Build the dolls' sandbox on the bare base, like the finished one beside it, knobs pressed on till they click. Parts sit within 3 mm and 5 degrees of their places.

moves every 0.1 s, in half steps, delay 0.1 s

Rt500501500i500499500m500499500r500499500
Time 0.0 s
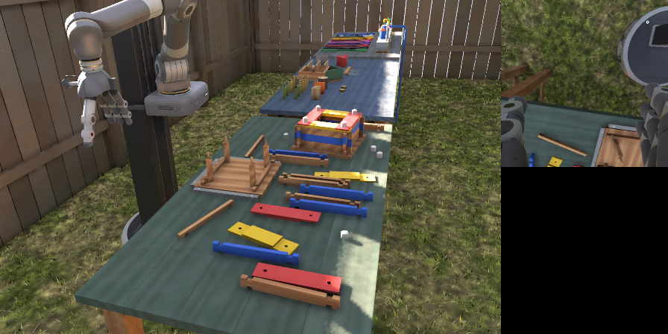C525 R385600546500600500523500597152t500408676i530590678m500590678r470590678e438519628

R512500508500498500500t500509500i500491500m500491500r500491500
R529502519500494500500t500512500i500488500m500488500r500488500
R555504535500484500500t500511499i500489499m500489499r500489499
R581504548499470501500t500508499i500490499m500490499r500490499
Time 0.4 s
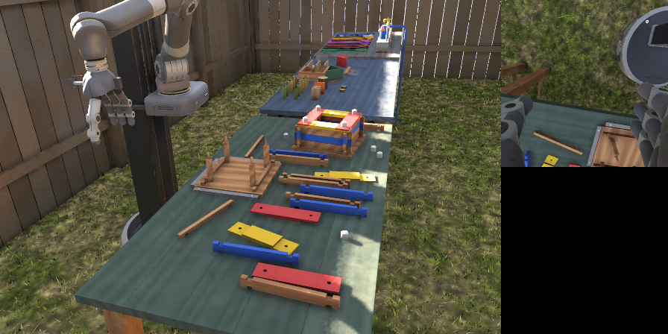C525 R389600549500600500519500598138t500418677i530579679m500579679r470579679e440517631

R596506559499464501500t500507500i500489500m500489500r500489500
R603506563497462500500t500506500i500488500m500488500r500488500
R607508564499458499500t500507500i500488500m500488500r500488500
R607508567500458500500t500508499i500488500m500488500r500488500
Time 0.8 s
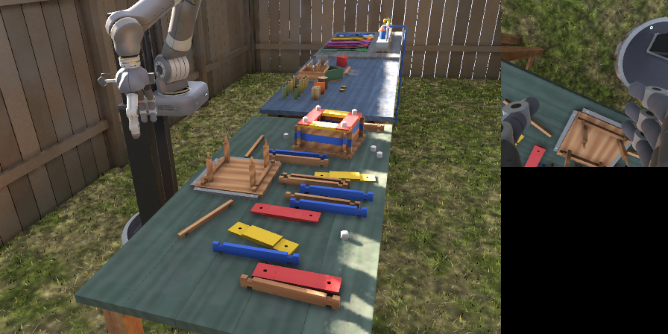C525 R411602562500600497490503599116t500426676i530565678m500565678r470565678e447507649

R606506565500460500500t500508499i500488500m500488500r500488500
R607506564501460499500t500509500i500488500m500488500r500488500e482468576
R607508564501460499500t500510500i500488500m500488500r500488500e473470568
R604508564499460499500t500511500i500488500m500488500r500488500
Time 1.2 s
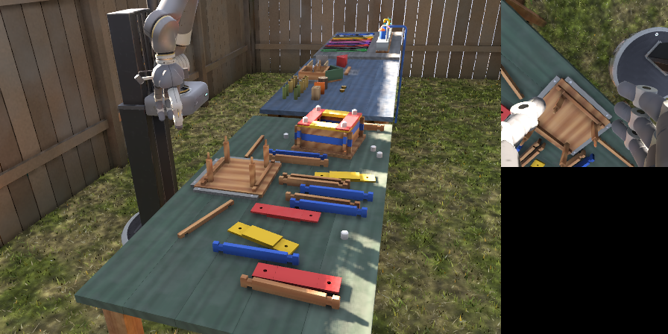C525 R435604576501600497460504591093t500435676i530551678m500551678r470551678e446499668

R606508565499458499500t500511500i500488500m500488500r500488500
R606508565501458499500t500511500i500488500m500488500r500488500
R607508564501460499500t500511500i500488500m500488500r500488500
R607508564500460497500t500512500i500488500m500488500r500488500
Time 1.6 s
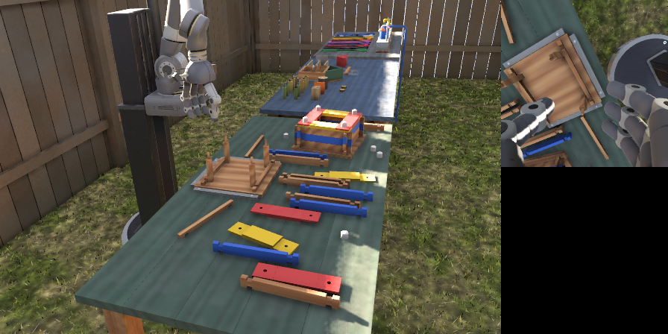C525 R458605591503600496433505574066t500447676i530536678m500536678r470536678e439494680

R607506564500460497500t500512500i500488500m500488500r500488500
R606506565500458497500t500512500i500494500m500494500r500494500
R607508564500458497500t500512500i500495500m500495500r500495500
R606508565500460497500t500512500i500496500m500496500r500496500
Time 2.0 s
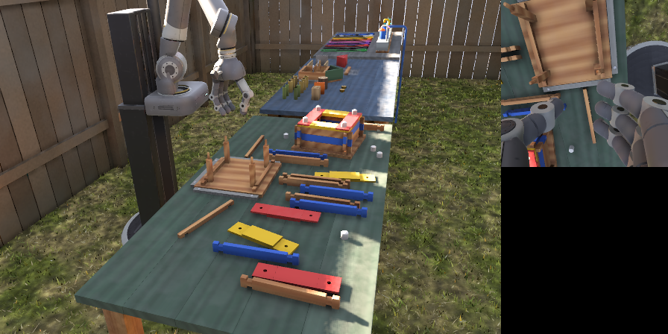C525 R482607605505600497413506549041t500461676i530525678m500525678r470525678e438493685

R607508564500460497500t500513500
R607508564500458497500t500503499
R604508564501458496500t500512496i500493498m500493498r500493498
R606508563500460494500t500503500i500499500m500499500r500499500
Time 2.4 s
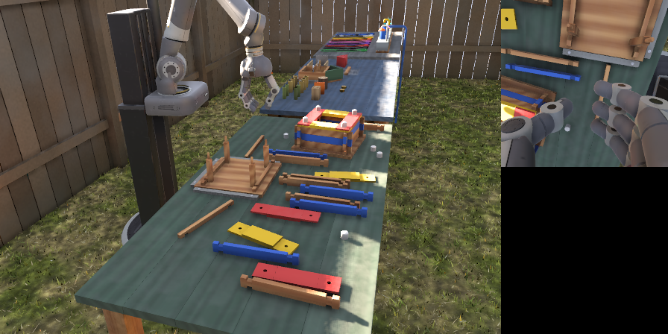C525 R506609620507600498402507519026t500472676i530521678m500521678r470521678e444495688

R606508563501460496500t500511497i500495498m500495498r500495498
R607508564501460496500t500500502i500503501m500503501r500503501
R606508563500460497500t500503500i500499500m500499500r500499500
R606508563500460497500t500497502i500504501m500504501r500504501
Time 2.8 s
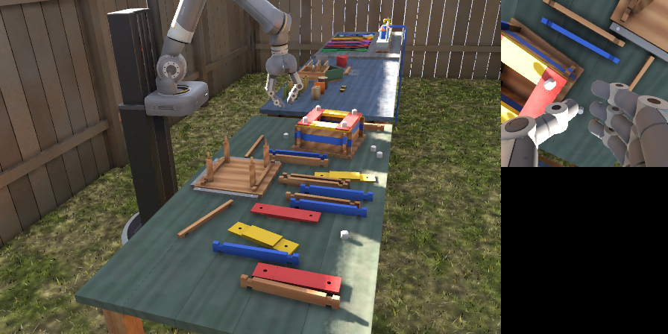C525 R530611634509600501401509487016t500479675i530518677m500518677r470518677e455499691

R606508563501458496500
R606508563501458496500t500498501
R606506563501460496500
R607508564503460497500
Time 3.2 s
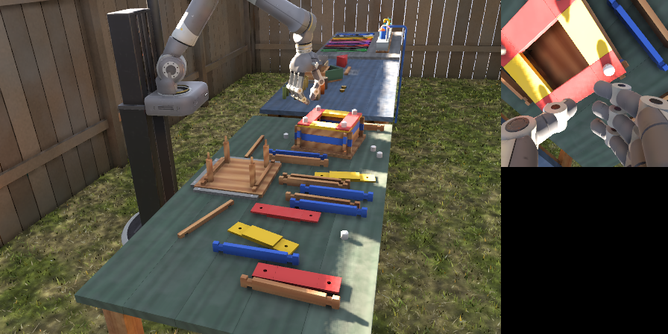C525 R554613648509599504410510457021t500477676i530521678m500521678r470521678e467506693

R608508562503458497500
R608508560501460496500
R606512560501460496500
R601518558503462497500
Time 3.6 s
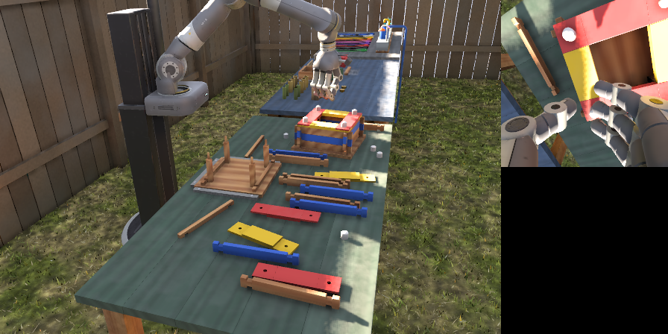C525 R578614663508599508428512431021t500477676i530521678m500521678r470521678e482518693

R590526550503464497500
R575534542503468497500
R564544534501472496500
R556558530501472496500
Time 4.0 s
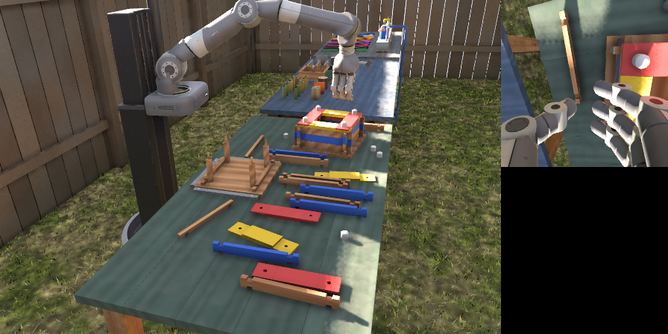C525 R596621674506599512450513415021t500477676i530521678m500521678r470521678e496537691

R543570521503476497500
R530578512503484497500
R517570505501492499500
R509554503
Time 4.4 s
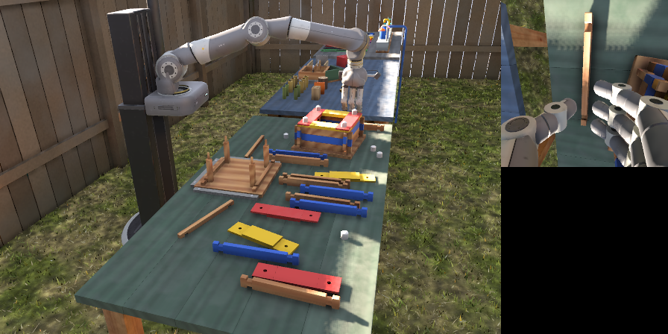C525 R605637679505599514464515408021t500477676i530521678m500521678r470521678e504555688

R503532500500500497500
R500514497
hold
hold
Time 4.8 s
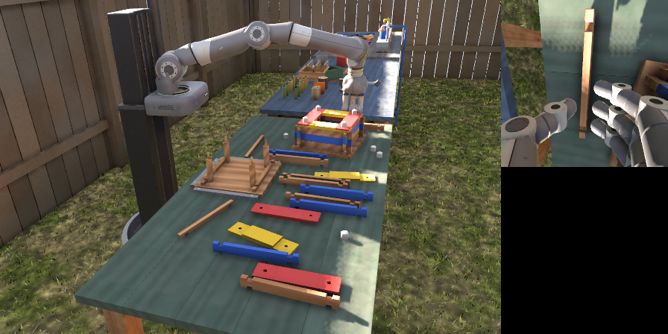C525 R605643679506599514465515408021t500477676i530521678m500521678r470521678e506559688

R503512500
R506526500
R506540497
R504544498t500504500i500496500m500496500r500496500
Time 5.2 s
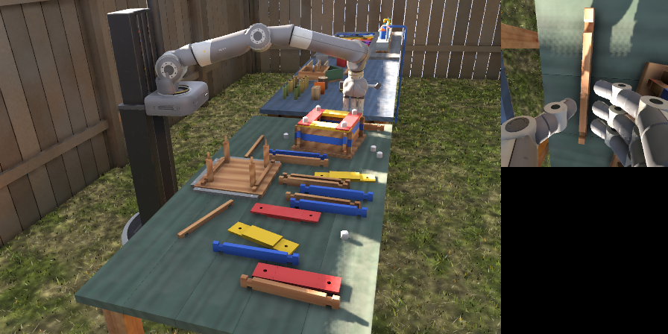C525 R606647679506599514465515408021t500477676i530521678m500521678r470521678e506561688

R500538500t500505500
R500526500t500505500i500495500m500495500r500495500
R500516500t500500499i500495500m500495500r500495500
R501506499500500500500t500499500i500495500m500495500r500495500
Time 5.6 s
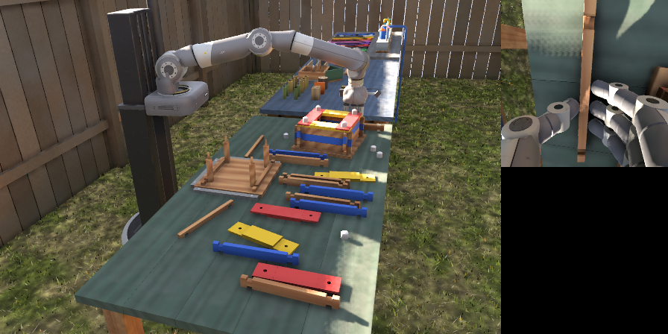C525 R606654679505599514465515408012t500481676i530517678m500517678r470517678e507566687

Rt500498500i500495500m500495500r500495500
Ri500495500m500495500r500495500
Ri500495500m500495500r500495500
Ri500499500m500499500r500499500
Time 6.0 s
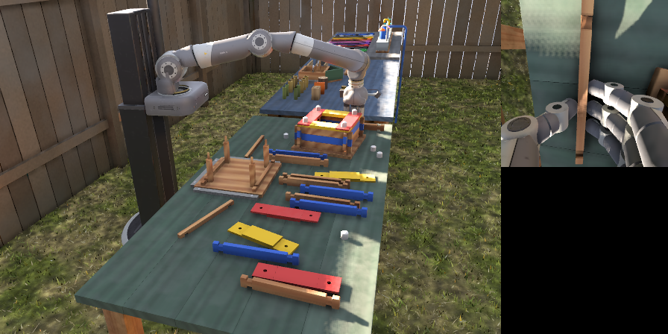C525 R607655679505599514465515408010t500479676i530512678m500512678r470512678e508567687

R500496500t500512496i500496498m500496498r500496498
R499478501t500522490i500491495m500491495r500491495
R497454500t500529486i500486493m500486493r500486493
R493424496t500526487
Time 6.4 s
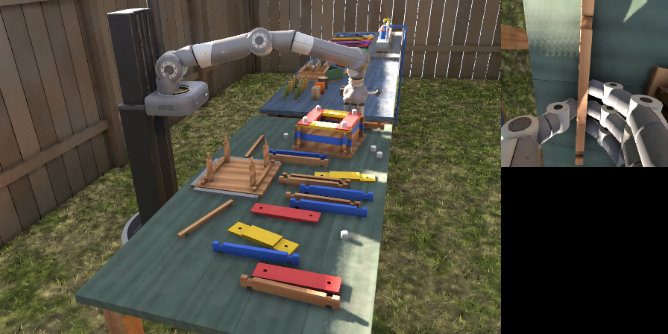C525 R607651679506599514465515408006t500481675i530511678m500511678r470511678e507565687

R485402489499500501500i500486494m500486494
R470390480496500502500
R452394469496500502500
R433410457494498503500
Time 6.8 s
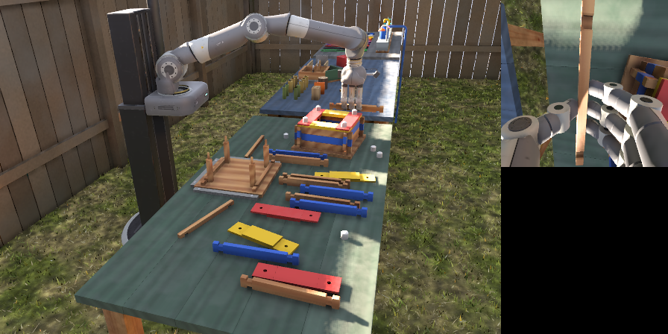C525 R602630676506599512464513407006t500481675i530511678m500511678r470510678e503552688

R417432445
R404458438496500504500
R397476432496500504500
R396488430494498503500
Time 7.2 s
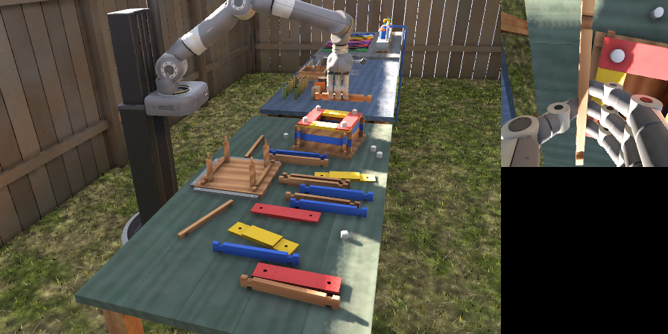C525 R583617663504599509465510407006t500481675i530511678m500511678r470510678e491529689

R395496430493498505500
R395498430
R394498429496500504500
R394498429493500505500
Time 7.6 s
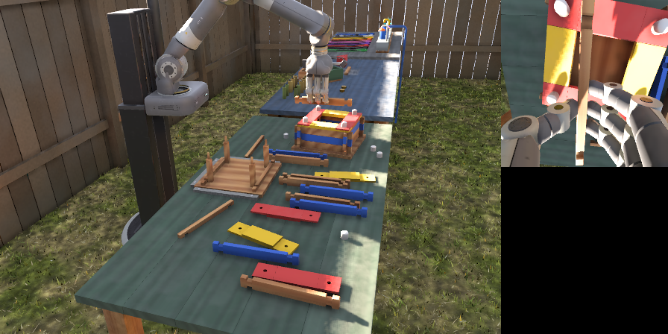C525 R560616648503600506465507406006t500482675i530511678m500511678r470510678e477514686

R394496432
R397496432496500504500
R396498430494498503500
R397498432494498503500
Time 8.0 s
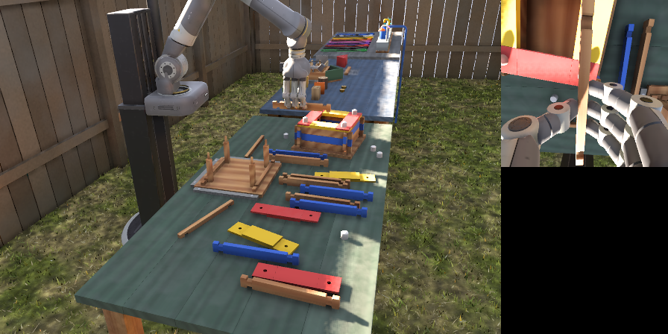C525 R537615633501600502466502406006t500482675i530511678m500511678r470510678e464505683

R397496432494500503500
R397498429494500503500
R398502433496500504500
R403510437496500504500
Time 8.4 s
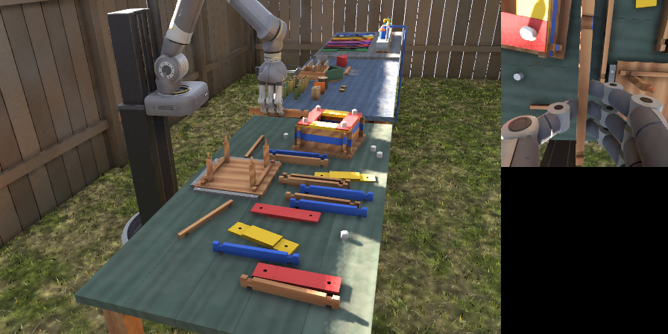C525 R513615617500600498466499406006t500482675i530511678m500511678r470510678e453499680

R410522441494500503500
R425538449494500503500
R439550460496498502500
R454562468496498502500
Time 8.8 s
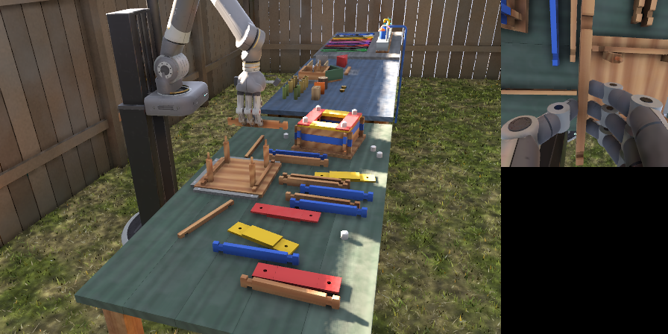C525 R495621605499600495466495406006t500482675i530511678m500511678r470510678e448498677

R462572476496500502500
R477578484
R487578491
R493566496499500501500
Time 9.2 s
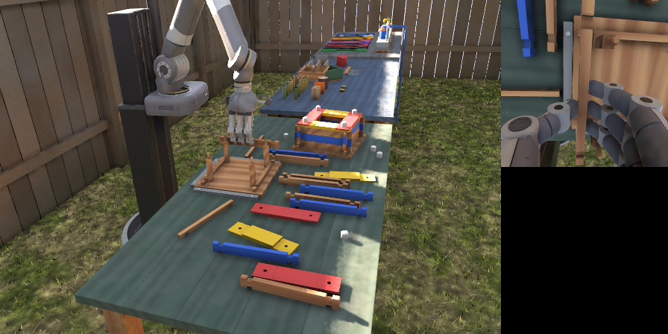C525 R488637600498600494467493406006t500482675i530511678m500511678r470510678e454502671

R496546499
R500522500
hold
hold
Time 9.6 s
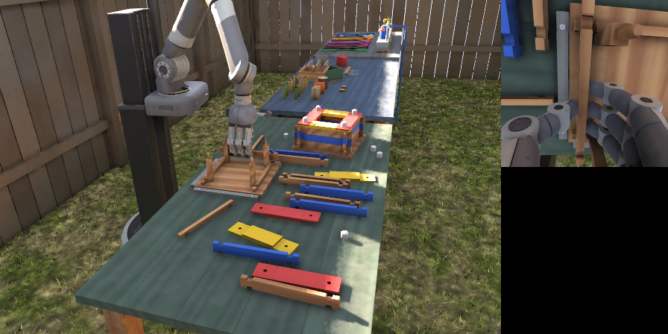C525 R487646600497600493467493406006t500482675i530511678m500511678r470510678e459506666

hold
R500500500
R500502497
R498504493497500500500
R498506493
R498506493
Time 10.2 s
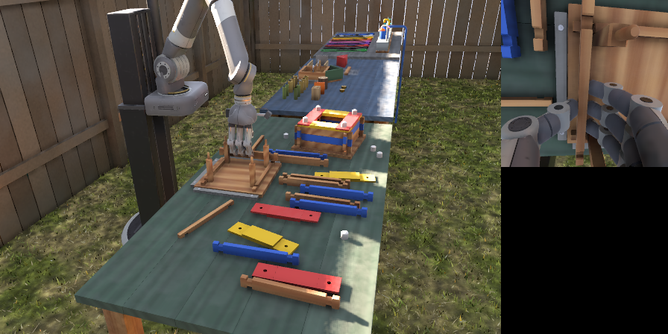C525 R487647599497600492467492406006t500482675i530511678m500511678r470510678e460506666

R498506493
R498508496
R500508500
R500510500
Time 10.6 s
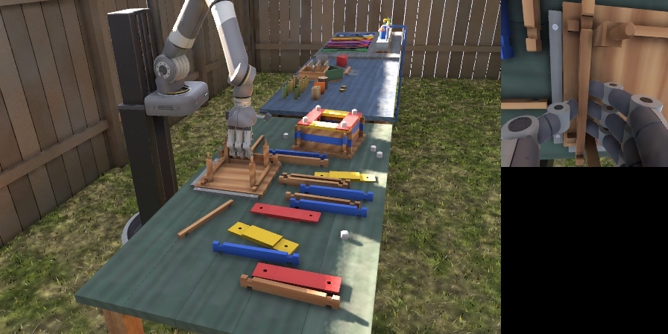C525 R486648598497600492467491406006t500482675i530511678m500511678r470510678e461507665

R500510500
R500510500
R500510500
R500508500
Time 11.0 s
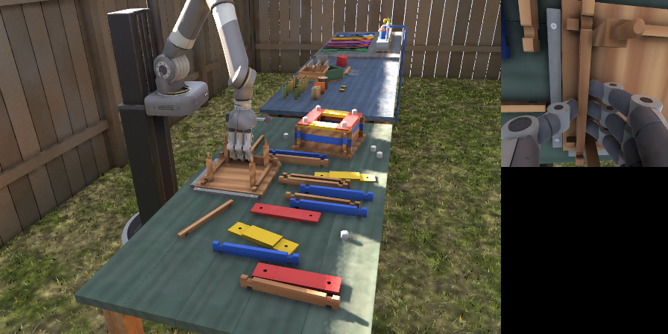C525 R486650597497600492467491406006t500482675i530511678m500511678r470510678e462508664

R500504500
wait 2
Rt500513495i500492497m500492497r500493497
R500500500t500500501i500499500m500499500r500499500
Rt500499500i500501500m500501500r500501500
Rt500498500i500503500m500503500r500503500
Rt500497499i500504499m500504499r500504499
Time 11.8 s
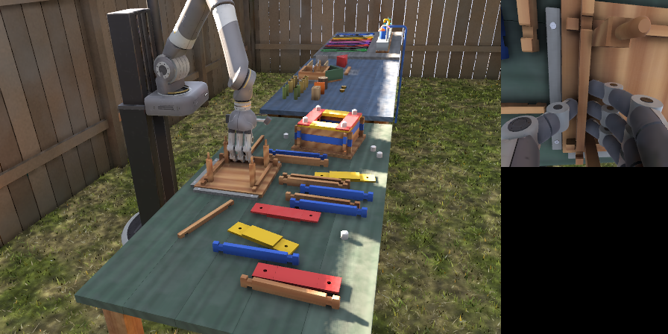C525 R486651597497600492467491406009t500480676i530512678m500512678r470512678e462508663

Rt500493500i500511500m500511500r500511500
Rt500492500
Rt500496500
R500496500t500501500
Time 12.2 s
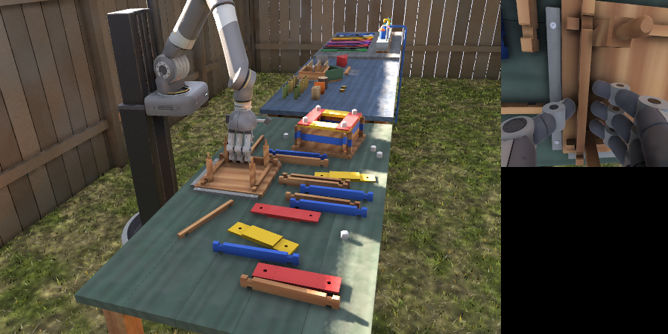C525 R487651598497600492467491406023t500474675i530521678m500521678r470521678e462509663

R500480500
R500458500t500502501
R501432501
R499414501
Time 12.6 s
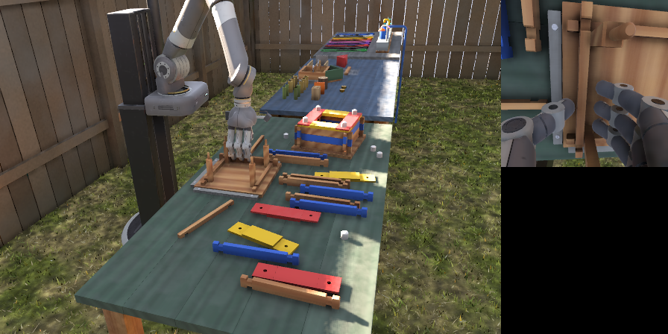C525 R487647597497600492467491406026t500474675i530523678m500523678r470523678e460506666

R500404500
R500400500
R500398500
R500398500
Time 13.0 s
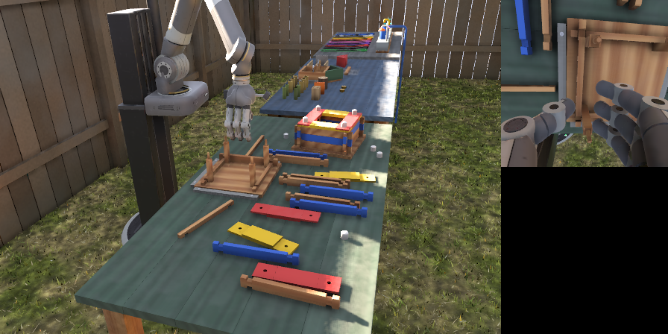C525 R487626598498600491467491406025t500475676i530524678m500523678r470523678e449499673

R500402500
R500410500
R500432500
R501454499
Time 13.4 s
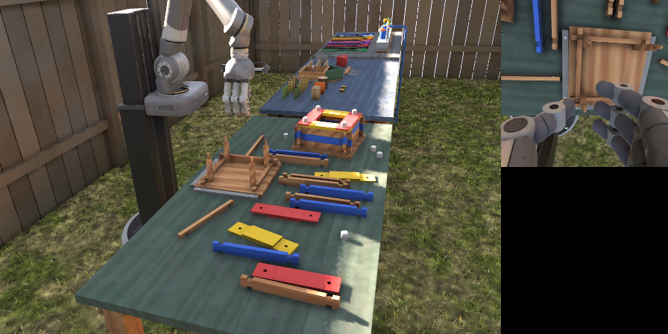C525 R486604598498600491467491406025t500475676i530524678m500523678r470523678e438494679

R501478499
hold
hold
hold
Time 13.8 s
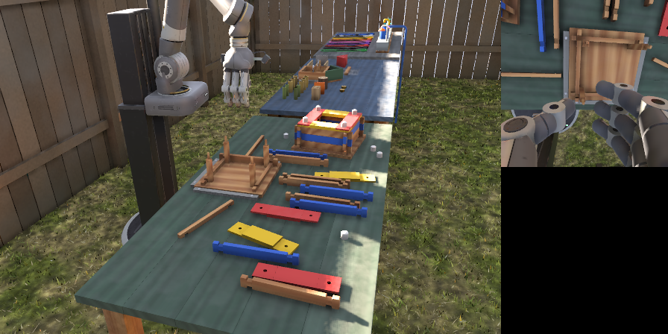C525 R486598598497600492467491406025t500475676i530524678m500523678r470523678e436494680

B500500503
B500500509
B500500516
B500500523
R501500501 B500500529
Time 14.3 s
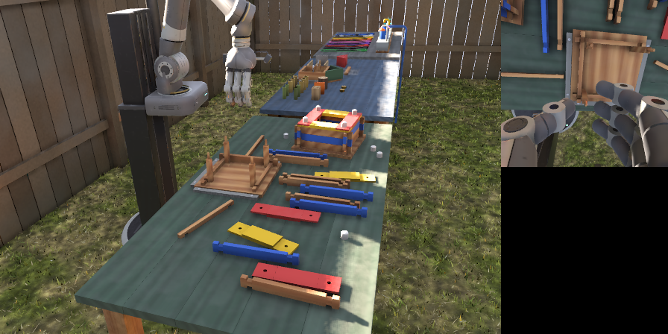C525 R489598600497600492469491405025t500475676i530524678m500523678r470523678e437494680

B500500535
B500500541
B500500546
R501498502 B500500551
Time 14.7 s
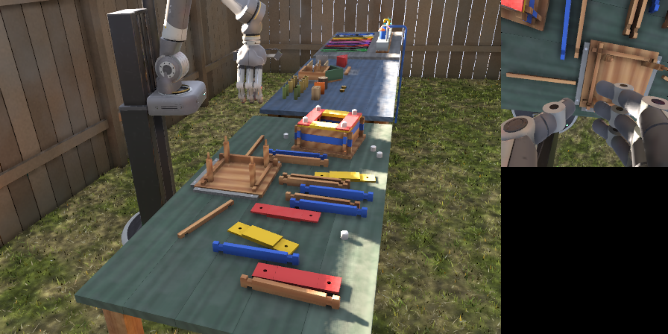C525 R499598610498600491480491402025t500475676i530524678m500523678r470523678e438494685

B500500556
B500500561
B500500565
B500500569
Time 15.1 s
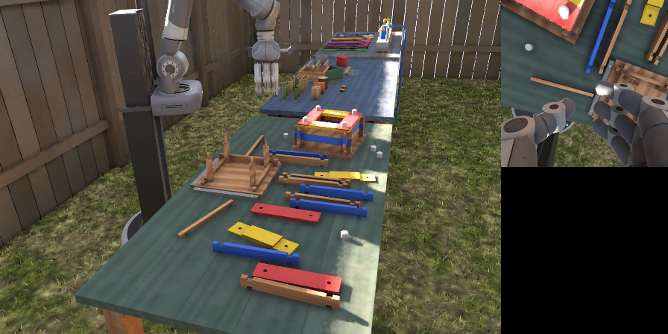C525 R512598629500600491497491400025t500475676i530524678m500523678r470523678e440494692

B500500573
B500500576
B500500578
B500500579
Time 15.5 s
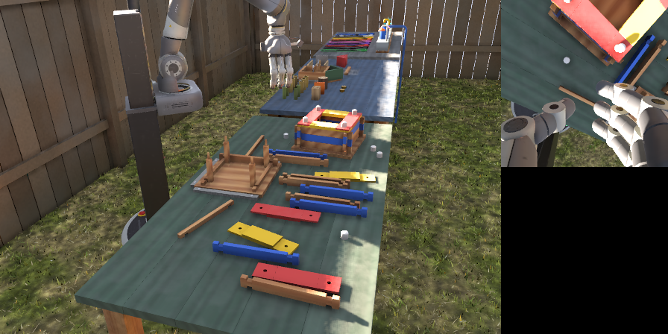C525 R524598656502600491519491402025t500475676i530524678m500523678r470523678e440494701

B500500581
R500500502 B500500582
B500500583
B500500583
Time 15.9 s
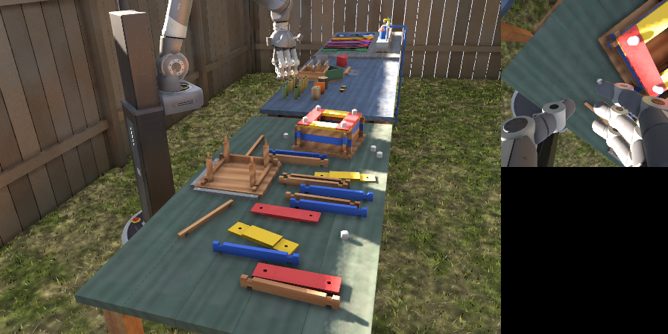C525 R530598689504600492543491410025t500475676i530524678m500523678r470523678e437494711

B500500583
B500500582
B500500580
B500500578
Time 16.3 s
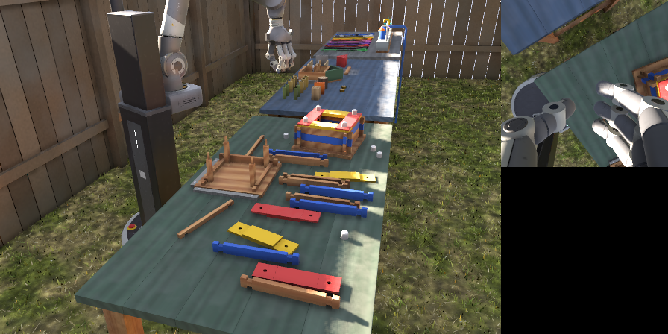C525 R528598723506600493564491424025t500475676i530524678m500523678r470523678e432494721

B500500576
B500500572
B500500569
R499500497 B500500565
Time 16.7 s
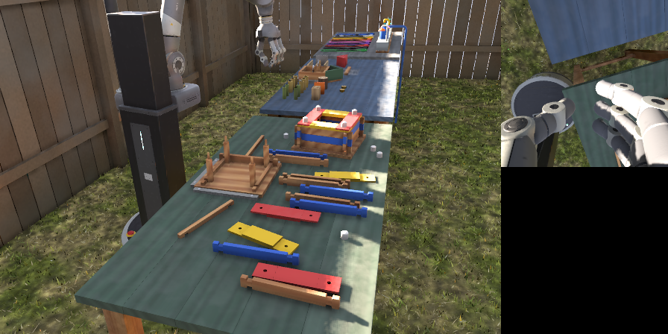C525 R518598752507600495580491441025t500475676i530524678m500523678r470523678e425494728

B500500560
R501500498 B500500555
B500500551
B500500546
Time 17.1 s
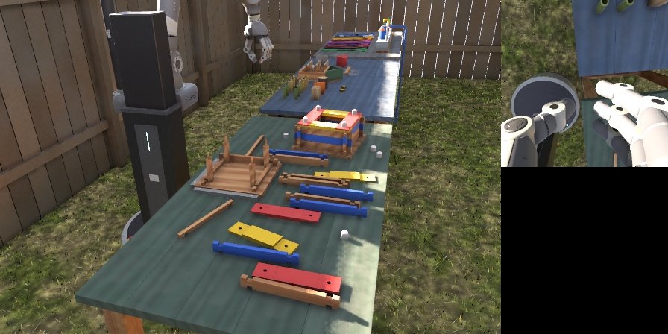C525 R505598774508600496590491457025t500475676i530524678m500523678r470523678e419494733

B500500540
B500500534
B500500528
R501500499 B500500522
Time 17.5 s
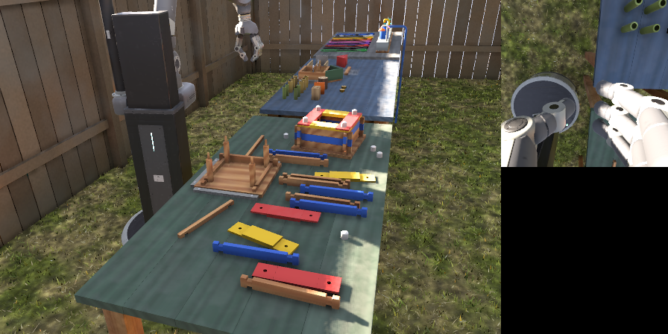C525 R495598787508600497595491469025t500475676i530524678m500523678r470523678e414494735

B500500515
R501500499 B500500509
B499500503
B495500500
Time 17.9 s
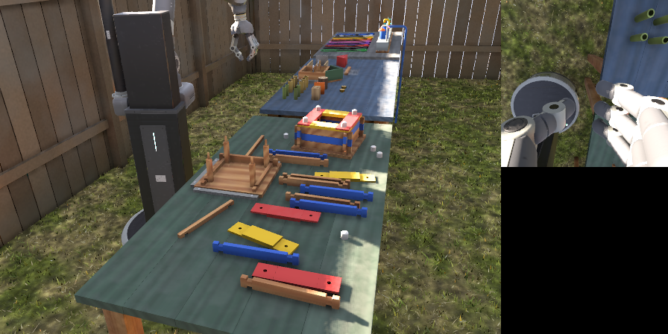C525 R490598792509600498596491474025t500475676i530524678m500523678r470523678e412494736

B489500500
B481500500
B474500500
B467500500
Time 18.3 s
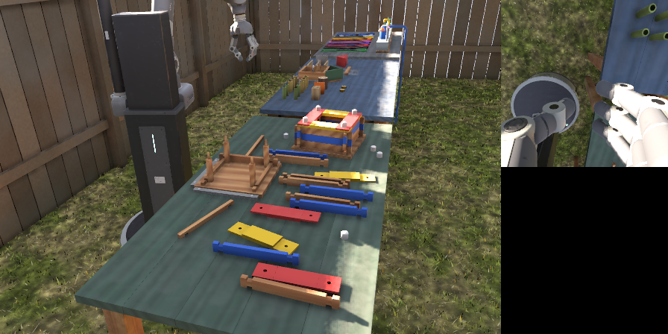C525 R489598787508600498596491474025t500475676i530524678m500523678r470523678e411494731

B461500500
B455500501
B450500501
B445500501
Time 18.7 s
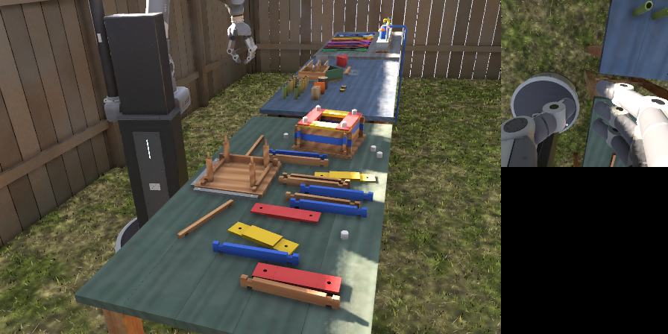C525 R487598770508600498596491474025t500475676i530524678m500523678r470523678e409494714

B441500501
B437500501
B434500501
B432500501
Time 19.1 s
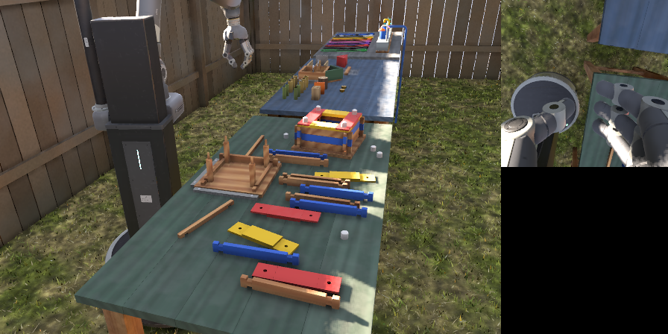C525 R482598745508600498596491474025t500475676i530524678m500523678r470523678e405494689

B430500501
B430500501
B430500501
B431500501
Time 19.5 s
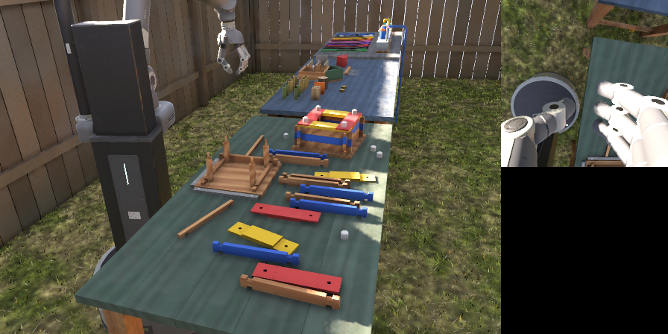C525 R477598714508600498596491475025t500475676i530524678m500523678r470523678e400494658

B432500501
B434500501
B437500501
B441500501
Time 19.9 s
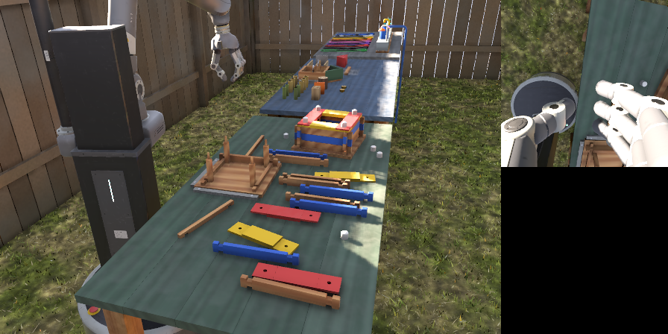C525 R473598684508600498596491475025t500475676i530524678m500523678r470523678e395494628

B445500501
B450500501
B456500501
B462500501
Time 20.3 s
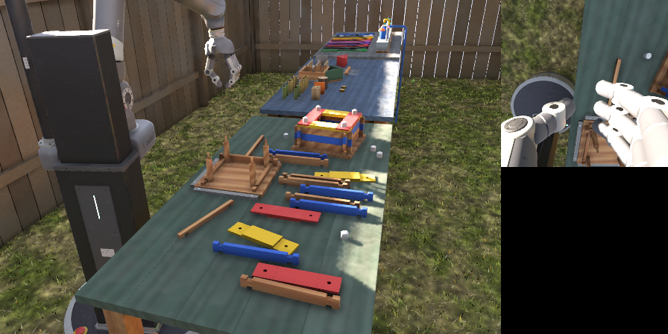C525 R469598660509600498596491475025t500475676i530524678m500523678r470523678e392494603

B467500501
B474500500
B481500500
B489500500
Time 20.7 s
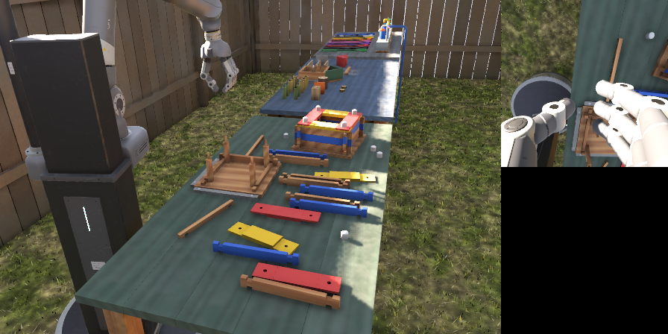C525 R467598645509600498597491475025t500475676i530524678m500523678r470523678e390494589

hold
B500500495
B500500487
B500500478
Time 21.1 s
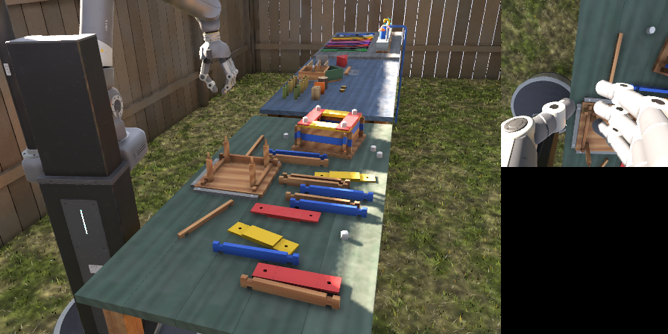C525 R467598643509600498596491475025t500475676i530524678m500523678r470523678e389494586

B500500470
R501500499 B500500462
B500500454
B500500447
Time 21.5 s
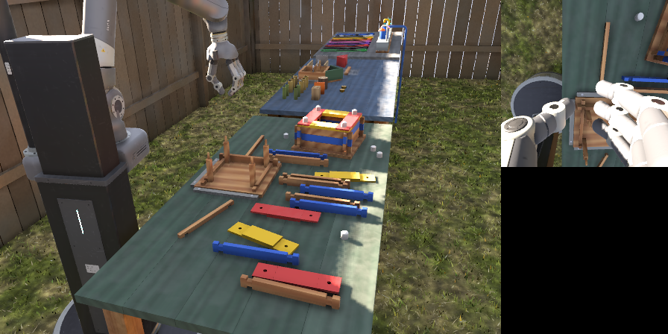C525 R475598634508600497594491467025t500475676i530524678m500523678r470523678e393494584

B500500441
R501500498500502500500 B500500436
R501500498 B500500431
B500500427
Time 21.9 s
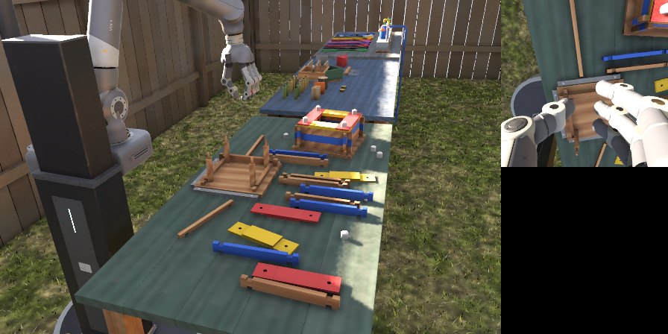C525 R489598615508600496586491450025t500475676i530524678m500523678r470523678e399494581

B500500423
B500500421
B500500421
B500500421
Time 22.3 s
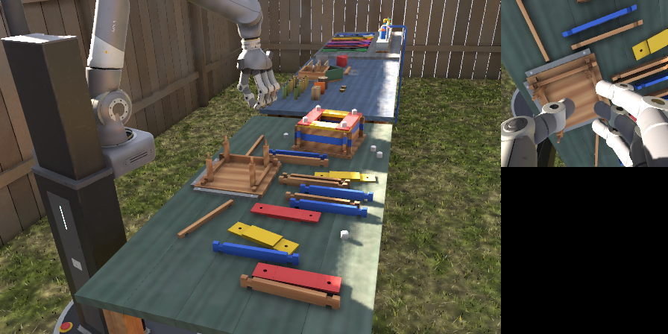C525 R502598586506600494572491431025t500475676i530524678m500523678r470523678e407494574

B500500421
B500500422
B500500424
B500500428
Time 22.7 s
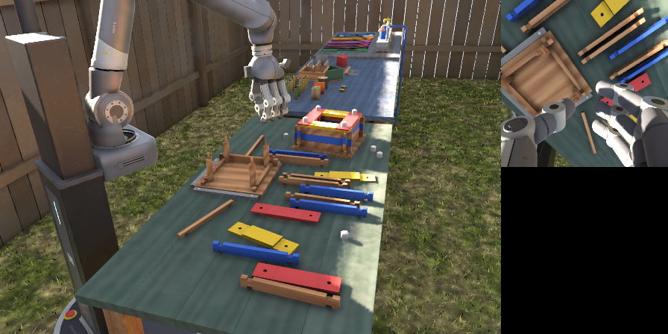C525 R508598554505600493553491416025t500475676i530524678m500523678r470523678e413494566

B500500433
B500500439
B500500444
B500500451
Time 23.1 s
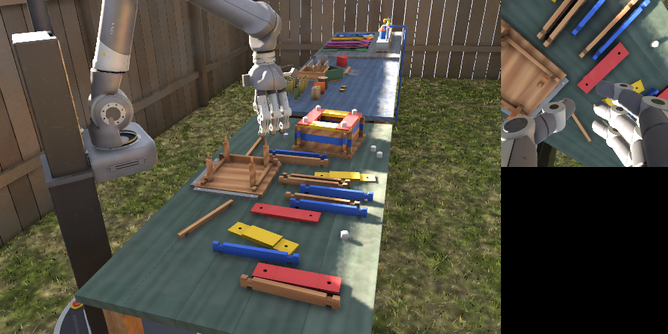C525 R507598527503600492534491406025t500475676i530524678m500523678r470523678e416494558

B500500458
R500500502 B500500466
B500500474
R501500502 B500500483
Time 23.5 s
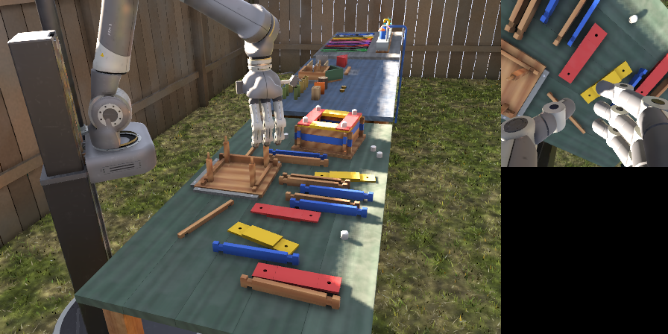C525 R503598509502600492521491403025t500475676i530524678m500523678r470523678e417494552

R501500502498498501500 B500500491
hold
R501500502500500500500
hold
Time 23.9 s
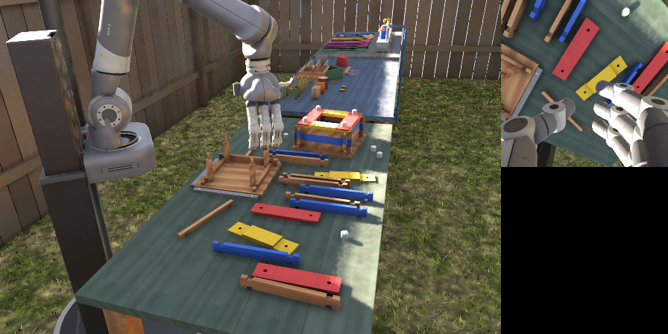C525 R502598505502600491519491402025t500475676i530524678m500523678r470523678e417494551

hold
R512512507500502500500
R527526513498506499500
R548544519494514500500
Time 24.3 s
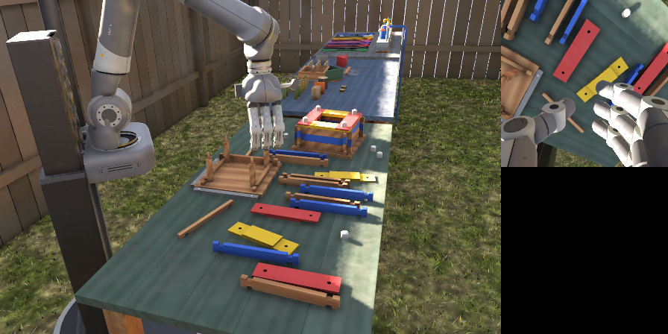C525 R504600506502600491517491402025t500475676i530524678m500523678r470523678e419494551

R560556526489522499500t500501500
R571568533489528499500t500505498i500498499m500498499r500498499
R578572535487528498500t500502500i500497500m500498500r500498500
R579576534487530498500t500506498i500497499m500497499r500497499
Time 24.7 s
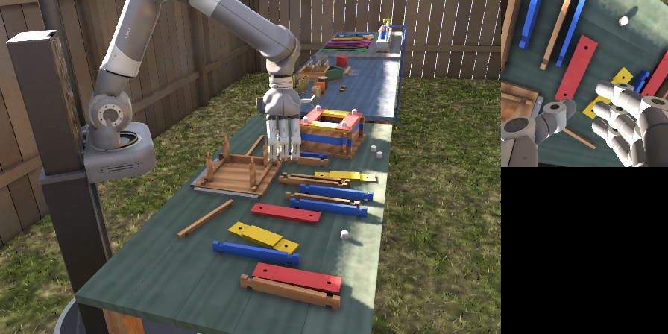C525 R518613512499599484500484401022t500477675i530523678m500523678r470523678e434500558

R580576536487530500500t500510497i500495499m500495499r500495499
R579574534487530500500t500499500i500500501m500499500r500499500
R577572533487528500500i500501501m500501501r500501501
R565566528490526501500t500494502
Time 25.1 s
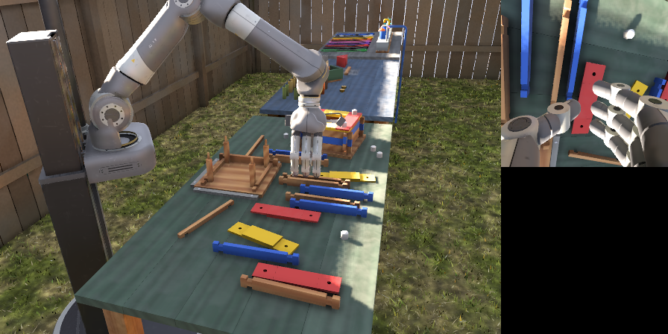C525 R535630520493596475478474406015t500481674i530520678m500520677r470519677e455517568

R555560523492520500500
R538546514496512499500
R519532509
R507516502499500498500
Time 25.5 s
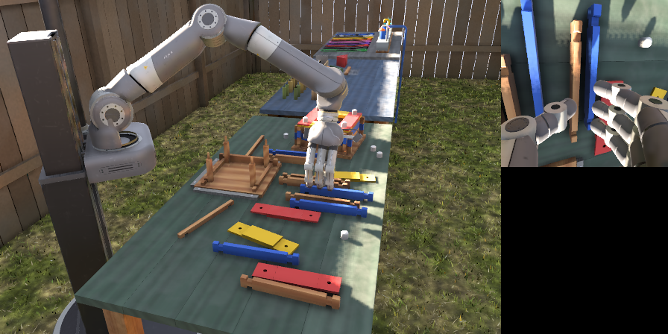C525 R545642524488595471466468411020t500477676i530521678m500521678r470521678e468534573

hold
hold
hold
hold
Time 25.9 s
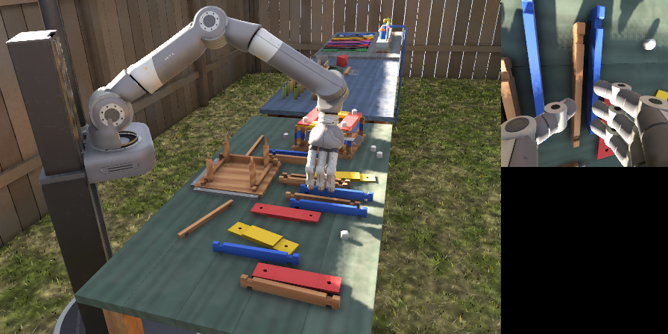C525 R546643524489595470466468411021t500477676i530521678m500521678r470521678e469535573

R501508504
R502518506
R502526506
R501528504
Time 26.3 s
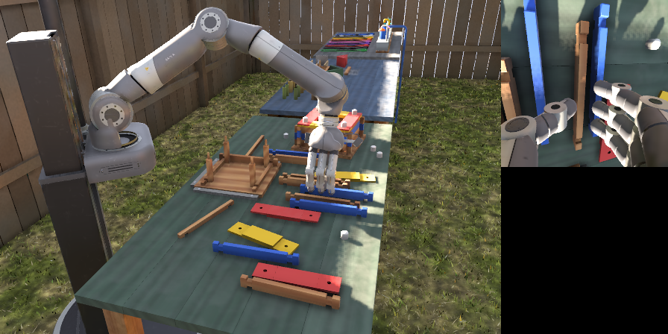C525 R546646525489595470466468411021t500477676i530521678m500521678r470521678e470536574

R499524502
R498518501
R500512500
R500510500
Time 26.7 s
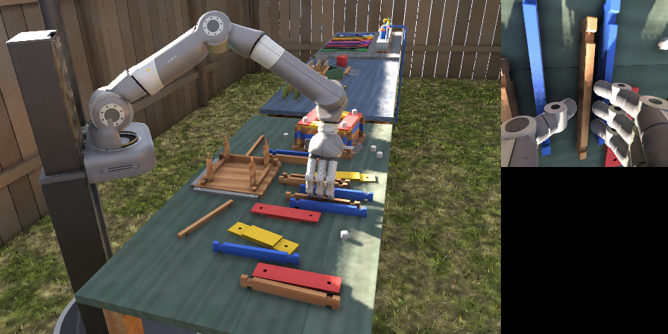C525 R546651525489595470466468411021t500477676i530521678m500521678r470521678e471539574

R499510496
R498510492
R498508492
hold
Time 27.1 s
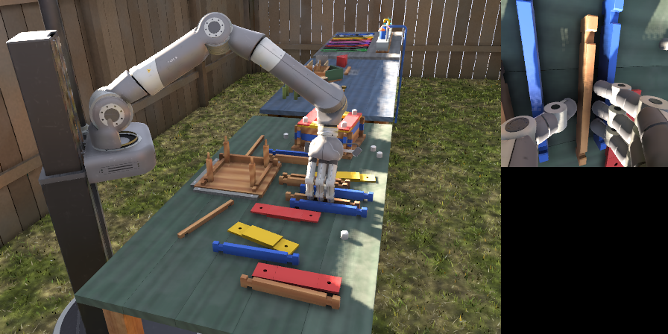C525 R546653524489595470466468411021t500477676i530521678m500521678r470521678e472540574

R500502500
hold
R500500500
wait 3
R500502500t500505500i500495500m500495500r500495500
hold
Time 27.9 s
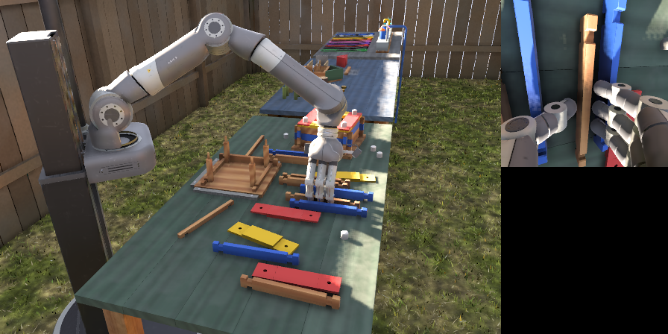C525 R546654524489595470466468411021t500477676i530521678m500521678r470521678e472540574

Rt500505500i500495500m500495500r500495500
Rt500505500i500494500m500495500r500495500
Rt500505500i500495500m500495500r500495500
Rt500499500i500499500m500498500r500498500
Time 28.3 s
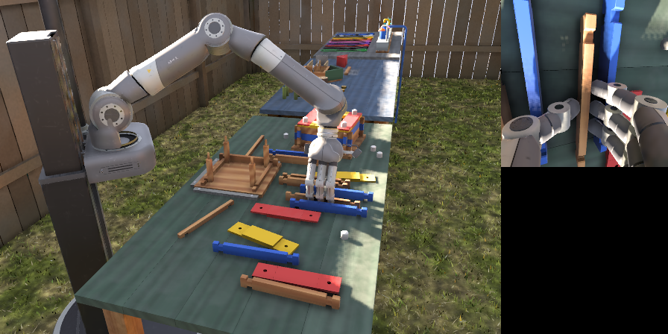C525 R546654524489595470466468411010t500482676i530515678m500516678r470515678e472540574

Rt500510496i500495498m500495498r500495498
Rt500521490i500489495m500490495r500490495
Rt500529485i500485494m500486494r500486494
Rt500527486i500486494
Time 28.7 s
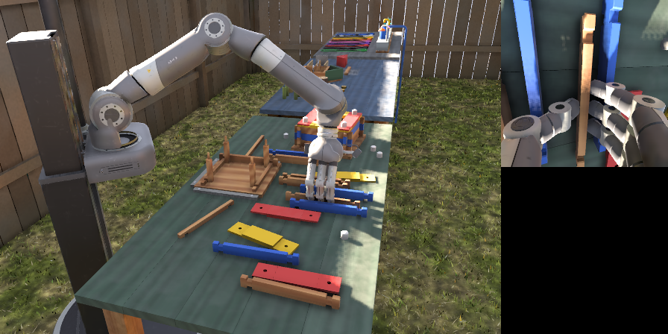C525 R546654524489595470466468411007t500483676i530514678m500513678r470513678e472540574

R500490500t500527486i500485494m500486494
R500470500
R494442502
R483416507502500499500
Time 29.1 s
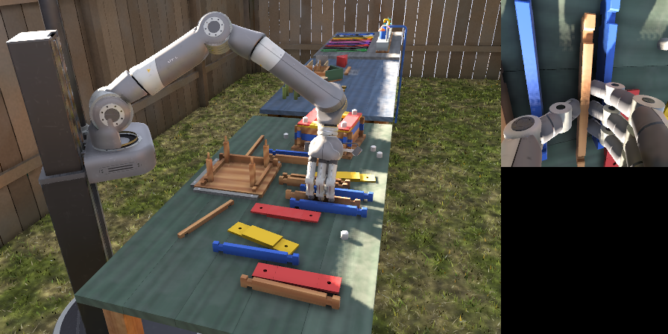C525 R546651524489595470466468411006t500484675i530513678m500513678r470513678e471539574

R466404512504500499500
R444406521506500500500
R423420530508500500500
R405440537508500498500
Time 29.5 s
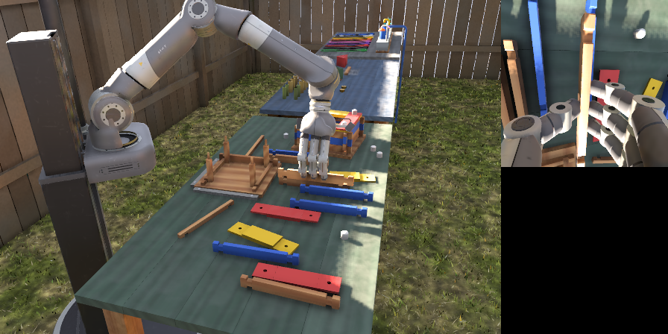C525 R539632527490596473466471410006t500484675i530513678m500513678r470513678e460524574

R393462541506500498500
R389478542506500500500
R388486545506498500500
R388490543506498500500
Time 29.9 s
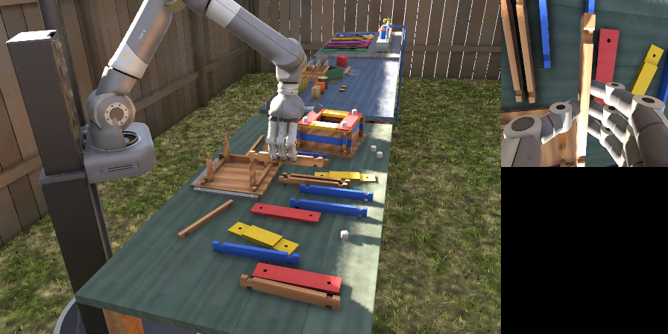C525 R516622536493597478466477409006t500484675i530513678m500513678r470513678e438506575

R386492543508500500500
R386494543508500500500
R391502542506500500500
R403514538506500500500
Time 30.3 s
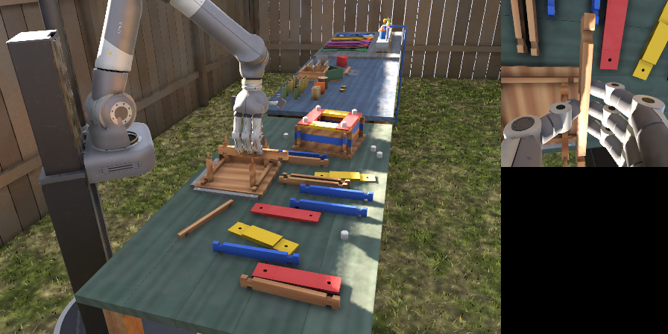C525 R491620546496599484467483407006t500484675i530513678m500513678r470513678e415494566

R427536529
R455560518502500501500
R478576511
R493582504
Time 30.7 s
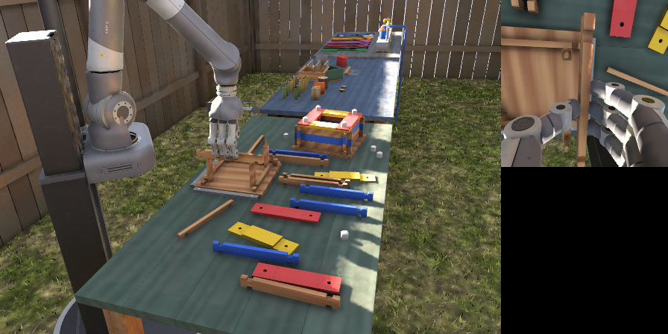C525 R475628552496599487467486407006t500484675i530513678m500513678r470513678e406491559

R498572499
R500554500
R500532500502500499500
hold
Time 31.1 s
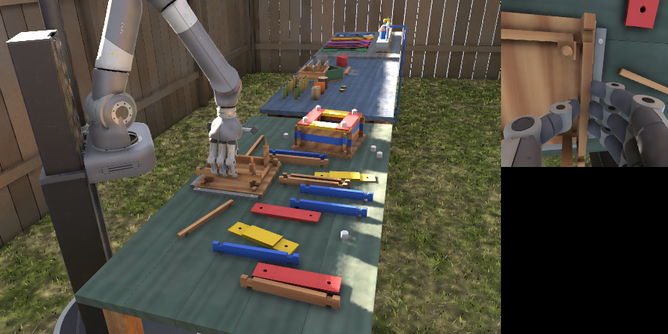C525 R474644553495599487467486407006t500484675i530513678m500513678r470513678e418496571

hold
hold
R500500500
R501502502
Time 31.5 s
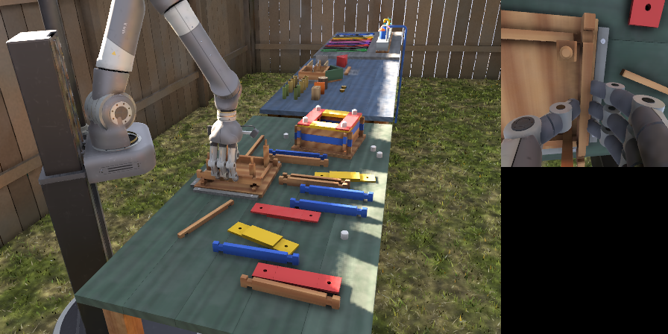C525 R474645553496599488467487407006t500484675i530513678m500513678r470513678e420497571

R502504506
R502504508498500501500
R502506508
R502506506498500501500
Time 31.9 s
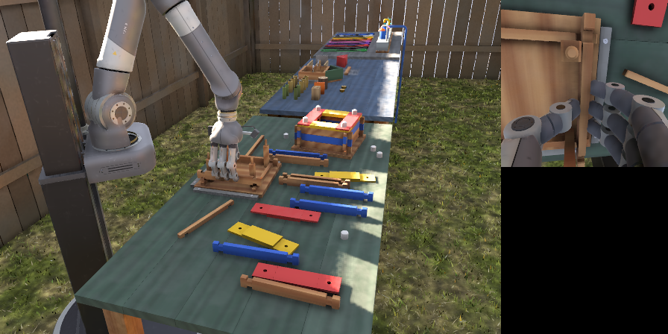C525 R474646554495599487467486407006t500484675i530513678m500513678r470513678e421497572

R501508504
R501508502
R500508500
R500510500
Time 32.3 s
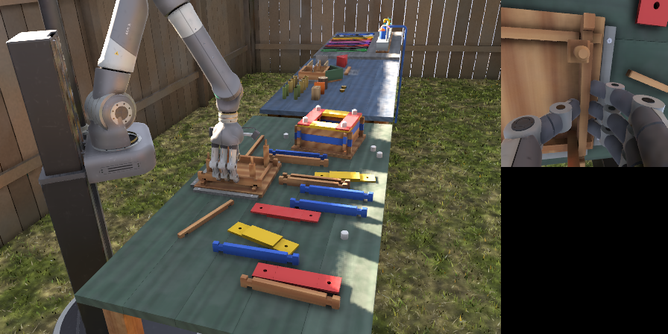C525 R475648554495599486467485407006t500484675i530513678m500513678r470513678e422498574

R500510500
R500510500
R498510501
R500508500
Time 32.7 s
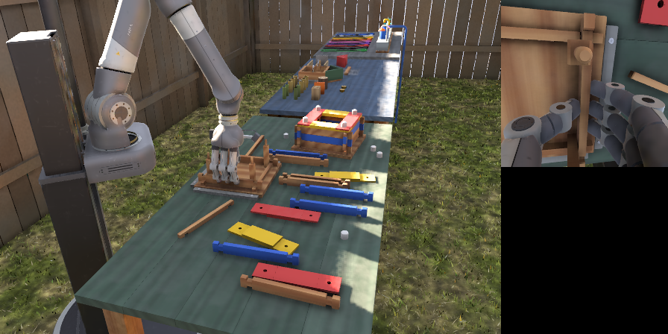C525 R475650554495599486467485407006t500484675i530513678m500513678r470513678e424499575

hold
hold
R500500500t500514494i500493497m500493497r500493497
Rt500499500i500499500m500499500r500499500
Rt500499500i500501500m500501500r500501500
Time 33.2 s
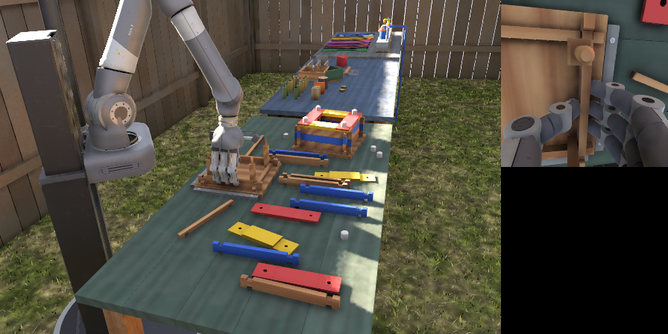C525 R475651554495599486467485407006t500484675i530513678m500513678r470513678e425500576

R500500500t500498500i500503500m500503500r500503500
Rt500497500i500504500m500504500r500504500
Rt500493500i500509500m500508500r500508500
Rt500493500m500507500
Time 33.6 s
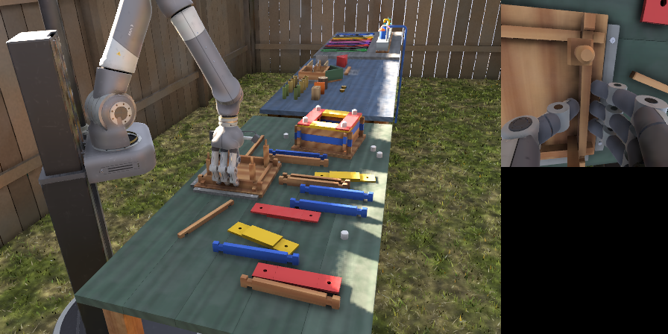C525 R475651554495599486467485407014t500480676i530517678m500517678r470517678e425500576

Rt500495500i500505500r500505500
R500496500t500498500
R500478500
R500456500500498500500
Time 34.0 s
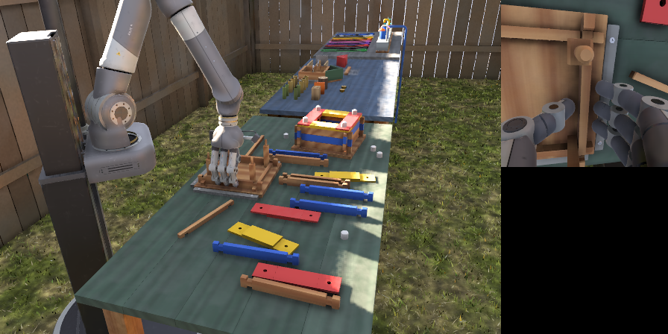C525 R474650554495599486467485407025t500474676i530523678m500523678r470523678e424499575

R505428503500496500500t500505498i500497499m500498499r500497499
R510412505498492501500t500502500i500498500m500498500r500498500
R511420507499470502500t500507498i500496499m500497499r500497499
R516436510499448502500t500513495i500493498m500493498r500494498
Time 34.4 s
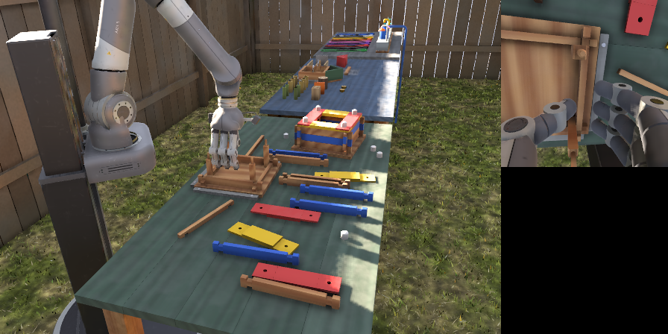C525 R476633555497599486473485405021t500477675i530521678m500522677r470521678e412494567

R521448513498440501500t500501500i500499500m500499500r500499500
R526454517498438501500t500495502i500502501m500502501r500502501
R534462521498438501500
R541472523498438501500m500502501
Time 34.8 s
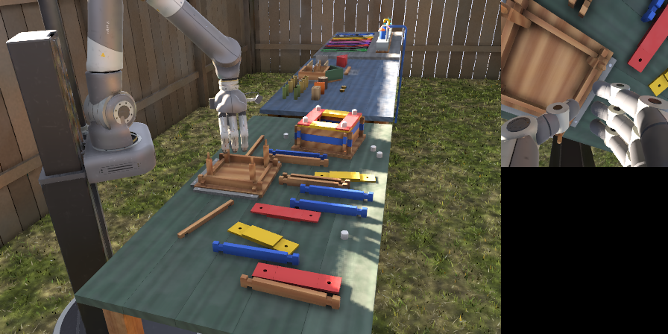C525 R481622558503599485518484403017t500480675i530520678m500520677r470520677e404491558

R546484526498438499500t500498501
R547494530499438498500
R547504530500440500500
R548510527499440498500
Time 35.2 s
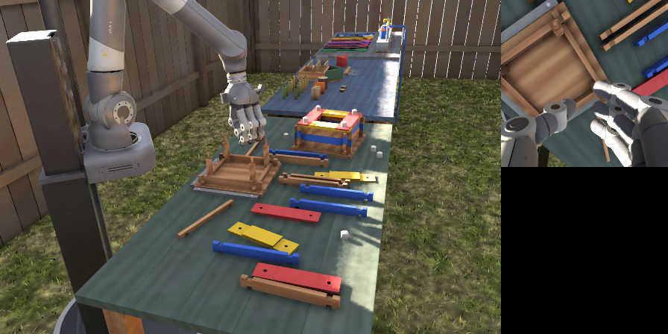C525 R491619565510599487561483423021t500477676i530520678m500521678r470521678e405491560

R548516527499438498500
R546516528499438498500
R546518528499438498500
R546518528501438498500
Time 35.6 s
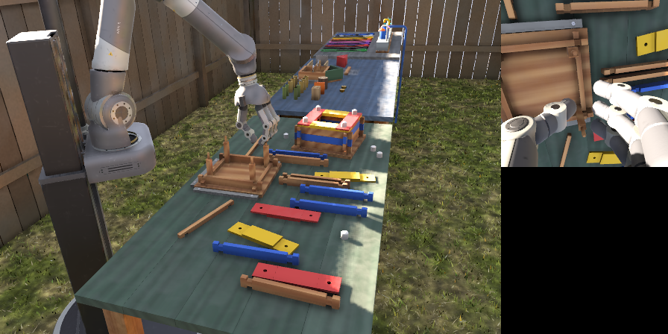C525 R502623571516598492590482460021t500477676i530520678m500521678r470521678e413494566

R546518528501438498500
R544518526501438498500
R544518528501438498500
R543520531501438498500
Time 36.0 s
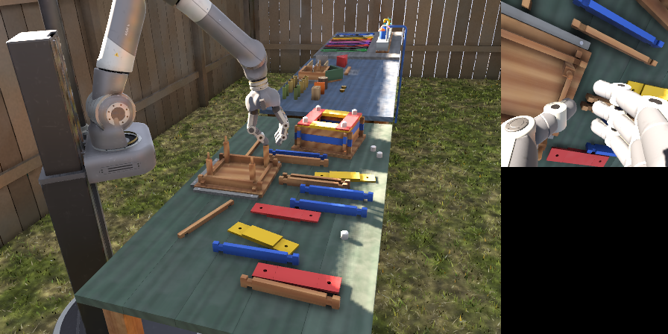C525 R512627578519598501598481506021t500477676i530520678m500521678r470521678e421497568

R543522531501438498500
R543522531502438499500
R541522531502438499500
R540524534503438497500
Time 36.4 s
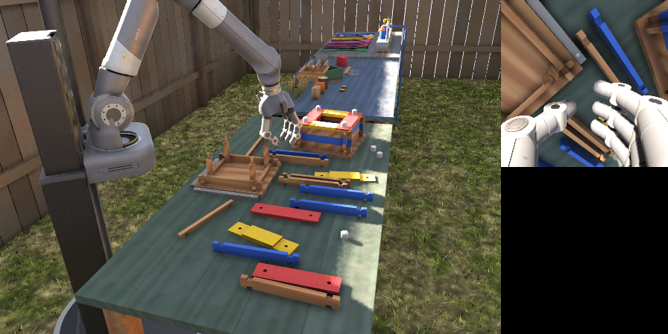C525 R522632585517598510584481550021t500477676i530520678m500521678r470521678e433501567

R538524534503438497500
R540524534502440499500
R537526533502442499500
R534526529504446499500
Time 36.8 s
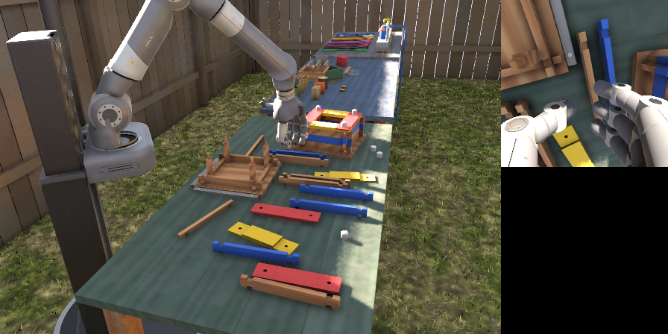C525 R530637593511598517552480583021t500477676i530520678m500521678r470521678e445508565

R523526520501466498500
R514528512501488498500
R505518509
R502506501500500500500
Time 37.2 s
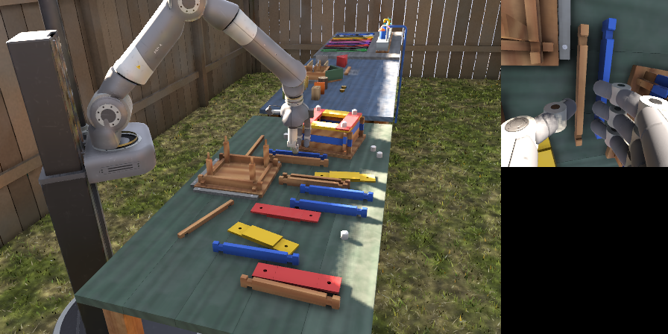C525 R535643597507598521533478592021t500477676i530520678m500521678r470521678e454515563

hold
hold
R501512498
R501524498
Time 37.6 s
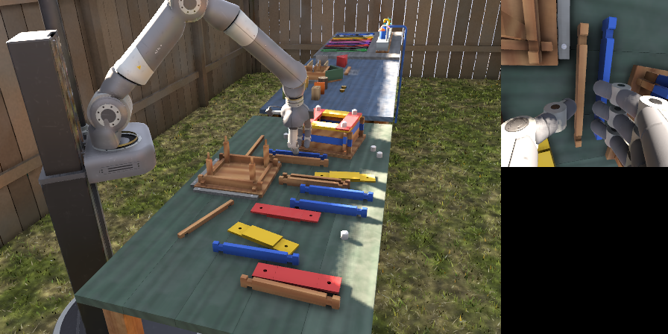C525 R535644597507598520533478592021t500477676i530520678m500521678r470521678e455515563

R500536500
R500540500t500504500i500496500m500496500r500497500
R500534500t500505500i500495500m500495500r500496500
R500524500t500505500i500495500m500495500r500496500
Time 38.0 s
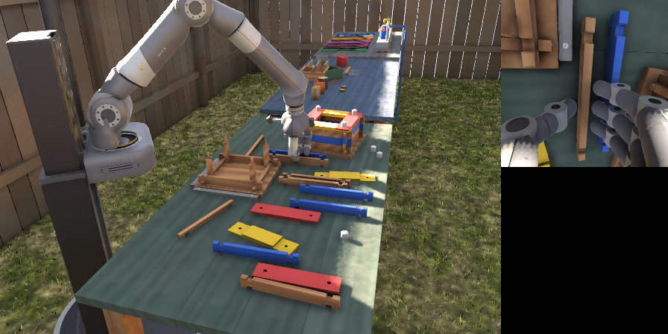C525 R535652597507598520533479592018t500478676i530519678m500519678r470520678e458519563

R500514500t500505500i500495500m500495500r500496500
Rt500505500i500495500m500495500r500496500
R500502500t500501500i500499500m500495500r500496500
Rm500500499r500496501
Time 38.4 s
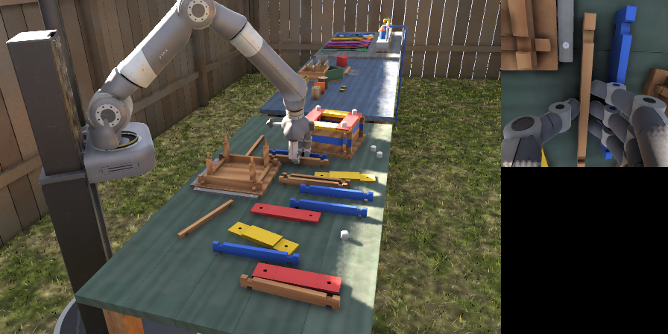C525 R535654597507598520533478592009t500482676i530515679m500515679r470515678e460520564

Rt500506498i500496499m500497499r500498500
Rt500517493i500490497m500492497r500494497
R500496500t500526487i500486494m500486494r500488494
R500478500t500528485i500484493m500484493r500486493e487488506
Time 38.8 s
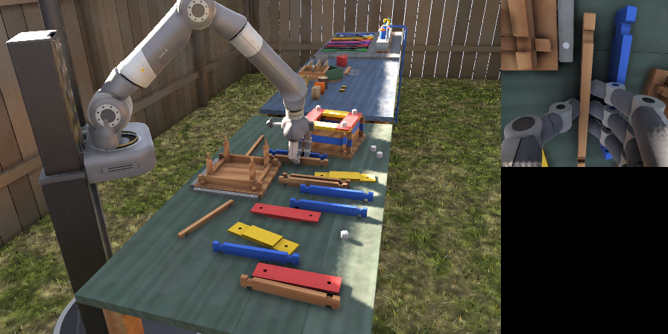C525 R535654597507598520533478592007t500484676i530514678m500514678r470514678e460520564

R498454501t500527486
R492424500500496500500
R487400498500488500500
R467390495498466501500
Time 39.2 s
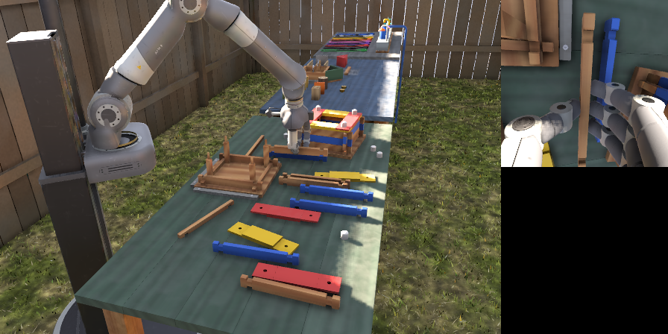C525 R534642597507598521531478593006t500485675i530513678m500514678r470514678e455515564

R445398492496446501500
R419426489494436502500
R397456485494434502500
R384476483496436501500
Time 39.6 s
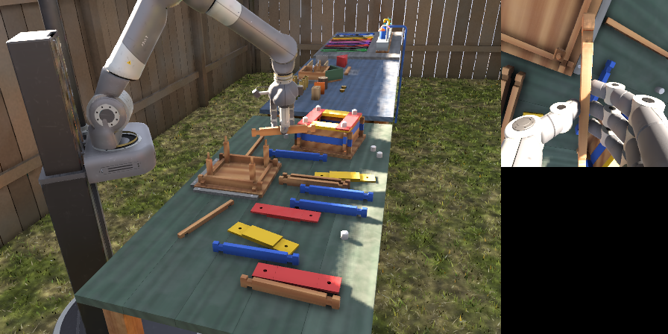C525 R520623595499598519491481598006t500485675i530513678m500514678r470514678e441505559

R381484480496436501500
R380488478494434502500
R380488478494434500500
R380488476496436499500
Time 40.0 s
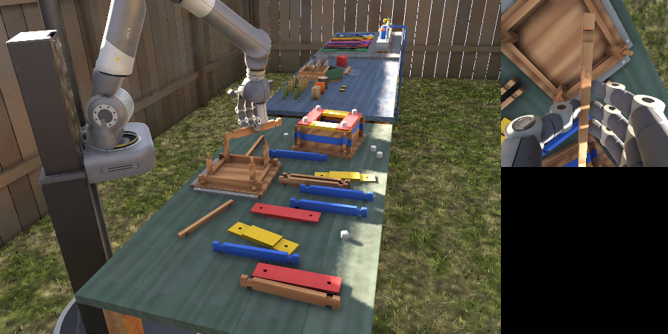C525 R494619591492599513446485583006t500485675i530513678m500514678r470514678e424496555

R380490476496436501500
R386502476496438501500
R395516478498442499500
R424542484498456499500
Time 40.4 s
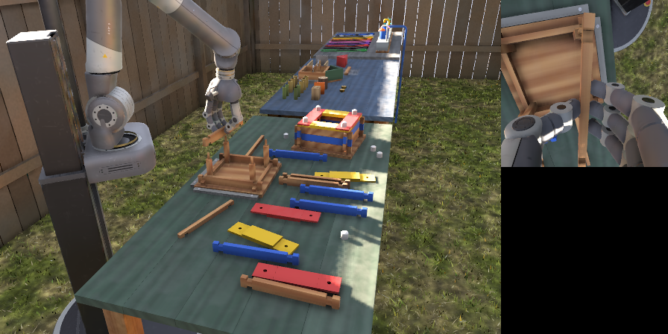C525 R468618585490599506414488549006t500485675i530513678m500514678r470514678e403491554

R455566491498474501500
R480582496499488502500
R493582498
R498568499
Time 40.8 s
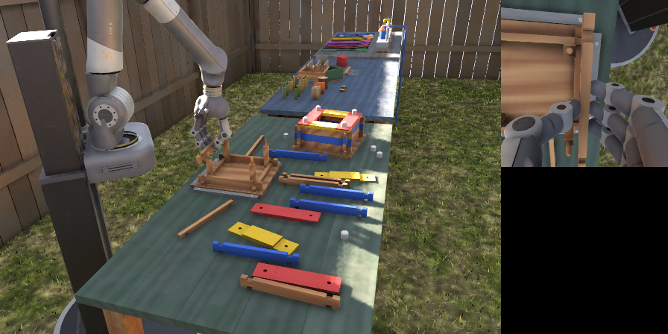C525 R459633583489599503406488533006t500485675i530513678m500514678r470514678e404491554

R500548500
R500524500
hold
hold
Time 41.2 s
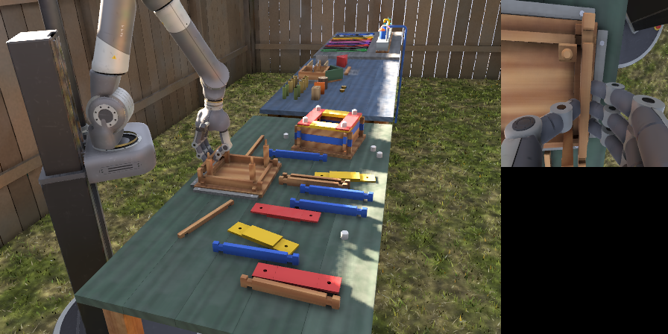C525 R459642583489599503406488533006t500485675i530513678m500514678r470514678e416493555

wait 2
R502500499
R504504499499500498500
R506506498499500496500
R506506500499502496500
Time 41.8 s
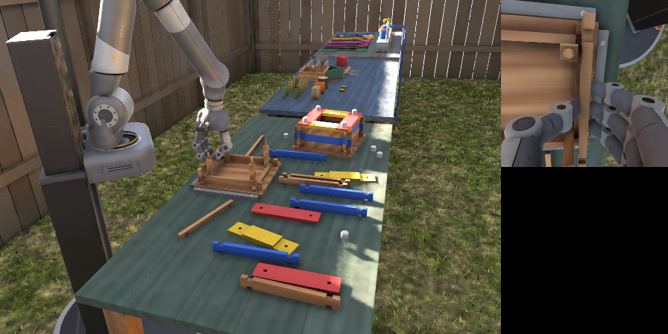C525 R460643583490599503406489533006t500485675i530513678m500514678r470514678e416493555

R506506500
R504508499
R502508499
R500508500
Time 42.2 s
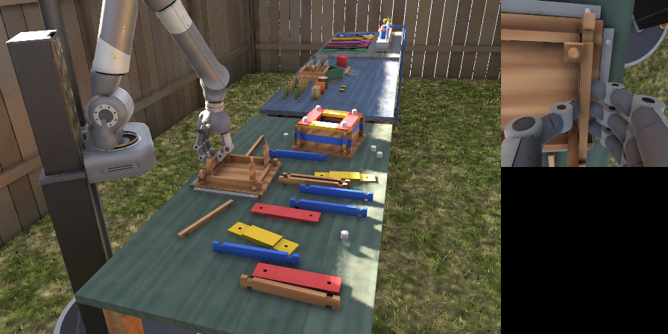C525 R461644583491600503406491534006t500485675i530513678m500514678r470514678e417494556

R500510500t500526487m500485494r500485493
R500510500
R500508500
R500508500
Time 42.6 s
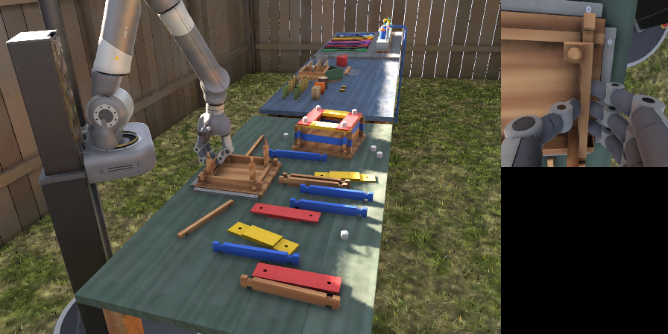C525 R461647583491600503406491534006t500485675i530513678m500514678r470514677e420495556

R500506500
R500504500
hold
hold
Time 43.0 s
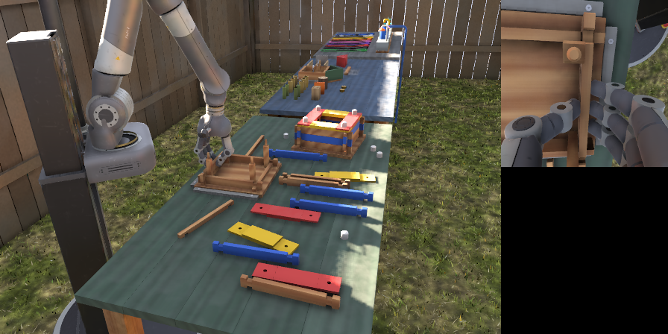C525 R461648583491600503406491534006t500485675i530513678m500514678r470514677e421495556

R499502498t500514494i500492497m500492497r500492497
R499500498t500500499i500499500m500499500r500499500
Rt500499500i500501500m500501500r500501500
Rt500498500i500503500m500503500r500503500
Rt500497500i500504500m500504500r500504500
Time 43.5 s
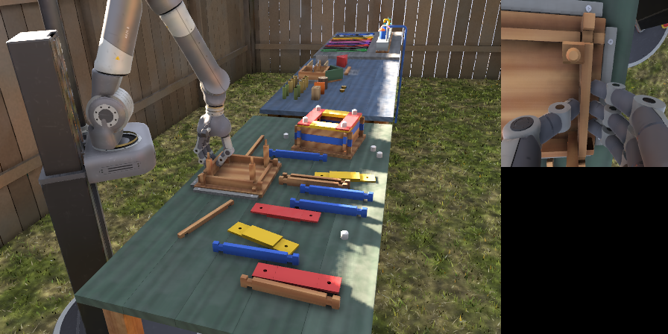C525 R461648583491600503406491534009t500482676i530515678m500515678r470515678e421495556

R500500500t500492500i500509500m500508500r500508500
Rt500492500i500507500r500506500
Rt500495500
R502496499t500501500i500499500m500499500r500499500
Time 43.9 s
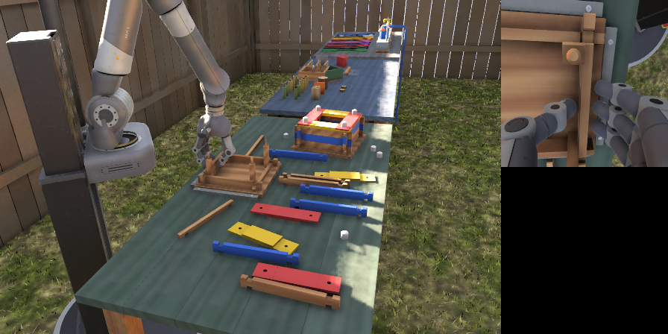C525 R461648583491600503406491534024t500476676i530523678m500522678r470522678e421495556

R502478499t500502500m500498500
R502458499500502500500
R510446497500516500500
R519444494501532502500
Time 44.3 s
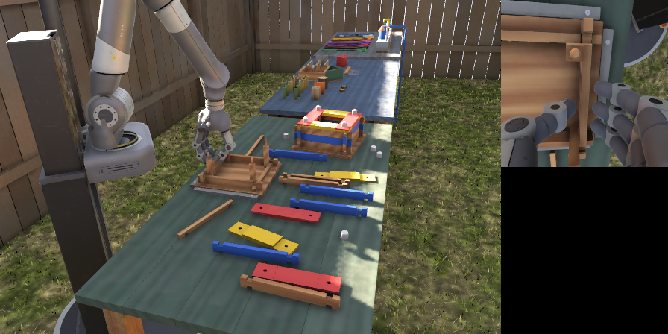C525 R461641583492600503407491536021t500477676i530521678m500521678r470521678e416493555

R523454493501546502500
R525466492501558502500
R529472491503562503500
R533476490503562503500
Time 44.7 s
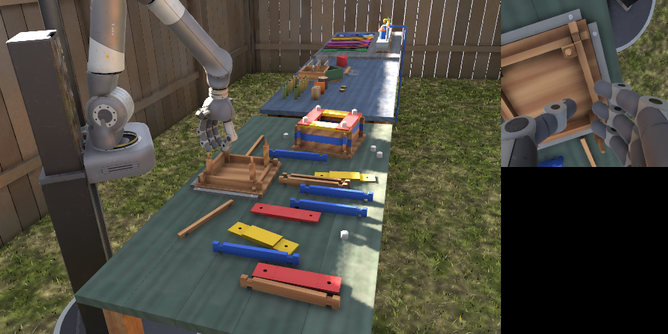C525 R467632581492599507428490568021t500477676i530521678m500521678r470521678e408491554

R532480488503562503500
R534484488502564501500
R536486487502564501500
R536488489504562501500
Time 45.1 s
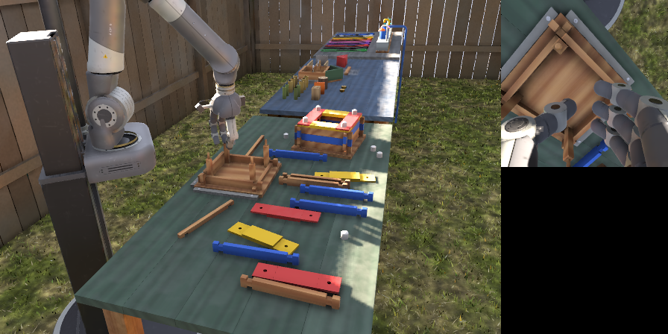C525 R474627579495599513469487594021t500477676i530521678m500521678r470521678e407491553

R536490489504562499500
R536492489502562499500
R538492488502562499500
R538494488504562499500
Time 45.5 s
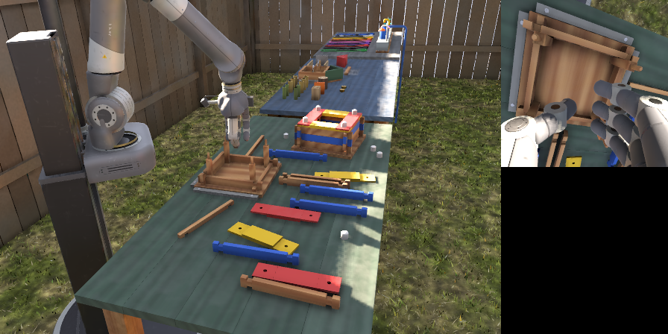C525 R483625576502599515516484597021t500477676i530521678m500521678r470521678e408491552

R536496489503562497500
R536498489501562498500
R536498489501562498500
R538498488503564497500
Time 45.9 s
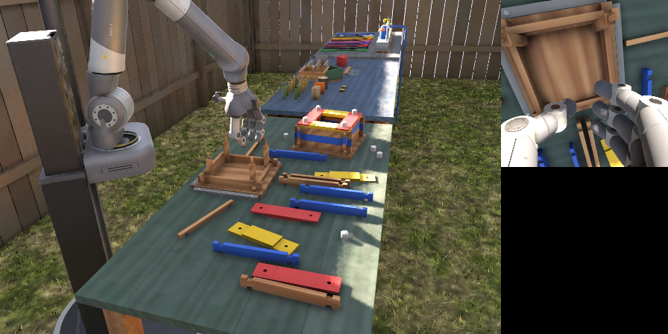C525 R491624574511598514560482578021t500477676i530521678m500521678r470521678e410492552

R537498491503564497500
R536500489501564498500
R539500490501562498500
R539498490501562496500
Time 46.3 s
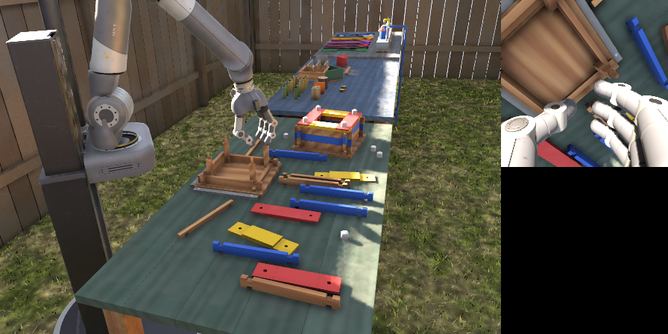C525 R500624571518598509589480540021t500477676i530521678m500521678r470521678e412492553

R537498491501562496500
R539498490501564496500
R539500490499564496500
R539500490499564496500
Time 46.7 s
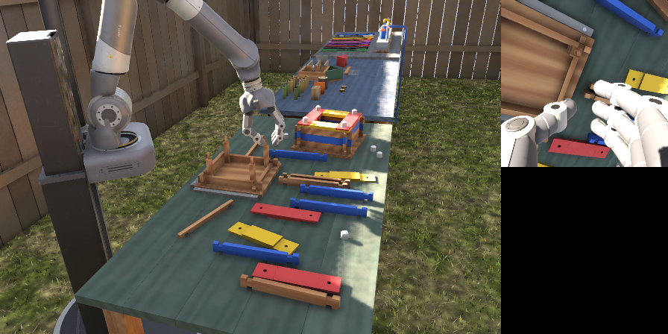C525 R509624569523597499597477494021t500477676i530521678m500521678r470521678e417494556

R539500490499564496500
R539502490499562496500
R539506490497562497500
R539506490497564497500
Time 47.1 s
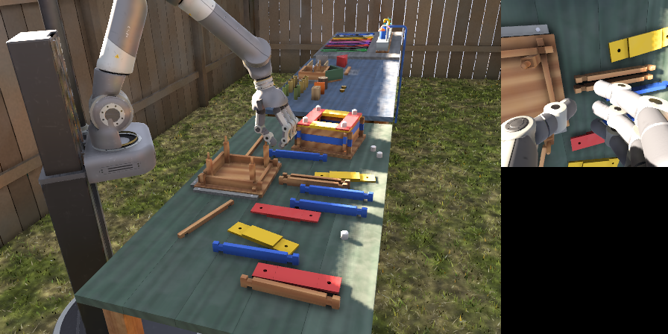C525 R517624566521597487583475450021t500477676i530521678m500521678r470521678e424497562

R539506492497564497500
R539508492498562499500
R539512490498560499500
R537514491497560497500
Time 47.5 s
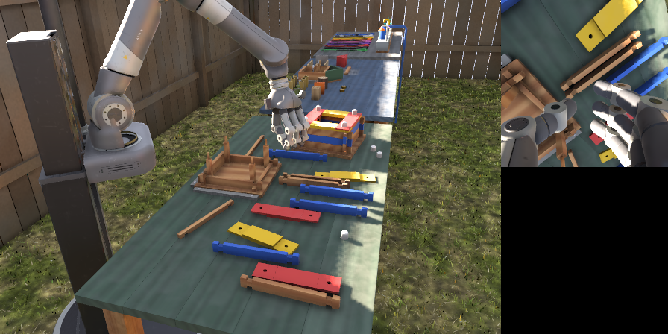C525 R526626564514596477549473417021t500477676i530521678m500521678r470521678e434503570

R535516491497560497500
R535520491498562499500
R533526492496562501500
R531530493496560501500
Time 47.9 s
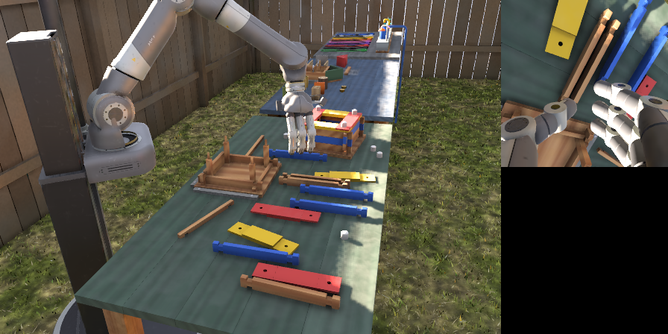C525 R534630562502596471505471405021t500477676i530521678m500521678r470521678e446512578

R527538492498554499500
R520544492498544499500
R513546496498526501500
R506540500500508500500
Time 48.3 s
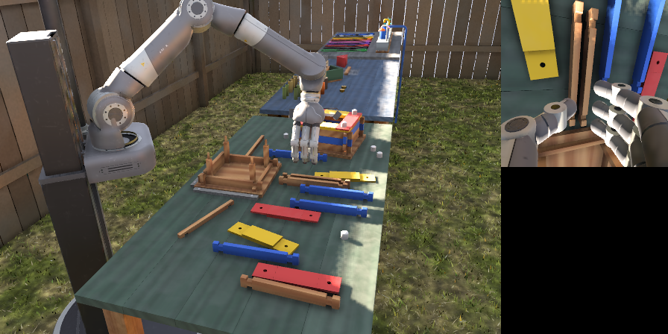C525 R539639560490595470469468410021t500477676i530521678m500521678r470521678e458525583

R501524498
hold
hold
hold
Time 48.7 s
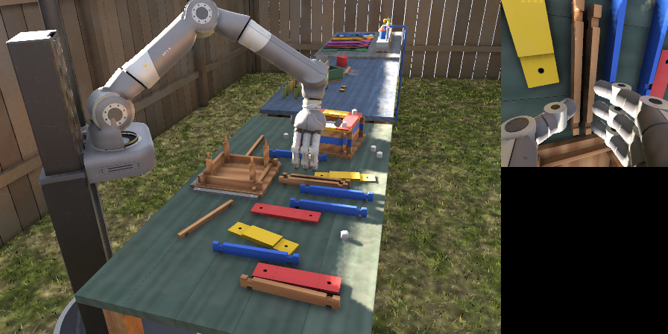C525 R539643560489595470468468411021t500477676i530521678m500521678r470521678e461529583

R502508506
R502518508
R503526510
R502528508
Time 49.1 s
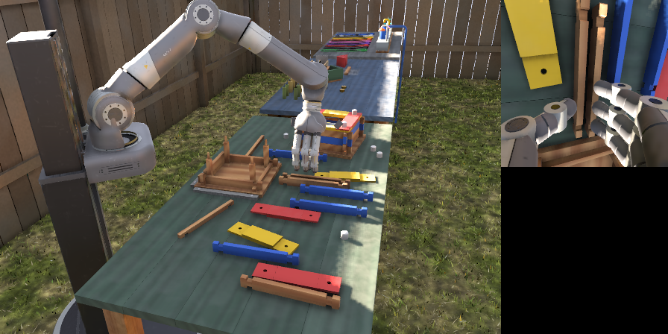C525 R540646561489595470468469411021t500477676i530521678m500521678r470521678e461530584

R501524504
R500518500
R500514500
R499512498
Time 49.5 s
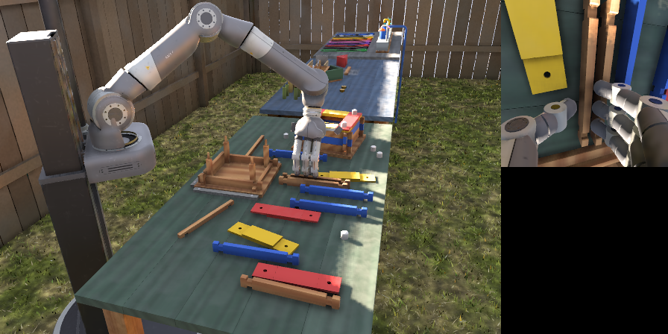C525 R540651562489595470468469411021t500477676i530521678m500521678r470521678e463533585

R498510492
R495508489
R498506492
R499504498
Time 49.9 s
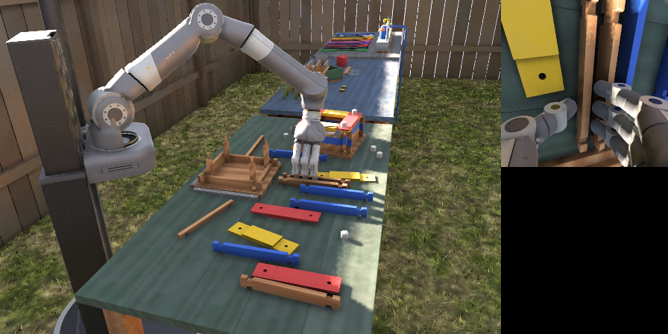C525 R539653561490595470468469410021t500477676i530521678m500521678r470521678e464533585

hold
hold
hold
hold
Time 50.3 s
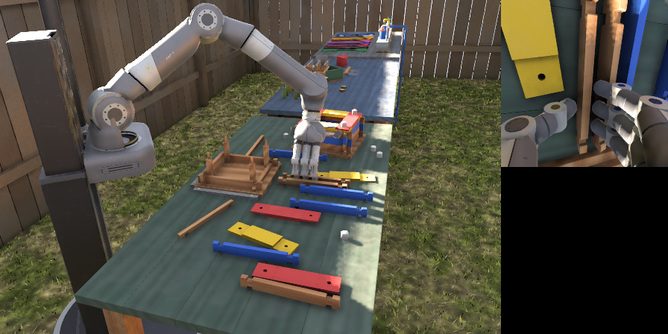C525 R539653561490595470468469410021t500477676i530521678m500521678r470521678e464534585

hold
Ri500499500m500499500
R500502500t500504500i500494500m500495500r500495500
Rm500495500
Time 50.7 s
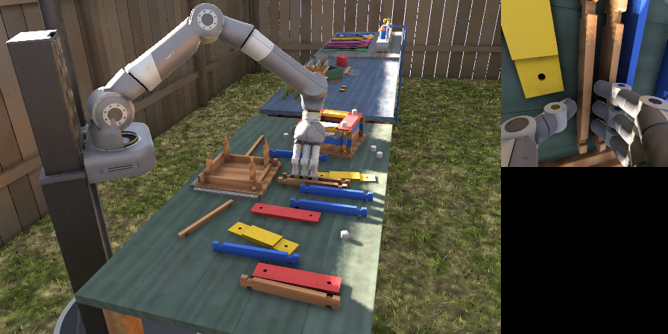C525 R539653561490595470468469410020t500477676i530520678m500520678r470521678e464534585

R500502500t500504500i500494500m500495500r500495500
Rt500504500i500494500m500495500r500495500
Rt500504500i500494500m500495500r500495500
Rt500499500i500499499m500495500r500495500
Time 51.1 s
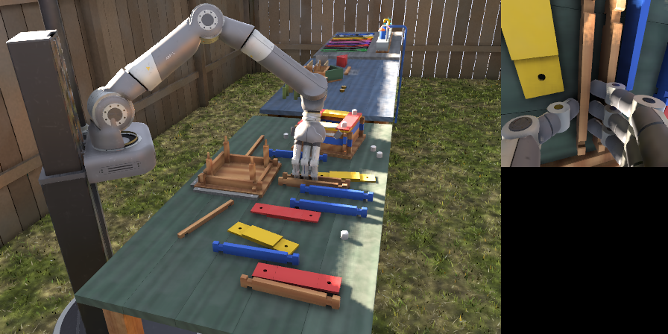C525 R539654561490595470468469410010t500481676i530514679m500514678r470515678e464534585

Rt500505498i500496498m500497499r500498499
Rt500516493i500491496m500493497r500494497
R499498498t500526488i500486495m500489495r500489495
R498480499t500528486i500485494m500487494r500487494
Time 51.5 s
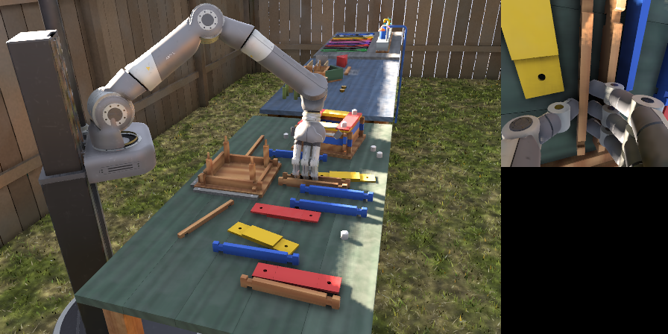C525 R539654561489595470468469410007t500482675i530512678m500512678r470513678e464534585

R491462499500496500500m500486494r500486494
R479460500502480499500
R469464501506460498500
R460470500506448498500
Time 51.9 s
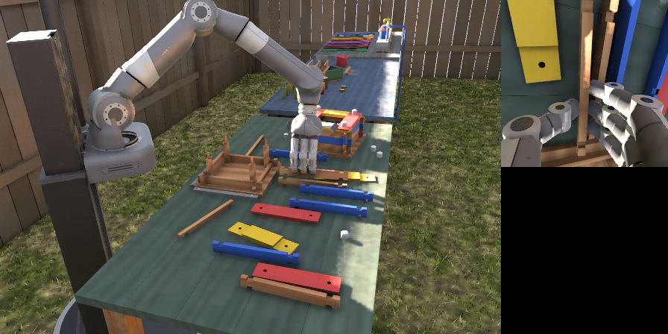C525 R536647561493595471478470407006t500483675i530512678m500512678r470513678e460528584

R455474497506442500500
R454480499507440502500
R453482498507440502500
R453484498507442502500
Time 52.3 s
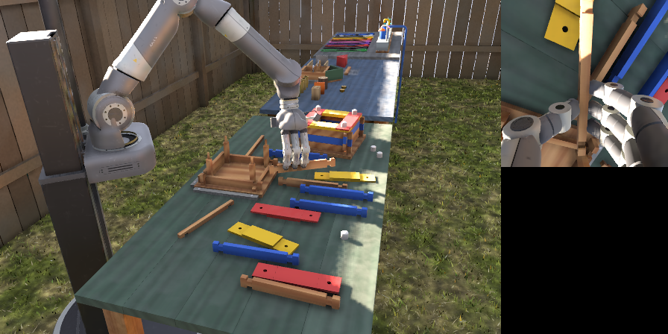C525 R527642560506597476522475406006t500483675i530512678m500512678r470513678e448513578

R451484498507442504500
R451486498507442504500
R453488498506440505500
R453490498506440506500
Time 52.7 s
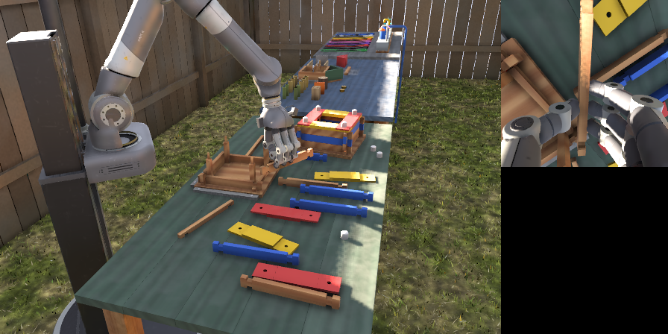C525 R516638560513598485562480424006t500483675i530512678m500512678r470513678e437503567

R456492499504442507500
R455498497504444507500
R458506498504448507500
R470520499501468504500
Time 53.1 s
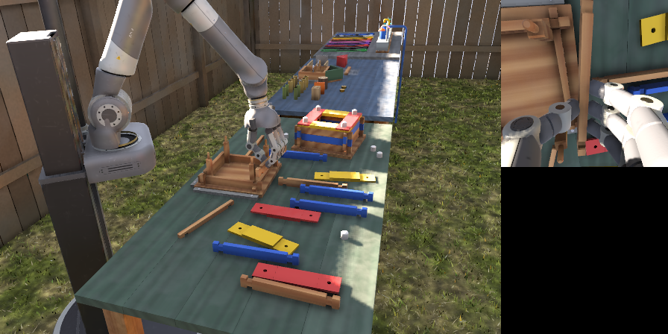C525 R506637560513599494590486458006t500483675i530512678m500512678r470513678e429498559

R483528499501490502500
R492520500
hold
hold
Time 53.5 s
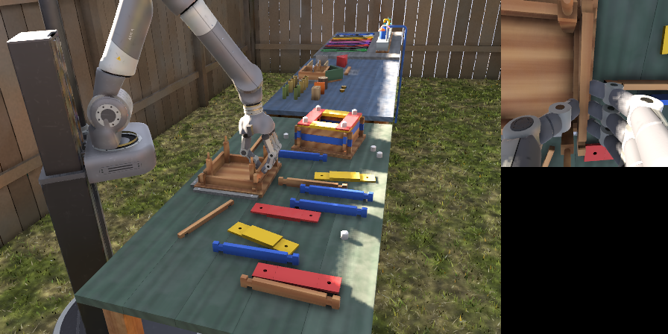C525 R503642560512599496593487467006t500483675i530512678m500512678r470513678e430498557

hold
hold
R499502502
R495506504502500499500
R495508504
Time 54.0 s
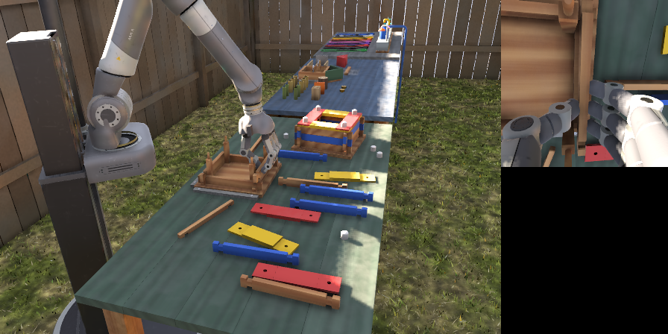C525 R502642560512599496593487467006t500483675i530512678m500512678r470513678e430498557

R495506504
R497508503
R499508502
R500508500
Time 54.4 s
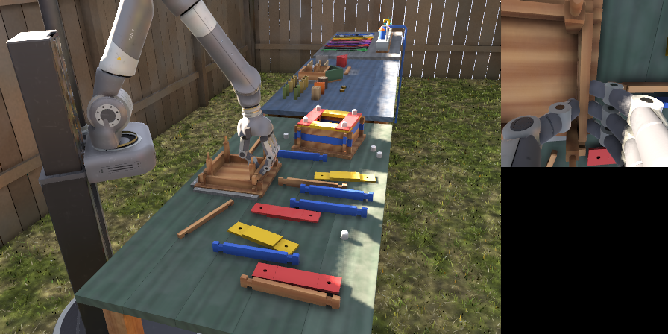C525 R501644561513599496593487466006t500483675i530512678m500512678r470513678e430499557

R500508500
R500510500
R500510500
R500508500
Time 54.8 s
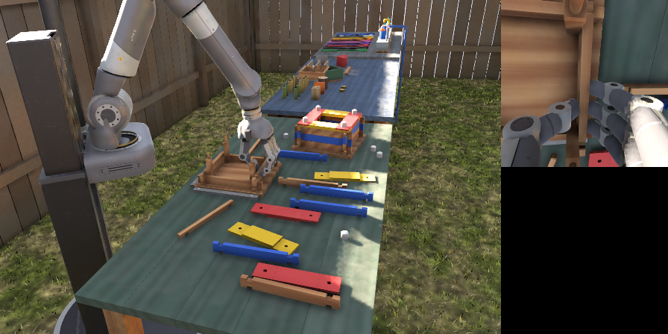C525 R501646561512599496593487466006t500483675i530512678m500512678r470512678e432499557

R500508500
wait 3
Rt500514494i500493497m500492497r500493497
R499500498t500499500i500499500m500499500r500499500
Rt500499500i500501500m500501500r500501500
Rt500498500i500503500m500503500r500503500
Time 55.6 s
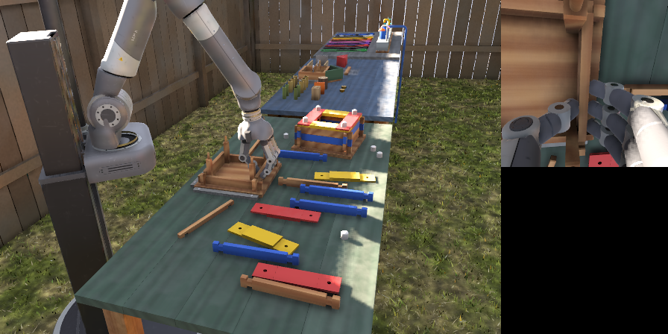C525 R501647561513599496593487466008t500481676i530513678m500513678r470513678e433500558

Rt500497500i500504500m500504500r500504500
Rt500493500i500511500m500510500r500509500
Rt500492500i500509500
Rt500496500m500506500
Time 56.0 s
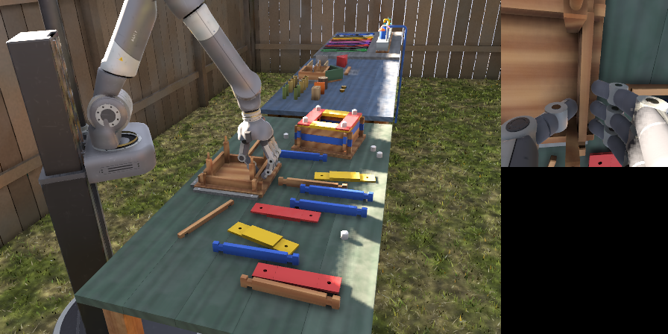C525 R501647561513599496593487466020t500477676i530520678m500520678r470520678e433500558

R501496502t500499500i500502500
R501480502
R503460503500498500500
R517448516500484500500
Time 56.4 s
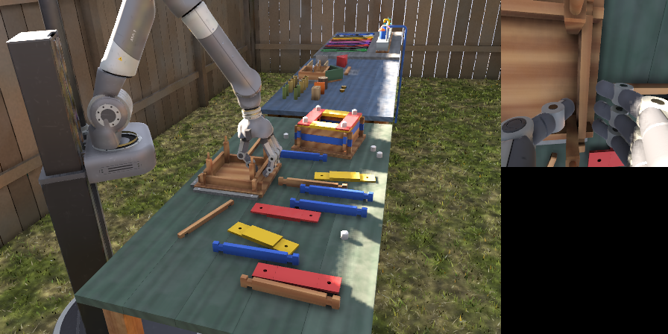C525 R501644561513599496593487467026t500474676i530524678m500523678r470523678e432499557

R532446530501468502500
R546462542501454502500
R553482551501442502500
R557496556499438502500
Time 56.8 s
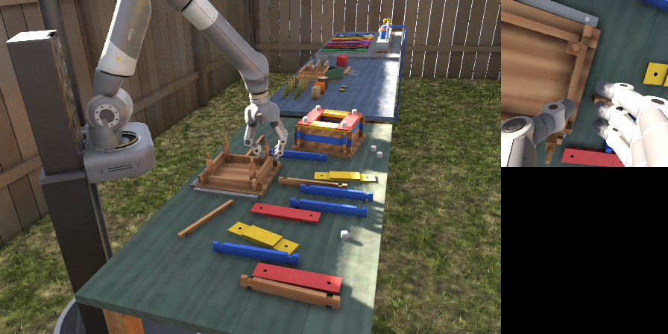C525 R509634569512599500599488494026t500474676i530524678m500524678r470523678e429498556

R559504555499440502500
R555508558501440502500
R554510559501438502500
R550510562500438500500
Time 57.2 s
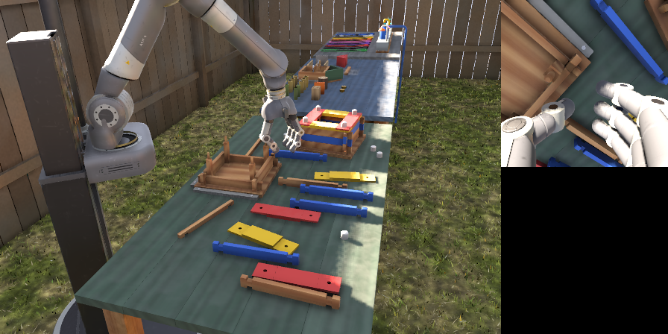C525 R522635581509600504591490540026t500474676i530524678m500524678r470523678e440504556

R547512565500440500500
R540512569500440500500
R536512570500440500500
R529514568498442499500
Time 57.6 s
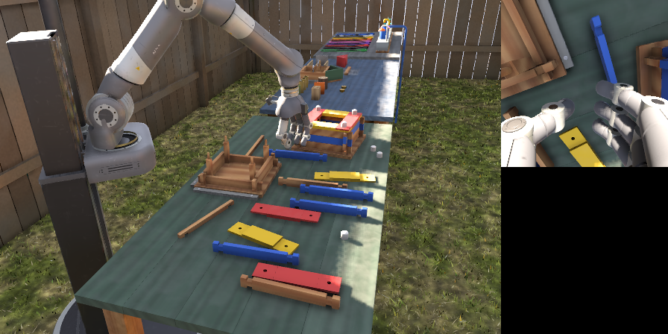C525 R532638596505600507563492578026t500474676i530524678m500524678r470523678e452512558

R523516562498450499500
R516520545500466500500
R511522528502484499500
R505514511502494499500
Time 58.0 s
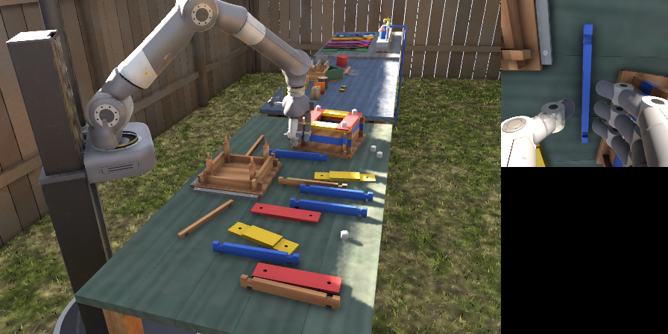C525 R536642608502600507535493594026t500474676i530524678m500524678r470523678e461521562

hold
R499500498
hold
hold
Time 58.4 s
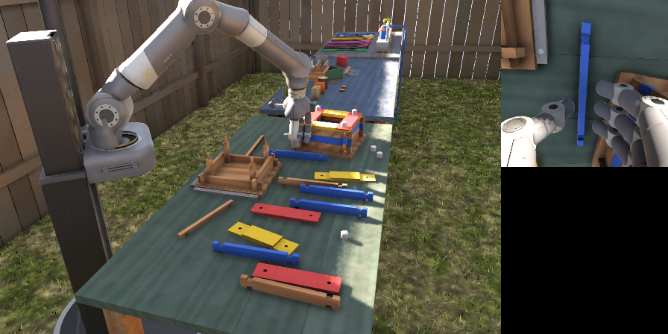C525 R537643609502600508533492594026t500474676i530524678m500524678r470523678e462522562

hold
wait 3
R501512498
R502526499
R500538500
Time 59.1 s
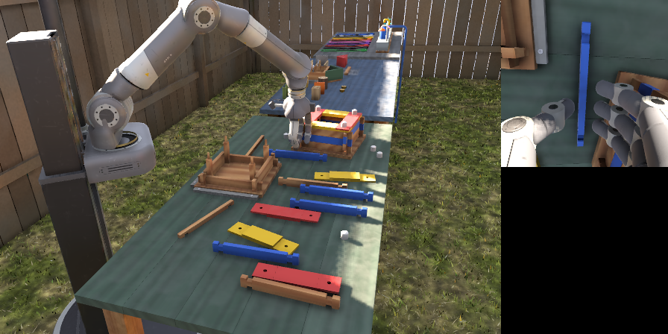C525 R537644609502600508533492594026t500474676i530524678m500524678r470523678e462523562

R500542500499500498500t500504500i500495500m500495500r500496500
R499538498i500494500m500494500
R500526500t500504500r500495500
R500514500t500504500i500494499m500494499r500495500
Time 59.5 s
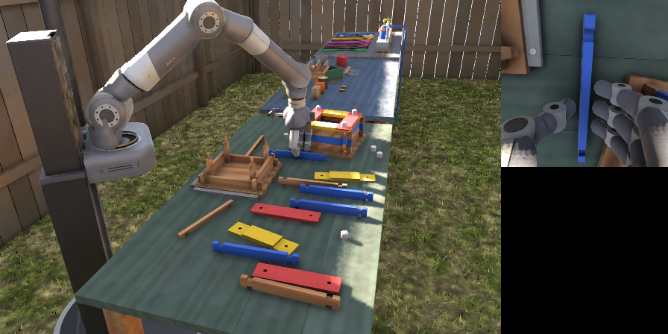C525 R537653609503600507533492594020t500477676i530520678m500520678r470521678e465526563

R500506500t500504500i500494499m500494499r500495500
Rt500504500i500495500m500495500r500495500
Rt500504500i500496500m500495500r500495500
Rt500499500i500501500m500501500r500495500
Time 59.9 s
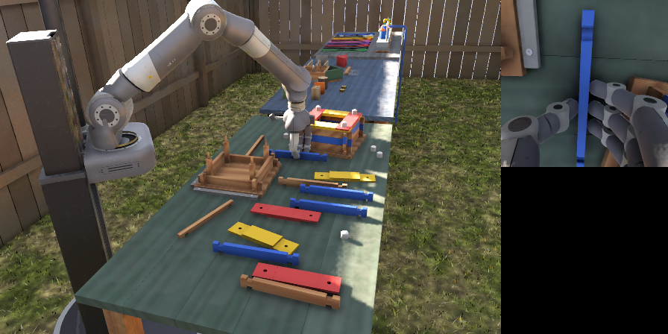C525 R537655609503600507533492594010t500481676i530514678m500514678r470515678e466527563

Rt500501500i500499500m500499500r500499500
R500498500t500511496i500494498m500494498r500496498
R498482501t500522490i500488495m500488495r500491495
R494462500t500528486i500485494m500485494r500486494
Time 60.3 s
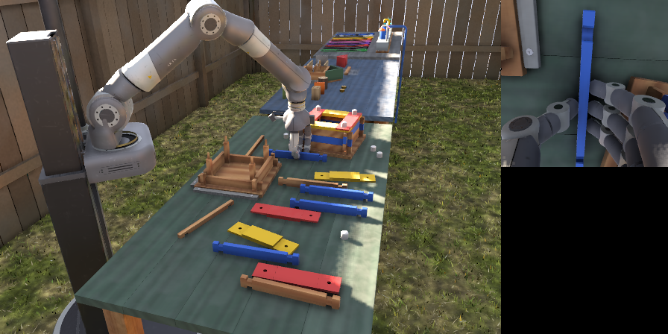C525 R537655609503600507533492594009t500481676i530513678m500513678r470513678e466527563

R474440497t500526487m500485494r500486494
R452428494
R427430487
R409442482502500501500
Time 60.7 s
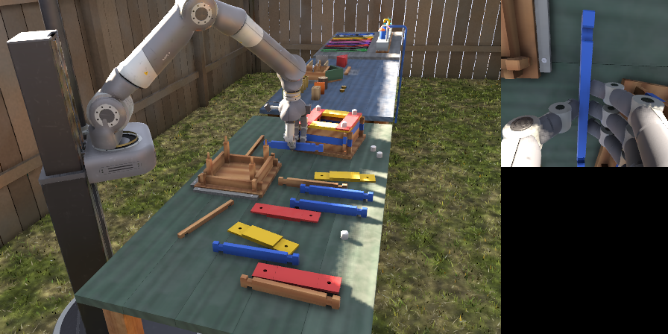C525 R531643608503600508533492594006t500483675i530512678m500512678r470513678e458518561

R399452479
R398460473
R397472471500500500500
R401486472502500499500
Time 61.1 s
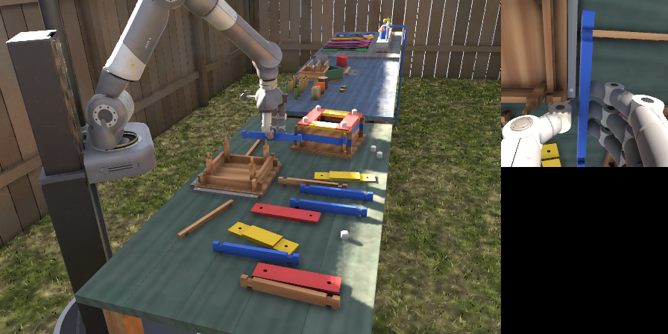C525 R510631603504600509533490594006t500483675i530512678m500512678r470513678e439503557

R420514476
R445538483
R472546492
R489538497
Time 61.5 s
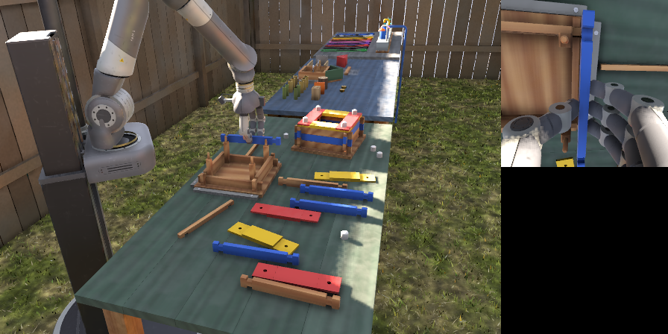C525 R492634598505599510533489594006t500483675i530512678m500512678r470513678e427497555

R496522499
R500506500
hold
hold
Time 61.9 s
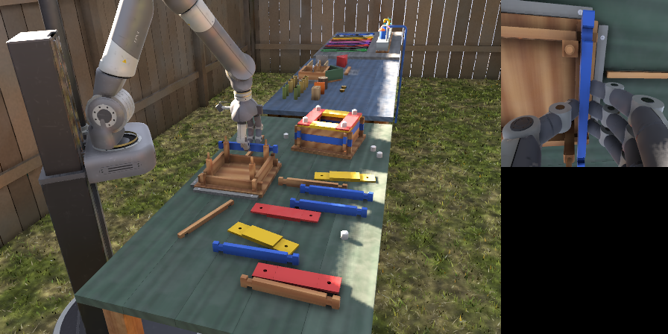C525 R491639598504599510533489594006t500483675i530512678m500512678r470513678e430498555

hold
R499502498501500502500
R499506496
R501510496
R499510496500502500500
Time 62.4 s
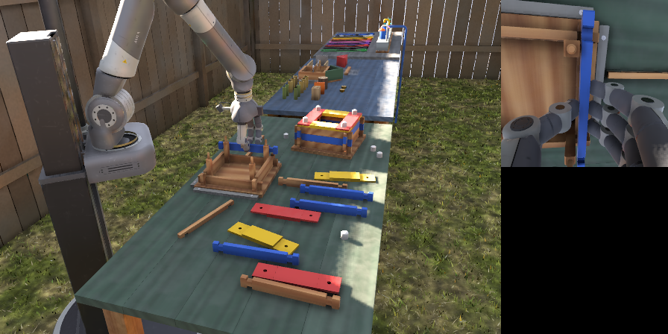C525 R491640597503599510533490594006t500483675i530512678m500512678r470513678e431499555

R499510498
R500510500
R500510500
R500510500
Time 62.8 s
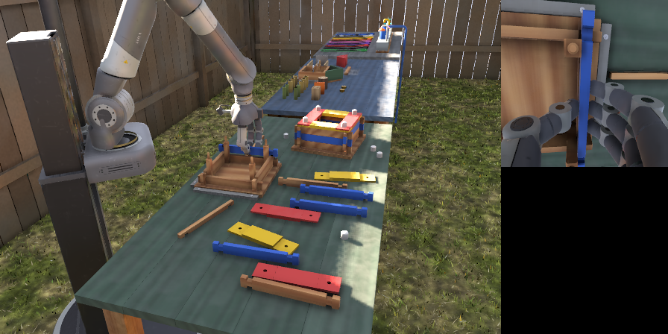C525 R491642597503599510534490593006t500483675i530512678m500512678r470513678e433500555

R500510500
R500510500
hold
hold
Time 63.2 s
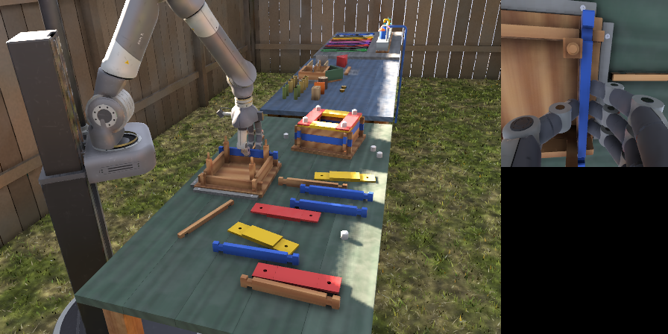C525 R491644597503599510534490593006t500483675i530512678m500512678r470513678e434501555

Rt500519491i500489495m500488495r500489495
R500498500t500507498i500496499m500496499r500496499
Rt500499500i500501500m500501500r500501500
Rt500498500i500502500m500502500r500502500
Rt500497500i500503500m500503500r500503500
Rt500496500i500504500m500504500r500504500
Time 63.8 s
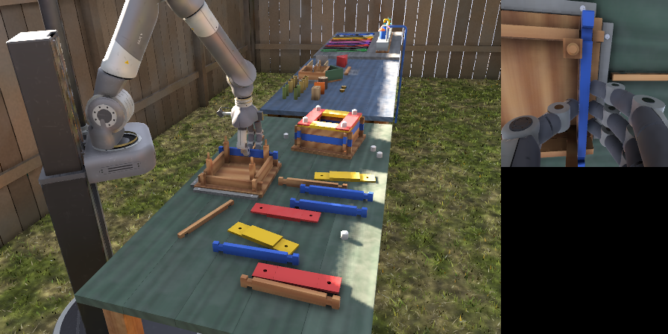C525 R491644597503599510534490593010t500481676i530514678m500514678r470514678e434500555

Rt500492500i500509500m500509500r500508500
Rt500495500
hold
R499496498
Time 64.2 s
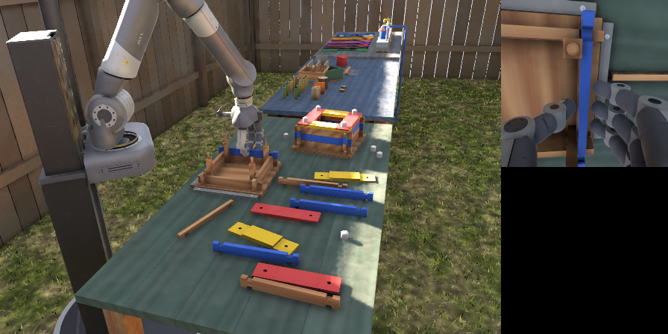C525 R491644597503599510534490593023t500475676i530521678m500522678r470521678e434500555

R499478498r500501500
R499456496
R500428487
R502412472
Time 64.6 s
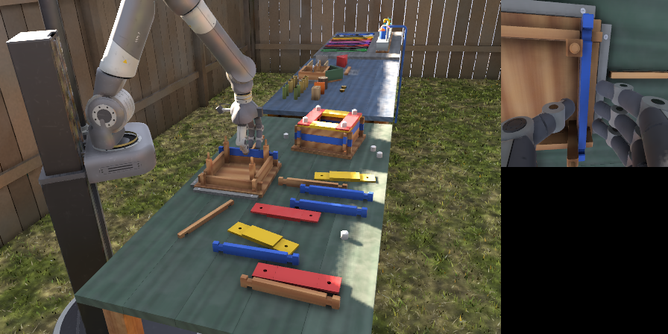C525 R490639597503599510534490593026t500474676i530523678m500524678r470523678e430498555

R502412445
R503424420499498502500
R503450399
R503476386
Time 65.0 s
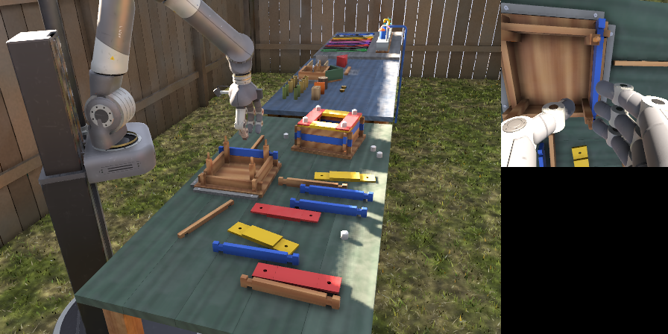C525 R491621585504599510533490594026t500474676i530524678m500524678r470523678e414493551

R503498380
R502508378498500501500
R503512380
R504512382
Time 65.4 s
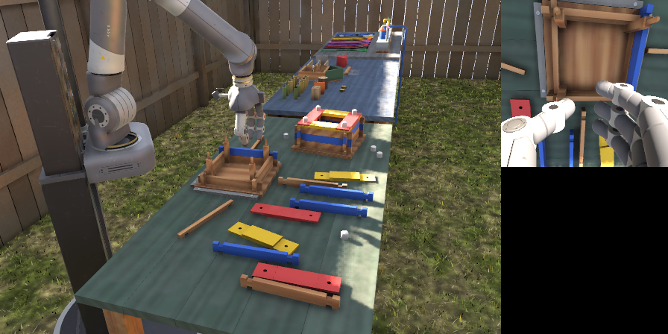C525 R492618559503599510533490594026t500474676i530524678m500524678r470523678e409492548

R504514382
R504514382496498501500
R504512382
R504514382e522512456
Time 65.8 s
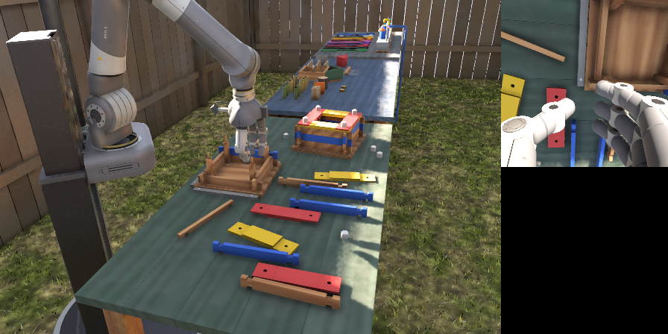C525 R492621533503600509532490594026t500474676i530524678m500524678r470523678e413493542

R503514380
R501512380
R502512384
R504514384
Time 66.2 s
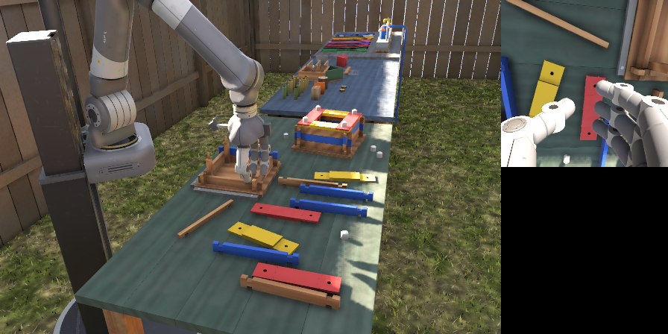C525 R493624506502600509532491594026t500474676i530524678m500524678r470523678e419496532

R504518384498500499500
R502522391
R500526406
R503532420496498501500
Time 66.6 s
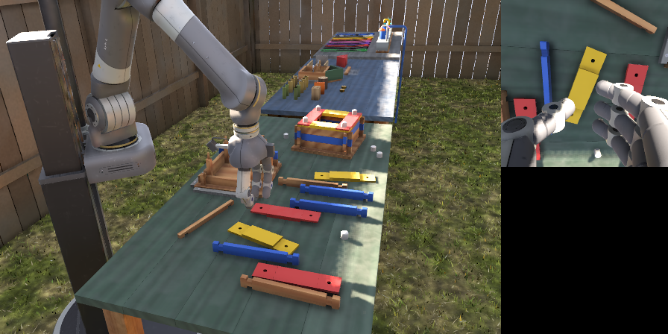C525 R493628481502600508532491594026t500474676i530524678m500524678r470523678e425502519

R503544434
R501552448
R501548468
R501538489
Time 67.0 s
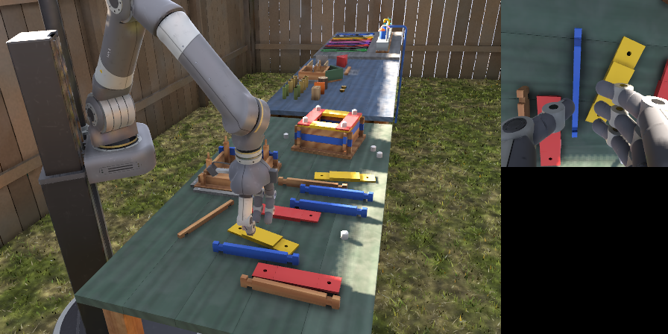C525 R494638465501600508531492595026t500474676i530524678m500524678r470523678e431509509

R500520500
hold
R500498500
hold
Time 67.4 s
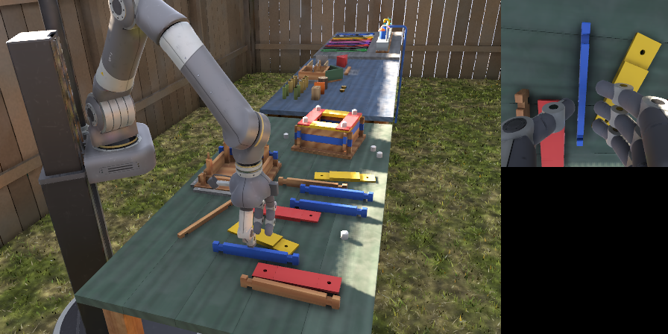C525 R494643464502600507531493595026t500474676i530524678m500524678r470523678e433511507

R500502500
R500514500
R499528498
R499538498
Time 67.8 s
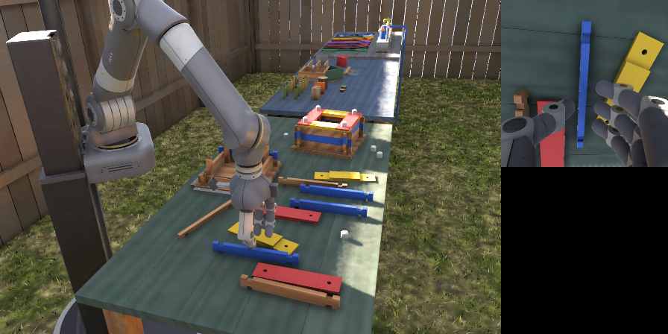C525 R494645464502600507531493595026t500474676i530524678m500524678r470523678e433512506

R500542500499500498500t500504500i500495500m500494500r500495500
R500536500
R500524500t500504500i500495500m500494500r500495500
R500514500t500504500i500494500m500494500r500495500
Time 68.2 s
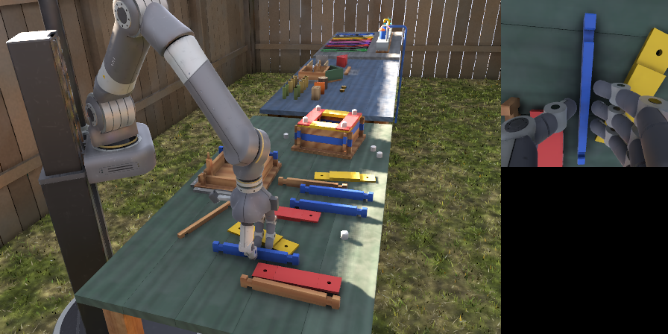C525 R494653463502600507531493595018t500477676i530520678m500519678r470519678e436516503

Rt500504500i500495500m500494500r500495500
Rt500504501i500494500m500494500r500495500
Rt500504501i500494500m500494500r500495500
Rt500499500i500494500m500499499r500495500
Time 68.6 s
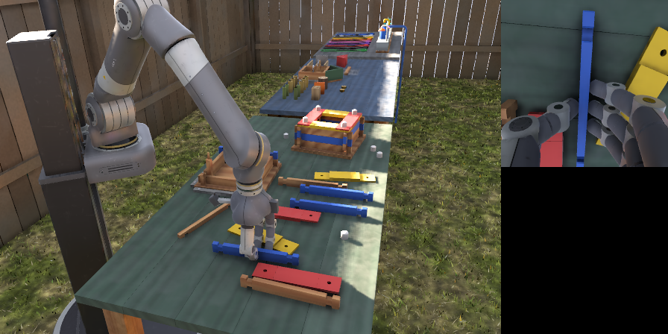C525 R494654463503600507531493595009t500481676i530514679m500514679r470514678e436516502

Rt500502499i500498499m500497499r500499500
R499498502t500514494i500494496m500492496r500495497
R497482505t500525489i500490495m500487495r500490495
R496464516t500530485i500486494m500485493r500486493
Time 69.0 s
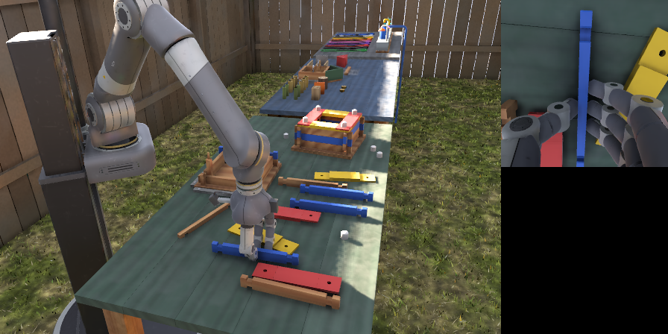C525 R494654464503600507531493595007t500482676i530512678m500512678r470513678e436516503

R491454545t500528486m500484493
R485452574502502499500
R481456596i500485494
R478464605
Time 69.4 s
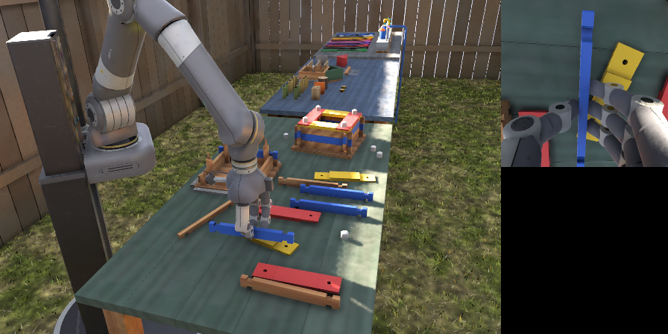C525 R491644476503600507532492594006t500483676i530512678m500512678r470512678e431509510

R477470610
R476472612502500501500
R476472612
R477474610
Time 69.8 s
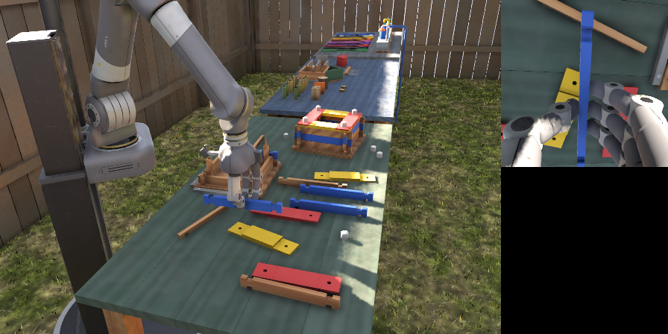C525 R486637500503600507532492594006t500483676i530512678m500512678r470512678e423499525

R477474610502502499500
R477474610
R475476610502500501500
R477482610
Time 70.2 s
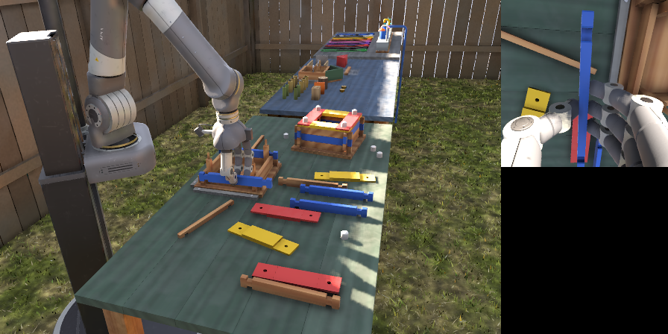C525 R481631525504600507533492594006t500483676i530512678m500512678r470512678e412493539

R480492600504500501500
R481502587
R485520574
R489534560
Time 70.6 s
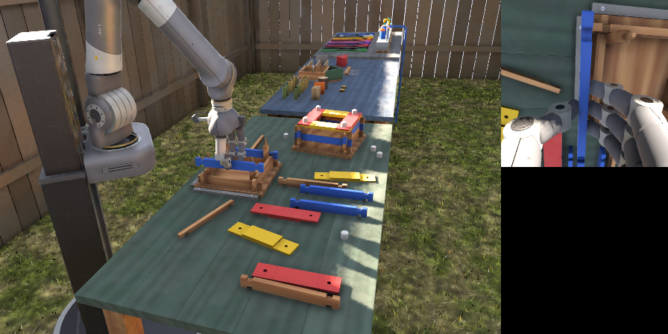C525 R476631546504600509533491594006t500483676i530512678m500512678r470512678e405491547

R492540536
R498534513502502499500
R501518502
R500506500
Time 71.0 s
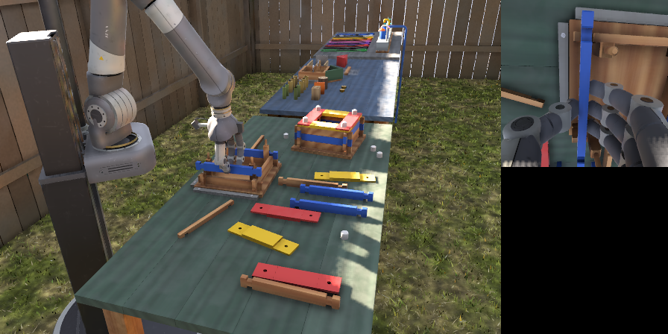C525 R475638553504600509534490594006t500483676i530512678m500512678r470512678e410492546

hold
hold
hold
R501502504498500501500
R502504506496500501500
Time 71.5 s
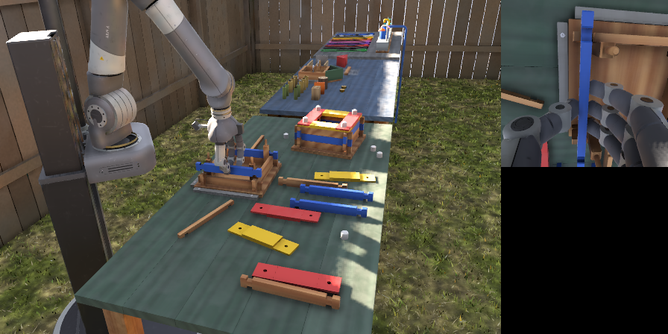C525 R475639553504599510534490594006t500483676i530512678m500512678r470512678e411492546

R502506508496500501500
R502506508
R501508504498500501500
R501510502
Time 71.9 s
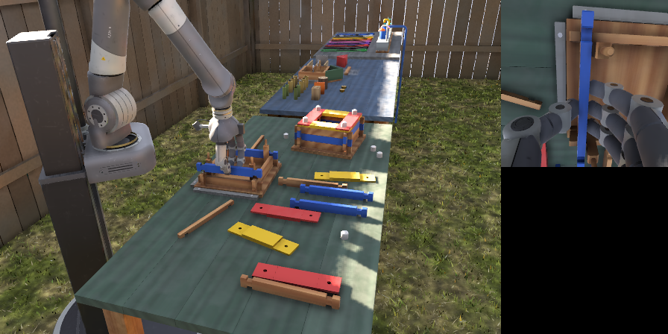C525 R475640554503600507534492594006t500483676i530512678m500512678r470512678e413493546

R500510500
R500508500
R500508500
R500508500
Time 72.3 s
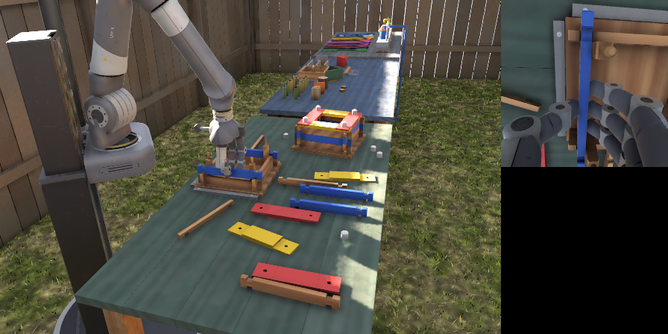C525 R475642554503600507534493594006t500483676i530512678m500512678r470512678e415493545

R500510500
R498508501
R498504501
hold
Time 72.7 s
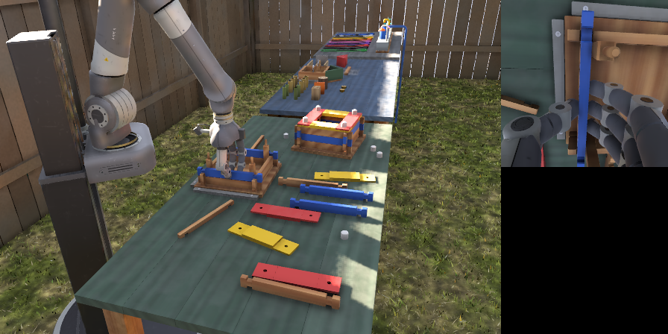C525 R475644554503600507534493594006t500483676i530512678m500512678r470512678e417494545

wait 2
Rt500525487i500486494m500485494
Rt500513494i500493497m500493497r500493497
R500498500t500499500i500500501m500500501r500501500
Rt500498500i500502500m500502500r500502500
Rt500498500i500503500m500503500r500503500
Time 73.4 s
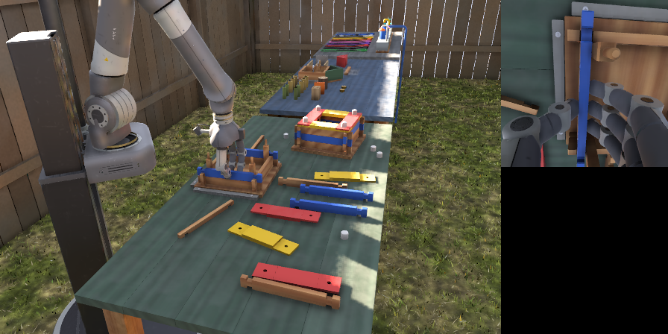C525 R475644554503600507534493594008t500482676i530512678m500513679r470513678e417494545

Rt500497500i500504499m500504499r500503500
Rt500492500i500510500m500510500r500508500
Rt500493500r500508500
Rt500497500i500506500m500506500
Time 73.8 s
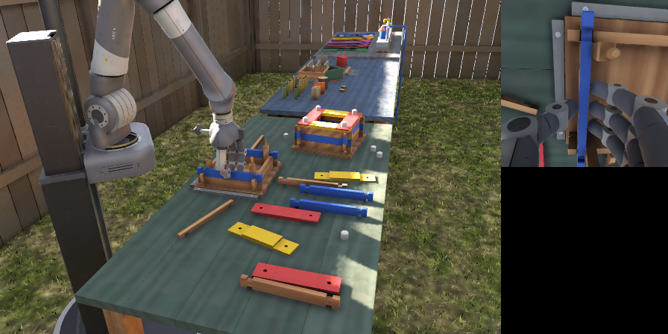C525 R475644554503600507534493594017t500478676i530518678m500518678r470517678e417494545

R502496499
R502480499
R502460499
R507432496
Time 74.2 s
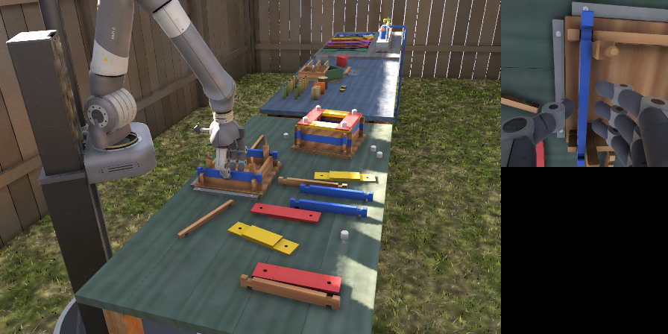C525 R475642554503600507534493594026t500474676i530523678m500524678r470523678e415493545

R520414492
R546414480501500502500
R573428465
R593460457
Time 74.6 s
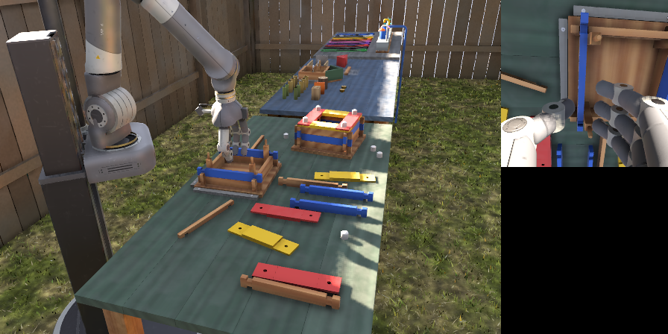C525 R480625552503600507534493594026t500474676i530523678m500524678r470523678e404491549

R602492452
R606516449
R606528449e597536449
R603532448
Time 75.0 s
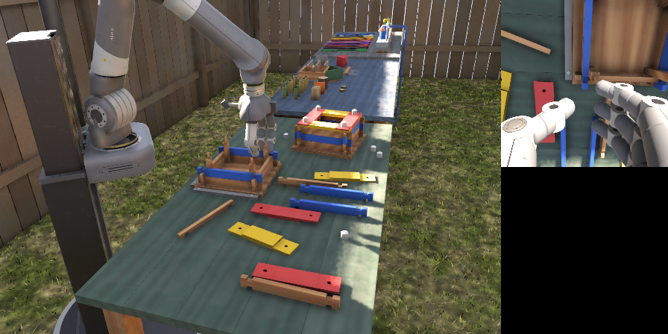C525 R502621542502600507534493594026t500474676i530524678m500524678r470523678e420495542

R603532446
R601534446
R598536445
R596540439
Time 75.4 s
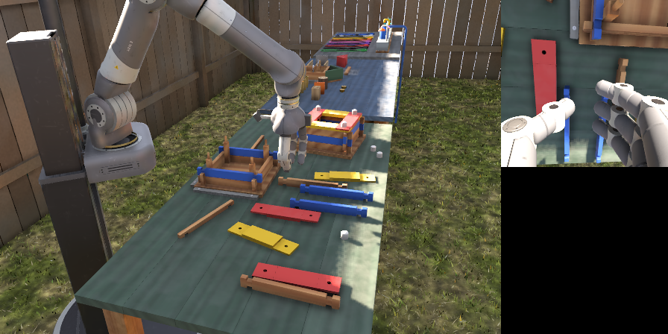C525 R524628530501600507534493594026t500474676i530524678m500524678r470523678e441506532

R592542438
R583542443
R573540451
R550536466
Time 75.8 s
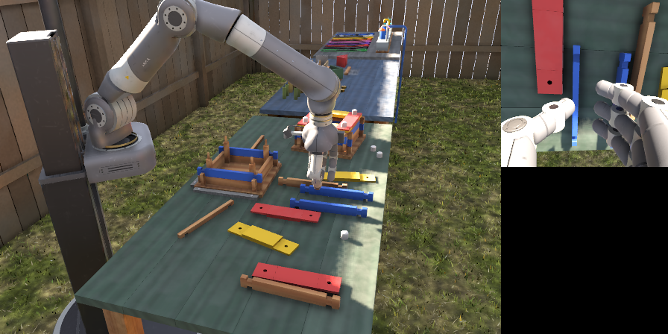C525 R544637517501600507534493594026t500474676i530524678m500524678r470523678e457522524

R528530481
R510516493
hold
hold
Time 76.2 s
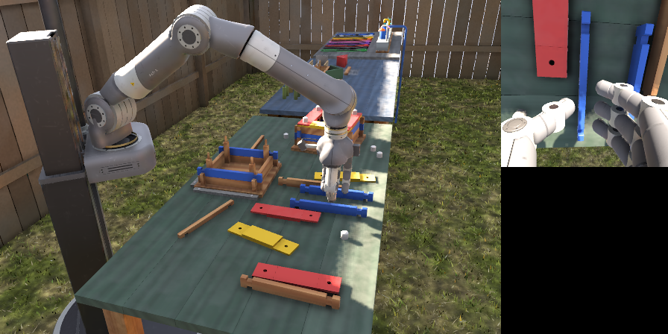C525 R552643512502600507534493594026t500474676i530524678m500524678r470523678e463530522

hold
R500512500
R500526500500498500500
R500538500
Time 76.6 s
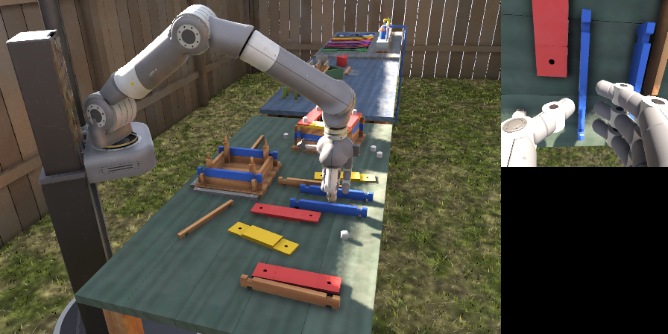C525 R552644512502600507534493594026t500474676i530524678m500524678r470523678e463530522

R500542500t500504500i500496500m500495500r500496500
R500538500t500505500i500495500m500494500r500495500
R500526500t500505500i500495500m500494500r500495500
R500514500t500505500i500495500m500494500r500495500
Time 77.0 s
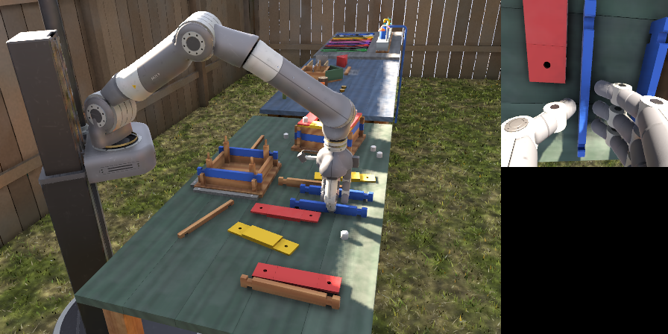C525 R552653512502600507533493594020t500477676i530521678m500520678r470521678e466534521

R500506500t500505500i500495500m500494500r500495500
Rt500505500i500495500m500494500r500495500
Rt500505500i500495500m500497500r500495500
Rt500499500i500494500m500499499r500495500
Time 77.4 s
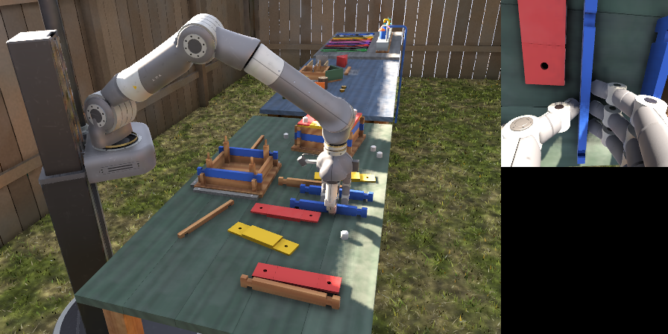C525 R552655512502600507533493594009t500482676i530515678m500514679r470515678e467535520

Rt500506498i500497499m500495498r500497499
R500498500t500517492i500492496m500490496r500493496
R498480501t500527486i500488494m500486494r500488494
R497454503t500529485i500487494m500485494r500487494
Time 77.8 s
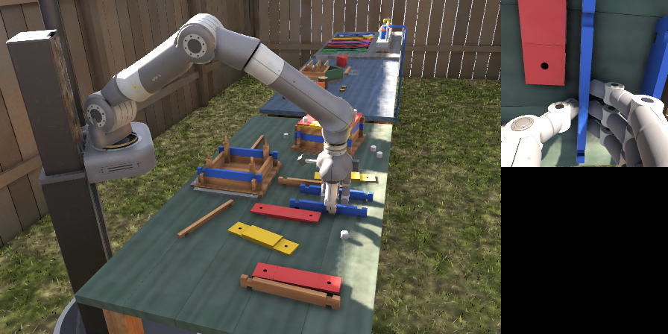C525 R552655512502600507533493594007t500482676i530513678m500513678r470513678e467535520

R490424509500492500500i500486494m500484494
R478404517500482500500t500527486r500486494
R458400534502470499500
R439410548502460501500
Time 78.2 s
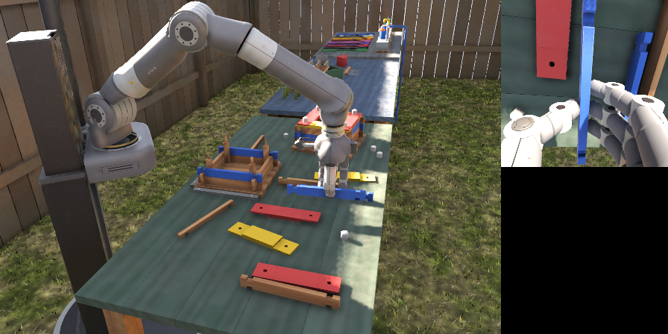C525 R550639514502600507527493596006t500484675i530513678m500513678r470513678e460526522

R425432563501456502500
R413454572501454502500
R406470577501454502500
R403482580501454502500
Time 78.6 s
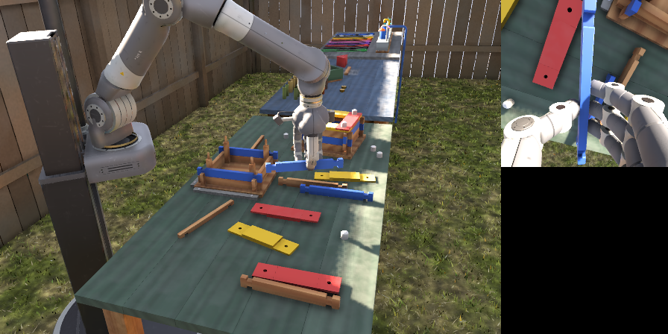C525 R534624527500600508495492600006t500484675i530513678m500513678r470513678e445510527

R403490580501456504500
R403492580501456504500
R403490580501454502500
R402490582502454501500
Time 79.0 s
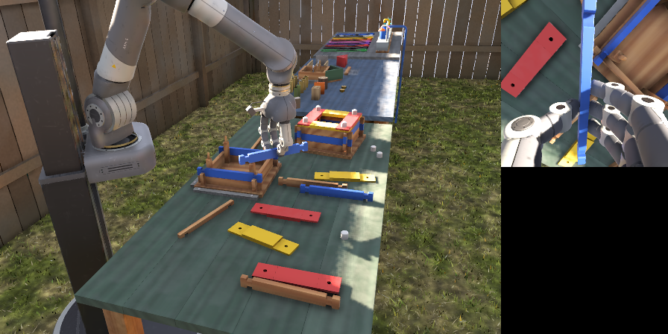C525 R512621545497600507461492592006t500484675i530513678m500513678r470513678e430500534

R402490582503454503500
R403490580501456504500
R403490580501456504500
R403490580501454502500
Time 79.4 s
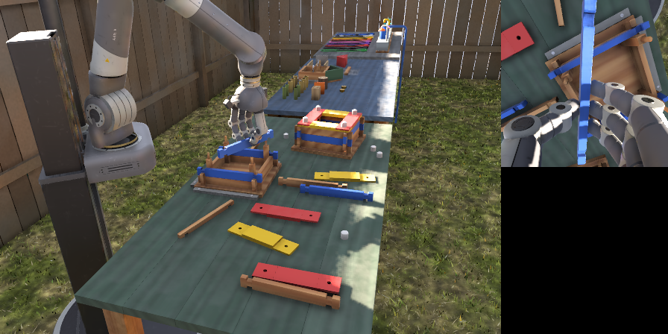C525 R491618562495600506432492573006t500484675i530513678m500513678r470513678e415493544

R405492579501454502500
R408498576501458504500
R422514566501464504500
R439534552503470503500
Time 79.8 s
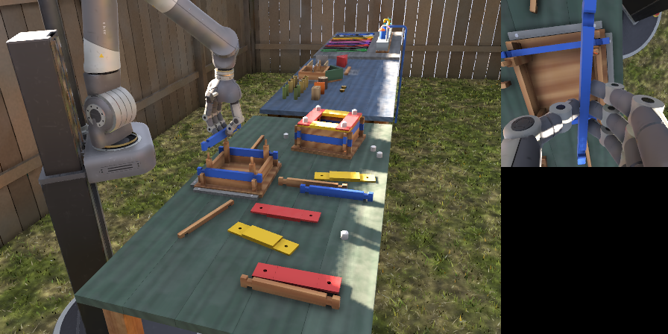C525 R470617580492600503412491546006t500484675i530513678m500513678r470513678e399490554

R464560532502484501500
R487576512
R499566502
R500546500
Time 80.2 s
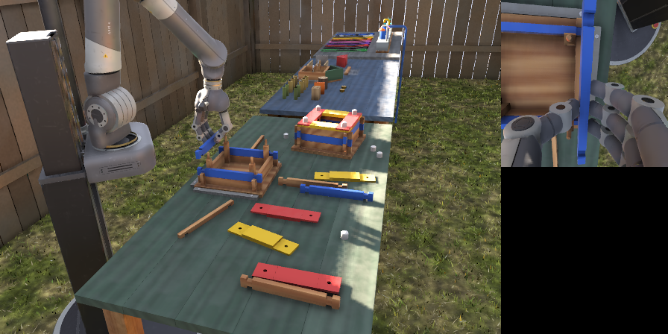C525 R461629587491600503406491534006t500484675i530513678m500513678r470513678e405491553

R498522501
R500506500
hold
hold
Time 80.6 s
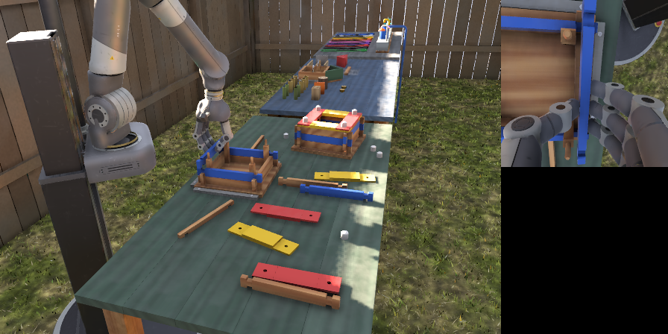C525 R461636587491600503406490534006t500484675i530513678m500513678r470513678e412492551

R502502499
R506504498
R508506498
R506508498
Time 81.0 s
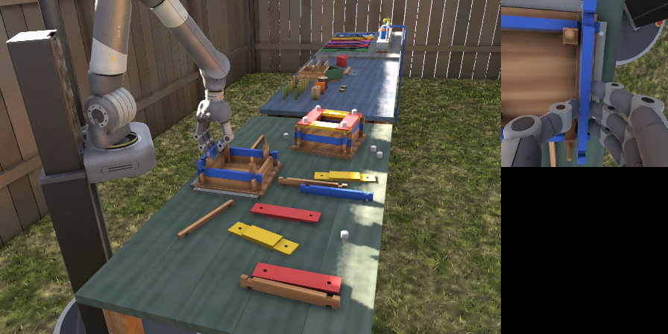C525 R461636587491600503406490534006t500484675i530513678m500513678r470513678e413492550

R504510499
R502510499
R500510500
R500510500
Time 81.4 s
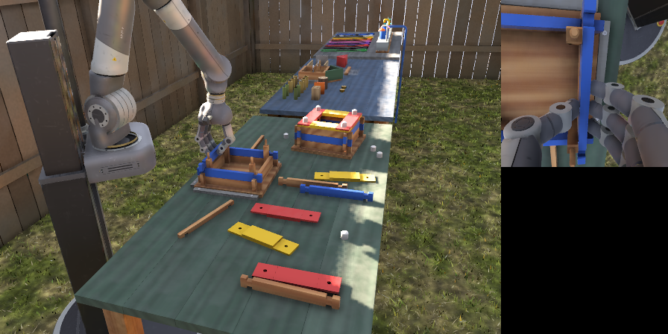C525 R462639587491600503406490534006t500484675i530513678m500513678r470513678e416493550

R500510500
R500510500
R500508500
R500504500
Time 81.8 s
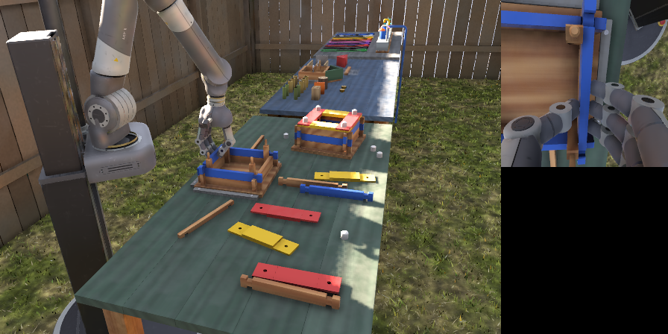C525 R462641587491600503406490534006t500484675i530513678m500513678r470513678e419494549

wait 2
R500500500t500514494i500493497m500492497r500493497
R500498500t500499500i500499500m500499500r500499500
Rt500499500i500501500m500501500r500501500
Rt500498500i500503500m500503500r500503500
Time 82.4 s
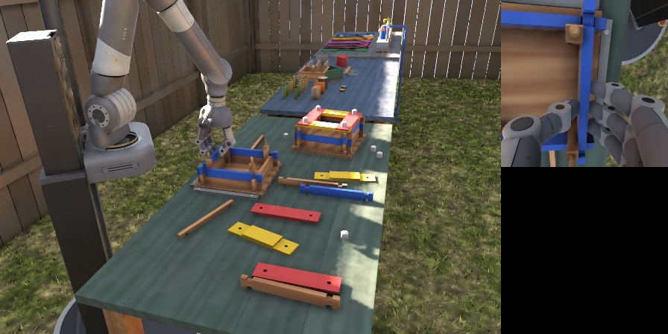C525 R462641587491600503406490534008t500482676i530513678m500513679r470514678e419494549

Rt500497500i500504500m500504500r500504500
Rt500492500i500509500m500510500r500508500
Rm500508500r500507500
Rt500496500
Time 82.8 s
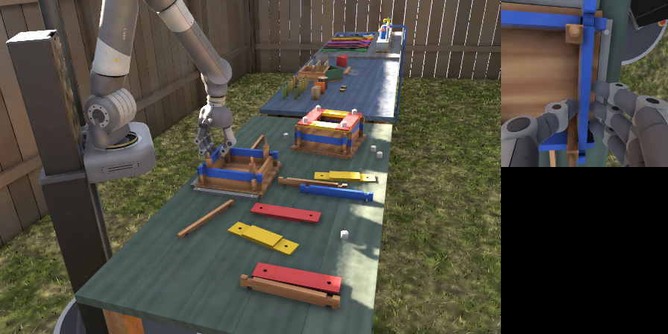C525 R462641587491600503406490534020t500477676i530520678m500520679r470520678e419494549

hold
R500496500r500501500
R502478499
R509460495501502502500t500501500i500499500m500499500
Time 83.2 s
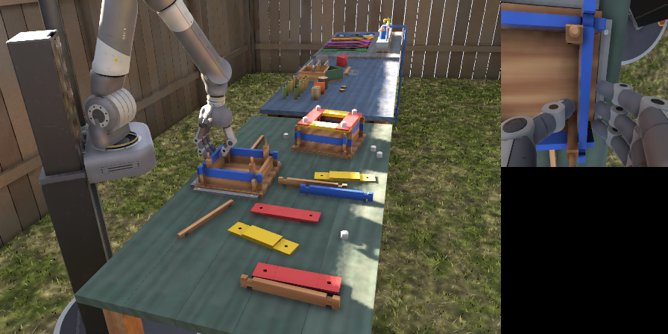C525 R462640587491600503406490534026t500474676i530523678m500524679r470523678e419494549

R532448480501514504500t500505498i500496499m500496499r500497499
R561448467501528504500t500501500i500499500m500499500r500499500
R584466453504540505500t500507498i500496499m500496499r500497499
R598488445504546507500t500499501i500499500m500499500r500501501e562520456
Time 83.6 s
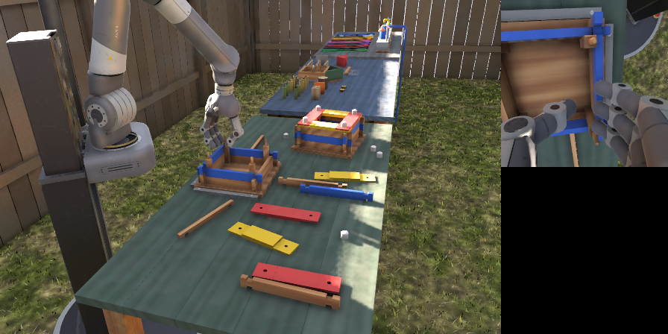C525 R472629582490599506413488547022t500477675i530521678m500522678r470522678e412492549

R603504441504548507500t500504499i500497499m500496499r500498500e575528450
R604512443504550505500t500498501i500501500m500501500r500500501e574532454
R602514444503548503500
R601516442505548503500
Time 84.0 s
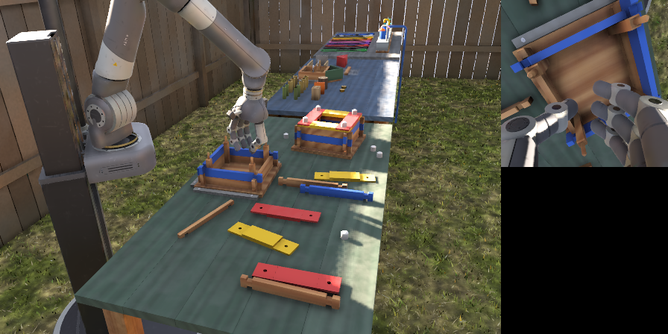C525 R494630569488598514437482575018t500478675i530520678m500520678r470521678e428498539

R601518442505548503500
R600518444504548501500
R602518444506548500500
R600518444506548500500
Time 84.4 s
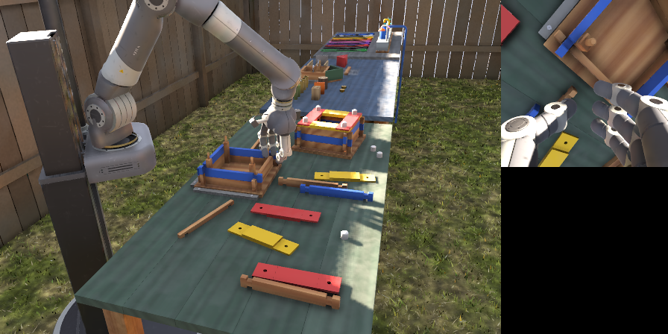C525 R517634557492597521469477592021t500477676i530521678m500521678r470521679e442507531

R600518444506548498500
R599516447506548498500
R597516447506546498500
R591518449505542496500
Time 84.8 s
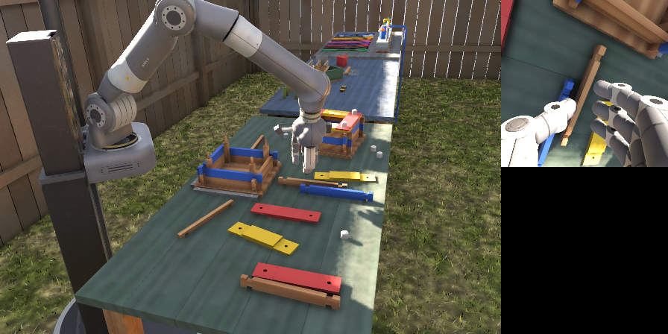C525 R539637544500596528504472596021t500477676i530521678m500521678r470521679e454518525

R579518457505538496500
R567518467503532497500
R547518477501522498500
R528518489501510496500
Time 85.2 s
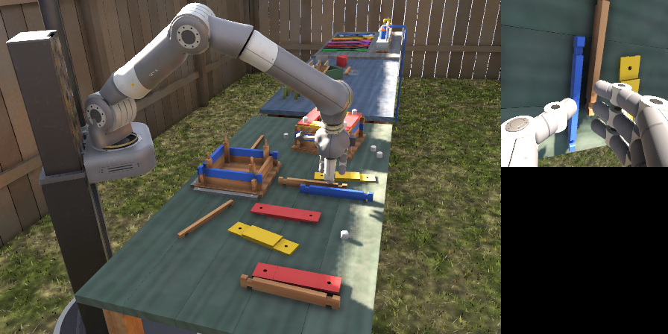C525 R556642535508595530529469590021t500477676i530521678m500521678r470521679e463529521

R511510496
hold
R501498502500500500500
hold
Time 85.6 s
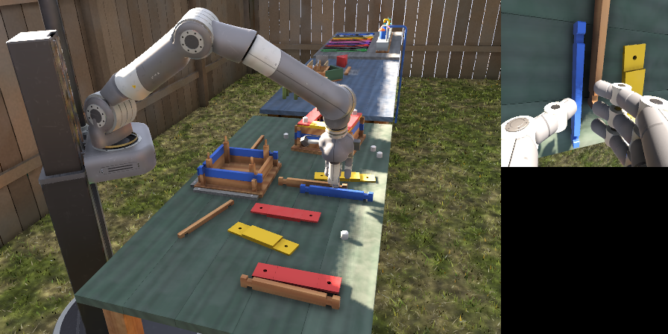C525 R558644534510595530531468590021t500477676i530521678m500521678r470521679e464532521

hold
R498508499499500498500
R497518497499502498500
R499524496
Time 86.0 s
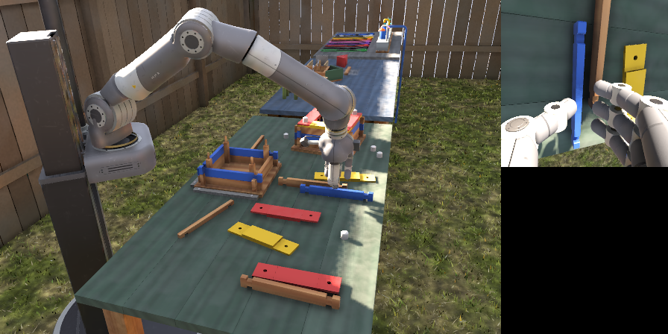C525 R558645534510595530531469590021t500477676i530521678m500521678r470521679e464532521

R499526496
R499522498
R499516498
R500514500
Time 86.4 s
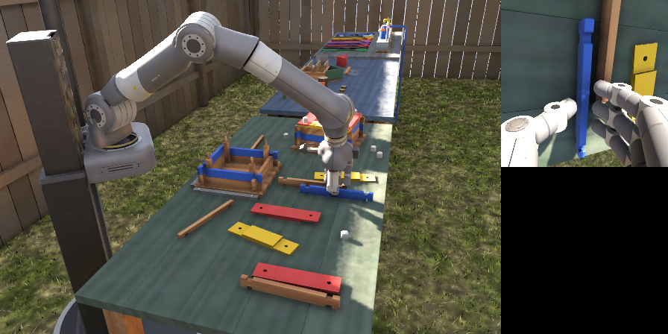C525 R558650533511595530532468589021t500477676i530521678m500521678r470521679e466534520

R500512500
R501510502
R501508504
R501506504
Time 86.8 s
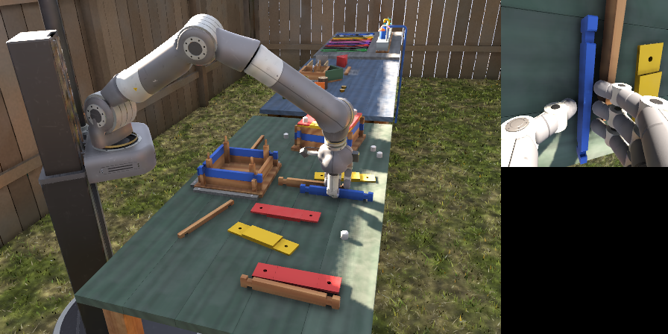C525 R558653533511595530532468589021t500477676i530521678m500521678r470521679e467536519

R500504500
hold
hold
hold
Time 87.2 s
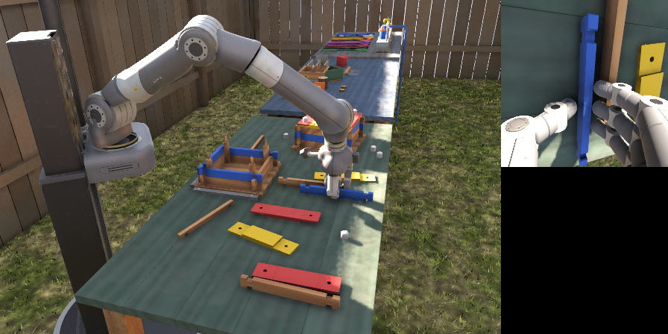C525 R558653533511595530532468589021t500477676i530521678m500521678r470521679e467536519

R501502502t500504500i500497500m500496500r500495499
Rt500505500i500496500m500495500r500494499
R500502500i500496500r500494500
Rt500505500i500496500m500495500r500495500
Rt500505500i500496500m500495500r500495500
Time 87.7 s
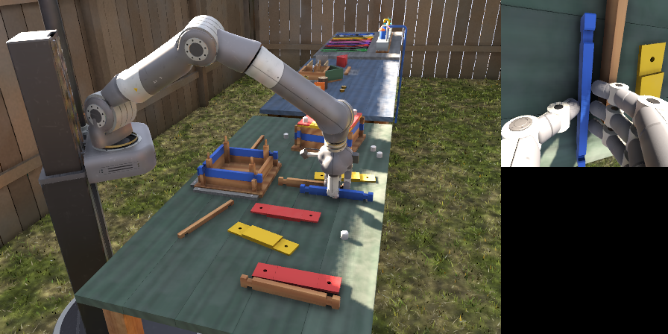C525 R558654534511595530532468589012t500481676i530517678m500517678r470516678e467536519

Rt500499500i500496500m500495500r500499500
Rt500499500i500496501m500501500
Rt500511496i500496499m500495498r500494498
Rt500522490i500492496m500490495r500488495
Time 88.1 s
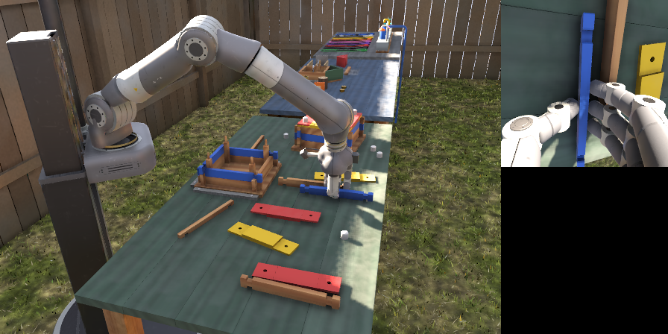C525 R558654534511595530532468589010t500481676i530514679m500515678r470515678e467536519

Rt500529485i500488493m500485494r500484493
R496490501i500487494
R493472504
R483458512498512501500t500526487
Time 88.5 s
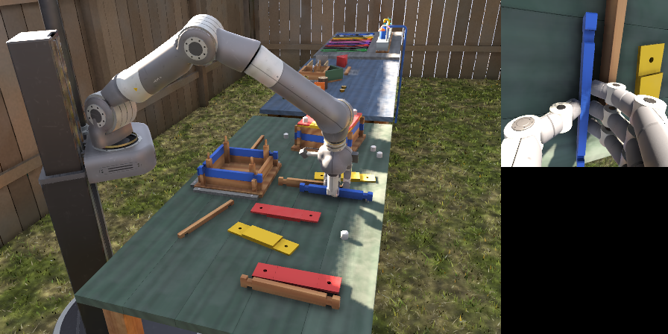C525 R558653534511595530532468589006t500484675i530514677m500514678r470513678e467536519

R465456523496532501500
R448458535494548502500
R437462540495556504500
R434468543495558506500
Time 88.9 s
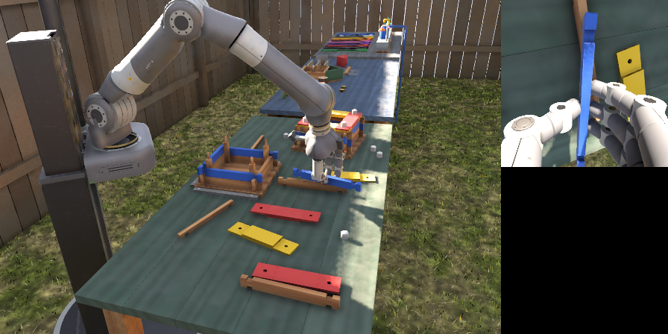C525 R549643539517596523555471578006t500484675i530514677m500514678r470513678e458522526

R432472544495560506500
R432474544496560507500
R432476544496558507500
R432478544496558507500
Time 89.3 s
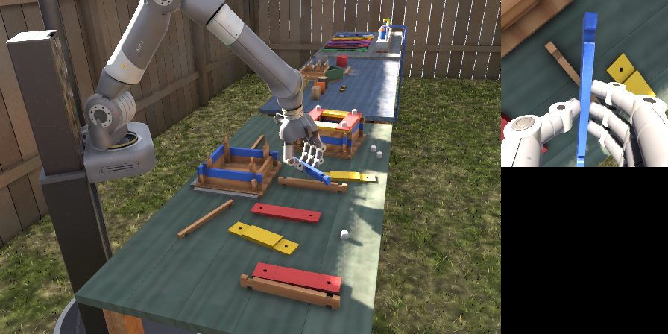C525 R534637549521597511586476546006t500484675i530514677m500514678r470513678e445507542

R431478548499558509500
R433478548499558509500
R434482543499558509500
R436490543500556508500
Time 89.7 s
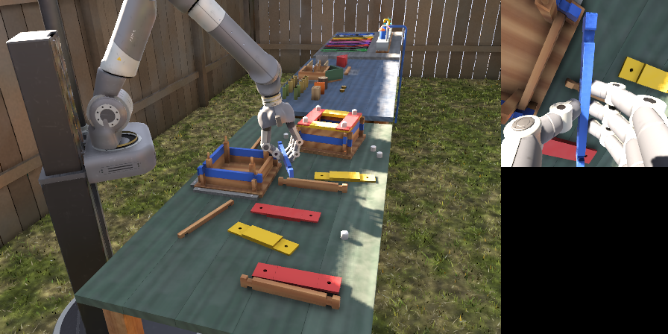C525 R519632559519598501598481504006t500484675i530514677m500514678r470513678e433500556

R438496542500556508500
R450508534500544508500
R469522522499522504500
R486522509501508502500
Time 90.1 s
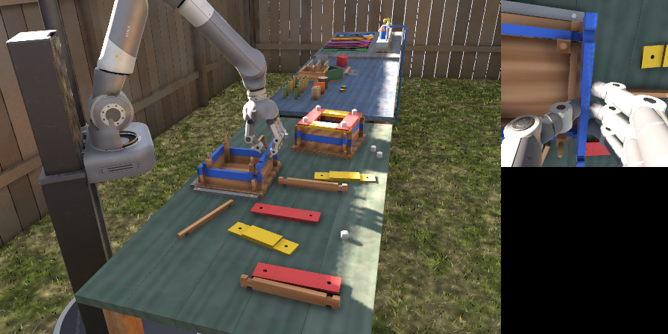C525 R506633567514599496594486469006t500484675i530514677m500513678r470513678e425497563

hold
hold
R500500500
hold
R498502501
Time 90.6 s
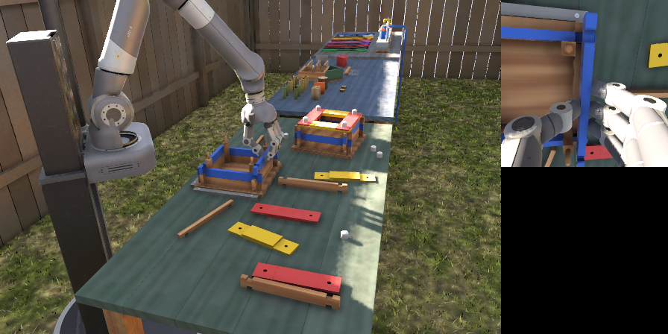C525 R505635567513599496593486467006t500484675i530514677m500514678r470513678e426497564

R496504501
R494504502501498502500
R492504502
R494506502i500486494
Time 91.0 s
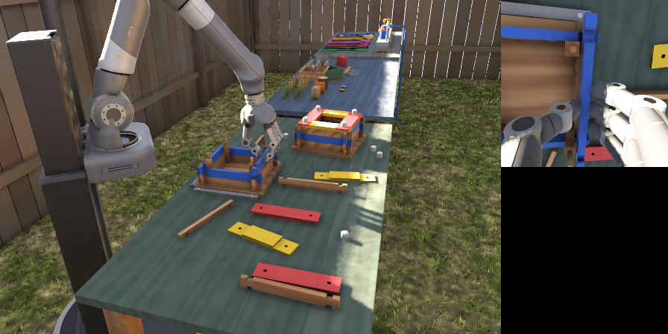C525 R504636568512599496594487468006t500484675i530514677m500514678r470513678e426498564

R496508501
R498510501501500502500
R500508500
R500508500
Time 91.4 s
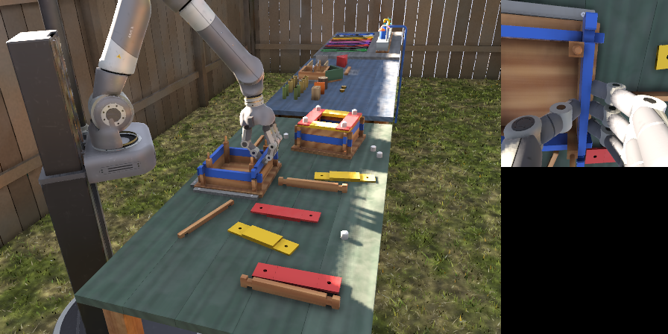C525 R503638568511599496594488468006t500484675i530514677m500513678r470513678e427498564

R500510500
R500510500
R500510500
hold
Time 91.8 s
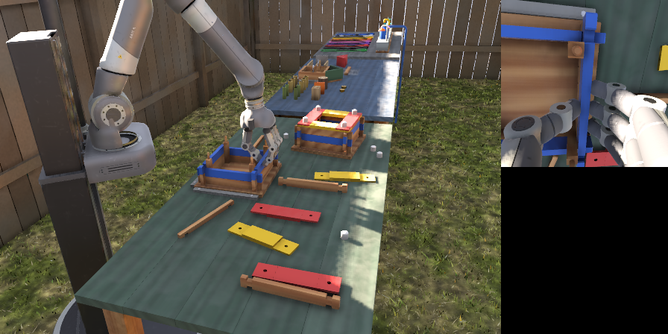C525 R503640568511599496594488468006t500484675i530514677m500513678r470513678e428499565

R500502500
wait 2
Rt500513494i500493497m500493497r500492497
R500500500t500499500i500499500m500499500r500499500
Rt500499500i500501500m500501500r500501500
Rt500498500i500503500m500503500r500503500
Rt500497500i500504500m500504500r500504500
Rt500493500i500507500m500508500r500508500
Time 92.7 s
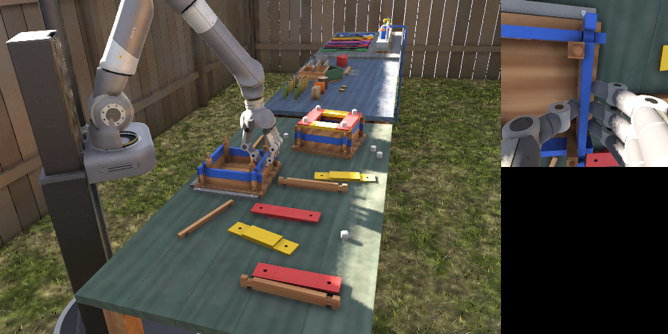C525 R503640568511599496594488468011t500482675i530516678m500516678r470516678e429499565

Rt500493500
Rt500495500r500505500
R499496498i500502500
R501480498
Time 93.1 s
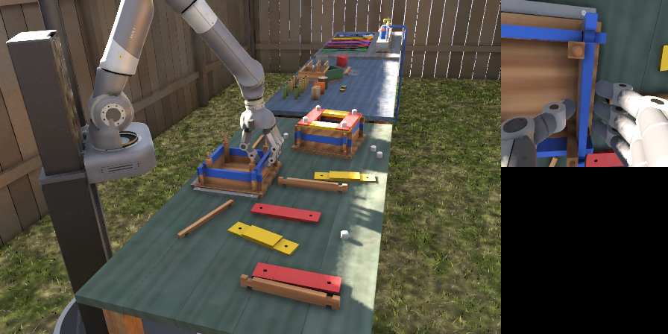C525 R503640568511599496594488468025t500475676i530522678m500523678r470523678e429499565

R504460499500498500500
R515450493500484500500
R529452487498468501500
R542470479499452502500
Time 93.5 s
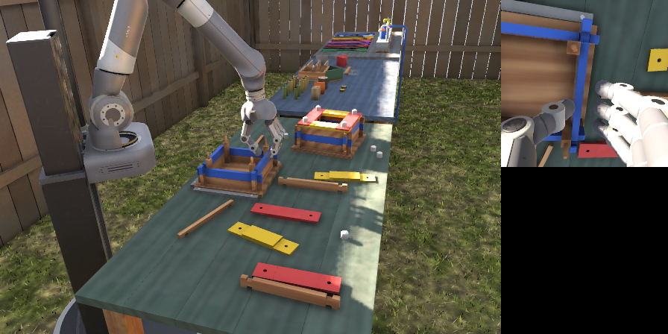C525 R506631567512599497596488476025t500475676i530523678m500523678r470523678e425497562

R549490477501442502500
R553504475501440502500
R551512476501440502500
R549518477501440502500
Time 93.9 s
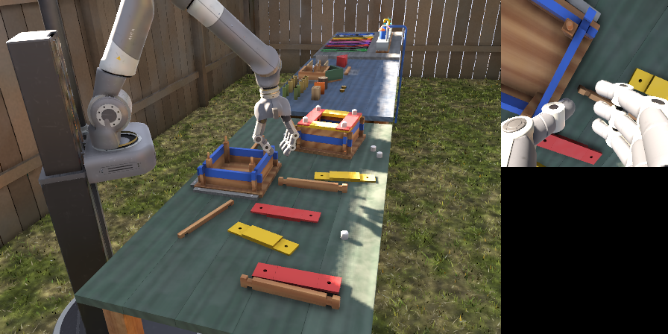C525 R517630562510599502598490519025t500475676i530523678m500523678r470523678e431499558

R549520475498440501500
R549520477498438501500
R547520477500438500500
R549520477500440500500
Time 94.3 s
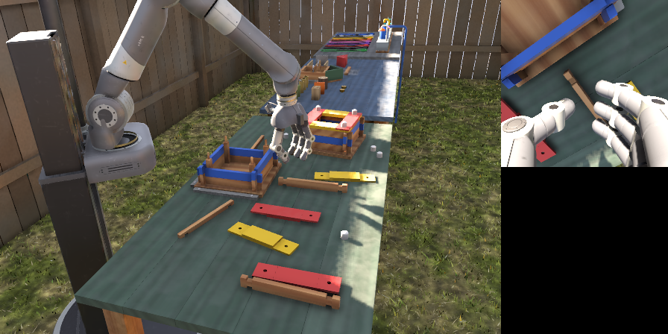C525 R527634557507600505578491562025t500475676i530523678m500523678r470523678e442505553

R547522477498440501500
R545522478498442501500
R542522481498448501500
R533524484500466500500
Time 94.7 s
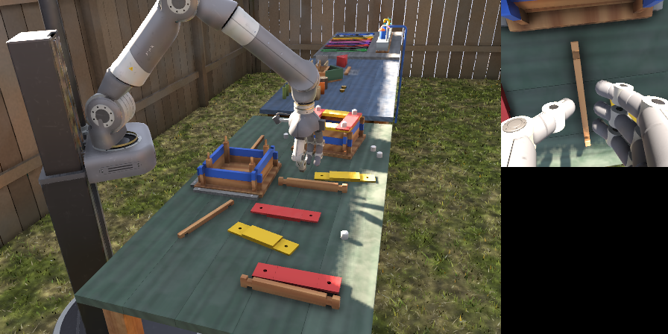C525 R538639552503600507543493590025t500475676i530523678m500523678r470523678e453513546

R522526489499486498500
R511516495499496498500
hold
hold
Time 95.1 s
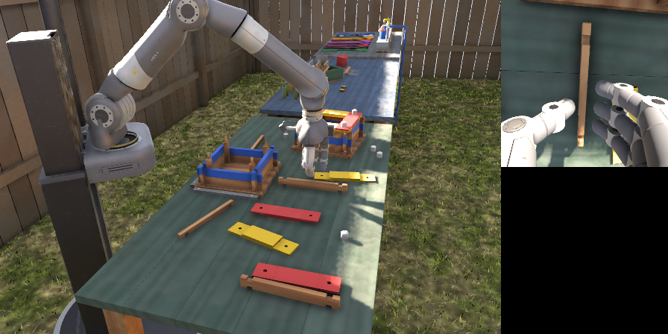C525 R542643550502600507533493594025t500475676i530523678m500523678r470523678e459518543

hold
R500512500
R500526500
R500538500
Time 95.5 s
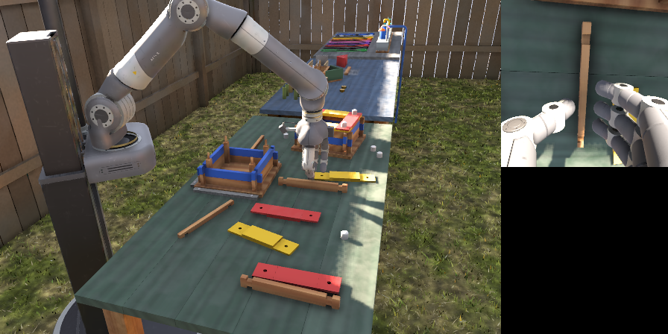C525 R542645550503600507533493594025t500475676i530523678m500523678r470523678e459519543

R500542500t500504500i500496500m500496500r500496500
R500538500m500495500r500495500
R500528500t500504500i500496500r500495500
R500514500t500504500i500495500m500495500r500495500
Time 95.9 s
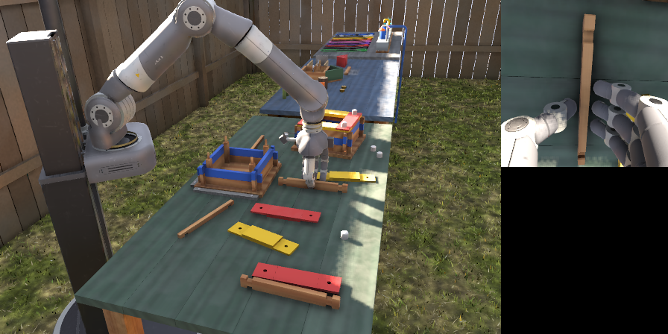C525 R542653550502600507533493594019t500477676i530520678m500520678r470520678e463523543

R500504500t500504500m500495500r500495500
Rt500504500i500495500m500495500r500495500
Rt500504500i500495500m500495500r500495500
R500500500t500499500i500495500m500495500r500495500
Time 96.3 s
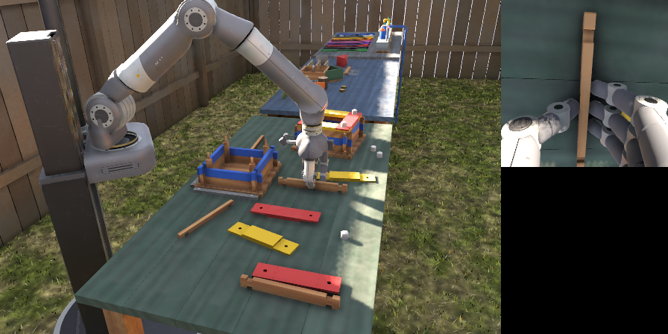C525 R542655550503600507533493594010t500481676i530515678m500515678r470514678e463524543

Rt500504499i500498499m500498499r500497499
R500498500t500515494i500494497m500493497r500493497
R500480500t500525488i500489495m500489495r500489495
R497454503t500527486i500487494m500487494r500487494
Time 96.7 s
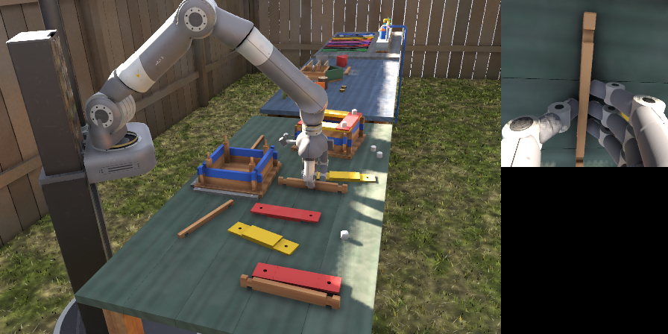C525 R542654550503600507533493594007t500482676i530513678m500513678r470512678e463523543

R488424510t500527486i500486494m500486493r500486493
R479404519t500526487m500485494
R461400537
R443408553502500499500m500486494r500486494
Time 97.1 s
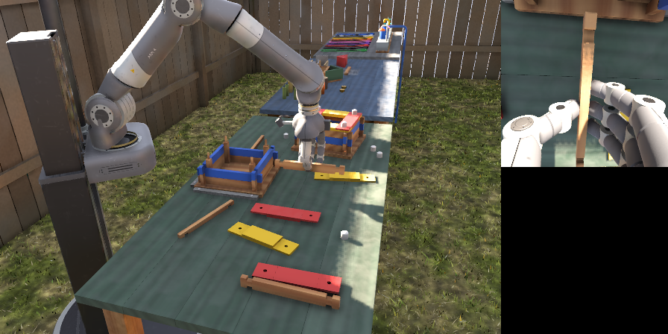C525 R539636553503600507533492594006t500484675i530513678m500513678r470512678e455515544

R427430568
R417452578
R413470585501500502500
R409482586
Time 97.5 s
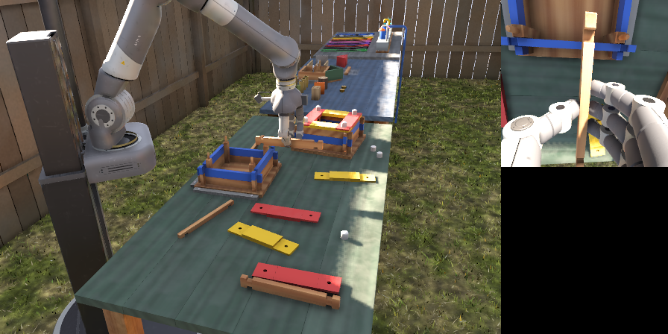C525 R522623568504600508533491594006t500484675i530513678m500513678r470512678e438502550

R407488587502500501500
R409490586
R412494581
R420502575
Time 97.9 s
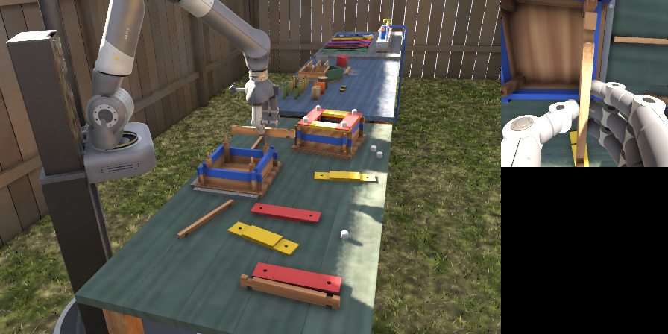C525 R502620587505600509533490594006t500484675i530513678m500513678r470512678e423496555

R441528554502500501500
R464552534
R486556515
R497546503
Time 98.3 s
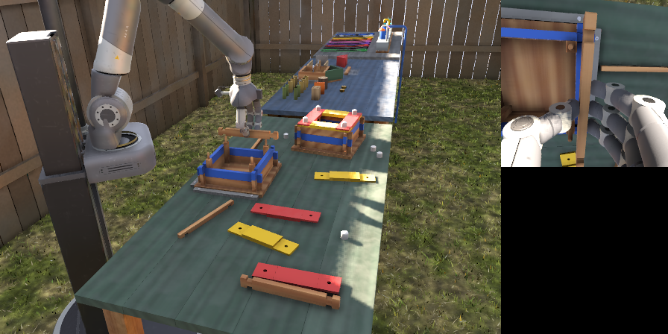C525 R491628598504599509533490594006t500484675i530513678m500513678r470512678e419494558

R500524500
hold
hold
R499500498
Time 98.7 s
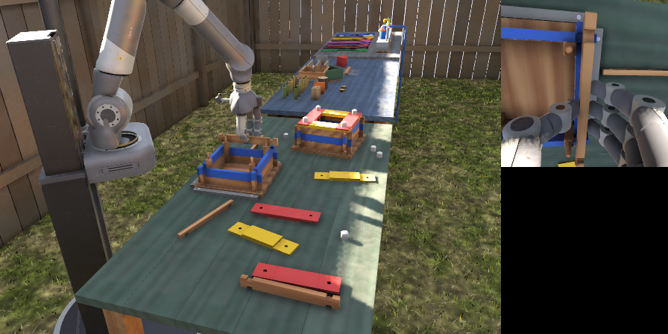C525 R490632598504599509533490594006t500484675i530513678m500513678r470512678e423496559

R499504496
R498506494500498500500
R498508494
R499510496498498501500
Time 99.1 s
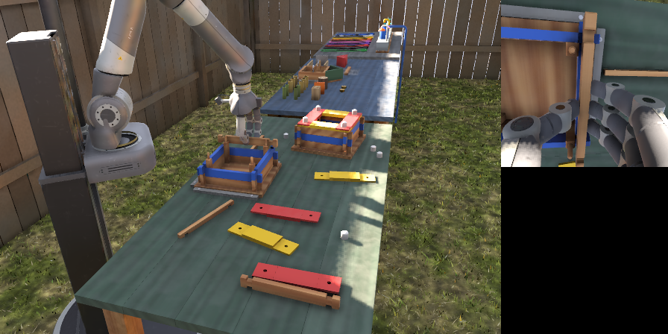C525 R490633597504599510532490594006t500484675i530513678m500513678r470512678e424496559

R499510498
R500510500
R500510500
R500510500
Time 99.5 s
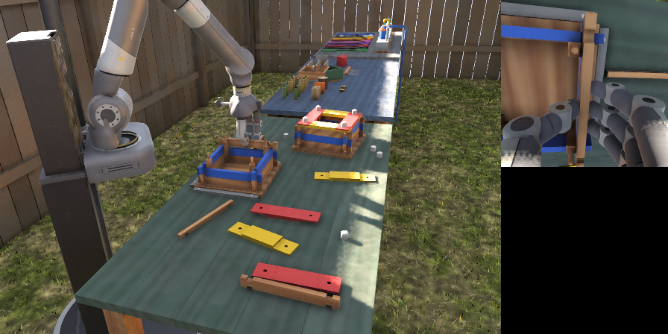C525 R490636597503600509532491594006t500484675i530513678m500513678r470512678e425497559

R500510500
R500508500
R500504500
R500502500
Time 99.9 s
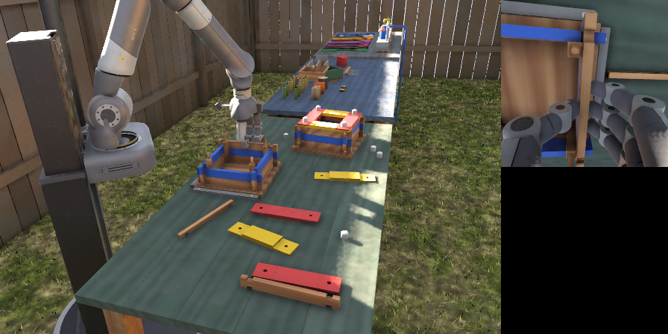C525 R490637597504600509532491594006t500484675i530513677m500513678r470512678e427497559

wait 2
R500500500t500513494i500493497m500492497r500493497
Rt500501500i500499500m500499500r500499500
Rt500499500i500501500m500501500r500501500
Rt500498500i500503500m500503500r500503500
Rt500497500i500504500m500504500r500504500
R500500500t500493500i500508500m500509500r500509500
Rt500492500
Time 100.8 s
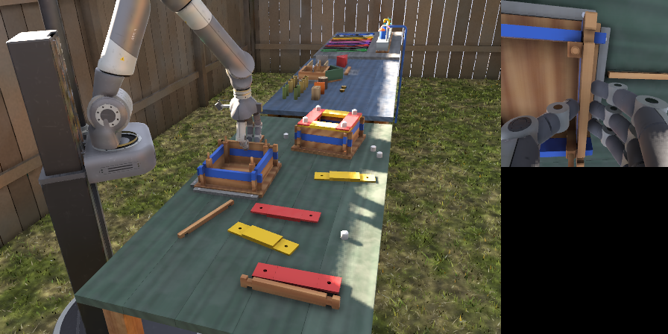C525 R490637597504600509532491594013t500480675i530517678m500517678r470516678e427497559

Rt500496500i500505500
R500496500t500501500i500500501m500499500r500499500
R499478498i500499500m500498500r500499500
R502456493
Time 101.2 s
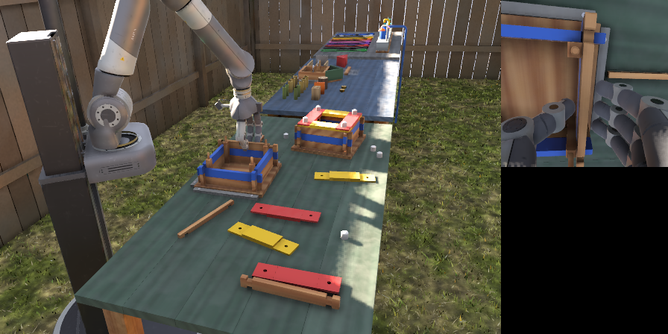C525 R490637597503600509532491594023t500475675i530522678m500522678r470522678e427497559

R506432473502500499500
R511422446
R518438415504500501500
R525464392504502501500
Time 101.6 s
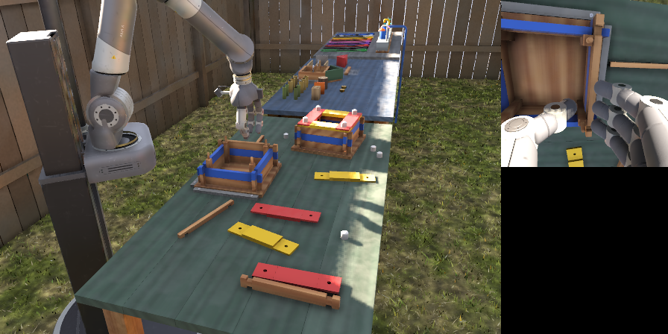C525 R492622589504599510532489594021t500477675i530521678m500521678r470521678e416493556

R528488380504502501500
R527504377504502499500
R529514376504502499500
R528518379504500499500
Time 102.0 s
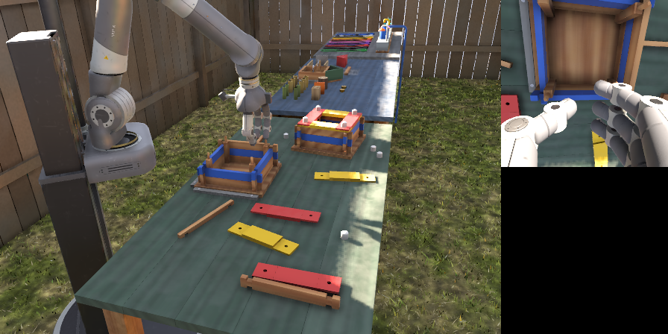C525 R498620562505599514533485593021t500477675i530521678m500521678r470521678e414493550

R525520377504500499500
R525518377503502497500
R523518378
R521518378502502499500
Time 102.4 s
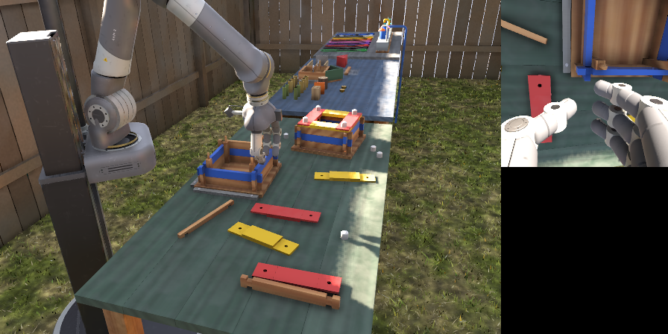C525 R504624535506598518533481592021t500477675i530521678m500521678r470521678e422495542

R519518377504502499500
R516520376503502497500
R514520376503502497500
R513518377503500497500
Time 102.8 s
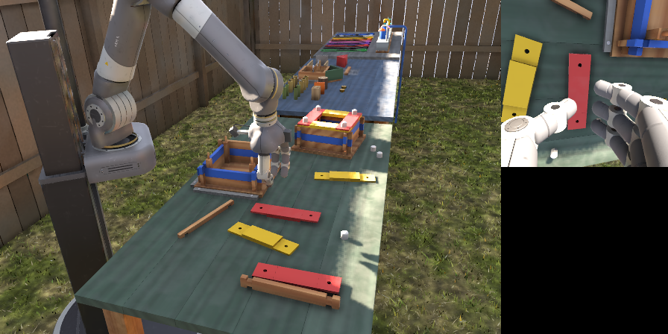C525 R508628507507598521534478591021t500477675i530521678m500521678r470521678e431501530

R511518378503500497500
R508520376503502497500
R506520377504502499500
R506520377504502499500
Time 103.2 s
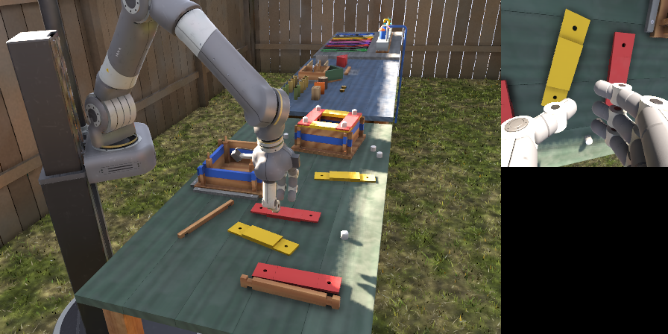C525 R510632480509597524534474590021t500477675i530521678m500521678r470521678e438510516

R504520375
R502520376501502498500
R501520379503502497500
R501522380503502497500
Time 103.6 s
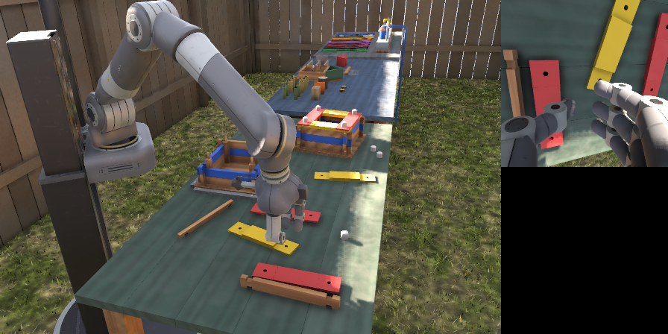C525 R511637452510596527535471589021t500477675i530521678m500521678r470521678e443523499

R501520393503502497500
R500520412
R502520439
R503520463499500498500
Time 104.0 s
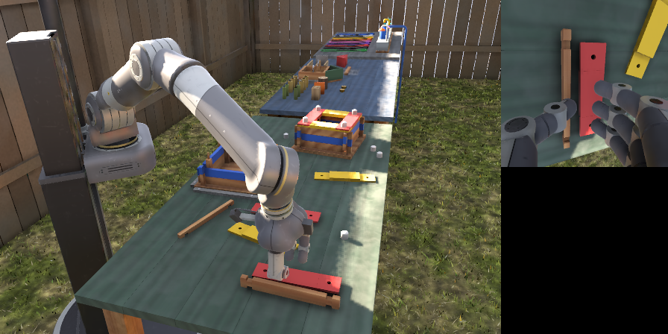C525 R511641430511595530535468588021t500477675i530521678m500521678r470521678e445542484

R501512483
hold
R501500502
hold
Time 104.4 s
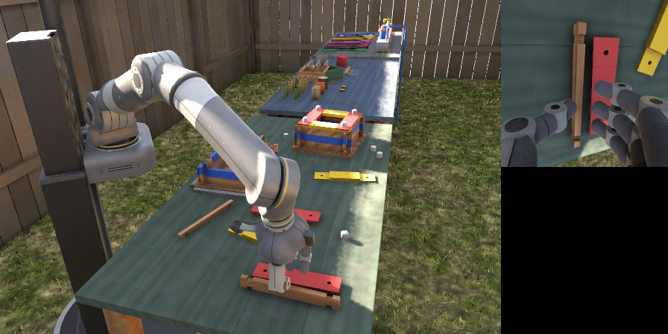C525 R511643427511595530535468588021t500477675i530521678m500521678r470521678e445548481

hold
hold
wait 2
R499500502
hold
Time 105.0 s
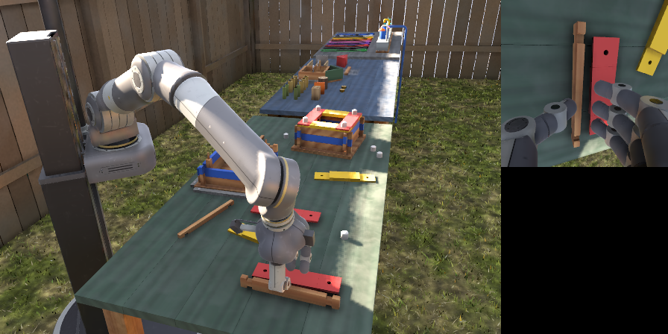C525 R511644427511595529535468588021t500477675i530521678m500521678r470521678e445548481

R500498500
hold
R500506500
R500518500
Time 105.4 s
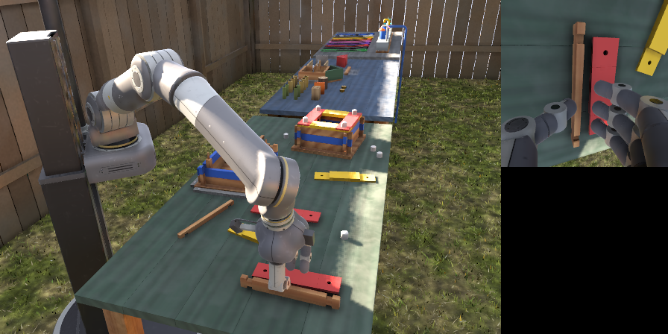C525 R511644427511595529535468588021t500477675i530521678m500521678r470521678e445548481

R499530498
R499538498
R499536498t500504500i500495500m500495500r500495500
R500528500
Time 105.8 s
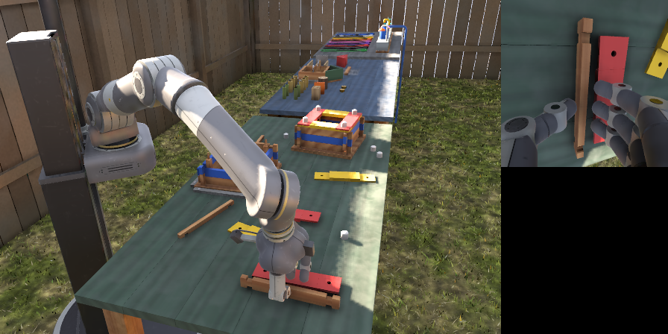C525 R511651427511595530535468588020t500477675i530521678m500521678r470521678e446551480

R500516500i500495500m500495500r500495500
R500508500t500504501i500495500m500495500r500495500
R500504500t500504501i500495500m500495500r500495500
Rt500504500i500495500m500495500r500495500
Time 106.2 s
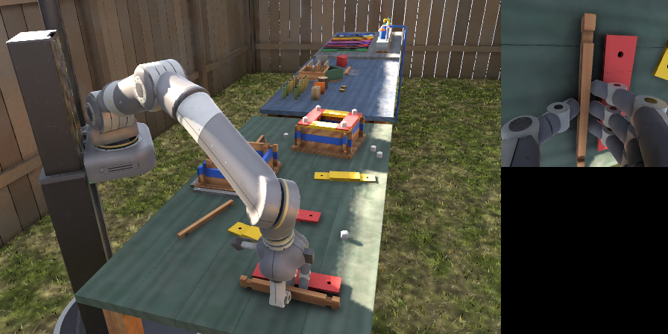C525 R511654427511595530535468588010t500481676i530515678m500515678r470515678e446553479

Rt500501500i500499500m500499500r500499500
Rt500511495i500495497m500494497r500495497
Rt500521490i500490495m500489495r500490495
R499490504t500528485i500486494m500485493r500486494
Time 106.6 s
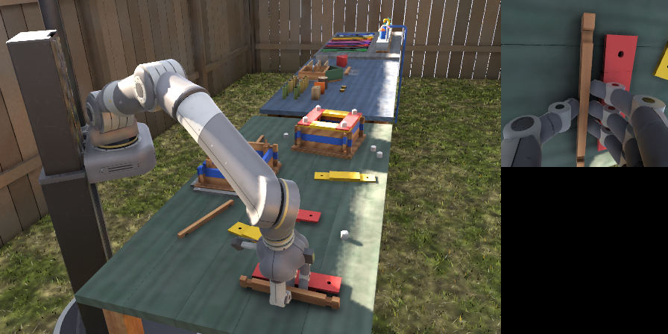C525 R511654427511595529535468588007t500482676i530513678m500513678r470513678e446553479

R497472509
R492458530r500486494e496446526
R483458560498500501500
R476462585496500501500
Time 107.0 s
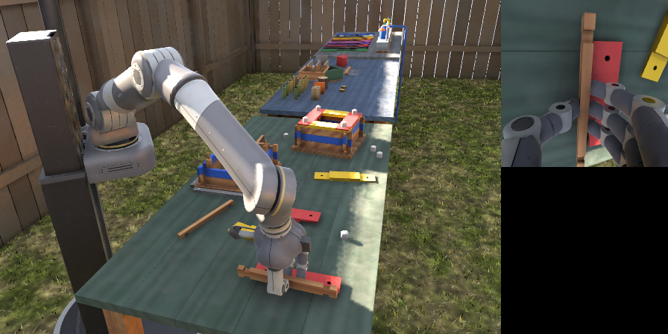C525 R510648431512595529535469588006t500484675i530513677m500513678r470513677e446546482

R470468601495498504500
R467474612495498504500
R467480617497498503500
R467482617497498503500
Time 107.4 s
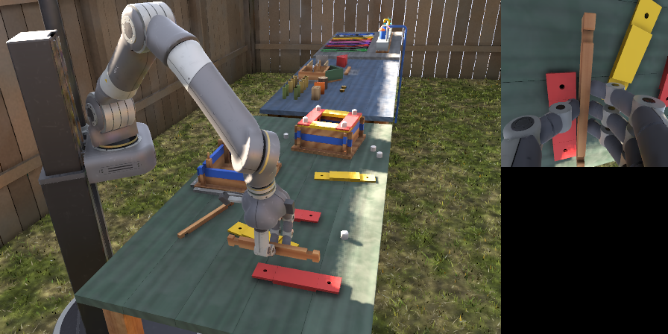C525 R503642454511596525535473590006t500484675i530513677m500513678r470513677e440524496

R467484617497498503500
R467484617497498503500
R466484615497500503500
R466484615497500503500
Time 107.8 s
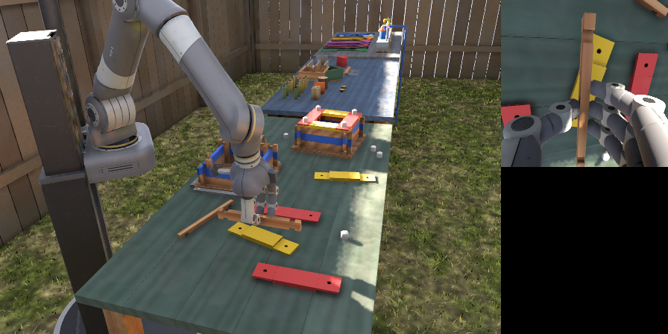C525 R496638480509597521534477591006t500484675i530513677m500513678r470513677e433508512

R467484617497498505500
R467484617497498505500
R468484614497498503500
R466484615497498503500
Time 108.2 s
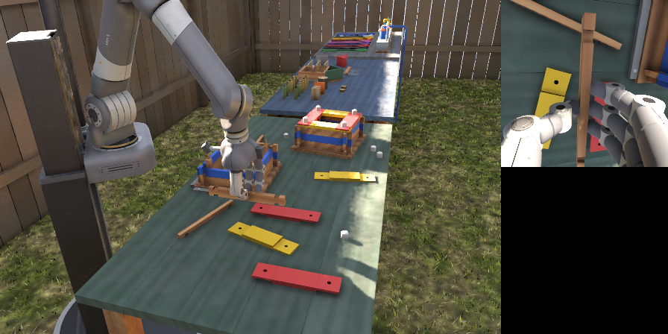C525 R488635506507598518535481592006t500484675i530513677m500513678r470513677e424499528

R466484615497498503500
R468484614497498503500
R469486610497498503500
R471488603
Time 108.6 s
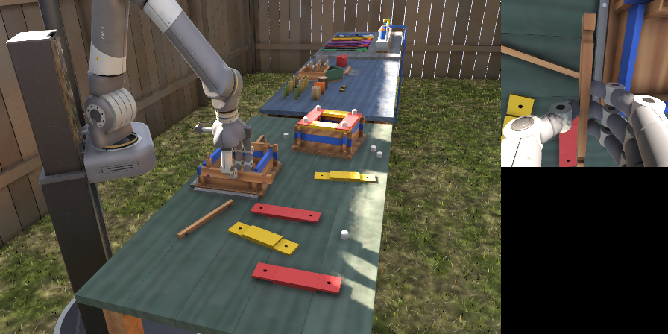C525 R481631532505599515534485593006t500484675i530513677m500513678r470513677e413493541

R474492592498500501500
R479498573498500501500
R486506550
R492510530
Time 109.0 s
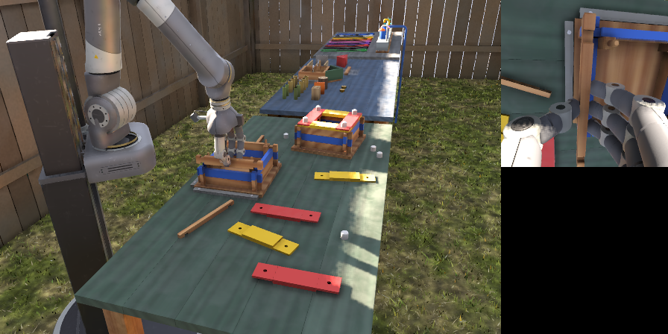C525 R475630550505599512533487593006t500484675i530513677m500513678r470513677e404491548

hold
hold
hold
R500500500
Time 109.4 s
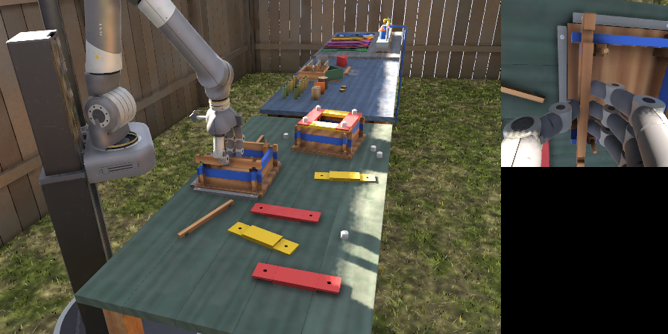C525 R474631553505599513533487593006t500484675i530513677m500513678r470513677e404491549

hold
R501502502499498502500
R502506506497498503500
R502508508
R502508506498500501500
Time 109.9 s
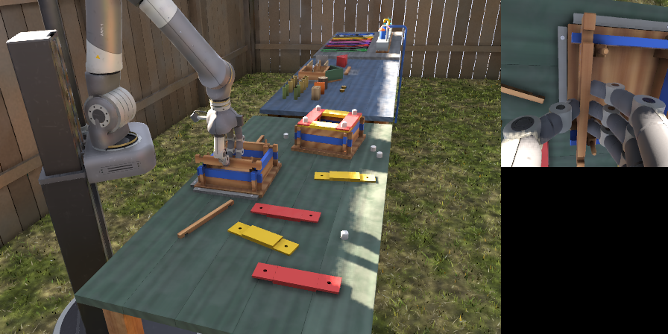C525 R475632553503599512533488594006t500484675i530513677m500513678r470513677e405491549

R501508504
R501510502
R500512500
R500512500
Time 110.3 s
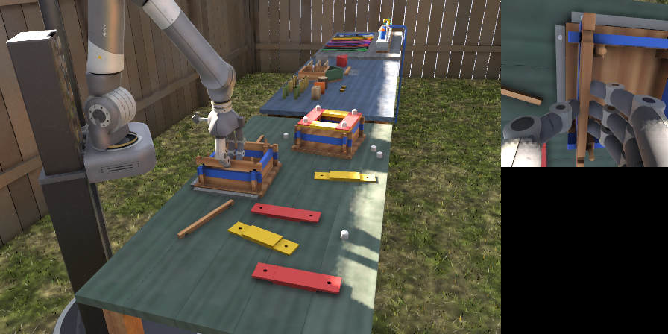C525 R475634554503599511533489594006t500484675i530513677m500513678r470513677e408491548

R500510500
R498510501
hold
R500502500
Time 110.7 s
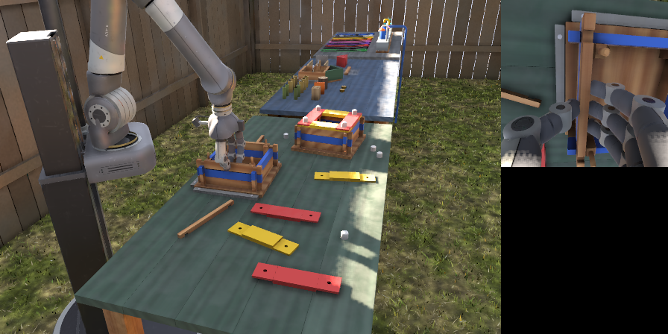C525 R475637554503599511533489594006t500484675i530513677m500513678r470513677e410492548

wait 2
R500500500t500516493i500491497m500491497r500492497
R500498500t500503499i500498500m500498500r500498500
Rt500499500i500501500m500501500r500501500
Rt500498500i500502500m500502500r500502500
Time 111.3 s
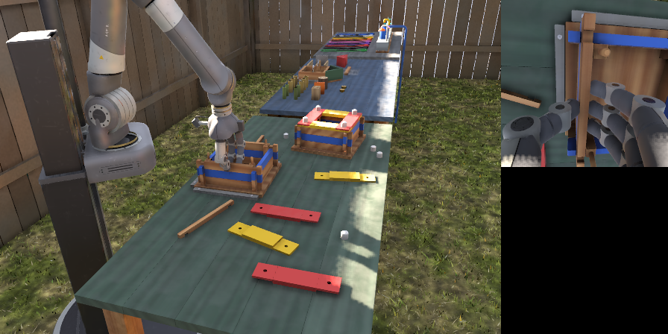C525 R475637554503599511533489594008t500482676i530514678m500513678r470513678e410492548

Rt500497499i500504499m500504499r500504499
Rt500494500i500507500m500508500r500507500
Rt500493500i500508500m500508500r500508500
Rt500495500
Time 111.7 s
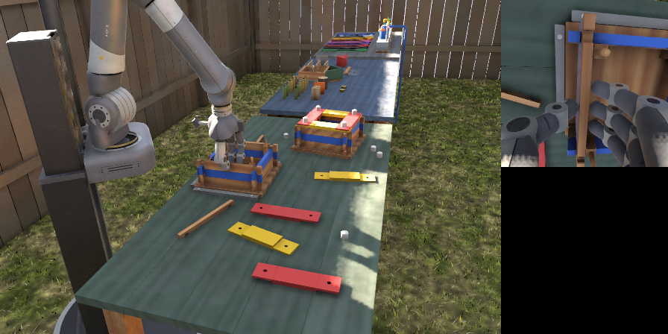C525 R475637554503599511533489594018t500478675i530519678m500519678r470519678e410492548

R500496500t500498500
R499478498
R498460494498504501500
R493452483498520501500
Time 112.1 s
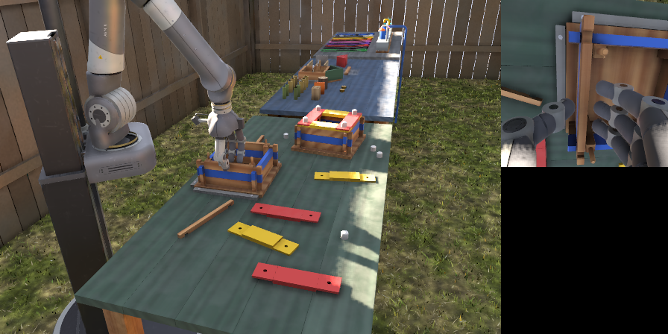C525 R475633554503599511533489594025t500475676i530523678m500523678r470523678e408491548

R489456470498538501500
R487474456498552501500
R485492450497560503500
R482506449497562503500
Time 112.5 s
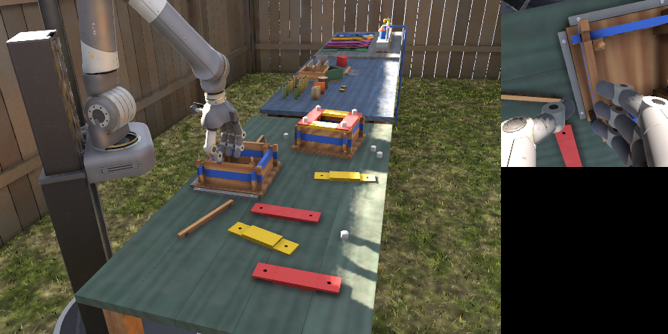C525 R472626546506600508561490579025t500475676i530523678m500523678r470523678e397490550

R482514449497562503500
R482518449497564503500
R485520452497564503500
R483520453497562505500
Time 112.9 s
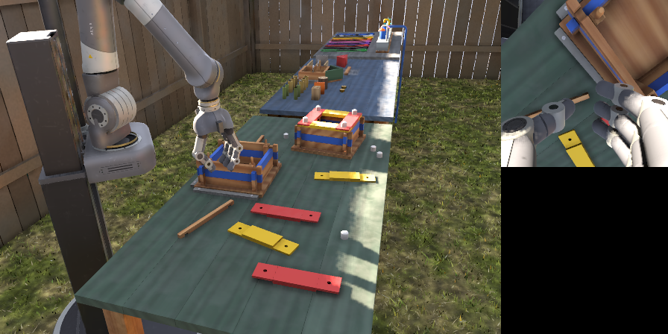C525 R468629535506600503591493540025t500475676i530523678m500523678r470523678e396490550

R483520453499562504500
R485522452499564502500
R485522452499564502500
R483520453499562504500
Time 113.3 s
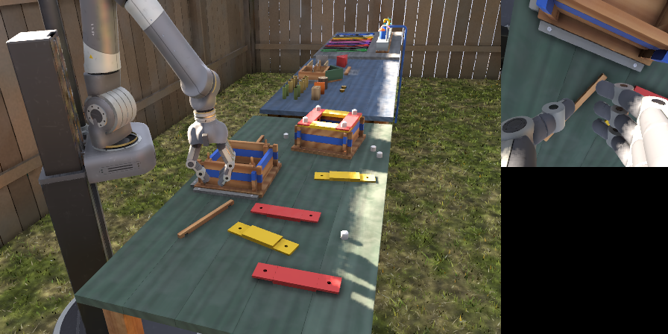C525 R465634524504600500600496492025t500475676i530523678m500523678r470523678e401490547

R485522452499562504500
R486522454499562504500
R485524459501556502500
R488526466501536502500
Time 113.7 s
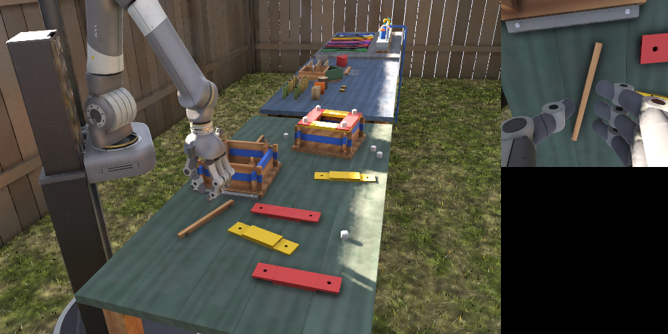C525 R461639514500600500585500447025t500475676i530523678m500523678r470523678e407491543

R490526476498516501500
R496516487498506501500
hold
hold
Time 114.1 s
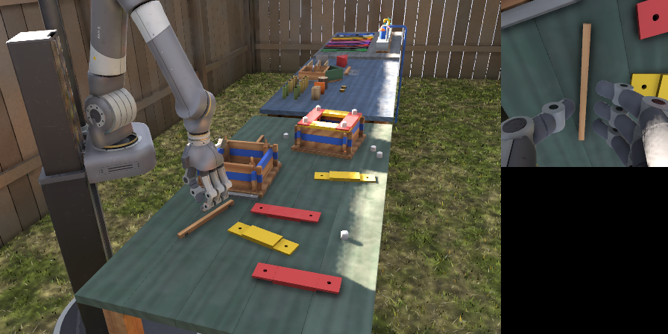C525 R460643509500600500577500437025t500475676i530523678m500523678r470523678e412493539

hold
R501514502
R500530500
R500542500
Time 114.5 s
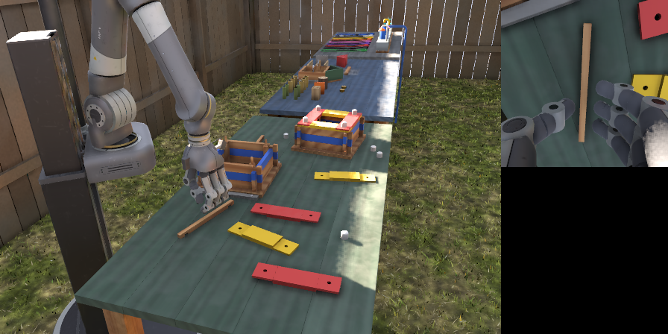C525 R460645509500600500578500437025t500475676i530523678m500523678r470523678e413493539

R500546500t500503500i500496500m500496500r500497500
R500540500t500504500m500495500r500496500
R500528500t500504500i500496500m500495500
R498516501t500504500i500496500m500495500r500496500
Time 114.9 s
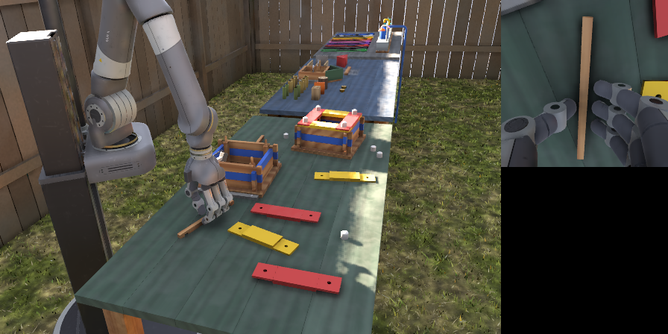C525 R460655509499600500578500437019t500477676i530520678m500520678r470520678e422497534

R500508500t500504500i500496500m500495500r500496500
R500504500t500504500i500496500m500495500r500496500
R500504500t500504500i500496500m500495500r500496500
Rt500504500i500496500m500495500r500496500
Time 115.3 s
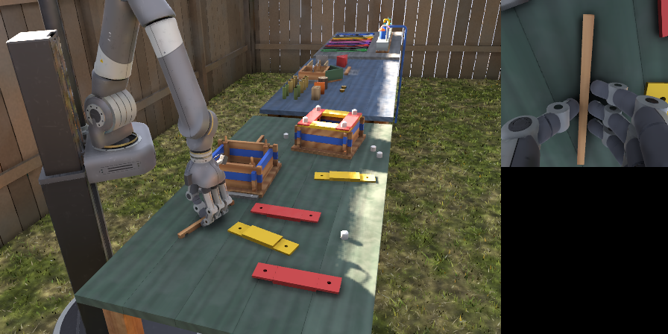C525 R460656509500600500578500437011t500481676i530516678m500515678r470516678e425498533

Rt500499500i500495500m500500499r500496500
Ri500495500m500500499r500496500
Rt500504499i500499500m500497499r500499500
R498502501t500513496i500496498m500492498r500496498
R498486501t500520492i500493496m500489496r500493496
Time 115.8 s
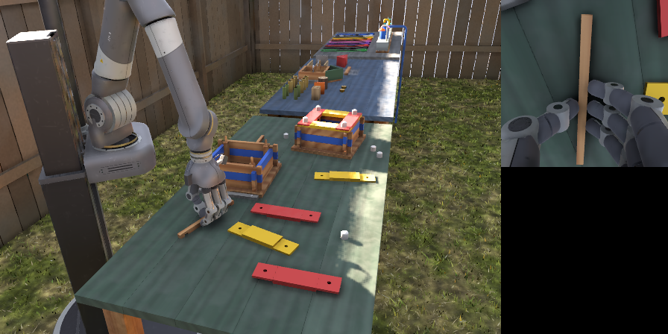C525 R460656509500600500578500437010t500480676i530512678m500513678r470513678e424498533

R500464500t500520491i500491496m500489496r500491496
R503434503i500490496m500488496
R506412506
R515398514500496500500r500490496
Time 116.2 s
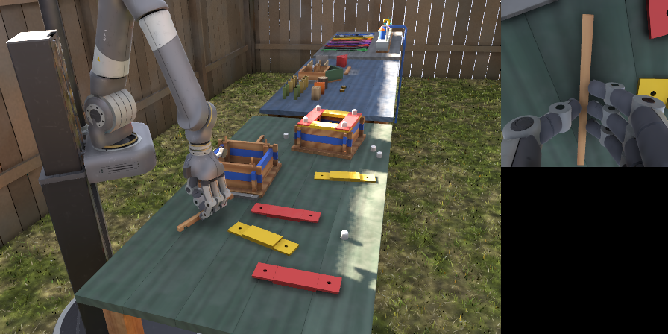C525 R460648509500600500578500437006t500483675i530513678m500513678r470513678e417494537

R528394523500490500500m500488495
R547406536500486500500
R561424550500486500500
R576456565500486500500
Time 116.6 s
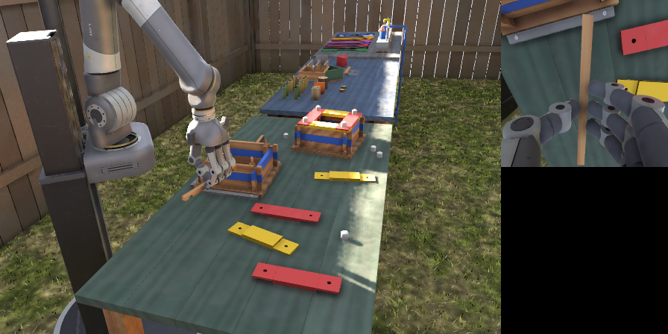C525 R466626515501600499582499442006t500483675i530513678m500513678r470513678e400490546

R583482573500486500500
R585498579499486498500
R582504584499486498500
R572504591501486498500
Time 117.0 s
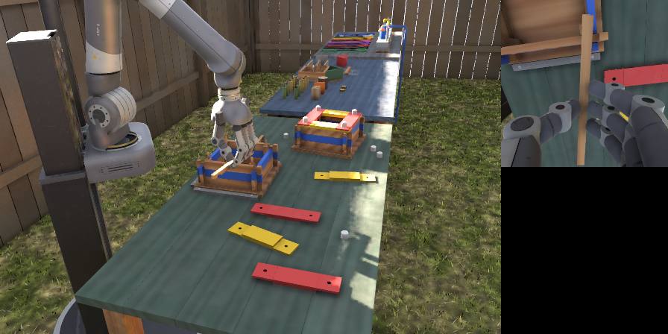C525 R484620530501600498587498451006t500483675i530513678m500512678r470513678e406491547

R567506595501488498500
R557506598501488498500
R549510600501486496500e542514508
R540518588499488496500
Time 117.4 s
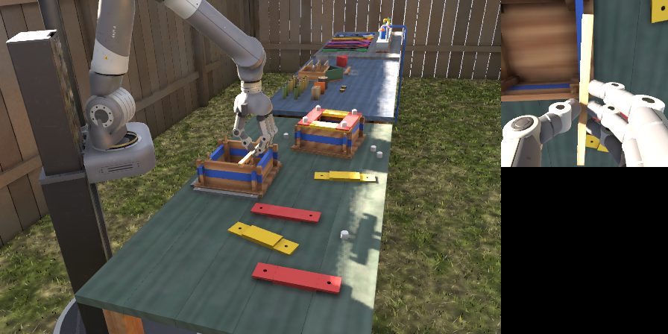C525 R499621551502600498592498460006t500483675i530513678m500512678r470513678e418494549

R530528570499490498500
R517534543
R508532519
R501518504
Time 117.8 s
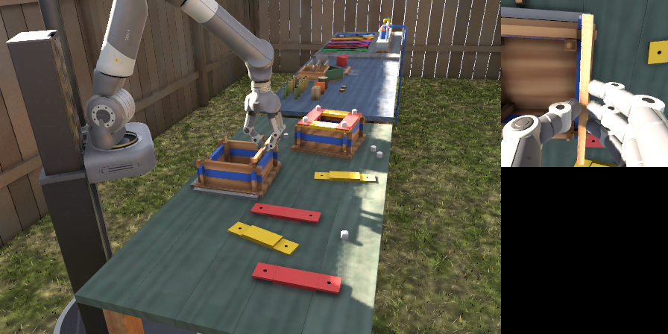C525 R505627567503600497594496467006t500483675i530513678m500512678r470513678e427497551

hold
hold
hold
R500500500
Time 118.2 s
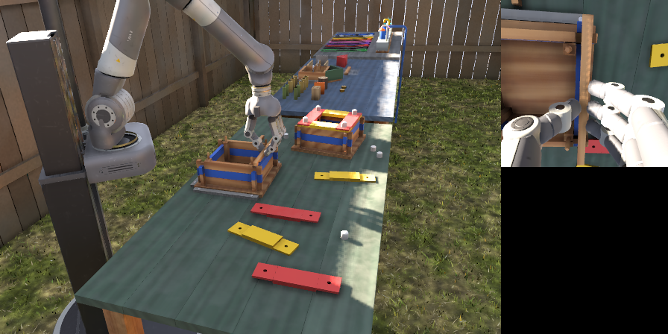C525 R506630567504600498594496467006t500483675i530513678m500512678r470513678e429498551

hold
R498502501
R496504501
R494506502
R492506502t500518492m500487494
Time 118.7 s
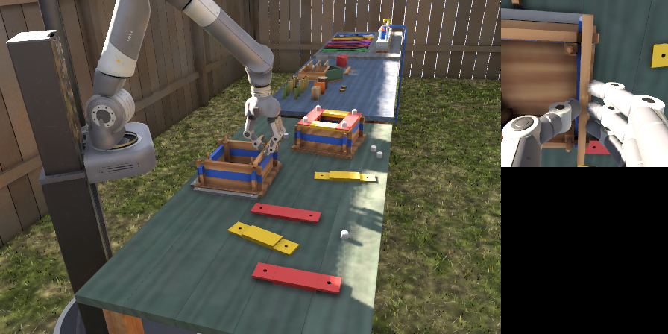C525 R505630567504600498594496467006t500483675i530513678m500512678r470513678e429498551

R494506502502502499500
R496508501
R498508501
R500510500
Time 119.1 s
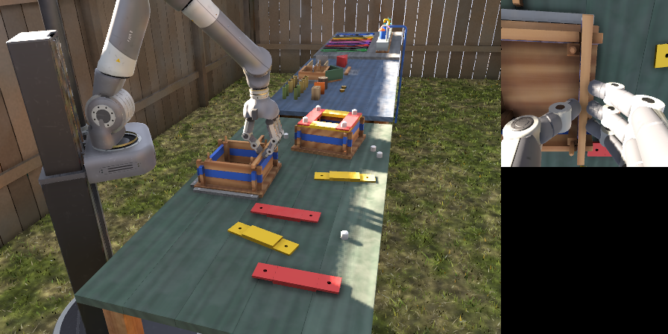C525 R504632568504600499594496466006t500483675i530513678m500512678r470513678e429498551

R500510500
R500508500
R500508500
R500510500
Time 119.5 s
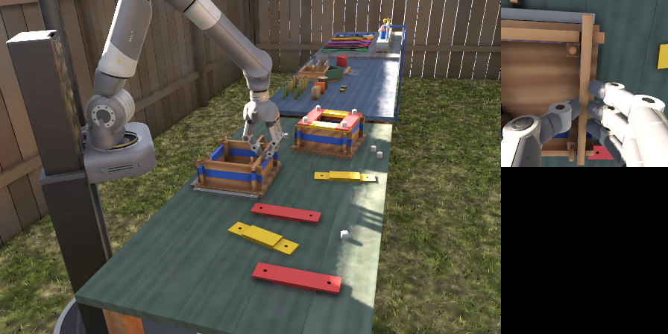C525 R504634568504600499594496466006t500483675i530513678m500512678r470513678e430498551

R500508500
hold
hold
Rt500509496i500495498m500493497r500495498
R500498500t500499500i500499500m500499500r500499500
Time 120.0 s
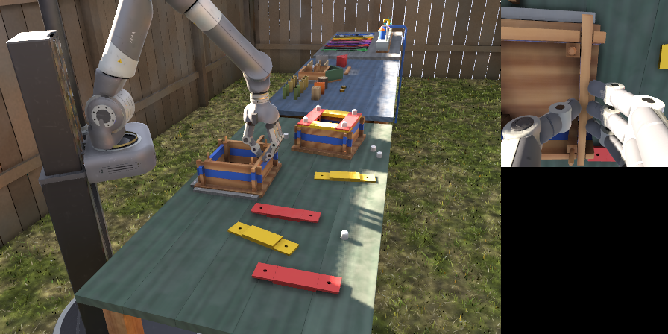C525 R504635568504600499594496466006t500483675i530513678m500512678r470513678e431499551

Rt500499500i500502500m500501500r500502500
Rt500498500i500503500m500503500r500503500
Rt500497500i500504500m500504500r500504500
Rt500493500i500508500m500509500r500508500
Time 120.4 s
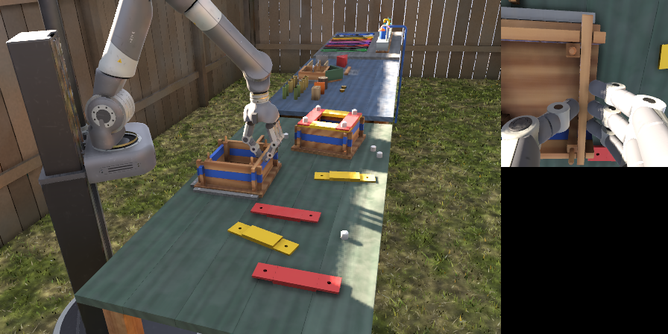C525 R504635568504600499594496466010t500481676i530515678m500514678r470515678e431499551

Ri500508500
Rt500496500
R500496500t500499500
R500480500r500501500
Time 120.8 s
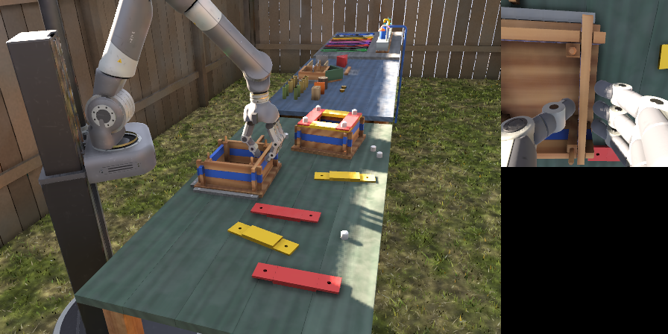C525 R504635568504600499594496466025t500475676i530522678m500522678r470522678e431499551

R502462506
R504444526
R506438553501500502500
R511458583499498502500
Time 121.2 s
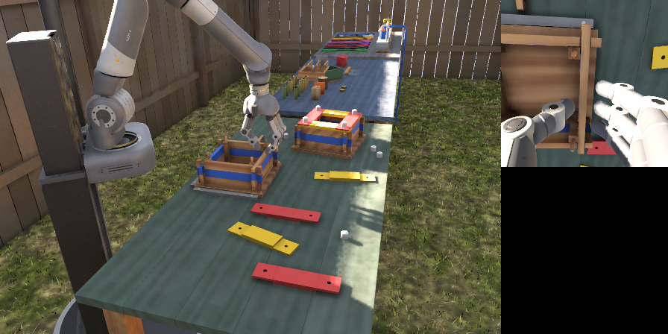C525 R505627570504600499594496466026t500474676i530523678m500523678r470523678e426497552

R515484604499498502500
R514506615
R508514615501500502500
R499516613502500501500
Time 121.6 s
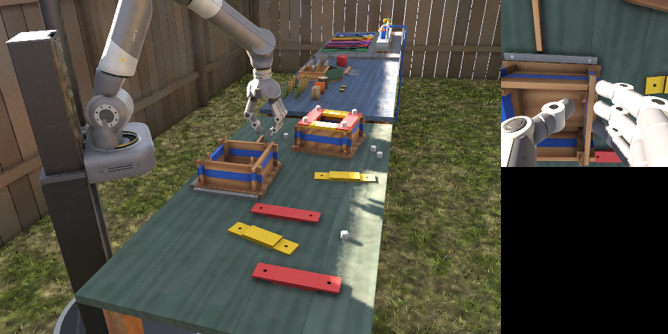C525 R507622592503600498594497467026t500474676i530523678m500523678r470523678e430499558

R491518614502498501500
R478518611
R470520607502498501500e521520540
R465526598e522522537
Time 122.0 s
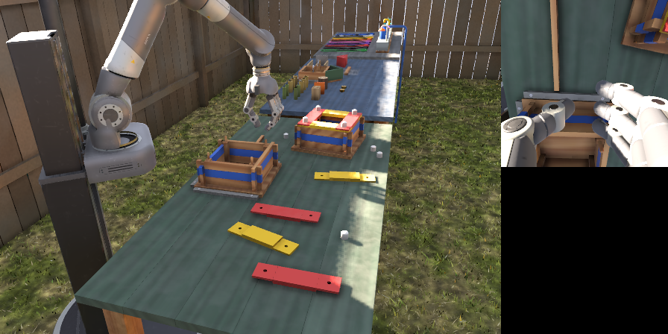C525 R505626617501600499594499467026t500474676i530523678m500523678r470523678e437504568

R466538586
R474552565
R483560541
R491554519502500501500
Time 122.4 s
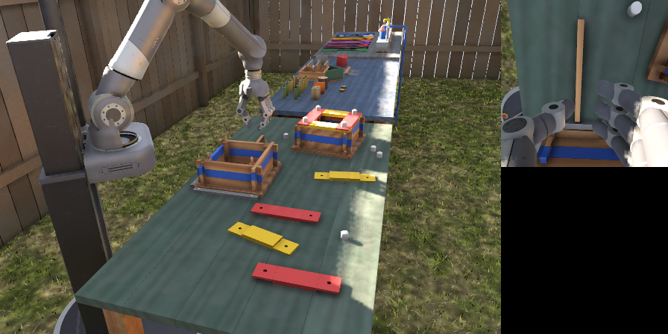C525 R498634636500600499595499468026t500474676i530523678m500523678r470523678e442509577

R497540505
R500520500
hold
hold
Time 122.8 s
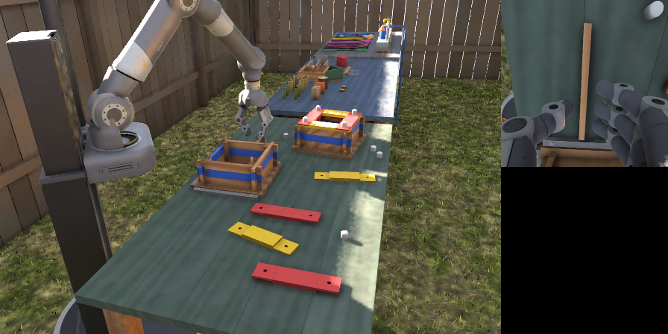C525 R497643639500600500595500468026t500474676i530523678m500523678r470523678e446513581

hold
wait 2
R501500498
hold
hold
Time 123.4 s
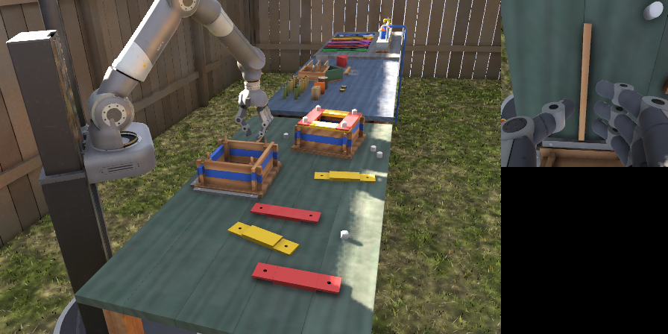C525 R497643639500600500595500468026t500474676i530523678m500523678r470523678e446513580

hold
R498514501
R498530501
R500542500
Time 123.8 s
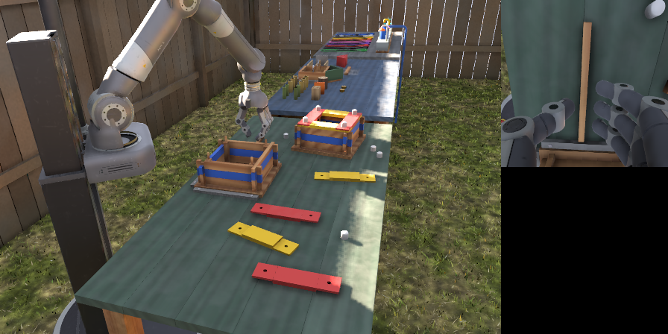C525 R497646638500600500595500468026t500474676i530523678m500523678r470523678e446513581

R500546500t500504500i500496500m500496500r500496500
R500540500t500505500i500495500m500495500
R500528500t500505500i500495500m500495500r500496500
R500516500t500505500i500495500m500495500r500496500
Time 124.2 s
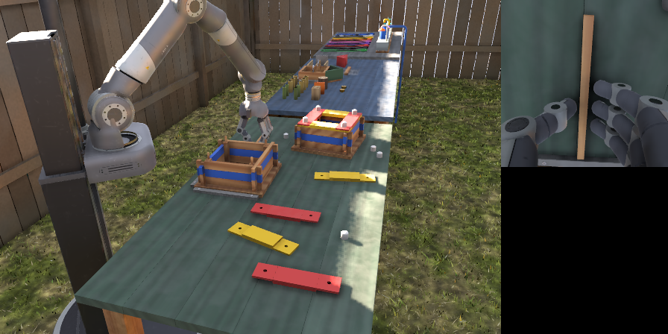C525 R497655639500600500595500468019t500478676i530520678m500520678r470520678e450518584

R500508500t500505500i500495500m500495500r500496500
Rt500505500i500495500m500495500r500496500
R502504499t500505500i500495500m500495500r500496500
Rt500500499i500495500m500499500r500496500
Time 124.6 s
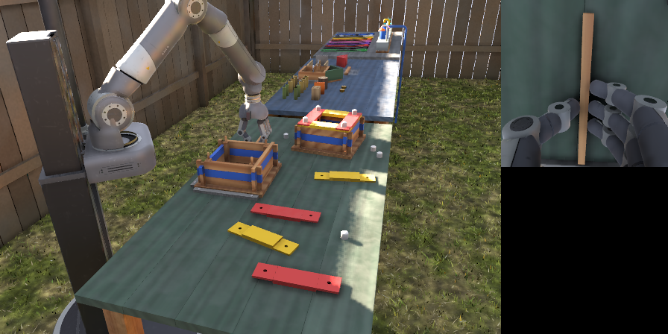C525 R497656639500600500595500468010t500482676i530515678m500515678r470516678e451519584

R502506499t500501500i500499500m500499500r500499500
Rt500509497i500497498m500495498r500497499
Rt500517493i500494497m500492497r500494497
R500502500t500522491i500490496m500489496r500491496
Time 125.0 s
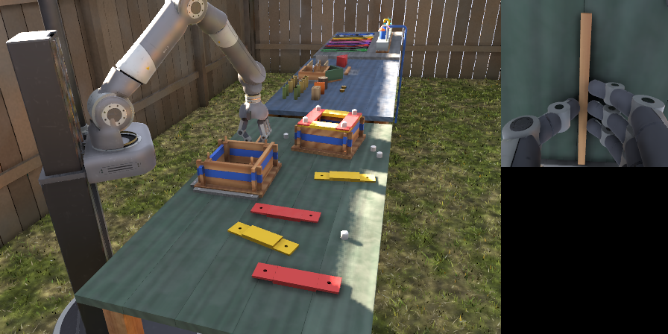C525 R497656639500600500595501468008t500482676i530513678m500513678r470514678e451519584

R501484498t500520491
R501458498i500490496r500491496
R499424496m500489495
R495400489
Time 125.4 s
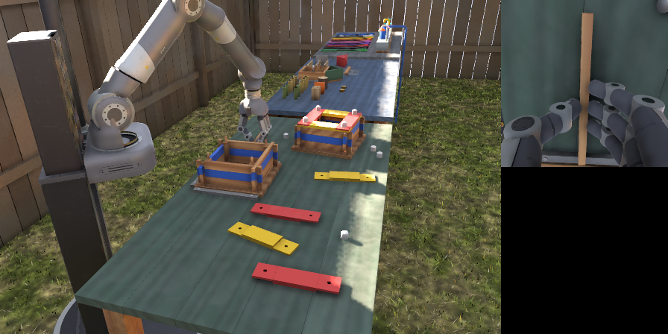C525 R497650638500600500595500468006t500484675i530513678m500514678r470514678e449517583

R486390475498500499500
R476394457
R464420430
R452448406500502500500
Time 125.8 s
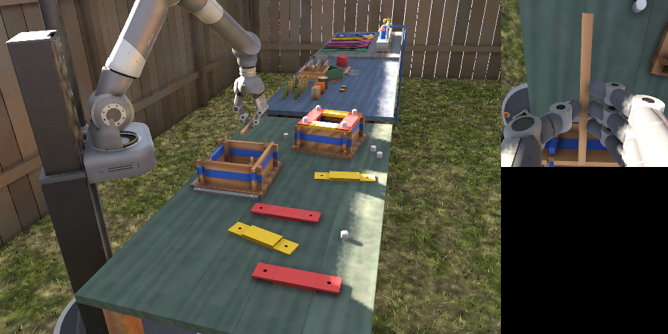C525 R493627631501600500595499468006t500484675i530513678m500513678r470514678e436505575

R441468397
R433476397498500499500
R427482399
R423486400
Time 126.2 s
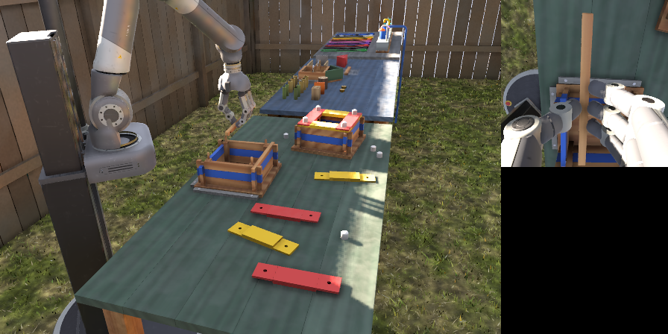C525 R480620609503600500594497467006t500484675i530513678m500513678r470514678e416494562

R425494404498500501500
R429506413
R440526428498502501500
R456544446
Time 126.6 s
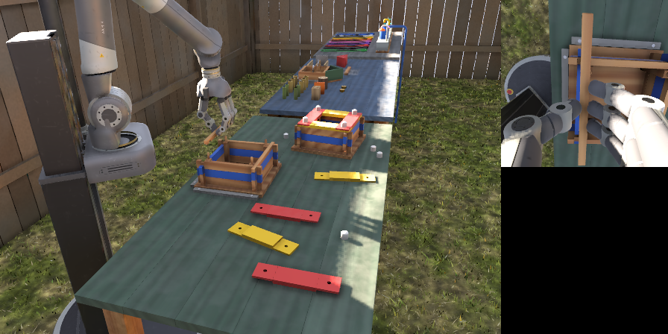C525 R464620589504600500594496467006t500484675i530513678m500513678r470514678e394490554

R476550470
R492542488
R499524496
hold
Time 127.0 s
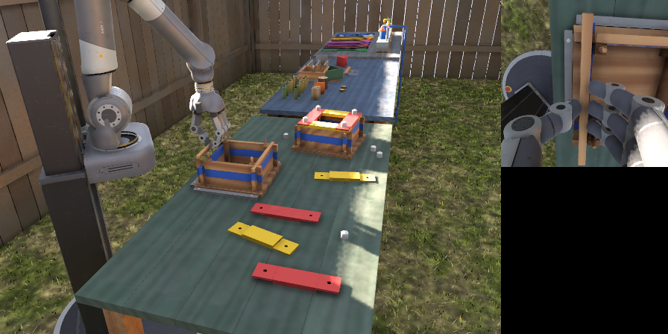C525 R459629583503600499594497466006t500484675i530513678m500513678r470514678e394490554

hold
hold
hold
R502504499
R506508500499502498500
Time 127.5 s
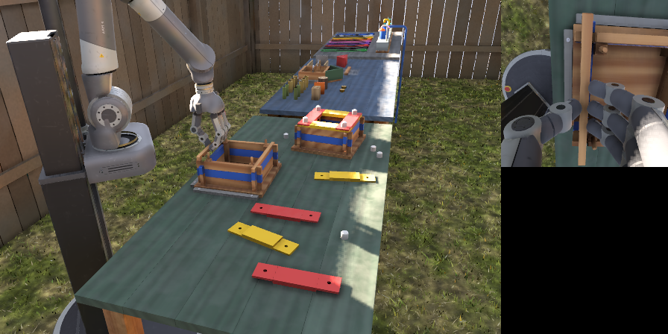C525 R459630583503600499594496466006t500484675i530513678m500513678r470514678e394490554

R508508500
R506508500
R502508499
R500510500
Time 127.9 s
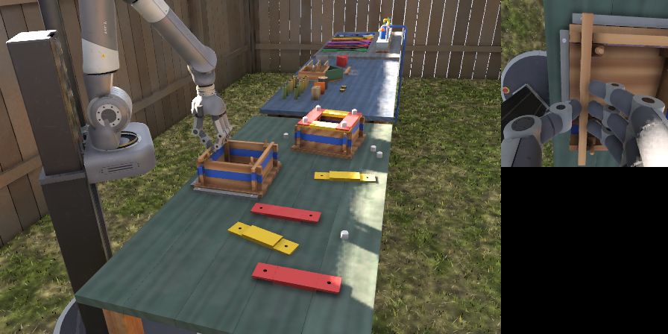C525 R461632583504600499594496466006t500484675i530513678m500513678r470514678e397490555

R500512500
R500512500
R499510498
R500510500
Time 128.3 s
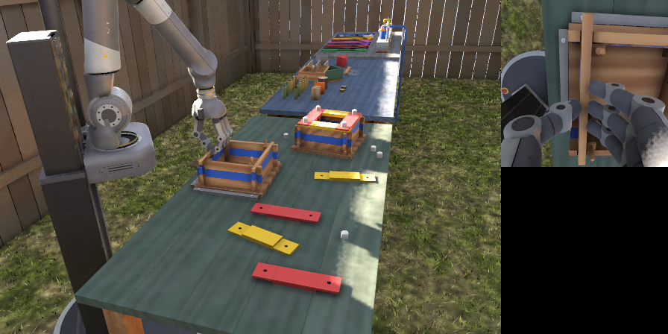C525 R461634583504600499594496466006t500484675i530513678m500513678r470514677e400490555

hold
R500502500
hold
hold
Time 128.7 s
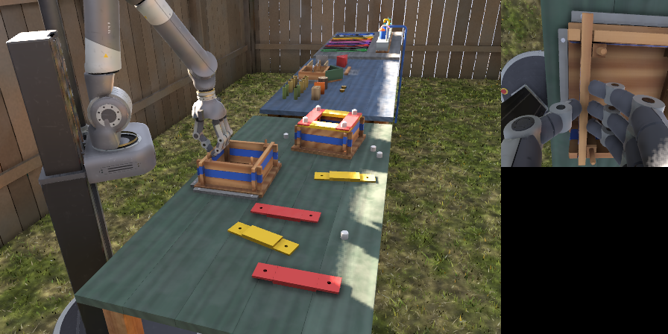C525 R461635583504600499594496466006t500484675i530513678m500513678r470514677e401491555

hold
R500498500t500509496i500494498m500494498r500495498
Rt500499500i500499500m500499500r500499500
R500498500t500499500i500501500m500501500r500501500
Rt500498500i500503500m500503500r500503500
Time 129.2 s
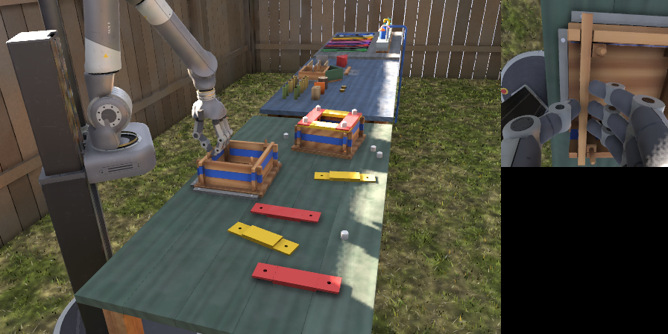C525 R461635583504600499594496466009t500482676i530514678m500514678r470515678e401491555

Rt500497500i500504500m500504500r500504500
Rt500493500i500509500m500508500r500508500
Rr500506500
hold
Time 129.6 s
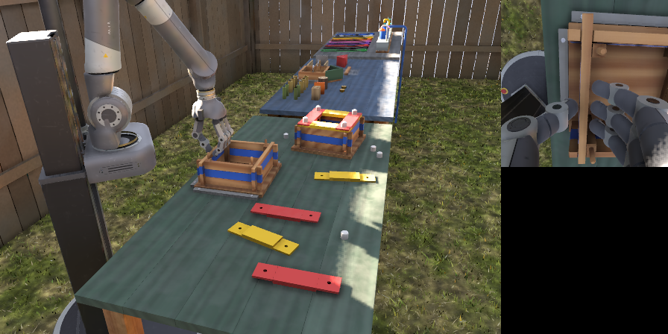C525 R461635583504600499594496466019t500478676i530520678m500520678r470521678e401490555

R500496500r500502500
R499480498
R503460495t500496500i500504500m500504500r500504500
R508438477500492500500t500488500i500512500m500512500r500512500
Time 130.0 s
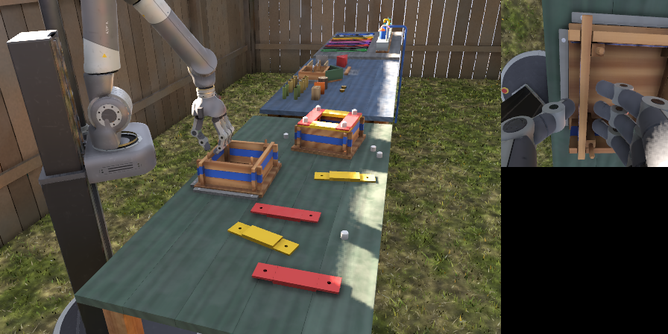C525 R461632583504600499594496466025t500475676i530524678m500523678r470523678e398490555

R518428455500482500500t500483500i500516500m500517500r500517500
R528444427501472502500r500513500
R537472403499464502500
R544500390499460502500
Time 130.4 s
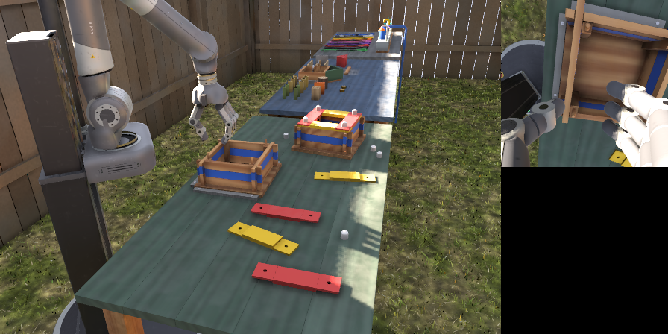C525 R465619570504600500598496481057t500459676i530539679m500539678r470539678e387490551

R543516387499460502500
R543526388498460501500
R541530389498460501500
R542530391498460501500
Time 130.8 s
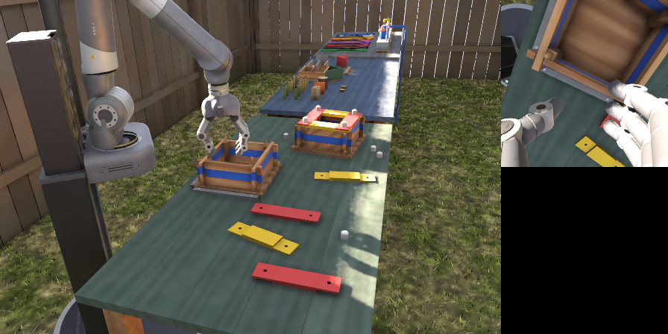C525 R475623546503600502599497512060t500457676i530540678m500541678r470540678e395490550

R542532391498460501500
R542532391496460499500
R542530391496460499500
R540530392498460501500e572524455
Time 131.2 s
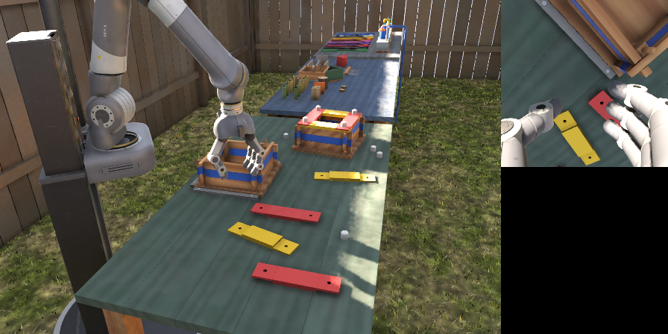C525 R484629522501600501591498542060t500457676i530540678m500541678r470540678e413493547

R540530392498460501500
R541530393498462499500
R537530403498462499500
R532528415498466499500
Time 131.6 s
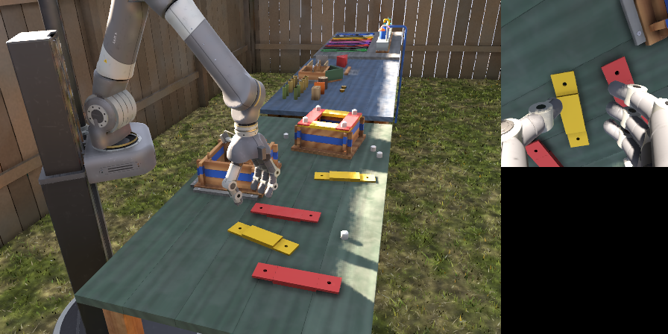C525 R493636498500600501574499567060t500457676i530540678m500541678r470540678e428499536

R528526427498472499500
R520524450498482499500
R512522471498492499500
R507514488
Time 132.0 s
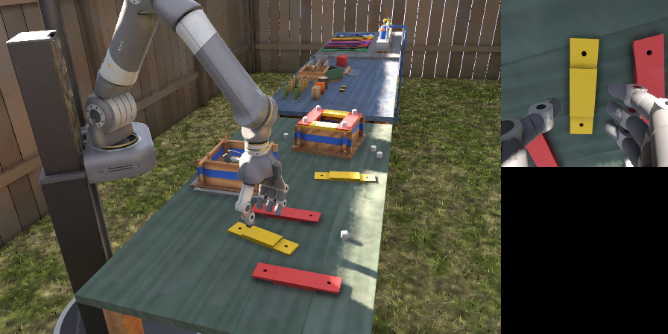C525 R498642484500600501560499580060t500457676i530540678m500541678r470540678e437506526

hold
hold
R500498500500500500500
hold
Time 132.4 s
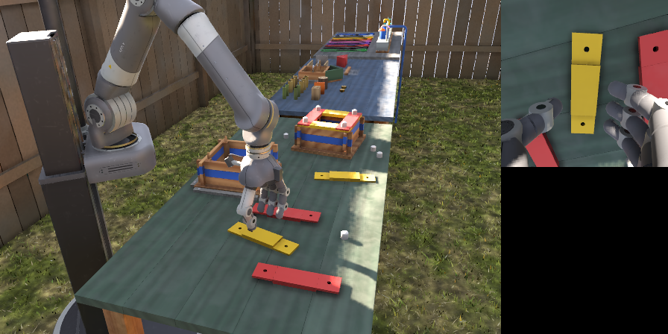C525 R499643483500600500560500580060t500457676i530540678m500541678r470540678e439507524

hold
hold
hold
R498500501
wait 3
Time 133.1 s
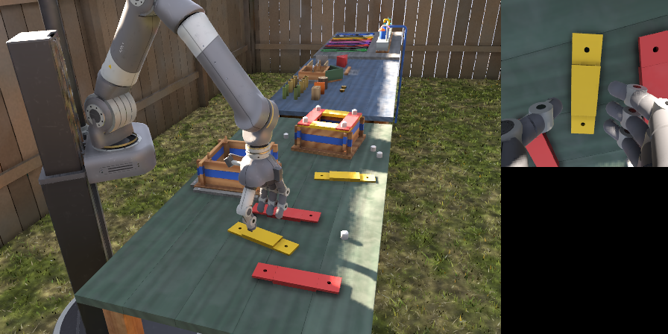C525 R499643483500600500560500580060t500457676i530540678m500541678r470540678e439507524

R500514500
R500530500
R500544500
R500548500t500504500i500495500m500495500r500496500
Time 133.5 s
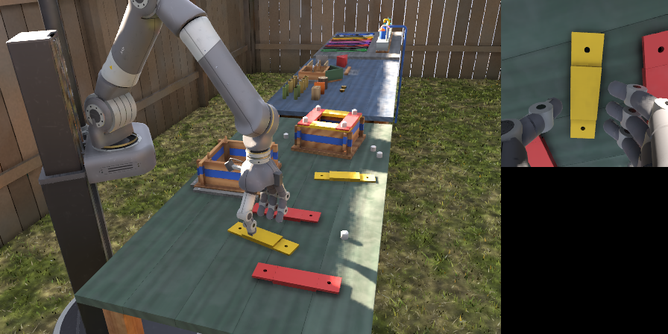C525 R499647483500600500560500580060t500457676i530540678m500541678r470540678e440508523

R500540500t500505500i500494500r500495500
R501530502t500505500m500494500
R501516502t500505500i500494500m500494500r500495500
R500506500t500505500i500494500m500494500r500495500
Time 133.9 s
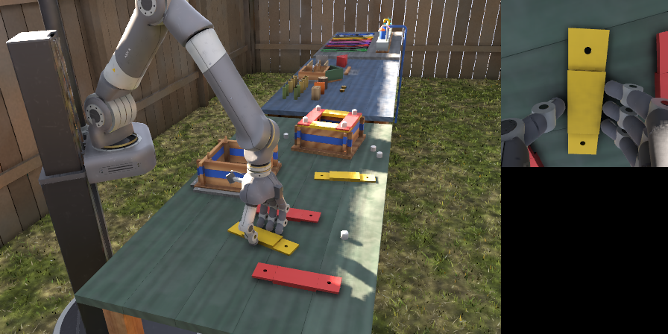C525 R499656483500600500560500580051t500461676i530535679m500535678r470536678e445512521

R500504500t500505500i500494500m500494500r500495500
Rt500501500i500499500m500499500r500501500
R500504500t500508498i500496498m500496498r500498499
Rt500515496i500493498m500493498r500494499
Rt500520494i500490497m500490497r500490498
hold
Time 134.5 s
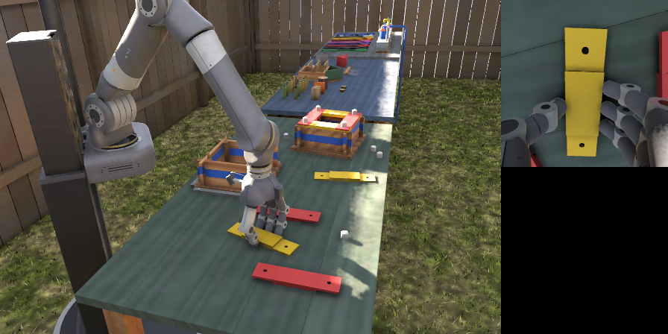C525 R499656483500600500560500580045t500464676i530532678m500532678r470532678e445513520

Ri500489498m500489498
hold
R499500502
R499484502
R499462509
R492438528500496500500
R483426553500492500500
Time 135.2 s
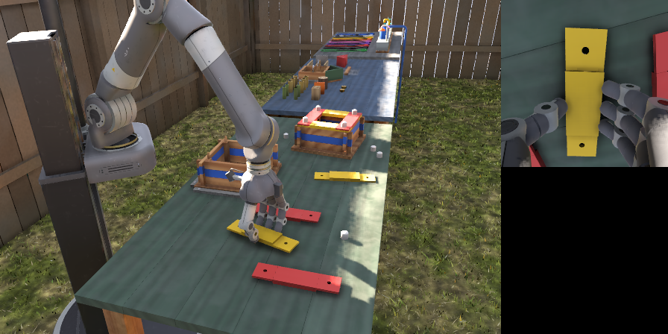C525 R499652484500600500560499580044t500464675i530531678m500532678r470532678e443511522

R475428577500490500500
R472438594500488500500
R469450604501488502500
R468458606501488502500
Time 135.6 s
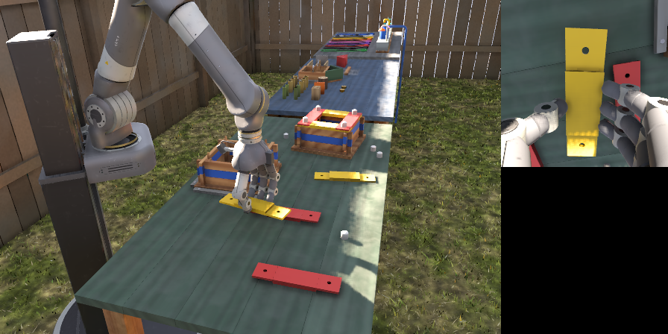C525 R494637500501600500554499584044t500464675i530531678m500532678r470532678e430500533

R468462606501488502500
R466462609501488502500
R467464611501486502500
R467464611502486501500
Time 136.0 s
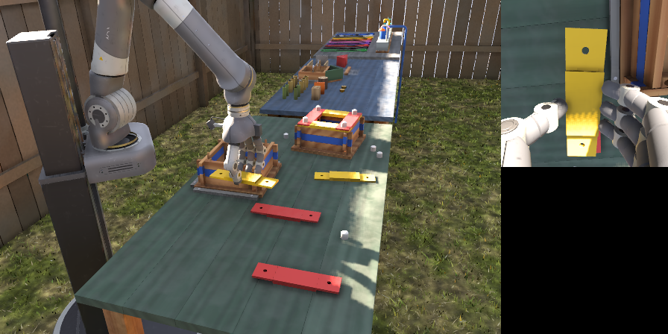C525 R486628523501600500546500589044t500464675i530531678m500532678r470532678e415493544

R468466608502488501500
R470468606500488500500
R472482594501490502500
R477498576502494501500
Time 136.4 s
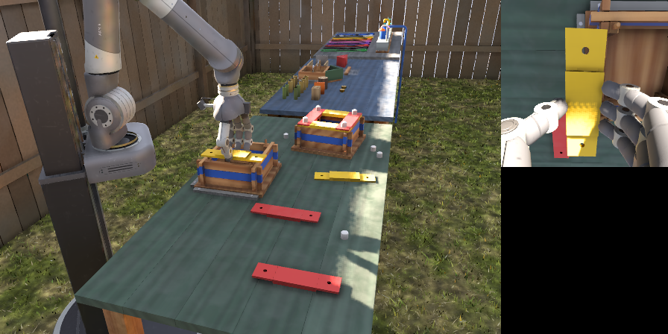C525 R479620547501600499537500593044t500464675i530531678m500532678r470532678e401490550

R488518541502496501500
R496530514
R501524502
hold
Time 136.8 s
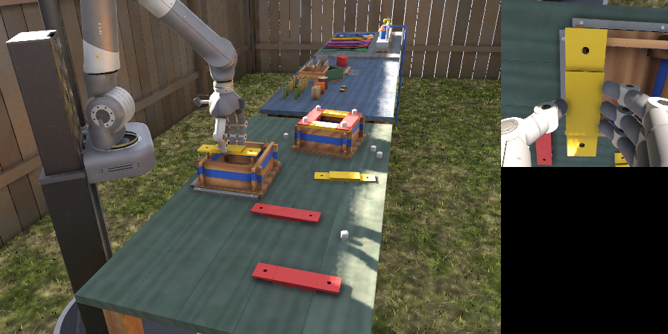C525 R476623558500600499533500594044t500464675i530531678m500532678r470532678e400490551

hold
hold
hold
hold
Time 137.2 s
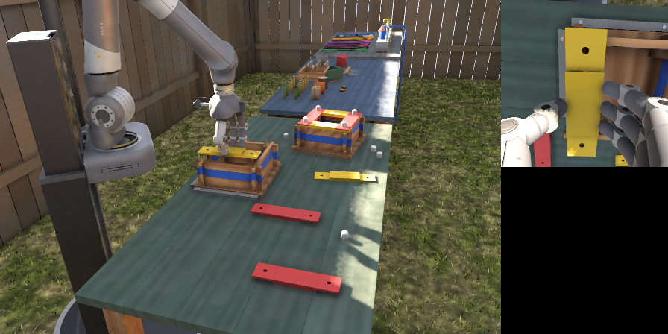C525 R476624558500600500533500594044t500464675i530531678m500532678r470532678e401490551

R500502500
R502506499502502499500
R502510499502504499500
R500510500
R500510500
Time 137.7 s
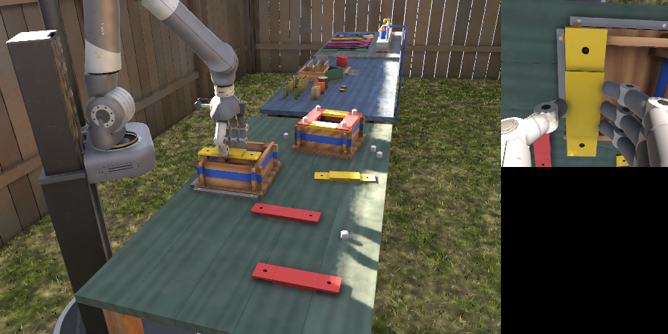C525 R476626558500600501535499594044t500464675i530531678m500532678r470532678e402491551

R500510500
R500510500
R500510500
R499510498
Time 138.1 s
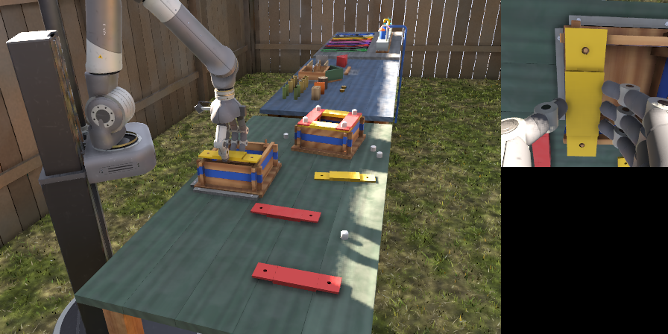C525 R476628558501600501535499594044t500464675i530531678m500532678r470532678e404491551

R499512498
R500512500
R500510500
R500508500
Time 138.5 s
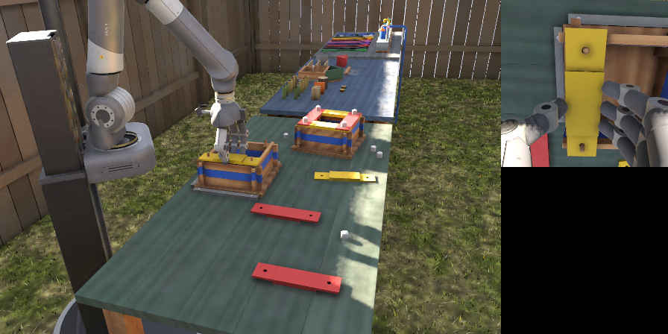C525 R476631558501600501535499594044t500464675i530531678m500532678r470532678e407491551

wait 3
R500500500t500509498i500495499m500495499r500495499
Rt500501500i500499500m500499500r500499500
Rt500498500i500501500m500501500r500502500
R499500498t500498500i500503500m500503500r500503500
Rt500497500i500504500m500504500r500504500
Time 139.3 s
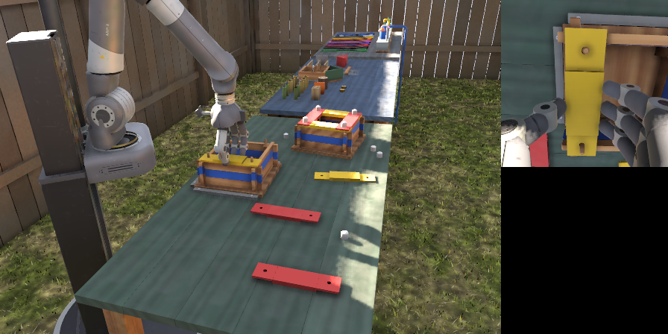C525 R476631558501600501535499594047t500463676i530532679m500533679r470533678e407491551

Rt500492500i500510500m500510500r500507500
Rt500494500r500507500
Rm500505499
hold
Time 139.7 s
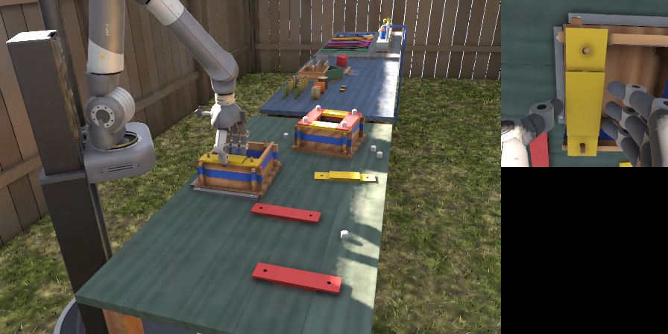C525 R476631558501600501535499594061t500457676i530541679m500541679r470540678e407491551

R500494500
R501478502
R511460501t500501500i500499499
R539452503500498500500t500504500i500497499m500498500r500498500
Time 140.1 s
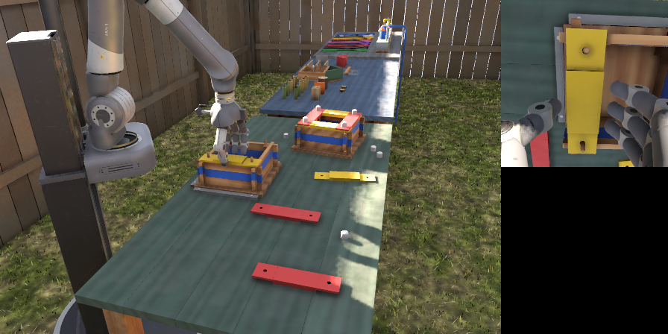C525 R476629558501600501535499594063t500456676i530543679m500542678r470542678e405491551

R571456506500496500500t500501500i500499500m500500501r500499500
R599478508498496501500t500506499i500497500m500497500r500497500
R612500510498496501500t500499500i500499500m500499500r500499500
R616516510500494500500
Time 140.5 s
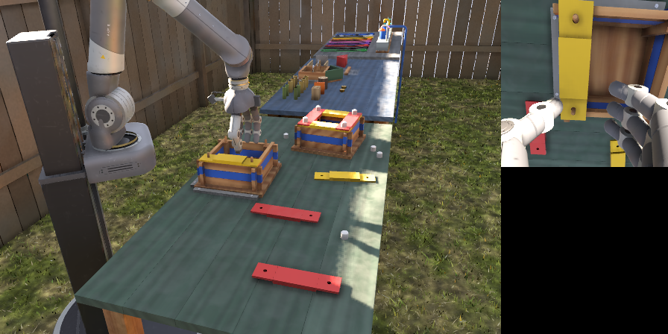C525 R490621559501600500533499594060t500458675i530541678m500541678r470541678e411492551

R616524509502494499500i500501500
R613528507501494498500
R614530509499494498500
R614530509499494498500
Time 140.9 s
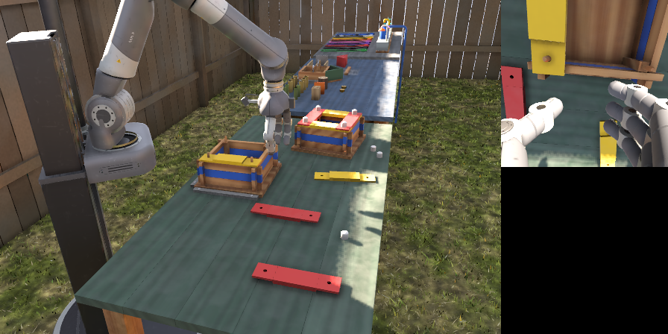C525 R516625561500600501529499596060t500457676i530540678m500540678r470540678e435501550

R614532509501494498500
R615532507501494498500
R614530509499494498500
R610530510499494496500
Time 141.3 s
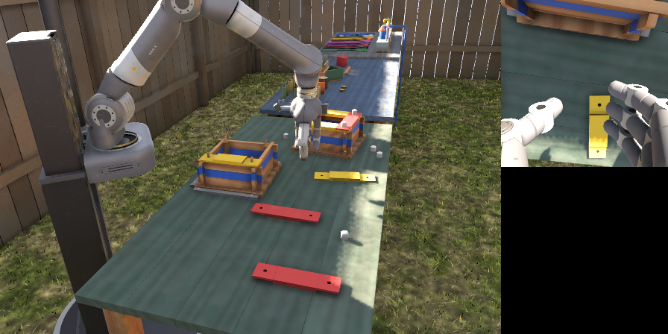C525 R541632563499600501524499597060t500457676i530541678m500540678r470540678e456515551

R603530508
R591528504501496498500
R576526504
R554526505499498498500
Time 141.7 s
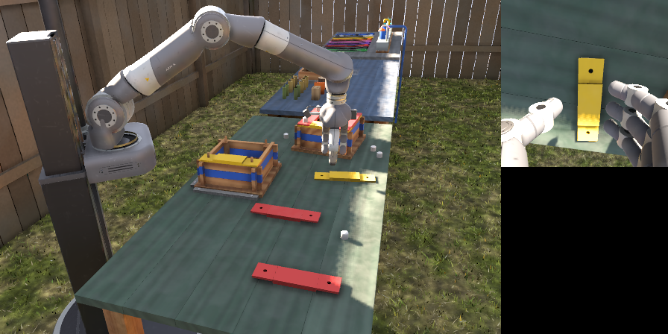C525 R564638564499600501521500598060t500457676i530541678m500540678r470540678e472535553

R530522503499498496500
R513512500
hold
hold
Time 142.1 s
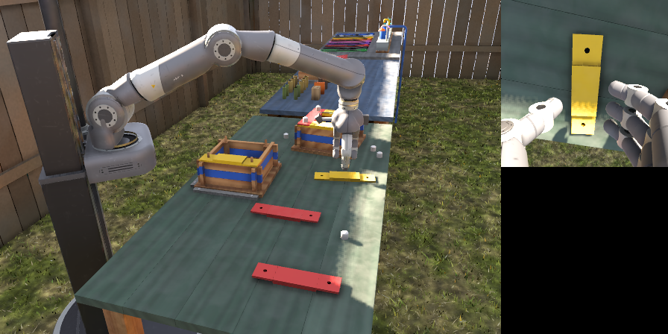C525 R572643565500600500520500598060t500457676i530541678m500540678r470540678e478545554

R500502500
R502514499
R502530499
R500542500
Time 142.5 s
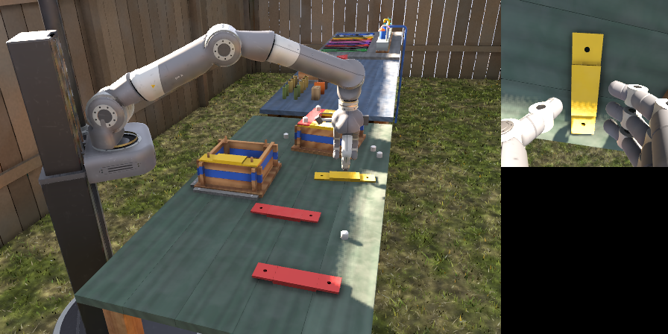C525 R572644565501600500520500598060t500457676i530541678m500540678r470540678e478545554

R500546500t500504500i500496500m500496500r500496500
R500542500t500505500i500495500m500495500r500495500
R500530500m500495500r500495500
R500516500t500505500i500495500m500495500r500495500
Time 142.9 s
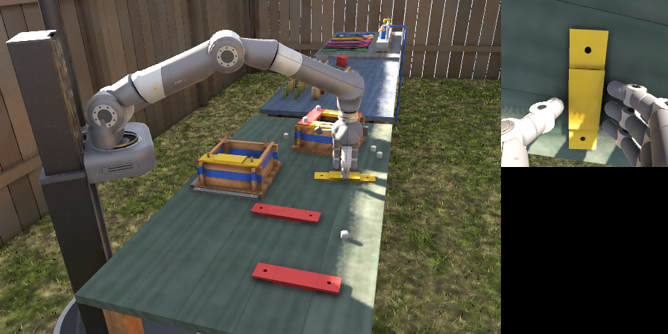C525 R572654565500600500520500598055t500460676i530538678m500538678r470538678e480550554

R500506500t500505500i500495500m500495500r500495500
R500504500t500505500i500495500m500495500r500495500
R500504500t500501500i500501500m500499500r500499500
Rt500507498i500497499m500497499r500497499
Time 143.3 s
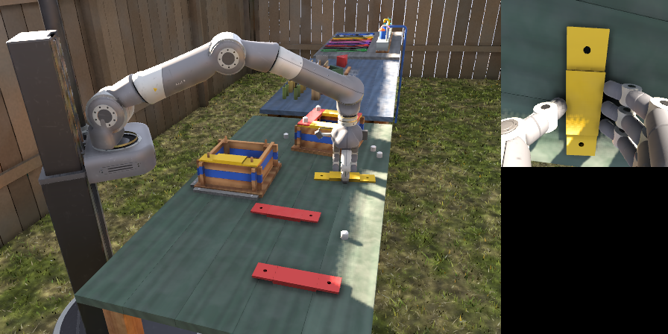C525 R572656565501600500520500598047t500463676i530533678m500533678r470533678e480551554

Rt500514496i500494498m500494498r500493498
Rt500519495i500490498m500491498r500490498
Ri500491498
Ri500490498m500490498r500490498
hold
R500500500
R498482501
R498456501
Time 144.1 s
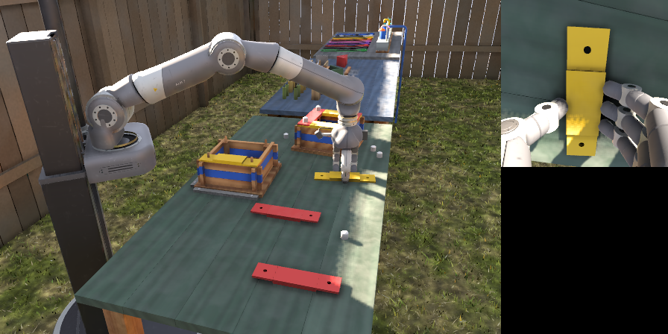C525 R572656565500600500520500598044t500465675i530533678m500533678r470532678e480551554

R493424504
R485402507
R467394516501502502500
R447400527501504502500
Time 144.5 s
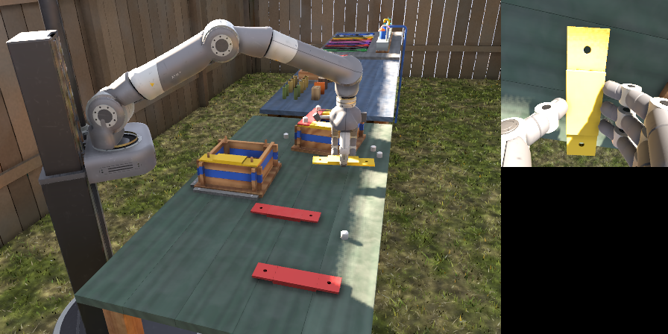C525 R570638566501600500520499598044t500465675i530533678m500532678r470532678e476542554

R422424540500506500500
R402450549500506500500
R390472550499506502500
R386482545499506502500
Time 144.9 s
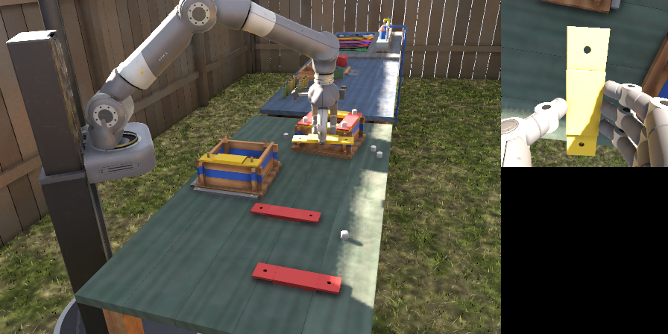C525 R551623575502600501524499597044t500465675i530533678m500532678r470532678e462522556

R384486544501504502500
R382486538501504502500
R381488534501506502500
R380490532499506502500
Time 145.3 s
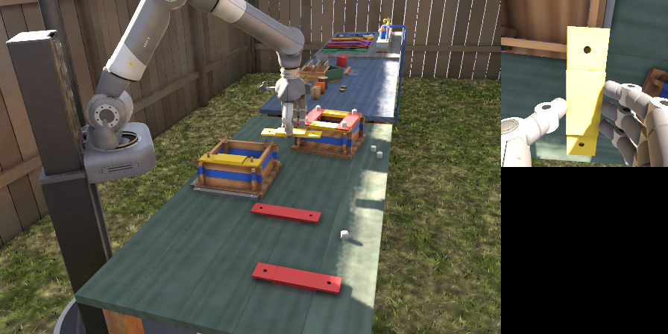C525 R525620584502600501528499596044t500465675i530533678m500532678r470532678e443506559

R382490530499506502500
R385494527
R396504523501504502500
R414514520501504502500
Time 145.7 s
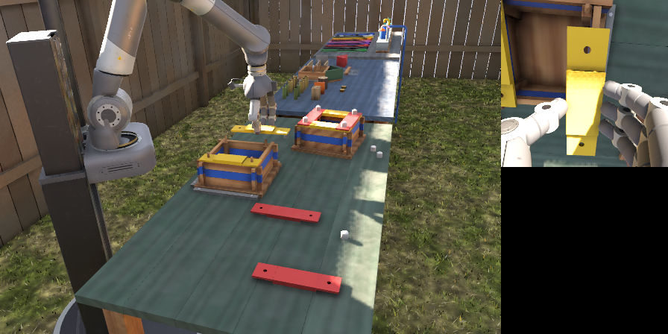C525 R499619591502600500532499595044t500465675i530532678m500532678r470532678e424496559

R446524514
R473530508
R490520503
R498506501
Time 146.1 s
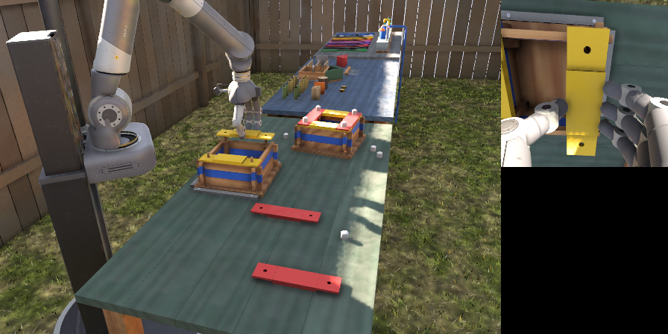C525 R489624593501600500533500594044t500465675i530532678m500532678r470532678e418494559

hold
hold
hold
R500498500500502500500
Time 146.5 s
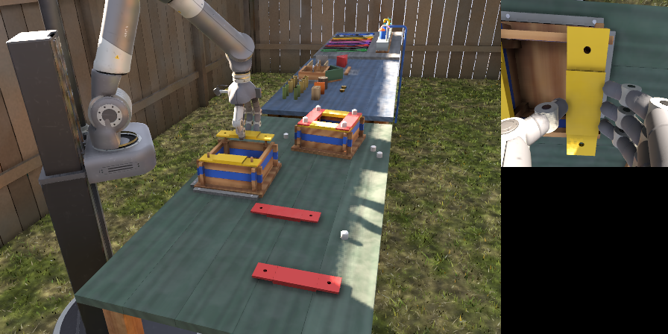C525 R489625593501600500533500594044t500465675i530532678m500532678r470532678e418494559

R500502500
R501506502498500501500
R501510502
R501510502
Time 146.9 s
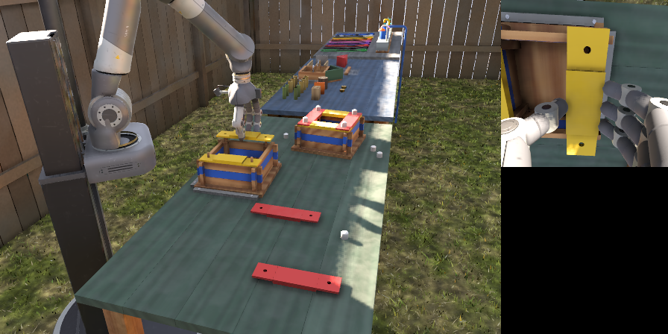C525 R489625594501600499533500594044t500465675i530532678m500532678r470532678e419495560

R500510500
R500510500
R500510500
R500510500
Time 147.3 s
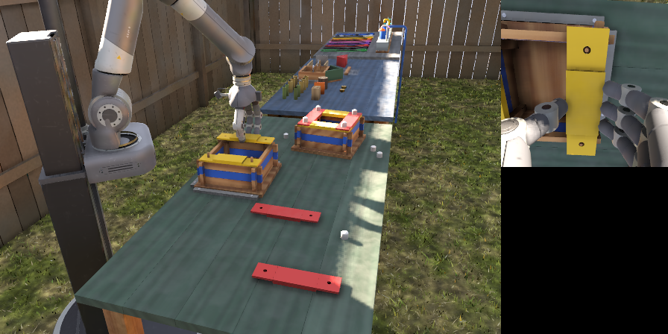C525 R489628594501600499533501594044t500465675i530532678m500532678r470532678e421495560

R500510500
R501512502
R501512502
R500510500
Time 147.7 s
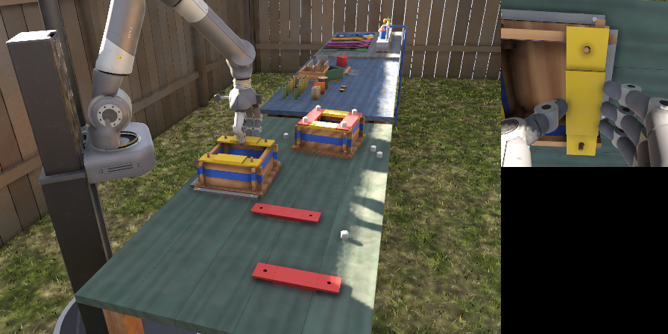C525 R489630594501600499533501594044t500465675i530532678m500532678r470532678e422496561

R500508500
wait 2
R500500500t500514497i500494499m500494499r500493499
R500498500t500505499i500498500m500498500r500498500
Rt500499500i500501500m500501500r500501500
Rt500498500i500502500m500502500r500502500
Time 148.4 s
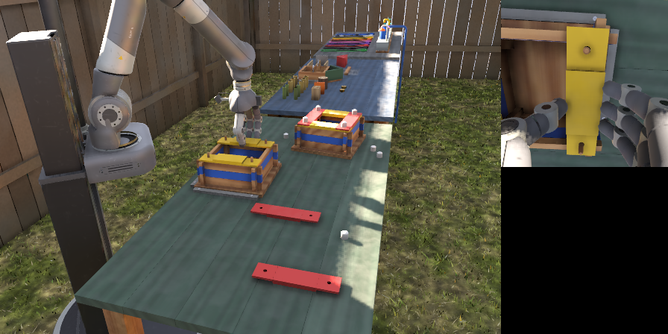C525 R489631594501600499533501594046t500464676i530533678m500533678r470533678e423496561

Rt500497500i500503500m500503500r500503500
Rt500496500i500504500m500504500r500504500
Rt500492500i500507500m500508500r500508500
Rt500494500i500506500
Ri500505500
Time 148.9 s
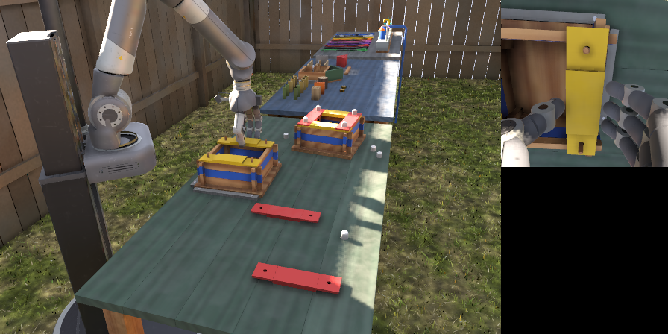C525 R489631594501600499533500594055t500459676i530538678m500538678r470538678e423496561

R500494500t500501500i500501500m500499500r500500499
R499476498t500501500m500499500r500499500
R505456490i500499500
R522444462
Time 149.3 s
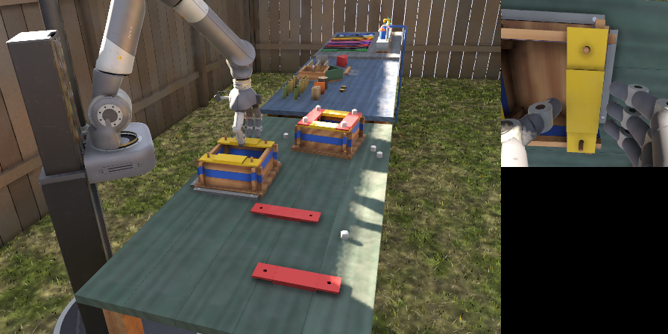C525 R489629594501600499533500594061t500457676i530541678m500541678r470541678e421496560

R538450434
R554474410
R561502398
R561520391500502500500
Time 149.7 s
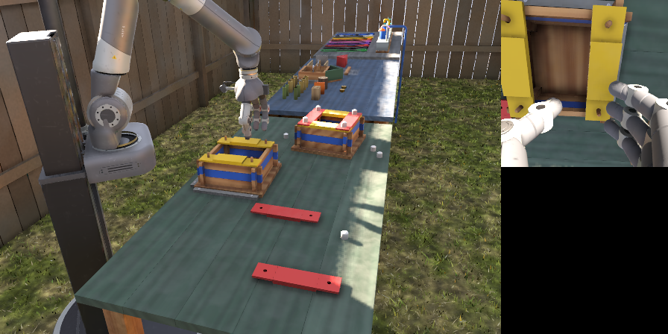C525 R497619581501600500533500594061t500457676i530541678m500541678r470541678e419494556

R556526389
R547528387500502500500
R542528385
R535528383
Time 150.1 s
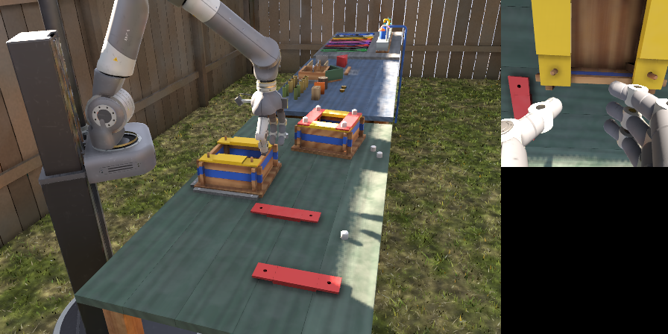C525 R509625556500600500534500594061t500457676i530541678m500541678r470541678e429498551

R526530381499502498500
R518532382
R513534385
R509538401
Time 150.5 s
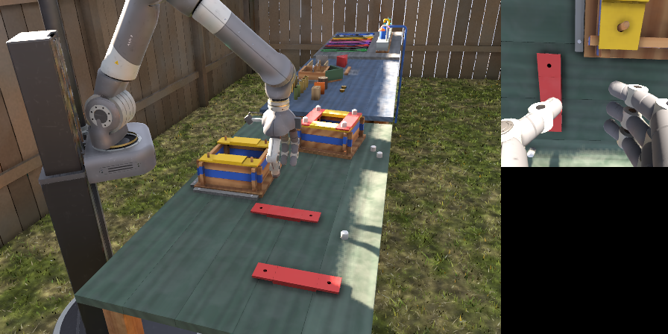C525 R515631530500600501535499594061t500457676i530541678m500541678r470541678e437503542

R508542422500502500500
R504542453
R502538479
R501520496
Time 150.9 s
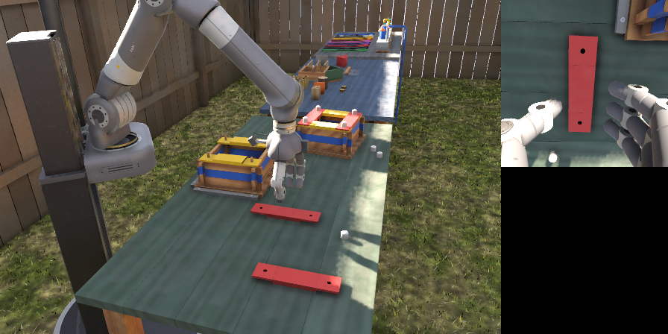C525 R517641512500600501536499593061t500457676i530541678m500541678r470541678e444508534

R500504500
hold
hold
R500514500
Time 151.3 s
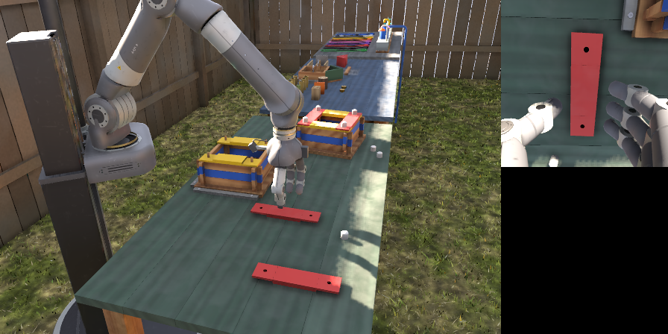C525 R517643511500600501536499593061t500457676i530541678m500541678r470541678e446509533

R500530500
R500542500
R500546500t500504500i500496500m500496500r500495500
R498540501t500505500i500495500m500495500
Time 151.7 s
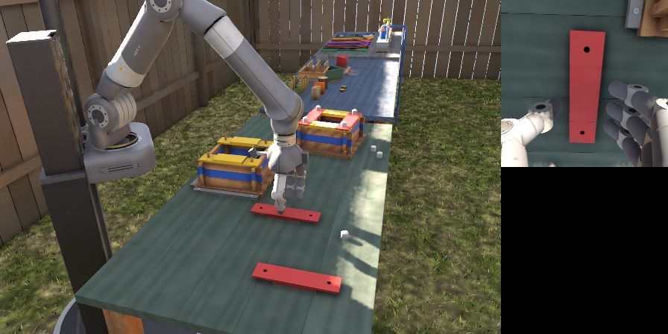C525 R517649511500600501536499593061t500457676i530541678m500541678r470541678e449512532

R500530500t500505500i500495500m500495500r500495500
R500516500t500505500i500495500m500495500r500495500
R500506500t500505500i500495500m500495500r500495500
R500504500t500505500i500495500m500495500r500494500
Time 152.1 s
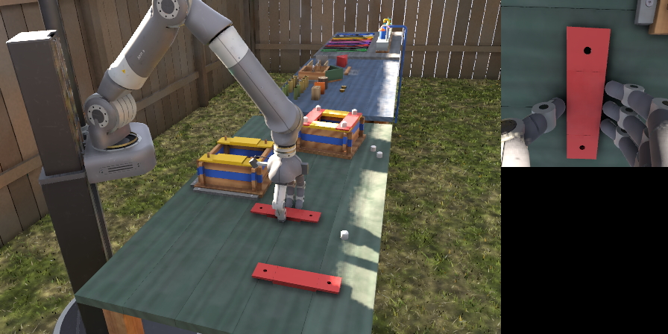C525 R517656511500600501536499593051t500462676i530535678m500535678r470535678e452515531

R500504500t500499500i500499500m500495500r500499500
Rt500506498i500497499m500497499r500497499
Rt500514496i500494498m500494498r500493498
Rt500520495i500491498m500492498r500490498
Rr500491498
Ri500491498m500491498r500490498
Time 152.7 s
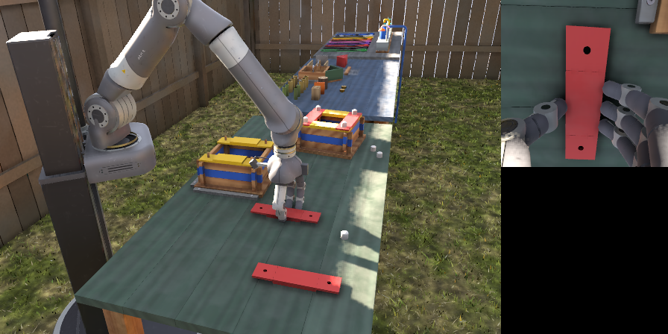C525 R517656511500600501536499593044t500465675i530532678m500532678r470532678e452515531

hold
R500500500
R500484500
R501462502
R499432504
R499412511500504500500
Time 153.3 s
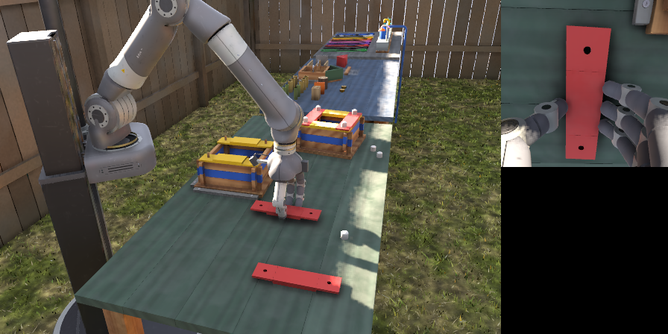C525 R517652511500600501536499593044t500465675i530532678m500532678r470532678e450513531

R500406519500524500500
R501412529500548500500
R504426547500558500500
R505440563501558502500
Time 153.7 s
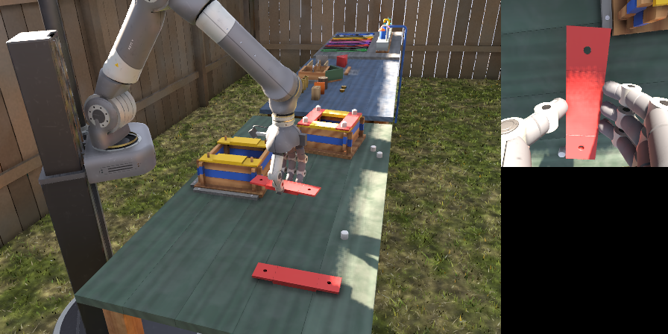C525 R517633515501600500553499585044t500465675i530532678m500532678r470532678e440505538

R503460577501558502500
R499476584500558500500
R490484589500558500500
R479486588501558502500
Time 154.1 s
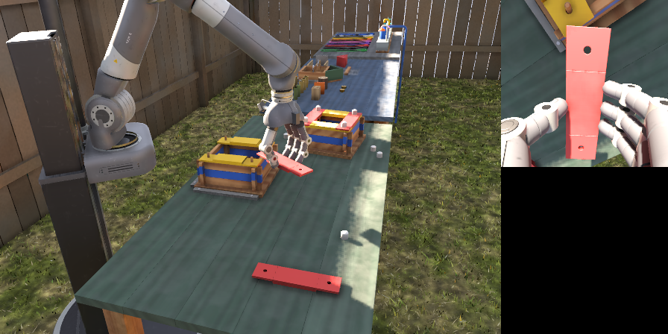C525 R518623532501600500585499553044t500465675i530532678m500532678r470532678e435501547

R469486585501558502500
R463488583500558500500
R458490580502558499500
R456492576502558499500
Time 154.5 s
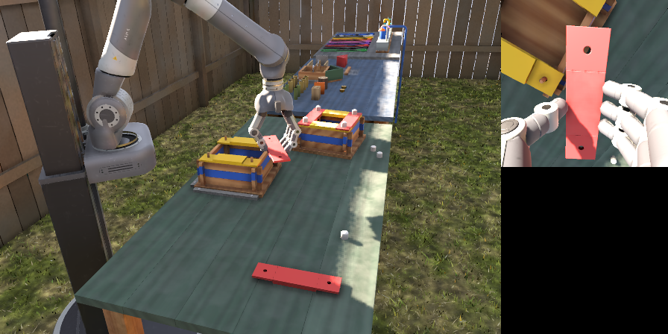C525 R511620551501600499599499511044t500465675i530532678m500532678r470532678e428497555

R458502569500554500500
R462514562501546502500
R475524541502526501500
R489528518
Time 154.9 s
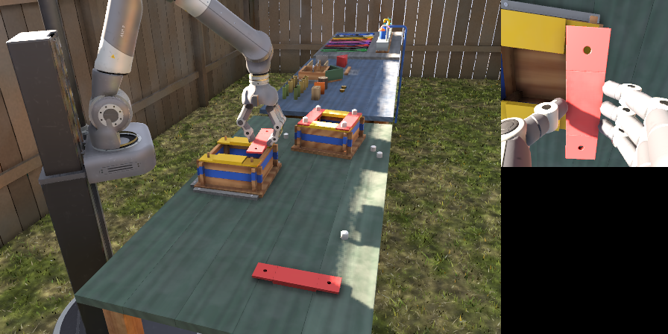C525 R502621566501600499596499470044t500465675i530532678m500532678r470532678e421495559

R497520505
hold
R500500500500500500500
hold
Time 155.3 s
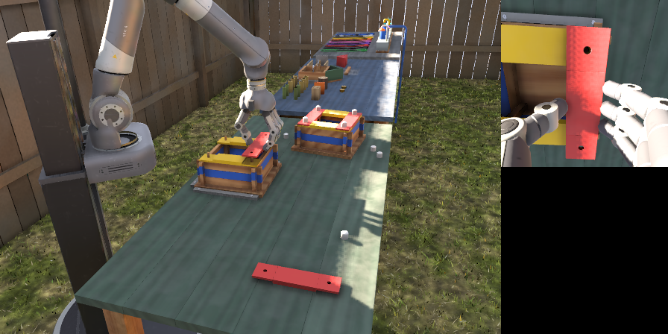C525 R500625569501600500594499467044t500465675i530532678m500532678r470532678e422496560

hold
hold
R500502500
R500508500
R500510500
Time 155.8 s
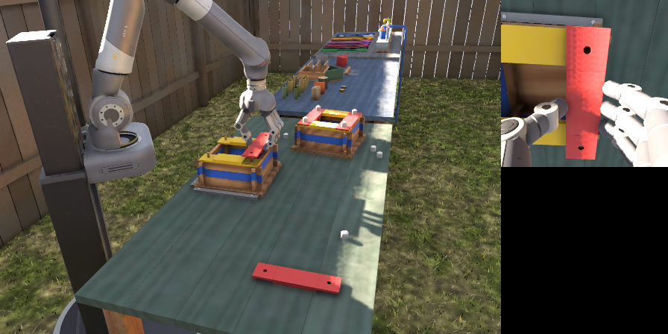C525 R501625569501600500594499467044t500465675i530532678m500532678r470532678e422496560

R500510500
R500510500
R500510500
R502510499
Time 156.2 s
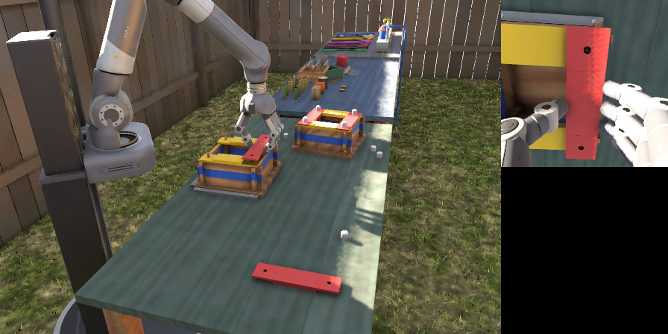C525 R501628569500600500594499467044t500465675i530532678m500532678r470532678e424496560

R502510499
R502512499
R502512499
R502510499
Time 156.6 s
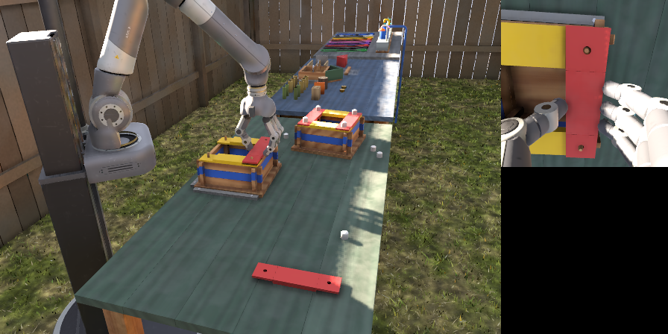C525 R501630569500600500594500467044t500464676i530532677m500532678r470532678e425497561

R502510499
hold
hold
R502502499500500500500
hold
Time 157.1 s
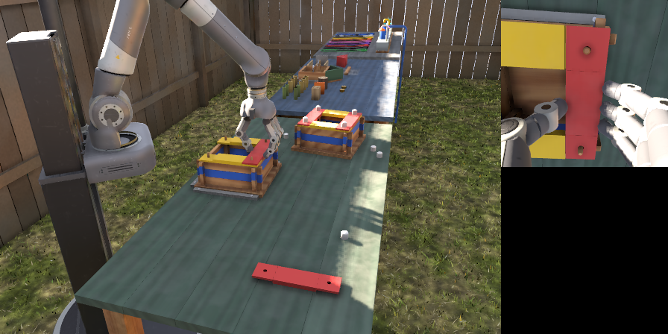C525 R501632569500600500594500467044t500464676i530532678m500532678r470531678e426497561

Rt500514497i500493499m500493499r500493499
R502500499500500500500t500505499i500498500m500498500r500498500
R502498499t500499500i500501500m500501500r500501500
Rt500498500i500502500m500502500r500502500
Rt500497500i500504500m500504500r500504500
Rt500497500i500505500m500505500r500505500
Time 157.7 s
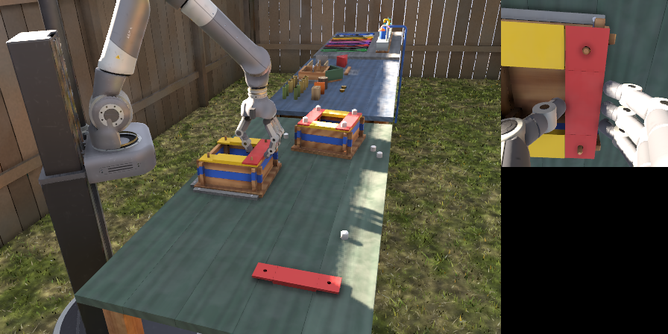C525 R501631569500600499594500467049t500462676i530534678m500533678r470533678e427498561

Rt500492500i500508500m500508500r500509500
hold
Rt500496500
R500496500t500499500m500502500
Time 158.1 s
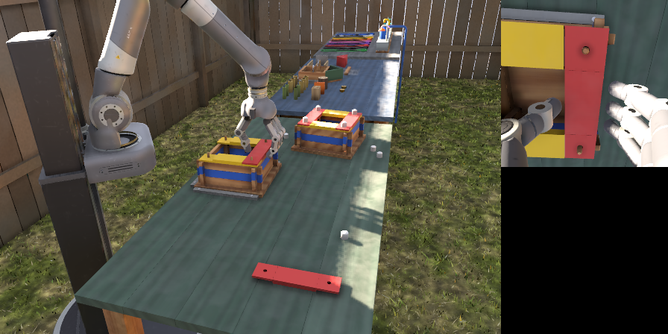C525 R501631569500600500594500467063t500455676i530541678m500541678r470541678e427498561

R499480498
R501460489500498500500m500499500r500499500
R505448461500486500500t500505500i500498500m500497500r500497500
R509450426500474500500t500502500i500499500m500499500r500498500
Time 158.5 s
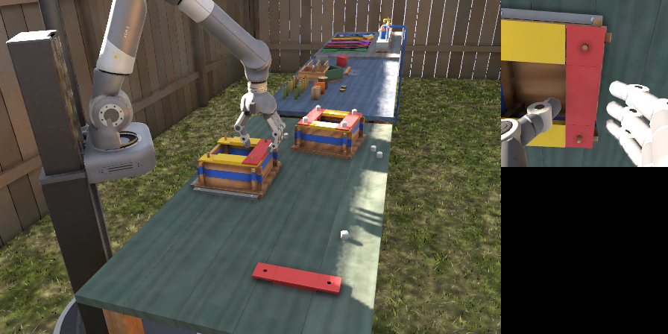C525 R501625567500600500595499469063t500455676i530542678m500541678r470542678e424496560

R515470397500464500500t500507499i500497500m500497499r500497499
R517494384501460502500t500501500i500499500m500501500r500500499
R516510380499458502500t500499500m500501500r500501500
R515518378498456501500
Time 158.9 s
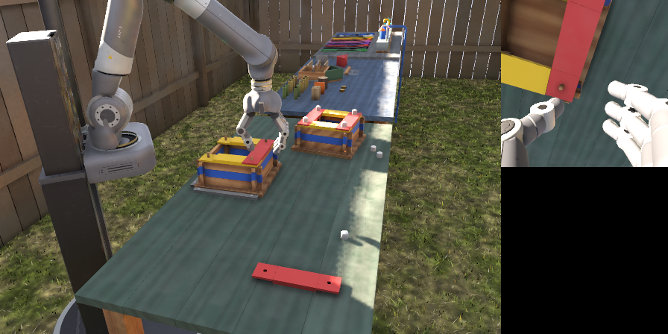C525 R504620544500600500600500497057t500459676i530540678m500540678r470540677e422495554

R516522380499458498500
R516524380499458498500
R516524380500458500500
R516522380498458501500
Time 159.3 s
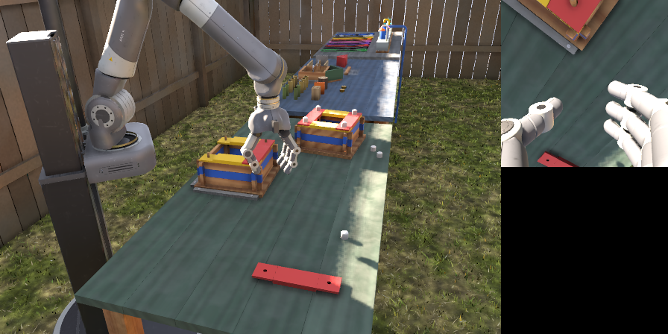C525 R508625517500600500596500530060t500457676i530540678m500540678r470541678e430499546

R516522380498458499500
R514522381499456498500
R514524381499456498500
R516524380499458498500
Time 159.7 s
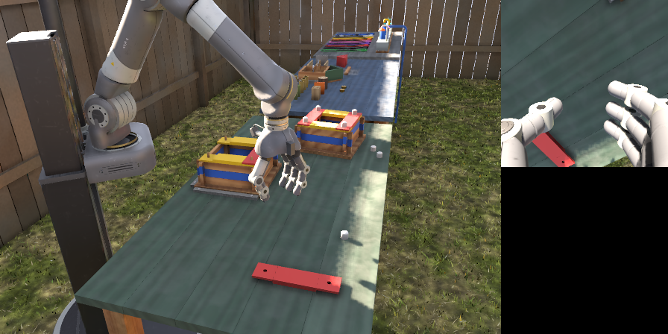C525 R511630490500600501581500559060t500457676i530540678m500540678r470541678e439505533

R516524380498458501500
R516524380498458499500
R515524387499460498500
R513522392499462498500
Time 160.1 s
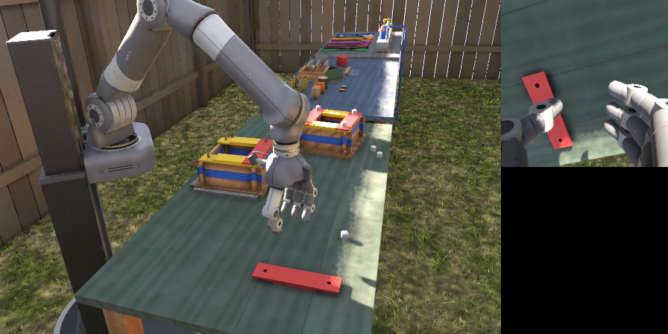C525 R515636464500600501558500582060t500457676i530540678m500540678r470541678e446515517

R513522404499466498500
R511522419499470498500
R508522443498480499500
R504520465498490499500
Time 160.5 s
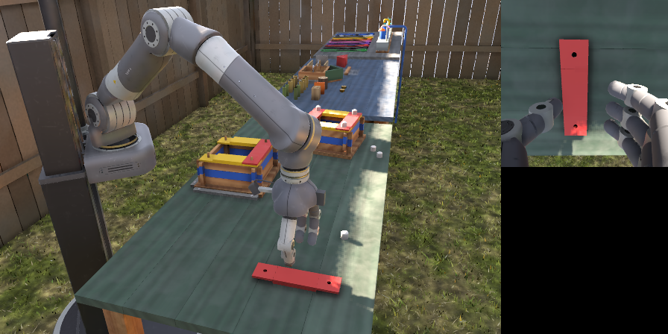C525 R517641444500600501536499593060t500457676i530540678m500540678r470541678e450527502

R502512485
hold
R500500500
hold
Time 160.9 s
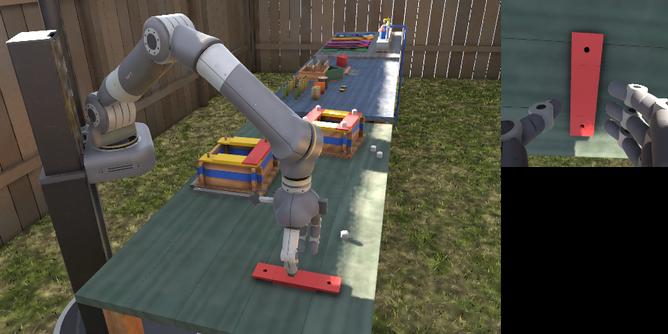C525 R517643440500600501533499594060t500457676i530540678m500540678r470541678e451531499

R500502500
R500514500
R500528500
R500542500
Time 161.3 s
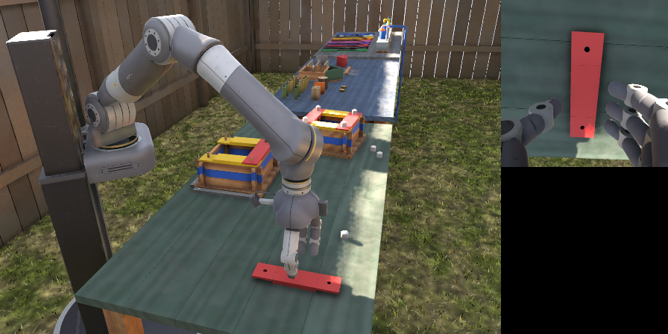C525 R517645440500600500533500594060t500457676i530540678m500540678r470541678e451532499

R500546500t500504500i500496500m500496500r500496500
R500540500t500505500i500495500m500495500r500495500
R500530500i500495500m500495500r500495500
R501516502t500505500i500495500m500495500r500495500
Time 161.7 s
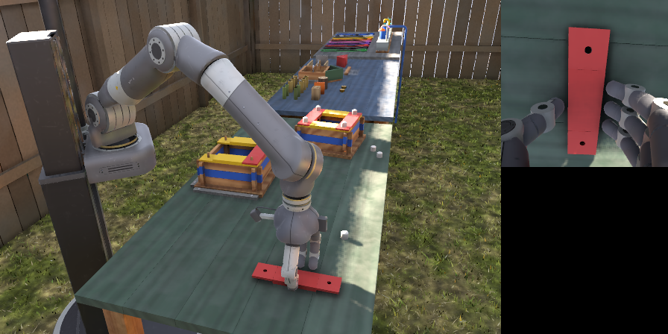C525 R517655440500600501533499594053t500460676i530537678m500537678r470537678e453536497

R501506502t500505500i500495500m500495500r500495500
R500504500t500505500i500495500m500495500r500495500
Rt500501500i500500501m500500501r500499500
Rt500507498i500497499m500497499r500497499
Rt500514496i500493498m500493498r500494498
R498504501t500519494i500490497m500490497r500490497
Rt500518495r500491498
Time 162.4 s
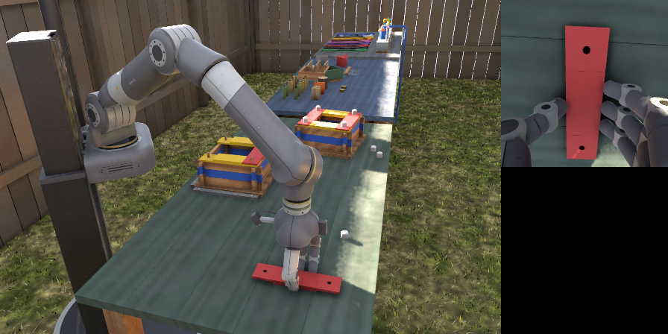C525 R518656440500600500533500594045t500465675i530532678m500533678r470533678e454537497

Rt500518495r500490498
hold
R500500500
R498482501
R497458505500502500500
R492428521500510500500
R486412542500518500500
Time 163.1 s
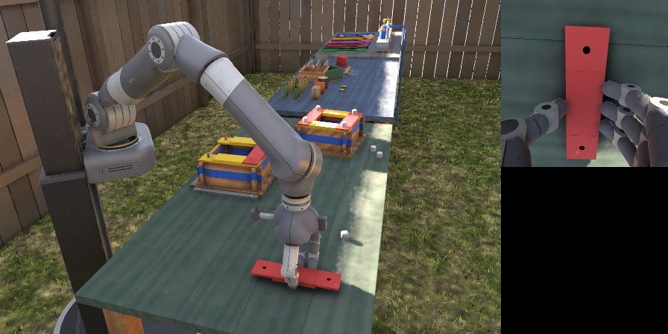C525 R517652441500600500534500594044t500465675i530532678m500532678r470533678e452534498

R475416568500526500500
R465432592501532502500
R461452606501536502500
R459468613501536502500
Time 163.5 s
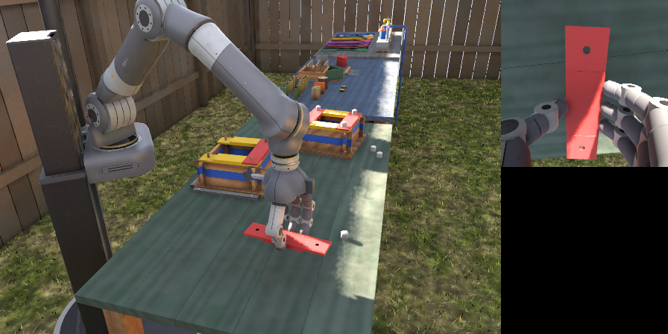C525 R512635455501600500551500586044t500465675i530532678m500532678r470533678e445518510

R456478616502536501500
R457484618502538501500
R456486616501536502500
R458486615501536502500
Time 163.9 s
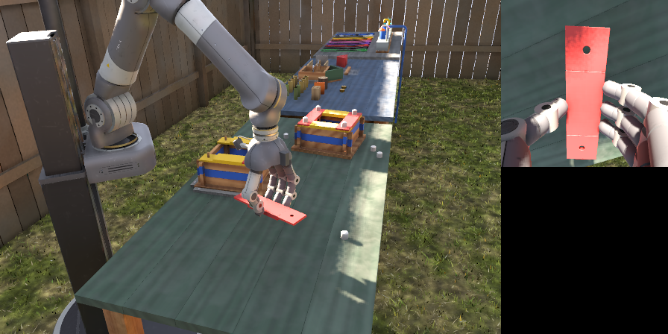C525 R503629480501600500573499568044t500465675i530532678m500532678r470533678e435504527

R456486616502536501500
R456486616502536501500
R458486615501536502500
R458486615501536502500
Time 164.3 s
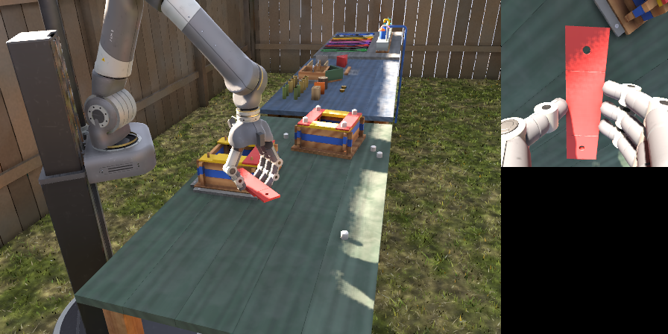C525 R493626506501600500589499545044t500465675i530532678m500532678r470533678e422496540

R458486615502536501500
R458486615502536499500
R458486615500536500500
R458486615501536502500
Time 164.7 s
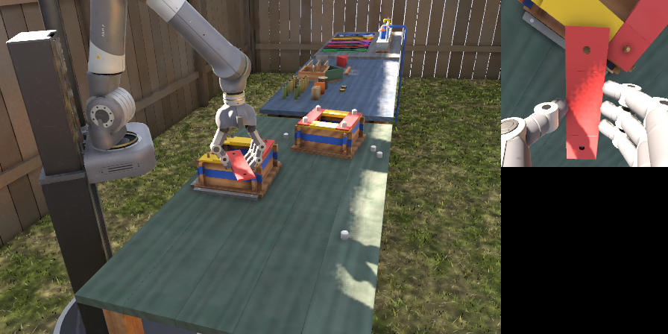C525 R484623532501600499598499519044t500465675i530532678m500532678r470533678e408491548

R458486615502536501500
R457488613502536501500
R459490607502534501500
R465496598502532501500
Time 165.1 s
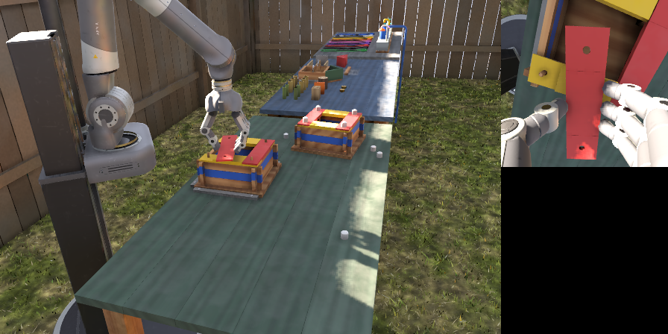C525 R474620558501600498600499491044t500465675i530532678m500532678r470533678e396490551

R469504589502528501500
R472510580502524501500
R481520554502516499500
R490528528502508499500
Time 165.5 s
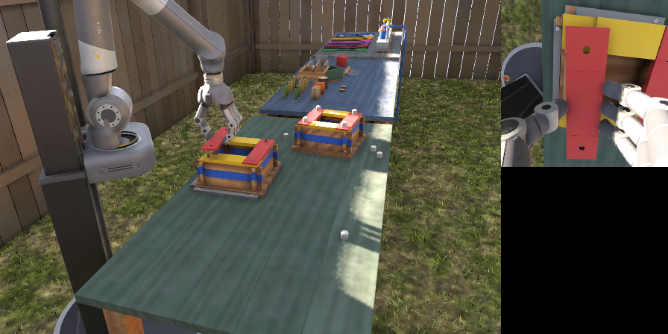C525 R466621578500600498595499470044t500465675i530532678m500532678r470533678e393490553

R497520511
hold
hold
hold
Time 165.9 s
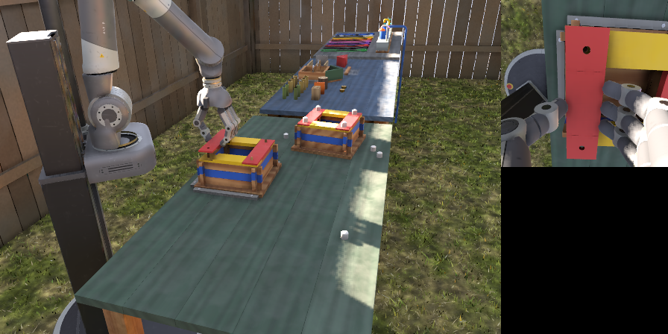C525 R465625582501600499594499467044t500465675i530532678m500532678r470533678e396490554

hold
hold
R500502500
R498506501501502502500
R499508502
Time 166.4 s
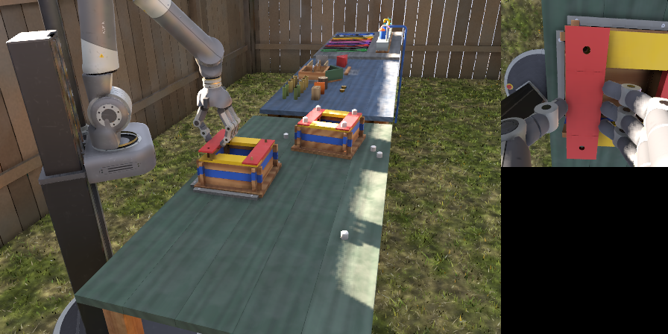C525 R465625581500600499594499466044t500465675i530532678m500532678r470533678e396490554

R501510502
R500510500
R498510499
R498510501
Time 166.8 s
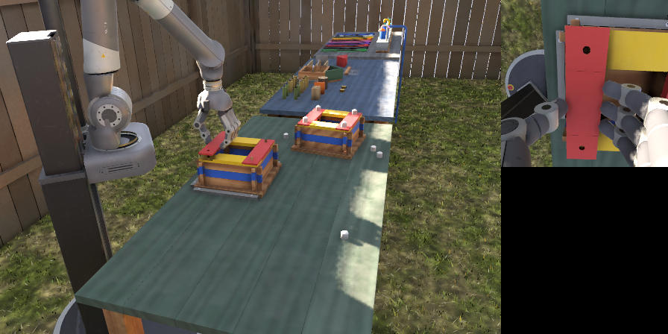C525 R465627582500600499594500466044t500465675i530532678m500532678r470533678e399490554

R498510501
R500510500
R500510500
R500510500
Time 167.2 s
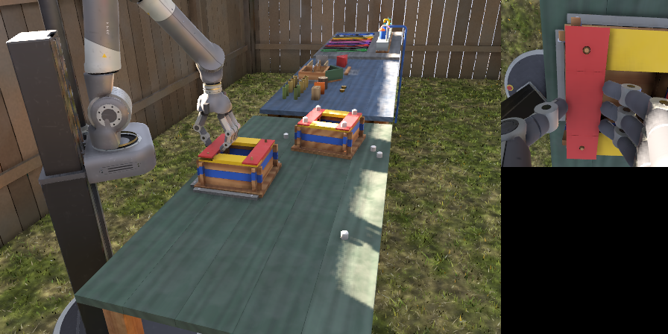C525 R465630582500600499594500466044t500465675i530532678m500532678r470533678e400490555

R500510500
R500508500
hold
R500500500
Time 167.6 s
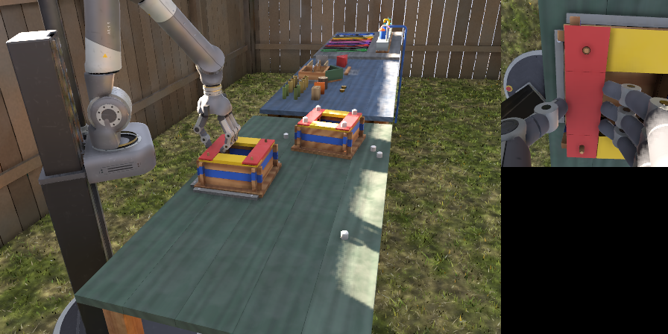C525 R465631582500600500594500466044t500465675i530532677m500532677r470533678e402491555

hold
hold
hold
hold
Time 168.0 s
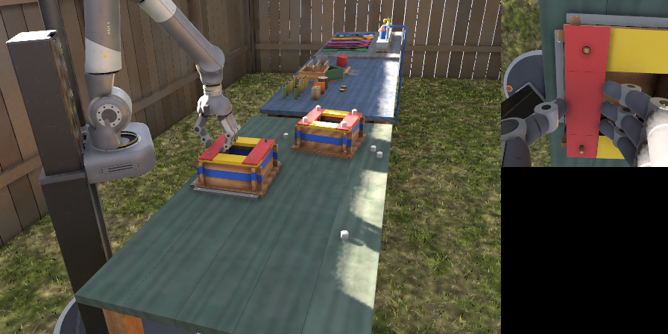C525 R465631582500600500594500466044t500465675i530532677m500532677r470532678e402491555

hold
R500502500
R498506501
R498508501
R498510501
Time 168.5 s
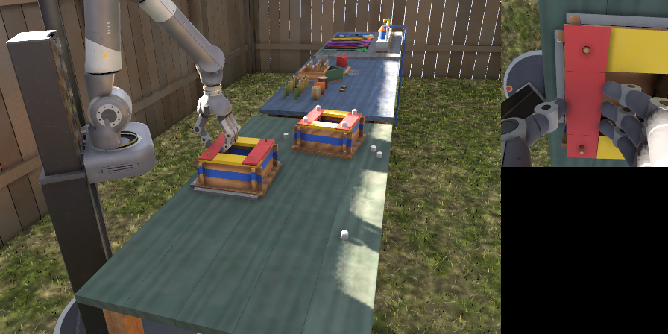C525 R465631582500600500594500466044t500465675i530532677m500532677r470533678e402491555

R498512501
R500500500500500500500
hold
hold
hold
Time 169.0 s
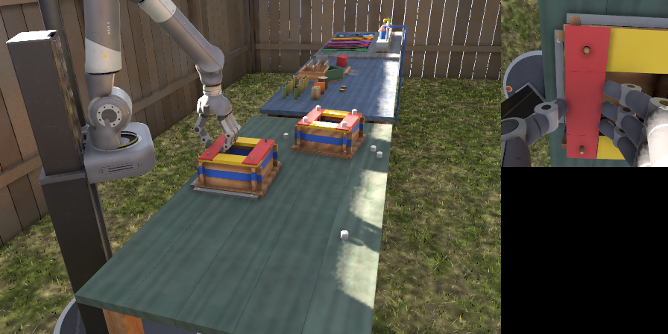C525 R465631582500600500594500466044t500465675i530532677m500532677r470532678e401491555

hold
hold
R500490500501500502500
R500482500
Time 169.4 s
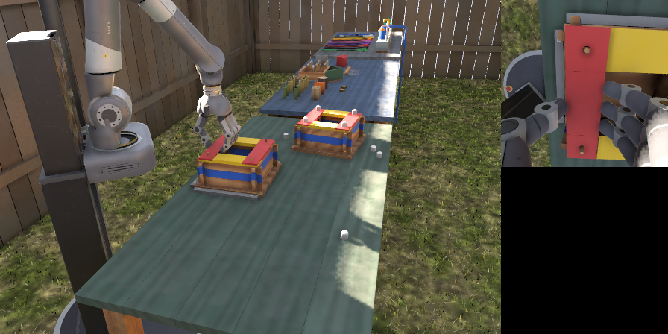C525 R465631582500600499594500466044t500465675i530532677m500532677r470532678e402491555

R500478500
R500480500
R500480500
R500482500
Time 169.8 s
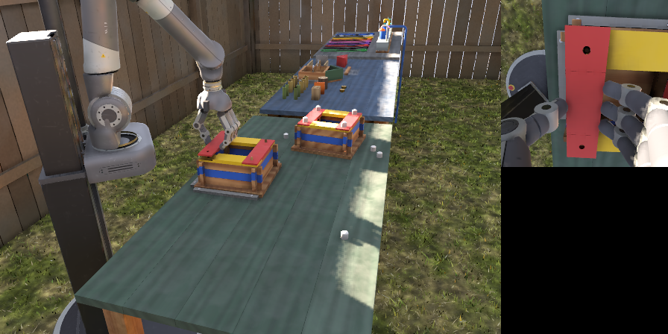C525 R464627582499600500594500466044t500465675i530532677m500532677r470532678e398490554

R500490500
hold
hold
R499502498
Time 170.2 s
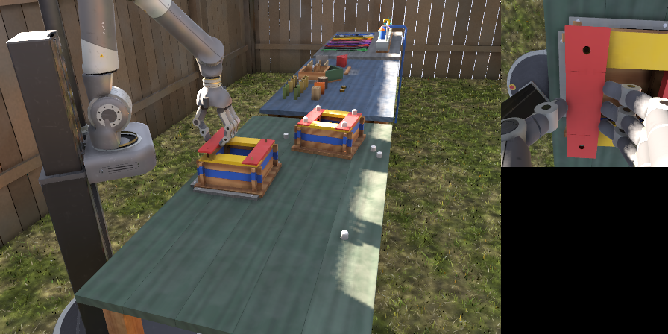C525 R465625582499600500594500466044t500465675i530532677m500532677r470532678e396490554

R501506496499500502500
R501508498499500504500
R502510499
R500510500
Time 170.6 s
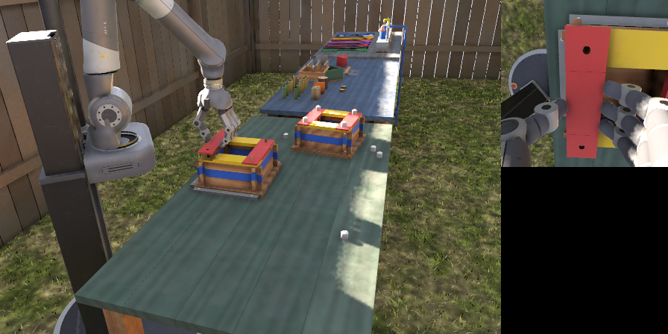C525 R465626581497600499594502466044t500465675i530532677m500532677r470532678e398490554

R498510501
R498510501
R498510501
R498512499
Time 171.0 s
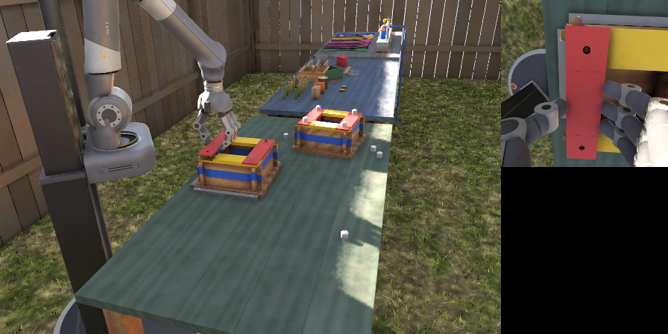C525 R465628582498600499594502466044t500465675i530532677m500532677r470532678e400490555

R498512499
R498512499
R498512499
R498508499
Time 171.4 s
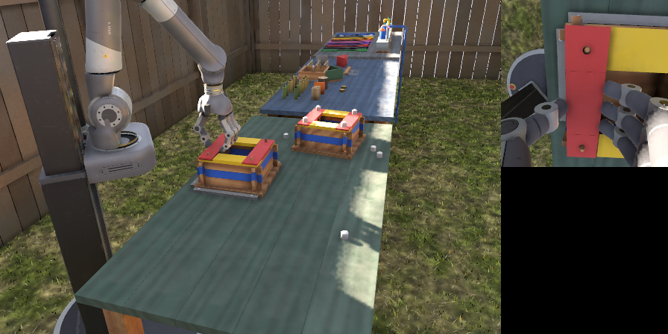C525 R464631582498600499594502466044t500465675i530532677m500532677r470533678e402491555

R498504499
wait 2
R498500499t500509498i500495499m500495499r500495499
Rt500501500i500499500m500499500r500499500
Rt500498500i500501500m500501500r500501500
Rt500497500i500503500m500503500r500503500
Rt500496500i500504500m500504500r500504500
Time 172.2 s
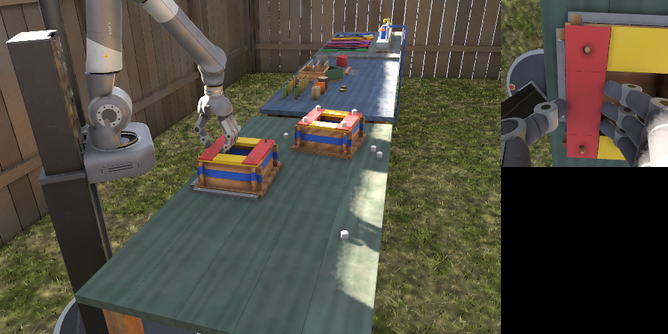C525 R464631582498600499594502466047t500464676i530534678m500534678r470534678e403491555

Rt500493500i500508500m500507500r500508500
Rm500506500
hold
R500496500
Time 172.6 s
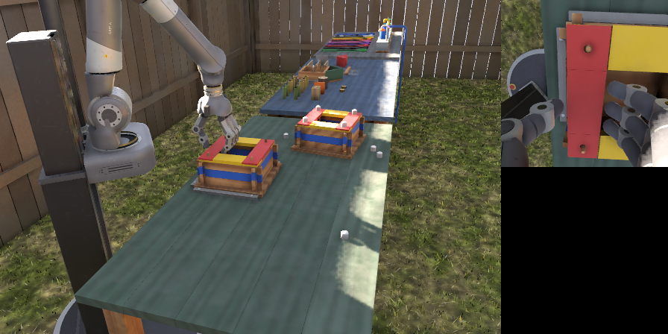C525 R464631581497600499594502466059t500458675i530540678m500540678r470541678e403491555

R500486500499498498500
R500476500m500501500
R500472500501500498500
R500476500
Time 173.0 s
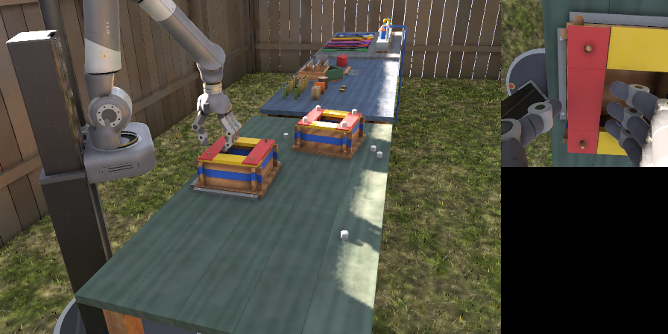C525 R464629581498600499594501467062t500456675i530542678m500542678r470543678e400490555

R500486500
R500496500499500498500
hold
R500500500500500500500
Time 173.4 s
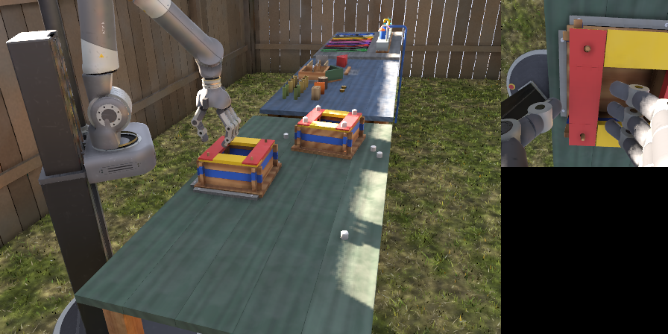C525 R464625581500600500594500466063t500456675i530542678m500542678r470543678e396490554

Rt500499501i500501500
Rt500492503i500513502m500507502r500511502
Rt500477505i500538501m500523504r500535501
Rt500462502i500556494m500535502r500566489
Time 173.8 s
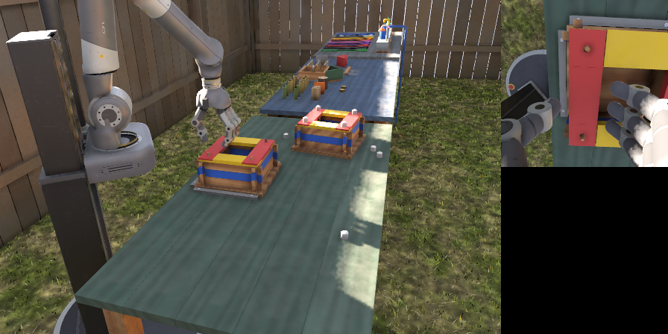C525 R464625581500600500594500466066t500454676i530545678m500544678r470545679e396490554

Rt500461498i500558484m500534499r500562482
Rt500472496i500545478m500527496
Rt500486497i500523486m500515497r500516489
Rt500494498i500512490r500511491
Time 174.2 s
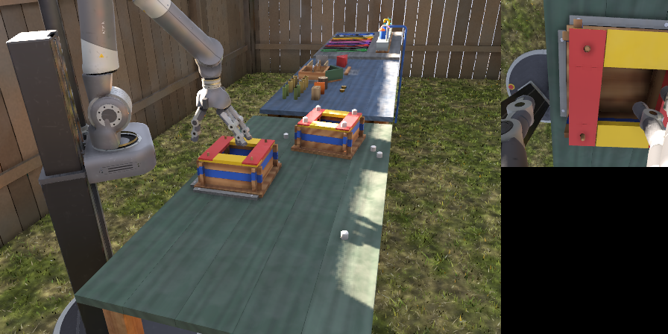C525 R464625581500600500594500466147t500413678i530612666m500584680r470614666e396490554

hold
R500498500t500503499m500496500
R504482505t500511499m500488500
R511466515500496500500m500488500
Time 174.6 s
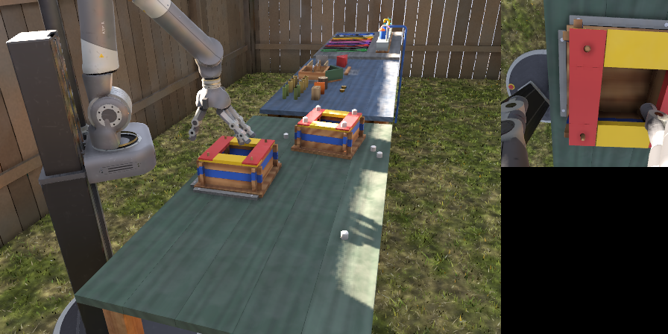C525 R464625581500600500594500466152t500409677i530620661m500589678r470624657e396490554

R534472542500478500500t500509499m500489499
R559488570500460500500t500508499m500489499
R572506587501450502500t500507500m500489500
R574516592500446500500t500507500m500488500
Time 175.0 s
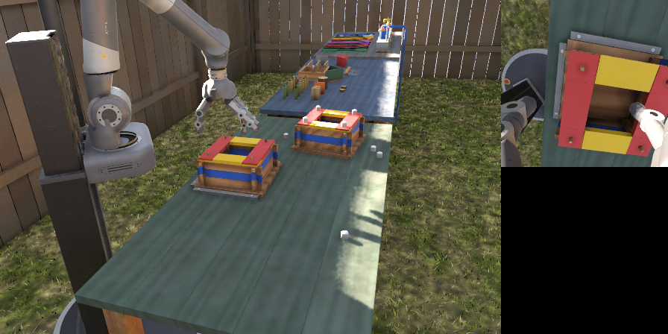C525 R471620590500600500598500482128t500422676i530619662m500573678r470625657e401491556

R575524594500444500500t500507500m500487500
R577528594502444499500t500507500m500488500
R579528593502446499500t500508499m500488500
R577528594501444498500t500509499m500488500
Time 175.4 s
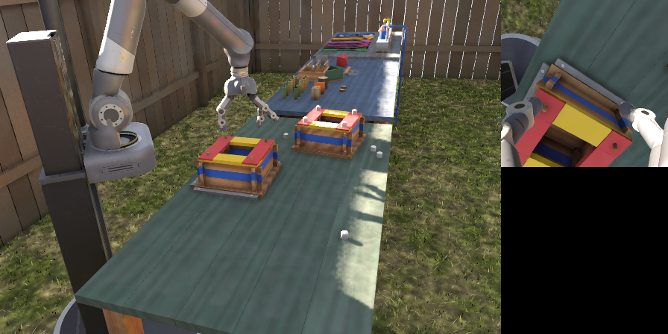C525 R488624611499600499597501524104t500430676i530619662m500558678r470625657e424497565

R575530594503444497500t500509500m500488500
R575530594503444497500t500509500m500488500
R576528592501444498500t500510500m500488500
R577528594502444499500t500510500m500488500
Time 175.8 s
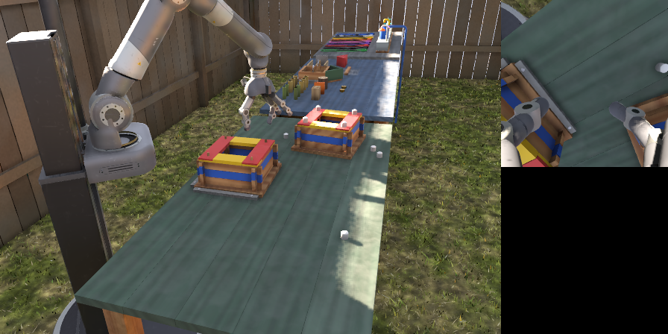C525 R505631632499600499578501563080t500440676i530619662m500543678r470625657e444510575

R576530592502446499500t500510500m500488500
R572530587501448498500t500512500m500495500
R563528577501454498500t500512500m500495500
R553526563503462497500t500512500
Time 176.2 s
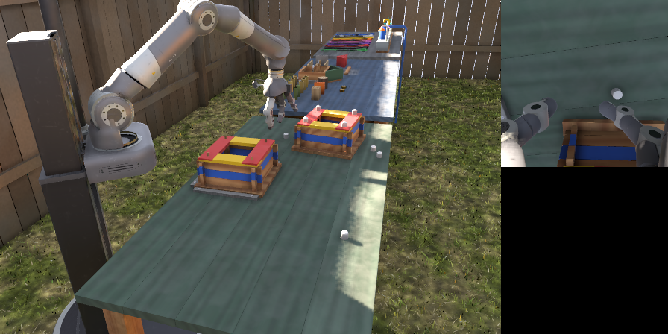C525 R521637652499600499546501589056t500451676i530619662m500530678r470625657e459529587

R539526545503474497500t500512500
R525524526501486498500t500512500
R510514514t500504499i500504496m500493498r500498502
Rt500503500i500505495m500500501r500499500
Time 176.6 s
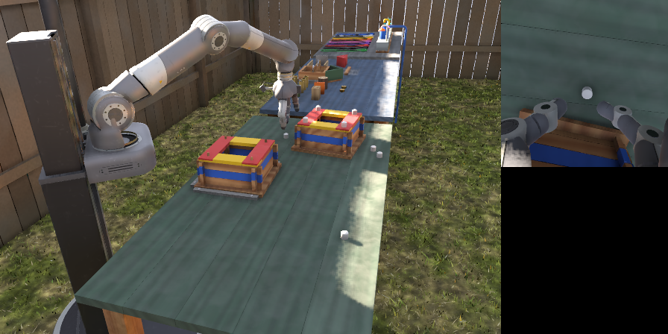C525 R530643663499600500526501597039t500465676i530619662m500528678r470625657e465544595

Rt500504499i500505495m500495499r500499501
Rt500510497i500502498m500488496r500495504
R502502499t500501500i500506495m500500499r500501499
R502514499t500499501i500505496m500507502
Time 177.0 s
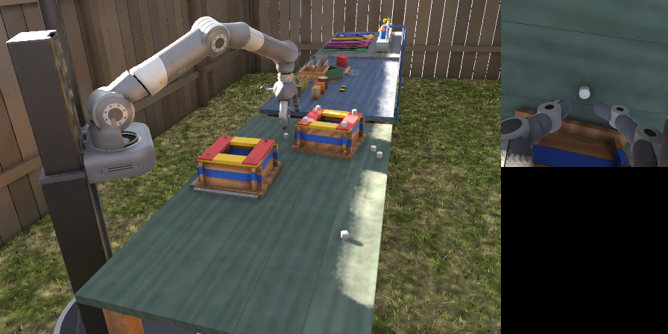C525 R530643663500600500526500597027t500471675i530618663m500521676r470623658e465545596

R499528498
R499540498t500499501i500503497
R500546500t500503500m500496500
R500540500t500505500i500502498
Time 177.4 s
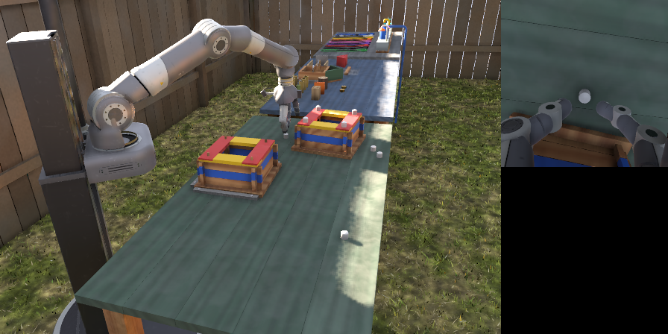C525 R531649663500600500526500597034t500470676i530623659m500527678r470624657e466547596

R500530500m500495500
R500514500t500504500m500495500
R500506500t500504500m500495500
R500502500t500504500m500495500
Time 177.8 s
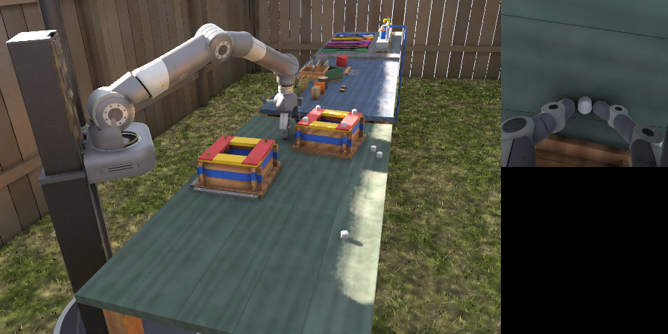C525 R531656663500600500526500597023t500475676i530622660m500521678r470624657e467550597

Rt500504500m500495500
Rt500504500m500495500
Rt500502499i500502498m500496498r500499501
Rt500504498i500499500m500492496r500495504
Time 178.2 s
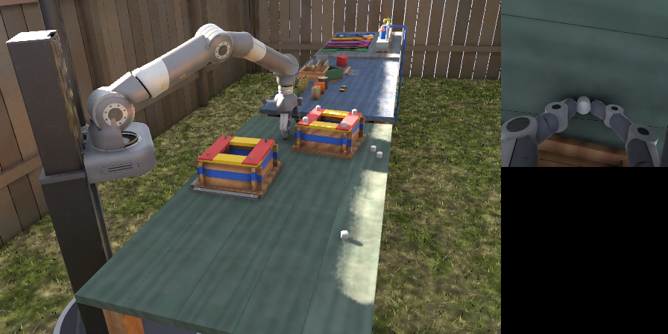C525 R531656663500600500526500597016t500478676i530622660m500517679r470624657e467550597

Rt500506498i500494504m500490496r500493506
R500496500i500493506r500492506
R498478499i500494504r500492506
R496456495t500506498i500497502r500492506
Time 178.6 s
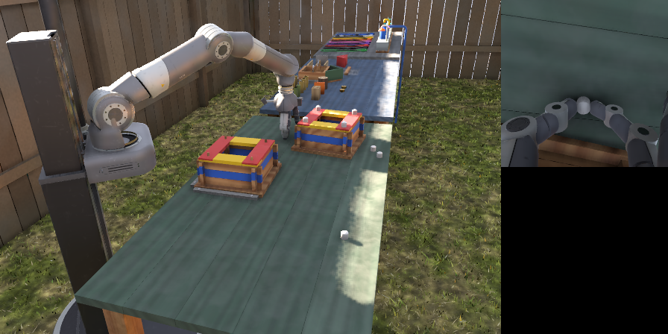C525 R531655663500600500526500597015t500478676i530612667m500516678r470617663e467550597

R483434480i500496502r500492505
R467420460500502500500i500494504r500492505e477418453
R448428439i500494504r500492505
R435446424500502500500i500494503r500492505
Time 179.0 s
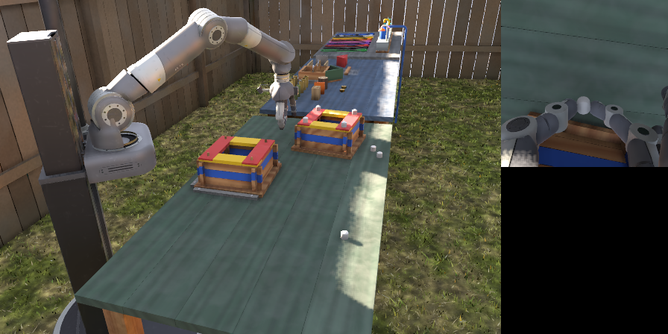C525 R525641657501600500527499596015t500479675i530607671m500516678r470607670e464538591

R426460416501504502500i500497501r500492504
R421466411501504502500i500498501r500492504
R420470409i500496502r500494503
R417474413499502502500
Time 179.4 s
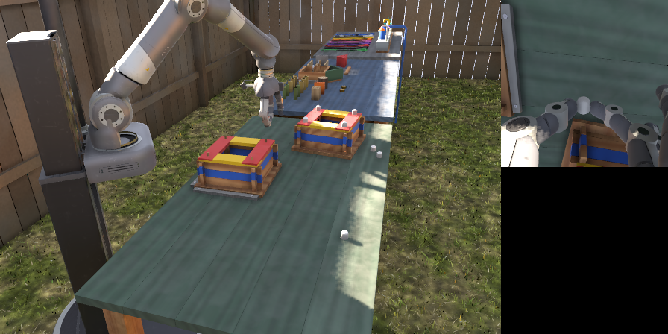C525 R509632638501600501529498596015t500479675i530602673m500516678r470597675e452516575

R415476413499504502500
R415476413499504502500i500497501
R413476414499504502500
R413478414i500497501
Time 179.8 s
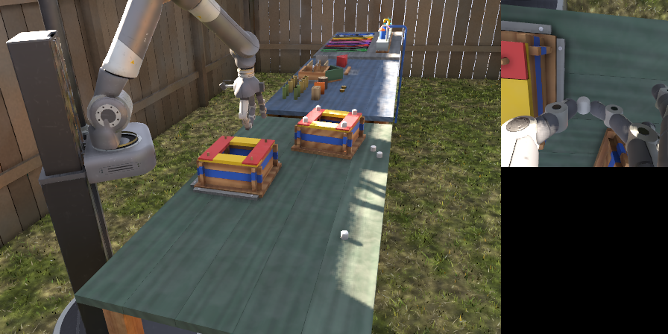C525 R490626619501600502531498595015t500479675i530597675m500516678r470595676e434501563

R419480420501502502500
R428484428501502502500
R449498449499502502500
R473512473
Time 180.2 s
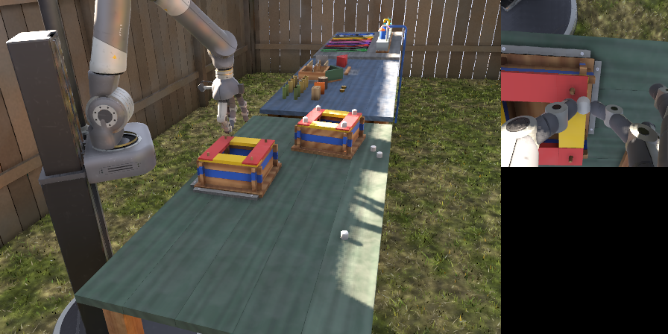C525 R473623602502600502533497594015t500479675i530595676m500516678r470595676e411492556

R493512490
hold
R498500501
hold
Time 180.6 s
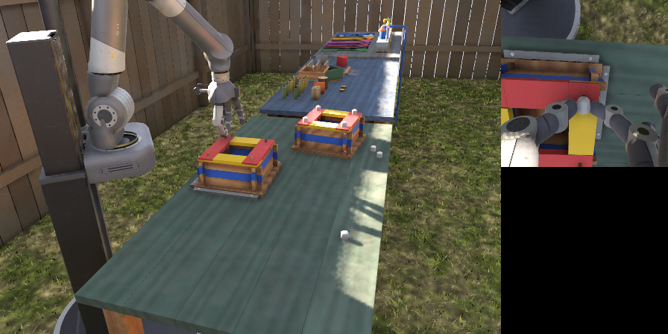C525 R471624600501600502533498594015t500479675i530595676m500516678r470595676e408492556

hold
hold
R502502499
R502506499
R502510501
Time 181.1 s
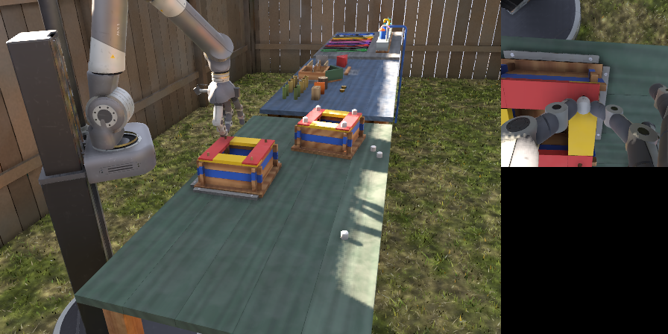C525 R471625600500600502533498594015t500479675i530595676m500516678r470595676e409492556

R501510502
R500510500
R499510498
R500510500
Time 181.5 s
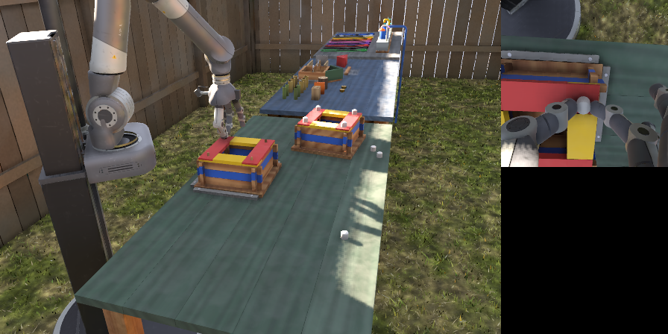C525 R471627600500600502533498594015t500479675i530595676m500516678r470595676e411492556

hold
hold
R500508500
R500514500t500513495i500504498m500480491r500505498
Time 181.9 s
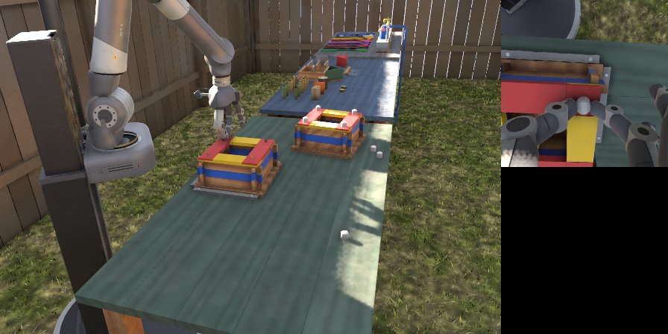C525 R471628600500600502533498594014t500479675i530595676m500516678r470595676e412492556

R500518500t500522491i500506497m500467483r500506497
R500522500t500527487i500503499m500460476r500503499
R500522500t500526488i500499501m500459476r500498500
Ri500496502r500496502
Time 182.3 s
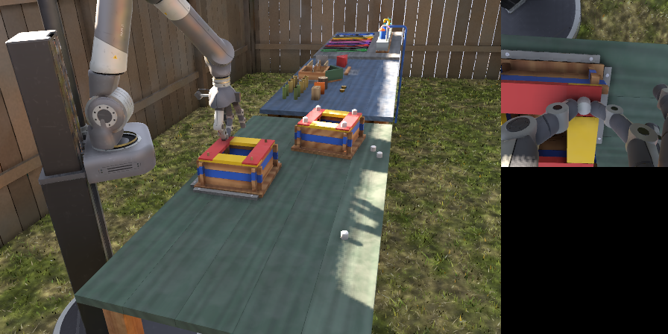C525 R471629600501600501533499594012t500480674i530599674m500516677r470600674e413493557

hold
hold
R500514500
R500508500
R500500500
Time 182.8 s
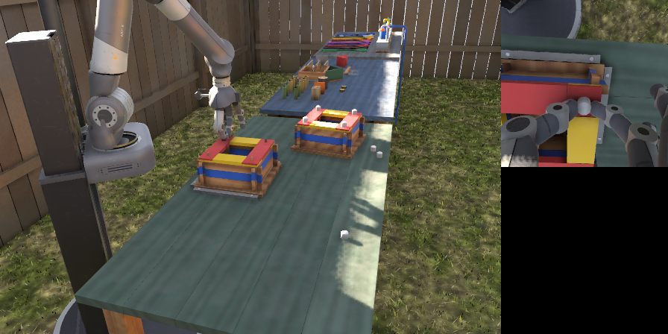C525 R471629600500600501533499594012t500481674i530596676m500516677r470596676e413493557

R500496500
R500494500
hold
hold
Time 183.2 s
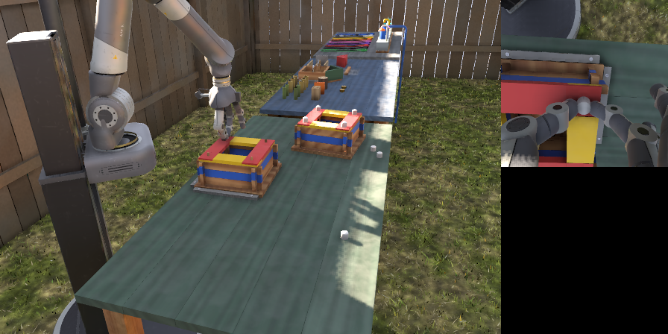C525 R471629600500600502533498594012t500480674i530596676m500515677r470596676e412493556

R500498500t500514495m500478491
Rt500501500m500499500
Rt500499500m500501500
Rt500498499m500502499
Rt500497499m500503499
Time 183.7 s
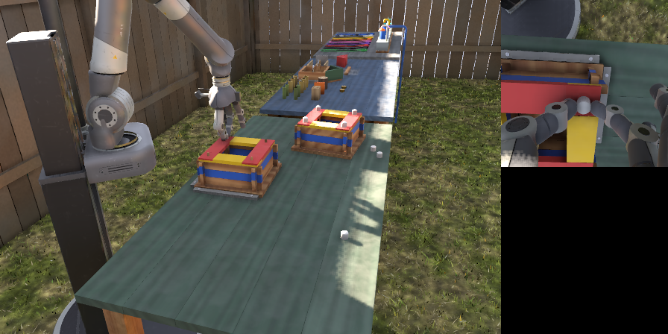C525 R471628600500600502533498594017t500478675i530596676m500518678r470596676e412492556

Rt500493500i500508496m500509500r500508496
Rt500492501i500517491r500517490
Rt500495501i500519489r500517490
R500498500i500515489r500516489
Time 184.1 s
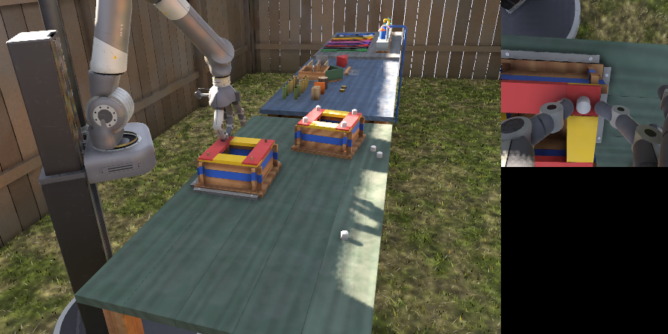C525 R471628600500600502533498594031t500471675i530608670m500526678r470607670e412492556

R499480498i500510492m500501500r500513490
R506460492i500509492m500501500r500510492
R523448466
R545450436i500504497
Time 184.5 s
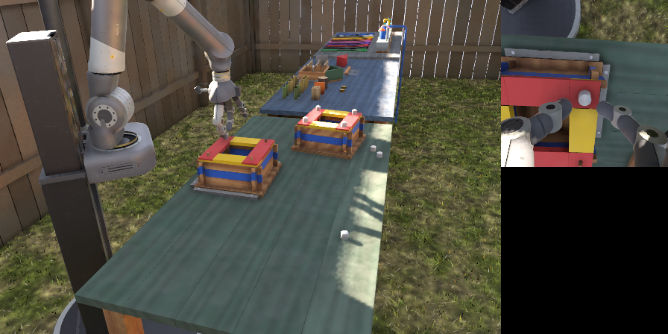C525 R472622598501600502533498594033t500470676i530622659m500527678r470622659e408492556

R559470413
R568494402498500501500r500501499
R571512399
R571520397
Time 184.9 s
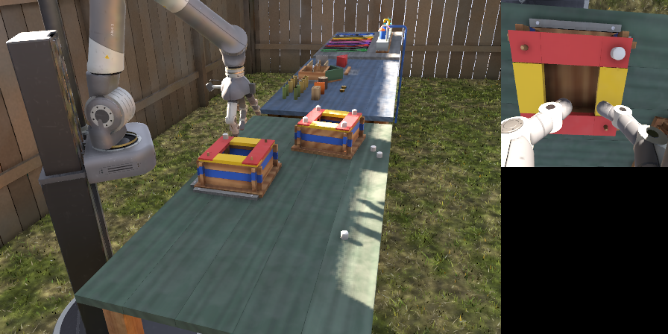C525 R486617579500600502533498594034t500470676i530625657m500527678r470624657e407491553

R569522397
R570524399
R570524399
R570524399e561524458
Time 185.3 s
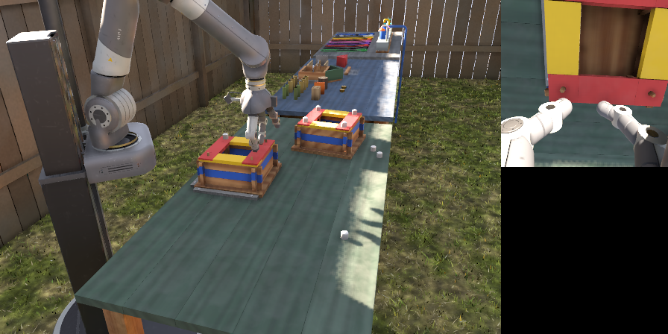C525 R501623556500600502533499594034t500470676i530624657m500527678r470624657e420495547

R570524399498498499500e561528454
R570524399
R570524401
R570522399
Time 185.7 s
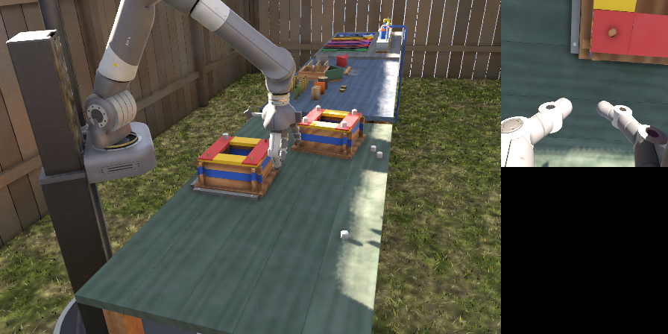C525 R517628534499600501532499595034t500470676i530624657m500527678r470624657e434501537

R568522400
R570524399
R570524399
R570524401
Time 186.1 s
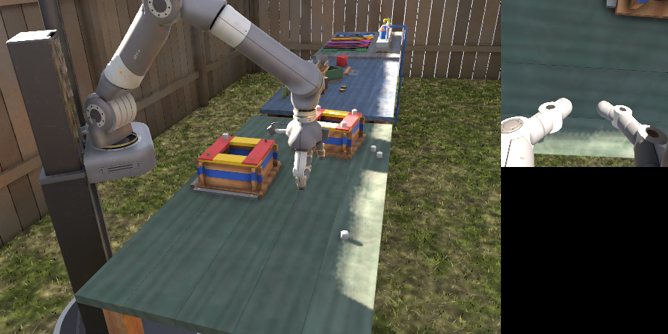C525 R532633511499600501532499595034t500470676i530624657m500527678r470624657e447512527

R567524404498500499500
R562524410
R555522420
R548520431
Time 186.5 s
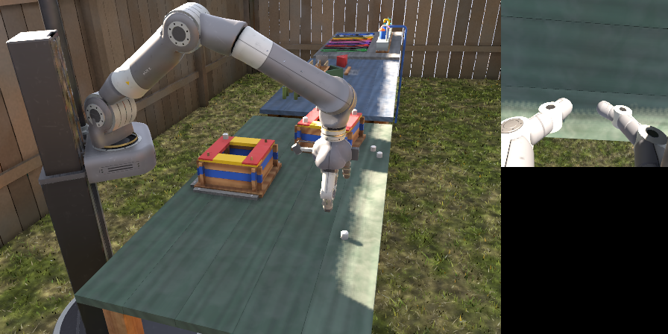C525 R547638490499600500532500595034t500470676i530624657m500527678r470624657e460528517

R535522450i500500499
R522522470
R511512488i500502498
Ri500503497
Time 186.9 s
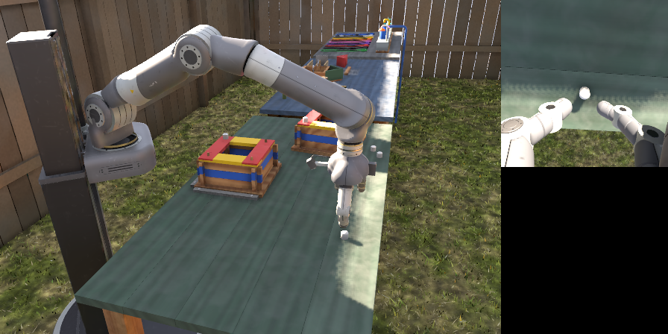C525 R554643480499600500532500595034t500470676i530621661m500527678r470624657e466540512

Ri500503497
Ri500505496
Ri500505496
hold
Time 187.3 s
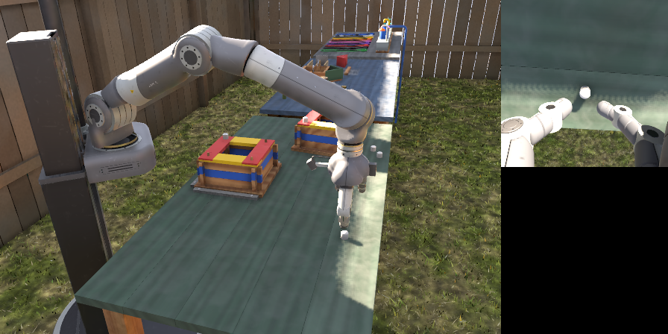C525 R554643480500600500532500595034t500470676i530622660m500527678r470624657e466541512

Ri500502498
R501500502
hold
hold
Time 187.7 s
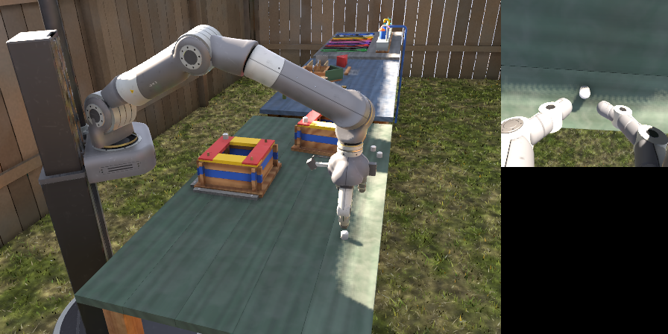C525 R554643480500600500532500595034t500470676i530625657m500527678r470624657e466541512

hold
R500514500
R500530500
R499542498
R499546498t500503500m500496500
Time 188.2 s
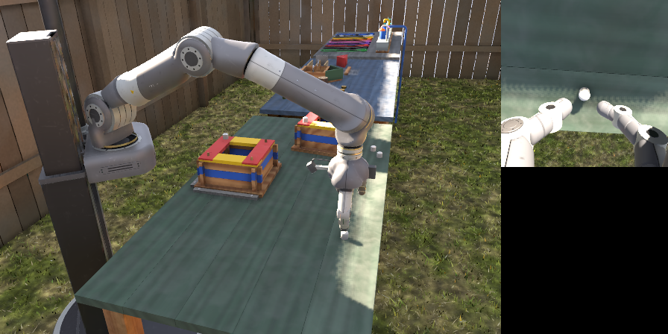C525 R554646480500600500532500595034t500470676i530625657m500527678r470624657e467542511

R500540500t500504500
R500528500t500504500m500496500
R500516500t500504500m500496500
R500506500t500504500m500496500
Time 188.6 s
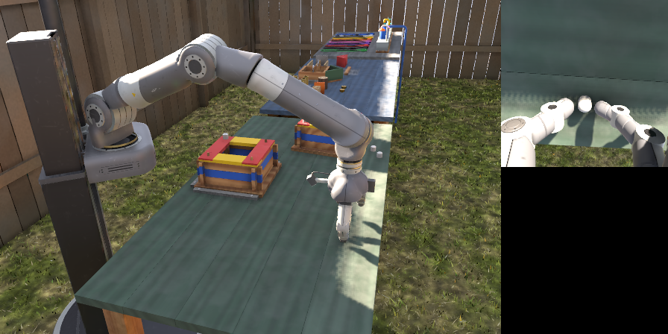C525 R554655480500600500532500595027t500474675i530625657m500524678r470624657e469546510

Rt500504500m500496500
Rt500504500m500496500
Rt500504500m500496500
R500500500t500504500m500495500
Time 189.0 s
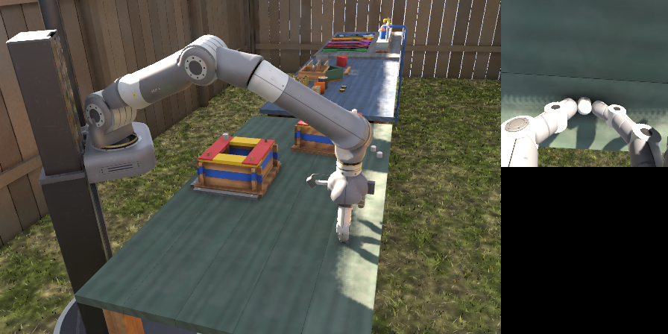C525 R554656480500600500532500595018t500478675i530625657m500519678r470624657e469546510

Rt500501500i500499501m500497499
Rt500503498i500495504m500493497r500495504
Rt500505498i500493506m500490496r500493506
Rt500506498i500492506r500492506
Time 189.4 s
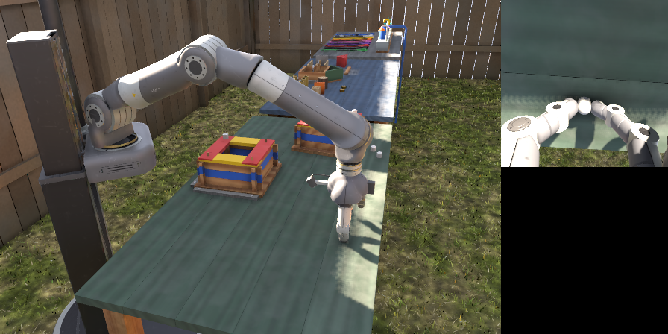C525 R554656480500600500532500595016t500479676i530623658m500518678r470623658e469546510

Rt500507498i500492506r500492506
R500500500i500492506r500492506
Rt500506498i500492505r500492505
Ri500492505r500492505
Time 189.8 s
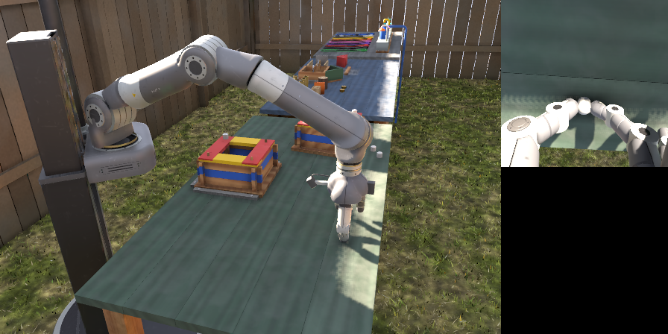C525 R554656480500600500532500595014t500480675i530613666m500517678r470613666e469546510

Ri500492505r500492505
Ri500492505r500492505
R497490503i500492505r500492504
R494470506i500493503r500492504
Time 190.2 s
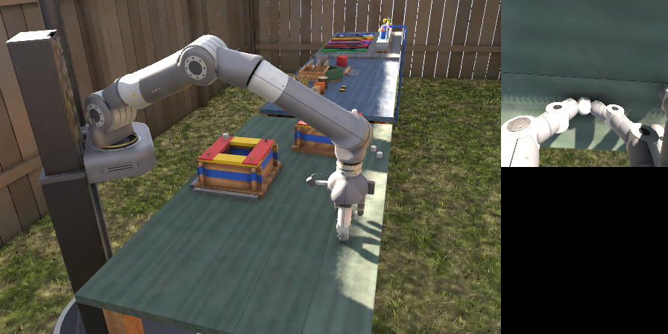C525 R554656480500600500532500595014t500480675i530604672m500517678r470604672e469546510

R478454525
R455448551
R439448573i500498501r500498501
R428452587
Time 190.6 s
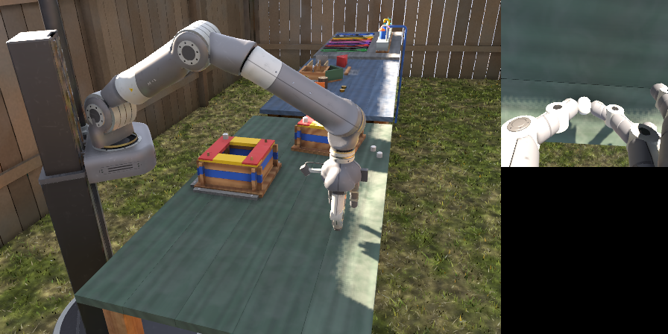C525 R549647486500600500532500595014t500480675i530596675m500517678r470596676e464535513

R423460590
R422462593502502501500
R422464593
R420466594
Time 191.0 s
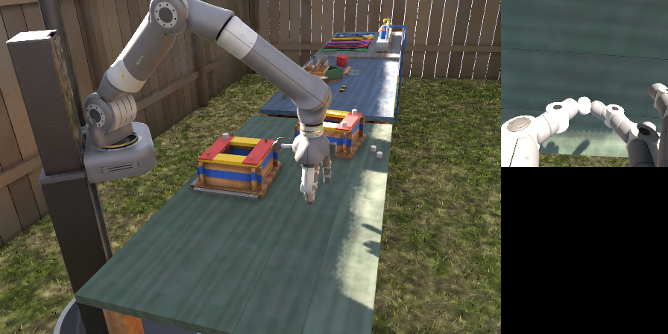C525 R532638505501600500532500595014t500480675i530595676m500517678r470595676e450515523

R420466594
R422466593
R422468593
R424468592502502501500
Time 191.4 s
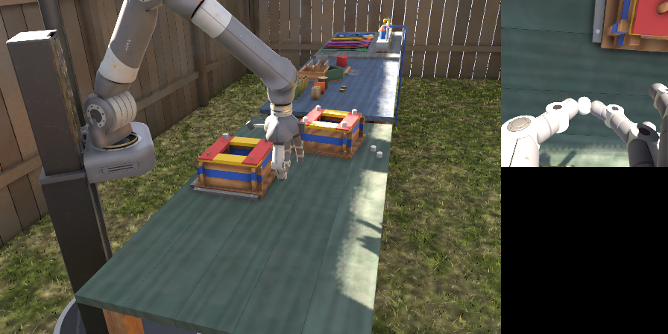C525 R515630526501600500533500595014t500480675i530595676m500517678r470595676e435502534

R428472587
R435476576
R451486559
R469500541
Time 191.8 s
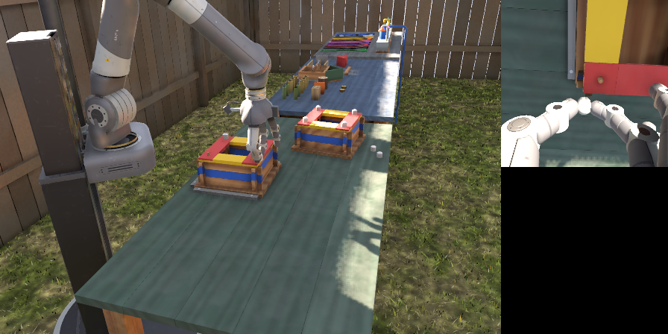C525 R498624545502600501533499594014t500480675i530595676m500517678r470595676e419494544

R484508522
R494504508
hold
R500500500501500502500
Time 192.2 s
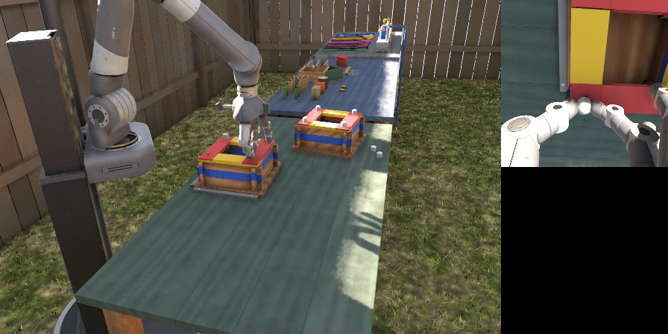C525 R494624551501600501533499594014t500480675i530595676m500517678r470595676e416493546

hold
hold
R500500500
R502504501
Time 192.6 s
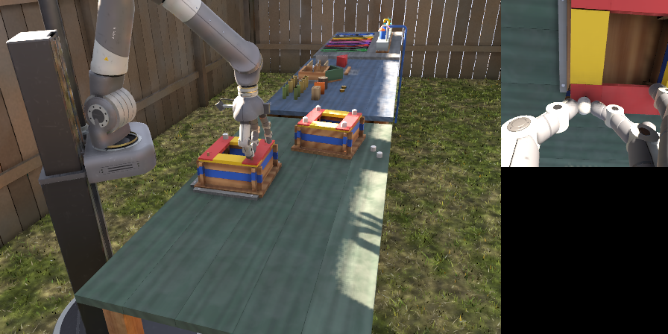C525 R494625551500600501533499594014t500480675i530595676m500517678r470595676e417493546

R502508501
R501508502
R500508500
R500508500
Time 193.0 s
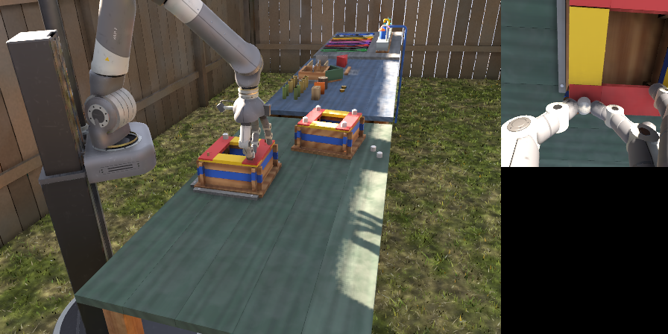C525 R494626551500600501533499594014t500480675i530595676m500517678r470595676e418494545

R500510500
R500510500
R500506500
R500502500
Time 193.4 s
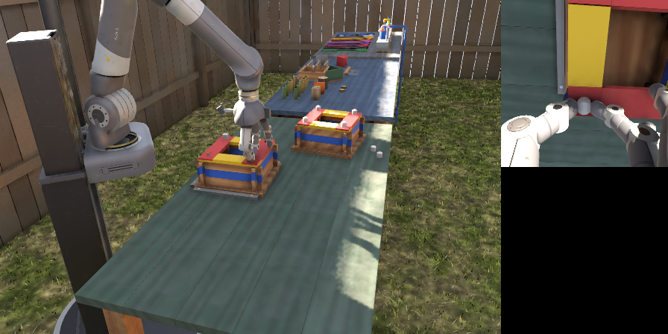C525 R494628551500600501533499594014t500480675i530595676m500517678r470595676e419494545

hold
hold
R500508500t500513495i500505498m500481492r500504498
R500516500t500522490i500506497m500467483r500505497
R500520500t500527487i500503499m500460477r500503499
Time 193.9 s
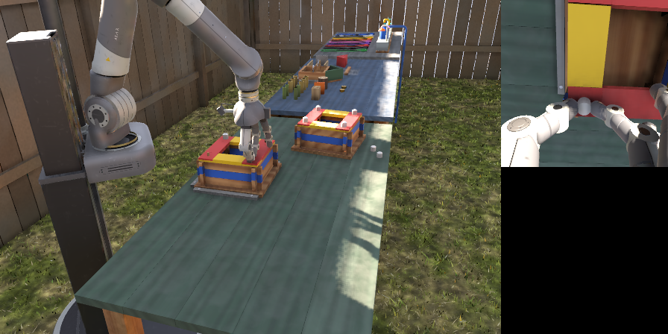C525 R494628551500600501533499594013t500480675i530597675m500517677r470597675e420494545

R500522500i500499500r500499501
R500522500i500496501r500497502
Ri500496501r500496502
hold
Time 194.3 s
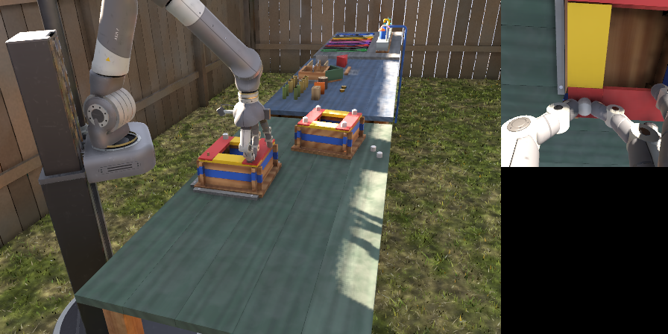C525 R494629551501600501534499594012t500481674i530596675m500517677r470597676e420494545

hold
R500514500
R500506500
R500500500
R500496500
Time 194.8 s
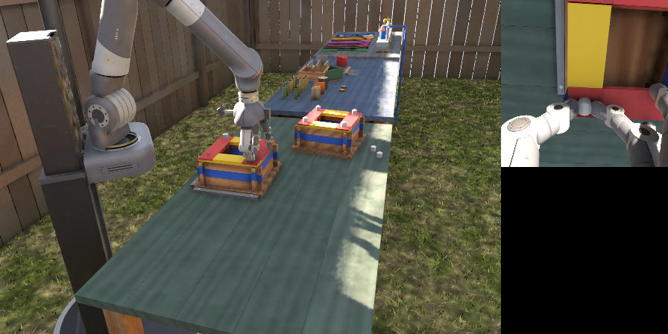C525 R494629551500600501533499594012t500481674i530595676m500517677r470595676e420495545

R500496500
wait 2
Rt500514495m500478491
R500500500t500501500m500499500
Rt500499500m500501500
Rt500498500m500502500
Rt500497499m500503499
Rt500493500i500508496m500507500r500508496
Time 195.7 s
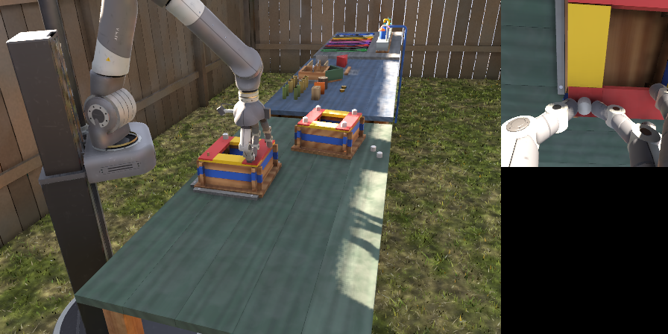C525 R494628551500600501533499594017t500479675i530595676m500519678r470595676e420494545

Rt500491500i500519490m500508500r500517491
Rt500494501i500518490m500506501r500519489
R500496500i500518488r500515490
R500480500i500512491r500509493
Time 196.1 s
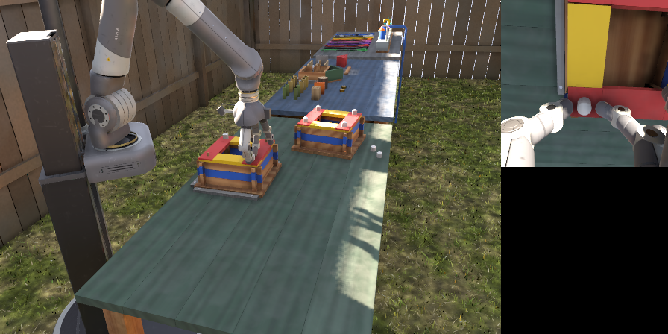C525 R494629551500600501533499594032t500471675i530611668m500526678r470611668e420494545

R500460500i500509493r500508493
R499434498i500505496r500507494
R499414498
R500408500i500501499r500503497
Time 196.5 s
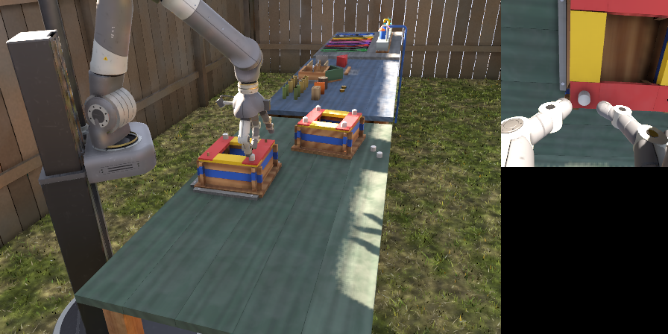C525 R494620551500600501533499594034t500470676i530624658m500527678r470622660e414493547

R501412502
R500432500
R500454500
R500478500
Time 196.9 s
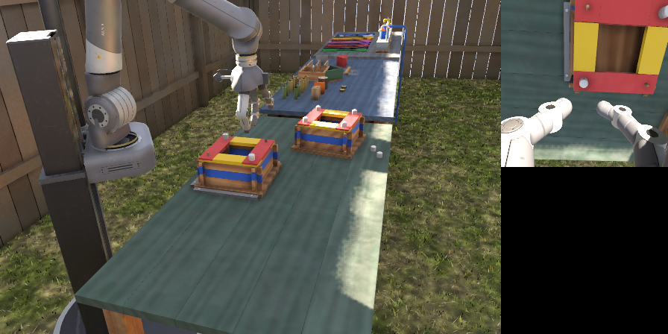C525 R494601551501600501533499594034t500470676i530624657m500527678r470624657e404491549

hold
hold
hold
B500500506
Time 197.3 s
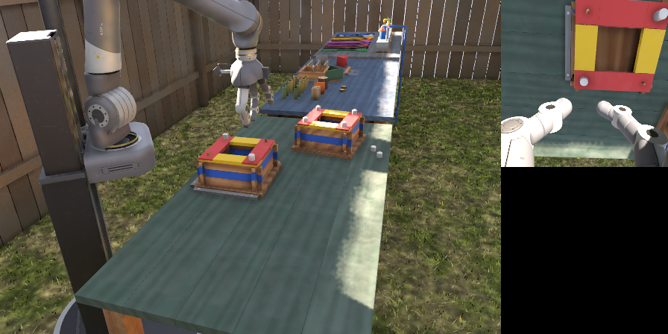C525 R494598551500600501533499594034t500470676i530624657m500527678r470625657e403490550

B500500516
B500500528
R501500502 B500500538
B500500548
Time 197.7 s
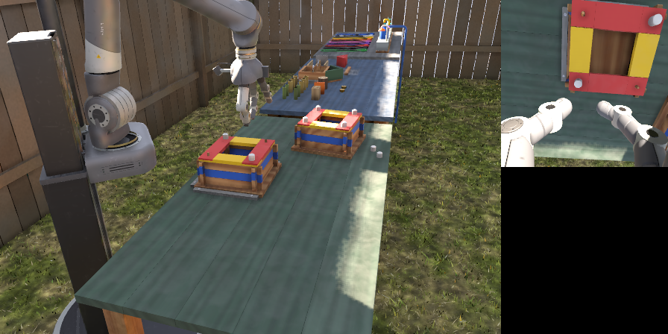C525 R494598557500600501529499596034t500470676i530624657m500527678r470625657e403490551

B500500557
B500500564
R498500502 B500500569
B500500573
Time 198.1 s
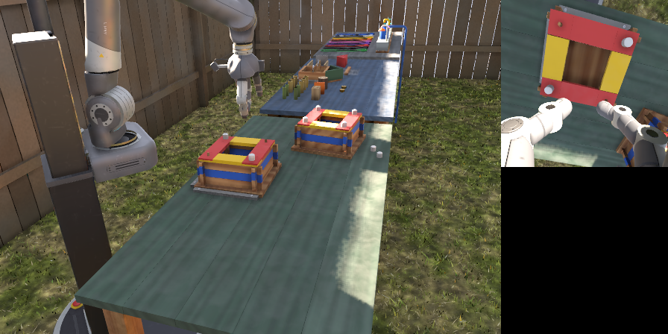C525 R490598577500600501512499599034t500470676i530624657m500527678r470625657e402490555

B500500576
B500500577
B500500576
B500500573
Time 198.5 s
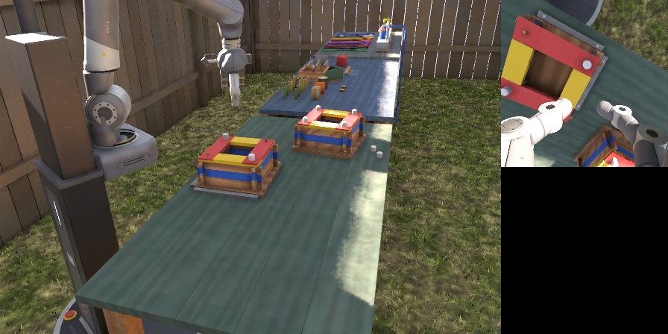C525 R480598602500600501489499599034t500470676i530624657m500527678r470625657e399490561

B500500568
B500500563
B500500556
B500500547
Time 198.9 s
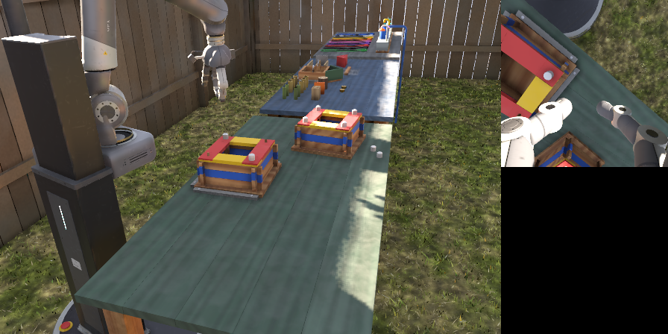C525 R465598623499600501468499595034t500470676i530624657m500527678r470625657e395490566

R503500499 B500500537
B500500527
B500500516
R501500498 B501500505
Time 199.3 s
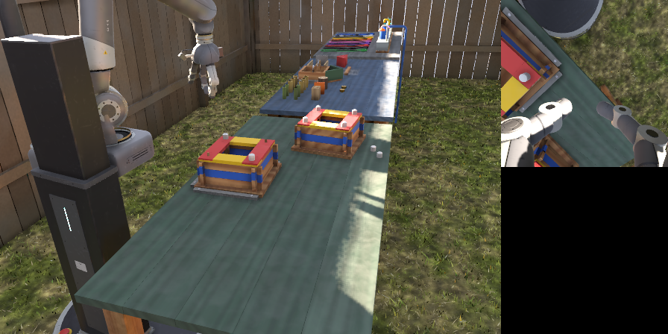C525 R456598634499600501457499590034t500470676i530624657m500527678r470625657e393490568

B506500500
B515500499
B525500499
B534500499
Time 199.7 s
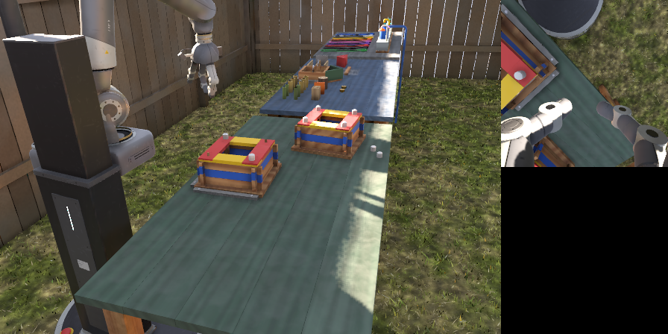C525 R456598636499600501456499590034t500470676i530624657m500527678r470625657e394490571

B542500499
B549500500
B556500500
B561500499
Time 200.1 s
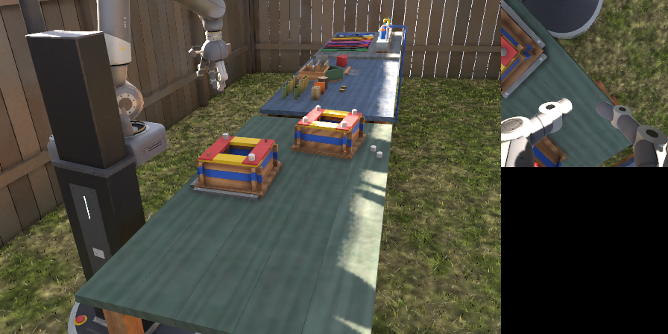C525 R465598653499600501456499590034t500470676i530624657m500527678r470625657e402490587

B564500499
B566500500
B567500500
B566500499
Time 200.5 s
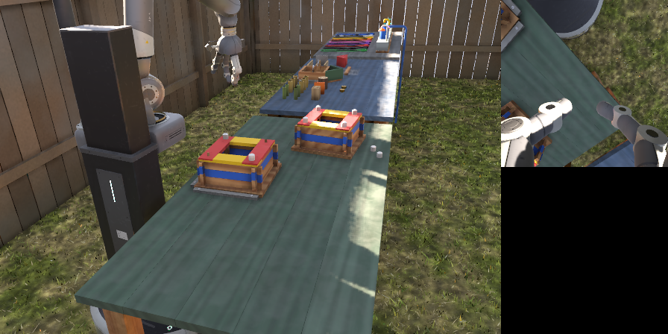C525 R478598678499600501456499590034t500470676i530624657m500527678r470625657e415490612

B564500499
B562500500
B557500500
B551500500
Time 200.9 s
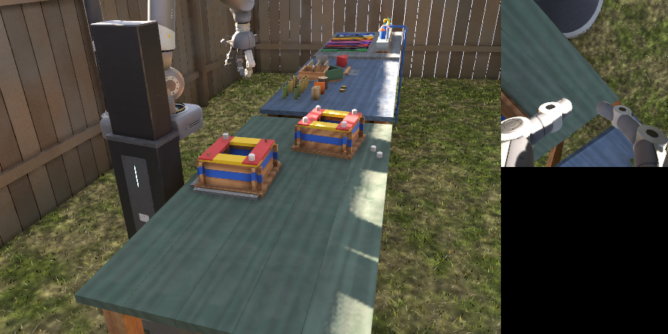C525 R491598703499600501456499590034t500470676i530624657m500527678r470625657e428490637

R499498497 B544500500
B537500500
B528500499
B519500499
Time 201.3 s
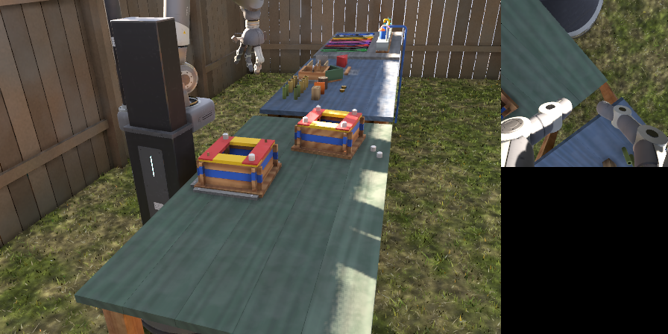C525 R501598721499600501456499590034t500470676i530624657m500527678r470625657e438490655

B509500500
B502500497
B500500489
B500500478
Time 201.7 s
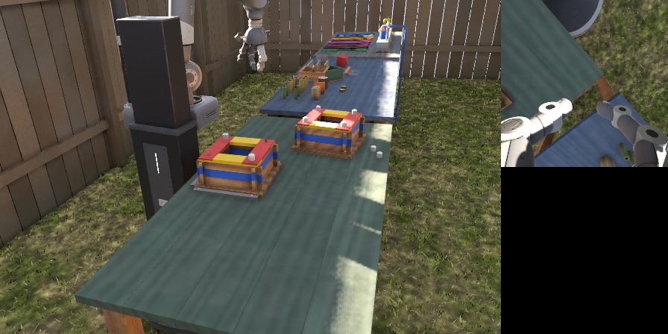C525 R503598725499600501457499590034t500470676i530624657m500527678r470625657e440490660

B500500467
R501500498 B500500457
B500500448
R503500499 B500500440
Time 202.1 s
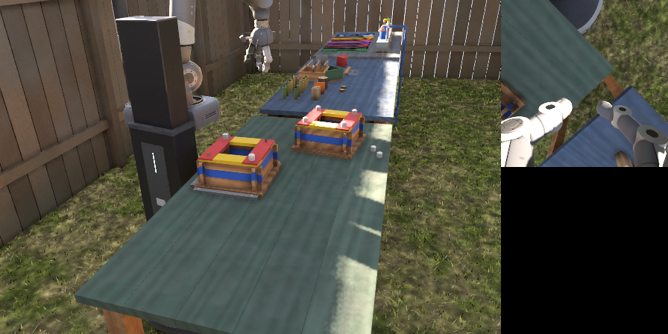C525 R511598717500600501466499594034t500470676i530624657m500527678r470625657e442490658

B500500433
R501500498 B500500429
B500500425
B500500424
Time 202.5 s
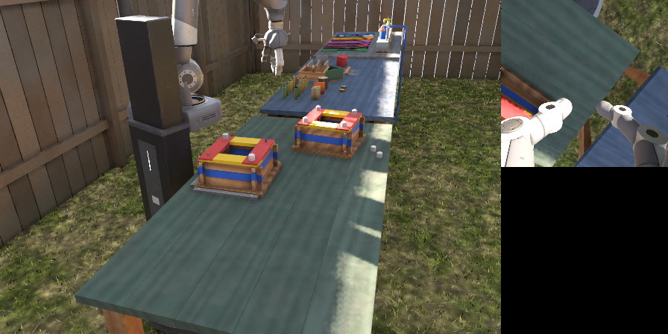C525 R526598698500600501485499599034t500470676i530624657m500527678r470625657e446490654

B500500423
B500500425
B500500427
B500500433
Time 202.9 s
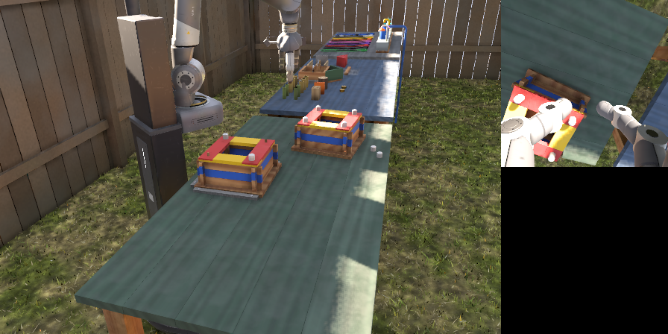C525 R537598672500600501509499600034t500470676i530624657m500527678r470625657e449490648

B500500439
B500500446
B500500455
B500500464
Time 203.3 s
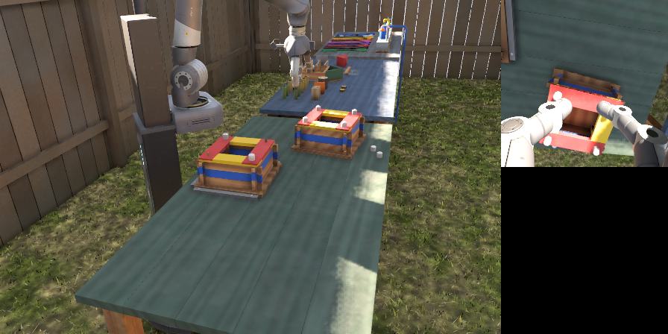C525 R541598650500600501528499596034t500470676i530624657m500527678r470625657e450490643

B500500475
R501500502 B500500486
R499500504
hold
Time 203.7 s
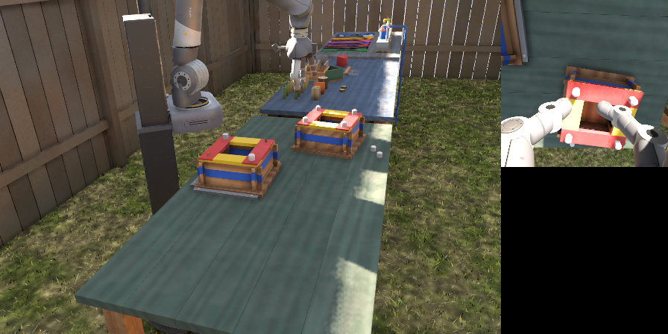C525 R542598640500600501536499593034t500470676i530624657m500527678r470625657e451490641

hold
hold
R518506492500502500500
R539514483500506500500
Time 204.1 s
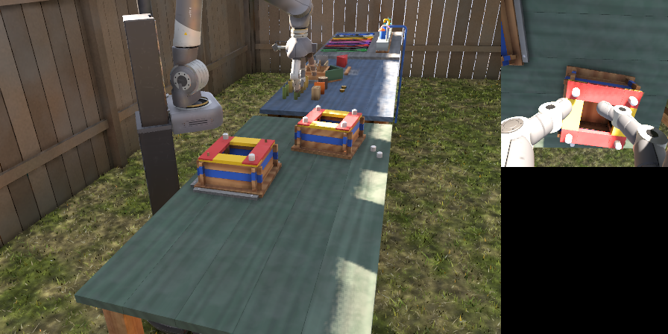C525 R542598640500600501536499593034t500470676i530624657m500527678r470625657e451490641

R566524472500518500500
R587530463500528500500
R597534457500534500500
R602538453499536498500
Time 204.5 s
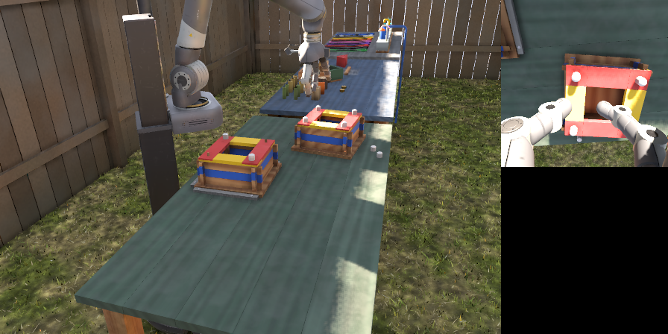C525 R555603635500600501547499588034t500470676i530624657m500527678r470625657e465494636

R604540453499538498500
R606540450499538498500
R605542448499538498500
R602542447499538498500
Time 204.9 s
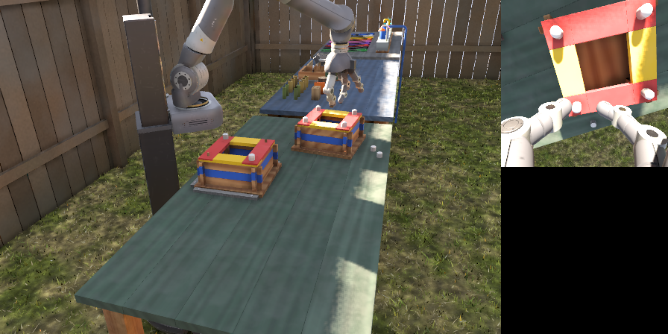C525 R578612624499600501570500571034t500470676i530624657m500527678r470625657e488504630

R600546446499536496500
R596550447497536497500
R586558448497536499500
R573566455499532498500
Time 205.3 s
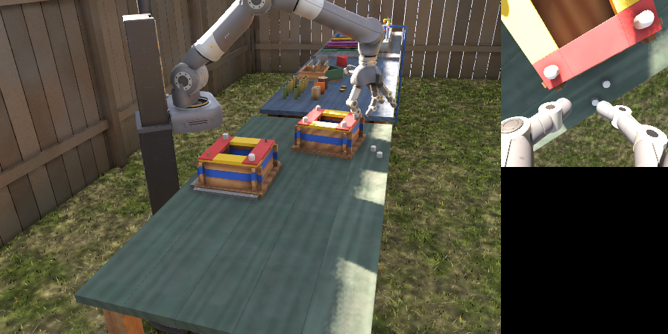C525 R600622612499600500588501548034t500470676i530624657m500527678r470625657e508521626

R552570466499524496500
R535570478499518496500
R520558489
R509544495
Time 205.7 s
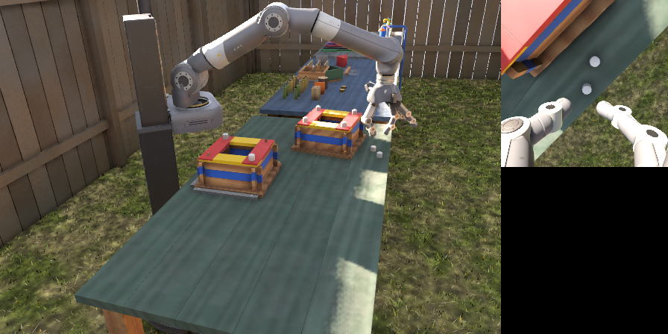C525 R612637605499600500596501530034t500470676i530624657m500527678r470625657e520539623

R501522497
hold
hold
R498514501
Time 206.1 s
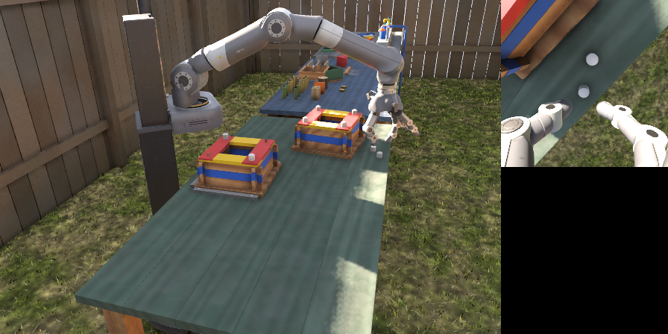C525 R613643604500600500596500529034t500470676i530624657m500527678r470625657e522542622

R500530500
R500542500500502500500
R500546500t500504500m500496500
R500540500m500495500
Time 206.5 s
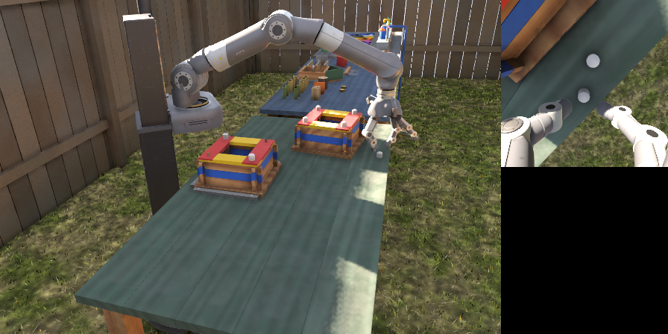C525 R613649604500600500596500528034t500470676i530624657m500527678r470625657e523544622

R500530500t500504500m500495500
R500514500t500504500m500495500
R500506500t500504500m500495500
Rt500504500m500495500
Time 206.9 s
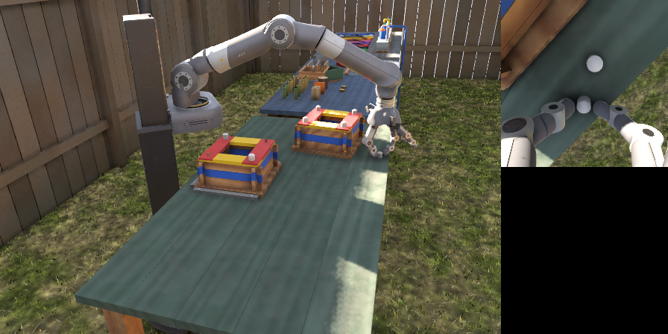C525 R613656604500600500596500528024t500475676i530624657m500522678r470625657e524547621

Rt500504500m500495500
Rt500504500m500495500
Rt500501500m500497499r500500501
Rt500503499i500495504m500493497r500496504
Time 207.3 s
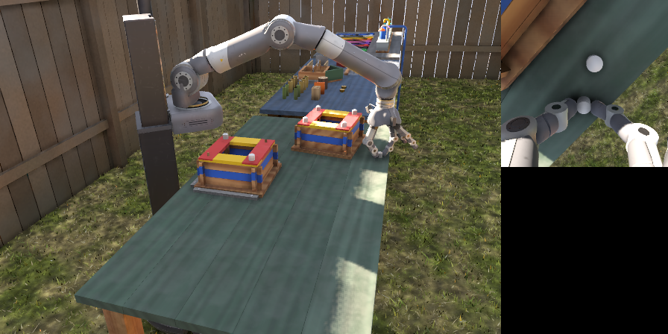C525 R613656604500600500596500528016t500478676i530624657m500518679r470625657e524547621

Rt500506497i500493506m500490495r500493506
R498496501i500492506r500493506
R498480501t500507498i500492506m500490497r500492506
R493460498i500492506m500490497r500492506
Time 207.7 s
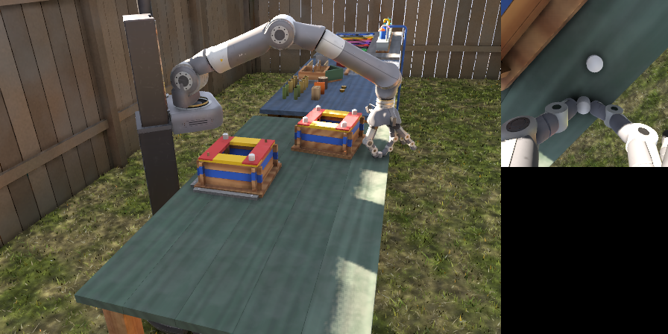C525 R613656604500600500596500528014t500479675i530618662m500516677r470619662e524547621

R474440492500504500500i500492505r500492506
R451430485500510500500i500492505r500492505
R425434478500516500500i500492505r500492505
R405448475501518502500i500492505r500492505
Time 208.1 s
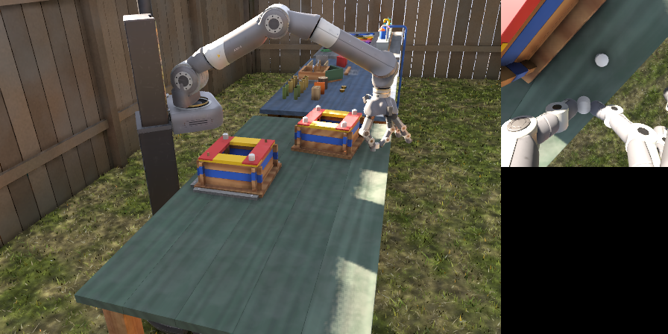C525 R608644602501600500597499525014t500479676i530608669m500517678r470609669e518536622

R394462472503518501500i500492505r500492504
R389472471500520500500i500493504
R388476474501520502500
R387478477501520502500r500495502
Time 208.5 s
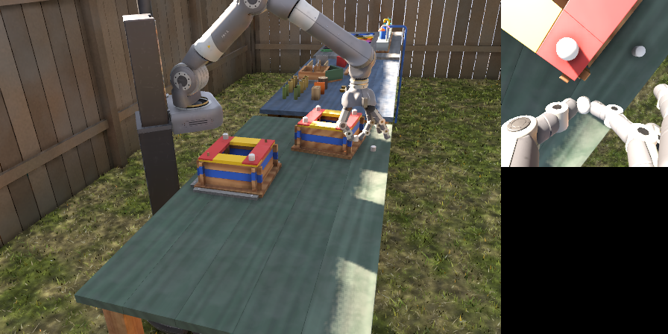C525 R585635596502600500599498510014t500479676i530599675m500517678r470599674e502516621

R386478479501520502500
R385478483501518502500
R386480485501518502500
R386482485501520502500
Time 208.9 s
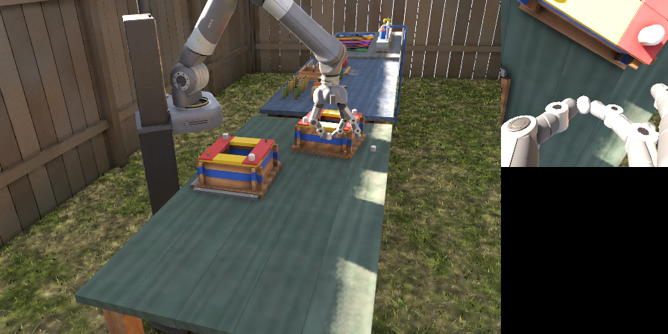C525 R560630592502600500600498496014t500479676i530597676m500517678r470595676e484503623

R386482487501520502500
R385482490501520502500
R385482490501518502500
R387484489501518502500
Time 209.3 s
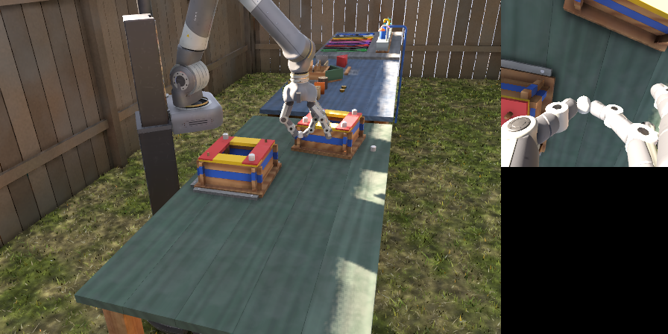C525 R534626589503600500598497480014t500479676i530597676m500517678r470595676e466495628

R400488491501516502500
R418494494501514502500
R441502494499510503500
R465508497
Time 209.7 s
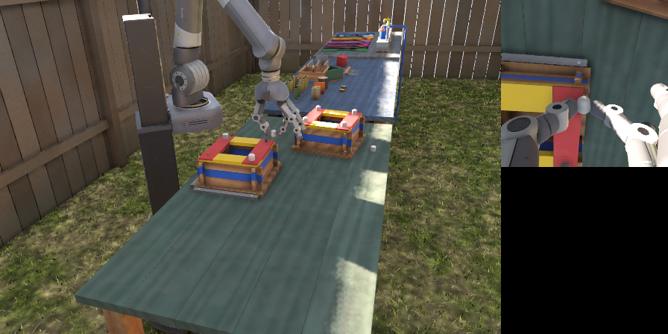C525 R512623587503600500595497468014t500479676i530597676m500517678r470595676e450491634

R487508498
R497504499501500502500
hold
hold
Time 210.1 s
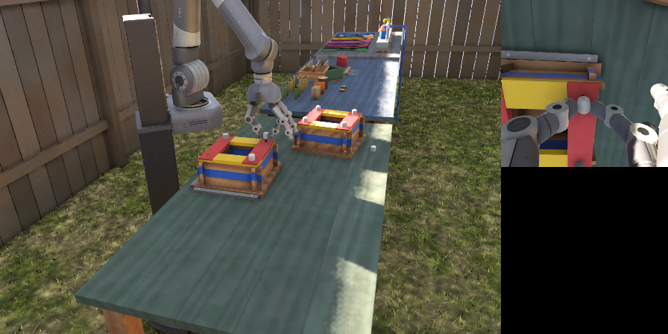C525 R507624587502600499594498466014t500479676i530597676m500517678r470595676e448490635

hold
R500504500
R500508500501500502500
R500510500
R500512500
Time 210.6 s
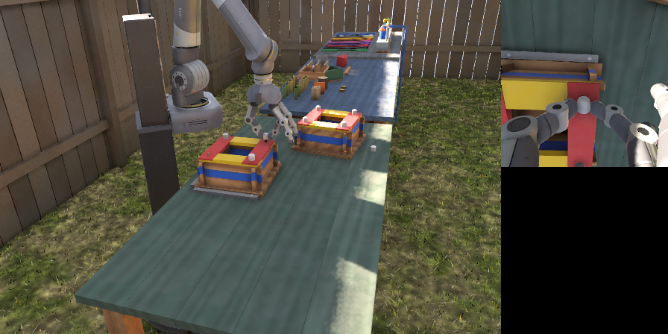C525 R507625587501600500594499466014t500479676i530597676m500517678r470595676e449491634

R498512501
R500510500
R500506500
hold
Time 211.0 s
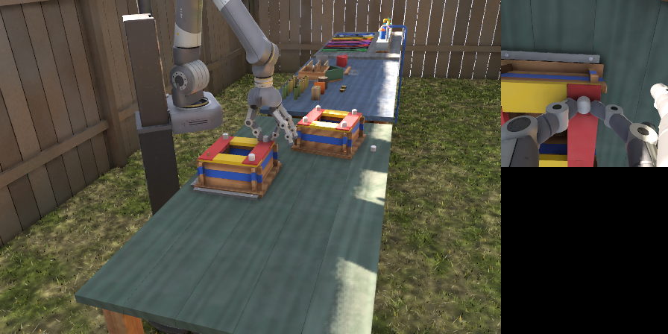C525 R507628587501600500594499466014t500479676i530597676m500516678r470595676e451491633

hold
R500508500t500513495i500502498m500480491r500505498
R500514500t500523490i500504498m500466482r500506497
R500518500t500528486i500502499m500459476r500503499
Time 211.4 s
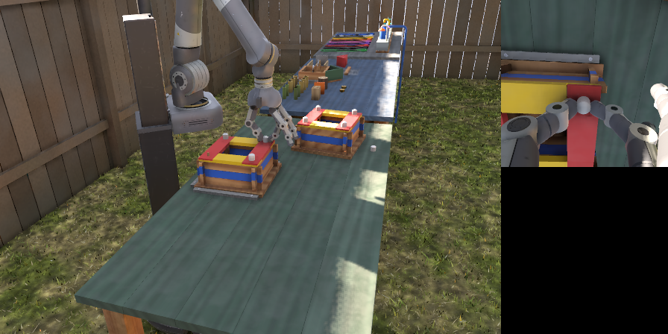C525 R507628587501600500594499466013t500479675i530597676m500516678r470596676e451491633

R500522500i500499501r500499501
R500522500i500497501r500497502
Rt500526488i500497501r500497501
hold
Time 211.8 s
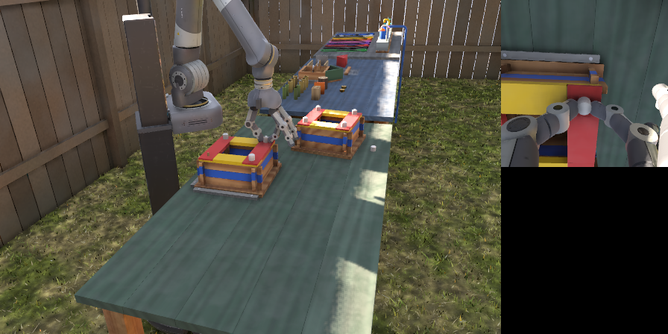C525 R507629587501600500594499466012t500481674i530598675m500516677r470598675e452491632

Ri500498501r500498500
hold
R500514500
R500508500
R500500500
R500496500
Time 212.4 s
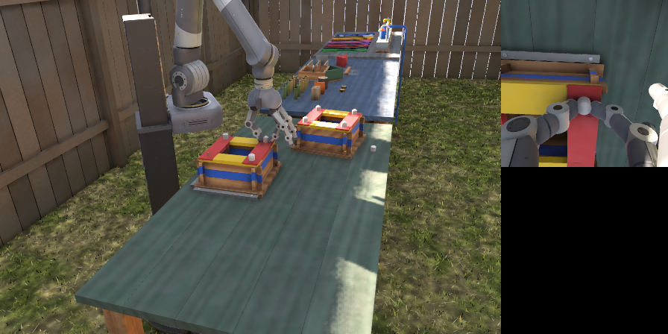C525 R507629587501600500594499466012t500481674i530595676m500516677r470595676e452491632

hold
hold
hold
Rt500514494m500478490
R501502502t500501500m500499500
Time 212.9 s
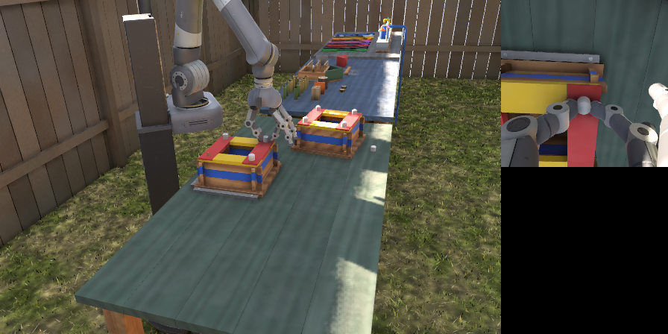C525 R507628586501600500594499466012t500481674i530595676m500516677r470595676e451491633

R501500502t500498500m500501500
R500498500t500497500m500502500
R500496500t500497500m500503500
R500496500t500497500i500502499m500504500r500502499
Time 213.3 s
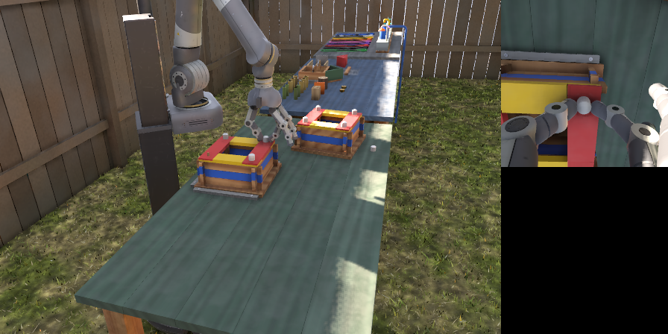C525 R507628587501600500594499466017t500478675i530595676m500518678r470595676e451491633

R500494500i500504498m500504500r500504498
R500494500t500502501i500530481m500496500r500530481
R500498500m500495500
R500502500t500503501
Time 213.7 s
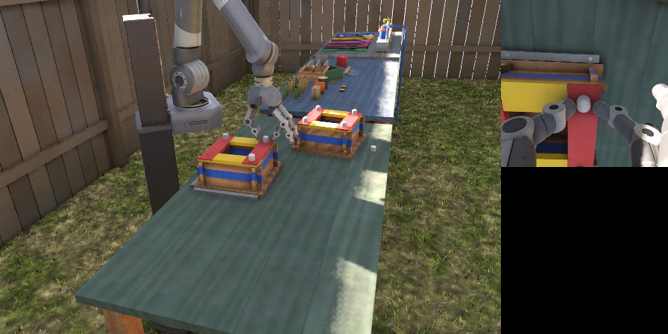C525 R507627587501600500594499466022t500476675i530604672m500521678r470604671e450491633

Rt500504500m500495500
Rt500501500m500495500
Rt500510496i500498502m500485494r500498502
Rt500520491i500494505m500470484r500493506
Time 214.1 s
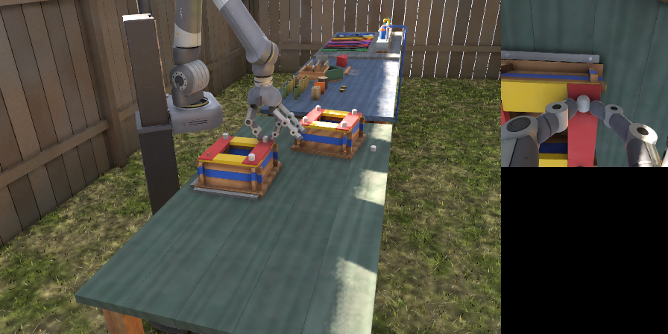C525 R507627587501600500594499466015t500478676i530624657m500516679r470625657e450491633

Rt500528486i500493506m500460475
Ri500492506r500492506
R500502500t500527487i500492506m500460476r500492506
R500506500i500492506r500492506
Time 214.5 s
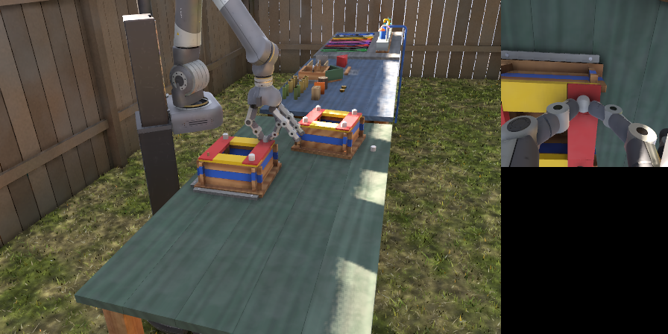C525 R507627587501600500594499466011t500481675i530616664m500515677r470616664e450491633

R500512500i500492505r500492505
R500518500i500492505r500492505
R500522500i500493504r500492505
R500528500i500492504r500492505
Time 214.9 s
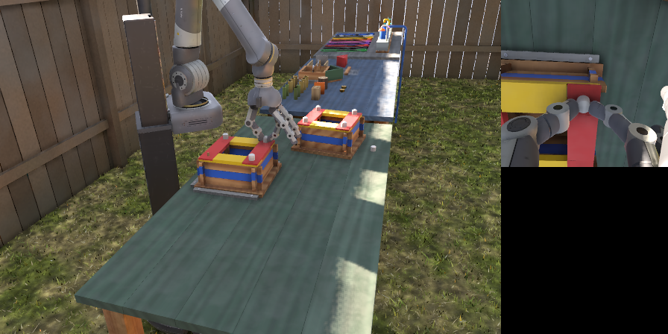C525 R507628586501600500594499466011t500481674i530606671m500515677r470606671e451491633

R499530503
R499530503i500494503r500497501
Ri500494503r500499500
Rr500499500
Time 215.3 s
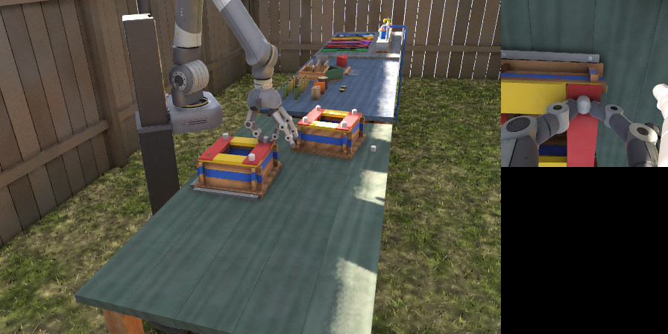C525 R507629586502600499594498466011t500481674i530598675m500515676r470599675e452491632

R501526504r500497501
R501524504
R499518504r500497501
R499508504
R499502504
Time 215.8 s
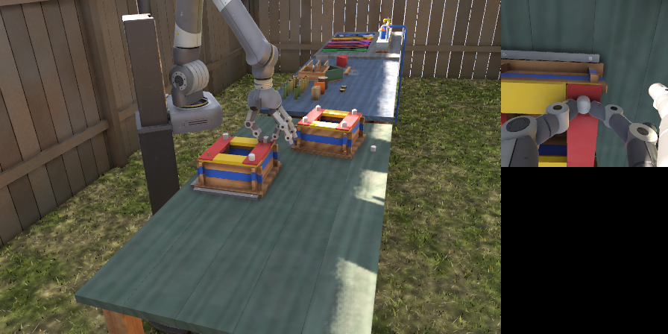C525 R507629586501600500594499466011t500480674i530595676m500515676r470596676e452491632

R499496504
R499494504
R501496502
hold
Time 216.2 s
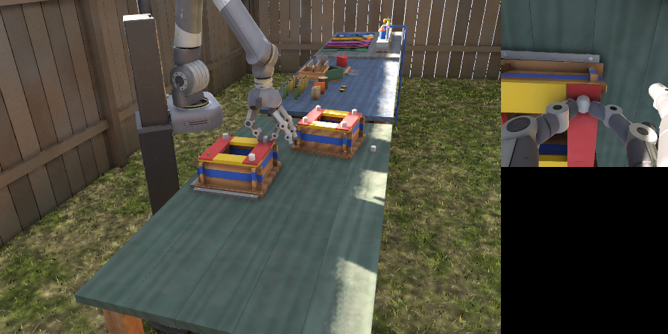C525 R507628586501600500594499466011t500480675i530595676m500514677r470595676e451491633

hold
R501498502t500515494m500479490
Rt500501500m500499500
R501500502t500499500m500501500
Rt500497500m500502500
Rt500497499m500503499
R500500500t500492500i500509496m500509500r500509496
Rt500492500i500517491m500510500r500517491
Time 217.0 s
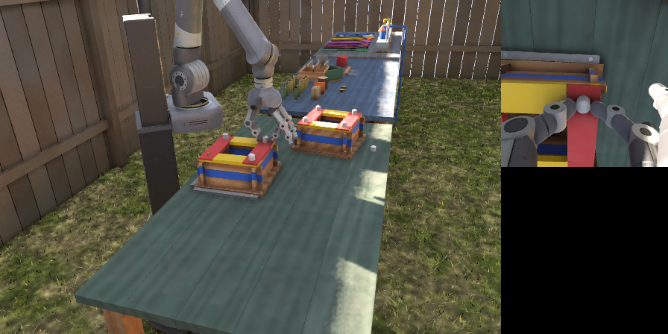C525 R507628587501600500594499466019t500476675i530595676m500518677r470595676e451491633

Rt500495501i500521487m500507501r500517490
R502498499i500518487r500516489
R506480500i500512491m500501501r500514490
R518462503i500508493r500510492
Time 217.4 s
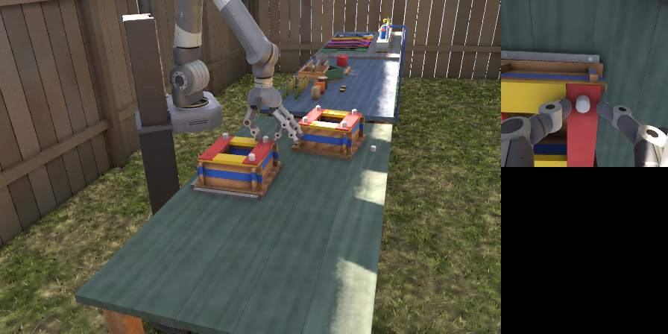C525 R507627587501600500594499466034t500470676i530618663m500527678r470616664e451491633

R555462507500494500500r500506495
R594470511500486500500i500502498
R616484514501484502500i500503497
R623492516500484500500i500503497
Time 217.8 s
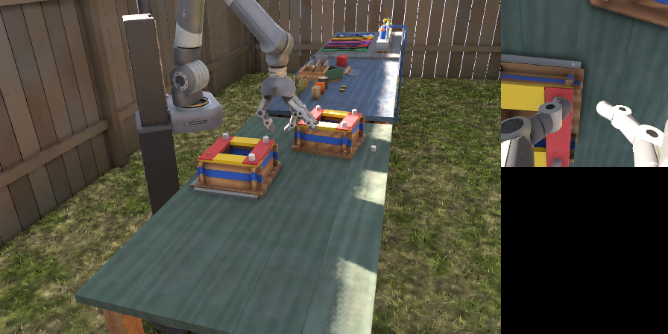C525 R522620588501600500596499472034t500470676i530620661m500527678r470624657e453491633

R626500517500484500500i500505496e578524470
R626504517500482500500i500505496
R626506517499482498500
R626506523499484498500i500503497
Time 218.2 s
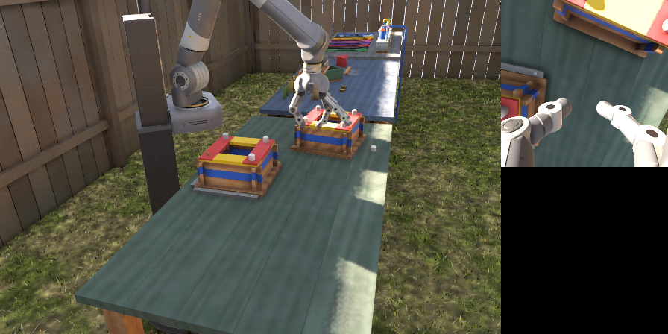C525 R550620592499600500599501485034t500470676i530623659m500527678r470624657e471497627

R625506526499484498500
R624506530501482497500
R622506537499482498500
R618508545499484498500
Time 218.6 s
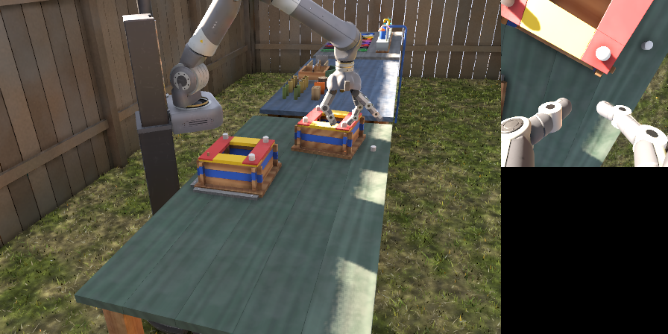C525 R578621599499600500600501498034t500470676i530624657m500527678r470624657e491507624

R613510560499484498500
R604516565499484498500
R588532561499484498500
R570550551499486498500
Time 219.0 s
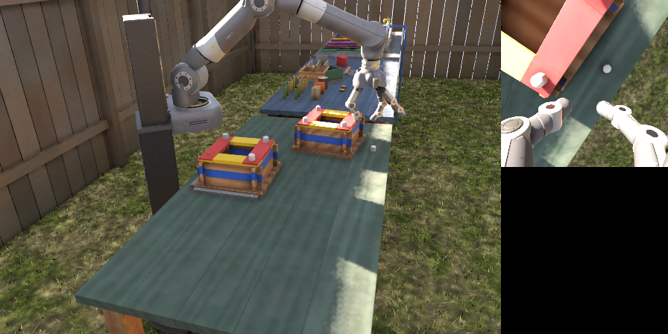C525 R602624612499600500599501510034t500470676i530625657m500527678r470624657e508521626

R549566534501490497500
R530574522501492497500
R513566508
R503550503
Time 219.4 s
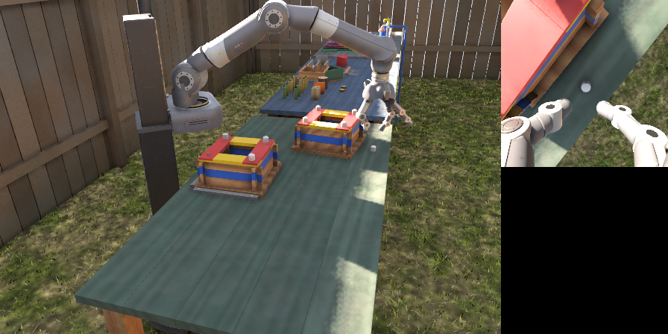C525 R611639619499600500598501518034t500470676i530625657m500527678r470624657e519535629

R500524500
R499508498499500498500
hold
hold
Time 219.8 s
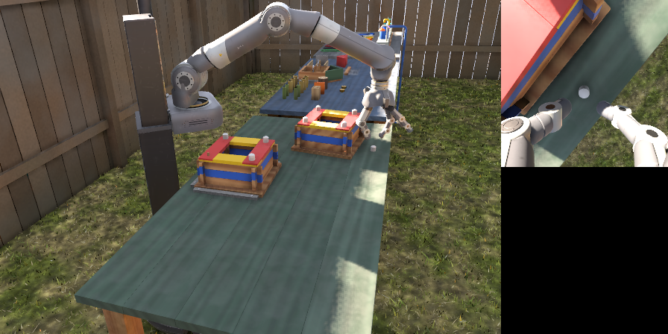C525 R612644619500600500598500518034t500470676i530625657m500527678r470624657e521538629

hold
hold
R500512500
R500528500
R500542500
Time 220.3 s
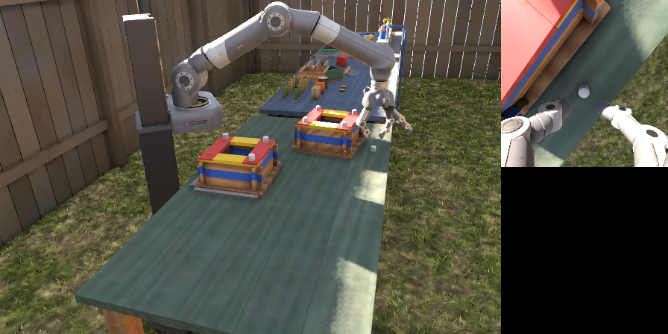C525 R612644619500600500598500518034t500470676i530625657m500527678r470624657e521538629

R500546500t500504500m500496500
R498540501t500505500m500495500
R500528500t500505500m500495500
R500516500t500505500m500495500
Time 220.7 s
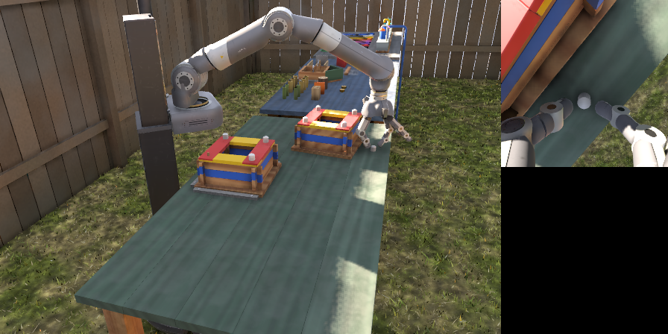C525 R612654619500600500598500518029t500473676i530625657m500524678r470624657e523542628

R500508500t500505500m500495500
Rt500505500m500495500
Rt500505500m500495500
Rt500502500m500498500
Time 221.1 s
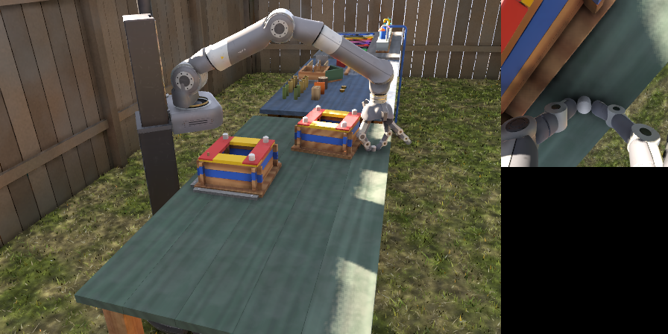C525 R611656619500600500598500518018t500478676i530625657m500519678r470624657e524543628

Rt500503499i500499501m500495498r500499501
Rt500505498i500493506m500491496r500494505
Rt500506497m500489495r500493506
R500496500t500507497i500492506m500489496r500492506
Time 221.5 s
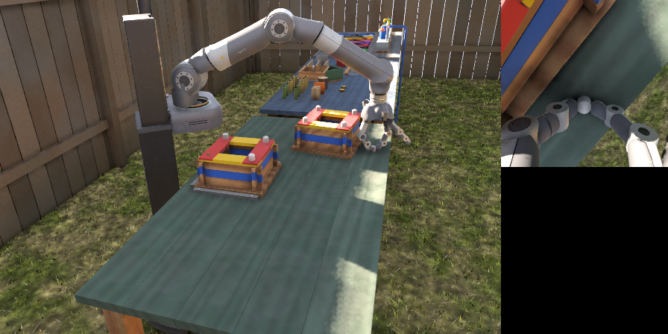C525 R612656619500600500598500518015t500479676i530623659m500517678r470623659e524543628

R500478500i500492506r500492506
R500456500t500507498i500492506r500492506
R500426500i500492505r500492505
R497404499i500492505r500492505
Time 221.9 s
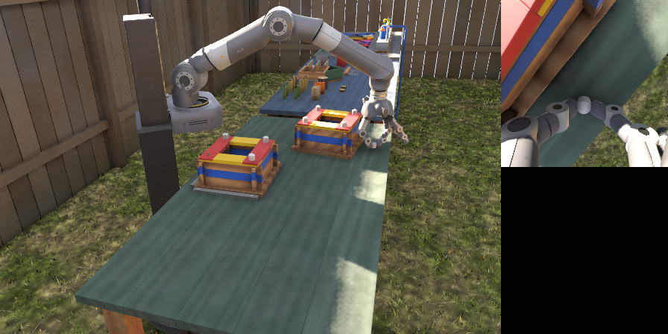C525 R612651619500600500598500518014t500479676i530613666m500517678r470613667e522541628

R481394487500502500500i500492505r500492505
R460400473500504500500i500492505r500492505
R432432453500508500500i500492504r500493504
R410464437501510502500
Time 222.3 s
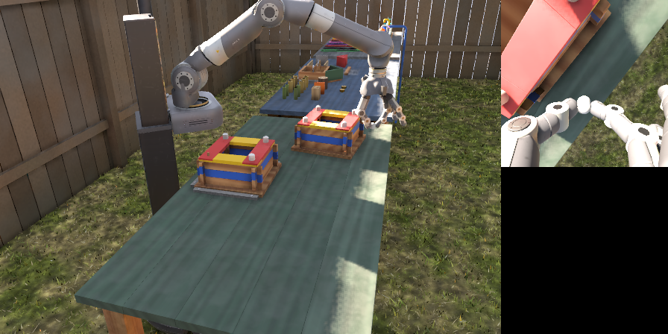C525 R607629616501600500599499517014t500480676i530603673m500517678r470603673e514528628

R399484432501512502500
R397490431501512502500i500497501r500498501e430444475
R396492435501512502500e431450477
R396492435501510502500
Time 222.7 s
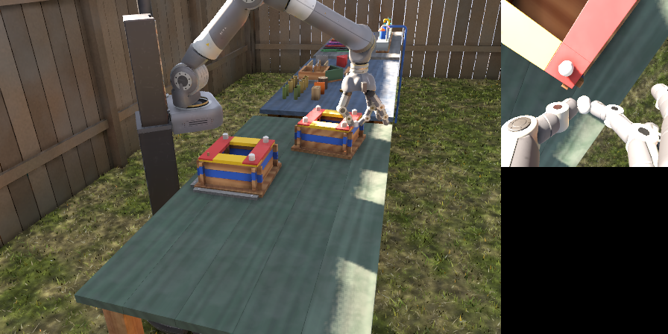C525 R586624602501600500600499508014t500480676i530597675m500517678r470599675e498513624

R394492440501510502500
R391492446501512502500
R389492451499512503500
R386492454498512501500
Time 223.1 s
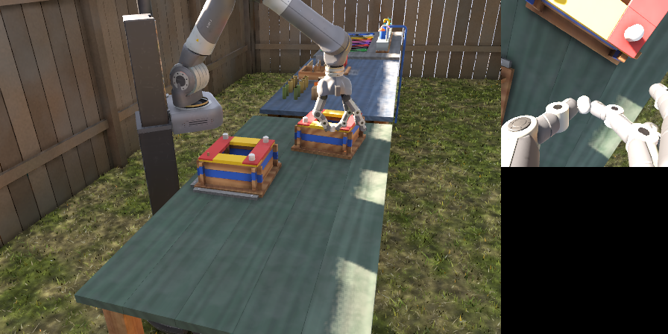C525 R562622589501600500600499500014t500480676i530595676m500517678r470598675e483503621

R385492458500510500500
R384494463501510502500
R383494465501512502500
R383494471501512502500
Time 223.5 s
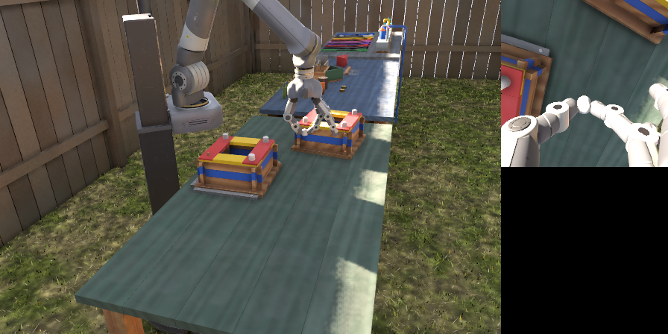C525 R536621579502600500600498491014t500480676i530595676m500517678r470598676e467496624

R381494472499510503500
R382494474499510503500
R380494477501512502500
R380494477501512502500
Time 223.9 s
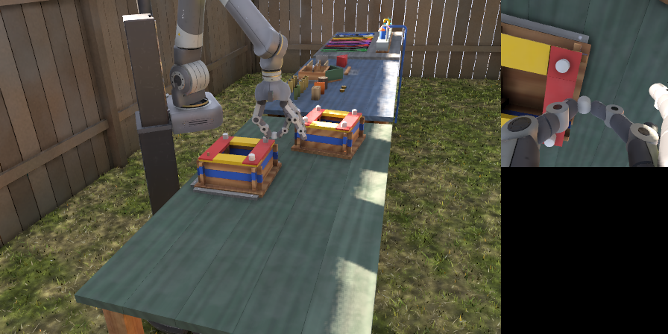C525 R510619573502600499598498483014t500480676i530595676m500517678r470598676e453492629

R381494478501510502500
R381494478501510502500
R386498479499510503500
R394504478499510503500
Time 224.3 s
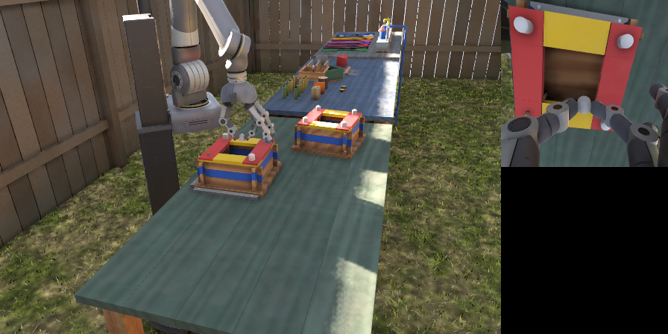C525 R483618568502600500597498474014t500480676i530595676m500517678r470598676e441490636

R408510482501510502500
R421516484501508502500
R446524489
R472528492499502503500
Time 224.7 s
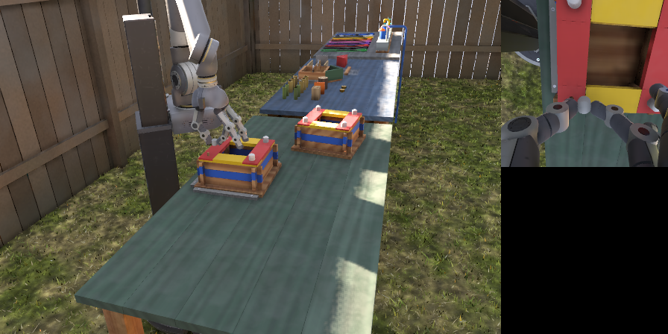C525 R462620565503600500595497468014t500480676i530595676m500517678r470598676e436490638

R490520495
hold
hold
hold
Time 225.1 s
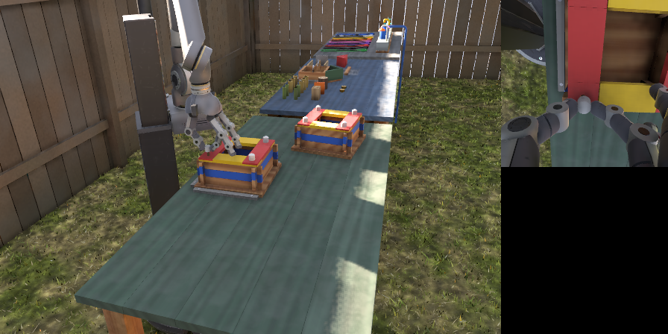C525 R458624563502600500594498467014t500480676i530595676m500517678r470598676e438490635

hold
R500500500
R500504500501500502500
R498508501
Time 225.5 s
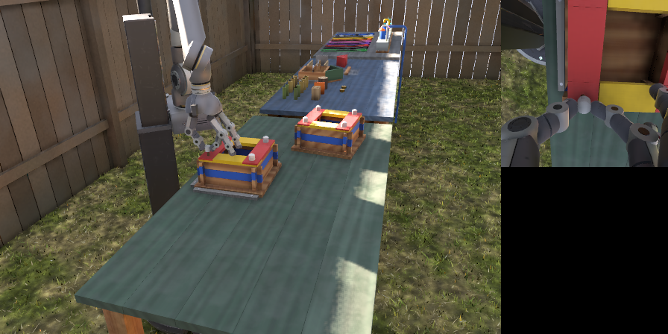C525 R458624563501600499594498467014t500480676i530595676m500517678r470598676e438490636

R500508500
R498508501
R500508500
R500508500
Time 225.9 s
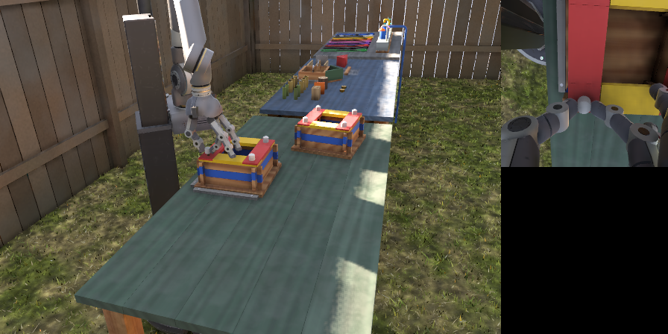C525 R458626564501600500594499467014t500480676i530595676m500517678r470598676e439490634

R500508500
R500508500
hold
hold
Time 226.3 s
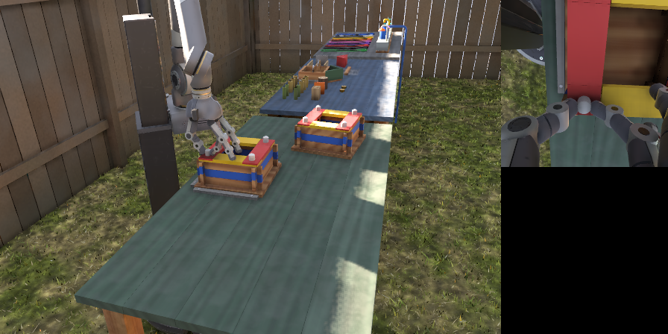C525 R458628563501600500594499467014t500480676i530595676m500517678r470598676e440490633

R500500500
hold
Rt500505498m500493498
R500502500t500502499m500497499
Rt500499500m500501500
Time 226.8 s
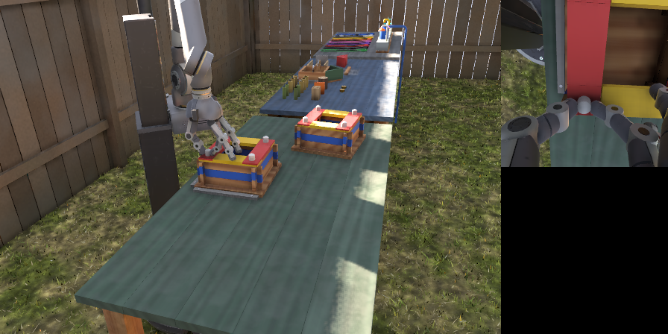C525 R458628563501600500594499467014t500480676i530595676m500517678r470598676e440490633

Rt500498500m500502500
R500500500t500496500m500503500
R500498500t500495500m500504500
R500494500i500514493m500505500r500513492
R500494500i500520489r500520488
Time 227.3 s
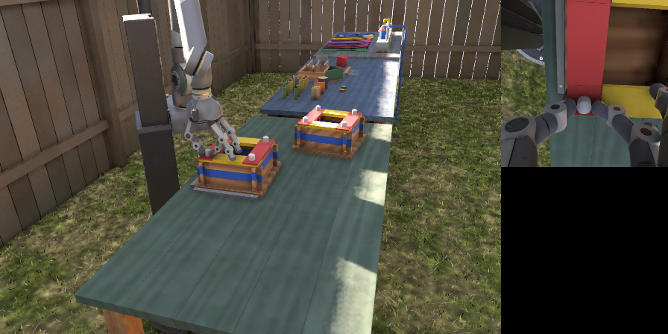C525 R458628563501600500594499467021t500476676i530595676m500521678r470598676e440490633

R500494500t500504500i500526482m500495500r500525483
Rm500495500
R500502500t500505500m500495500
Rt500505500i500504497m500495500
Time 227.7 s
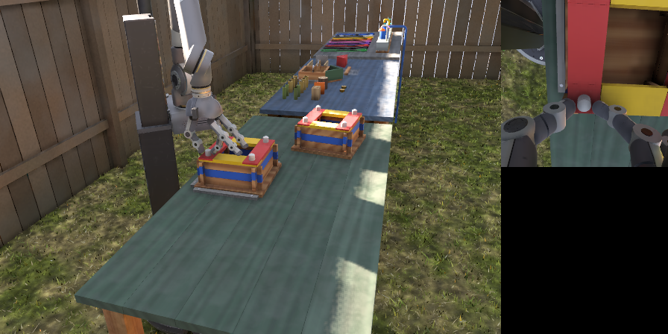C525 R458627563501600500594499467020t500476676i530621660m500520678r470621660e440490633

Rt500505500m500495500
Rt500504499i500500501m500493498r500502498
Rt500514494i500494505m500477489r500499501
Rt500524488i500493506m500463479r500495504
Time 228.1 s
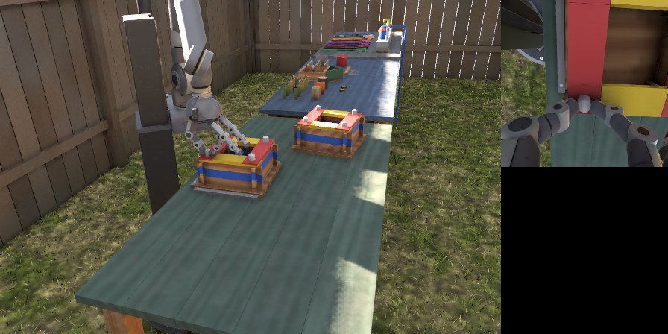C525 R458627563501600500594499467015t500480676i530625656m500517679r470623659e440490633

Rt500527486i500491507m500459475r500492507
Rt500527486i500494505r500492507
R500506500i500496503m500459476r500492506
R500512500t500526487i500498501r500493505
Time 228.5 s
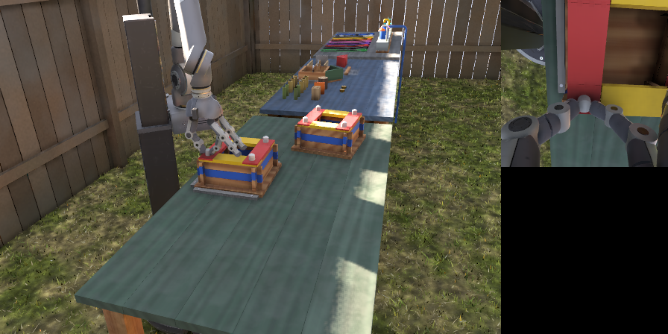C525 R458627563501600500594499467011t500482675i530611668m500516677r470616665e440490633

R500516500i500498501
R500520500i500497502
R500524500i500495503r500501499
R500530500
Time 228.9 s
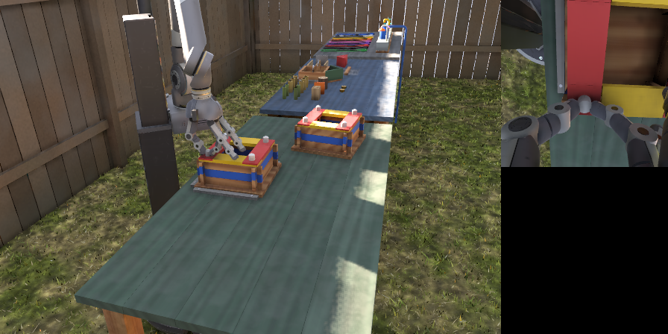C525 R458628563501600499594499467010t500482674i530609670m500516677r470606671e441490632

hold
Ri500497501
R501526504
Ri500497502
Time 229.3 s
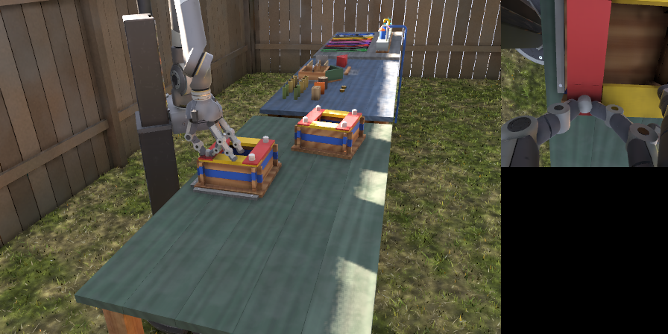C525 R458629563501600499594499467010t500482674i530602673m500516677r470603673e441490631

R501524504i500495502
R501516504
R501508504
R501502504i500497501
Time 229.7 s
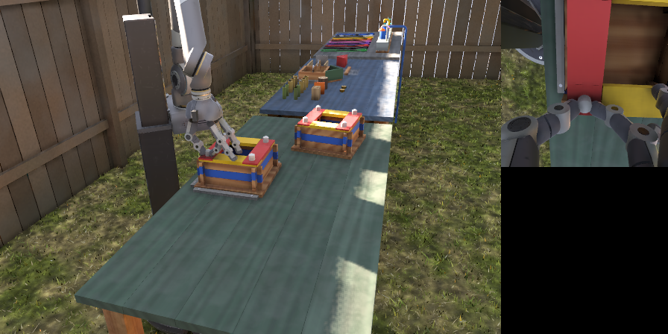C525 R458629563501600499594499467010t500482674i530597675m500516677r470603673e441490632

R501496504
R501496502
R501496502
hold
hold
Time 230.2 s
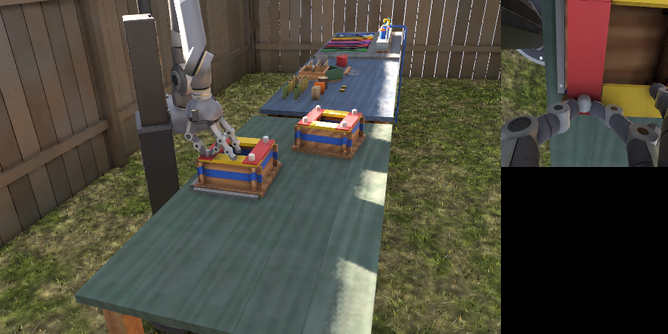C525 R458628563501600500594499467011t500482674i530595676m500516677r470603673e440490632

R501498502t500514494m500478490r500503498
R503500501t500500499m500499500r500501500
Rt500498500m500501500
Rt500498500m500502500
Rt500498500m500503500r500500501
R500500500t500493500i500509496m500510500r500506496
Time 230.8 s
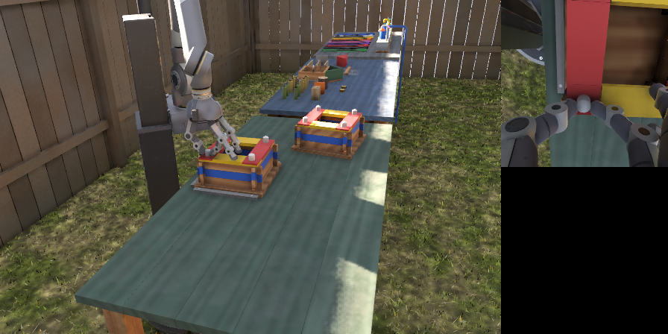C525 R458628563501600500594499467016t500478675i530595676m500518678r470603673e440490632

Rt500490501i500516491r500513491
Rt500493501i500517490r500514490
R500498500t500497501i500516489r500514489
R500480500i500513491
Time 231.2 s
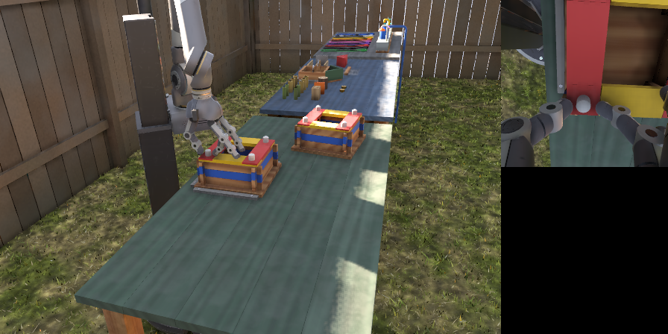C525 R458628563501600500594499467033t500471675i530608669m500527678r470614666e441490632

R500458500t500496500i500510493m500505500r500506494
R500432500t500487500i500507495m500513500r500504497
R500412500t500480500m500521500
R500404500501500502500t500476500m500523500e467502553
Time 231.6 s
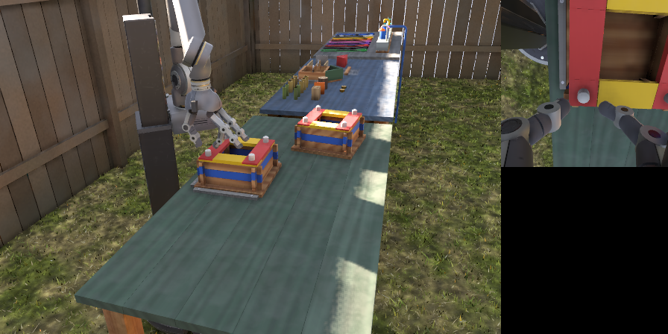C525 R458619563501600499594499467043t500466676i530623658m500532678r470623658e435490639

R500408500i500502498
R500430500503500501500
R500454500
R500478500
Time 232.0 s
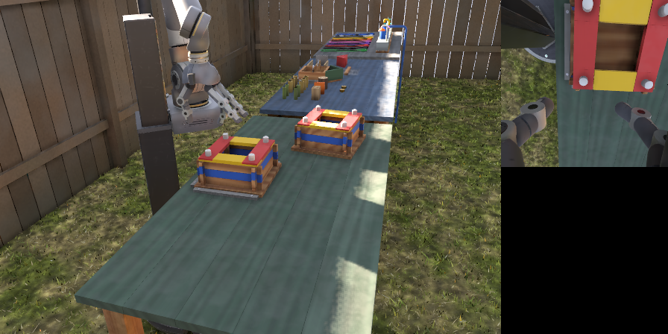C525 R458600563500600499594499467087t500444676i530623659m500554678r470624657e428490649

hold
hold
hold
hold
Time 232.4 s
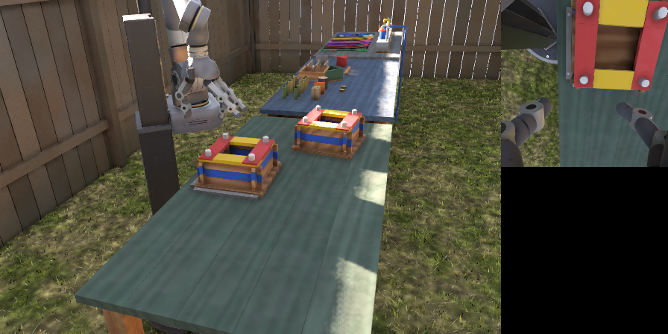C525 R458597563500600500594500467089t500442676i530623659m500555678r470624657e428490650

hold
hold
hold
hold
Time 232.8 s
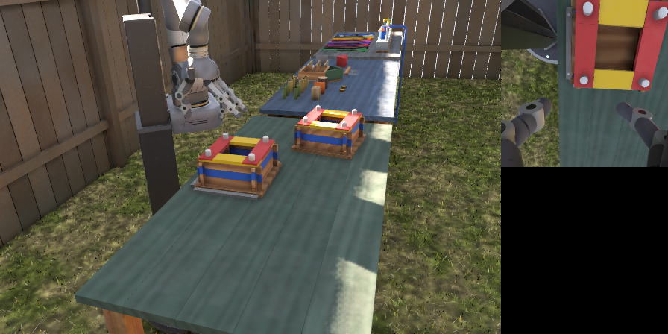C525 R458597563500600500594500467089t500442676i530623659m500555678r470624657e428490650

hold
hold
hold
hold
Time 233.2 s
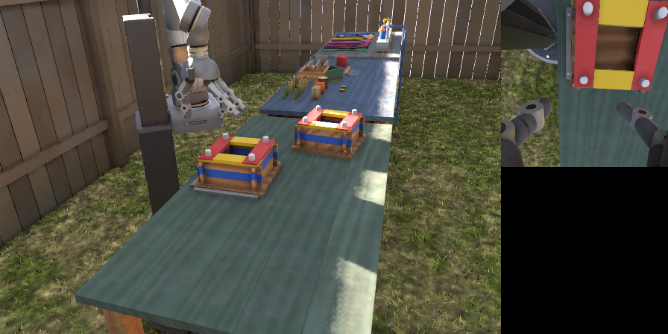C525 R458597563500600500594500467089t500442676i530623659m500555678r470624657e428490650

done
